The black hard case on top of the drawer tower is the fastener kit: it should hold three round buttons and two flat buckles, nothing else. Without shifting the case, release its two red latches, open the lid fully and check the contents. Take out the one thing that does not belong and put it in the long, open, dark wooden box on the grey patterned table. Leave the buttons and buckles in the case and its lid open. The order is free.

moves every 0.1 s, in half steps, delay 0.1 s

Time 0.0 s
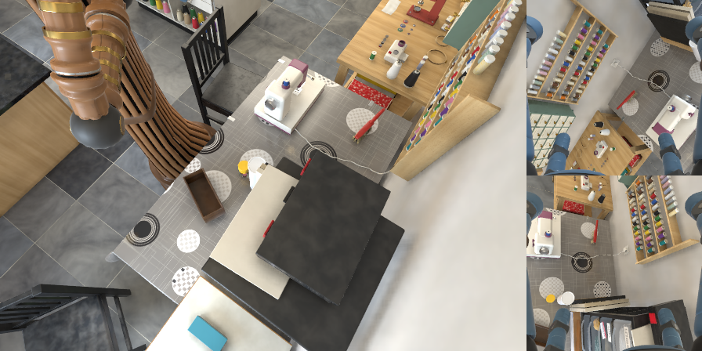C567 R471591410573557536536513407195t500390679i609500679m500609679r391500679e407643339 L494602532550553432419502441195t500610679i610500679m500390679r390500679e449641649

R495498504 L495498504
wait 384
Rt500502501i499500500m500499500r501500500
Rt500525509i491501504m500491504r509501504
Rt500564512i464503511m500464511r536502511
Rt500597500i439504512m499439512r561503512
Rt500610471i438504506m499438506r562503506
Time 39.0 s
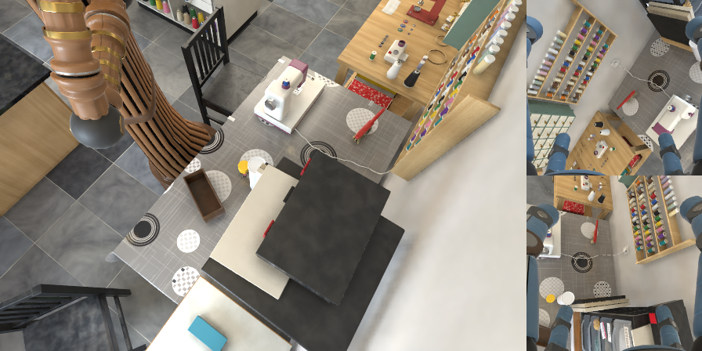C567 R471591410573557536536513407160t500419689i598501684m500598684r402501684e407643339 L494602532550553432419502441195t500610679i610500679m500390679r390500679e449641649

Rt500574469i460503501m499460501r540502501
Ri484501499m500484499r516501499
Rt500508494i496500500m500496500r504500500
Rt500497503i494499496m500494496r506499496
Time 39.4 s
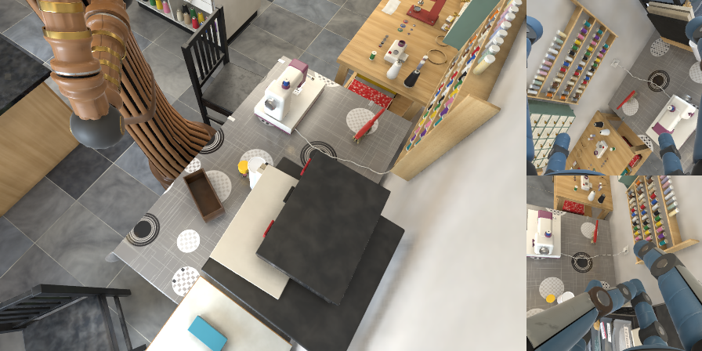C567 R471591410573557536536513407000t500526662i541505691m499541691r459504691e407643339 L494602532550553432419502441195t500610679i610500679m500390679r390500679e449641649

Rt500487510i489497480m501489480r511498480
Rt500482512i492496457m501492456r508497456
Rt500478513i501496449m501501449r499497449
Rt500479512i507498467m500500462r493498467
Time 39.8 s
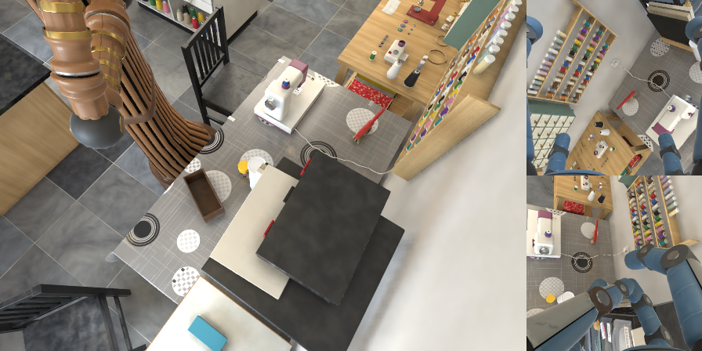C567 R471591410573557536536513407000t500521666i525502669m500532674r475502669e407643339 L494602532550553432419502441195t500610679i610500679m500390679r390500679e449641649

Rt500490506i508499484m500502481r492499484
Ri505500494m500504494r495500494
hold
hold
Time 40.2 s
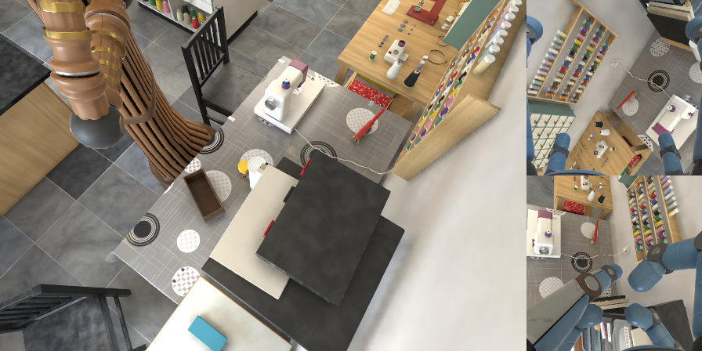C567 R471591410573557536536513407012t500500679i533500634m500532633r467500633e407643339 L494602532550553432419502441195t500610679i610500679m500390679r390500679e449641649

hold
hold
hold
hold
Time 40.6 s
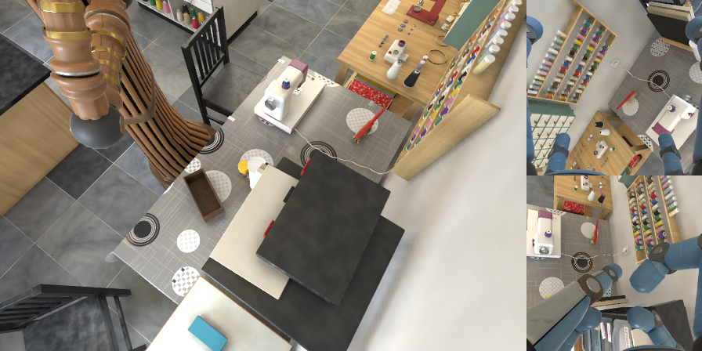C567 R471591410573557536536513407014t500500679i534500632m500534632r466500632e407643339 L494602532550553432419502441195t500610679i610500679m500390679r390500679e449641649

R500506497494500499500
R506514491489498498500
R512524486480498497500
R517534480473498497500 L497500502
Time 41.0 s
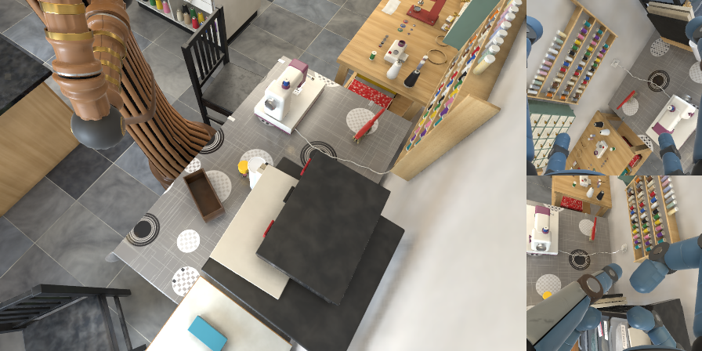C567 R472593409574558535537509407014t500500679i534500632m500534632r466500632e408644339 L494602532550553432419502441195t500610679i610500679m500390679r390500679e449641649

R521540475469498498500
R524546472466496498500
R526546471463496497500e498524501
R525546469462496498500e469508498
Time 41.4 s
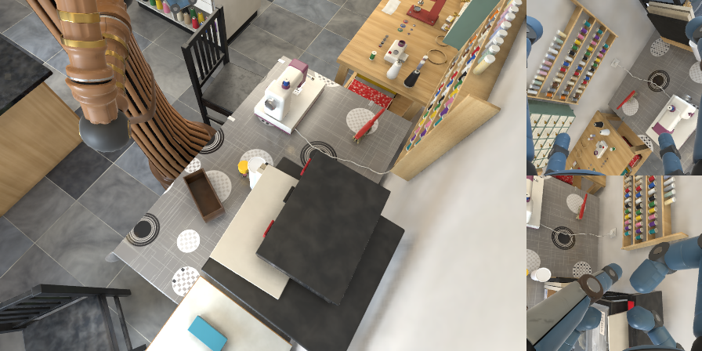C567 R478602402574563523539487409014t500500679i534500632m500534632r466500632e410649340 L494602532550553432419502441195t500610679i610500679m500390679r390500679e449641649

R523546471463496500500e469508498
R520548470464496502500
R523548471462496503500
R527548470462496503500
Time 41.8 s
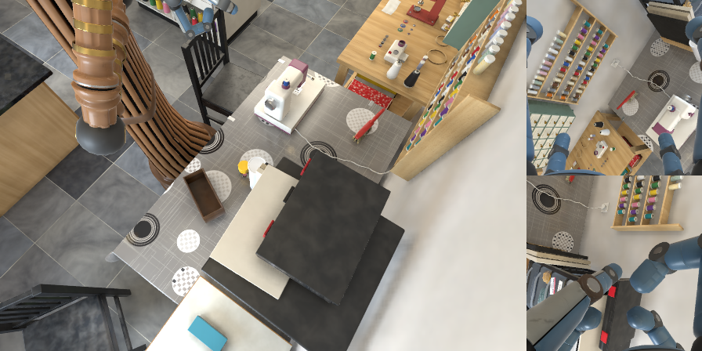C567 R485614395574567508543462418014t500500679i534500632m500534632r466500632e405653339 L494602532550553432419502441195t500610679i610500679m500390679r390500679e449641649

R529548469464496504500
R526548468465496506500
R525546469464494509500
R523546471464494509500
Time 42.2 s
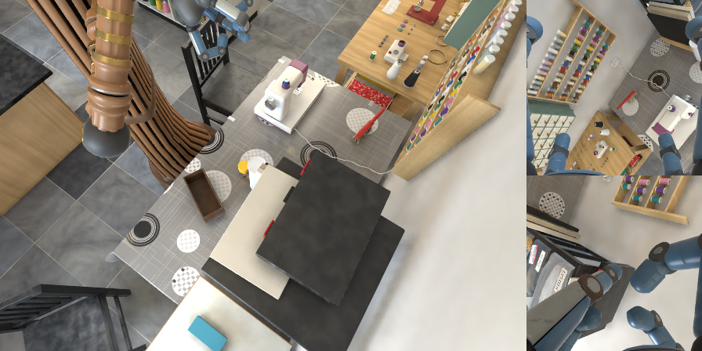C567 R492625387571570492548443433014t500500679i534500632m500534632r466500632e405658340 L494603532550553432419502441195t500610679i610500679m500390679r390500679e449641649

R523548471464496509500
R525548469464496509500
R527546470466494510500
R527548470465494513500
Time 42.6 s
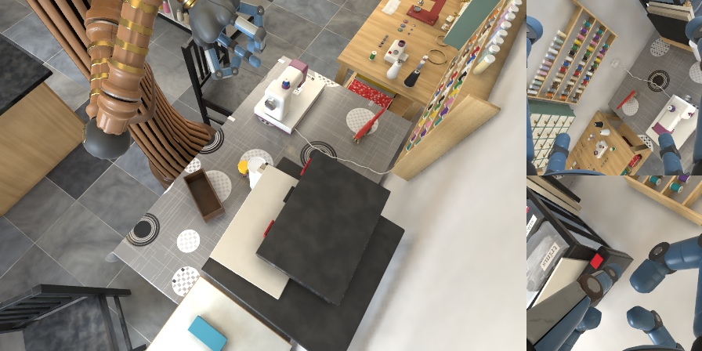C567 R498636379567570476555431452014t500500679i534500632m500534632r466500632e403661341 L494602532550553432419502441195t500610679i610500679m500390679r390500679e449641649

R527548470466494515500e503500500
R526546468466494515500e503498500
R525546469467494516500
R523546471469496515500
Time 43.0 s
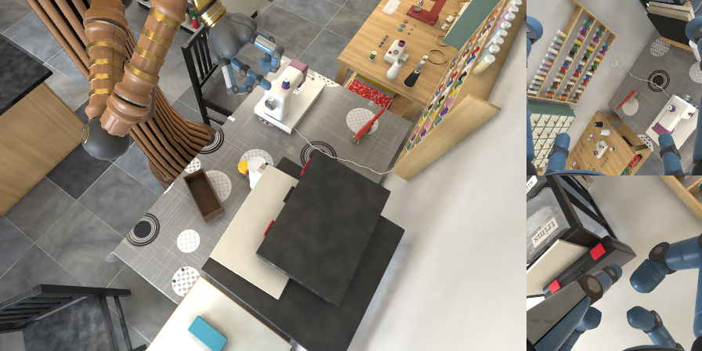C567 R505647371561569462565429474014t500500679i534500632m500534632r466500632e402661341 L494602532550553432419502441195t500610679i610500679m500390679r390500679e449641649

R523542473473496515500
R519534479477496512500
R511524485483498510500
R506514491489498505500e511496502
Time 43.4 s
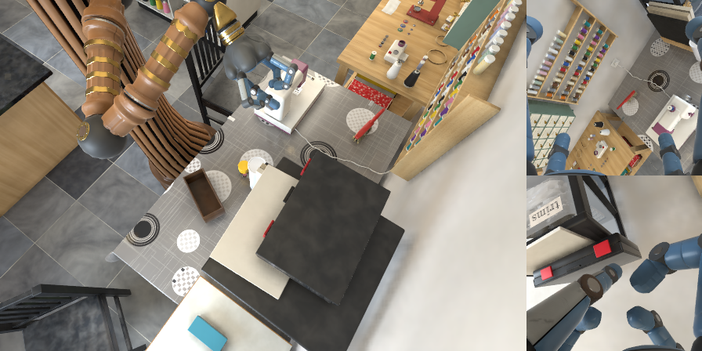C567 R511657364555567449574433491014t500500679i534500632m500534632r466500632e402658340 L494602532550553432419502441195t500610679i610500679m500390679r390500679e449641649

R500504497
hold
R495498504500500500500
R495498504
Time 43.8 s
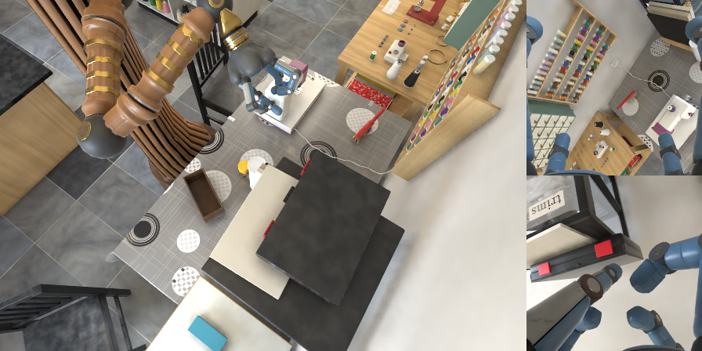C567 R512659363553566447575434495014t500500679i534500632m500534632r466500632e402658340 L494602532550553432419502441195t500610679i610500679m500390679r390500679e449641649

hold
hold
R497496502
R495494504
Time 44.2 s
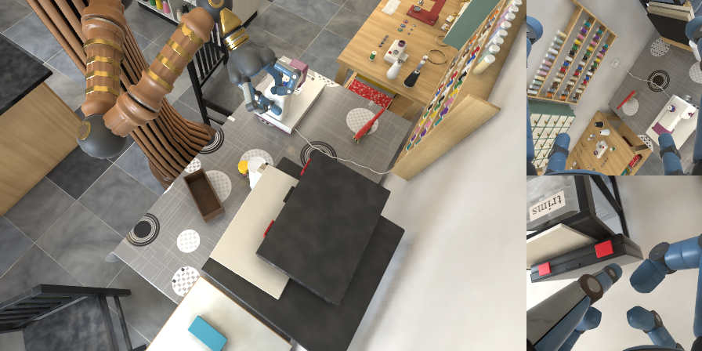C567 R512659363553566447576435495014t500500679i534500632m500534632r466500632e402657340 L494602532550553432419502441195t500610679i610500679m500390679r390500679e449641649

R494494505
hold
hold
hold
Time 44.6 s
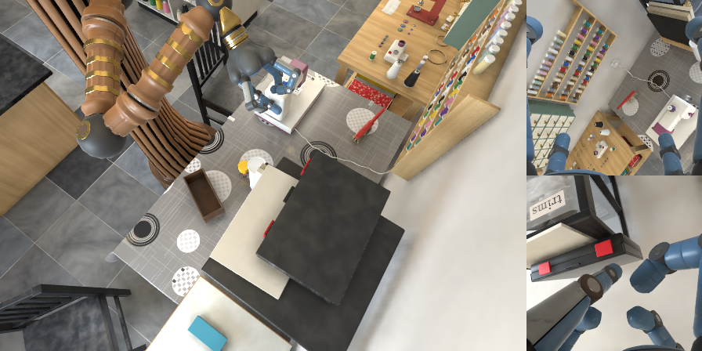C567 R512659363553566447576435495014t500500679i534500632m500534632r466500632e402657340 L494602532550553432419502441195t500610679i610500679m500390679r390500679e449641649

hold
hold
hold
hold
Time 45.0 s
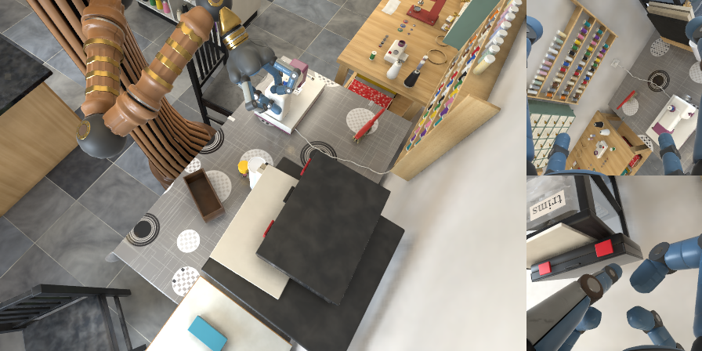C567 R512659363553566447576435495014t500500679i534500632m500534632r466500632e402657340 L494602532550553432419502441195t500610679i610500679m500390679r390500679e449641649

hold
hold
hold
hold
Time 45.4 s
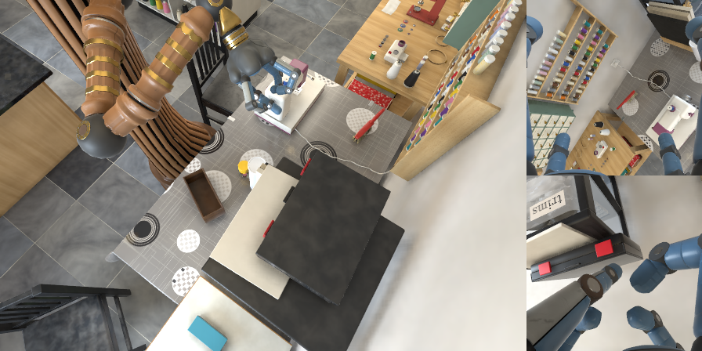C567 R512659363553566447576435495014t500500679i534500632m500534632r466500632e402657340 L494602532550553432419502441195t500610679i610500679m500390679r390500679e449641649

hold
hold
hold
hold
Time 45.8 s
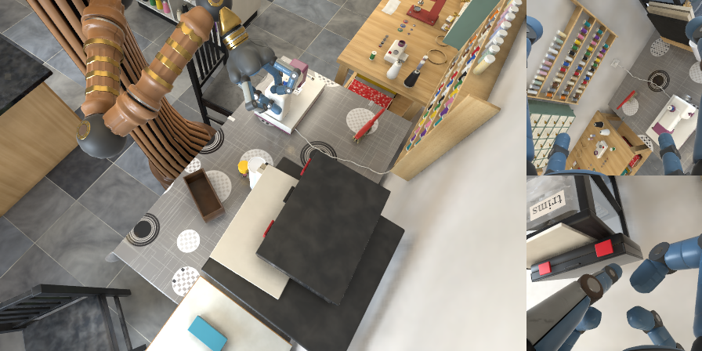C567 R512659363553566447576435495014t500500679i534500632m500534632r466500632e402657340 L494602532550553432419502441195t500610679i610500679m500390679r390500679e449641649

hold
hold
hold
hold
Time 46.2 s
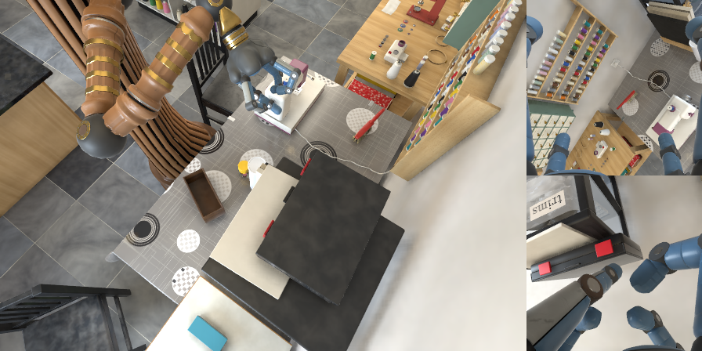C567 R512659363553566447576435495014t500500679i534500632m500534632r466500632e402657340 L494602532550553432419502441195t500610679i610500679m500390679r390500679e449641649

hold
hold
hold
hold
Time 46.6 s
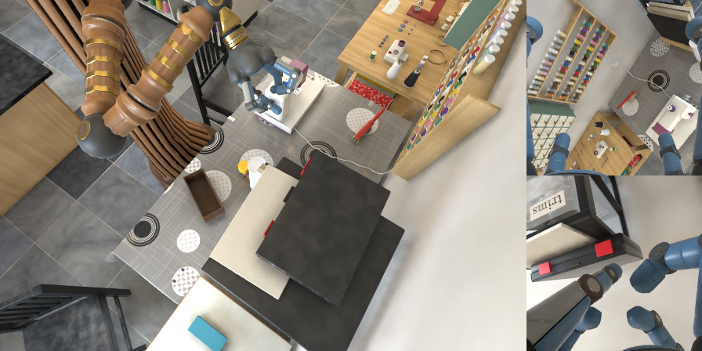C567 R512659363553566447576435495014t500500679i534500632m500534632r466500632e402657340 L494602532550553432419502441195t500610679i610500679m500390679r390500679e449641649

hold
hold
hold
hold
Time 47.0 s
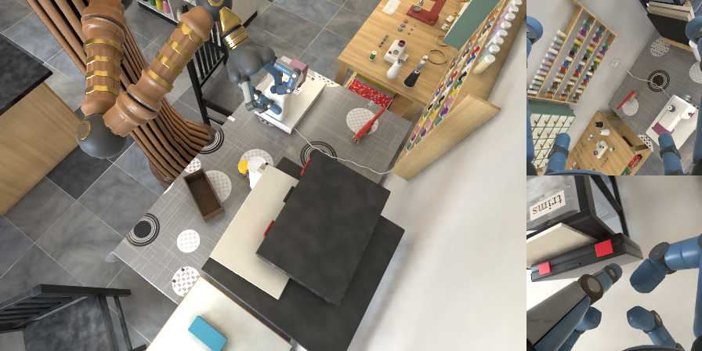C567 R512659363553566447576435495014t500500679i534500632m500534632r466500632e402657340 L494602532550553432419502441195t500610679i610500679m500390679r390500679e449641649

hold
hold
hold
hold
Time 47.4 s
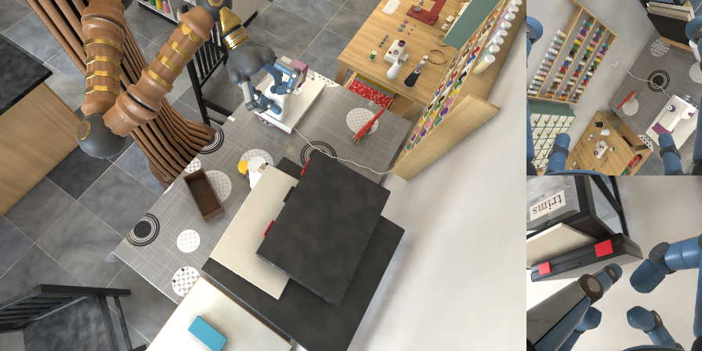C567 R512659363553566447576435495014t500500679i534500632m500534632r466500632e402657340 L494602532550553432419502441195t500610679i610500679m500390679r390500679e449641649

hold
hold
hold
hold
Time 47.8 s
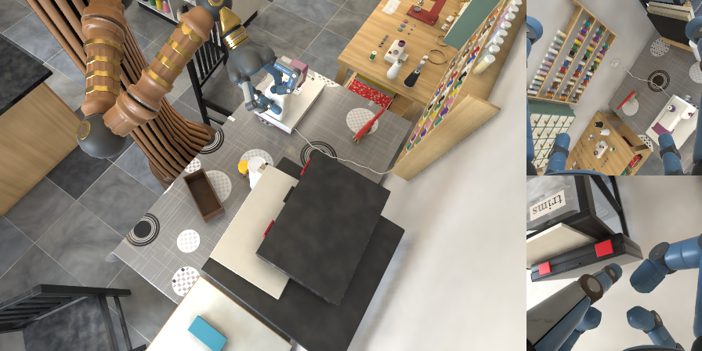C567 R512659363553566447576435495014t500500679i534500632m500534632r466500632e402657340 L494602532550553432419502441195t500610679i610500679m500390679r390500679e449641649

hold
hold
hold
hold
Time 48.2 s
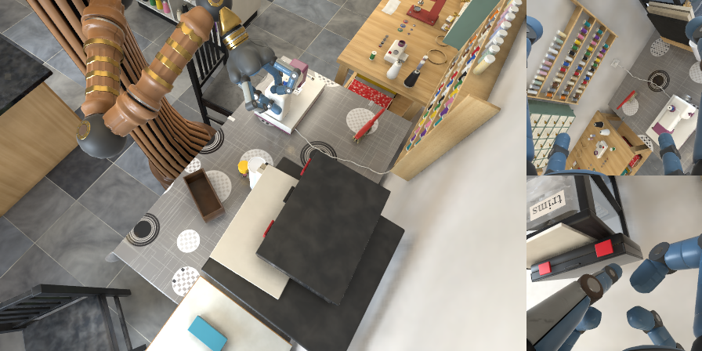C567 R512659363553566447576435495014t500500679i534500632m500534632r466500632e402657340 L494602532550553432419502441195t500610679i610500679m500390679r390500679e449641649

hold
hold
hold
hold
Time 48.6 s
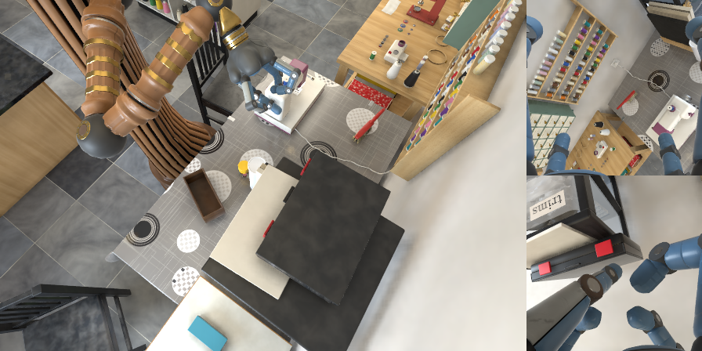C567 R512659363553566447576435495014t500500679i534500632m500534632r466500632e402657340 L494602532550553432419502441195t500610679i610500679m500390679r390500679e449641649

hold
hold
hold
hold
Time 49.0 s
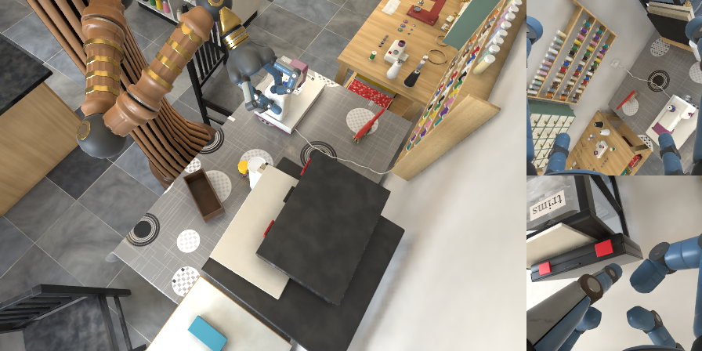C567 R512659363553566447576435495014t500500679i534500632m500534632r466500632e402657340 L494602532550553432419502441195t500610679i610500679m500390679r390500679e449641649

hold
hold
hold
hold
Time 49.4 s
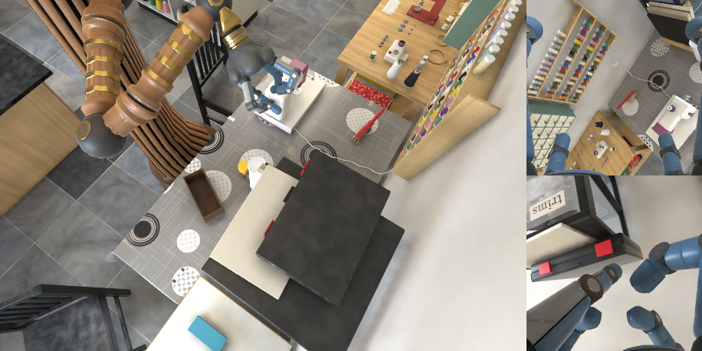C567 R512659363553566447576435495014t500500679i534500632m500534632r466500632e402657340 L494602532550553432419502441195t500610679i610500679m500390679r390500679e449641649

hold
hold
hold
hold
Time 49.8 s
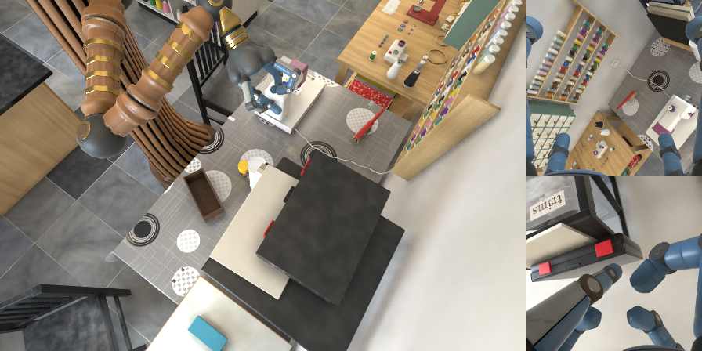C567 R512659363553566447576435495014t500500679i534500632m500534632r466500632e402657340 L494602532550553432419502441195t500610679i610500679m500390679r390500679e449641649

hold
hold
hold
hold
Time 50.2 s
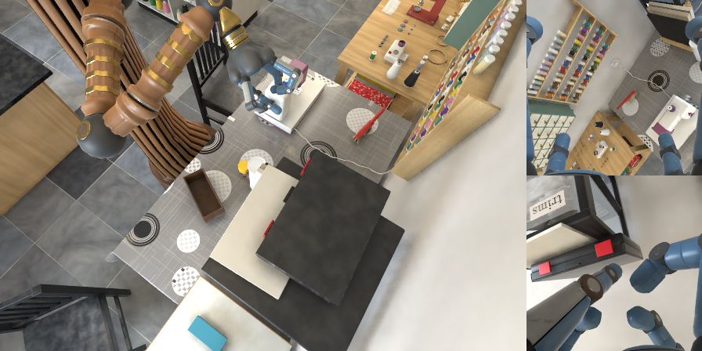C567 R512659363553566447576435495014t500500679i534500632m500534632r466500632e402657340 L494602532550553432419502441195t500610679i610500679m500390679r390500679e449641649

hold
hold
hold
hold
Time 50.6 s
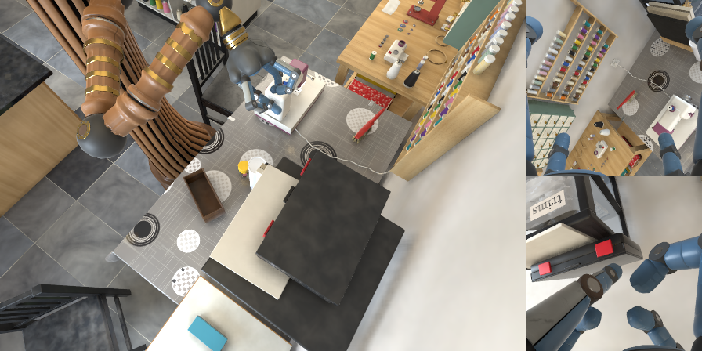C567 R512659363553566447576435495014t500500679i534500632m500534632r466500632e402657340 L494602532550553432419502441195t500610679i610500679m500390679r390500679e449641649

hold
hold
hold
hold
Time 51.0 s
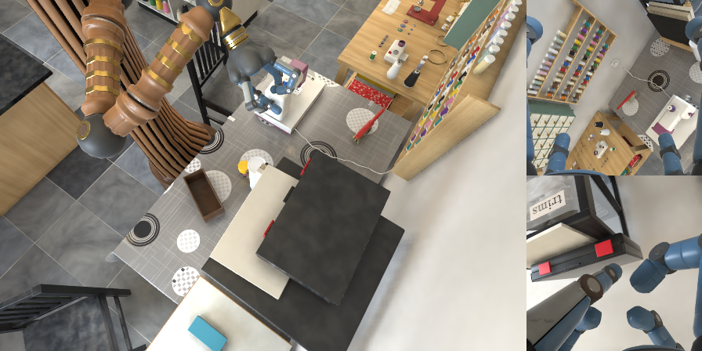C567 R512659363553566447576435495014t500500679i534500632m500534632r466500632e402657340 L494602532550553432419502441195t500610679i610500679m500390679r390500679e449641649

hold
hold
hold
hold
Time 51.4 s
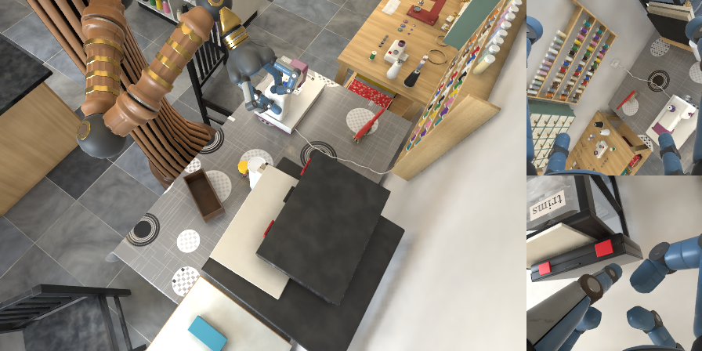C567 R512659363553566447576435495014t500500679i534500632m500534632r466500632e402657340 L494602532550553432419502441195t500610679i610500679m500390679r390500679e449641649

hold
hold
hold
hold
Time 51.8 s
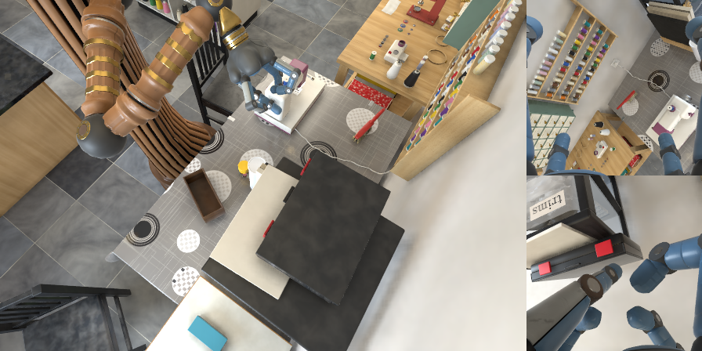C567 R512659363553566447576435495014t500500679i534500632m500534632r466500632e402657340 L494602532550553432419502441195t500610679i610500679m500390679r390500679e449641649

hold
hold
hold
hold
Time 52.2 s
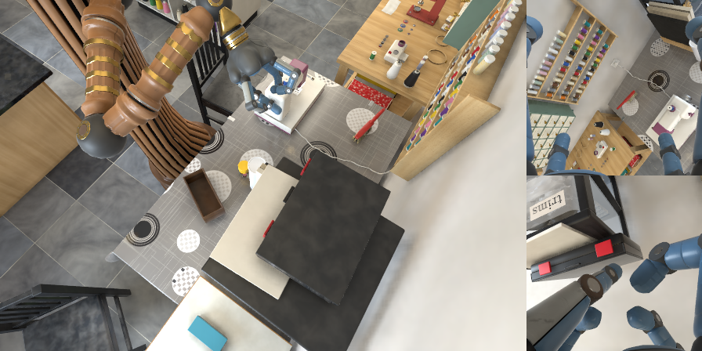C567 R512659363553566447576435495014t500500679i534500632m500534632r466500632e402657340 L494602532550553432419502441195t500610679i610500679m500390679r390500679e449641649

hold
hold
hold
hold
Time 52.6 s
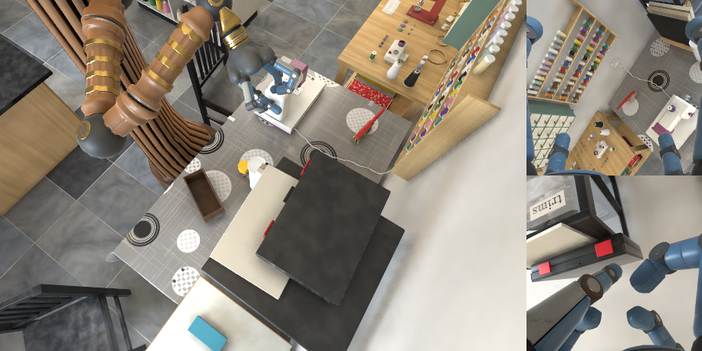C567 R512659363553566447576435495014t500500679i534500632m500534632r466500632e402657340 L494602532550553432419502441195t500610679i610500679m500390679r390500679e449641649

hold
hold
hold
hold
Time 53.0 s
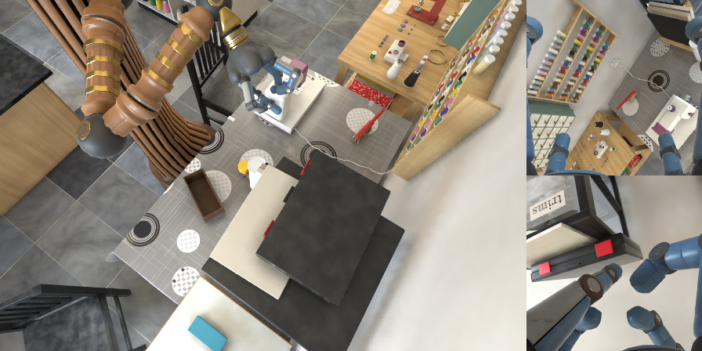C567 R512659363553566447576435495014t500500679i534500632m500534632r466500632e402657340 L494602532550553432419502441195t500610679i610500679m500390679r390500679e449641649

hold
hold
hold
hold
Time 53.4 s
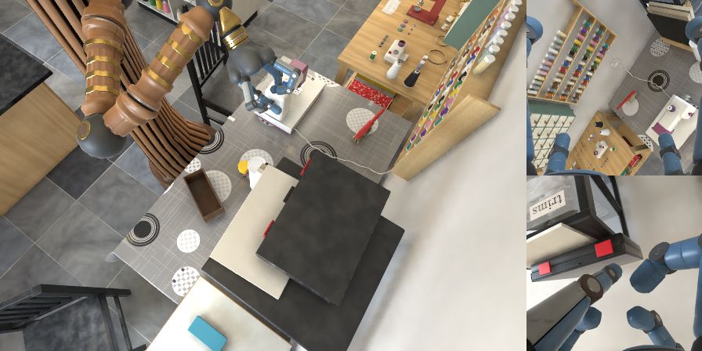C567 R512659363553566447576435495014t500500679i534500632m500534632r466500632e402657340 L494602532550553432419502441195t500610679i610500679m500390679r390500679e449641649

hold
hold
hold
hold
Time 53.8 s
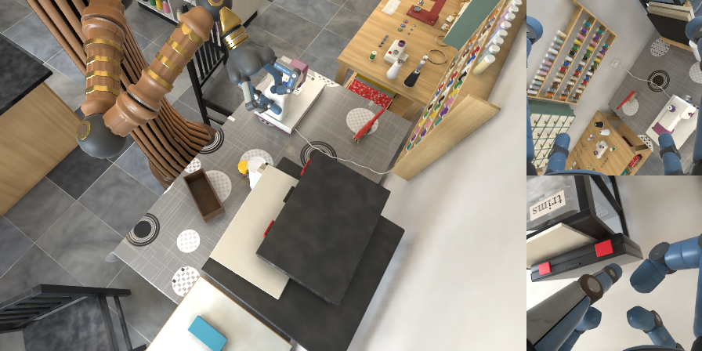C567 R512659363553566447576435495014t500500679i534500632m500534632r466500632e402657340 L494602532550553432419502441195t500610679i610500679m500390679r390500679e449641649

hold
hold
hold
hold
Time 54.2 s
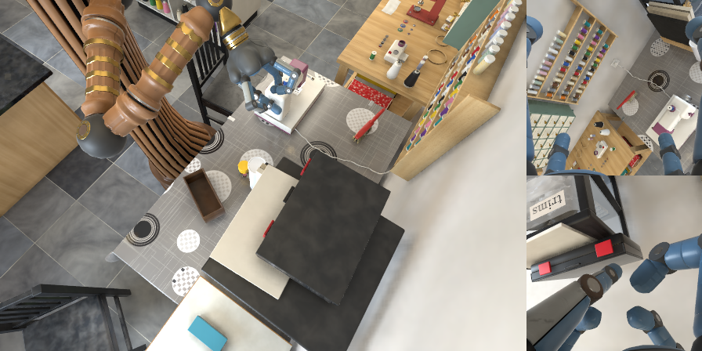C567 R512659363553566447576435495014t500500679i534500632m500534632r466500632e402657340 L494602532550553432419502441195t500610679i610500679m500390679r390500679e449641649

hold
hold
hold
hold
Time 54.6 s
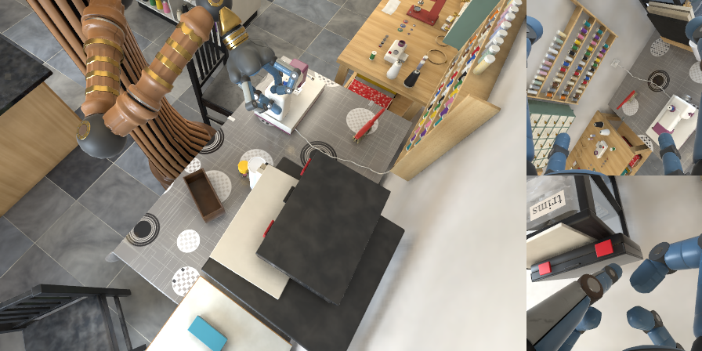C567 R512659363553566447576435495014t500500679i534500632m500534632r466500632e402657340 L494602532550553432419502441195t500610679i610500679m500390679r390500679e449641649

hold
hold
hold
hold
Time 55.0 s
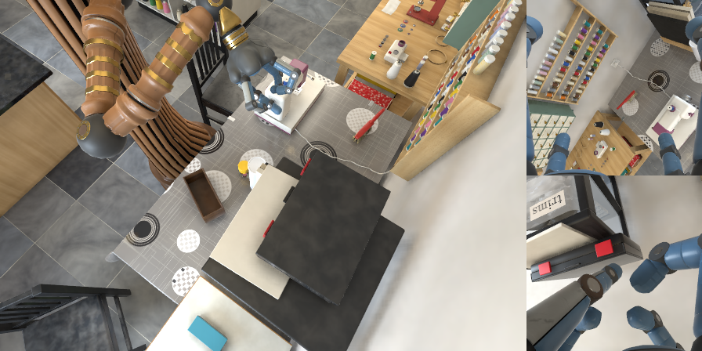C567 R512659363553566447576435495014t500500679i534500632m500534632r466500632e402657340 L494602532550553432419502441195t500610679i610500679m500390679r390500679e449641649

hold
hold
hold
hold
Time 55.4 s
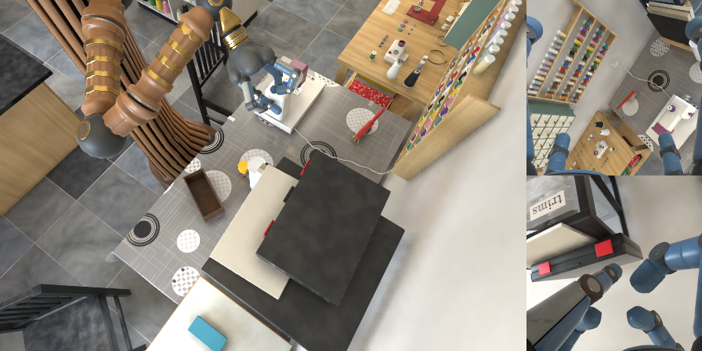C567 R512659363553566447576435495014t500500679i534500632m500534632r466500632e402657340 L494602532550553432419502441195t500610679i610500679m500390679r390500679e449641649

hold
hold
hold
hold
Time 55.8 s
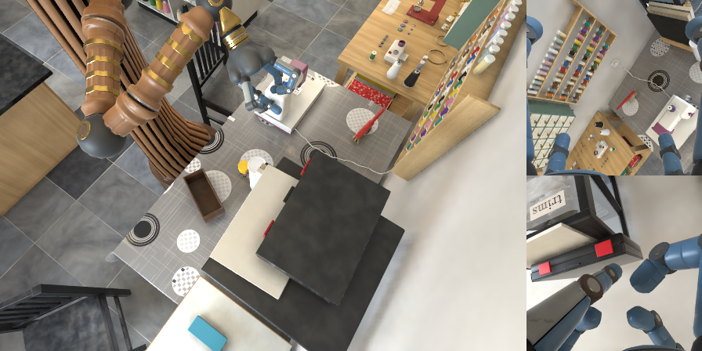C567 R512659363553566447576435495014t500500679i534500632m500534632r466500632e402657340 L494602532550553432419502441195t500610679i610500679m500390679r390500679e449641649

hold
hold
hold
hold
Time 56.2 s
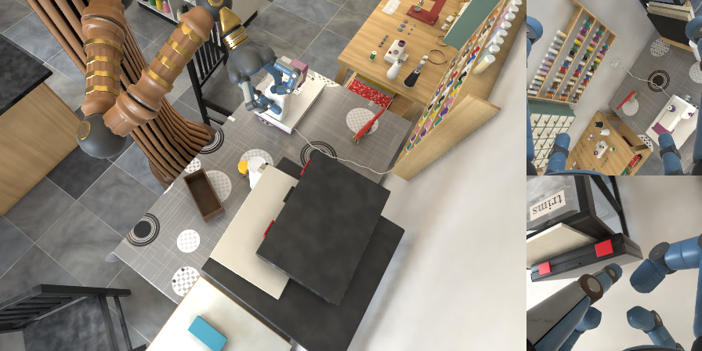C567 R512659363553566447576435495014t500500679i534500632m500534632r466500632e402657340 L494602532550553432419502441195t500610679i610500679m500390679r390500679e449641649

hold
hold
hold
hold
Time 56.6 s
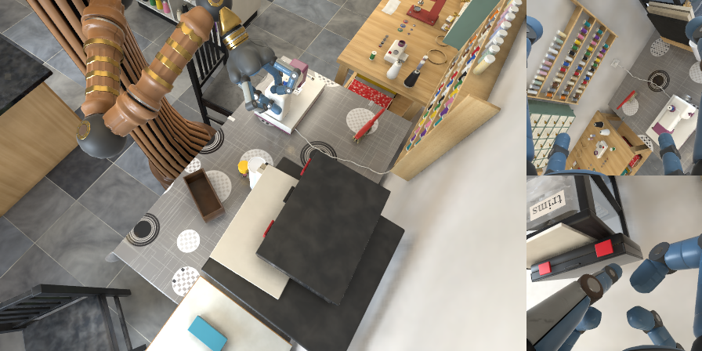C567 R512659363553566447576435495014t500500679i534500632m500534632r466500632e402657340 L494602532550553432419502441195t500610679i610500679m500390679r390500679e449641649

hold
hold
hold
hold
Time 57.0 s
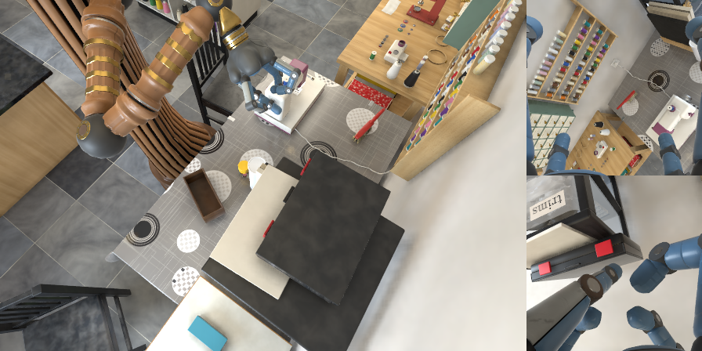C567 R512659363553566447576435495014t500500679i534500632m500534632r466500632e402657340 L494602532550553432419502441195t500610679i610500679m500390679r390500679e449641649

hold
hold
hold
hold
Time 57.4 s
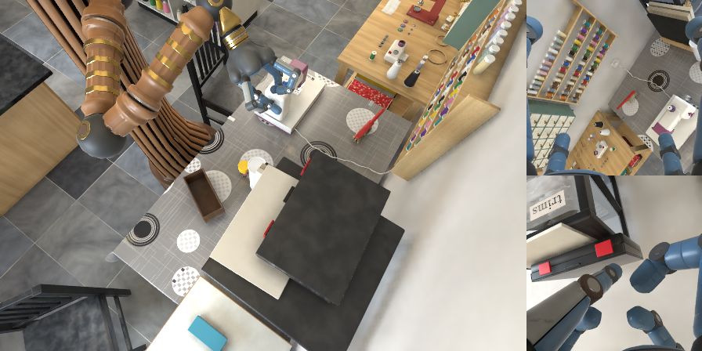C567 R512659363553566447576435495014t500500679i534500632m500534632r466500632e402657340 L494602532550553432419502441195t500610679i610500679m500390679r390500679e449641649

hold
hold
hold
hold
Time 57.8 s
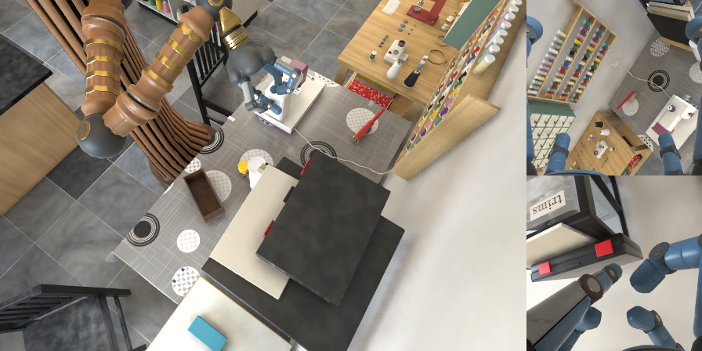C567 R512659363553566447576435495014t500500679i534500632m500534632r466500632e402657340 L494602532550553432419502441195t500610679i610500679m500390679r390500679e449641649

hold
hold
hold
hold
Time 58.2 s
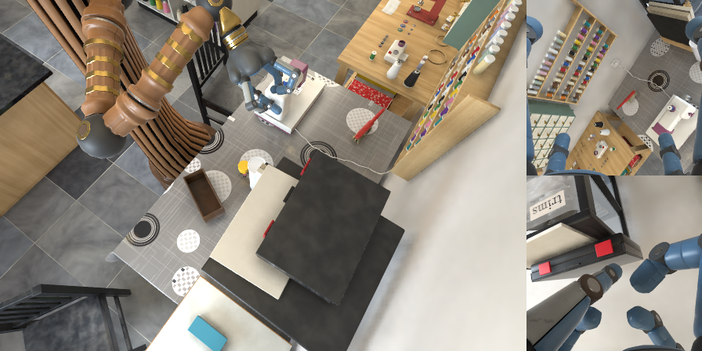C567 R512659363553566447576435495014t500500679i534500632m500534632r466500632e402657340 L494602532550553432419502441195t500610679i610500679m500390679r390500679e449641649

hold
hold
hold
hold
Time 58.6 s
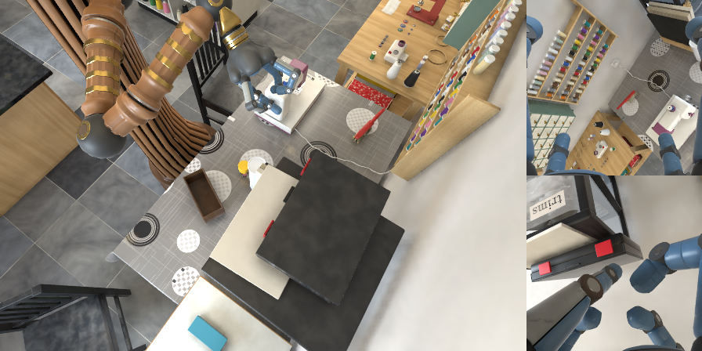C567 R512659363553566447576435495014t500500679i534500632m500534632r466500632e402657340 L494602532550553432419502441195t500610679i610500679m500390679r390500679e449641649

hold
hold
hold
R501500492502500499500
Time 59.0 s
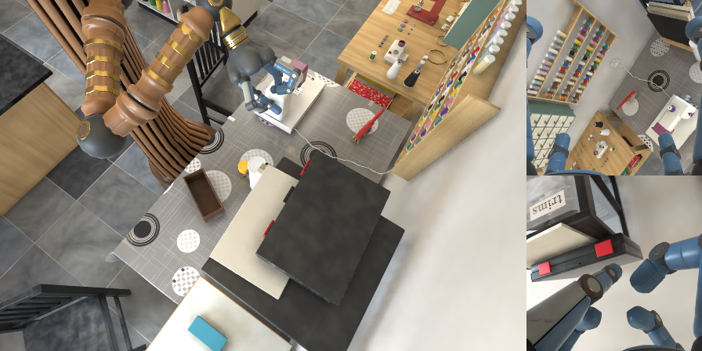C567 R512659363553566447576435495014t500500679i534500632m500534632r466500632e402657340 L494602532550553432419502441195t500610679i610500679m500390679r390500679e449641649

R509504478505500496500
R520508463508500491500
R528512450512500489500e486542508
R532516439515498487500e484552512
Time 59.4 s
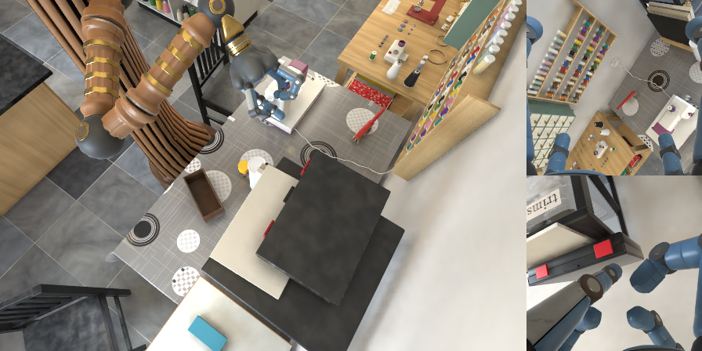C567 R515660358555566449574433492014t500500679i534500632m500534632r466500632e400660340 L494602532550553432419502441195t500610679i610500679m500390679r390500679e449641649

R537518433517498485500e484550512
R535516440515498487500e490540510
R528512450511498487500e495536511
R518508467507498490500e496526508
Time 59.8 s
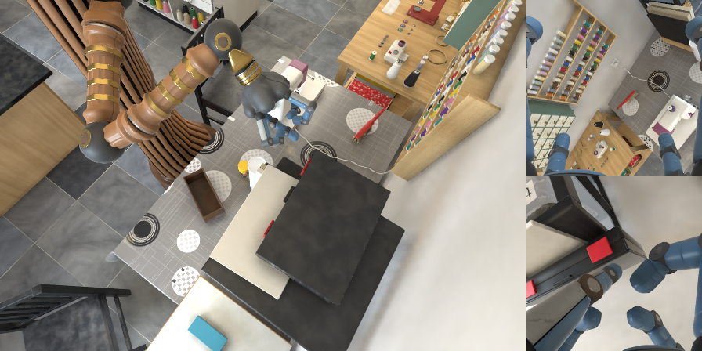C567 R524664344561567458568428484014t500500679i534500632m500534632r466500632e397669342 L494602532550553432419502441195t500610679i610500679m500390679r390500679e449641649

R509502481e498514504
R501500492502500496500
hold
hold
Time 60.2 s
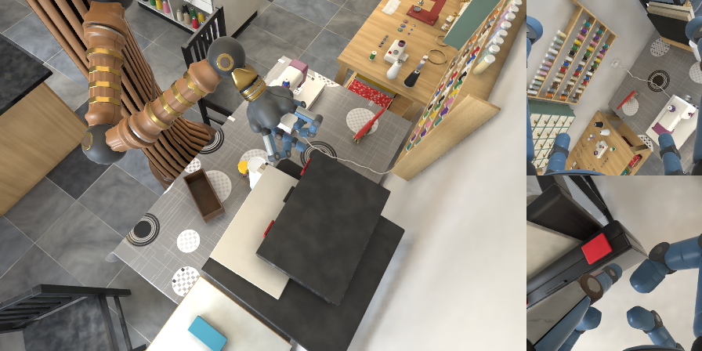C567 R528666339564566461565426481014t500500679i534500632m500534632r466500632e396673343 L494602532550553432419502441195t500610679i610500679m500390679r390500679e449642649

hold
hold
hold
hold
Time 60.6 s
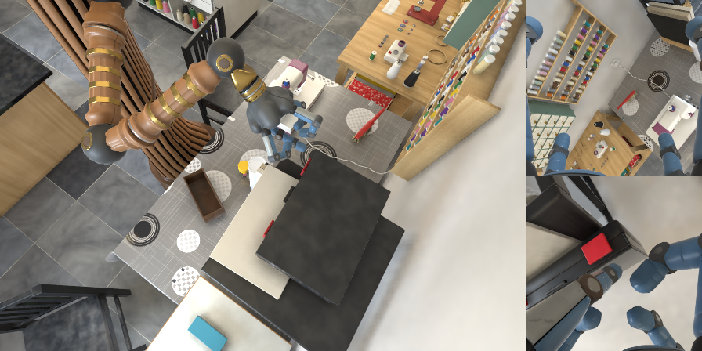C567 R528666339565566461564426481014t500500679i534500632m500534632r466500632e395673344 L494602532550553432419502441195t500610679i610500679m500390679r390500679e449641649

hold
hold
hold
hold
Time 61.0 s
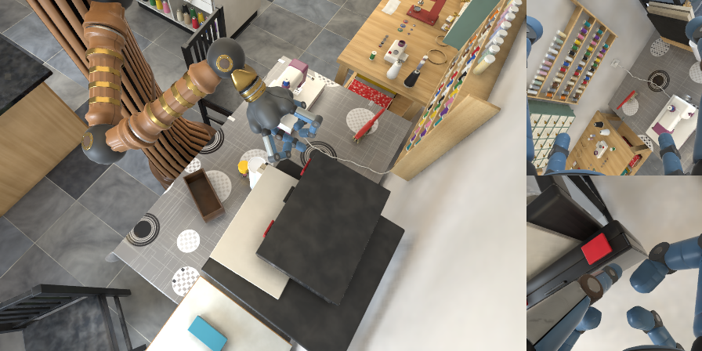C567 R528666339565566461564426481014t500500679i534500632m500534632r466500632e395673344 L494602532550553432419502441195t500610679i610500679m500390679r390500679e449641649

hold
hold
hold
hold
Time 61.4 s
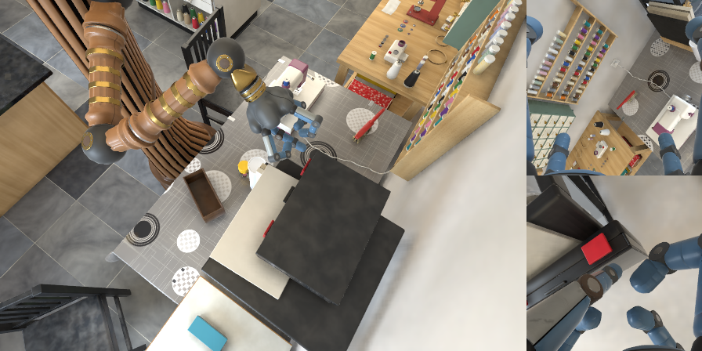C567 R528666339565566461564426481014t500500679i534500632m500534632r466500632e395673344 L494602532550553432419502441195t500610679i610500679m500390679r390500679e449641649

hold
hold
hold
hold
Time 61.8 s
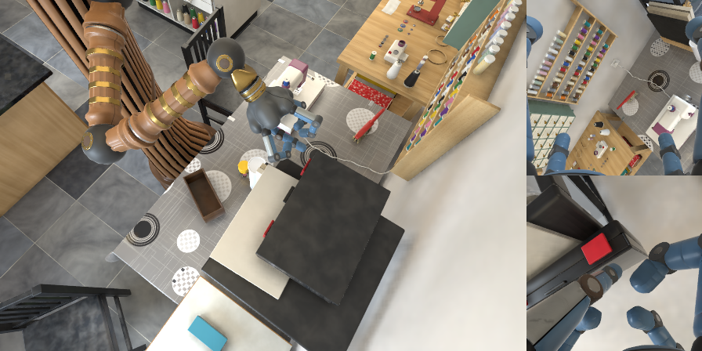C567 R528666339565566461564426481014t500500679i534500632m500534632r466500632e396673344 L494602532550553432419502441195t500610679i610500679m500390679r390500679e449641649

hold
hold
hold
hold
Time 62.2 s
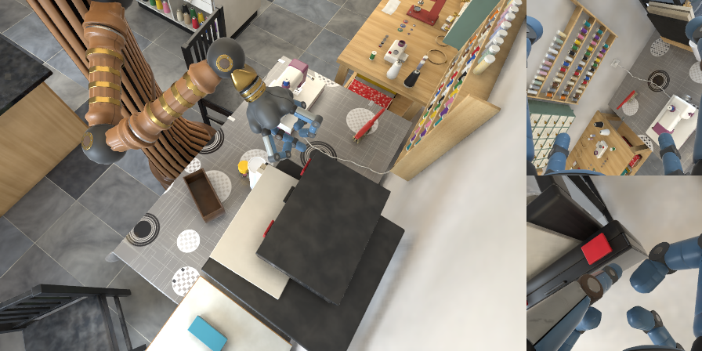C567 R528666339565566461564426481014t500500679i534500632m500534632r466500632e395673344 L494602532550553432419502441195t500610679i610500679m500390679r390500679e449641649

hold
hold
hold
hold
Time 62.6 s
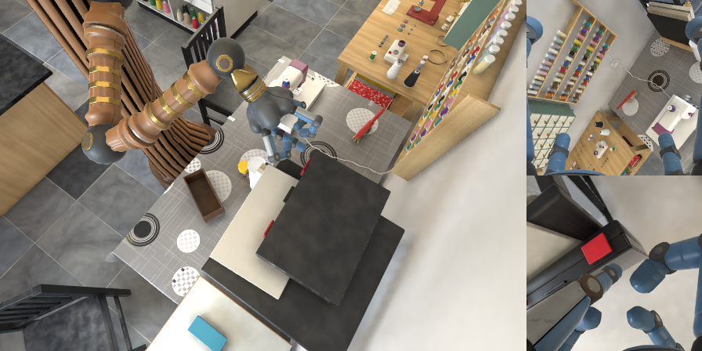C567 R528666339565566461564426481014t500500679i534500632m500534632r466500632e395673344 L494602532550553432419502441195t500610679i610500679m500390679r390500679e449641649

hold
hold
hold
hold
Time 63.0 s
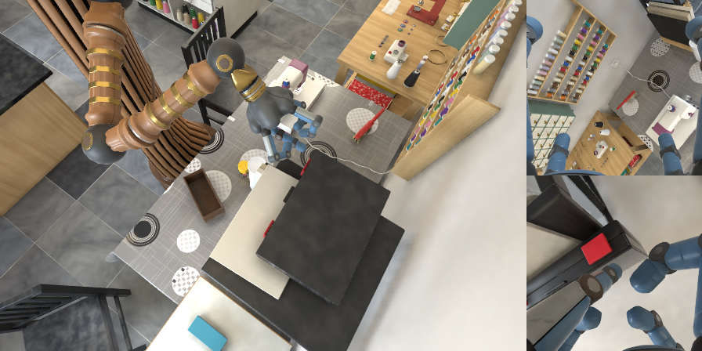C567 R528666339565566461564426481014t500500679i534500632m500534632r466500632e395673344 L494602532550553432419502441195t500610679i610500679m500390679r390500679e449641649

hold
hold
hold
hold
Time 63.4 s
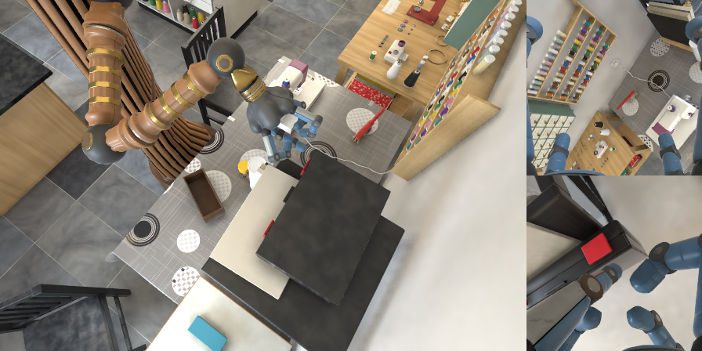C567 R528666339565566461564426481014t500500679i534500632m500534632r466500632e395673344 L494602532550553432419502441195t500610679i610500679m500390679r390500679e449641649

hold
hold
hold
hold
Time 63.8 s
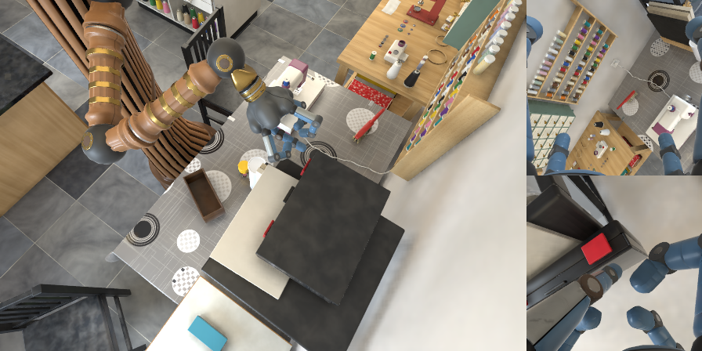C567 R528666339565566461564426481014t500500679i534500632m500534632r466500632e395673344 L494602532550553432419502441195t500610679i610500679m500390679r390500679e449641649

hold
hold
hold
hold
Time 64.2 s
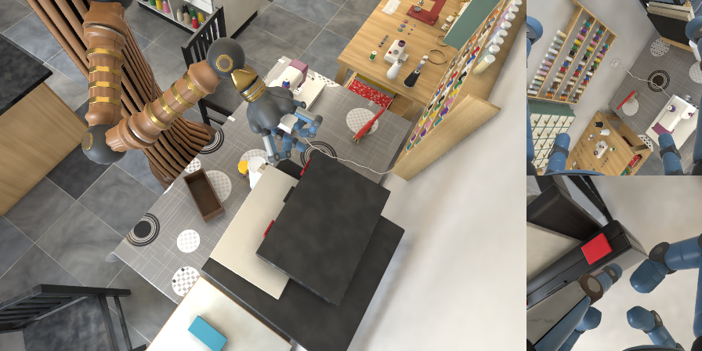C567 R528666339565566461564426481014t500500679i534500632m500534632r466500632e395673344 L494602532550553432419502441195t500610679i610500679m500390679r390500679e449641649

hold
hold
hold
hold
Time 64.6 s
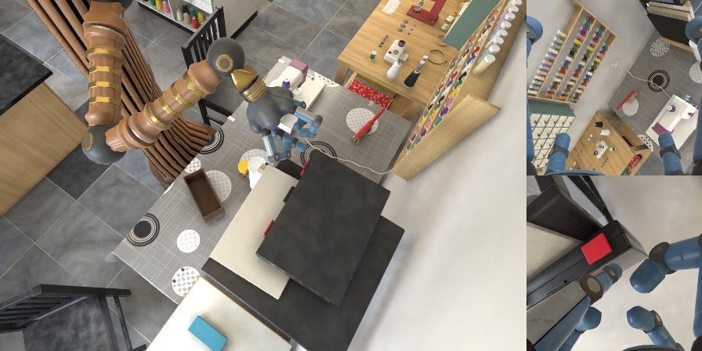C567 R528666339565566461564426481014t500500679i534500632m500534632r466500632e395673344 L494602532550553432419502441195t500610679i610500679m500390679r390500679e449641649

hold
hold
hold
hold
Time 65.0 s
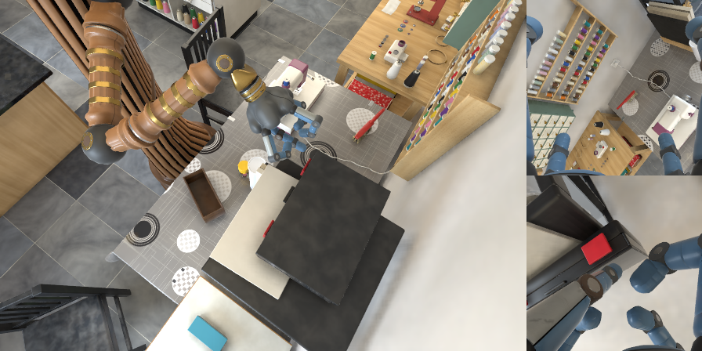C567 R528666339565566461564426481014t500500679i534500632m500534632r466500632e395673344 L494602532550553432419502441195t500610679i610500679m500390679r390500679e449641649

hold
hold
hold
hold
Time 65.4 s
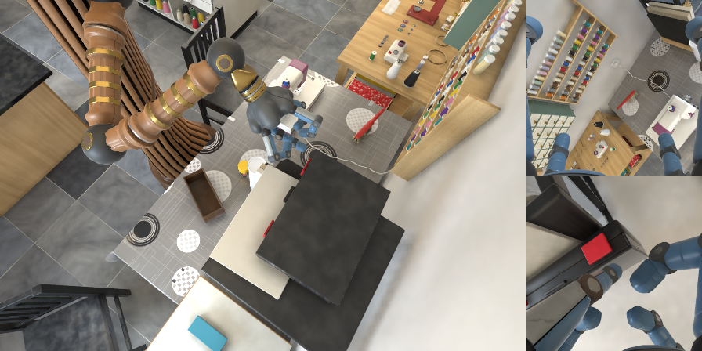C567 R528666339565566461564426481014t500500679i534500632m500534632r466500632e395673344 L494602532550553432419502441195t500610679i610500679m500390679r390500679e449641649

hold
hold
hold
hold
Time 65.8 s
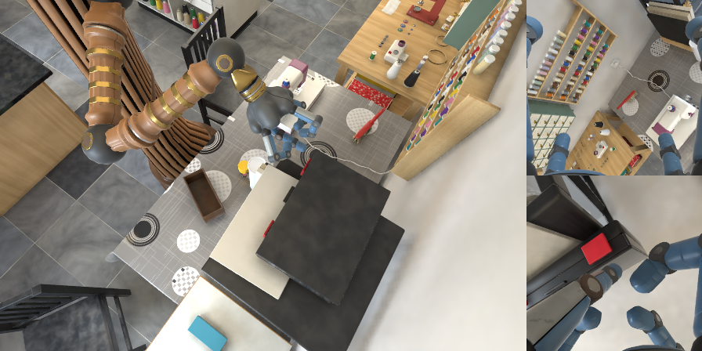C567 R528666339565566461564426481014t500500679i534500632m500534632r466500632e395673344 L494602532550553432419502441195t500610679i610500679m500390679r390500679e449641649

hold
hold
hold
hold
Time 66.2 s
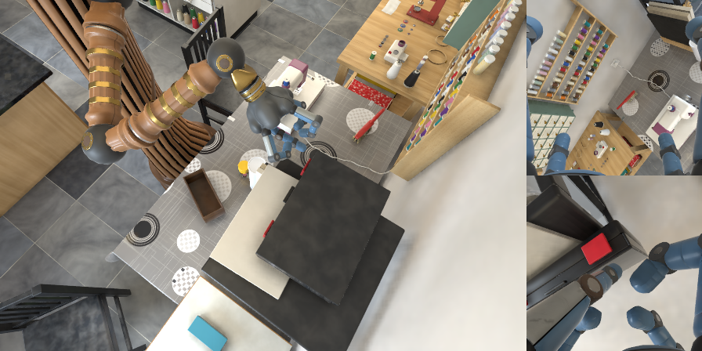C567 R528666339565566461564426481014t500500679i534500632m500534632r466500632e395673344 L494602532550553432419502441195t500610679i610500679m500390679r390500679e449641649

hold
hold
hold
hold
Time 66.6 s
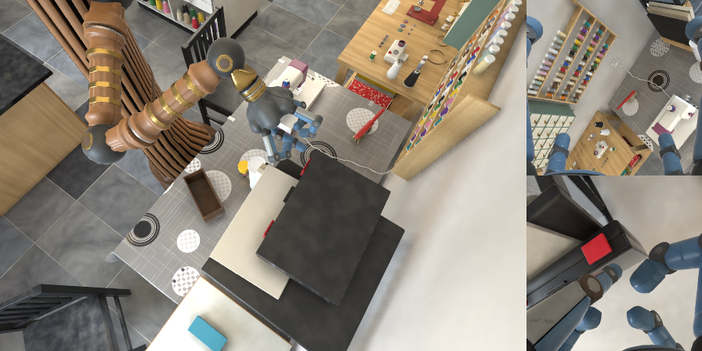C567 R528666339565566461564426481014t500500679i534500632m500534632r466500632e396673344 L494602532550553432419502441195t500610679i610500679m500390679r390500679e449641649

hold
hold
hold
hold
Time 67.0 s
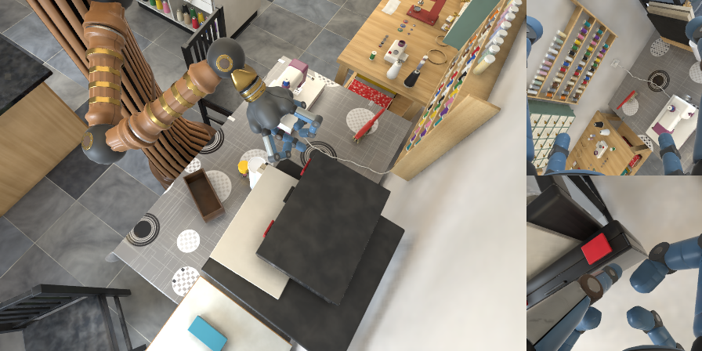C567 R528666339565566461564426481014t500500679i534500632m500534632r466500632e395673344 L494602532550553432419502441195t500610679i610500679m500390679r390500679e449641649

hold
hold
hold
hold
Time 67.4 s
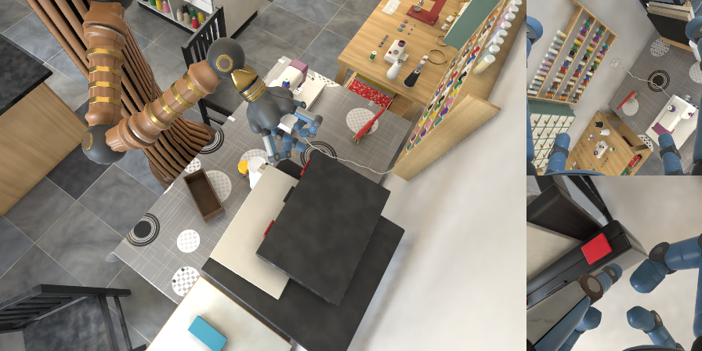C567 R528666339565566461564426481014t500500679i534500632m500534632r466500632e395673344 L494602532550553432419502441195t500610679i610500679m500390679r390500679e449641649

hold
hold
R504510505502504499500
R510524507505506496500
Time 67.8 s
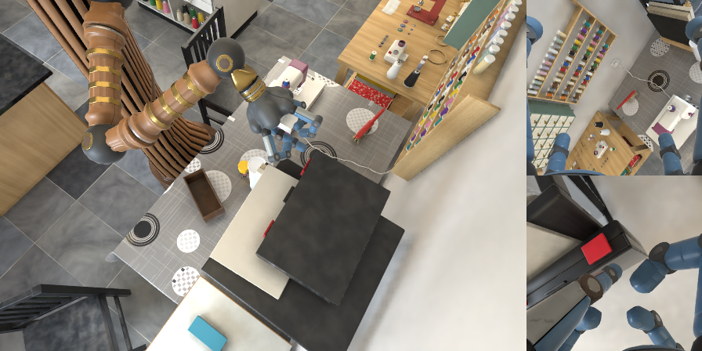C567 R528666339565566461564426481014t500500679i534500632m500534632r466500632e395673344 L494602532550553432419502441195t500610679i610500679m500390679r390500679e449641649

R514536509508508494500
R517540510510510493500
R519542509510510493500
R515538507508510494500e520538517
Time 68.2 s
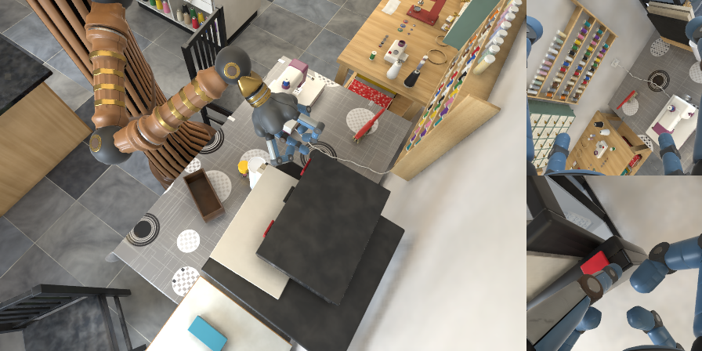C567 R531673340564566461560425473014t500500679i534500632m500534632r466500632e398679346 L494602532550553432419502441195t500610679i610500679m500390679r390500679e449641649

R507524502505508496500
R498512497503504498500
R488502491
R486500488
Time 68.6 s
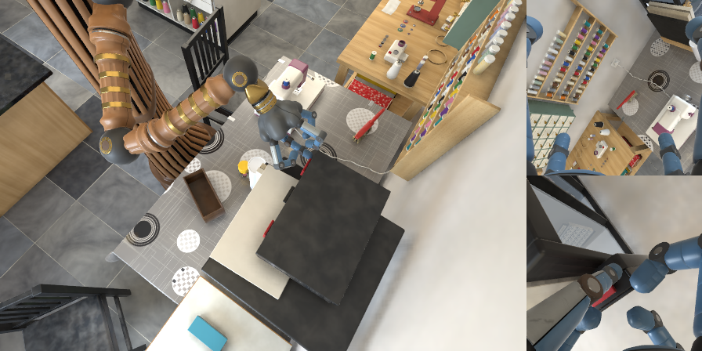C567 R534680340564566460556425466014t500500679i534500632m500534632r466500632e400685348 L494603532550553432419502441195t500610679i610500679m500390679r390500679e449641649

R486498488
R486498488t500499500
R487498485
R489498486
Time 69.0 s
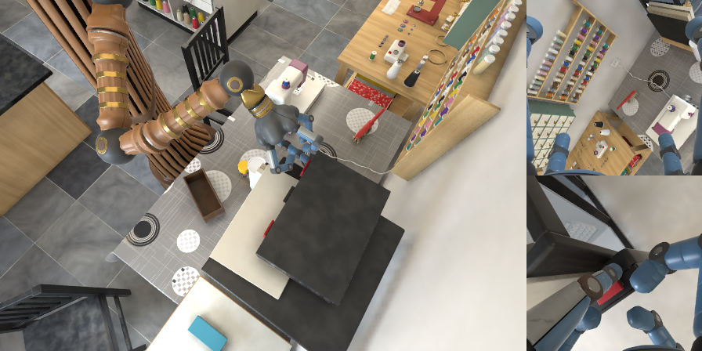C567 R532680337564566461556425466014t500500679i534500632m500534632r466500632e397685348 L494602532550553432419502441195t500610679i610500679m500390679r390500679e449641649

R491496492t500500499
hold
hold
R497498502t500502499
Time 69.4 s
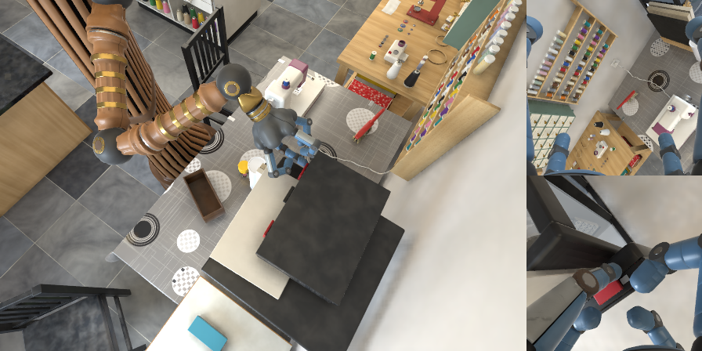C567 R531680334564566461556425466015t500499679i534500632m500534632r466500632e396685348 L494602532550553432419502441195t500610679i610500679m500390679r390500679e449641649

hold
hold
hold
Rt500502499
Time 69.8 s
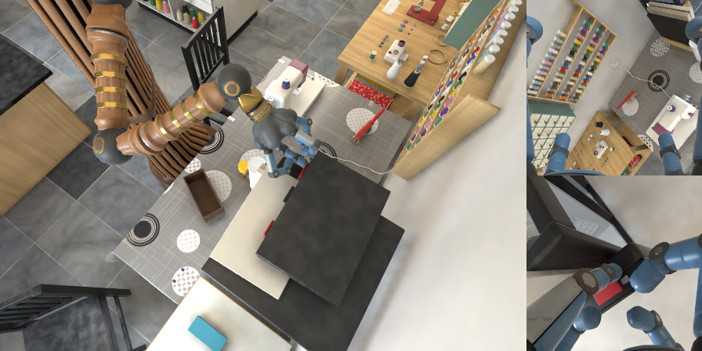C567 R531680334564566461556425466015t500500678i534500632m500534632r466500632e395685348 L494602532550553432419502441195t500610679i610500679m500390679r390500679e449641649

hold
Rt500502499
Rt500502500
hold
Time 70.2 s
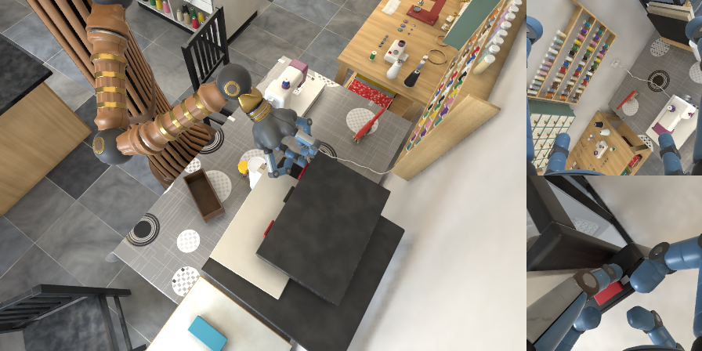C567 R531680334564566461556425466014t500500678i534500632m500534632r466500632e395685348 L494602532550553432419502441195t500610679i610500679m500390679r390500679e449641649

Rt500501500
hold
hold
hold
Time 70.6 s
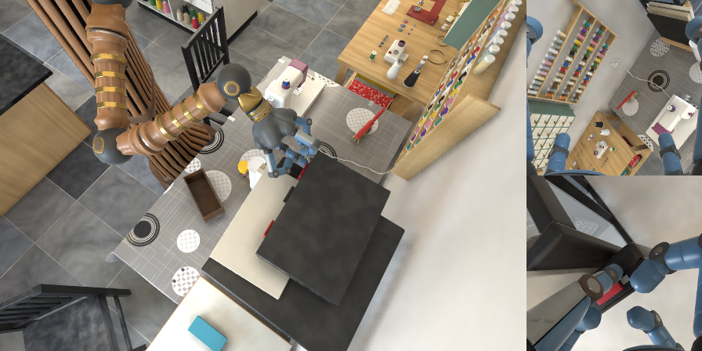C567 R531680335564566461556425466013t500501679i534500632m500534632r466500632e395685348 L494602532550553432419502441195t500610679i610500679m500390679r390500679e449641649

Rt500499500
hold
hold
hold
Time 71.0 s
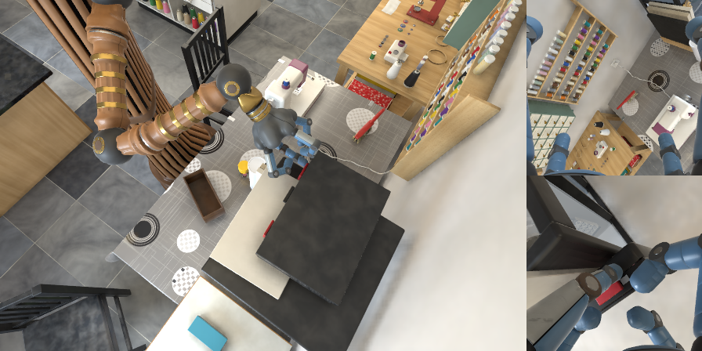C567 R531680334564566461556425466014t500500679i534500632m500534632r466500632e396685348 L494602532550553432419502441195t500610679i610500679m500390679r390500679e449641649

hold
hold
hold
hold
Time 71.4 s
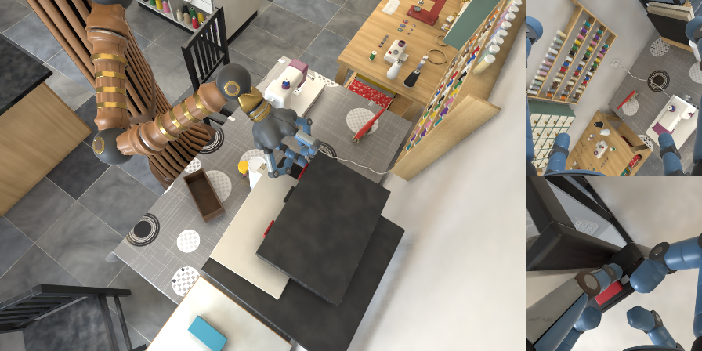C567 R531680334564566461556425466014t500500679i534500632m500534632r466500632e396685348 L494602532550553432419502441195t500610679i610500679m500390679r390500679e449641649

hold
hold
hold
hold
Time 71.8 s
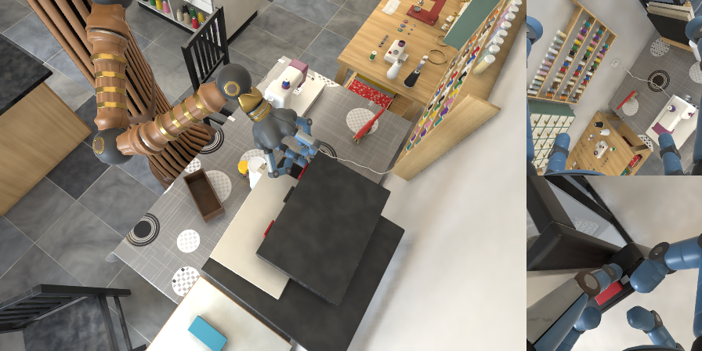C567 R531680334564566461556425466014t500500679i534500632m500534632r466500632e396685348 L494602532550553432419502441195t500610679i610500679m500390679r390500679e449641649

hold
hold
hold
hold
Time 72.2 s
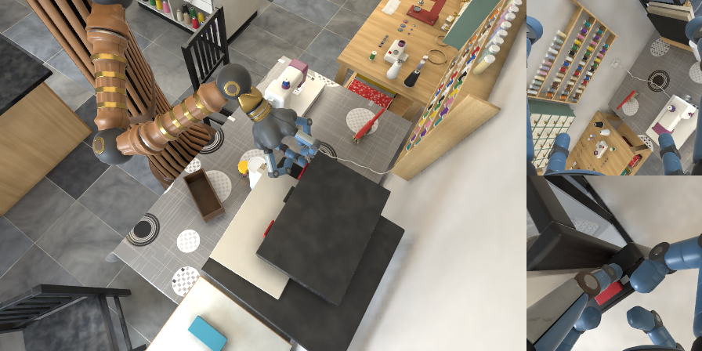C567 R531680334564566461556425466014t500500679i534500632m500534632r466500632e396685348 L494602532550553432419502441195t500610679i610500679m500390679r390500679e449641649

hold
hold
hold
hold
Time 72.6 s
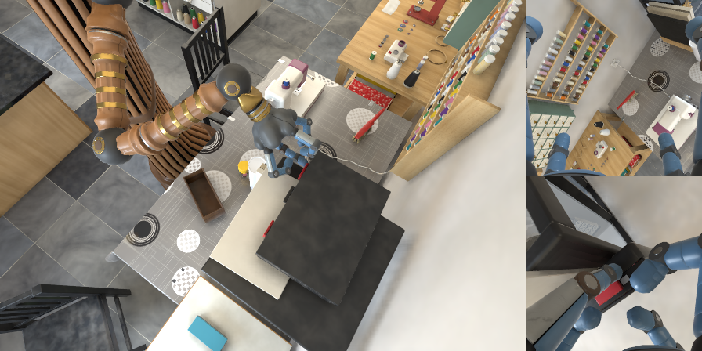C567 R531680334564566461556425466014t500500679i534500632m500534632r466500632e396685348 L494602532550553432419502441195t500610679i610500679m500390679r390500679e449641649

hold
Rt500499501
hold
hold
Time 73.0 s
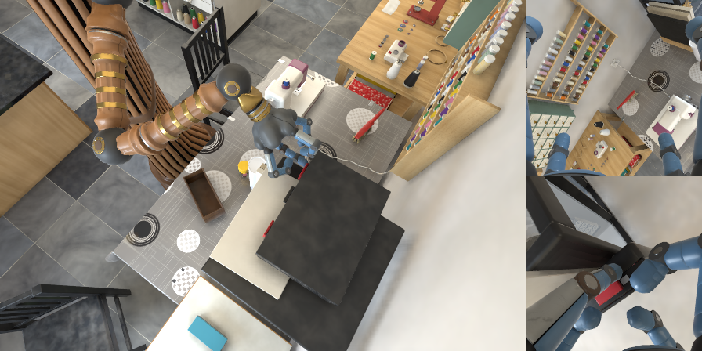C567 R531680334564566461556425466014t500500679i534500632m500534632r466500632e396685348 L494602532550553432419502441195t500610679i610500679m500390679r390500679e449641649

hold
Rt500498501
hold
hold
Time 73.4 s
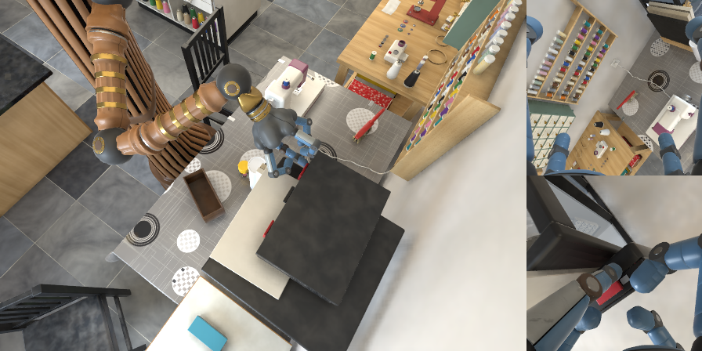C567 R531680334564566461556425466015t500500679i534500632m500534632r466500632e396685348 L494602532550553432419502441195t500610679i610500679m500390679r390500679e449641649

hold
hold
hold
hold
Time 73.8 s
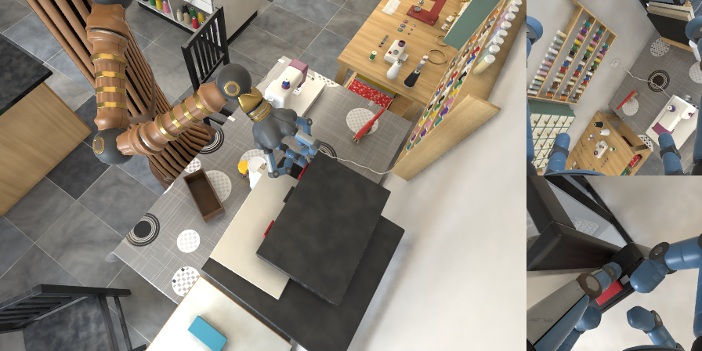C567 R531680334564566461556425466016t500499680i534500632m500534632r466500632e396685348 L494602532550553432419502441195t500610679i610500679m500390679r390500679e449641649

Rt500499500
hold
Rt500500499
hold
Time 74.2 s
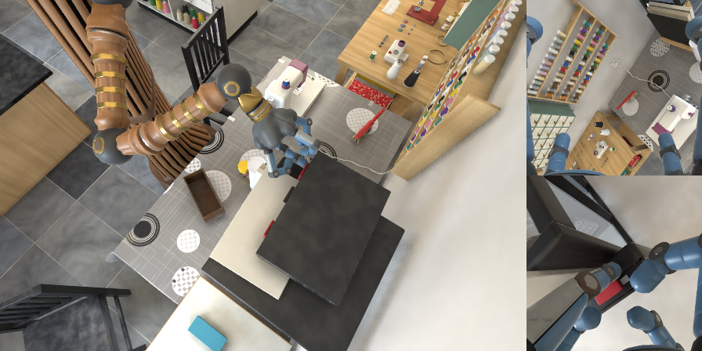C567 R531680334564566461556425466016t500498680i534500632m500534632r466500632e396685348 L494602532550553432419502441195t500610679i610500679m500390679r390500679e449641649

Rt500501499
hold
hold
Rt500501499
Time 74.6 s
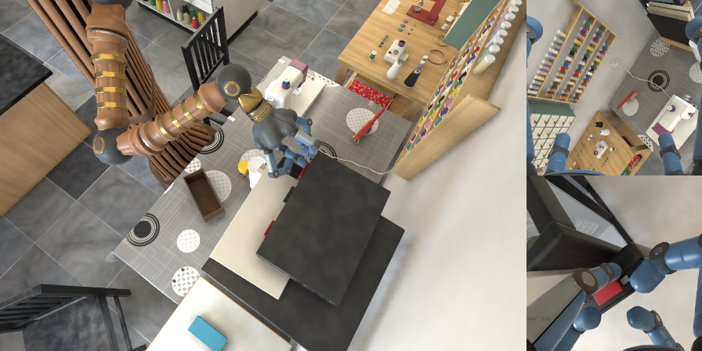C567 R531680334564566461556425466016t500499679i534500632m500534632r466500632e396685348 L494602532550553432419502441195t500610679i610500679m500390679r390500679e449641649

Rt500502499
hold
hold
Rt500502500
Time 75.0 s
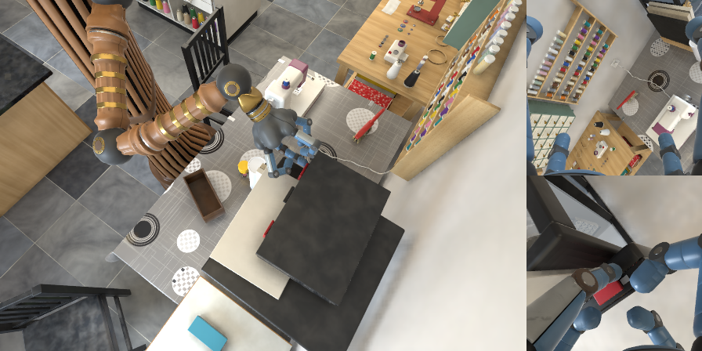C567 R531680334564566461556425466015t500500678i534500632m500534632r466500632e396685348 L494602532550553432419502441195t500610679i610500679m500390679r390500679e449641649

hold
Rt500501500
hold
hold
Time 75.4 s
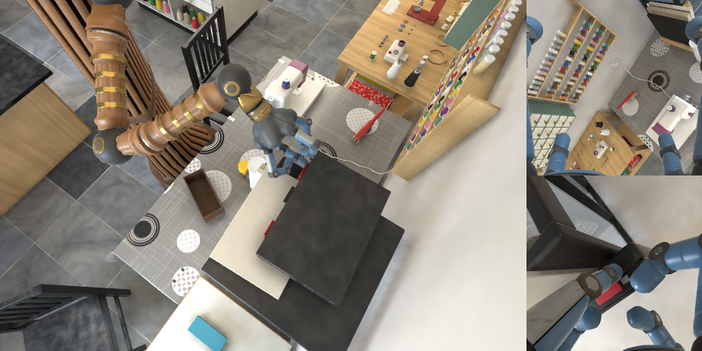C567 R531680334564566461556425466014t500501679i534500632m500534632r466500632e396685348 L494602532550553432419502441195t500610679i610500679m500390679r390500679e449641649

hold
hold
Rt500499500
hold
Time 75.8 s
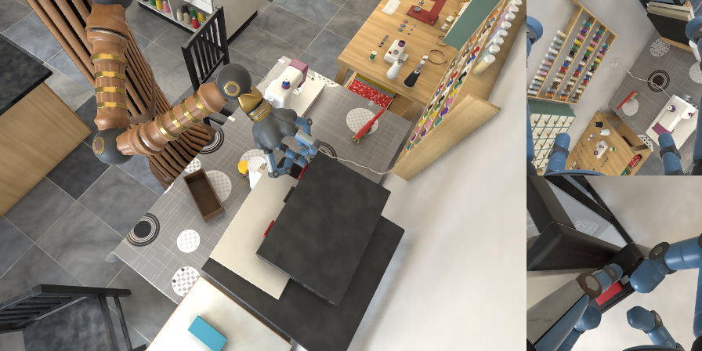C567 R531680334564566461556425466014t500501679i534500632m500534632r466500632e396685348 L494602532550553432419502441195t500610679i610500679m500390679r390500679e449641649

hold
hold
hold
hold
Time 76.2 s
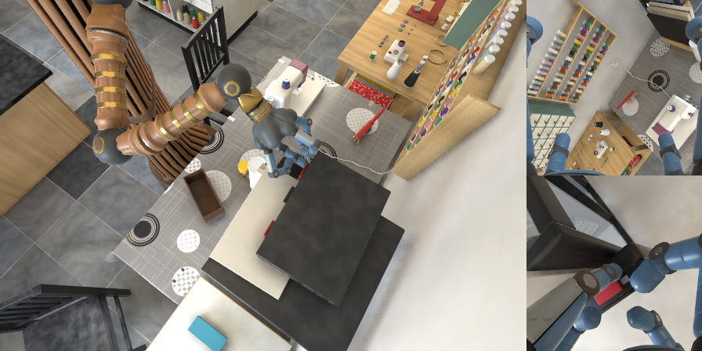C567 R531680334564566461556425466015t500500678i534500632m500534632r466500632e396685348 L494602532550553432419502441195t500610679i610500679m500390679r390500679e449641649

hold
hold
hold
R495498504
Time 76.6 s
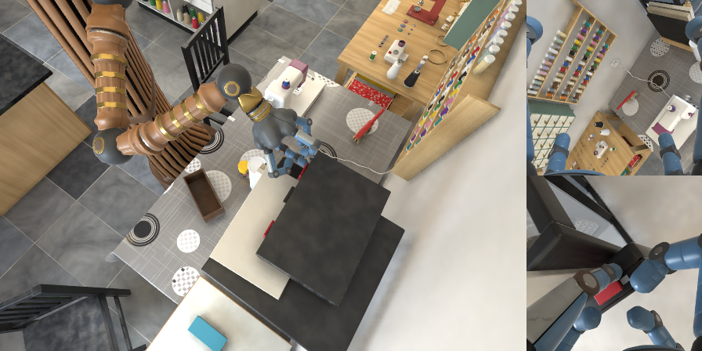C567 R531680334564566461556425466015t500500679i534500632m500534632r466500632e396685348 L494602532550553432419502441195t500610679i610500679m500390679r390500679e449641649

R482496509
R468496511
R460494492506502495500e484540519
R452494466511502492500e497576540
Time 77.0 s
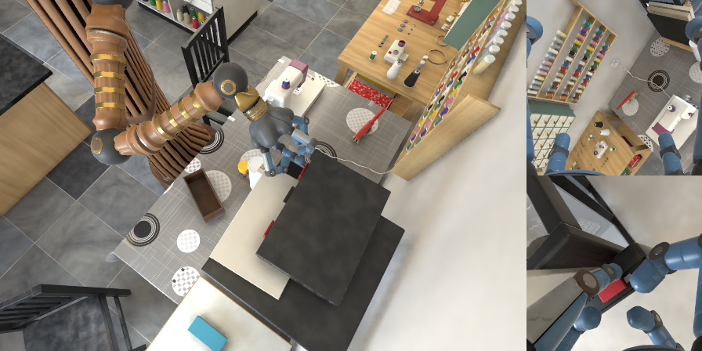C567 R528680335564566460556425466015t500500679i534500632m500534632r466500632e393686349 L494603532550553432419502441195t500610679i610500679m500390679r390500679e449641649

R448498436517502490500e504586549
R447500418522504486500e503574548
R445502411524504485500e500552537
R446500413521504485500e502536526
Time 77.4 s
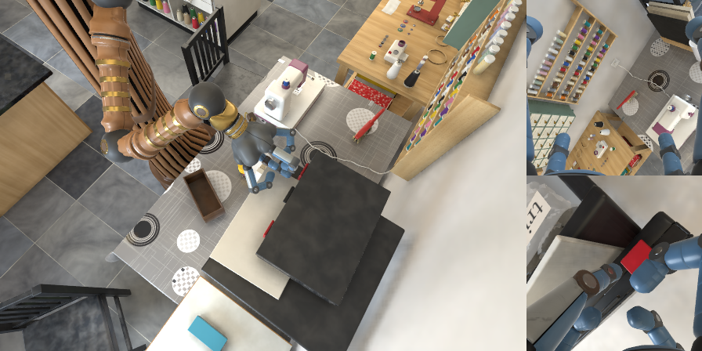C567 R517680323569565468550426455015t500500679i534500632m500534632r466500632e392703358 L494602532550553432419502441195t500610679i610500679m500390679r390500679e449641649

R454498424516504488500e516526518
R467496438511504492500e531520515
R482498449506502495500e536510508
R494500458e526498498
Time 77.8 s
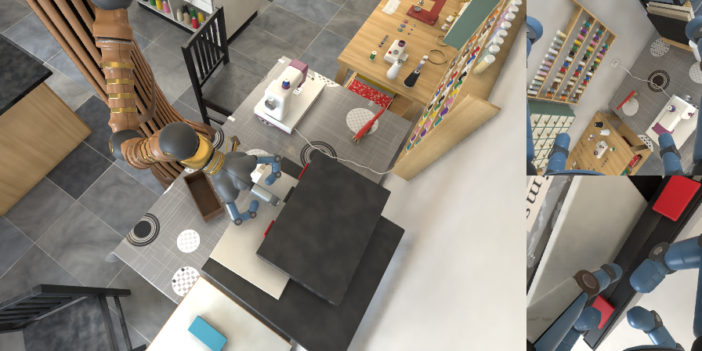C567 R508680305574563476542429444015t500500679i534500632m500534632r466500632e394709363 L494602532550553432419502441195t500610679i610500679m500390679r390500679e449642649

R496500468
R493496478
R490494483e506496498
R487496485e511500502
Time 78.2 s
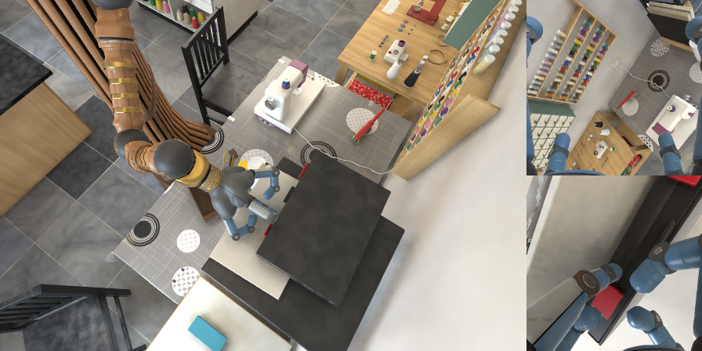C567 R508680297574563477542429443015t500500679i534500632m500534632r466500632e397708362 L495603532550553432419502441195t500610679i610500679m500390679r390500679e449642649

R485498486e514502502
R486496488e514502502
R488498487t500501500e509498498
R488498487
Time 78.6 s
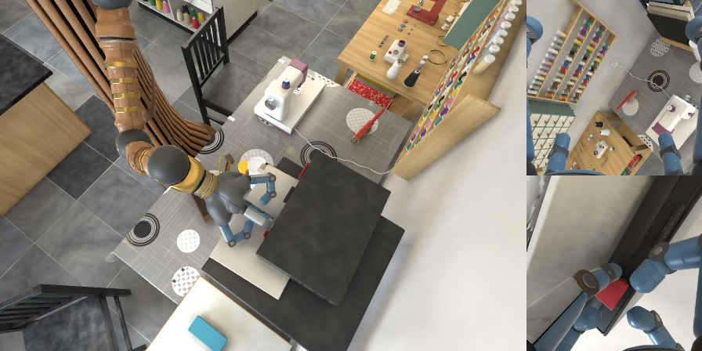C567 R506680294574562476542429443015t500499679i534500632m500534632r466500632e399708362 L494602532550553432419502441195t500610679i610500679m500390679r390500679e449642649

R491498492
hold
hold
Rt500501499
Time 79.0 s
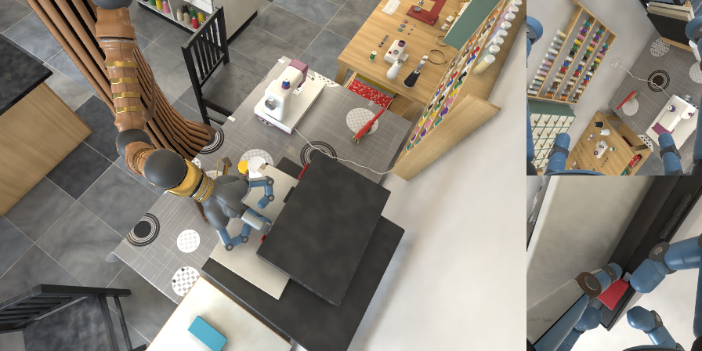C567 R504680292574562476541429443015t500500679i534500632m500534632r466500632e399708362 L494602532550553432419502441195t500610679i610500679m500390679r390500679e449641649

hold
hold
hold
hold
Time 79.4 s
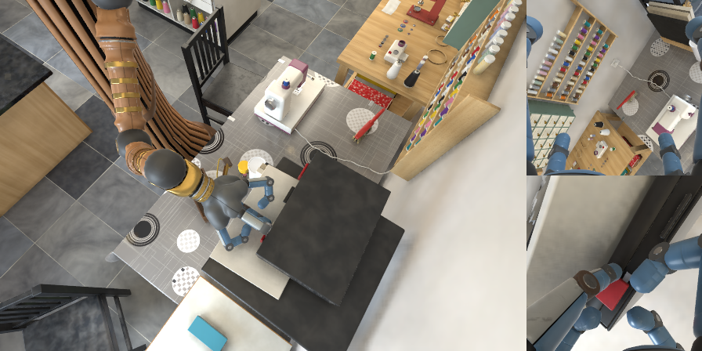C567 R505680291574562476541429443015t500500679i534500632m500534632r466500632e399708362 L494602532550553432419502441195t500610679i610500679m500390679r390500679e449642649

hold
R497498502t500502500
hold
hold
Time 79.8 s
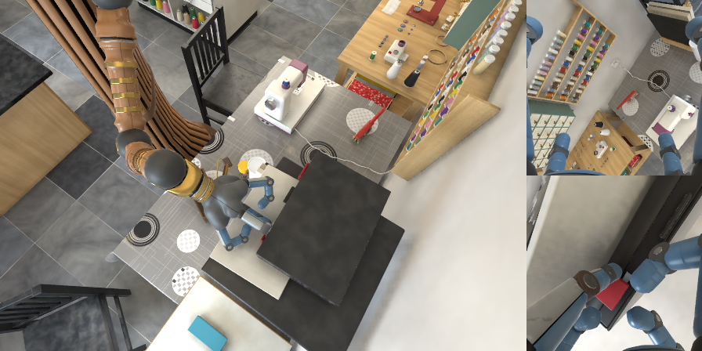C567 R504680291574562476541429443015t500500679i534500632m500534632r466500632e399708362 L494602532550553432419502441195t500610679i610500679m500390679r390500679e449642649

Rt500500499
Rt500501499
Rt500499500
Rt500501499
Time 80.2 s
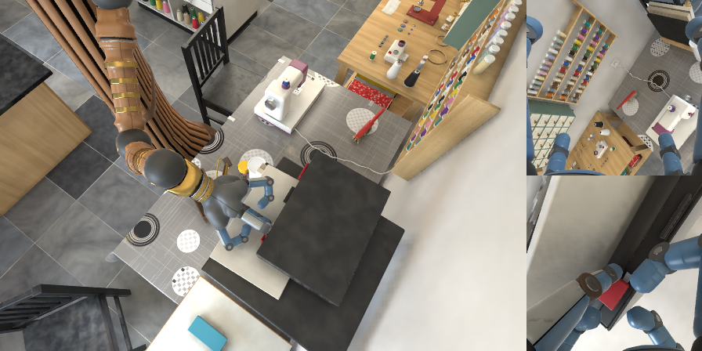C567 R504680292574562476541429443014t500500679i534500632m500534632r466500632e399708362 L494602532550553432419502441195t500610679i610500679m500390679r390500679e449642649

hold
hold
hold
hold
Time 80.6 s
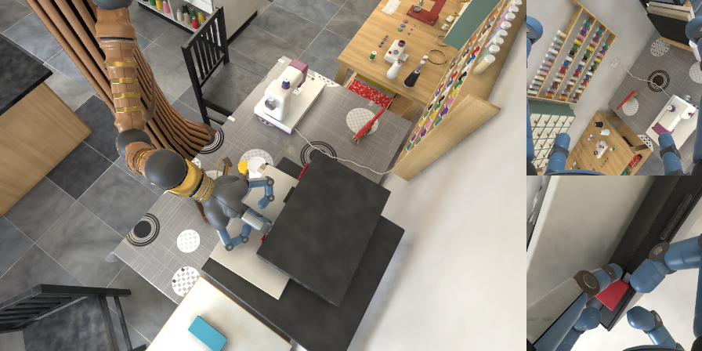C567 R505680292574562476541429443014t500500678i534500632m500534632r466500632e399708362 L494602532550553432419502441195t500610679i610500679m500390679r390500679e449642649

hold
Rt500501500
hold
hold
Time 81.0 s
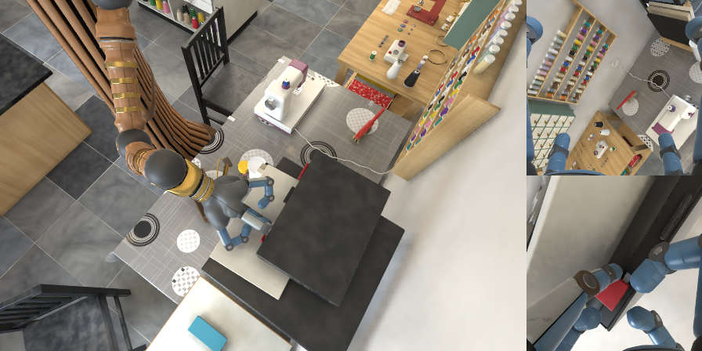C567 R505680292574562476541429443014t500500679i534500632m500534632r466500632e399708362 L494602532550553432419502441195t500610679i610500679m500390679r390500679e449642649

hold
hold
hold
hold
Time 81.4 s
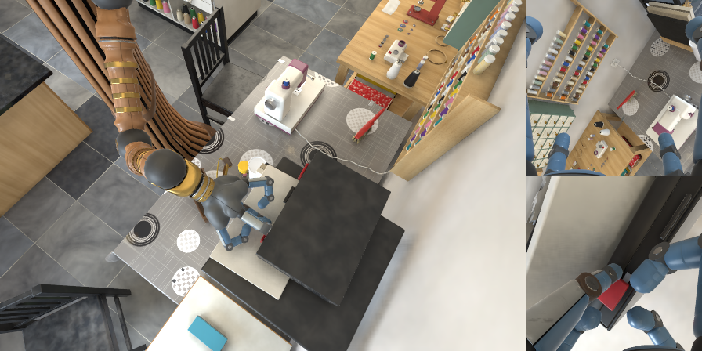C567 R504680292574562476541429443014t500500679i534500632m500534632r466500632e399708362 L494602532550553432419502441195t500610679i610500679m500390679r390500679e449642649

hold
hold
Rt500500499
hold
hold
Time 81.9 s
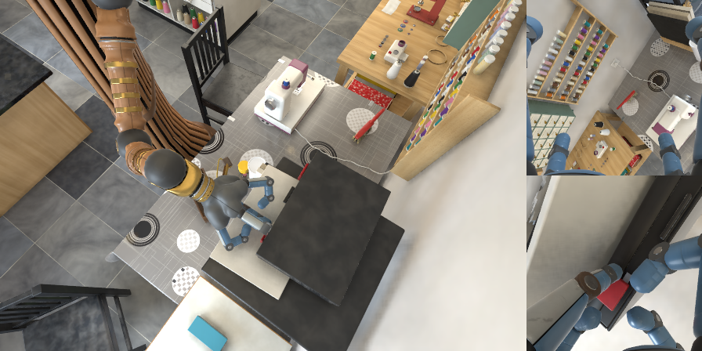C567 R505680292574562476541429443014t500500678i534500632m500534632r466500632e399708362 L494602532550553432419502441195t500610679i610500679m500390679r390500679e449642649

hold
Rt500502499
hold
hold
Rt500502499
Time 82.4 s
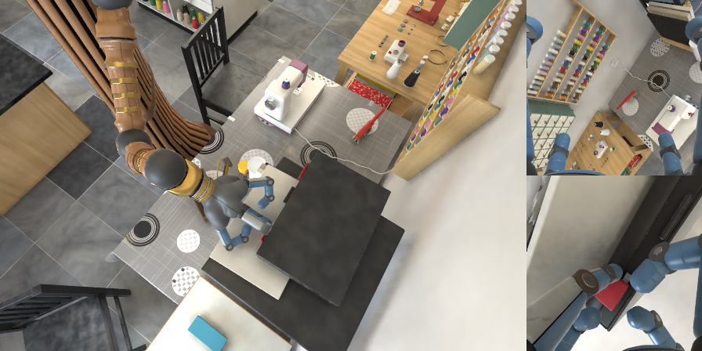C567 R505680292574562476541429443014t500500678i534500632m500534632r466500632e399708362 L494602532550553432419502441195t500610679i610500679m500390679r390500679e449642649

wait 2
Rt500502500
hold
Rt500501500
hold
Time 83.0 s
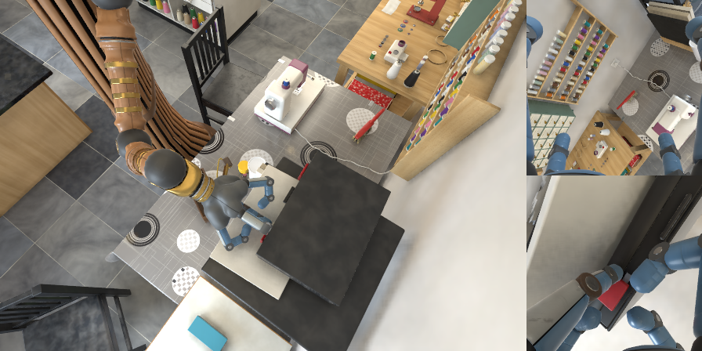C567 R504680292574562476541429443013t500501678i534500632m500534632r466500632e399708362 L494602532550553432419502441195t500610679i610500679m500390679r390500679e449642649

Rt500499500
hold
hold
hold
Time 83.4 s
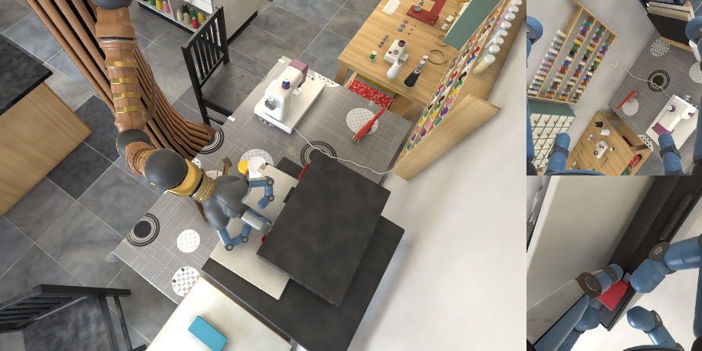C567 R505680292574562476541429443014t500501678i534500632m500534632r466500632e399708362 L494602532550553432419502441195t500610679i610500679m500390679r390500679e449642649

hold
hold
Rt500499501
hold
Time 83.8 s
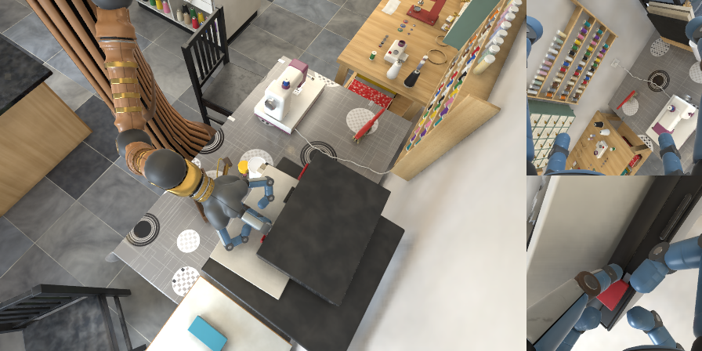C567 R505680292574562476541429443014t500501678i534500632m500534632r466500632e399708362 L494602532550553432419502441195t500610679i610500679m500390679r390500679e449642649

hold
Rt500499500
Rt500498501
Rt500499500
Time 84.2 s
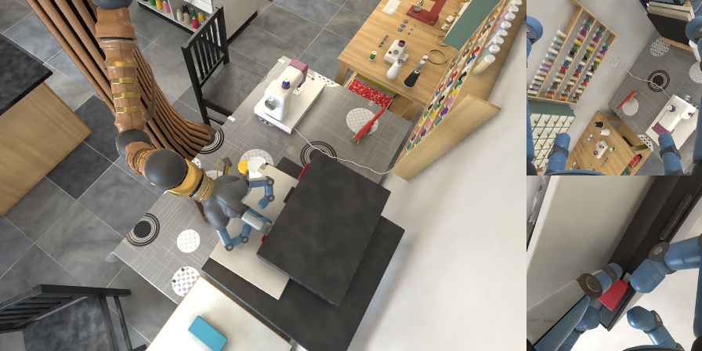C567 R505680292574562476541429443015t500500679i534500632m500534632r466500632e399708362 L494602532550553432419502441195t500610679i610500679m500390679r390500679e449642649

hold
Rt500501499
hold
hold
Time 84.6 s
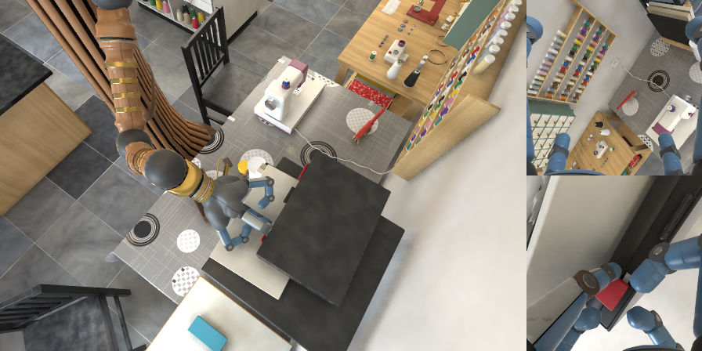C567 R505680291574562476541429443016t500499679i534500632m500534632r466500632e399708362 L494602532550553432419502441195t500610679i610500679m500390679r390500679e449642649

Rt500501499
Rt500502499
hold
hold
Rt500501500
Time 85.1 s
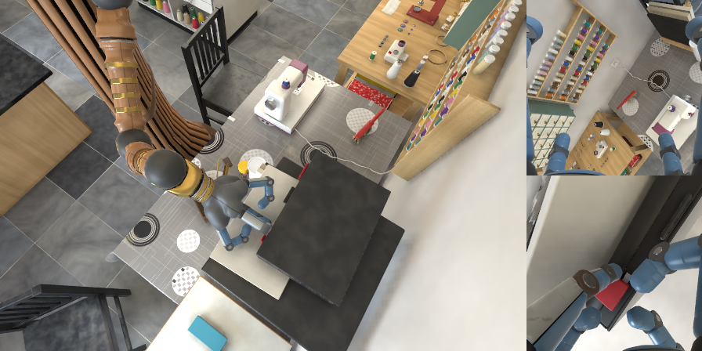C567 R505680291574562476541429443015t500500678i534500632m500534632r466500632e399708362 L494602532550553432419502441195t500610679i610500679m500390679r390500679e449642649

hold
hold
hold
hold
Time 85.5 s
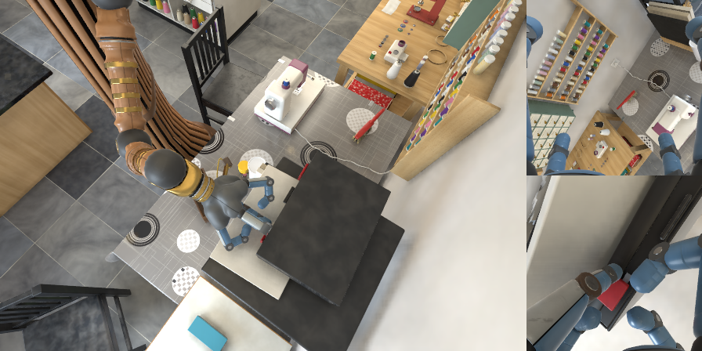C567 R505680292574562476541429443014t500500679i534500632m500534632r466500632e399708362 L494602532550553432419502441195t500610679i610500679m500390679r390500679e449642649

hold
hold
hold
hold
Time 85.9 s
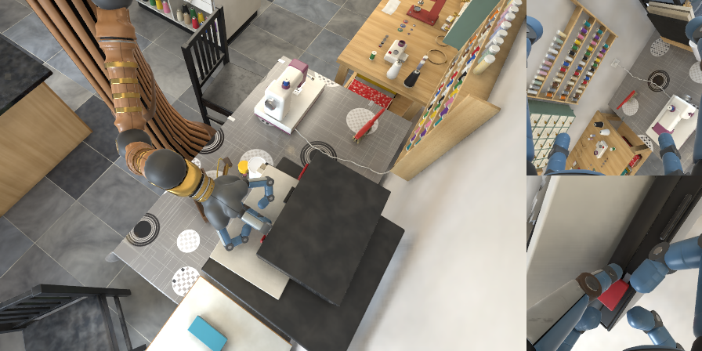C567 R505680291574562476541429443014t500500679i534500632m500534632r466500632e399708362 L494602532550553432419502441195t500610679i610500679m500390679r390500679e449642649

hold
hold
hold
hold
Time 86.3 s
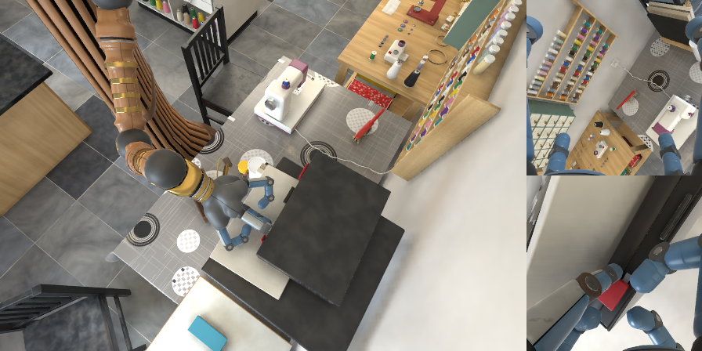C567 R505680291574562476541429443014t500500679i534500632m500534632r466500632e399708362 L494602532550553432419502441195t500610679i610500679m500390679r390500679e449642649

Rt500500499
hold
hold
hold
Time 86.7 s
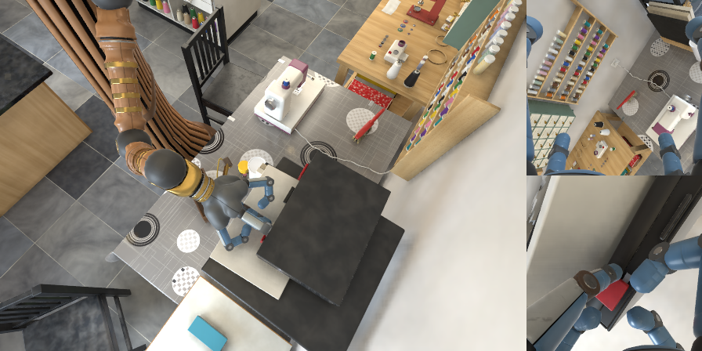C567 R505680291574562476541429443014t500500678i534500632m500534632r466500632e399708362 L494602532550553432419502441195t500610679i610500679m500390679r390500679e449642649

Rt500502499
Rt500500501
hold
Rt500501500
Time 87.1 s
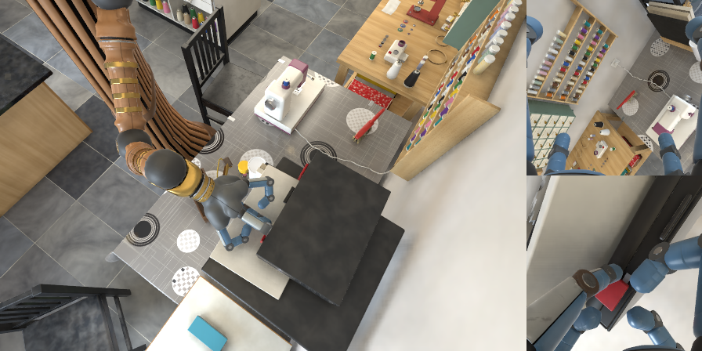C567 R505680291574562476541429443014t500500678i534500632m500534632r466500632e399708362 L494602532550553432419502441195t500610679i610500679m500390679r390500679e449642649

Rt500501500
hold
Rt500499500
Rt500503497
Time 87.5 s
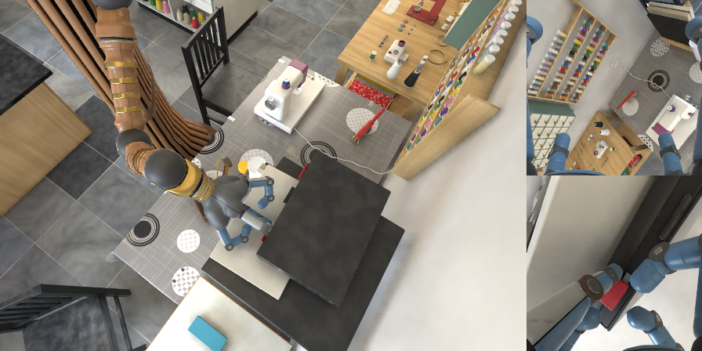C567 R505680292574562476541429443014t500501679i534500632m500534632r466500632e399708362 L494602532550553432419502441195t500610679i610500679m500390679r390500679e449642649

Rt500502498
Rt500499500
hold
hold
hold
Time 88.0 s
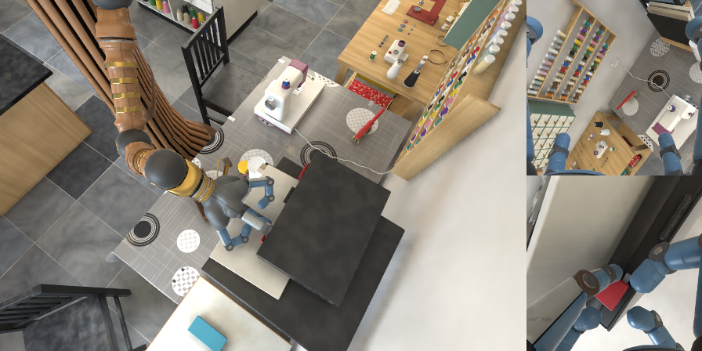C567 R505680291574562476541429443014t500500678i534500632m500534632r466500632e399708362 L494602532550553432419502441195t500610679i610500679m500390679r390500679e449642649

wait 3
Rt500501500
hold
Rt500500501
hold
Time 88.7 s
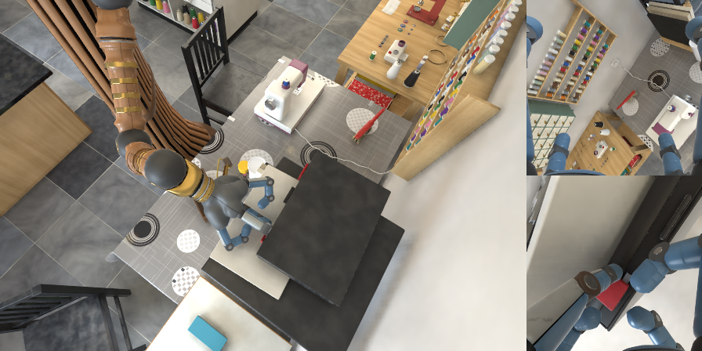C567 R505680291574562476541429443014t500501678i534500632m500534632r466500632e399708362 L494602532550553432419502441195t500610679i610500679m500390679r390500679e449642649

hold
Rt500502498
Rt500503498
Rt500501499
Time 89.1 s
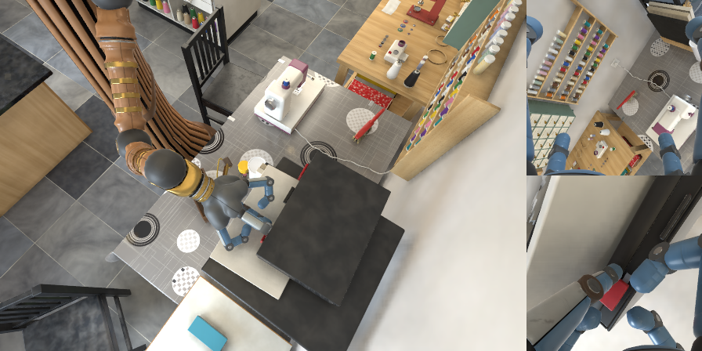C567 R505680292574562476541429443013t500501678i534500632m500534632r466500632e399708362 L494602532550553432419502441195t500610679i610500679m500390679r390500679e449642649

Rt500498501
hold
Rt500498501
hold
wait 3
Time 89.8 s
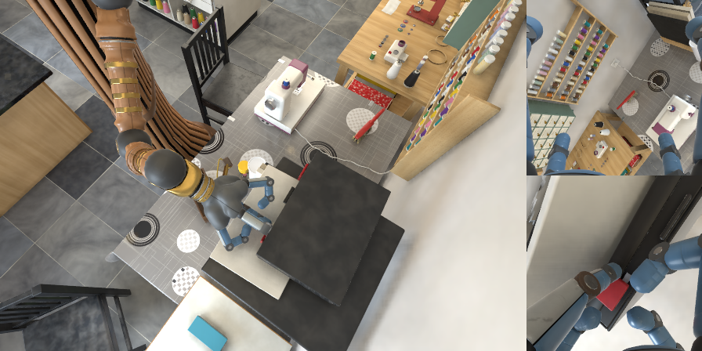C567 R505680291574562476541429443015t500499679i534500632m500534632r466500632e399708362 L494602532550553432419502441195t500610679i610500679m500390679r390500679e449642649

hold
hold
Rt500501500
hold
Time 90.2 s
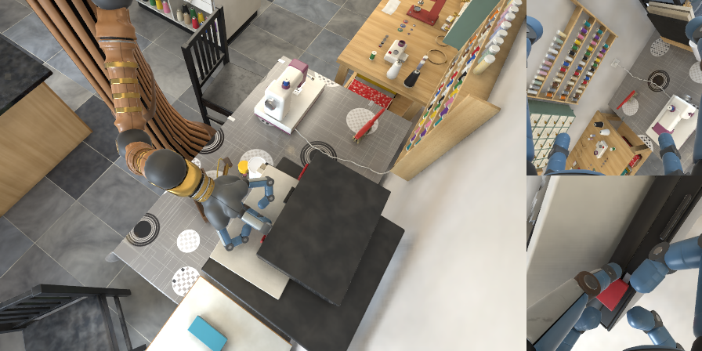C567 R505680291574562476541429443015t500499679i534500632m500534632r466500632e399708362 L494602532550553432419502441195t500610679i610500679m500390679r390500679e449642649

Rt500501499
Rt500499500
hold
Rt500500499
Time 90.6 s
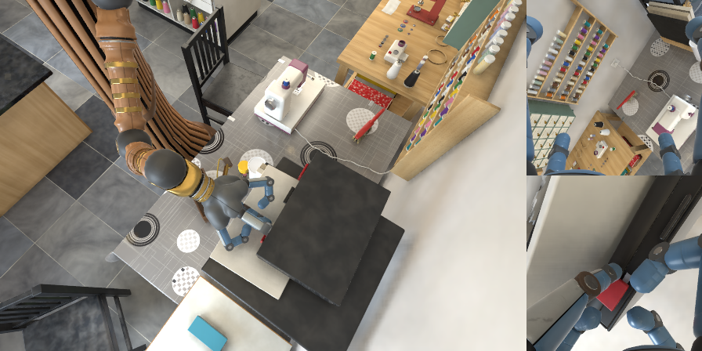C567 R505680291574562476541429443015t500499679i534500632m500534632r466500632e399708362 L494602532550553432419502441195t500610679i610500679m500390679r390500679e449642649

Rt500501499
hold
hold
hold
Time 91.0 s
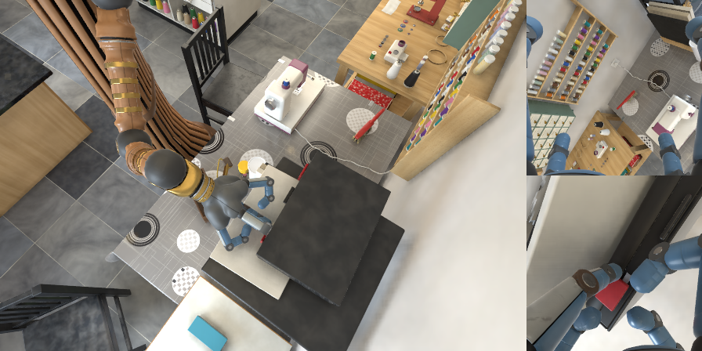C567 R505680291574562476541429443015t500500678i534500632m500534632r466500632e399708362 L494602532550553432419502441195t500610679i610500679m500390679r390500679e449642649

hold
hold
hold
hold
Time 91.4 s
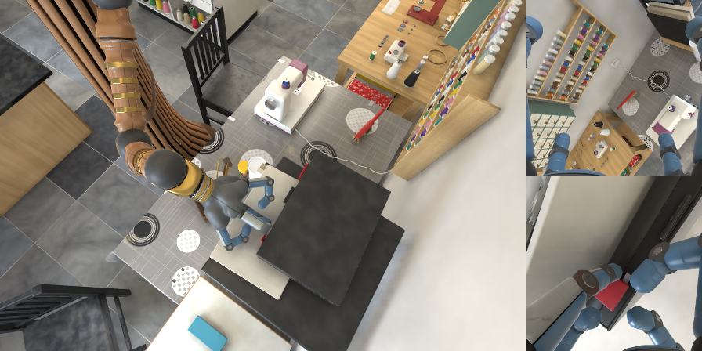C567 R505680291574562476541429443015t500500678i534500632m500534632r466500632e399708362 L494602532550553432419502441195t500610679i610500679m500390679r390500679e449642649

hold
hold
hold
hold
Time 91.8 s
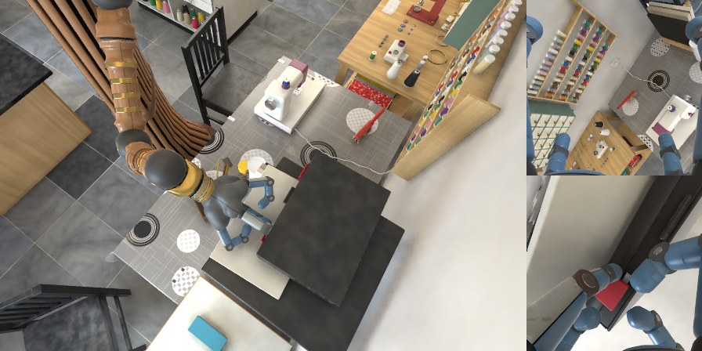C567 R505680291574562476541429443015t500500678i534500632m500534632r466500632e399708362 L494602532550553432419502441195t500610679i610500679m500390679r390500679e449642649

hold
R496496501
R494496499
Rt500501500
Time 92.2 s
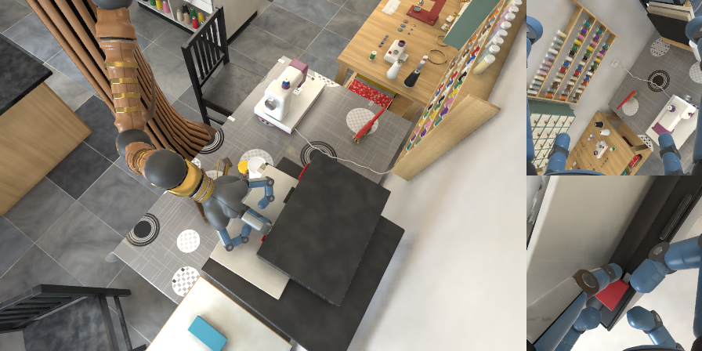C567 R505680291574562476541429443015t500500678i534500632m500534632r466500632e399708362 L494602532550553432419502441195t500610679i610500679m500390679r390500679e449642649

R496498501
hold
hold
hold
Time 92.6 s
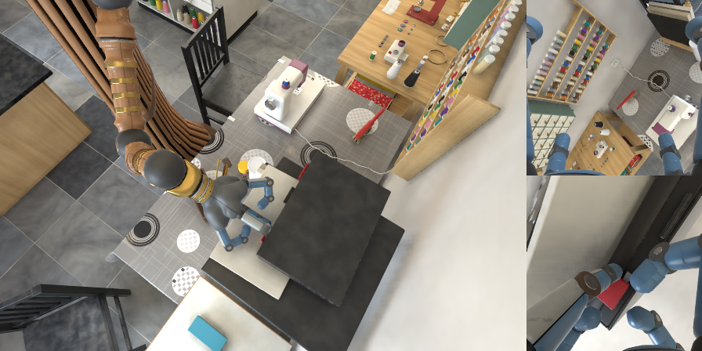C567 R504680291574562476541429443014t500500679i534500632m500534632r466500632e398708362 L494602532550553432419502441195t500610679i610500679m500390679r390500679e449642649

hold
hold
hold
hold
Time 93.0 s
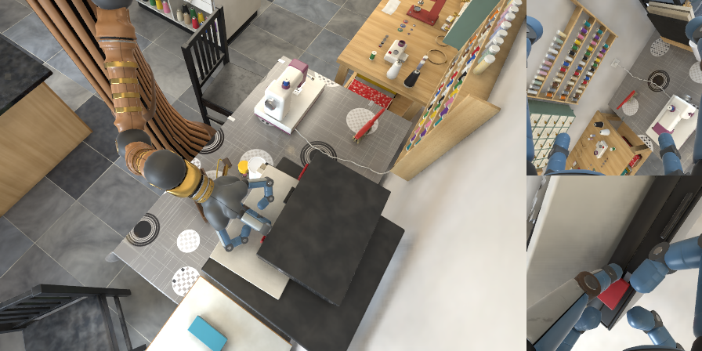C567 R504680291574562476541429443014t500500679i534500632m500534632r466500632e398708362 L494602532550553432419502441195t500610679i610500679m500390679r390500679e449642649

hold
hold
hold
hold
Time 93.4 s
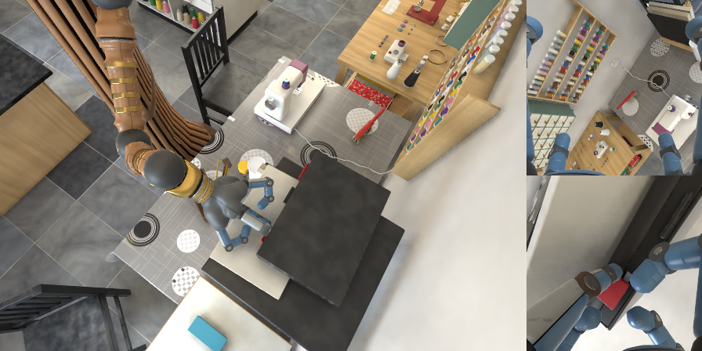C567 R504680291574562476541429443014t500500679i534500632m500534632r466500632e398708362 L494602532550553432419502441195t500610679i610500679m500390679r390500679e449641649

hold
hold
hold
hold
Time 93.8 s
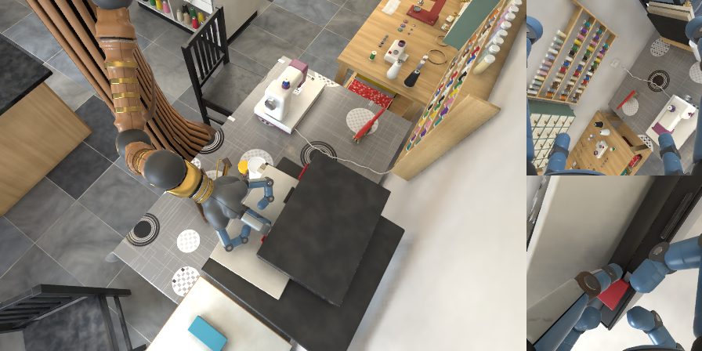C567 R504680291574562476541429443014t500500679i534500632m500534632r466500632e398708362 L494602532550553432419502441195t500610679i610500679m500390679r390500679e449642649

Rt500499500
hold
hold
hold
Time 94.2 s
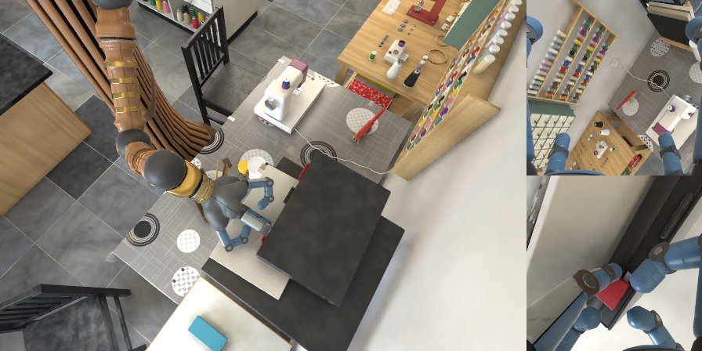C567 R504680291574562476541429443015t500499679i534500632m500534632r466500632e398708362 L494602532550553432419502441195t500610679i610500679m500390679r390500679e449642649

Rt500501500
hold
hold
hold
hold
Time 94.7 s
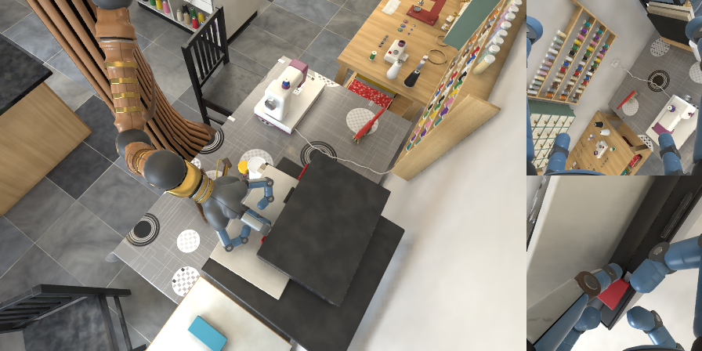C567 R504680291574562476541429443015t500500679i534500632m500534632r466500632e398708362 L494602532550553432419502441195t500610679i610500679m500390679r390500679e449642649

hold
hold
hold
hold
hold
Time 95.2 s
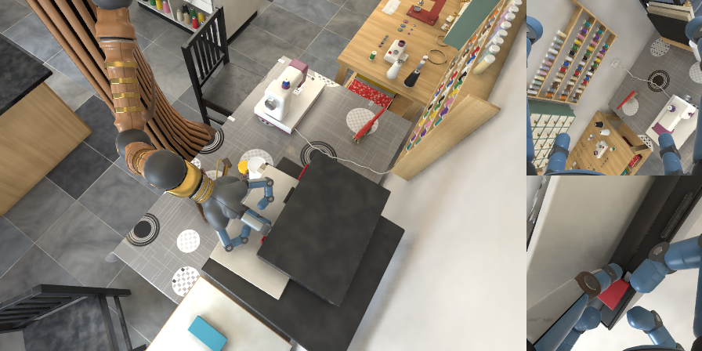C567 R504680291574562476541429443014t500500679i534500632m500534632r466500632e398708362 L494602532550553432419502441195t500610679i610500679m500390679r390500679e449642649

hold
hold
hold
hold
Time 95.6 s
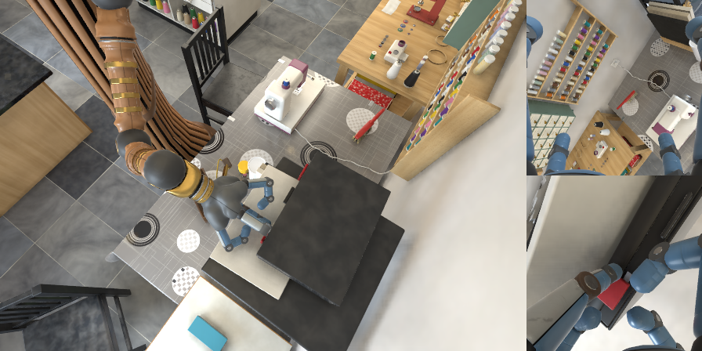C567 R504680291574562476541429443014t500500679i534500632m500534632r466500632e398708362 L494602532550553432419502441195t500610679i610500679m500390679r390500679e449642649

hold
hold
hold
hold
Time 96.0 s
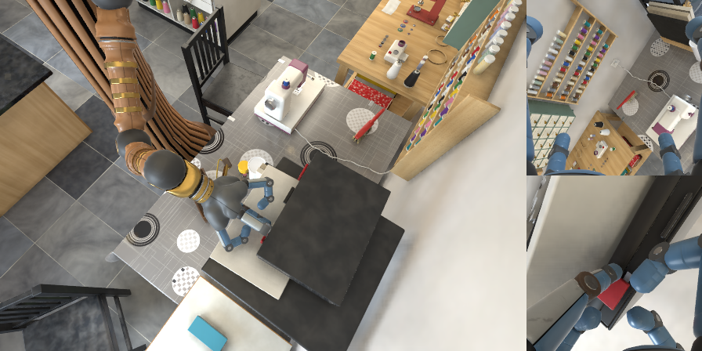C567 R504680291574562476541429443014t500500679i534500632m500534632r466500632e398708362 L494602532550553432419502441195t500610679i610500679m500390679r390500679e449642649

hold
hold
hold
hold
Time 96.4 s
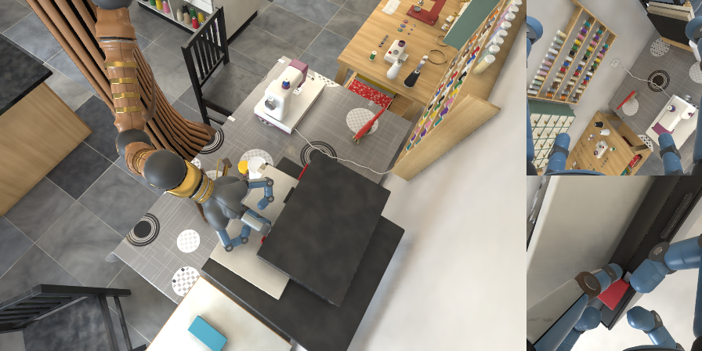C567 R504680291574562476541429443014t500500679i534500632m500534632r466500632e398708362 L494602532550553432419502441195t500610679i610500679m500390679r390500679e449642649

hold
hold
hold
hold
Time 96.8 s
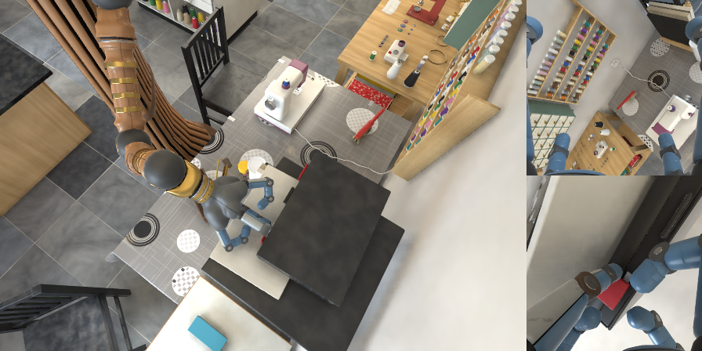C567 R504680291574562476541429443014t500500679i534500632m500534632r466500632e398708362 L494602532550553432419502441195t500610679i610500679m500390679r390500679e449642649

hold
hold
hold
hold
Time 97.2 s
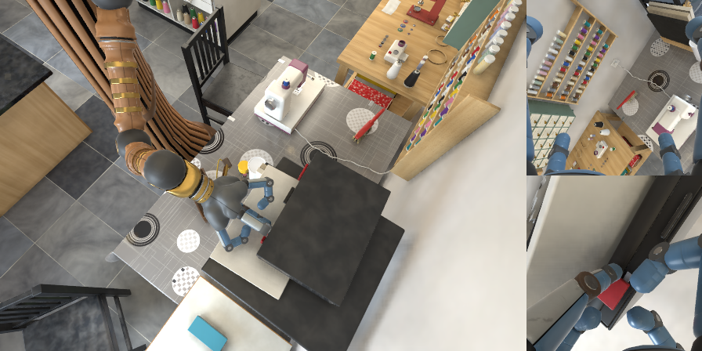C567 R504680291574562476541429443014t500500679i534500632m500534632r466500632e398708362 L494602532550553432419502441195t500610679i610500679m500390679r390500679e449642649

hold
hold
hold
hold
hold
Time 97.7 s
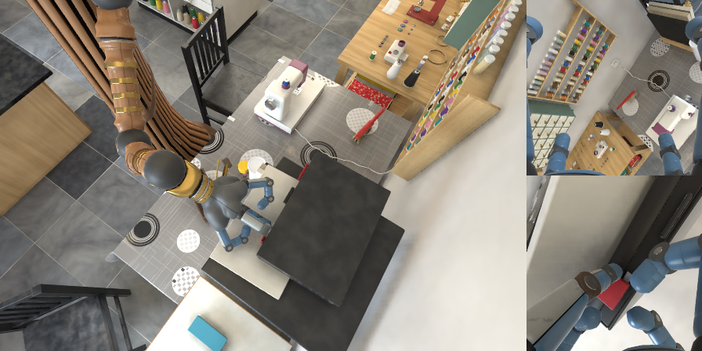C567 R504680291574562476541429443014t500500679i534500632m500534632r466500632e398708362 L494602532550553432419502441195t500610679i610500679m500390679r390500679e449642649

hold
hold
hold
hold
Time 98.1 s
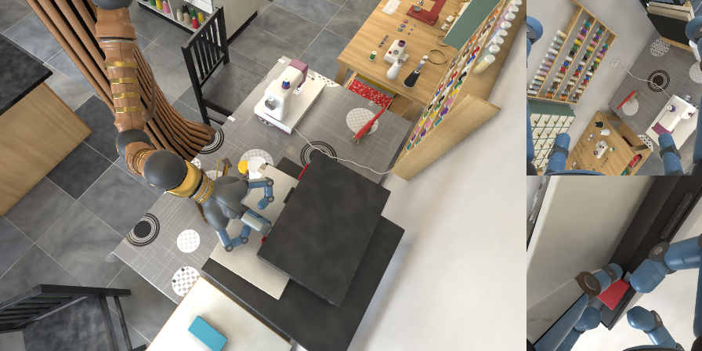C567 R504680291574562476541429443014t500500679i534500632m500534632r466500632e398708362 L494602532550553432419502441195t500610679i610500679m500390679r390500679e449642649

hold
hold
hold
hold
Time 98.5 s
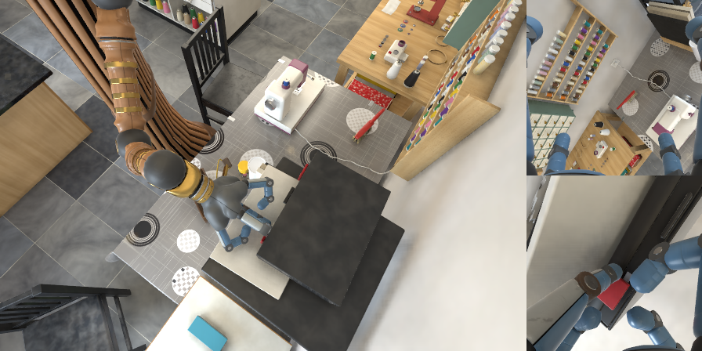C567 R504680291574562476541429443014t500500679i534500632m500534632r466500632e398708362 L494602532550553432419502441195t500610679i610500679m500390679r390500679e449642649

hold
hold
hold
hold
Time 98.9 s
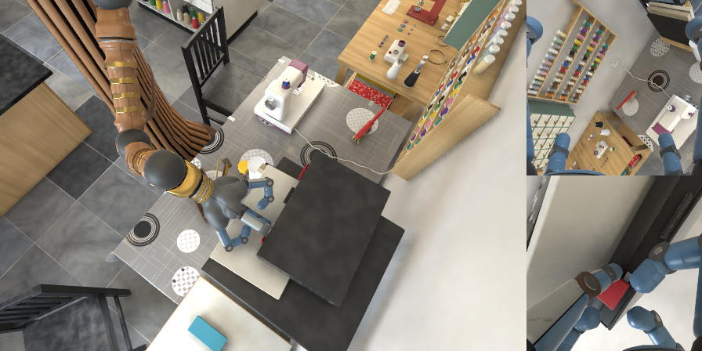C567 R504680291574562476541429443014t500500679i534500632m500534632r466500632e398708362 L494602532550553432419502441195t500610679i610500679m500390679r390500679e449642649

hold
hold
hold
hold
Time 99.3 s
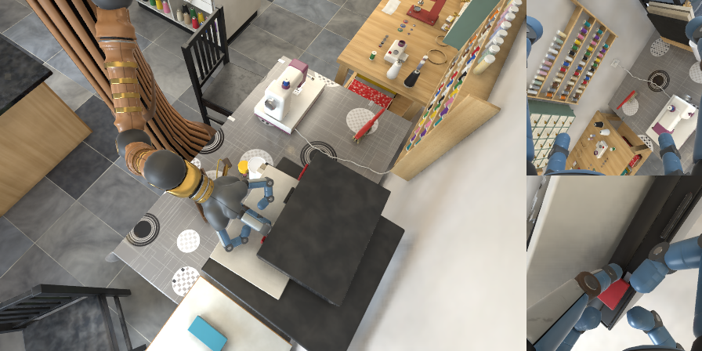C567 R504680291574562476541429443014t500500679i534500632m500534632r466500632e398708362 L494602532550553432419502441195t500610679i610500679m500390679r390500679e449642649

hold
hold
hold
hold
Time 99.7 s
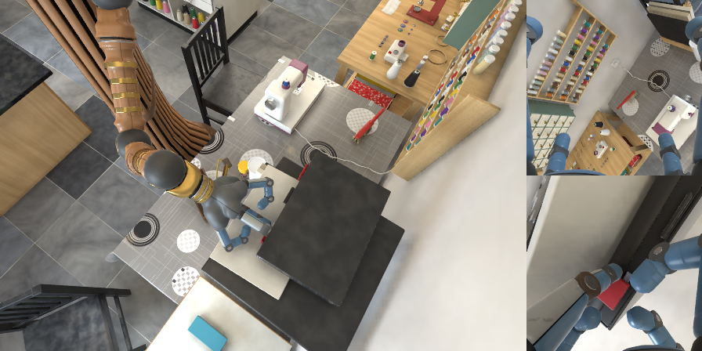C567 R504680291574562476541429443014t500500679i534500632m500534632r466500632e398708362 L494602532550553432419502441195t500610679i610500679m500390679r390500679e449642649

R502496516
R509494533
R517494547
R522496553
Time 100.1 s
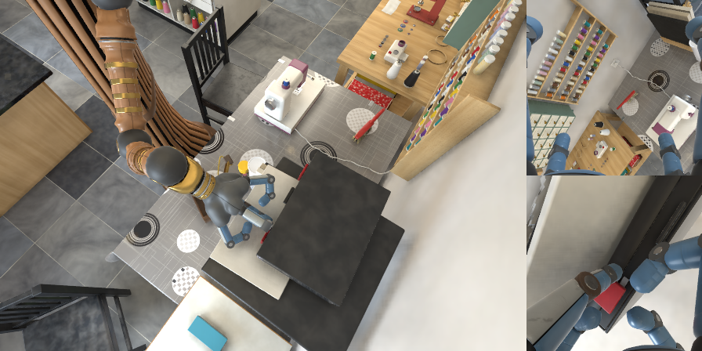C567 R506680294574562476541429443014t500500679i534500632m500534632r466500632e399709363 L494602532550553432419502441195t500610679i610500679m500390679r390500679e449642649

R526498553
R530496547
R528496541
R522496533
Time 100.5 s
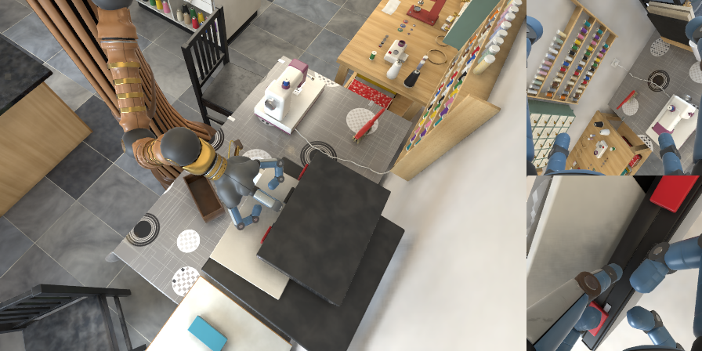C567 R512680305574562476541429443014t500500679i534500632m500534632r466500632e402711365 L494602532550553432419502441195t500610679i610500679m500390679r390500679e449642649

R513488521
R504482509
R501474504500500500500e516486491
R500470503
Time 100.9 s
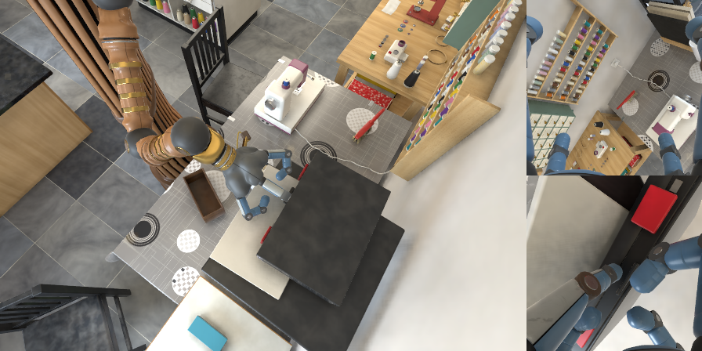C567 R516678310574562476541429443014t500500679i534500632m500534632r466500632e404710365 L494602532550553432419502441195t500610679i610500679m500390679r390500679e449641649

R501460502
R504450499500502500500
R510438497502508499500
R514432495503516498500t500503498
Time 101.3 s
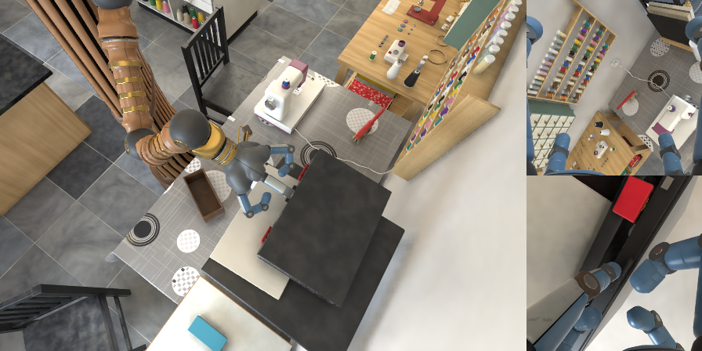C567 R517670309574563475541429443016t500498680i534500632m500534632r466500632e407705361 L494602532550553432419502441195t500610679i610500679m500390679r390500679e449642649

R517432493506522495500
R518438491510524493500t500504498e540462483
R520444490510524493500e543464488
R522446489510522493500e543462488
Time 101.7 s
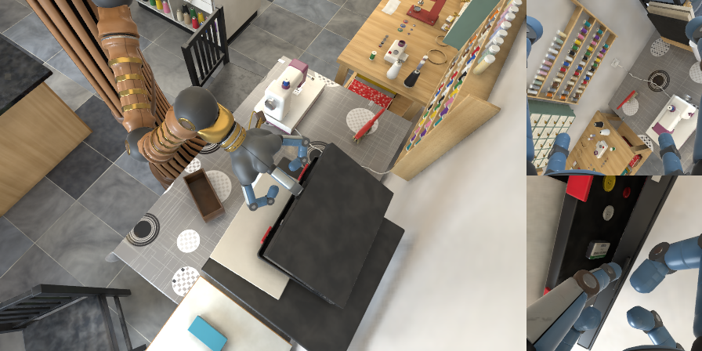C567 R521656307571562468530432433016t500499679i534500632m500534632r466500632e413695355 L494602532551553432419502441195t500610679i610500679m500390679r390500679e449642649

R524448485511524492500t500503498
R527452485511524492500
R531452485510524493500
R531452482510524493500e532448486
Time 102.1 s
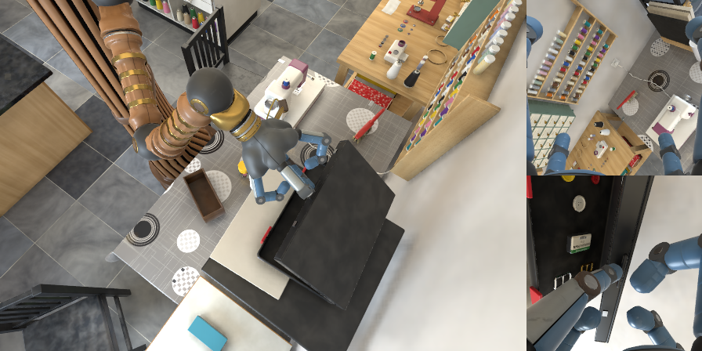C567 R528646303568562461514437423014t500500678i534500632m500534632r466500632e422686353 L494602532550553432419502441195t500610679i610500679m500390679r390500679e449641649

R533456481510524493500e521440482
R536458481510522493500e516436481
R537462480511522492500t500501500e521434485
R538464477511524492500e532440494
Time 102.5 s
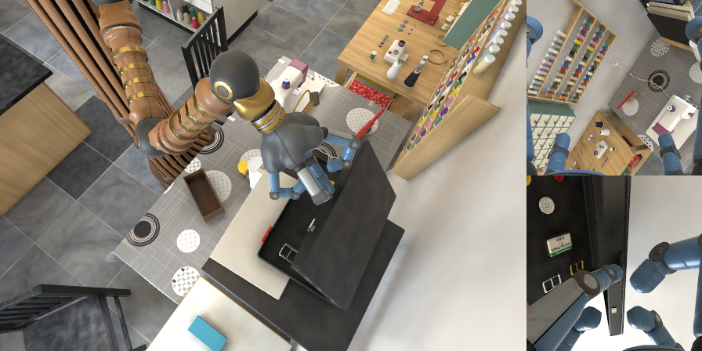C567 R536636298563563455497444417013t500501678i534500632m500534632r466500632e428673349 L494602532550553432419502441195t500610679i610500679m500390679r390500679e449641649

R541466478511522492500e531438495
R542470476511522492500t500500499e530438497
R544472475511522492500t500499500e529432499
R544476475511522492500e532436504
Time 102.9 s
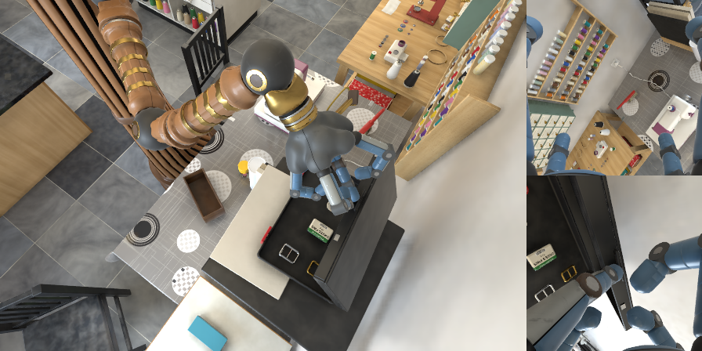C567 R546630292558564451479453414013t500501678i534500632m500534632r466500632e434658347 L494602532550553432419502441195t500610679i610500679m500390679r390500679e449642649

R543478474510522490500
R542482476512520489500
R538486477512518489500e540460518
R533490481509514488500t500500501e524458509
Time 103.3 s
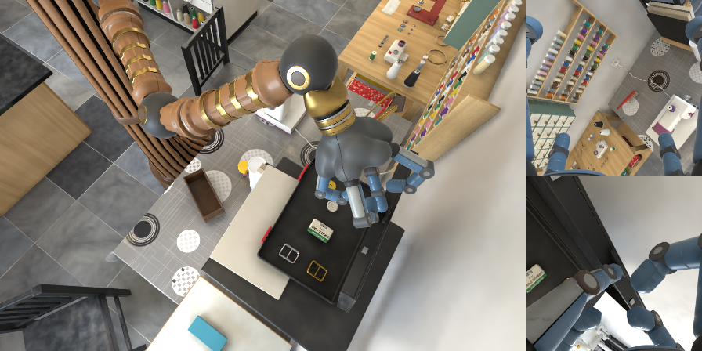C567 R557626286554566448462464415014t500500678i534500632m500534632r466500632e442646349 L494602532551553432419502441195t500610679i610500679m500390679r390500679e449641649

R525494484507510490500
R518496487506510491500
R516496488506508491500t500499500
R517498490506508491500
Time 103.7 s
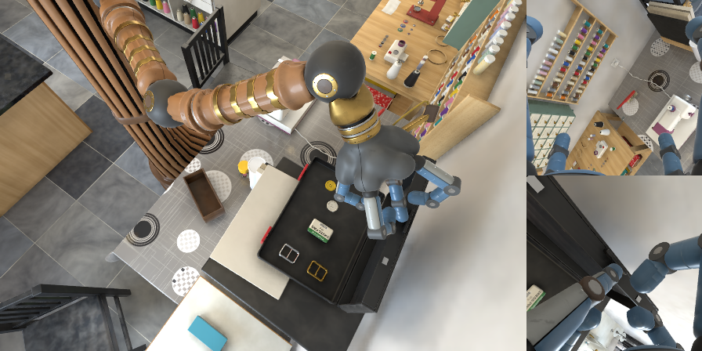C567 R564625282553566447452473417014t500500679i534500632m500534632r466500632e447638352 L494602532550553432419502441195t500610679i610500679m500390679r390500679e449641649

R517498490505508494500
R518498491505508494500e525474514
R518498491507508492500e519470513
R516500488506508491500e521474512
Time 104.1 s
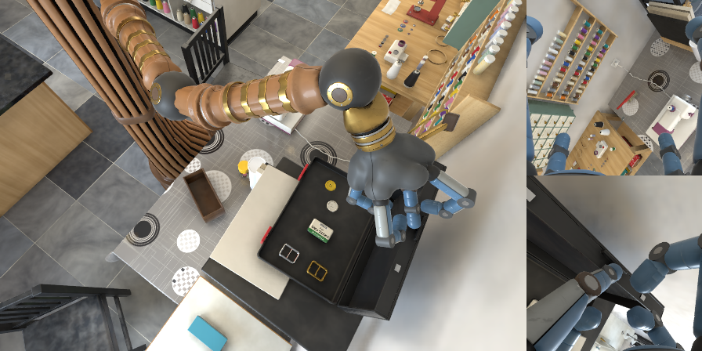C567 R569625279554566448445480419014t500500679i534500632m500534632r466500632e451634354 L494602532550553432419502441195t500610679i610500679m500390679r390500679e449641650

R513500491504508492500
R509498496504506495500
R504498499
hold
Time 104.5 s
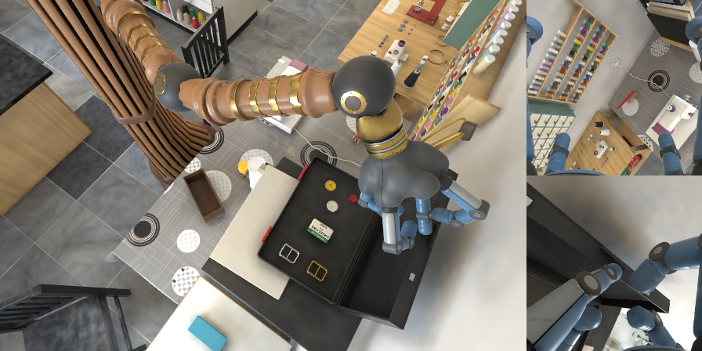C567 R573625276554566448440487421015t500500679i534500632m500534632r466500632e454630356 L494602532550553432419502441195t500610679i610500679m500390679r390500679e449641650

hold
hold
hold
hold
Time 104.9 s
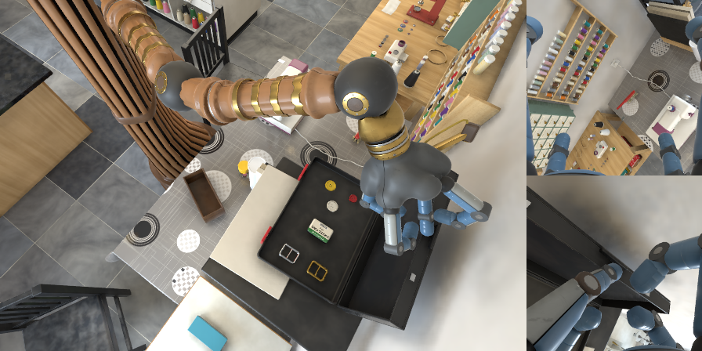C567 R573625276554566448440487421015t500500679i534500632m500534632r466500632e454630357 L494602532550553432419502441195t500610679i610500679m500390679r390500679e449641650

R495496504
hold
hold
hold
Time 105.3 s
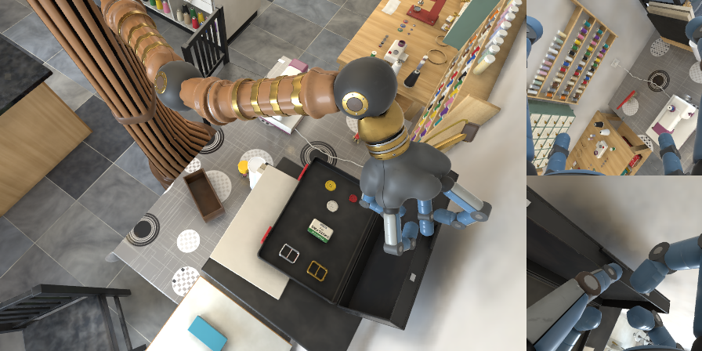C567 R573625276554566448440487421015t500500679i534500632m500534632r466500632e454630357 L494602532550553432419502441195t500610679i610500679m500390679r390500679e449641650

R494496505
hold
hold
R484492509502502499500
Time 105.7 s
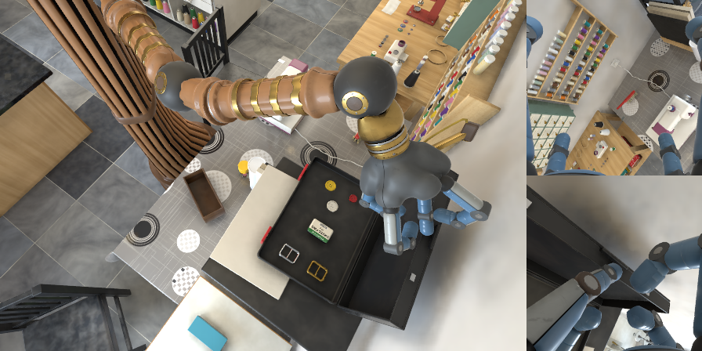C567 R573625276554566447440487421015t500500679i534500632m500534632r466500632e454630356 L494602532550553432419502441195t500610679i610500679m500390679r390500679e449641650

R471486519
R456480528504502499500
R443480537507504500500
R430484544509504498500
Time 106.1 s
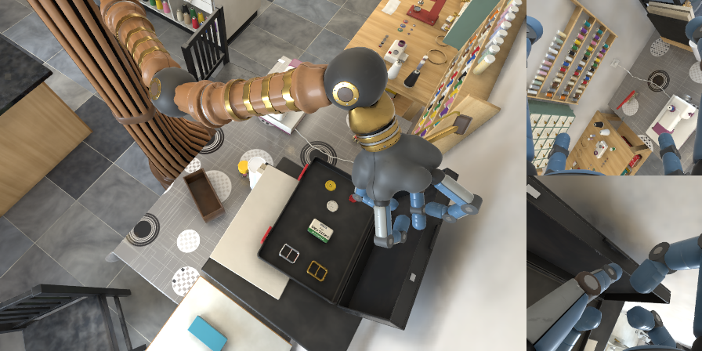C567 R568623279554566448439488422015t500500679i534500632m500534632r466500632e450633353 L494603532550553432419502441195t500610679i610500679m500390679r390500679e449641650

R421496548510504497500
R418510550510506497500e456552480
R418520550510506497500e459560485
R419524552510504497500e451552484
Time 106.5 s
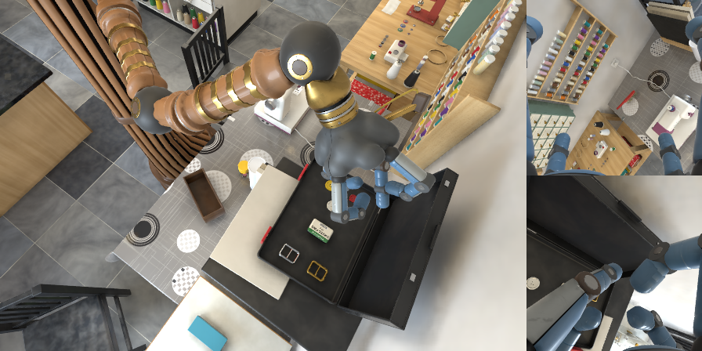C567 R552623289553568449435494424015t500500679i534500632m500534632r466500632e438642347 L494602532550553432419502441195t500610679i610500679m500390679r390500679e449641650

R419524552510504497500e433534480
R418522550509506498500e433528483
R417520549509506498500e450540492
R428520543510504497500e463540497
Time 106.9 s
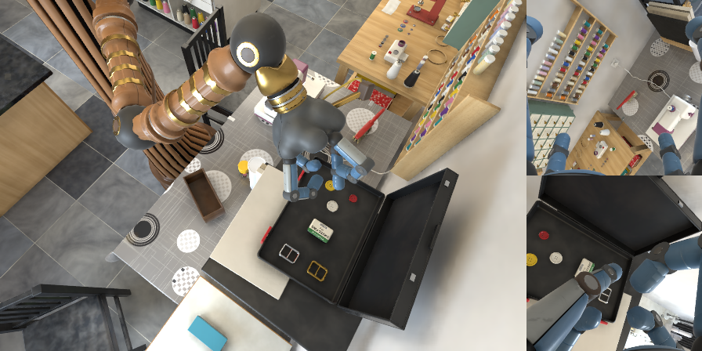C567 R535628299553569451432501427015t500500679i534500632m500534632r466500632e423653343 L494602532550553432419502441195t500610679i610500679m500390679r390500679e449641649

R440516537509502498500e472528499
R459512528506502501500e483520500
R474508519504502499500
R487502509
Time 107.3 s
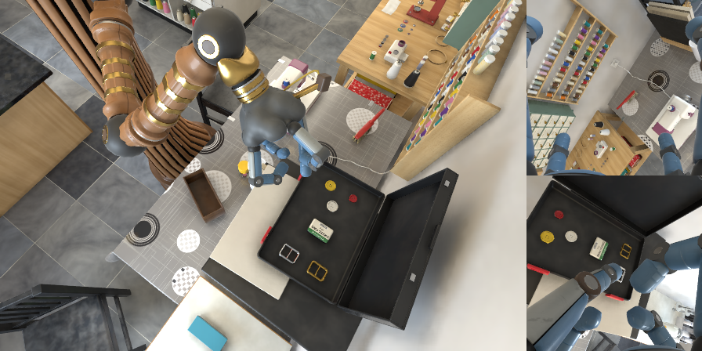C567 R522632307554570453430506429015t500500679i534500632m500534632r466500632e415661342 L494602532550553432419502441195t500610679i610500679m500390679r390500679e449642649

hold
hold
hold
hold
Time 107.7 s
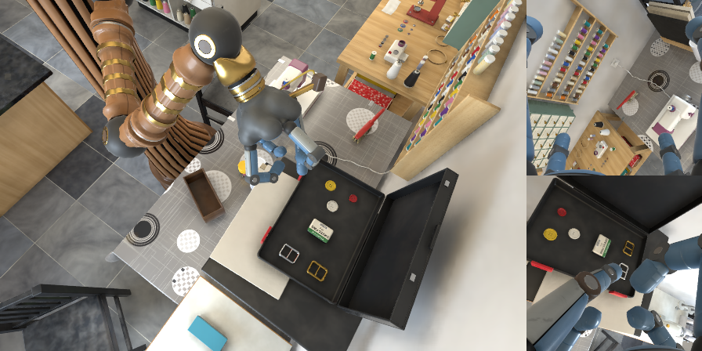C567 R521633308554570453430507429015t500500679i534500632m500534632r466500632e414662342 L494603532550553432419502441195t500610679i610500679m500390679r390500679e449642649

hold
R495498504
hold
hold
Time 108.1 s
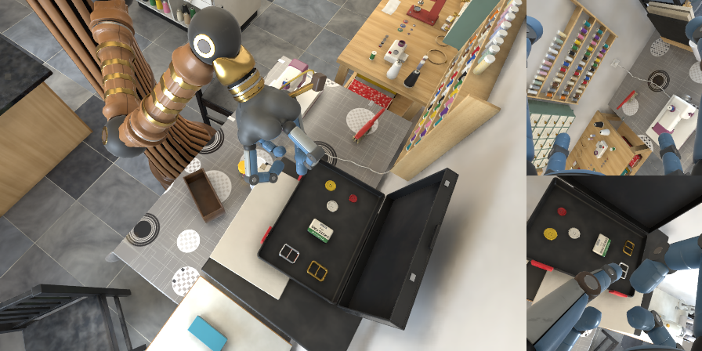C567 R520633308553571453430507429015t500500679i534500632m500534632r466500632e414662342 L494602532550553432419502441195t500610679i610500679m500390679r390500679e449641649

hold
hold
hold
R495496504
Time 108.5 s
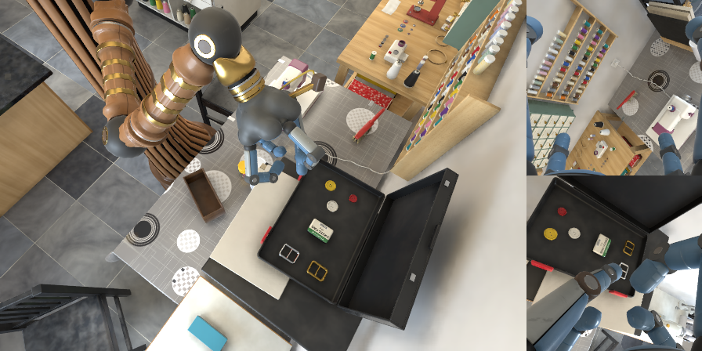C567 R520633308553571453430507429015t500500679i534500632m500534632r466500632e414662342 L494602532550553432419502441195t500610679i610500679m500390679r390500679e449641649

hold
hold
hold
hold
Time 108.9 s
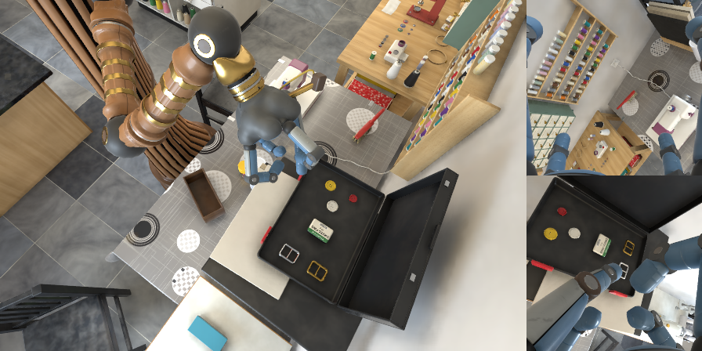C567 R520633308553571453430507429015t500500679i534500632m500534632r466500632e414662342 L494602532550553432419502441195t500610679i610500679m500390679r390500679e449641649

hold
hold
hold
hold
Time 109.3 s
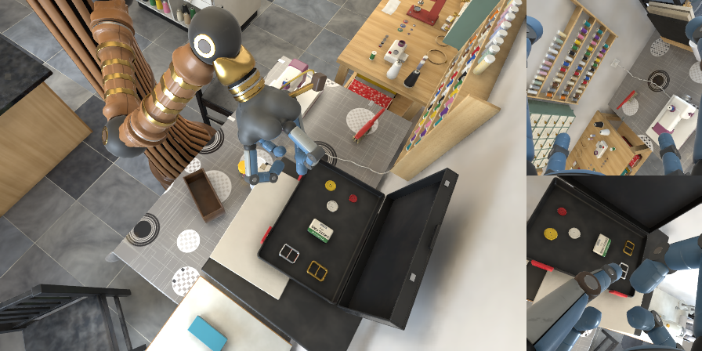C567 R520633308553571453430507429015t500500679i534500632m500534632r466500632e414662342 L494602532550553432419502441195t500610679i610500679m500390679r390500679e449641649

hold
hold
hold
hold
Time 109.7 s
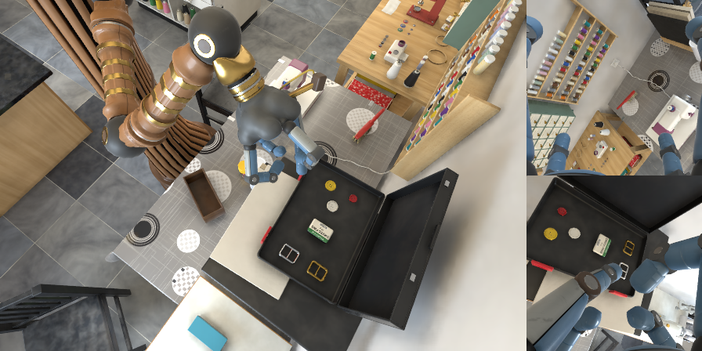C567 R520633308553571453430507429015t500500679i534500632m500534632r466500632e414662342 L494602532550553432419502441195t500610679i610500679m500390679r390500679e449641649

hold
hold
hold
hold
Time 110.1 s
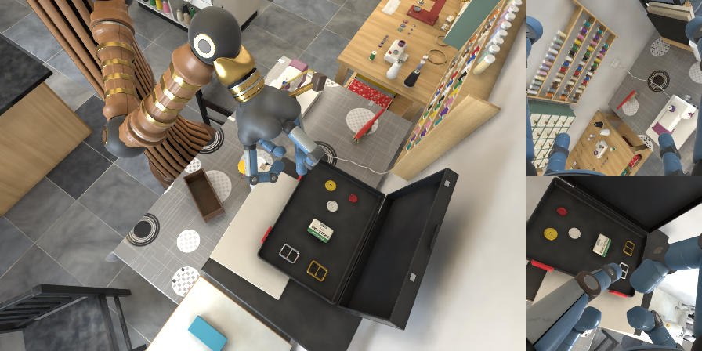C567 R520633308553571453430507429015t500500679i534500632m500534632r466500632e414662342 L494602532550553432419502441195t500610679i610500679m500390679r390500679e449641649

hold
hold
hold
hold
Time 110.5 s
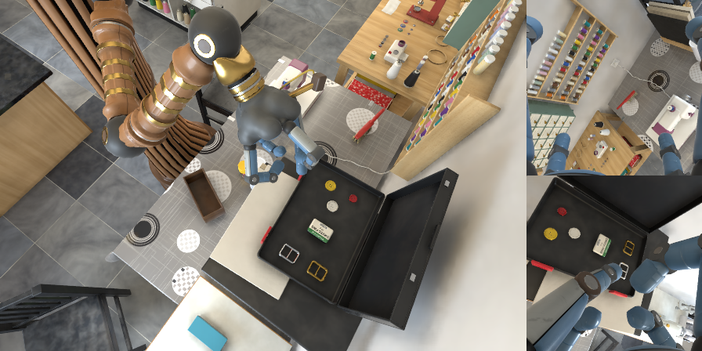C567 R520633308553571453430507429015t500500679i534500632m500534632r466500632e414662342 L494602532550553432419502441195t500610679i610500679m500390679r390500679e449641649

hold
hold
hold
hold
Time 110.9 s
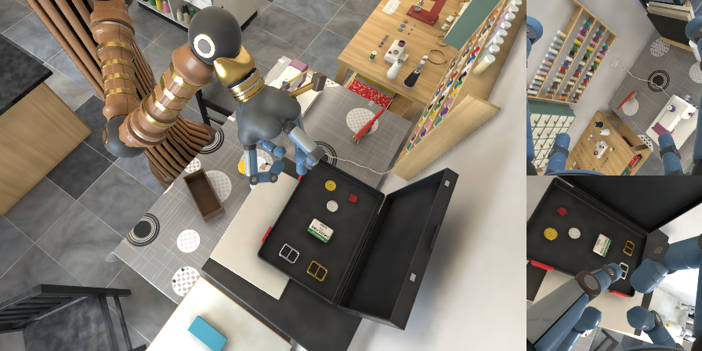C567 R520633308553571453430507429015t500500679i534500632m500534632r466500632e414662342 L494602532550553432419502441195t500610679i610500679m500390679r390500679e449641649

hold
hold
hold
hold
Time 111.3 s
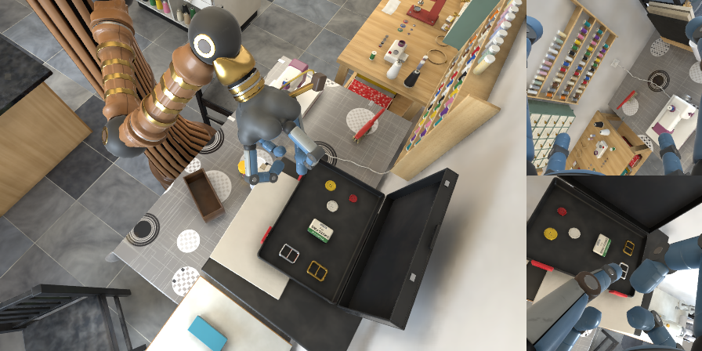C567 R520633308553571453430507429015t500500679i534500632m500534632r466500632e414662342 L494602532550553432419502441195t500610679i610500679m500390679r390500679e449641649

hold
hold
hold
hold
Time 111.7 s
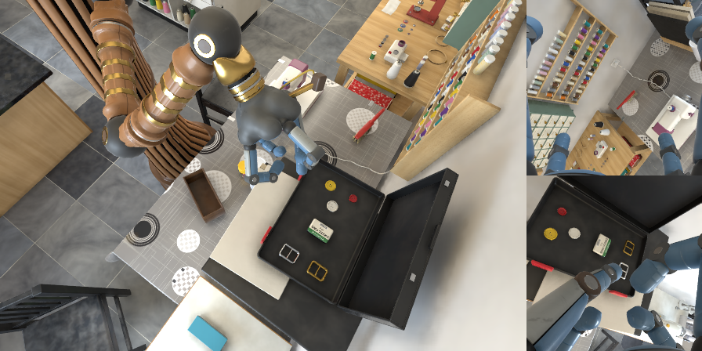C567 R520633308553571453430507429015t500500679i534500632m500534632r466500632e414662342 L494602532550553432419502441195t500610679i610500679m500390679r390500679e449641649

hold
hold
hold
hold
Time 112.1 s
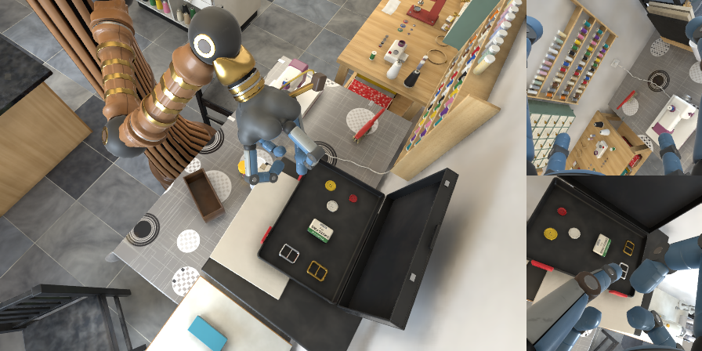C567 R520633308553571453430507429015t500500679i534500632m500534632r466500632e414662342 L494602532550553432419502441195t500610679i610500679m500390679r390500679e449641649

hold
hold
hold
hold
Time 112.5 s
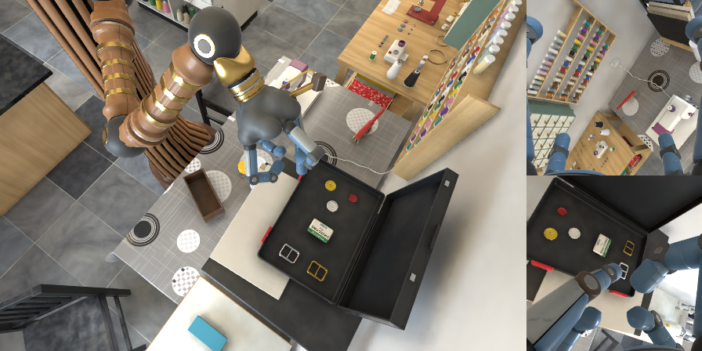C567 R520633308553571453430507429015t500500679i534500632m500534632r466500632e414662342 L494602532550553432419502441195t500610679i610500679m500390679r390500679e449641649

hold
hold
hold
hold
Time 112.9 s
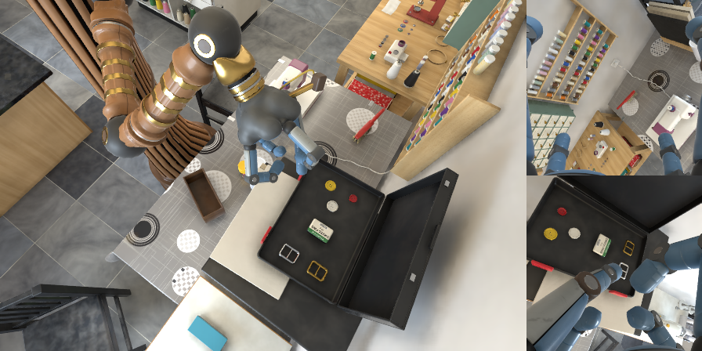C567 R520633308553571453430507429015t500500679i534500632m500534632r466500632e414662342 L494602532550553432419502441195t500610679i610500679m500390679r390500679e449641649

hold
hold
hold
hold
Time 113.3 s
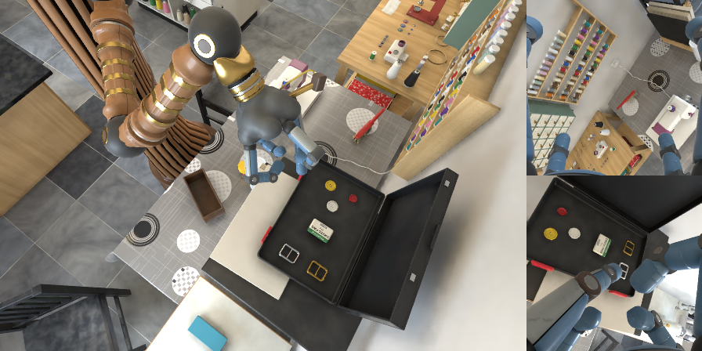C567 R520633308553571453430507429015t500500679i534500632m500534632r466500632e414662342 L494602532550553432419502441195t500610679i610500679m500390679r390500679e449641649

hold
hold
hold
hold
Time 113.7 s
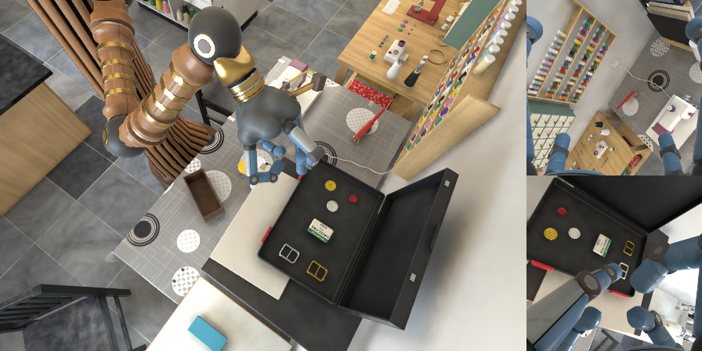C567 R520633308553571453430507429015t500500679i534500632m500534632r466500632e414662342 L494602532550553432419502441195t500610679i610500679m500390679r390500679e449641649

hold
hold
hold
hold
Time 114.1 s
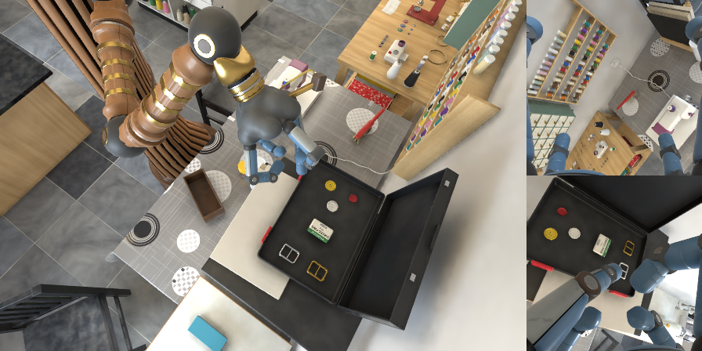C567 R520633308553571453430507429015t500500679i534500632m500534632r466500632e414662342 L494602532550553432419502441195t500610679i610500679m500390679r390500679e449641649

hold
hold
hold
hold
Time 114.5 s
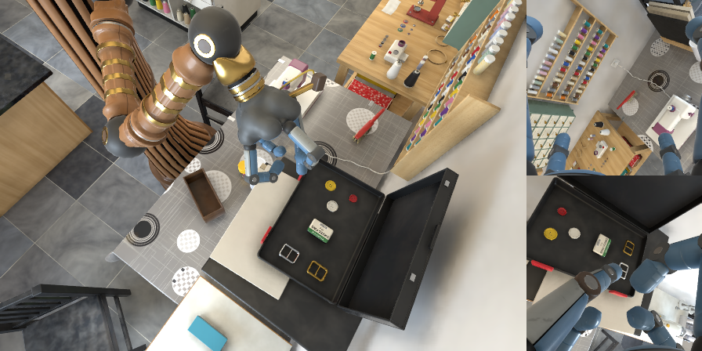C567 R520633308553571453430507429015t500500679i534500632m500534632r466500632e414662342 L494602532550553432419502441195t500610679i610500679m500390679r390500679e449641649

hold
hold
hold
hold
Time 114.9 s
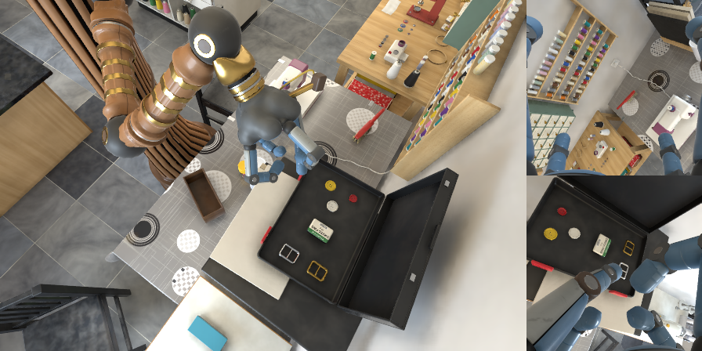C567 R520633308553571453430507429015t500500679i534500632m500534632r466500632e414662342 L494602532550553432419502441195t500610679i610500679m500390679r390500679e449641649

hold
hold
hold
hold
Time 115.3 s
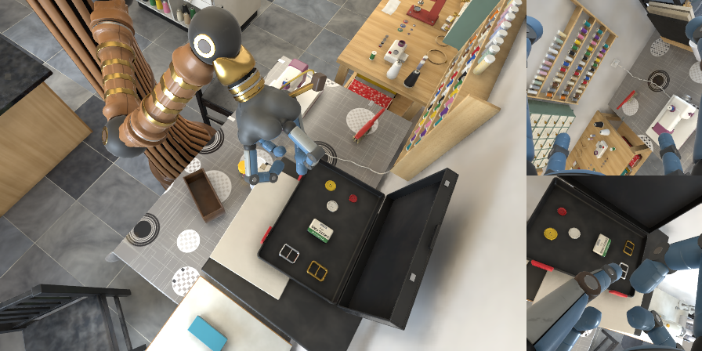C567 R520633308553571453430507429015t500500679i534500632m500534632r466500632e414662342 L494602532550553432419502441195t500610679i610500679m500390679r390500679e449641649

hold
hold
hold
hold
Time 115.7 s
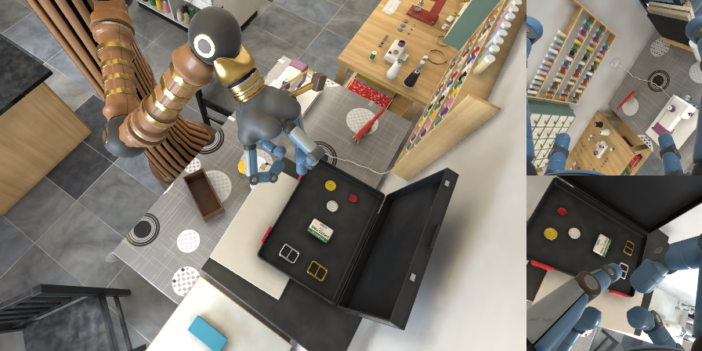C567 R520633308553571453430507429015t500500679i534500632m500534632r466500632e414662342 L494602532550553432419502441195t500610679i610500679m500390679r390500679e449641649

hold
hold
hold
hold
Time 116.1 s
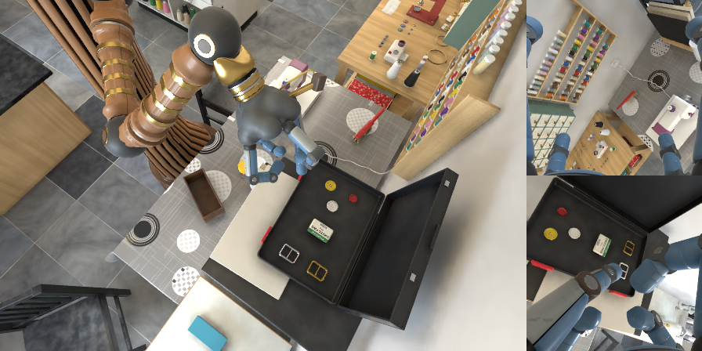C567 R520633308553571453430507429015t500500679i534500632m500534632r466500632e414662342 L494602532550553432419502441195t500610679i610500679m500390679r390500679e449641649

Rt500490504i495500502m500495502r505500502
hold
Rt500490504i502500504m500495502r505500502
Rt500490503i507500506m500495502r505500502
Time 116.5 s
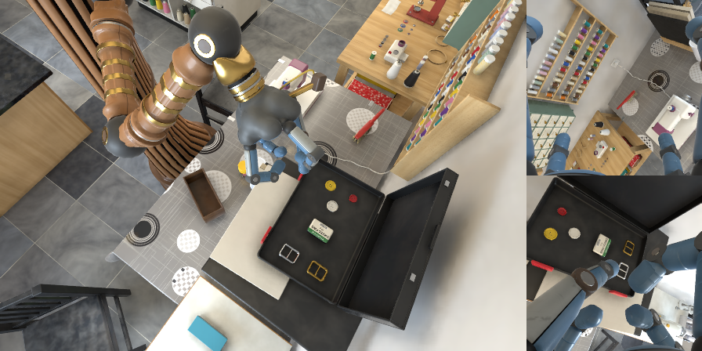C567 R520633308553571453430507429019t500492682i531500634m500531634r469500634e414662342 L494602532550553432419502441195t500610679i610500679m500390679r390500679e449641649

Rt500490503m500495502r505500502
Rt500490503i507500505m500495501r505500501
Rt500490502i508500505m500495501r505500501
Rt500490502i508500505m500495501r505500501
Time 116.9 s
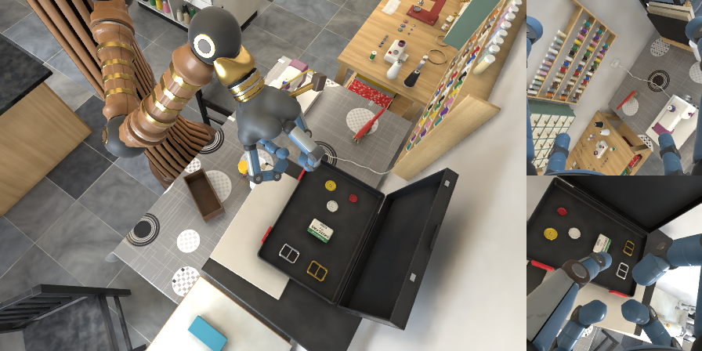C567 R520633308553571453430507429025t500480686i538500640m500525636r475500636e414662342 L494602532550553432419502441195t500610679i610500679m500390679r390500679e449641649

Rt500489502i508500505m500495501r505500501
Rt500489501i508500504m500495501r505500501
Rt500489501i506500504m500495501r505500501
Rt500489501i505500504m500495501r505500501
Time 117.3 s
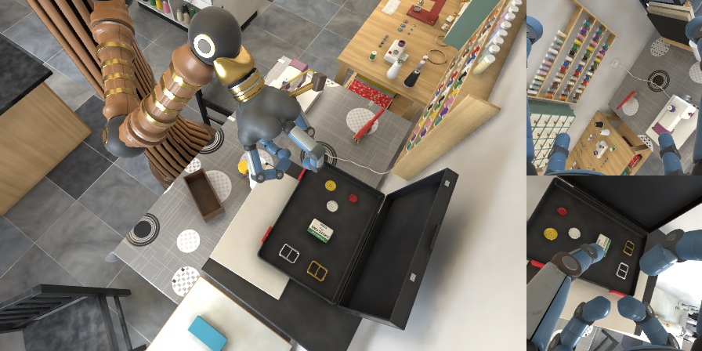C567 R520633308553571453430507429033t500467688i548500646m500519638r480500637e414662342 L494602532550553432419502441195t500610679i610500679m500390679r390500679e449641649

Rt500489500m500495501r505500501
Rt500489500i503500503m500497502r505500501
Rt500490500i503500503m500498503r505500500
Rt500490499i503500503m500499503r505500500
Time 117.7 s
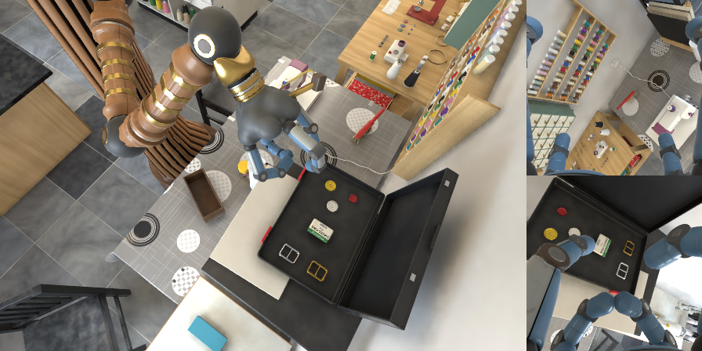C567 R520633308553571453430507429042t500453689i553500650m500514640r486500639e414662342 L494602532550553432419502441195t500610679i610500679m500390679r390500679e449641649

R497498502t500490499i503500503m500500503r505500500
R500508497500498503500t500490499i503500503m500500504r505501500
R506522491500496503500t500494499i503500503m500500504r505501500
R511536485500494503500t500498499i503500503m499500504r505501500
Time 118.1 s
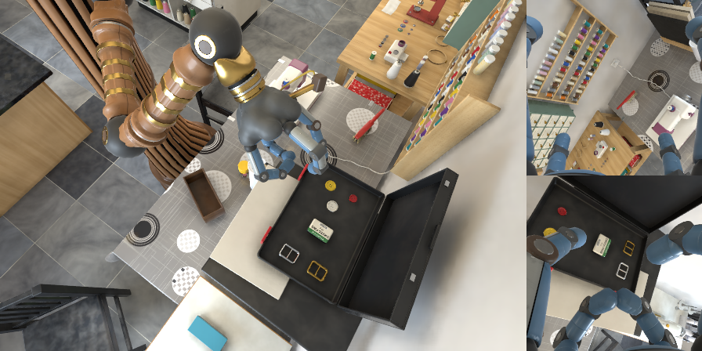C567 R521634307553571454430506429055t500440688i556500654m501514645r491499640e414662342 L494602532550553432419502441195t500610679i610500679m500390679r390500679e449641649

R512546479501492504500t500501499i503500503m499501504r505500500
R513548478501492504500t500503498i503500503m499501504r505500500
R516548478500492503500t500504498i503500503m500501504r505500500
R516548478500492503500t500507497i503500503m500501504r505500499e509526508
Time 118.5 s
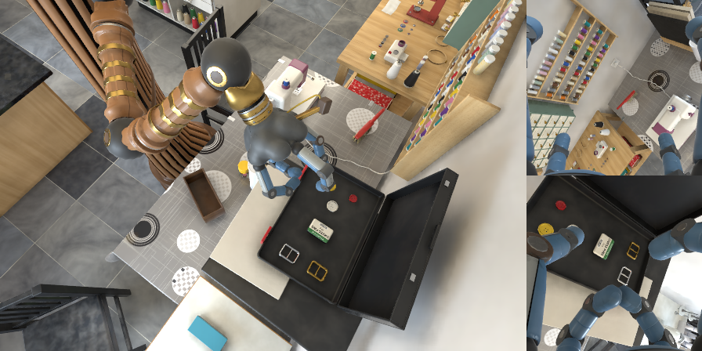C567 R524644303553573457434504425057t500439686i560500658m500516650r497500640e414666343 L494602532550553432419502441195t500610679i610500679m500390679r390500679e449641649

R515548479500492503500t500508497i503500503m500501504r506500498
R516548481500492503500t500509496i503500503m500502504r506500497
R515550479501492504500t500508496i503500503m500502504r506500496
R515548477499492506500t500507497i503500502m500502504r506500495
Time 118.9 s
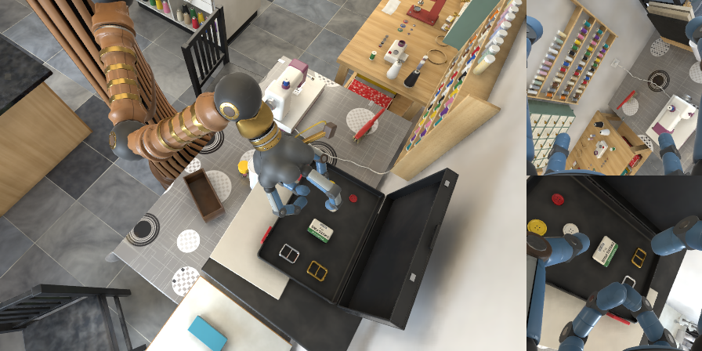C567 R529655298553575460439502421049t500449682i564500662m500517656r504500639e414671345 L494602532550553432419502441195t500610679i610500679m500390679r390500679e449642649

R515546477498492504500i504500502m500502504r506500495
R513540483500494503500i504500502m500502504r506500494
R507528490500496500500i503500502m500502504r505500494
R502514496500496500500i503500502m500503504r505500494
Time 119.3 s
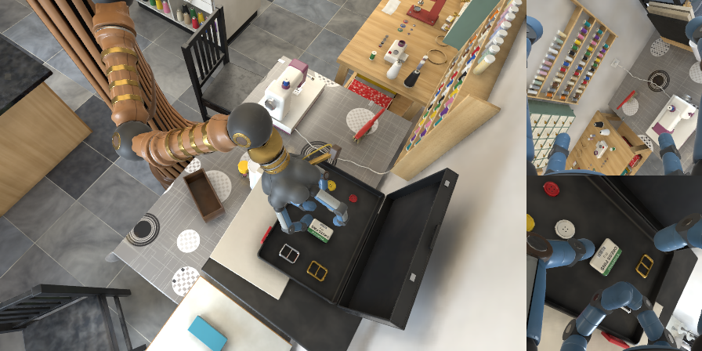C567 R533666292553577464443500418045t500455679i569500665m500520661r511500633e415673346 L494602532550553432419502441195t500610679i610500679m500390679r390500679e449642649

Ri503500502m500503504r505500494
Ri503500502m500503504r505500494
Ri503500502m500503503r505500494 L495498504
Ri503500502m500503503r505500494
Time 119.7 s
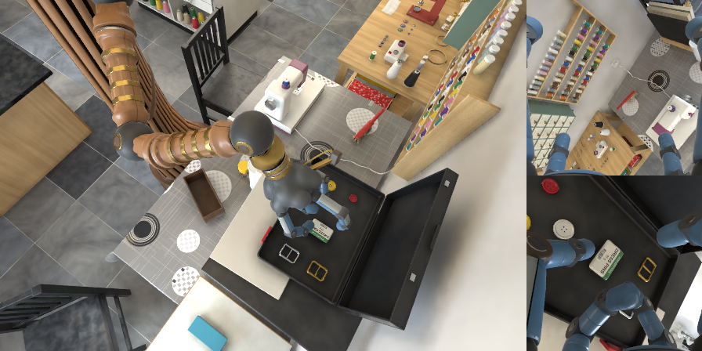C567 R534668291553577465445500417049t500455679i573500667m500524666r517500626e415673346 L494602532550553432419502441195t500610679i610500679m500390679r390500679e449642650

Ri504500502m500503503r505500494
Ri504500502m500503503r504500494
Ri504500502m500503503r504500494
Ri504500502m500503503r503500495
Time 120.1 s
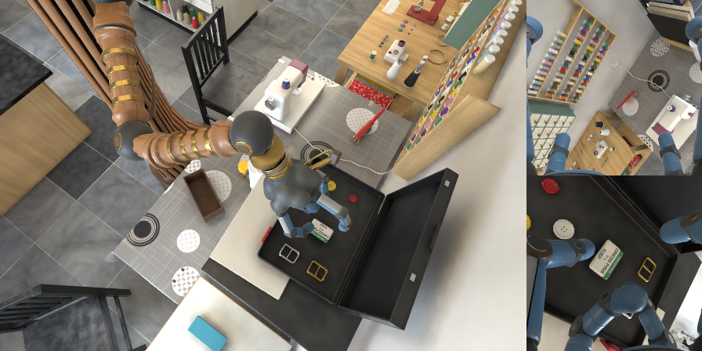C567 R534668291553577465445500417052t500455679i577500670m500527670r523500619e415673346 L494602532550553432419502441195t500610679i610500679m500390679r390500679e449641649

Ri504499502m500503503
Ri504499501m500503503
Ri504500501m500503503
Ri504500501m500503503
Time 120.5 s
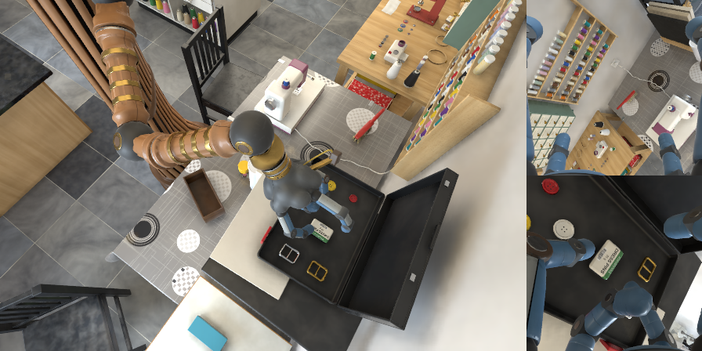C567 R534668292553577464445500417056t500455679i583500672m500531673r525500614e415673346 L494602532550553432419502441195t500610679i610500679m500390679r390500679e449641649

Ri504500501m500503503
Ri504500501m500503503
Ri504500501m500503503
Ri504500501
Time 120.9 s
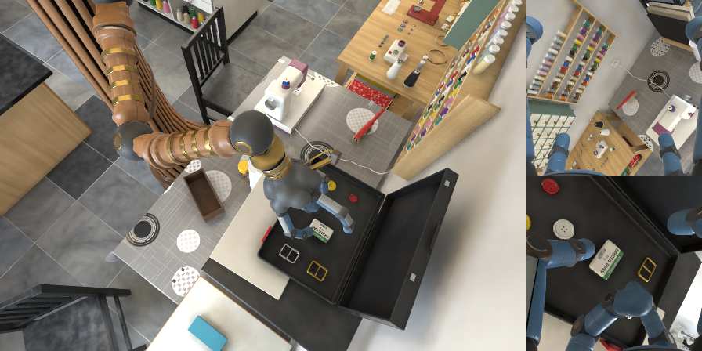C567 R534668291553577465445500417060t500455679i588500673m500535677r525500614e415673346 L494602532550553432419502441195t500610679i610500679m500390679r390500679e449641649

Ri504500501
Ri504500501
Ri504500501
Ri505500500
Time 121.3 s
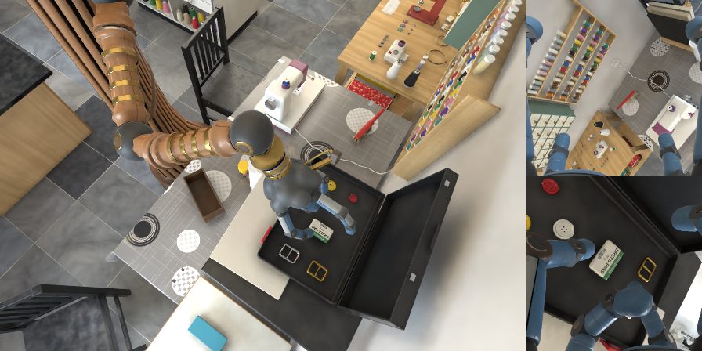C567 R534668291553577464445500417062t500455679i593500675m500537679r525500614e415673346 L494602532550553432419502441195t500610679i610500679m500390679r390500679e449641649

Ri505500500
Ri505500500
Ri504500500
Ri504500500
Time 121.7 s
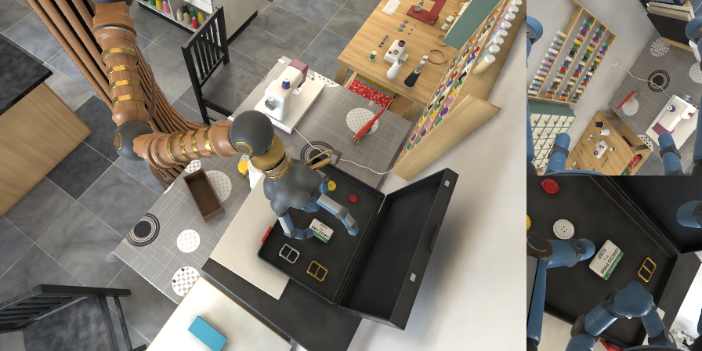C567 R534668291553577464445500417062t500455679i599500675m500537679r525500614e415673346 L494602532550553432419502441195t500610679i610500679m500390679r390500679e449641649

Ri504500500
Ri504500500
R500502500
R508512494i503500500
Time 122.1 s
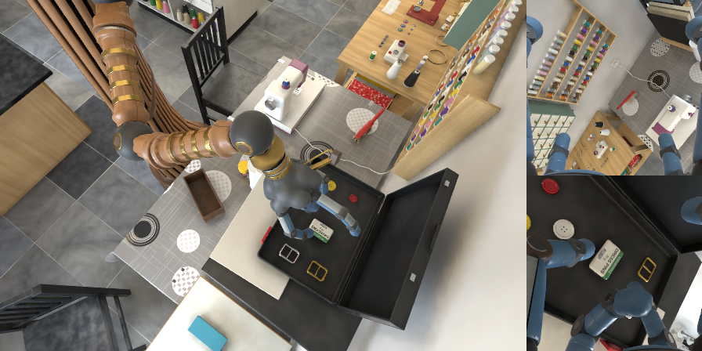C567 R534668291553577464445500417062t500455679i604500675m500537679r525500614e415673346 L494602532550553432419502441195t500610679i610500679m500390679r390500679e449641649

R513524491500502500500
R514532489i503500500e520516510
R511534492i503500500
R505534496499500498500
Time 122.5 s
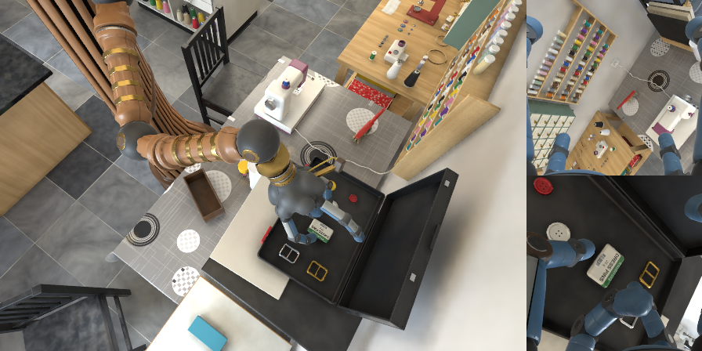C567 R537674289553577464444500417062t500455679i607500675m500537679r525500614e418675347 L494602532550553432419502441195t500610679i610500679m500390679r390500679e449641649

R498532501i503500500
R494528502i503500499
R494516502i503500499
R495506504i503500499
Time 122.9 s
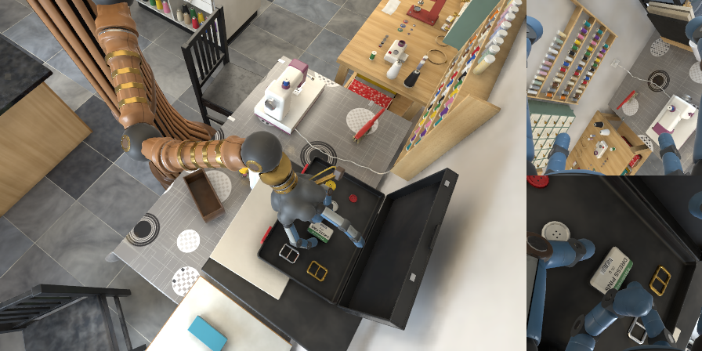C567 R538682288553577464444500417062t500455679i611500675m500537679r525500614e417680349 L494602532550553432419502441195t500610679i610500679m500390679r390500679e449641649

hold
Ri502500500
Ri502500500
Ri502500500
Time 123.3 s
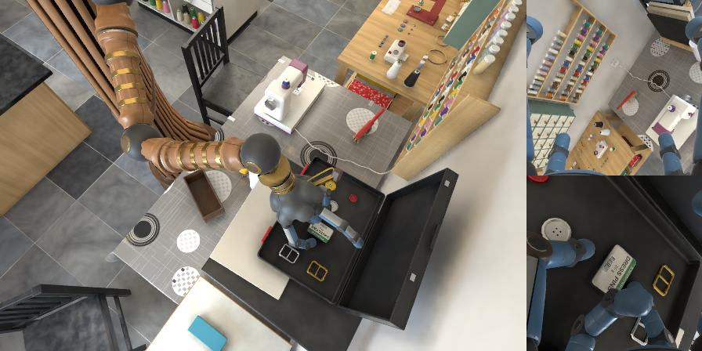C567 R538683288553577464444500417062t500455679i614500674m500537679r525500614e417681349 L494602532550553432419502441195t500610679i610500679m500390679r390500679e449641649

Ri502500499
Ri503500499
hold
hold
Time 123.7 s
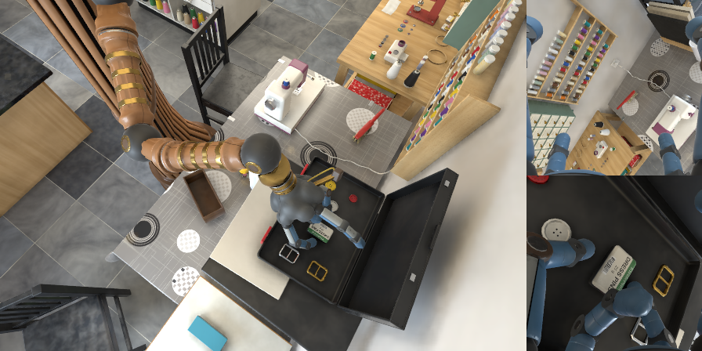C567 R538683288553577464444500417062t500455679i617500673m500537679r525500614e417681349 L494602532550553432419502441195t500610679i610500679m500390679r390500679e449641649

Ri502500500
Rt500504501m500497501
Rt500506501i502500500
Rt500506501i503500499m500497500
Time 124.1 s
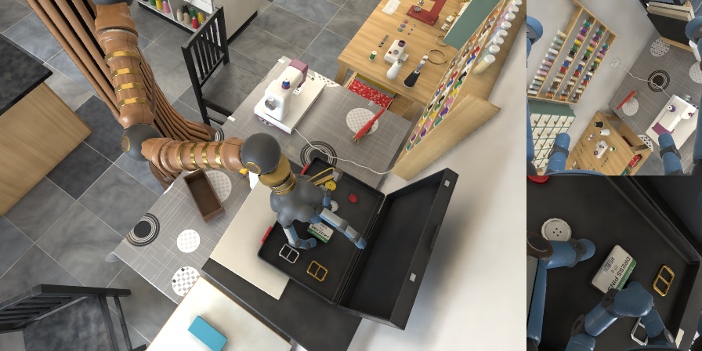C567 R538683288553577464444500417061t500456680i620500673m500537680r525500614e417681349 L494602532550553432419502441195t500610679i610500679m500390679r390500679e449641649

Rt500506500i503500499m500497500
Rt500506500i504500498m500497500
Rt500506500i503500499m500497500
Rt500506500m500497500
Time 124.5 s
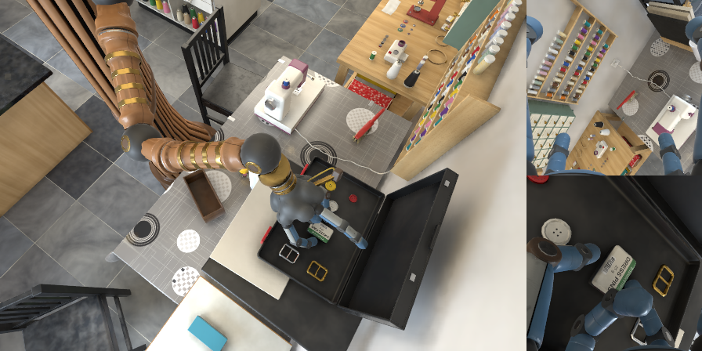C567 R538683288553577464444500417049t500465680i623500672m500533680r525500614e417681349 L494602532550553432419502441195t500610679i610500679m500390679r390500679e449641649

Rt500506500m500497500
Rt500506500m500497500
Rt500506500m500497500
Rt500506500m500497500
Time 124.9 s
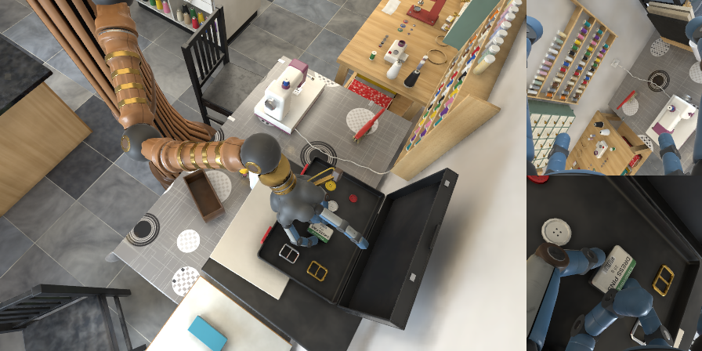C567 R538683288553577464444500417038t500472681i625500671m500530680r525500614e417681349 L494602532550553432419502441195t500610679i610500679m500390679r390500679e449641649

Rt500506499
Rt500506499m500497500
Rt500506499
Rt500506499m500496500
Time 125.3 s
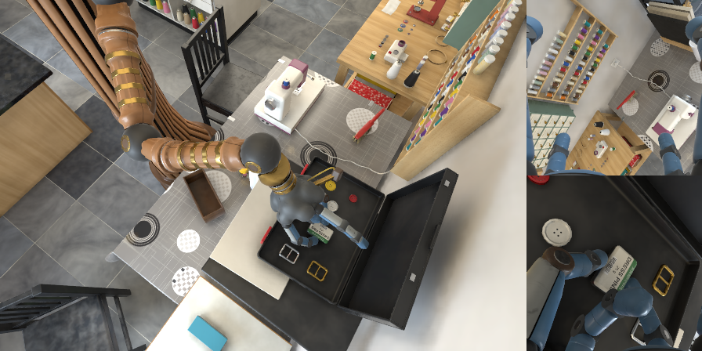C567 R538683288553577464444500417036t500475681i625500671m500531682r525500614e417681349 L494602532550553432419502441195t500610679i610500679m500390679r390500679e449641649

Rt500506499
R497500500t500506499
hold
hold
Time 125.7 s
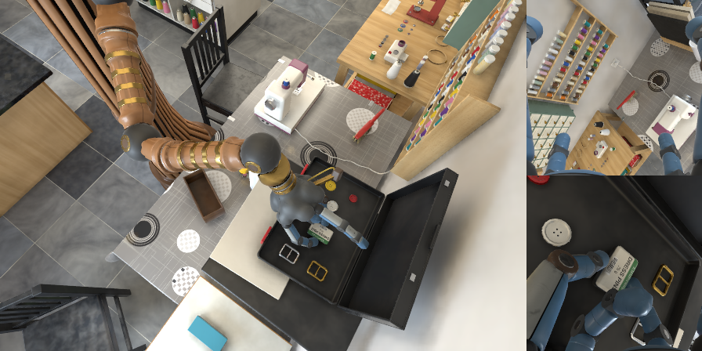C567 R538683288553577464444500417036t500478683i625500671m501533683r525500614e417680349 L494602532550553432419502441195t500610679i610500679m500390679r390500679e449641649

hold
hold
hold
hold
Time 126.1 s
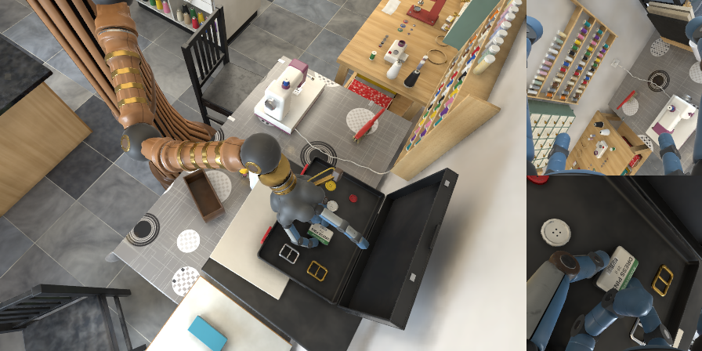C567 R538683288553577464444500417036t500478683i625500671m501533684r525500614e417680349 L494602532550553432419502441195t500610679i610500679m500390679r390500679e449641649

hold
hold
hold
hold
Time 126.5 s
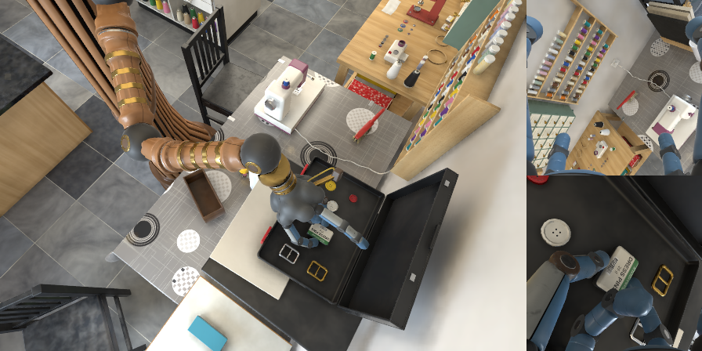C567 R538683288553577464444500417036t500478683i625500671m501533684r525500614e417680349 L494602532550553432419502441195t500610679i610500679m500390679r390500679e449641649

hold
hold
hold
hold
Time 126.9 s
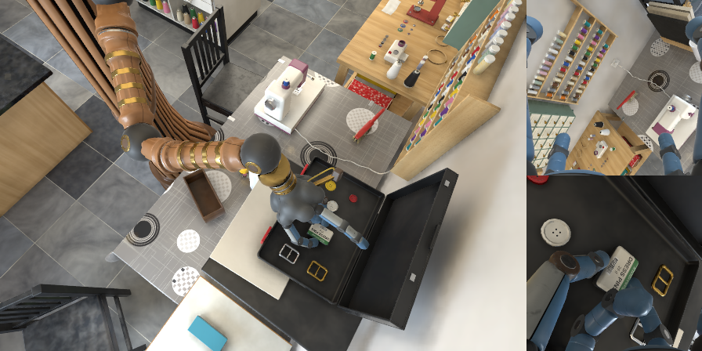C567 R538683288553577464444500417036t500478683i625500671m501533684r525500614e417680349 L494602532550553432419502441195t500610679i610500679m500390679r390500679e449641649

R496484501
R496466501
R497446502
R494436505
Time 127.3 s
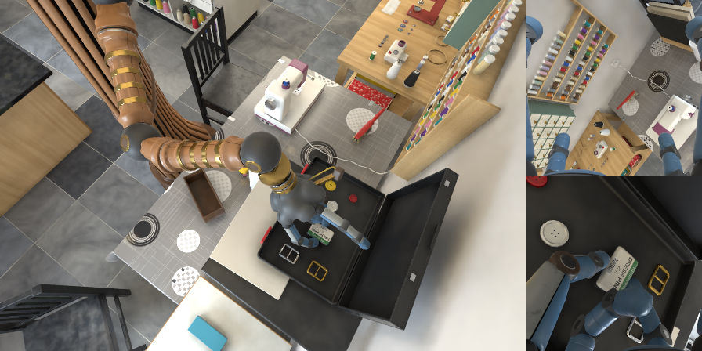C567 R538680288553577464444500417036t500478683i625500671m500534684r525500614e417678348 L494602532550553432419502441195t500610679i610500679m500390679r390500679e449641649

R486436511499500498500
R477444517498502497500
R458458531497504492500e481516501
R440470544496506488500
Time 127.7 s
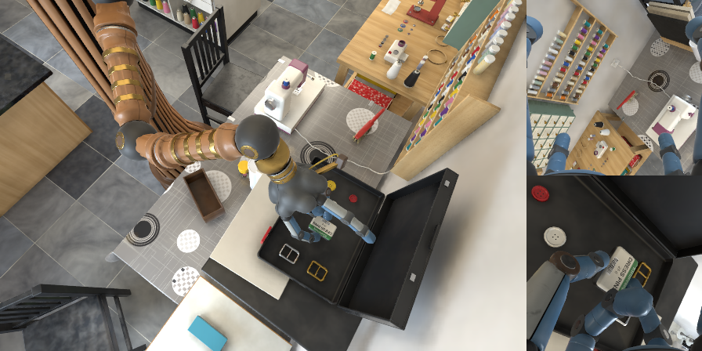C567 R536667289554576463443500418036t500478683i625500671m500534684r525500614e417672346 L494602532550553432419502441195t500610679i610500679m500390679r390500679e449641650

R425484553497508485500
R415490560495510484500
R409492565494510482500
R411492568494508482500e448578538
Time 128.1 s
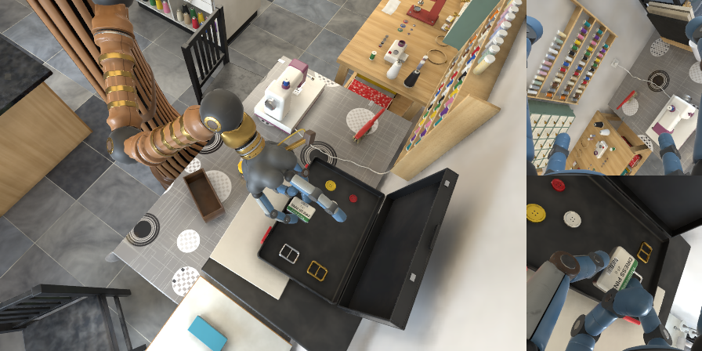C567 R521662300559568457438504421036t500478683i625500671m500534684r525500614e404685349 L494602532550553432419502441195t500610679i610500679m500390679r390500679e449641649

R413494567497508482500e480594554
R414494566497510482500e512606571
R414496566495510484500e522602578
R414496566495510484500e520588577
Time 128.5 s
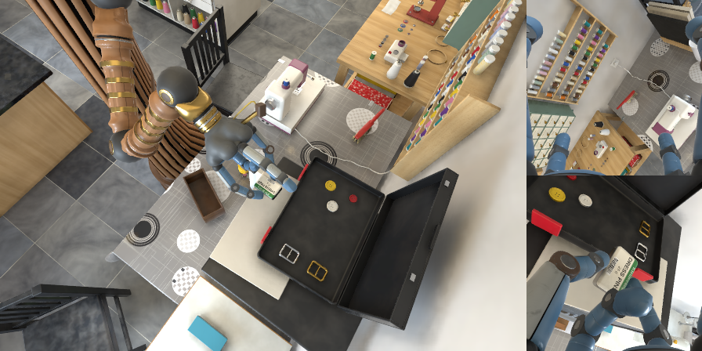C567 R502660314566556450434510425036t500478683i625500671m500534684r526500614e398706361 L494602532550553432419502441195t500610679i610500679m500390679r390500679e449641649

R413498561497512485500e517578577
R415504557498512484500e518570579
R424518546504512485500e516566580
R438536533509514486500e518560581
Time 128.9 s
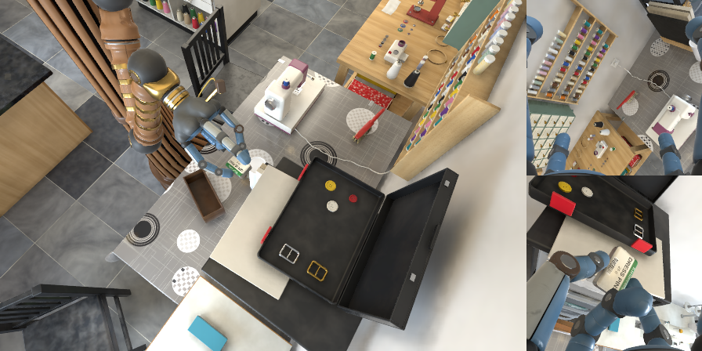C567 R484660327568546443430517430036t500478683i625500671m500534684r526500614e400724378 L494602532550554432419502441195t500610679i610500679m500390679r390500679e449641649

R455556516516516488500e513556585
R469574505523516488500e515552591
R476588498526516488500e508546591
R476596495527516490500
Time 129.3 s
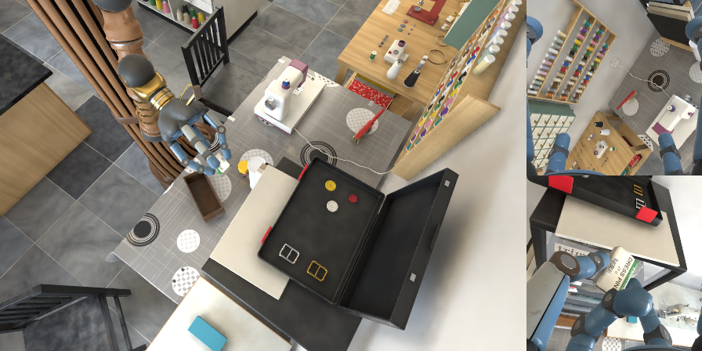C567 R473671331567545441426532441036t500478683i625500671m500534684r526500614e402737398 L494602532550553432419502441195t500610679i610500679m500390679r390500679e449641649

R475598496529516489500
R473596500529516489500e498532591
R469598505527518490500e496528592
R471600511526518491500
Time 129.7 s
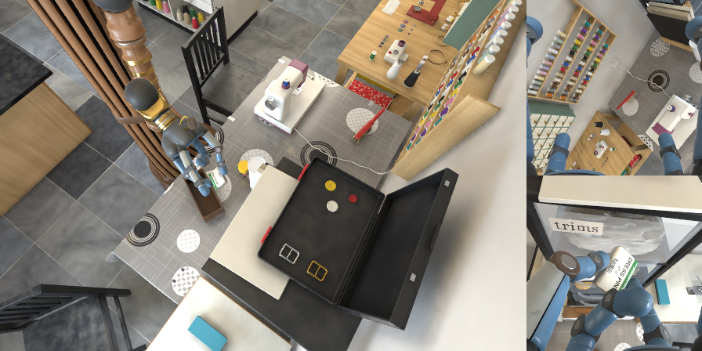C567 R468693329564552444424550459036t500478683i625500671m500534684r526500614e401746417 L494602532550553432419502441195t500610679i610500679m500390679r390500679e449641649

R469598515526518491500
R469596518526518491500
R468596521526518491500
R466594525524518492500
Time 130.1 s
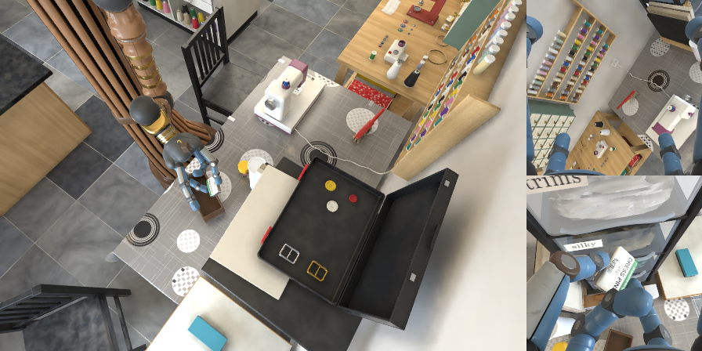C567 R462716332561559447424562481036t500478683i625500671m500534684r526500614e397750437 L494602532550553432419502441195t500610679i610500679m500390679r390500679e449641649

R464592529524520492500
R464592532526520491500
R462590533526520491500
R462588536524522492500
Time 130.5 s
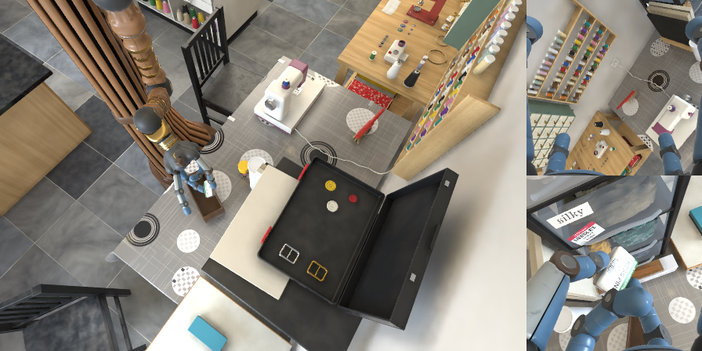C567 R455737338557565450427568505036t500478683i625500671m500534684r526500614e393751456 L494602532550553432419502441195t500610679i610500679m500390679r390500679e449641649

R462588540525522494500e475490573
R462584543525522494500e468488568
R460580544524524492500
R459580545524526492500
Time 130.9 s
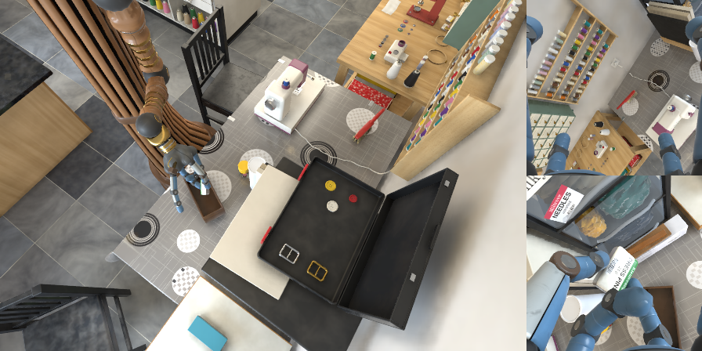C567 R447757347553571454434569530036t500478683i625500671m500534684r526500614e388748472 L494602532550553432419502441195t500610679i610500679m500390679r390500679e449641649

R460576547525524494500
R462572546525524494500
R463568544524526495500e480482550
R463564544524526495500
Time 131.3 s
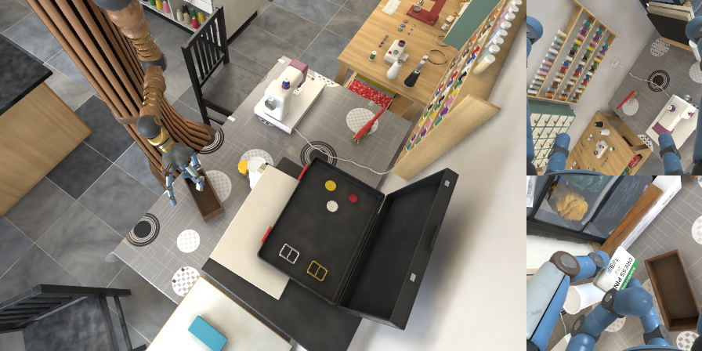C567 R438774358549576458446564554036t500478683i625500671m500534684r526500614e385745486 L494602533550553432419502441195t500610679i610500679m500390679r390500679e449641649

R467556539521522495500
R472546533518520497500
R481532524513514498500
R486522515509508498500e491494512
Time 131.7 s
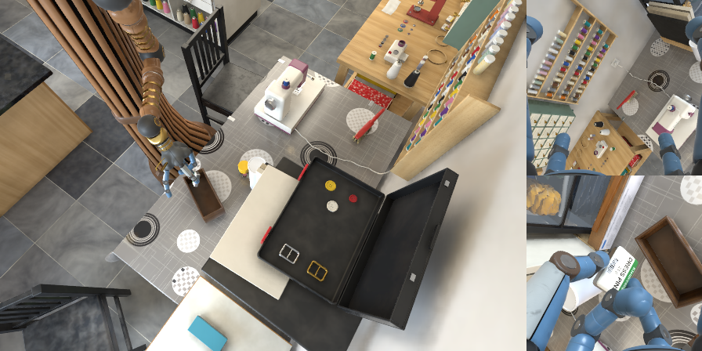C567 R431787367545581462460556572036t500478683i625500671m500534684r526500614e383741495 L494602533550553432419502441195t500610679i610500679m500390679r390500679e449641649

Re489498505
R497502500
hold
hold
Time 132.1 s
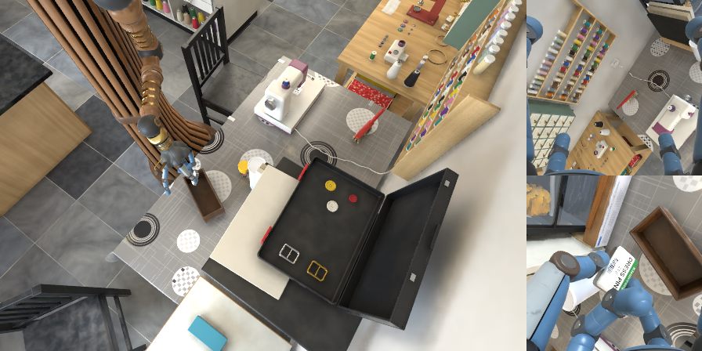C567 R429790369544582464463553576036t500478683i625500671m500534684r526500614e381740496 L494602533550553432419502441195t500610679i610500679m500390679r390500679e449641649

hold
hold
R498500497
R499502496
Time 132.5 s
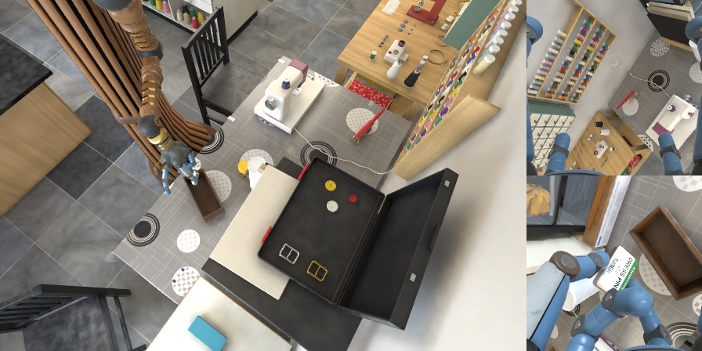C567 R430790369544582464463553576036t500478683i625500671m500534684r526500614e381740496 L494602533550553432419502441195t500610679i610500679m500390679r390500679e449641649

hold
hold
hold
hold
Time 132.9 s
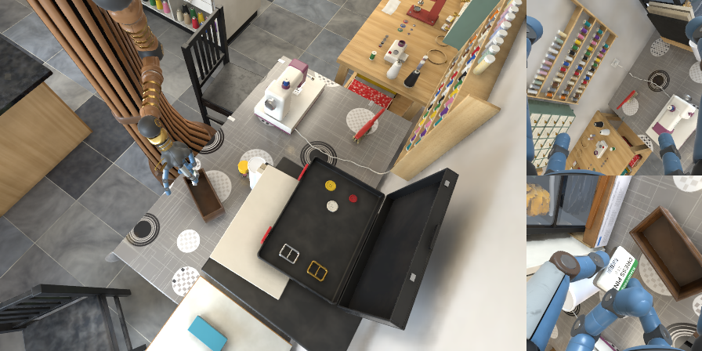C567 R430790369544582464463553576036t500478683i625500671m500534684r526500614e381740496 L494602533550553432419502441195t500610679i610500679m500390679r390500679e449641649

hold
hold
hold
hold
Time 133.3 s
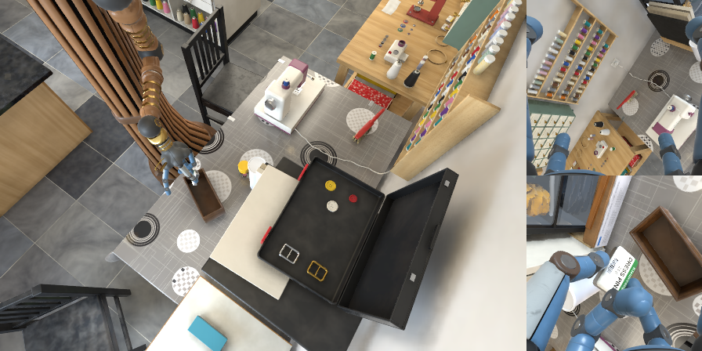C567 R430790369544582464463553576036t500478683i625500671m500534684r526500614e381740496 L494602533550553432419502441195t500610679i610500679m500390679r390500679e449641649

hold
hold
hold
hold
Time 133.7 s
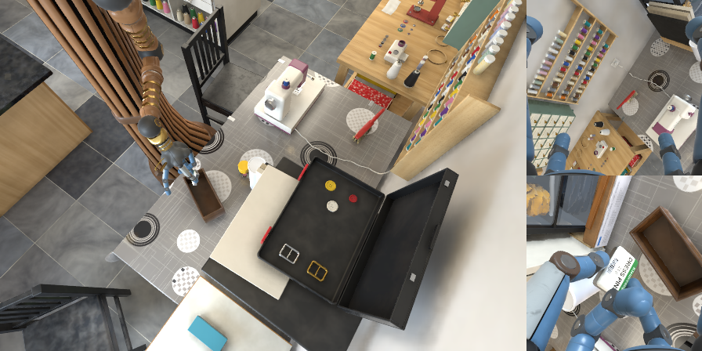C567 R430790369544582464463553576036t500478683i625500671m500534684r526500614e381740496 L494602533550553432419502441195t500610679i610500679m500390679r390500679e449641649

hold
hold
hold
hold
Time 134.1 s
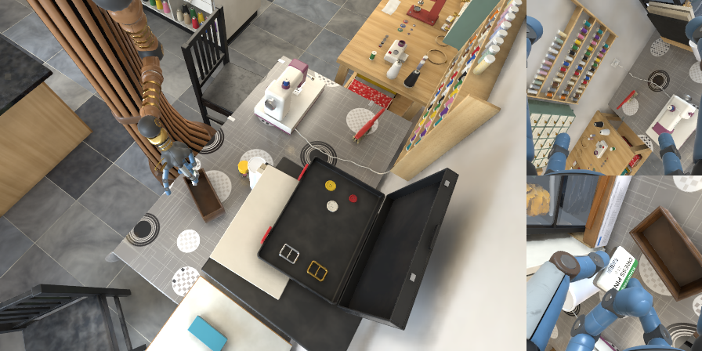C567 R430790369544582464463553576036t500478683i625500671m500534684r526500614e381740496 L494602533550553432419502441195t500610679i610500679m500390679r390500679e449641649

hold
hold
hold
hold
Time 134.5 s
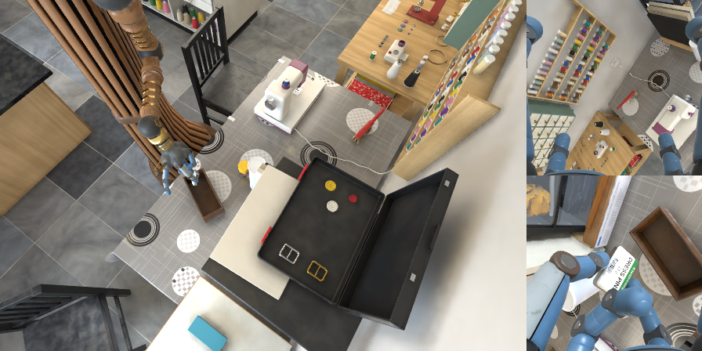C567 R430790369544582464463553576036t500478683i625500671m500534684r526500614e381740496 L494602533550553432419502441195t500610679i610500679m500390679r390500679e449641649

hold
hold
hold
hold
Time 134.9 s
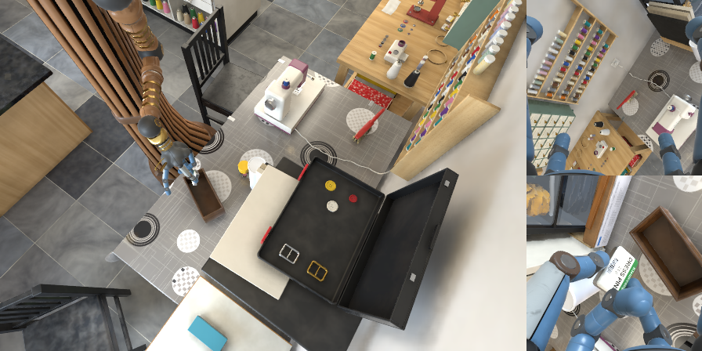C567 R430790369544582464463553576036t500478683i625500671m500534684r526500614e381740496 L494602533550553432419502441195t500610679i610500679m500390679r390500679e449641649

hold
hold
hold
hold
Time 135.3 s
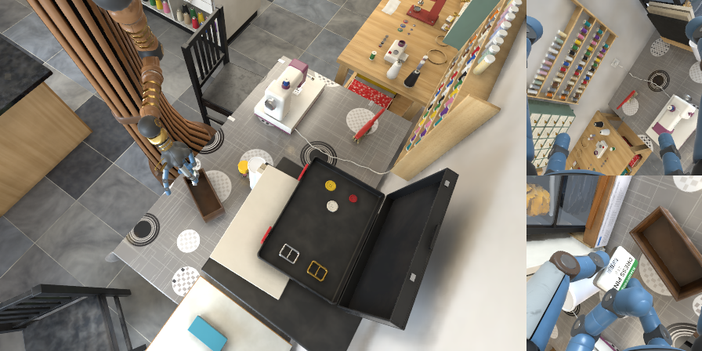C567 R430790369544582464463553576036t500478683i625500671m500534684r526500614e381740496 L494602533550553432419502441195t500610679i610500679m500390679r390500679e449641649

hold
hold
hold
hold
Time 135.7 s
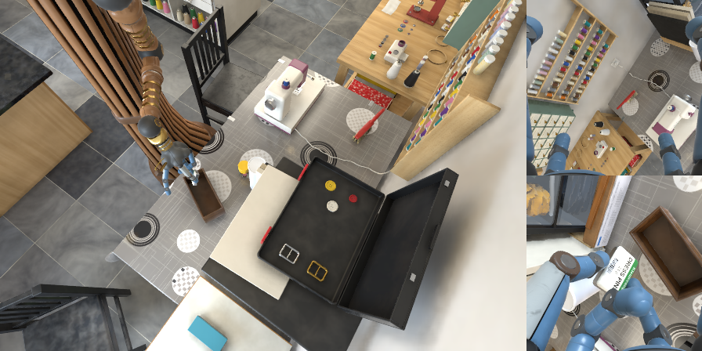C567 R430790369544582464463553576036t500478683i625500671m500534684r526500614e381740496 L494602533550553432419502441195t500610679i610500679m500390679r390500679e449641649

hold
hold
hold
hold
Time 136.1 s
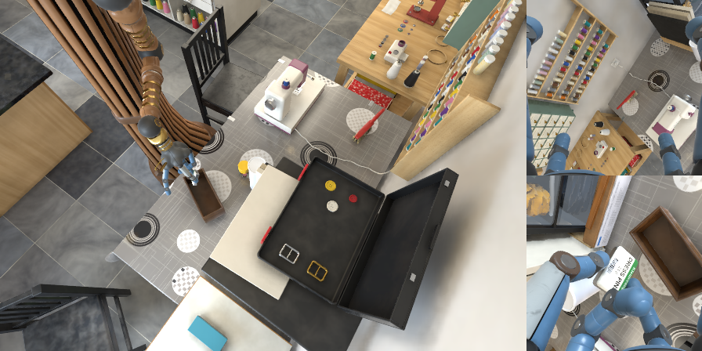C567 R430790369544582464463553576036t500478683i625500671m500534684r526500614e381740496 L494602533550553432419502441195t500610679i610500679m500390679r390500679e449641649

hold
hold
hold
hold
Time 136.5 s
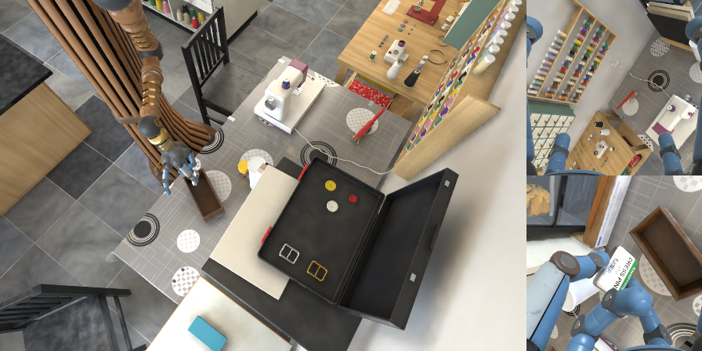C567 R430790369544582464463553576036t500478683i625500671m500534684r526500614e381740496 L494602533550553432419502441195t500610679i610500679m500390679r390500679e449641649

hold
hold
hold
hold
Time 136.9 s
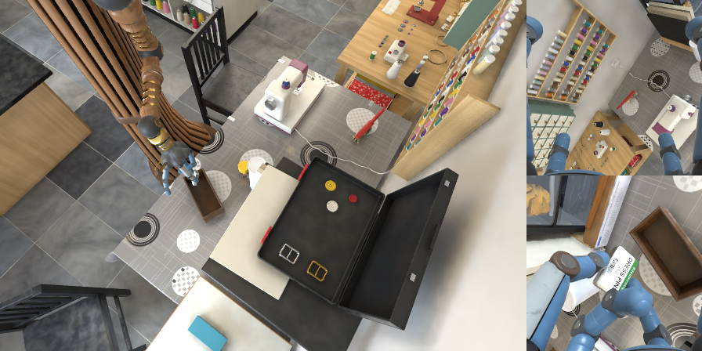C567 R430790369544582464463553576036t500478683i625500671m500534684r526500614e381740496 L494602533550553432419502441195t500610679i610500679m500390679r390500679e449641649

hold
hold
hold
hold
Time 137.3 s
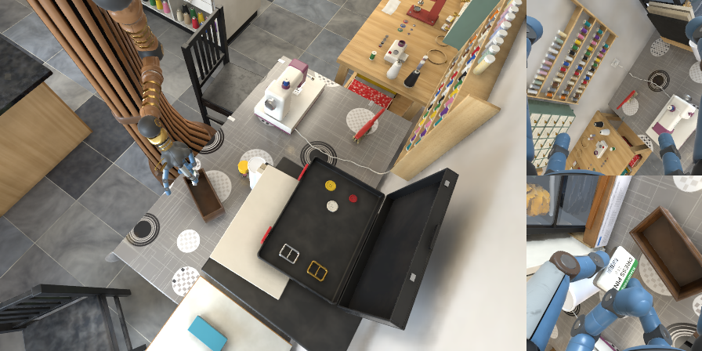C567 R430790369544582464463553576036t500478683i625500671m500534684r526500614e381740496 L494602533550553432419502441195t500610679i610500679m500390679r390500679e449641649

hold
hold
hold
hold
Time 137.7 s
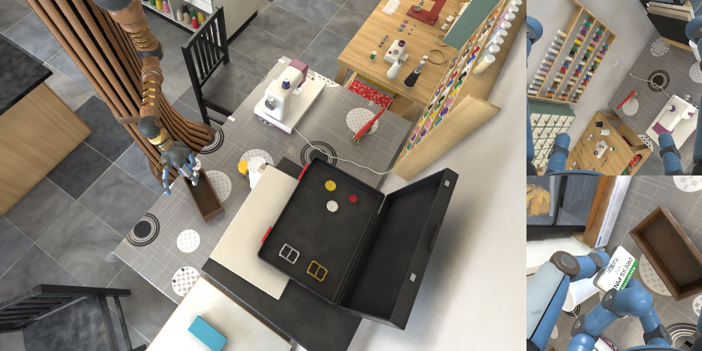C567 R430790369544582464463553576036t500478683i625500671m500534684r526500614e381740496 L494602533550553432419502441195t500610679i610500679m500390679r390500679e449641649

hold
hold
hold
hold
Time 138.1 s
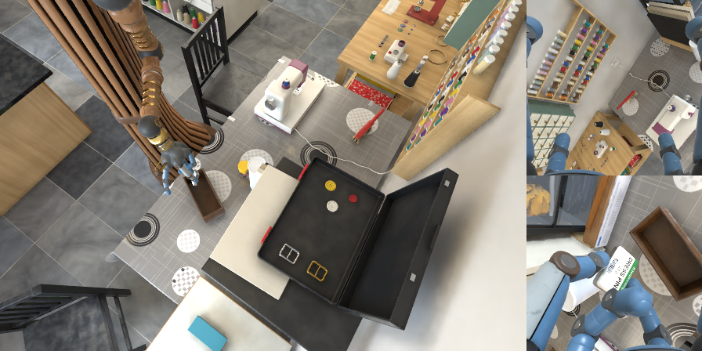C567 R430790369544582464463553576036t500478683i625500671m500534684r526500614e381740496 L494602533550553432419502441195t500610679i610500679m500390679r390500679e449641649

hold
hold
hold
hold
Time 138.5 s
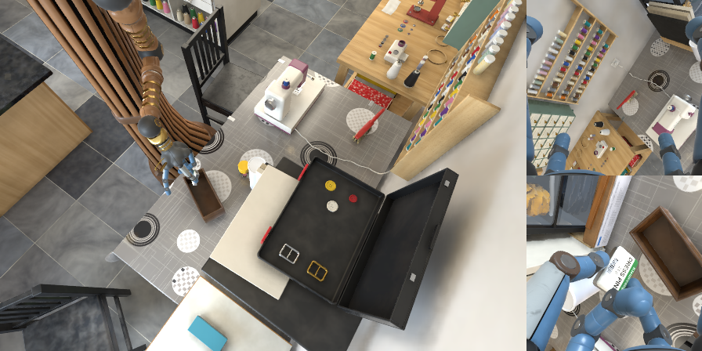C567 R430790369544582464463553576036t500478683i625500671m500534684r526500614e381740496 L494602533550553432419502441195t500610679i610500679m500390679r390500679e449641649

hold
hold
hold
hold
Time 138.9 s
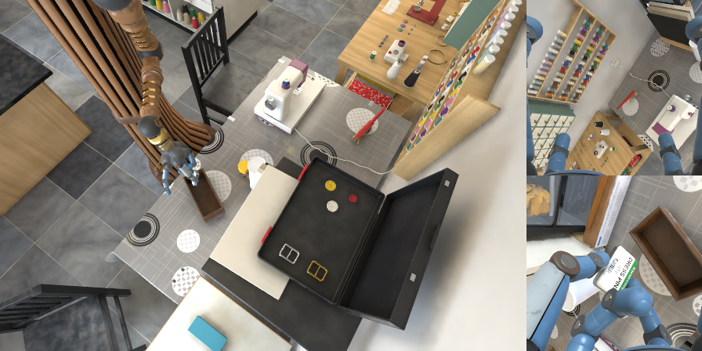C567 R430790369544582464463553576036t500478683i625500671m500534684r526500614e381740496 L494602533550553432419502441195t500610679i610500679m500390679r390500679e449641649

hold
hold
hold
hold
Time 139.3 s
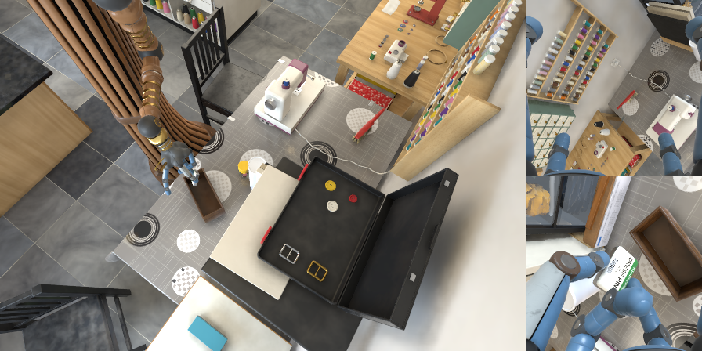C567 R430790369544582464463553576036t500478683i625500671m500534684r526500614e381740496 L494602533550553432419502441195t500610679i610500679m500390679r390500679e449641649

hold
hold
hold
hold
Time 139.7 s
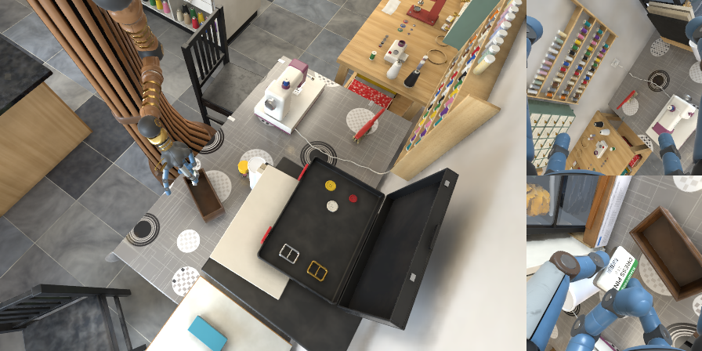C567 R430790369544582464463553576036t500478683i625500671m500534684r526500614e381740496 L494602533550553432419502441195t500610679i610500679m500390679r390500679e449641649

hold
hold
hold
hold
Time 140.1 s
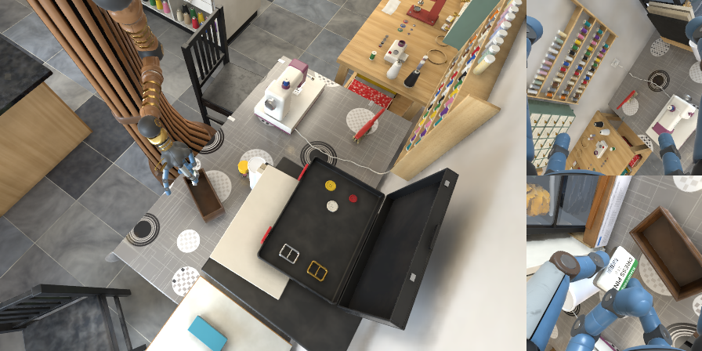C567 R430790369544582464463553576036t500478683i625500671m500534684r526500614e381740496 L494602533550553432419502441195t500610679i610500679m500390679r390500679e449641649

hold
hold
hold
hold
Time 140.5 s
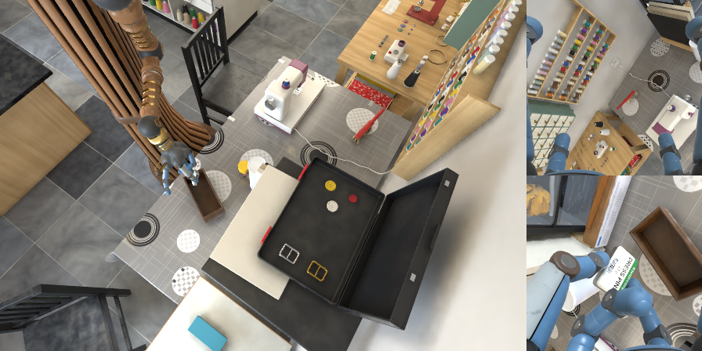C567 R430790369544582464463553576036t500478683i625500671m500534684r526500614e381740496 L494602533550553432419502441195t500610679i610500679m500390679r390500679e449641649

hold
hold
hold
hold
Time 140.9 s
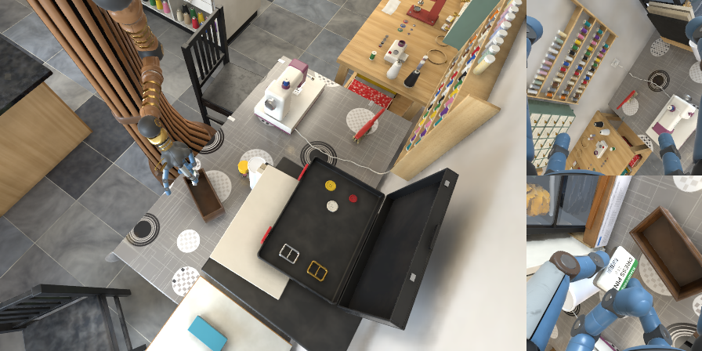C567 R430790369544582464463553576036t500478683i625500671m500534684r526500614e381740496 L494602533550553432419502441195t500610679i610500679m500390679r390500679e449641649

hold
hold
hold
hold
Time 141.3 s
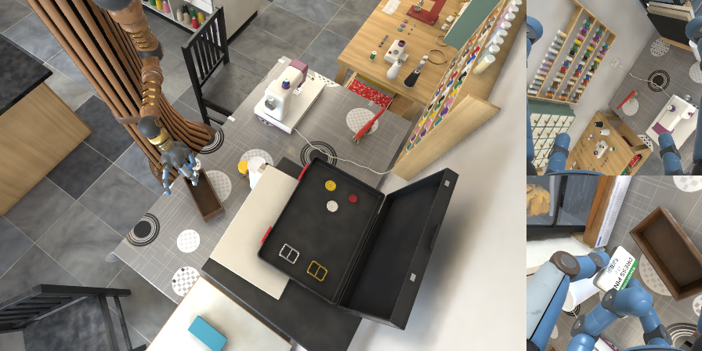C567 R430790369544582464463553576036t500478683i625500671m500534684r526500614e381740496 L494602533550553432419502441195t500610679i610500679m500390679r390500679e449641649

hold
hold
hold
hold
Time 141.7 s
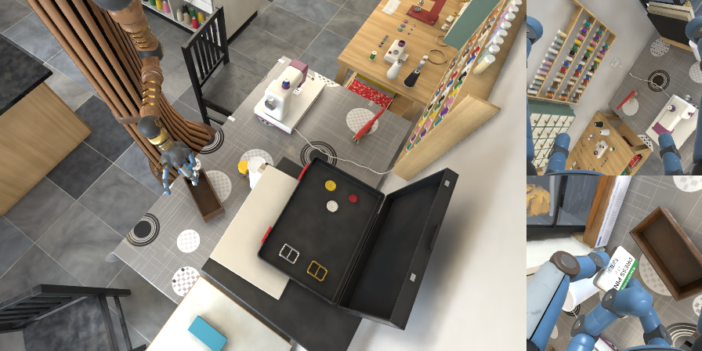C567 R430790369544582464463553576036t500478683i625500671m500534684r526500614e381740496 L494602533550553432419502441195t500610679i610500679m500390679r390500679e449641649

hold
hold
hold
hold
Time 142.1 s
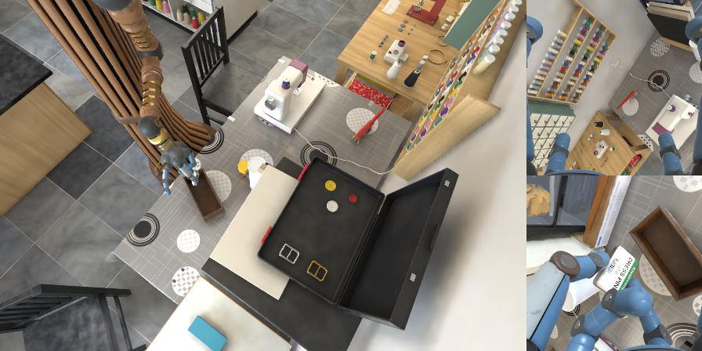C567 R430790369544582464463553576036t500478683i625500671m500534684r526500614e381740496 L494602533550553432419502441195t500610679i610500679m500390679r390500679e449641649

hold
hold
hold
hold
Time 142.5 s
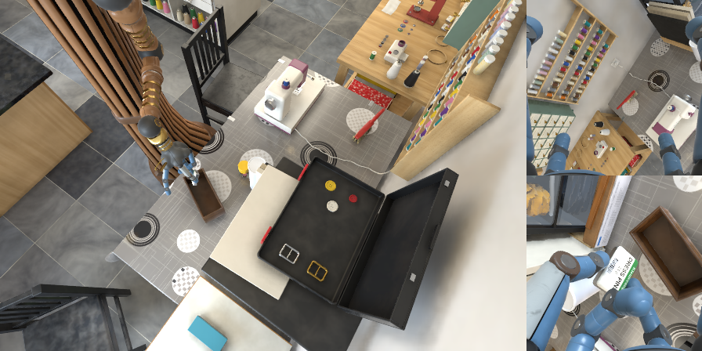C567 R430790369544582464463553576036t500478683i625500671m500534684r526500614e381740496 L494602533550553432419502441195t500610679i610500679m500390679r390500679e449641649

hold
hold
hold
hold
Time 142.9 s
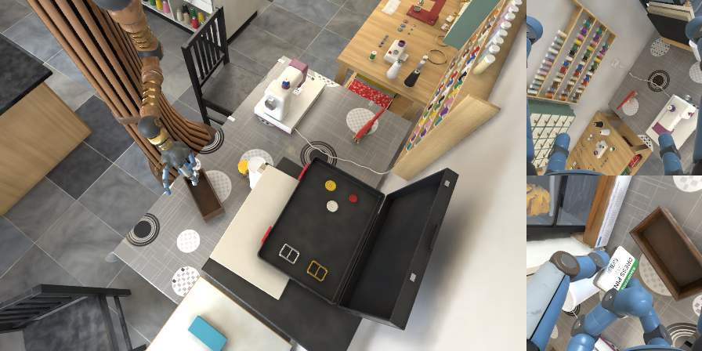C567 R430790369544582464463553576036t500478683i625500671m500534684r526500614e381740496 L494602533550553432419502441195t500610679i610500679m500390679r390500679e449641649

hold
hold
hold
hold
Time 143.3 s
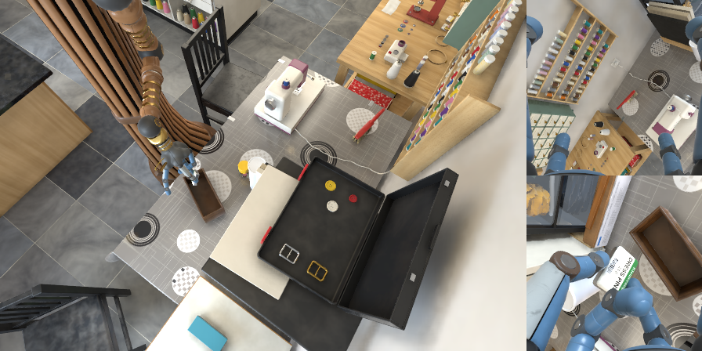C567 R430790369544582464463553576036t500478683i625500671m500534684r526500614e381740496 L494602533550553432419502441195t500610679i610500679m500390679r390500679e449641649

hold
hold
hold
hold
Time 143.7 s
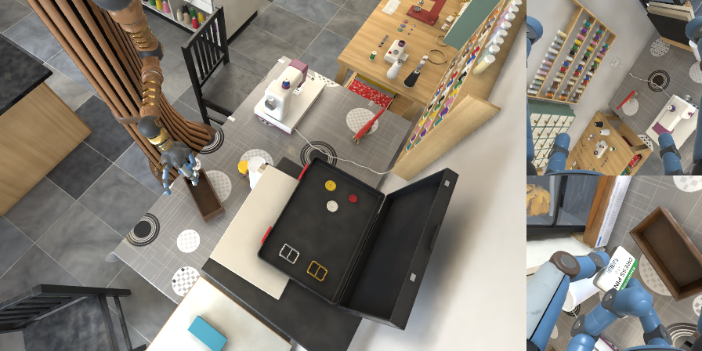C567 R430790369544582464463553576036t500478683i625500671m500534684r526500614e381740496 L494602533550553432419502441195t500610679i610500679m500390679r390500679e449641649

hold
hold
hold
hold
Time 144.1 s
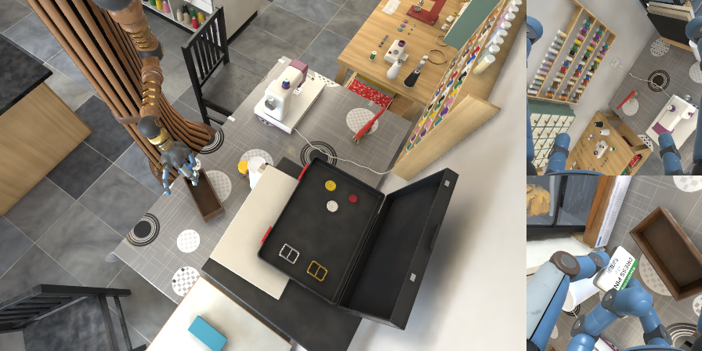C567 R430790369544582464463553576036t500478683i625500671m500534684r526500614e381740496 L494602533550553432419502441195t500610679i610500679m500390679r390500679e449641649

hold
hold
hold
hold
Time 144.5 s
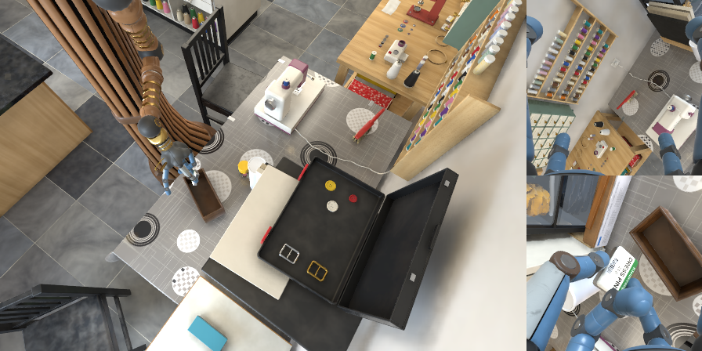C567 R430790369544582464463553576036t500478683i625500671m500534684r526500614e381740496 L494602533550553432419502441195t500610679i610500679m500390679r390500679e449641649

hold
hold
hold
hold
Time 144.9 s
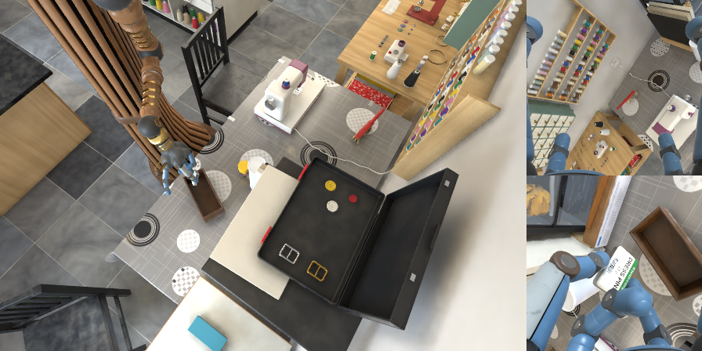C567 R430790369544582464463553576036t500478683i625500671m500534684r526500614e381740496 L494602533550553432419502441195t500610679i610500679m500390679r390500679e449641649

hold
hold
hold
hold
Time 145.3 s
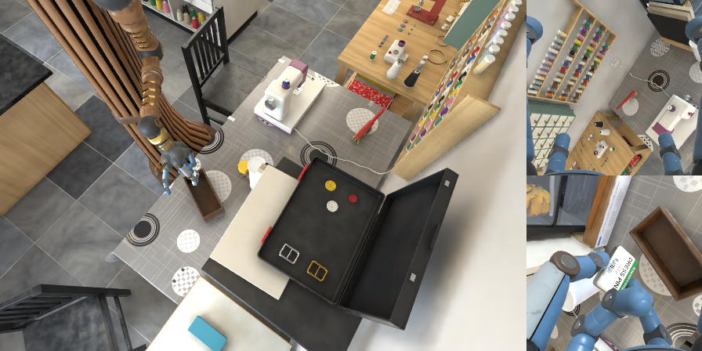C567 R430790369544582464463553576036t500478683i625500671m500534684r526500614e381740496 L494602533550553432419502441195t500610679i610500679m500390679r390500679e449641649

hold
hold
hold
hold
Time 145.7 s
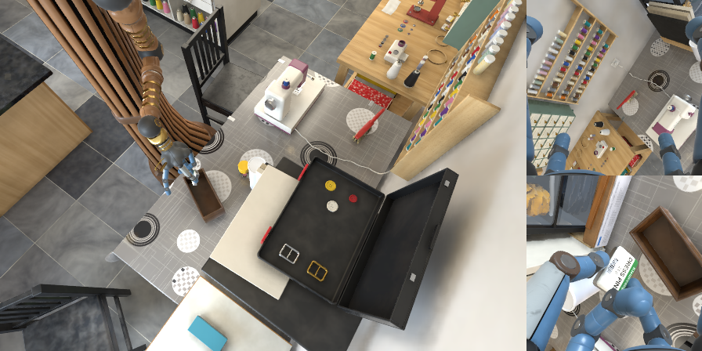C567 R430790369544582464463553576036t500478683i625500671m500534684r526500614e381740496 L494602533550553432419502441195t500610679i610500679m500390679r390500679e449641649

hold
hold
hold
hold
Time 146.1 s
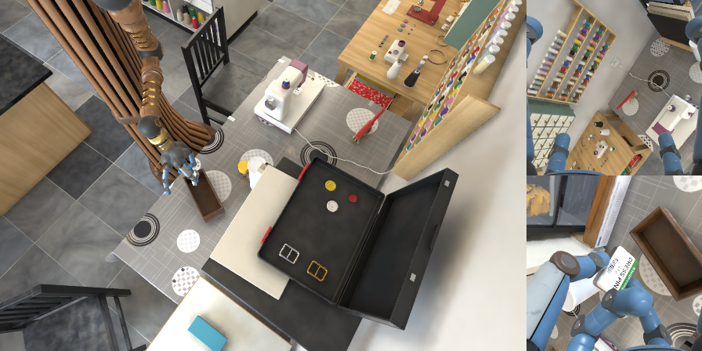C567 R430790369544582464463553576036t500478683i625500671m500534684r526500614e381740496 L494602533550553432419502441195t500610679i610500679m500390679r390500679e449641649

hold
hold
hold
hold
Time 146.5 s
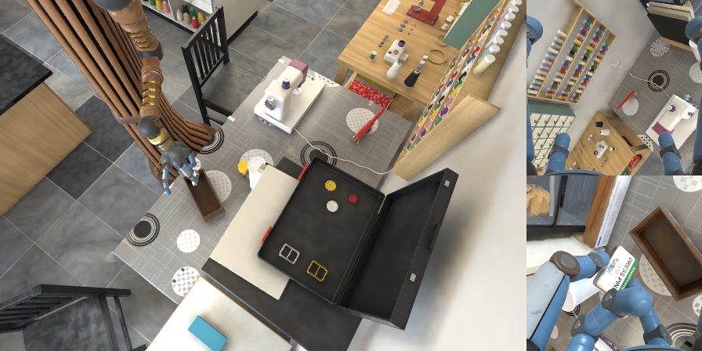C567 R430790369544582464463553576036t500478683i625500671m500534684r526500614e381740496 L494602533550553432419502441195t500610679i610500679m500390679r390500679e449641649

hold
hold
hold
hold
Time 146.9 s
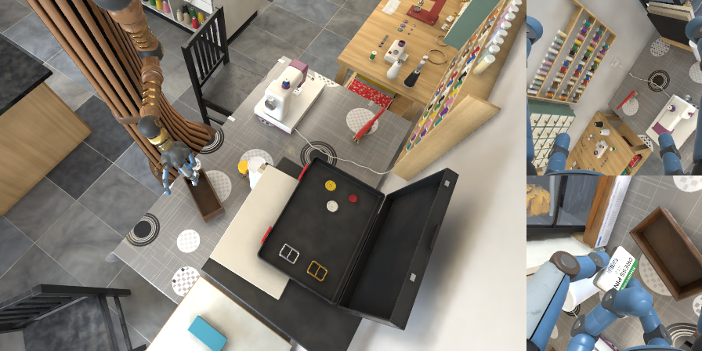C567 R430790369544582464463553576036t500478683i625500671m500534684r526500614e381740496 L494602533550553432419502441195t500610679i610500679m500390679r390500679e449641649

hold
hold
hold
hold
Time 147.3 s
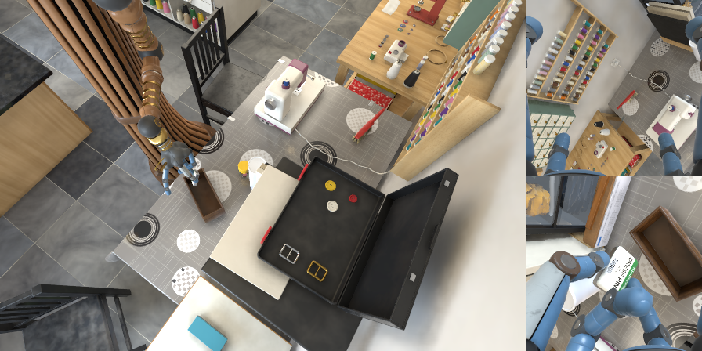C567 R430790369544582464463553576036t500478683i625500671m500534684r526500614e381740496 L494602533550553432419502441195t500610679i610500679m500390679r390500679e449641649

hold
hold
hold
hold
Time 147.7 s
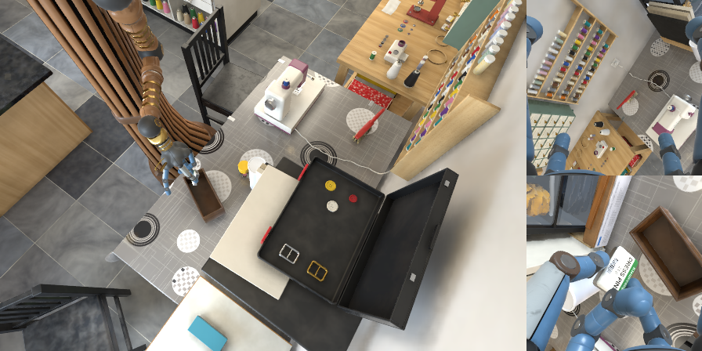C567 R430790369544582464463553576036t500478683i625500671m500534684r526500614e381740496 L494602533550553432419502441195t500610679i610500679m500390679r390500679e449641649

hold
hold
hold
hold
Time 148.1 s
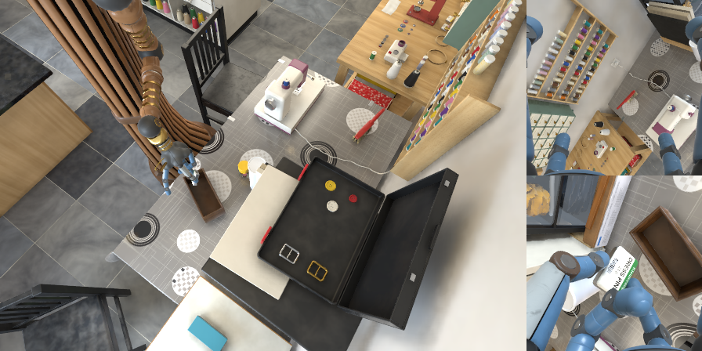C567 R430790369544582464463553576036t500478683i625500671m500534684r526500614e381740496 L494602533550553432419502441195t500610679i610500679m500390679r390500679e449641649

hold
hold
hold
hold
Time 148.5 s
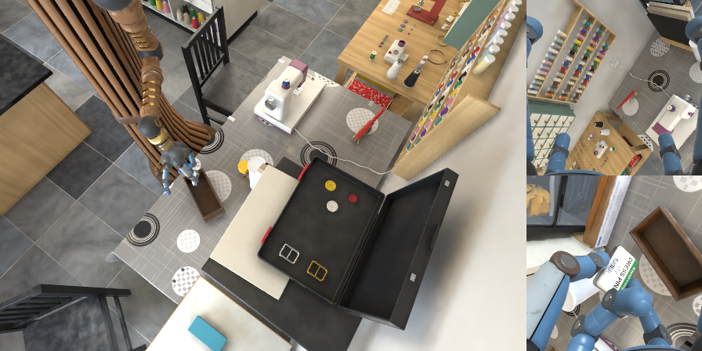C567 R430790369544582464463553576036t500478683i625500671m500534684r526500614e381740496 L494602533550553432419502441195t500610679i610500679m500390679r390500679e449641649

hold
hold
hold
hold
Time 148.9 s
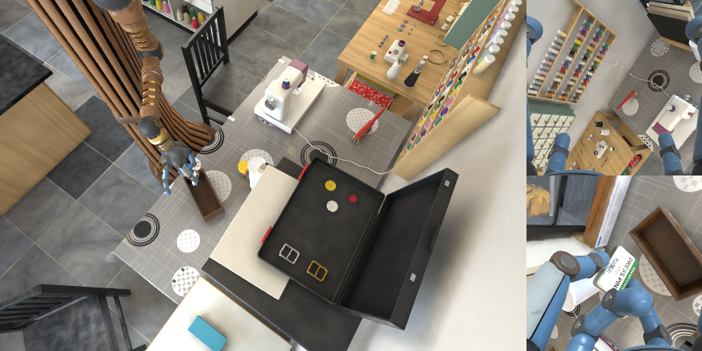C567 R430790369544582464463553576036t500478683i625500671m500534684r526500614e381740496 L494602533550553432419502441195t500610679i610500679m500390679r390500679e449641649

hold
hold
hold
hold
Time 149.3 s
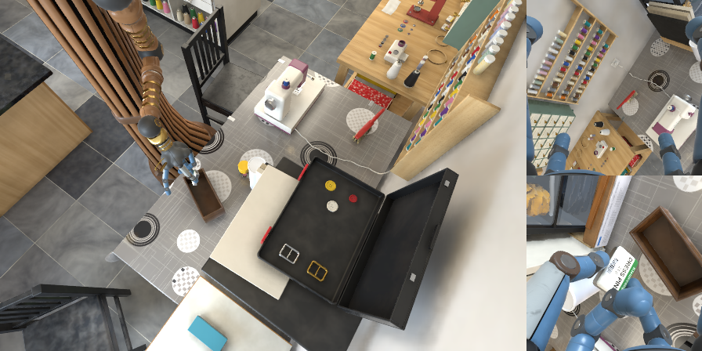C567 R430790369544582464463553576036t500478683i625500671m500534684r526500614e381740496 L494602533550553432419502441195t500610679i610500679m500390679r390500679e449641649

hold
hold
hold
hold
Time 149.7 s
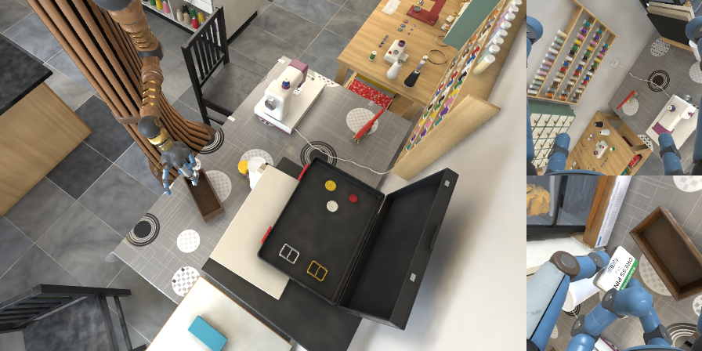C567 R430790369544582464463553576036t500478683i625500671m500534684r526500614e381740496 L494602533550553432419502441195t500610679i610500679m500390679r390500679e449641649

hold
hold
hold
hold
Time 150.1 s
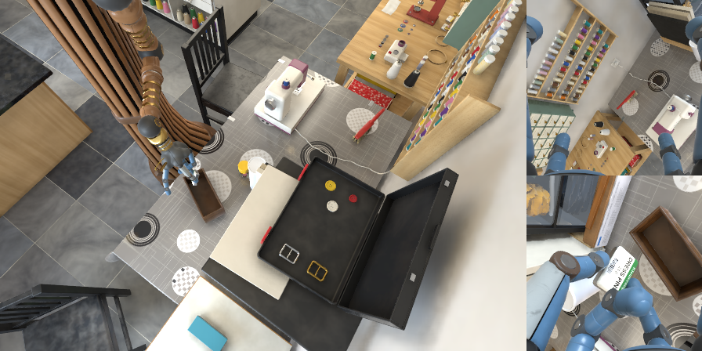C567 R430790369544582464463553576036t500478683i625500671m500534684r526500614e381740496 L494602533550553432419502441195t500610679i610500679m500390679r390500679e449641649

hold
hold
hold
hold
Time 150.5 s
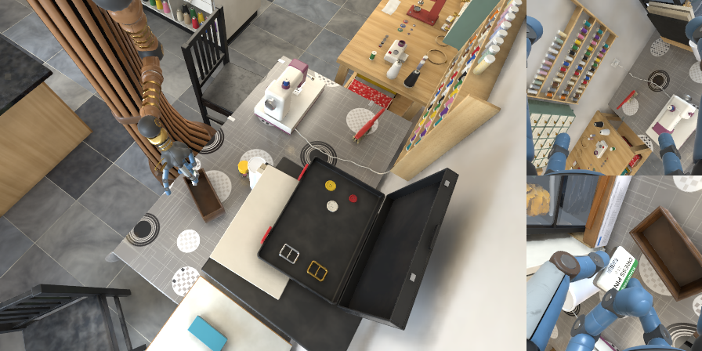C567 R430790369544582464463553576036t500478683i625500671m500534684r526500614e381740496 L494602533550553432419502441195t500610679i610500679m500390679r390500679e449641649

hold
hold
hold
hold
hold
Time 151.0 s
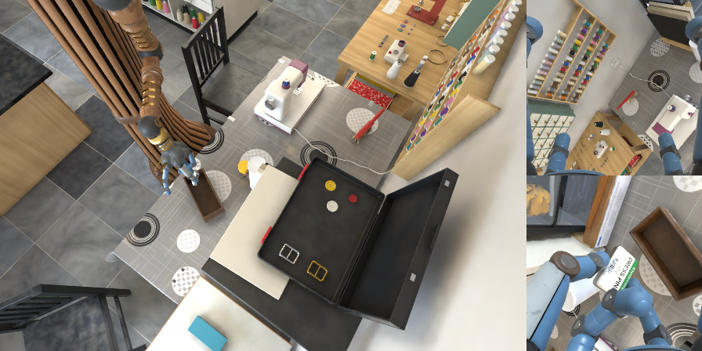C567 R430790369544582464463553576036t500478683i625500671m500534684r526500614e381740496 L494602533550553432419502441195t500610679i610500679m500390679r390500679e449641649

hold
hold
hold
hold
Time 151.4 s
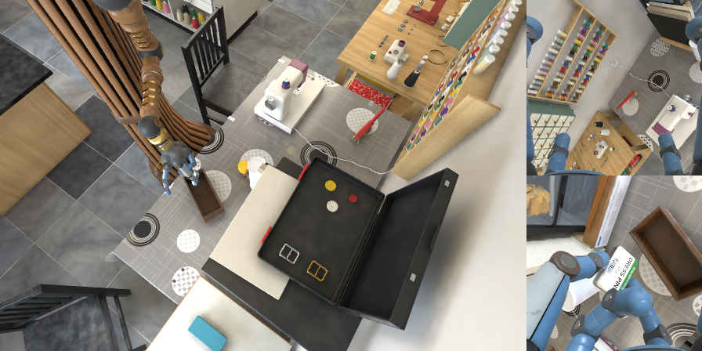C567 R430790369544582464463553576036t500478683i625500671m500534684r526500614e381740496 L494602533550553432419502441195t500610679i610500679m500390679r390500679e449641649

hold
hold
hold
hold
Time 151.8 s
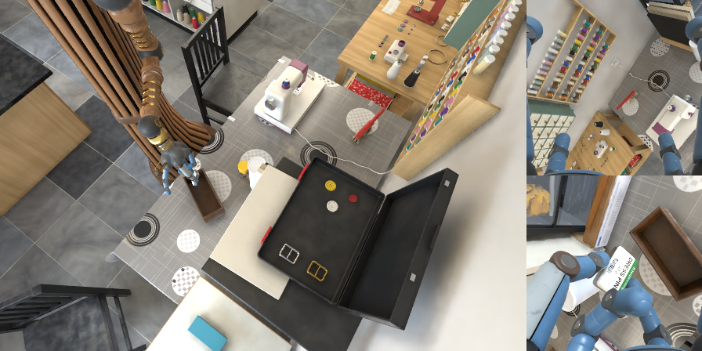C567 R430790369544582464463553576036t500478683i625500671m500534684r526500614e381740496 L494602533550553432419502441195t500610679i610500679m500390679r390500679e449641649

hold
hold
hold
hold
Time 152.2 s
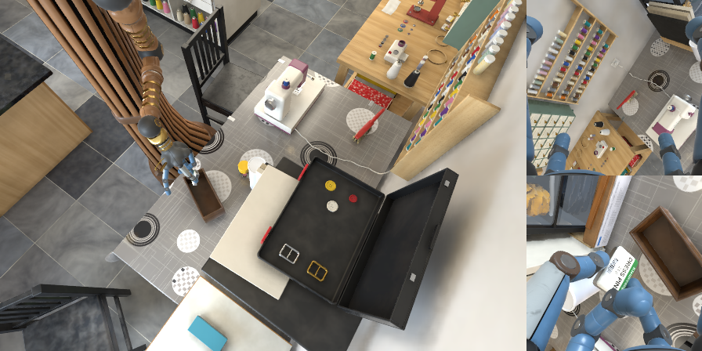C567 R430790369544582464463553576036t500478683i625500671m500534684r526500614e381740496 L494602533550553432419502441195t500610679i610500679m500390679r390500679e449641649

hold
hold
hold
hold
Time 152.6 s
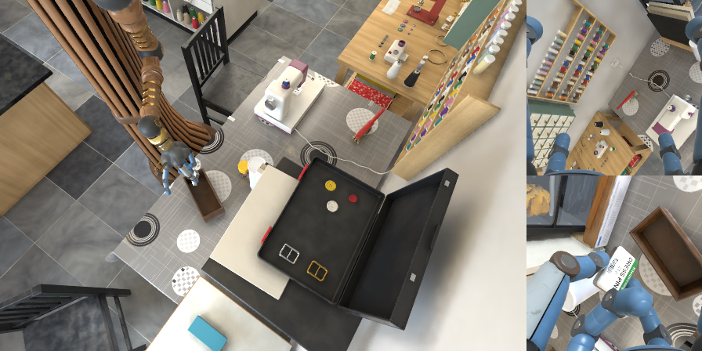C567 R430790369544582464463553576036t500478683i625500671m500534684r526500614e381740496 L494602533550553432419502441195t500610679i610500679m500390679r390500679e449641649

hold
hold
hold
hold
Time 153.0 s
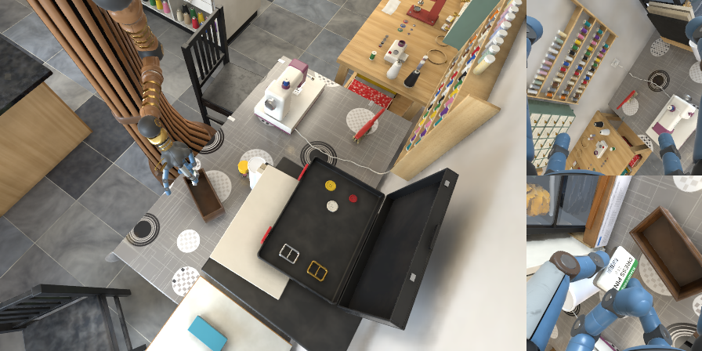C567 R430790369544582464463553576036t500478683i625500671m500534684r526500614e381740496 L494602533550553432419502441195t500610679i610500679m500390679r390500679e449641649

hold
hold
hold
hold
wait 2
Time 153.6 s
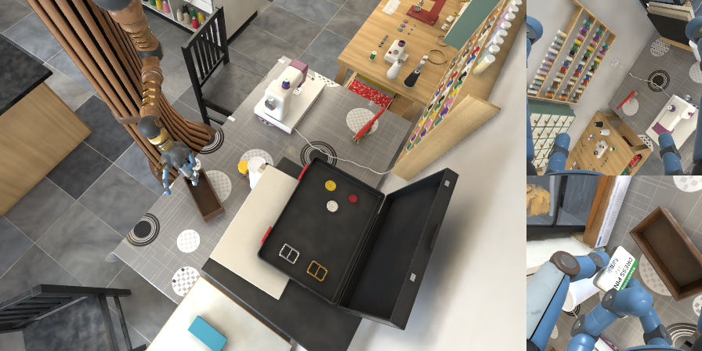C567 R430790369544582464463553576036t500478683i625500671m500534684r526500614e381740496 L494602533550553432419502441195t500610679i610500679m500390679r390500679e449641649

hold
hold
hold
hold
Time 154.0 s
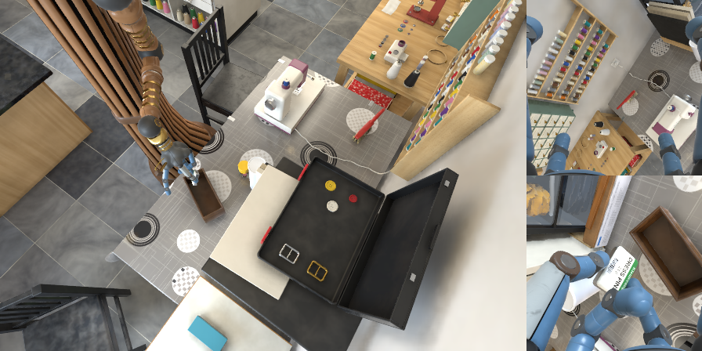C567 R430790369544582464463553576036t500478683i625500671m500534684r526500614e381740496 L494602533550553432419502441195t500610679i610500679m500390679r390500679e449641649

hold
hold
hold
hold
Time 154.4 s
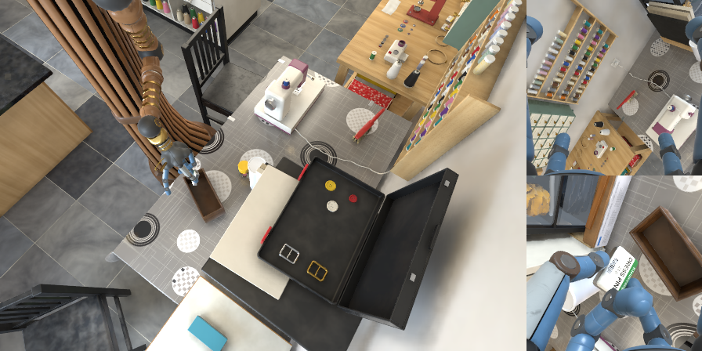C567 R430790369544582464463553576036t500478683i625500671m500534684r526500614e381740496 L494602533550553432419502441195t500610679i610500679m500390679r390500679e449641649

hold
hold
hold
hold
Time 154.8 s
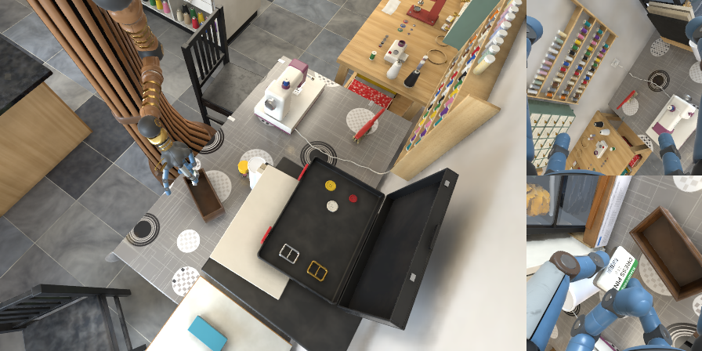C567 R430790369544582464463553576036t500478683i625500671m500534684r526500614e381740496 L494602533550553432419502441195t500610679i610500679m500390679r390500679e449641649

hold
hold
hold
hold
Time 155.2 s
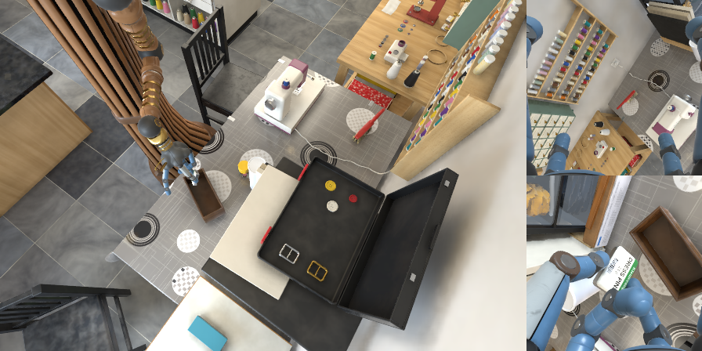C567 R430790369544582464463553576036t500478683i625500671m500534684r526500614e381740496 L494602533550553432419502441195t500610679i610500679m500390679r390500679e449641649

hold
hold
hold
hold
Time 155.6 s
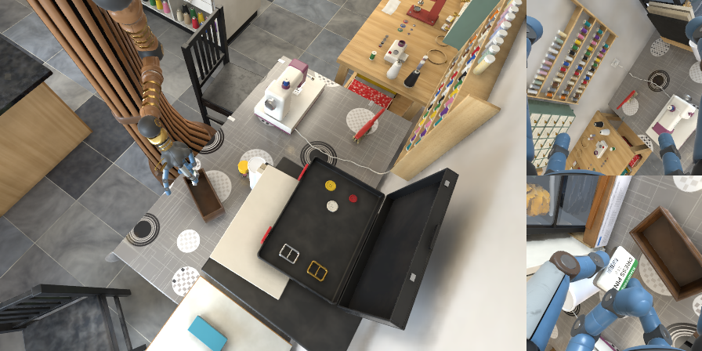C567 R430790369544582464463553576036t500478683i625500671m500534684r526500614e381740496 L494602533550553432419502441195t500610679i610500679m500390679r390500679e449641649

hold
R499502498
R497510500504500502500
R496524501511500505500
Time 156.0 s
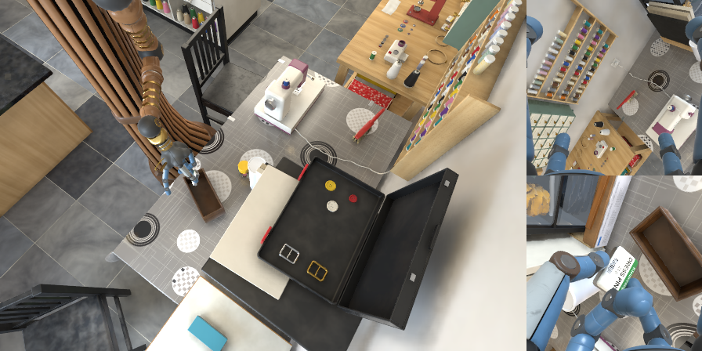C567 R430790369544582464463553576036t500478683i625500671m500534684r526500614e381740496 L494602533550553432419502441195t500610679i610500679m500390679r390500679e449641649

R493540500518498507500
R491556502524496509500
R492568503530496510500
R492574503533496511500e515522437
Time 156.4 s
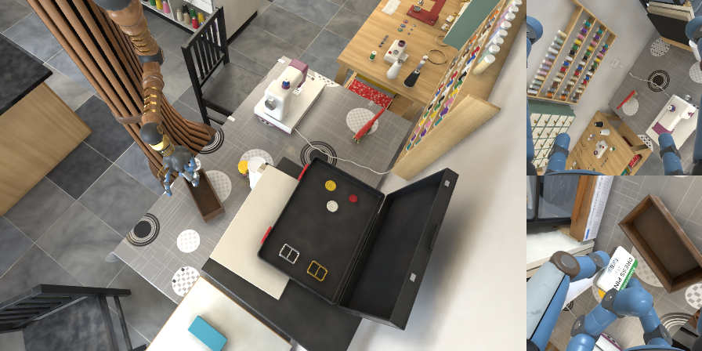C567 R429799370540588475459542581036t500478683i625500671m500534684r526500614e382743489 L494602533550553432419502441195t500610679i610500679m500390679r390500679e449641649

R491576504532496514500e519522434
R491576504531496515500e516520434
R494574505526496515500e512514439
R495570504520498517500e502508449
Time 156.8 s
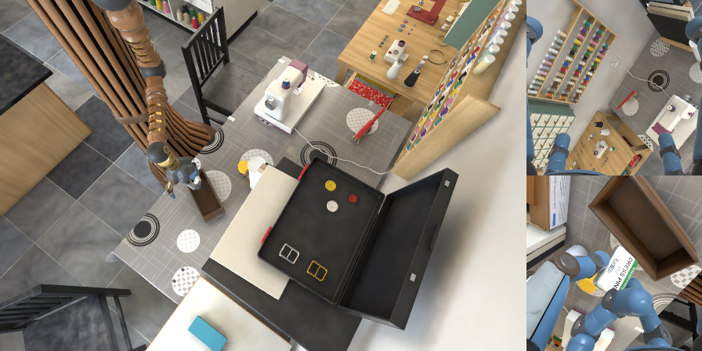C567 R427817372532595498454517587036t500478683i625500671m500534684r526500614e385748475 L494602532550553432419502441195t500610679i610500679m500390679r390500679e449641649

R495552504511498514500e482504466
R497530502503500510500e467502482
R498520501499500508500e462500486
R498520501498500507500e462498486
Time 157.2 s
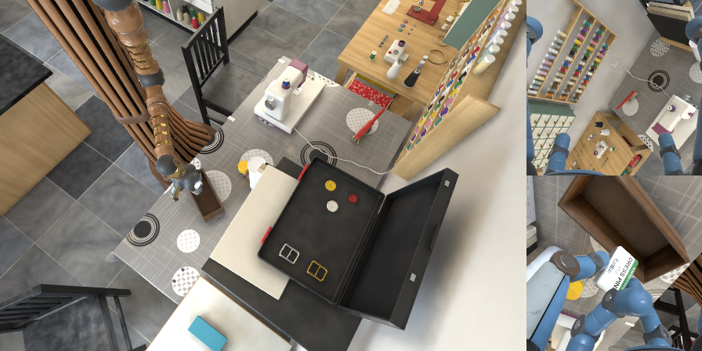C567 R426829373522597508452504588036t500478683i625500671m500534684r526500614e382749467 L494602532550553432419502441195t500610679i610500679m500390679r390500679e449641649

R497520500498500507500e463496483
R497520500498500507500e464496482
R500520500498500507500e465496479
R498522501498500507500e463496477
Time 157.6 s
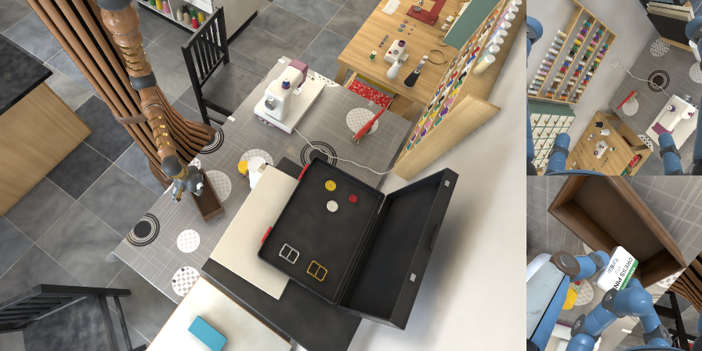C567 R426833373516598506452502587036t500478683i625500671m500534684r526500614e374748463 L494602533550553432419502441195t500610679i610500679m500390679r390500679e449641649

R498524501498500507500e463494473
R499524498496500508500e463494470
R497524500496500508500e464494467
R498524501496500508500e464492467
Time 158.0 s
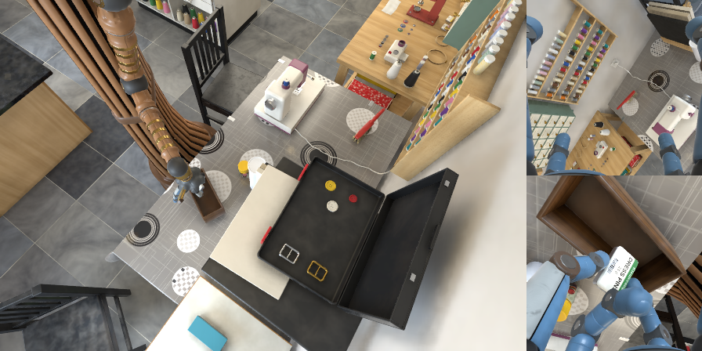C567 R426839373510599505451501587036t500478683i625500671m500534684r526500614e367747457 L494602532550553432419502441195t500610679i610500679m500390679r390500679e449641649

R498524501496500508500e466492463
R499532498495500506500e470492460
R499548498495500506500e477492452
R500558500496500505500e487492452
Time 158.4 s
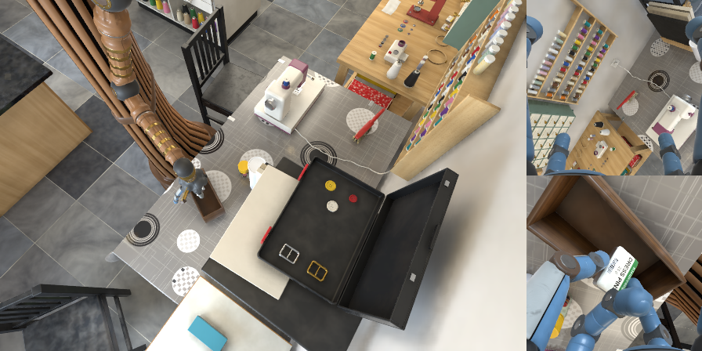C567 R426845373504600502451500587036t500478683i625500671m500534684r526500614e360746448 L494602532550553432419502441195t500610679i610500679m500390679r390500679e449641649

R498560501498500504500e500498463
R498562501e511502475
R498564501e519504481
R497560500e521504485
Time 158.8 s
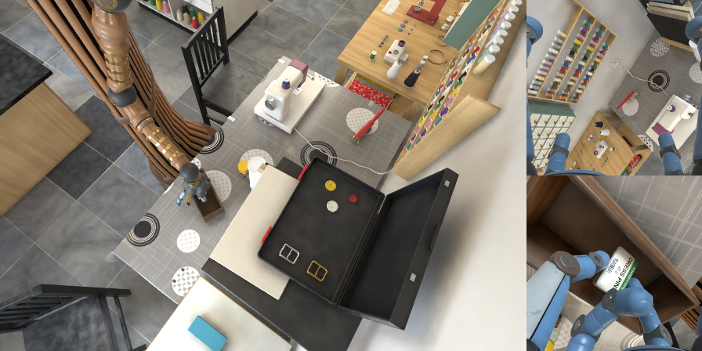C567 R426859373500600501451499587036t500478683i625500671m500534684r526500614e360745440 L494602532550553432419502441195t500610679i610500679m500390679r390500679e449641649

R498554501e522506486
R498542501e520504490
R497528500e514502492
R498520501e511502495
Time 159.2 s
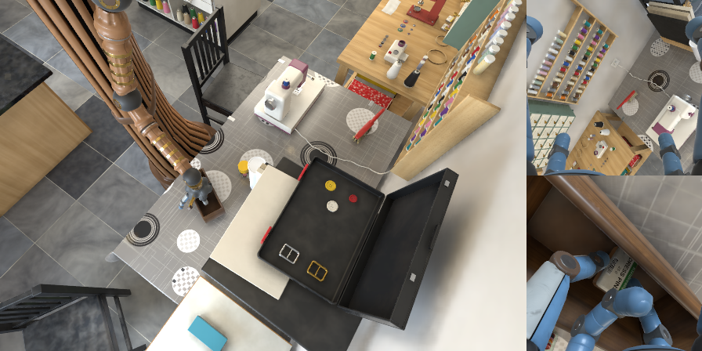C567 R426871373500600501451500587036t500478683i625500671m500534684r526500614e365746437 L494602532550553432419502441195t500610679i610500679m500390679r390500679e449641649

R498518501e511502495
R497518500e511502495
R497516500e512502496
R498512501e509502496
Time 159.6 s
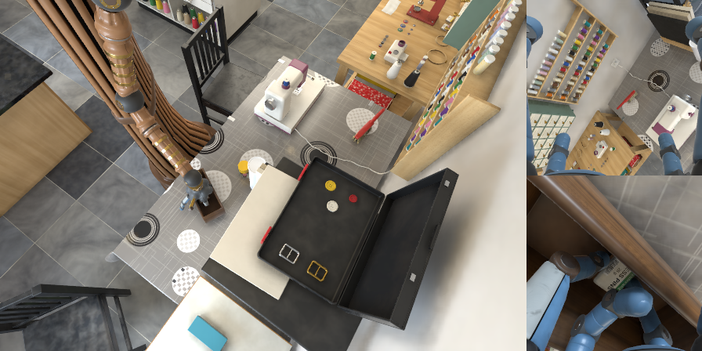C567 R426876373500600500451500587036t500478683i625500671m500534684r526500614e367747435 L494602532550553432419502441195t500610679i610500679m500390679r390500679e449641649

hold
hold
R497500500
hold
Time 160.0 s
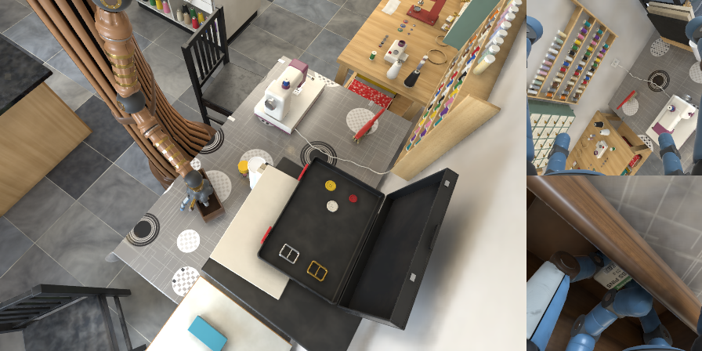C567 R426878373500600500451500587036t500478683i625500671m500534684r526500614e368747435 L494602532550553432419502441195t500610679i610500679m500390679r390500679e449641649

hold
hold
hold
hold
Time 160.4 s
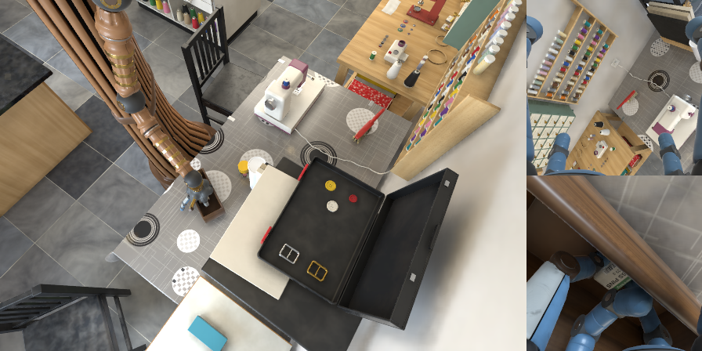C567 R426878373500600500451500587036t500478683i625500671m500534684r526500614e368747435 L494602532550553432419502441195t500610679i610500679m500390679r390500679e449641649

hold
hold
hold
hold
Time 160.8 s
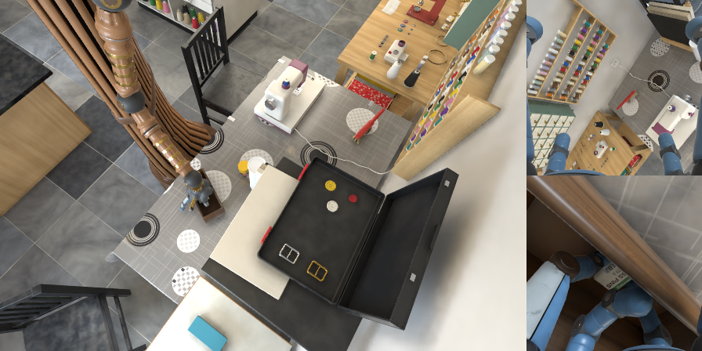C567 R426878373500600500451500587036t500478683i625500671m500534684r526500614e368747435 L494602532550553432419502441195t500610679i610500679m500390679r390500679e449641649

hold
hold
hold
hold
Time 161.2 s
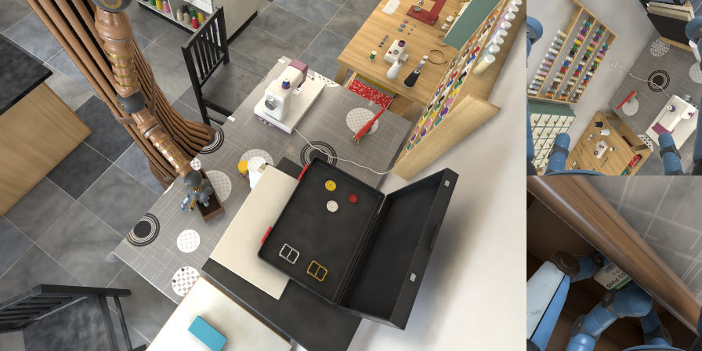C567 R426878373500600500451500587036t500478683i625500671m500534684r526500614e368747435 L494602532550553432419502441195t500610679i610500679m500390679r390500679e449641649

hold
hold
hold
hold
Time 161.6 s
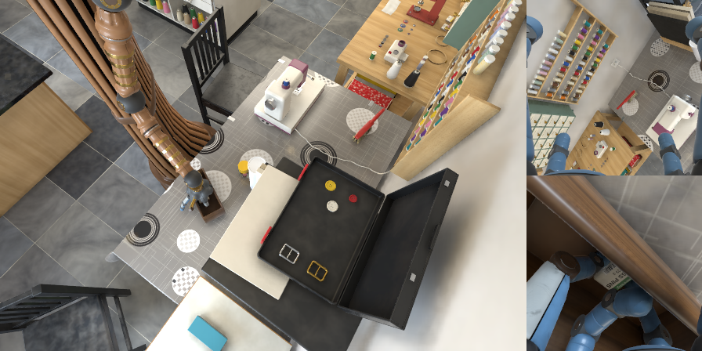C567 R426878373500600500451500587036t500478683i625500671m500534684r526500614e368747435 L494602532550553432419502441195t500610679i610500679m500390679r390500679e449641649

hold
hold
hold
hold
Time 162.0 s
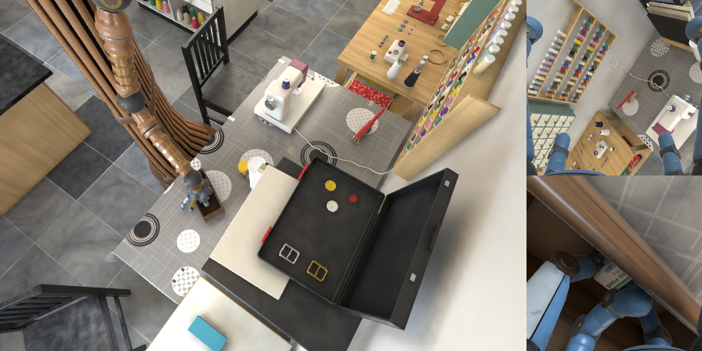C567 R426878373500600500451500587036t500478683i625500671m500534684r526500614e368747435 L494602532550553432419502441195t500610679i610500679m500390679r390500679e449641649

hold
hold
hold
hold
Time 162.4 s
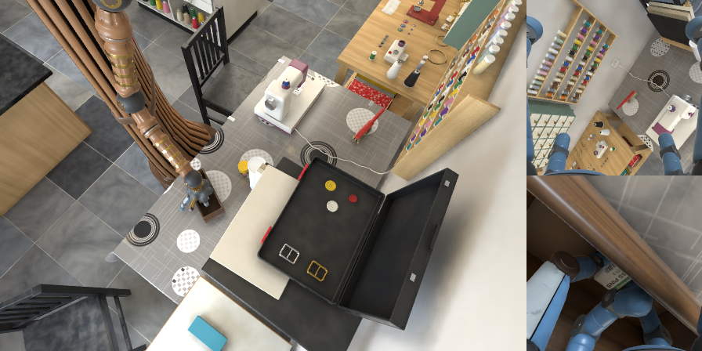C567 R426878373500600500451500587036t500478683i625500671m500534684r526500614e368747435 L494602532550553432419502441195t500610679i610500679m500390679r390500679e449641649

hold
hold
hold
hold
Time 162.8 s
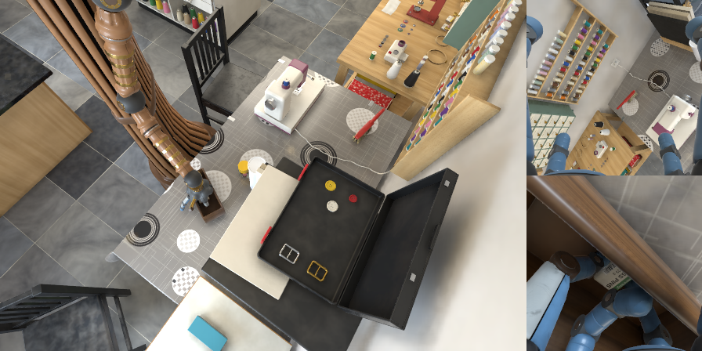C567 R426878373500600500451500587036t500478683i625500671m500534684r526500614e368747435 L494602532550553432419502441195t500610679i610500679m500390679r390500679e449641649

hold
hold
hold
hold
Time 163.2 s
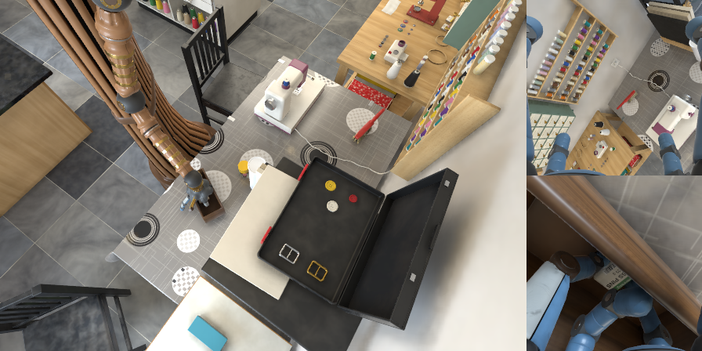C567 R426878373500600500451500587036t500478683i625500671m500534684r526500614e368747435 L494602532550553432419502441195t500610679i610500679m500390679r390500679e449641649

hold
hold
hold
hold
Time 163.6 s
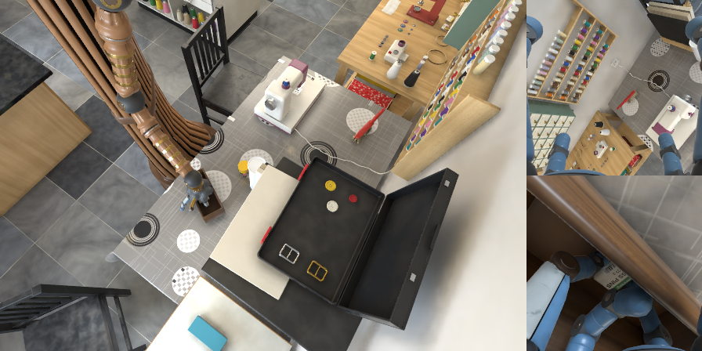C567 R426878373500600500451500587036t500478683i625500671m500534684r526500614e368747435 L494602532550553432419502441195t500610679i610500679m500390679r390500679e449641649

hold
hold
hold
hold
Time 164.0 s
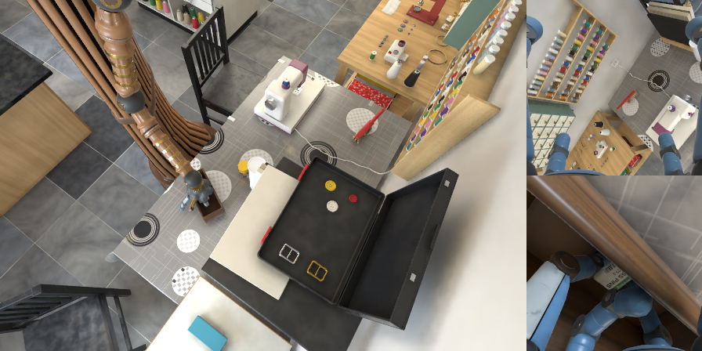C567 R426878373500600500451500587036t500478683i625500671m500534684r526500614e368747435 L494602532550553432419502441195t500610679i610500679m500390679r390500679e449641649

hold
hold
hold
hold
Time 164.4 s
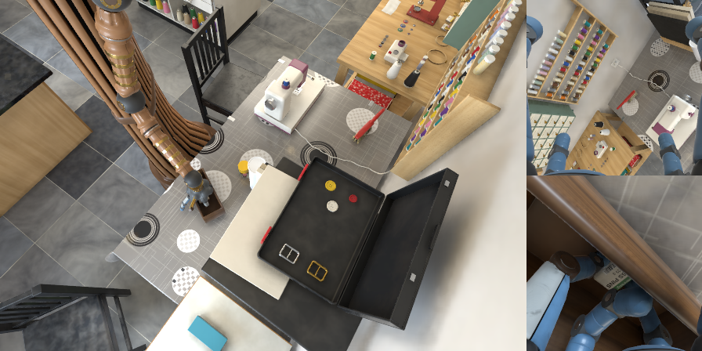C567 R426878373500600500451500587036t500478683i625500671m500534684r526500614e368747435 L494602532550553432419502441195t500610679i610500679m500390679r390500679e449641649

hold
hold
hold
hold
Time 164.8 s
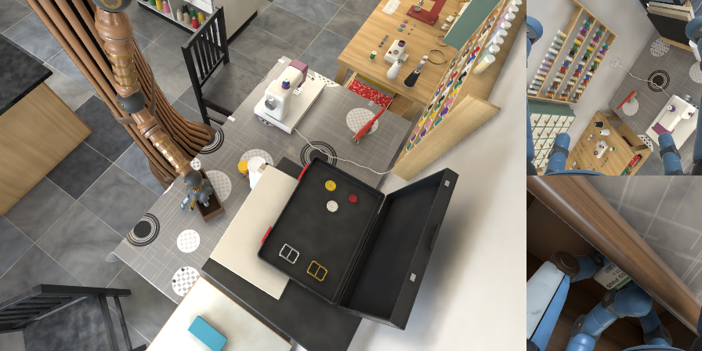C567 R426878373500600500451500587036t500478683i625500671m500534684r526500614e368747435 L494602532550553432419502441195t500610679i610500679m500390679r390500679e449641649

hold
hold
hold
hold
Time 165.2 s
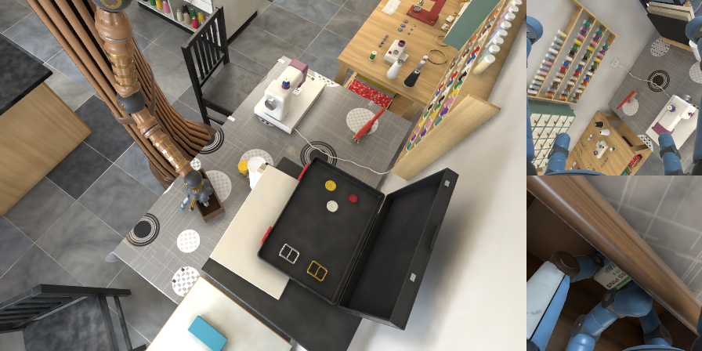C567 R426878373500600500451500587036t500478683i625500671m500534684r526500614e368747435 L494602532550553432419502441195t500610679i610500679m500390679r390500679e449641649

hold
hold
hold
hold
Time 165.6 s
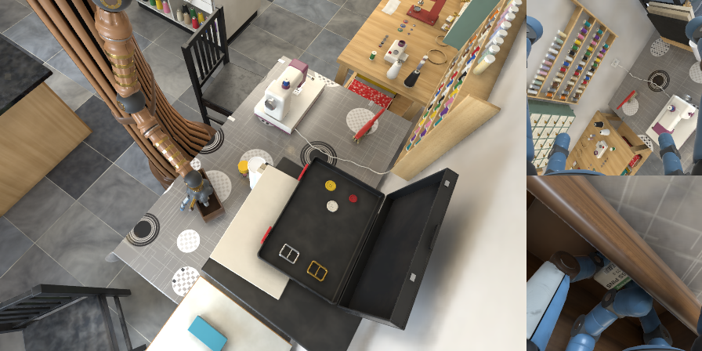C567 R426878373500600500451500587036t500478683i625500671m500534684r526500614e368747435 L494602532550553432419502441195t500610679i610500679m500390679r390500679e449641649

hold
hold
hold
hold
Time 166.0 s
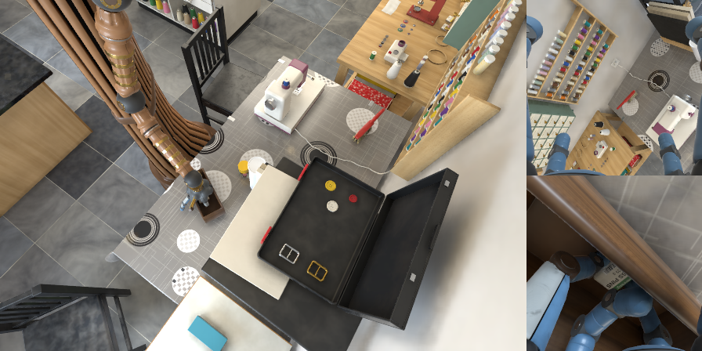C567 R426878373500600500451500587036t500478683i625500671m500534684r526500614e368747435 L494602532550553432419502441195t500610679i610500679m500390679r390500679e449641649

hold
hold
hold
hold
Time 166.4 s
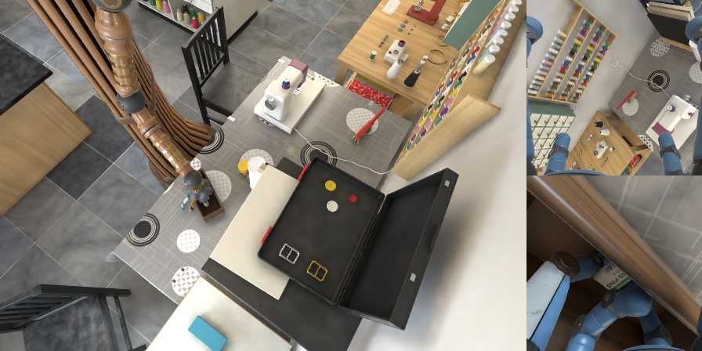C567 R426878373500600500451500587036t500478683i625500671m500534684r526500614e368747435 L494602532550553432419502441195t500610679i610500679m500390679r390500679e449641649

hold
hold
hold
hold
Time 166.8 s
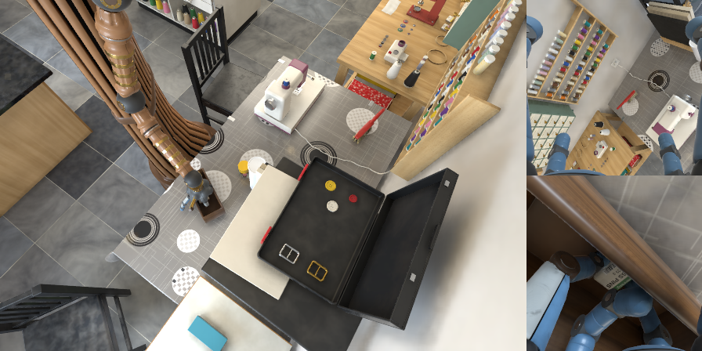C567 R426878373500600500451500587036t500478683i625500671m500534684r526500614e368747435 L494602532550553432419502441195t500610679i610500679m500390679r390500679e449641649

hold
hold
hold
hold
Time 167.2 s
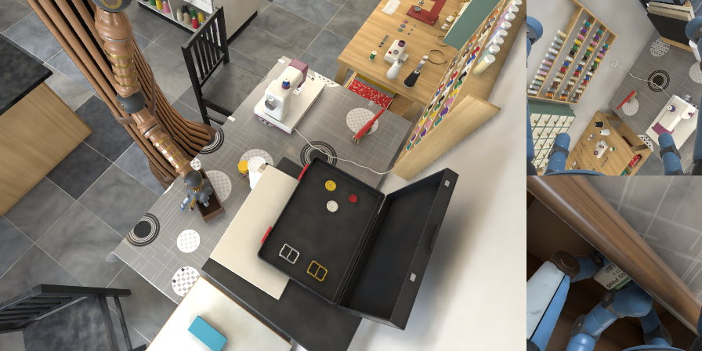C567 R426878373500600500451500587036t500478683i625500671m500534684r526500614e368747435 L494602532550553432419502441195t500610679i610500679m500390679r390500679e449641649

hold
hold
hold
hold
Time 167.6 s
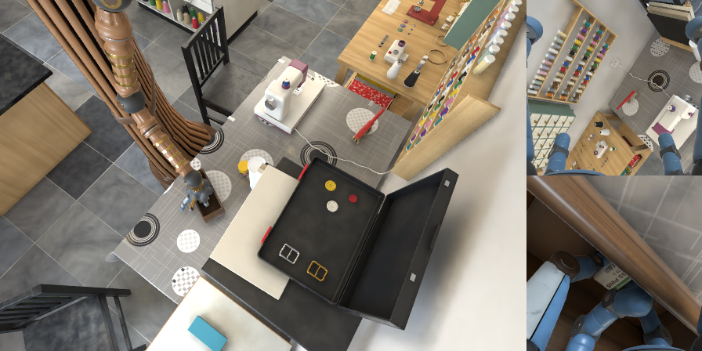C567 R426878373500600500451500587036t500478683i625500671m500534684r526500614e368747435 L494602532550553432419502441195t500610679i610500679m500390679r390500679e449641649

hold
hold
hold
hold
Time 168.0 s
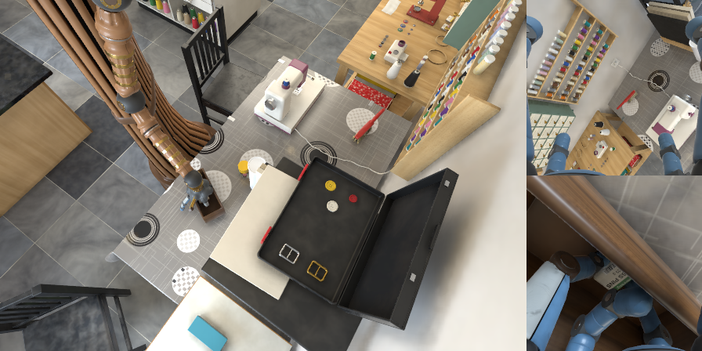C567 R426878373500600500451500587036t500478683i625500671m500534684r526500614e368747435 L494602532550553432419502441195t500610679i610500679m500390679r390500679e449641649

hold
hold
hold
hold
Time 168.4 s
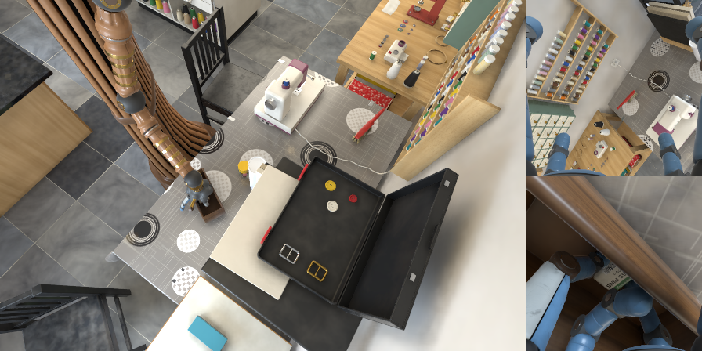C567 R426878373500600500451500587036t500478683i625500671m500534684r526500614e368747435 L494602532550553432419502441195t500610679i610500679m500390679r390500679e449641649

hold
hold
hold
hold
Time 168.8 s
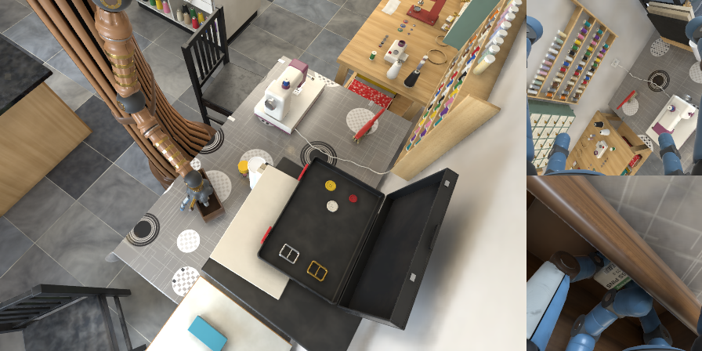C567 R426878373500600500451500587036t500478683i625500671m500534684r526500614e368747435 L494602532550553432419502441195t500610679i610500679m500390679r390500679e449641649

hold
hold
hold
hold
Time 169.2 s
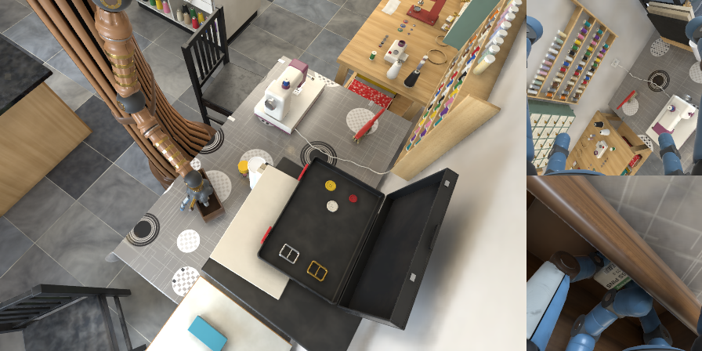C567 R426878373500600500451500587036t500478683i625500671m500534684r526500614e368747435 L494602532550553432419502441195t500610679i610500679m500390679r390500679e449641649

hold
hold
hold
hold
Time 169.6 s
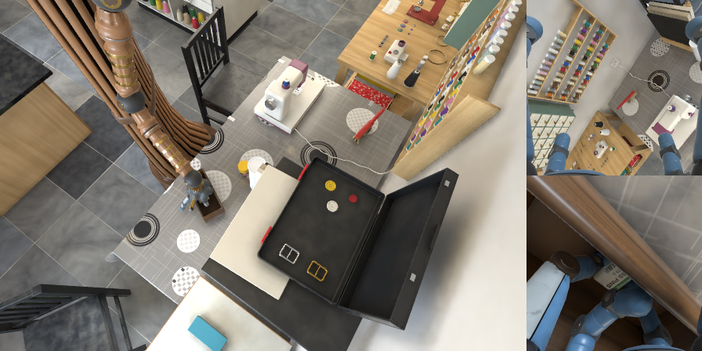C567 R426878373500600500451500587036t500478683i625500671m500534684r526500614e368747435 L494602532550553432419502441195t500610679i610500679m500390679r390500679e449641649

hold
hold
hold
hold
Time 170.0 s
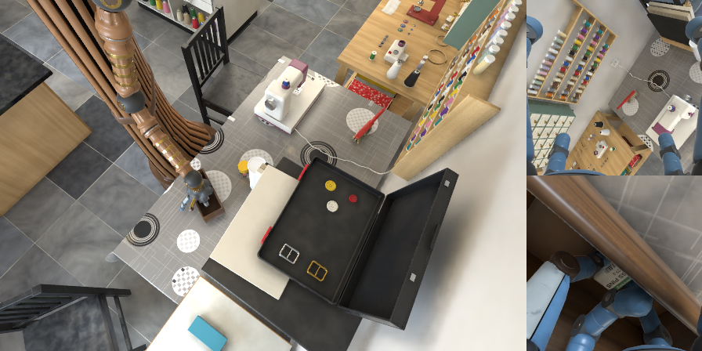C567 R426878373500600500451500587036t500478683i625500671m500534684r526500614e368747435 L494602532550553432419502441195t500610679i610500679m500390679r390500679e449641649

hold
hold
hold
hold
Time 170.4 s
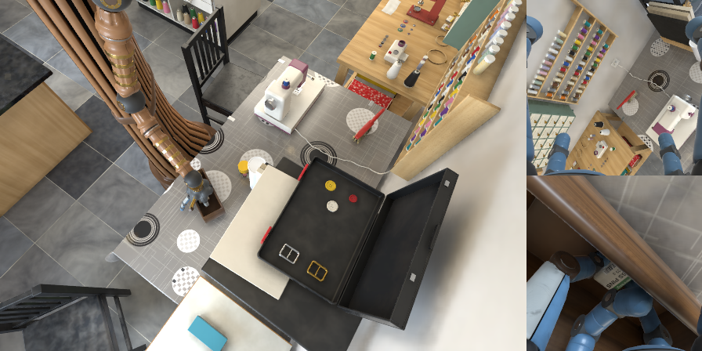C567 R426878373500600500451500587036t500478683i625500671m500534684r526500614e368747435 L494602532550553432419502441195t500610679i610500679m500390679r390500679e449641649

hold
hold
hold
hold
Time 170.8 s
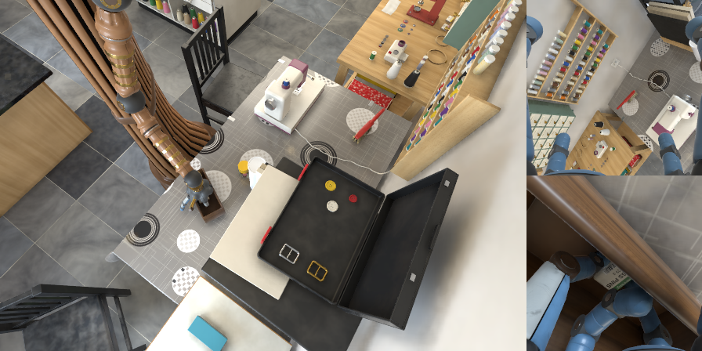C567 R426878373500600500451500587036t500478683i625500671m500534684r526500614e368747435 L494602532550553432419502441195t500610679i610500679m500390679r390500679e449641649

hold
hold
hold
hold
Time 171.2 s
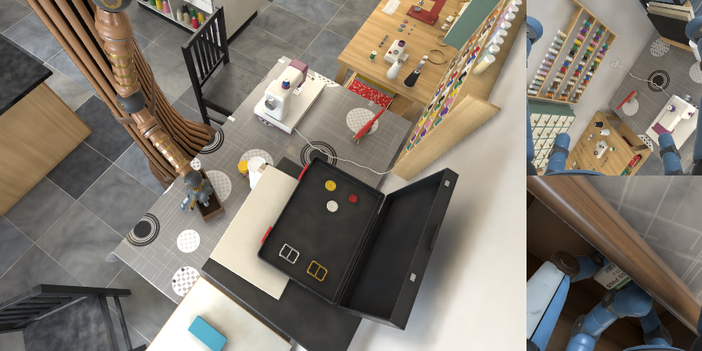C567 R426878373500600500451500587036t500478683i625500671m500534684r526500614e368747435 L494602532550553432419502441195t500610679i610500679m500390679r390500679e449641649

hold
hold
hold
hold
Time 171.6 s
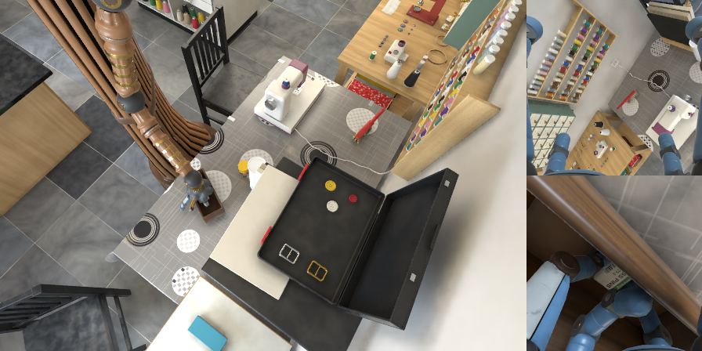C567 R426878373500600500451500587036t500478683i625500671m500534684r526500614e368747435 L494602532550553432419502441195t500610679i610500679m500390679r390500679e449641649

hold
hold
hold
hold
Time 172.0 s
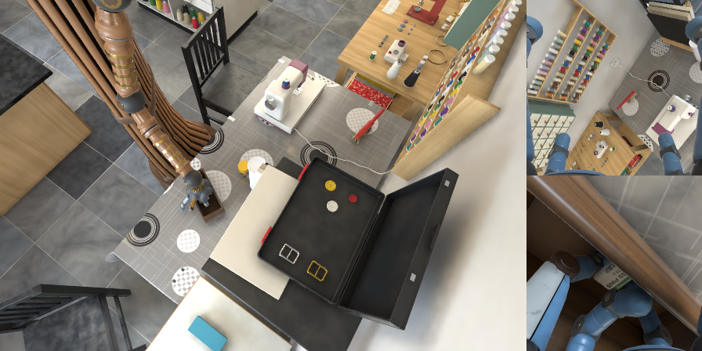C567 R426878373500600500451500587036t500478683i625500671m500534684r526500614e368747435 L494602532550553432419502441195t500610679i610500679m500390679r390500679e449641649

hold
hold
hold
hold
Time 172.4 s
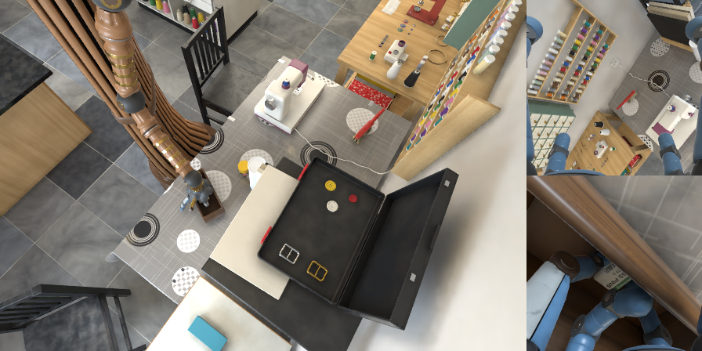C567 R426878373500600500451500587036t500478683i625500671m500534684r526500614e368747435 L494602532550553432419502441195t500610679i610500679m500390679r390500679e449641649

hold
hold
hold
hold
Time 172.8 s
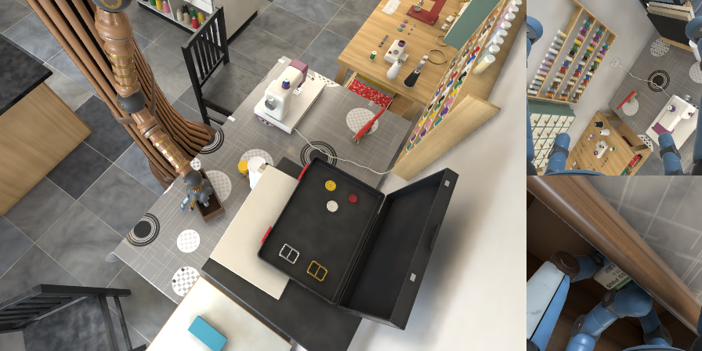C567 R426878373500600500451500587036t500478683i625500671m500534684r526500614e368747435 L494602532550553432419502441195t500610679i610500679m500390679r390500679e449641649

hold
hold
hold
hold
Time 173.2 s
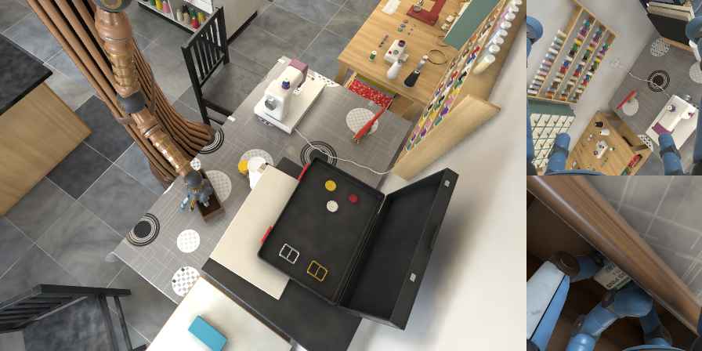C567 R426878373500600500451500587036t500478683i625500671m500534684r526500614e368747435 L494602532550553432419502441195t500610679i610500679m500390679r390500679e449641649

hold
hold
hold
hold
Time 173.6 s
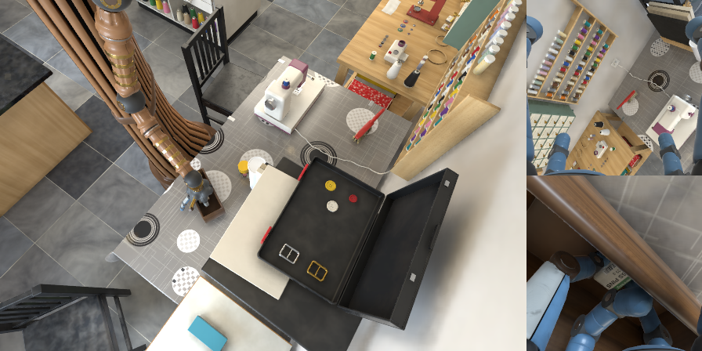C567 R426878373500600500451500587036t500478683i625500671m500534684r526500614e368747435 L494602532550553432419502441195t500610679i610500679m500390679r390500679e449641649

hold
hold
hold
hold
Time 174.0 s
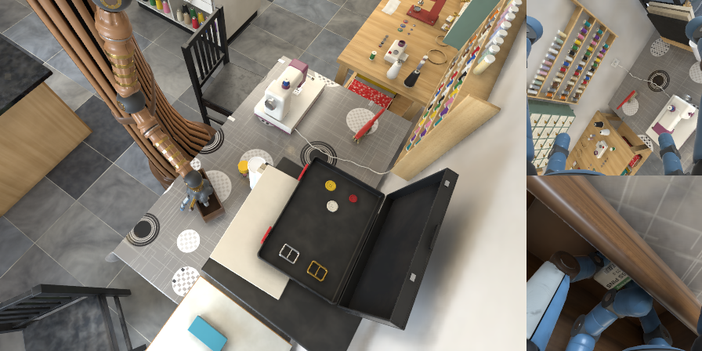C567 R426878373500600500451500587036t500478683i625500671m500534684r526500614e368747435 L494602532550553432419502441195t500610679i610500679m500390679r390500679e449641649

hold
hold
hold
hold
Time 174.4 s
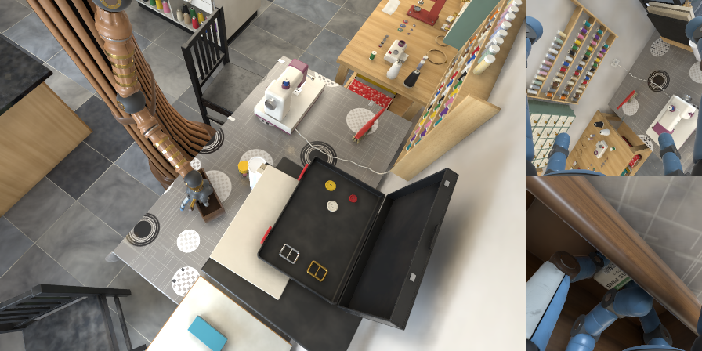C567 R426878373500600500451500587036t500478683i625500671m500534684r526500614e368747435 L494602532550553432419502441195t500610679i610500679m500390679r390500679e449641649

Rt500496500m500504500
Rm500503500
Rt500496500m500503500
Rt500496500m500503500
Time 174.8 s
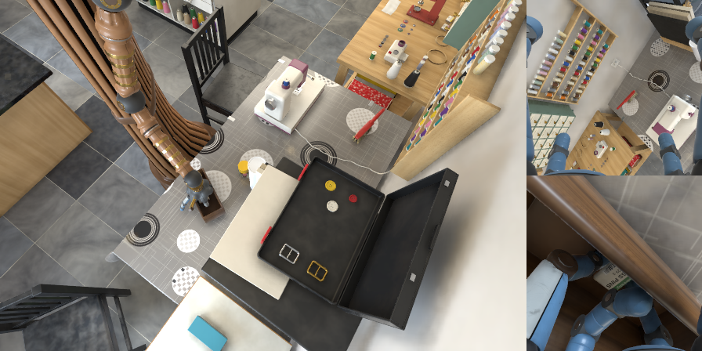C567 R426878373500600500451500587041t500476683i625500671m500536684r526500614e368747435 L494602532550553432419502441195t500610679i610500679m500390679r390500679e449641649

Rt500496499m500503500
Rt500496499m500503500
Rt500496499m500503500
Rt500496499m500503500
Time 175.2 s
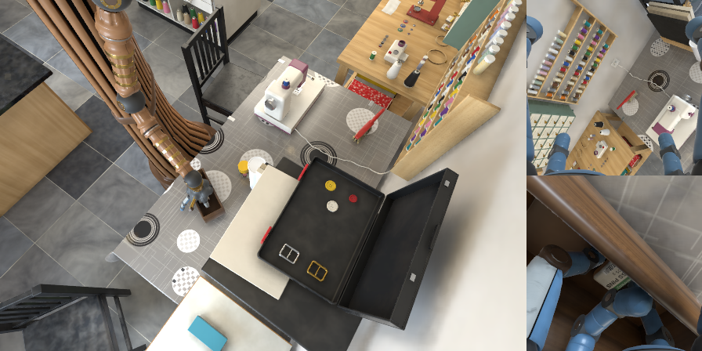C567 R426878373500600500451500587049t500471682i625500671m500539684r526500614e368747435 L494602532550553432419502441195t500610679i610500679m500390679r390500679e449641649

Rt500496499m500503499
Rt500496499m500503499
Rt500496499m500503499
Rt500496499m500503499
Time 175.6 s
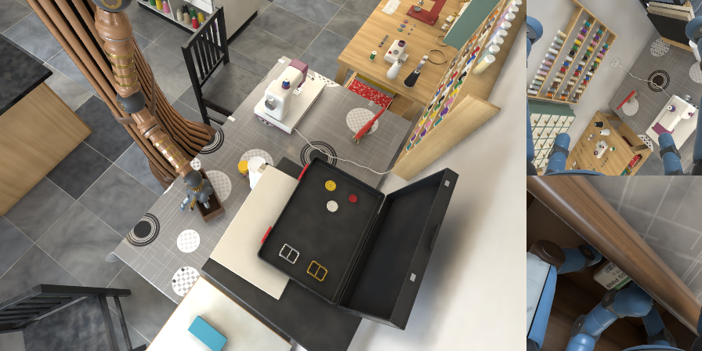C567 R426878373500600500451500587057t500466681i625500671m500542683r526500614e368747435 L494602532550553432419502441195t500610679i610500679m500390679r390500679e449641649

Rt500498499m500503499
Rm500503499
Rm500503499
hold
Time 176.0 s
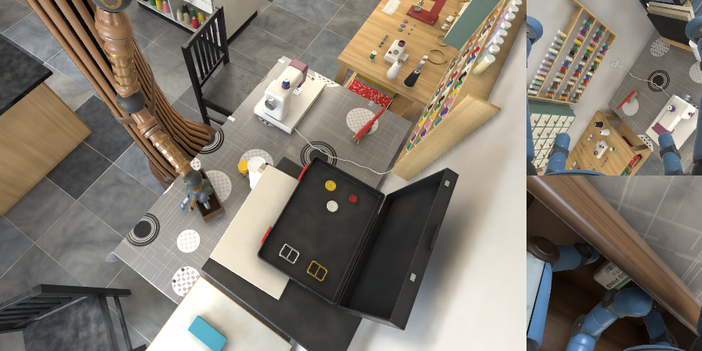C567 R426878373500600500451500587063t500463679i625500671m500546682r526500614e368747435 L494602532550553432419502441195t500610679i610500679m500390679r390500679e449641649

R498498501m500501499
R498486501m500500499e486496491
R497472500m500499499e465488479
R498452497m500498499e447480465
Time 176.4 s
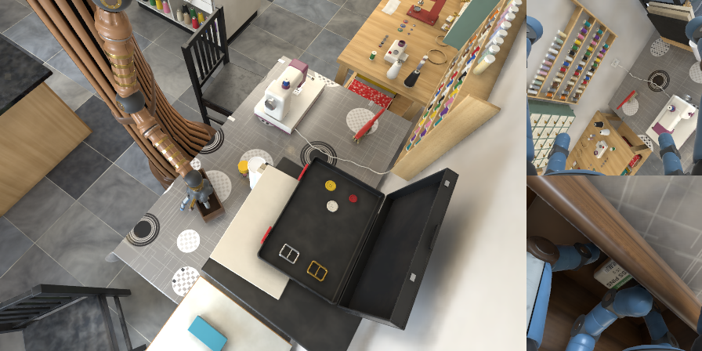C567 R426877373500600500452500587065t500463679i625500671m500547681r526500614e367746434 L494602532550553432419502441195t500610679i610500679m500390679r390500679e449641649

R499436498m500498499e435472456
R498426501e435468456
R498422501m500499499e447474472
R498420501
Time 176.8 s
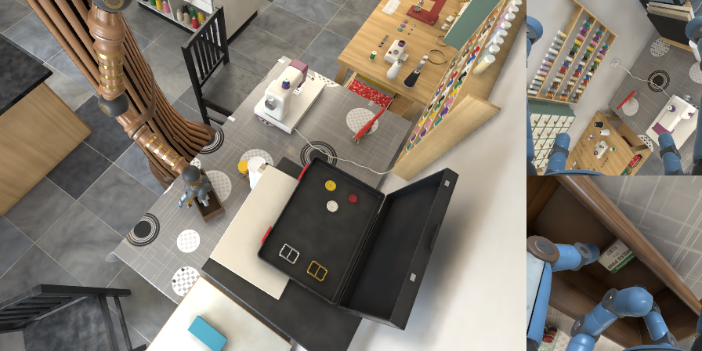C567 R426864373500600499451501587063t500463679i625500671m500545680r526500614e353740426 L494602532550553432419502441195t500610679i610500679m500390679r390500679e449641649

R497420502500500497500
R494422505498500491500
R490426507497500485500
R484428509495500479500
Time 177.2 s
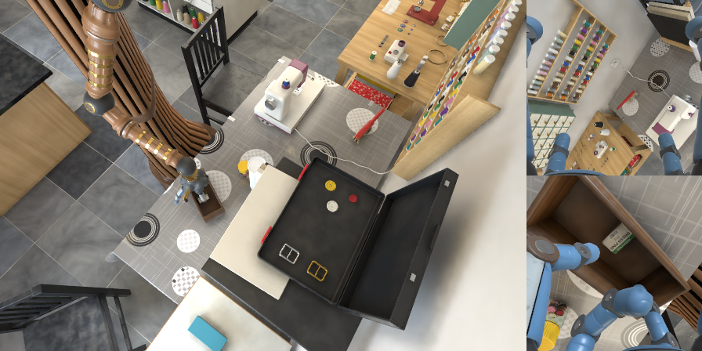C567 R426846373503600498451503587062t500463679i625500671m500544679r526500614e342735425 L494602532550553432419502441195t500610679i610500679m500390679r390500679e449641649

R481430514493500473500
R477432517490500470500
R479432515490500470500
R483440515491500472500e443460561
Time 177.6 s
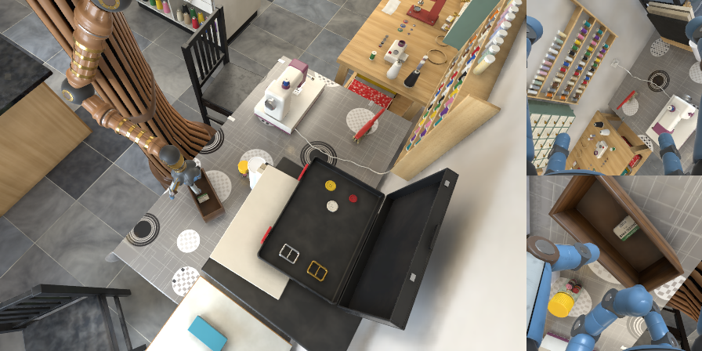C567 R423831376521597492453517587062t500463679i625500671m500545679r526500614e325726432 L494602532550553432419502441195t500610679i610500679m500390679r390500679e449641649

R485450513494500475500e457468559
R489464508494500482500e467472536
R492476503496500488500e479480518
R494488499e489490508
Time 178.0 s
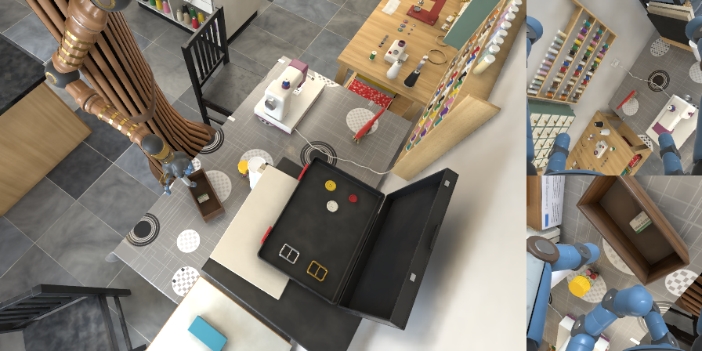C567 R420819379537592486457530585062t500463679i625500671m500545679r526500614e314718443 L494602533550553432419502441195t500610679i610500679m500390679r390500679e449642649

Re497496502
R498500497
hold
hold
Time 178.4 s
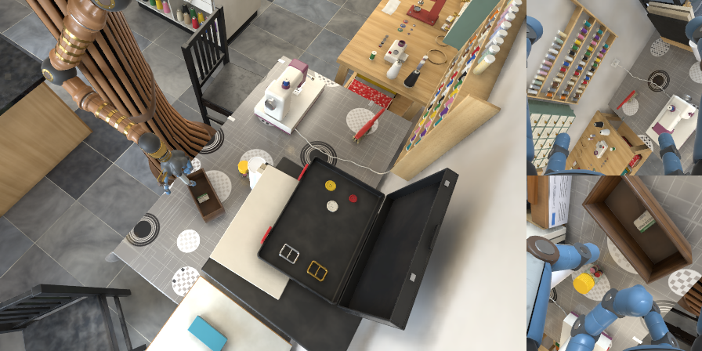C567 R420818378539591485458532585062t500463679i625500671m500545679r526500614e313716444 L494602532550553432419502441195t500610679i610500679m500390679r390500679e449641649

hold
hold
hold
hold
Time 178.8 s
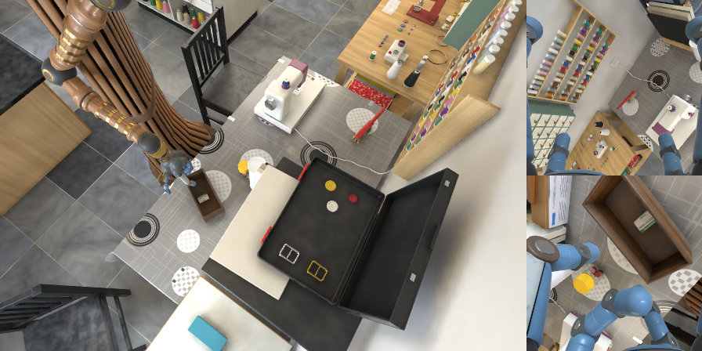C567 R420818378539591485458532585062t500463679i625500671m500545679r526500614e313716444 L494602532550553432419502441195t500610679i610500679m500390679r390500679e449641649

hold
hold
hold
hold
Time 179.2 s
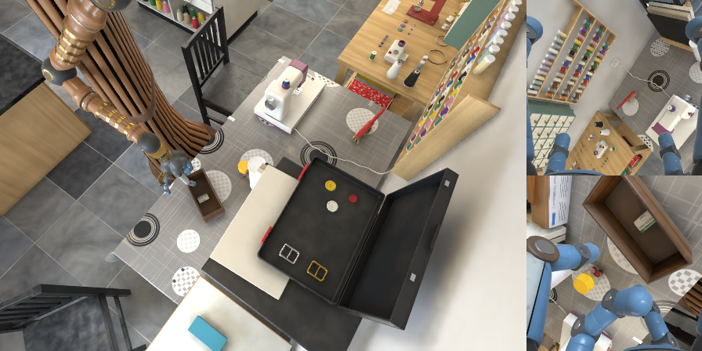C567 R420818378539591486458532585062t500463679i625500671m500545679r526500614e313716444 L494602532550553432419502441195t500610679i610500679m500390679r390500679e449641649

hold
hold
hold
hold
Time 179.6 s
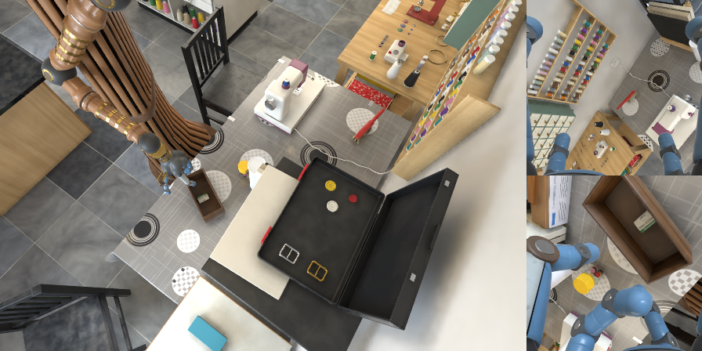C567 R420818378539591485458532585062t500463679i625500671m500545679r526500614e313716444 L494602532550553432419502441195t500610679i610500679m500390679r390500679e449641649

hold
hold
hold
hold
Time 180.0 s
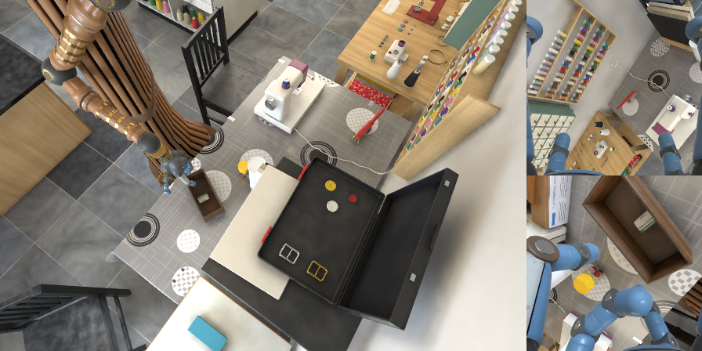C567 R420818378539591486458532585062t500463679i625500671m500545679r526500614e313716444 L494602532550553432419502441195t500610679i610500679m500390679r390500679e449641649

hold
hold
hold
hold
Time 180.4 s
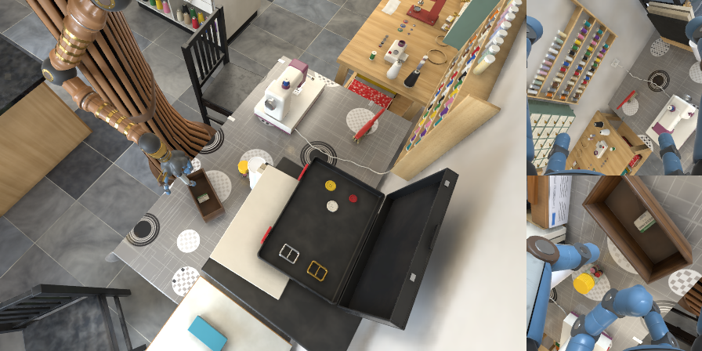C567 R420818378539591486458532585062t500463679i625500671m500545679r526500614e313716444 L494602532550553432419502441195t500610679i610500679m500390679r390500679e449641649

hold
hold
hold
hold
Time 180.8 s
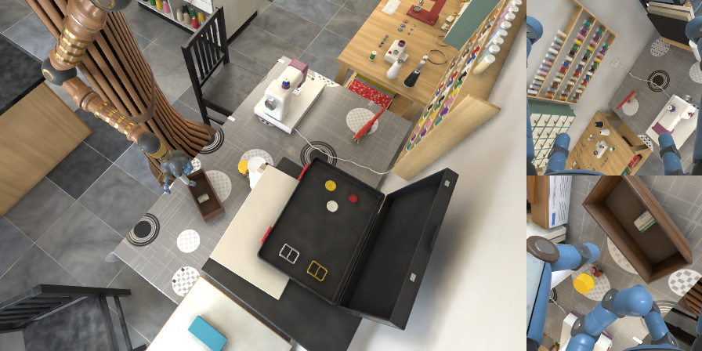C567 R420818378539591486458532585062t500463679i625500671m500545679r526500614e313716444 L494602532550553432419502441195t500610679i610500679m500390679r390500679e449641649

hold
hold
hold
hold
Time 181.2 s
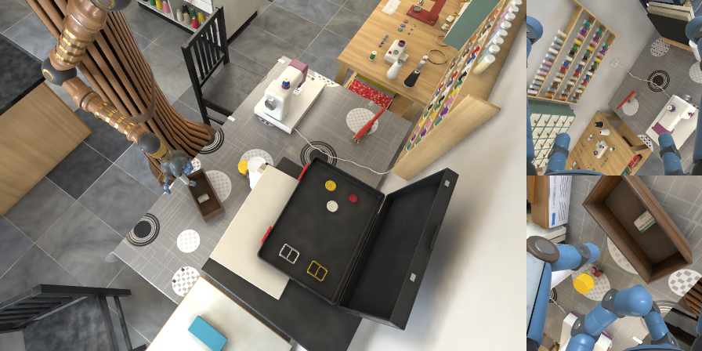C567 R420818378539591486458532585062t500463679i625500671m500545679r526500614e313716444 L494602532550553432419502441195t500610679i610500679m500390679r390500679e449641649

hold
hold
hold
hold
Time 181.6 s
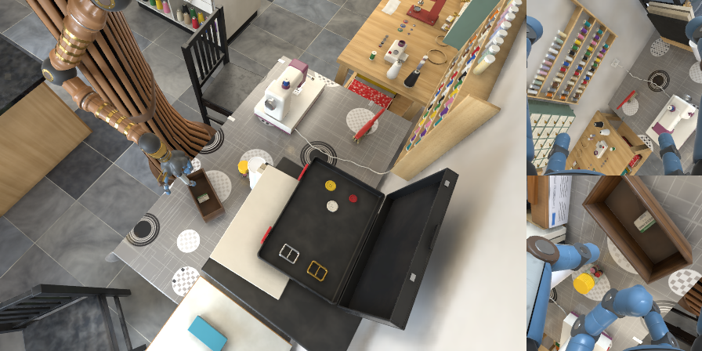C567 R420818378539591486458532585062t500463679i625500671m500545679r526500614e313716444 L494602532550553432419502441195t500610679i610500679m500390679r390500679e449641649

hold
hold
hold
hold
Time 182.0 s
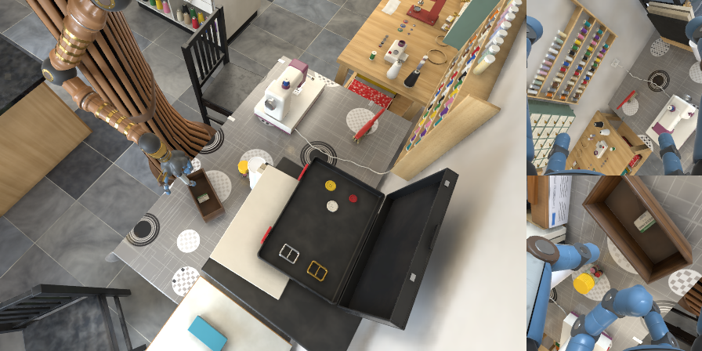C567 R420818378539591486458532585062t500463679i625500671m500545679r526500614e313716444 L494602532550553432419502441195t500610679i610500679m500390679r390500679e449641649

hold
hold
hold
hold
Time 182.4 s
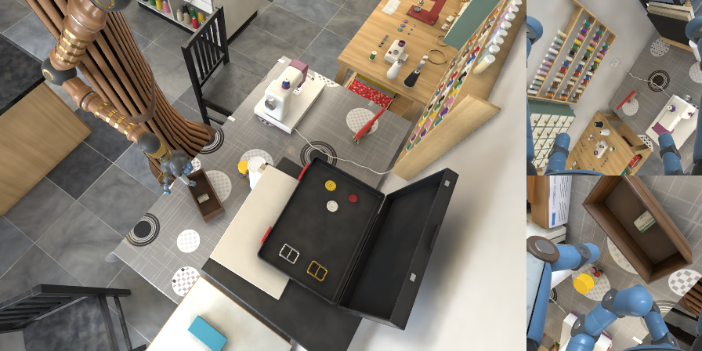C567 R420818378539591486458532585062t500463679i625500671m500545679r526500614e313716444 L494602532550553432419502441195t500610679i610500679m500390679r390500679e449641649

hold
hold
hold
hold
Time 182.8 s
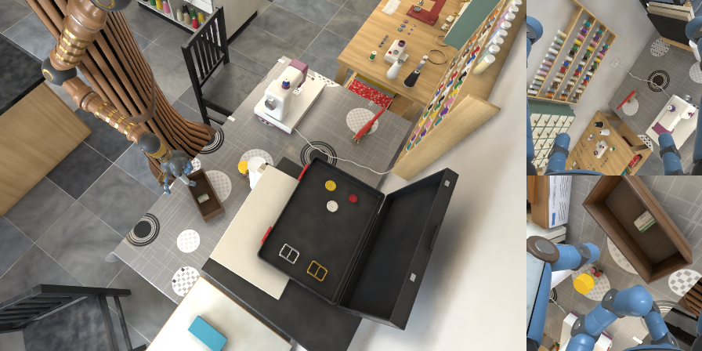C567 R420818378539591486458532585062t500463679i625500671m500545679r526500614e313716444 L494602532550553432419502441195t500610679i610500679m500390679r390500679e449641649

hold
hold
hold
hold
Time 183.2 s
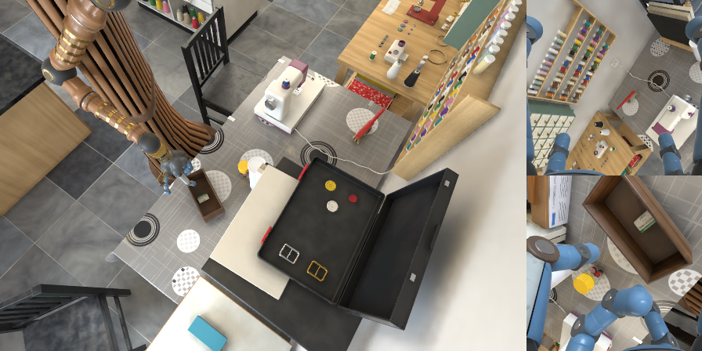C567 R420818378539591486458532585062t500463679i625500671m500545679r526500614e313716444 L494602532550553432419502441195t500610679i610500679m500390679r390500679e449641649

done
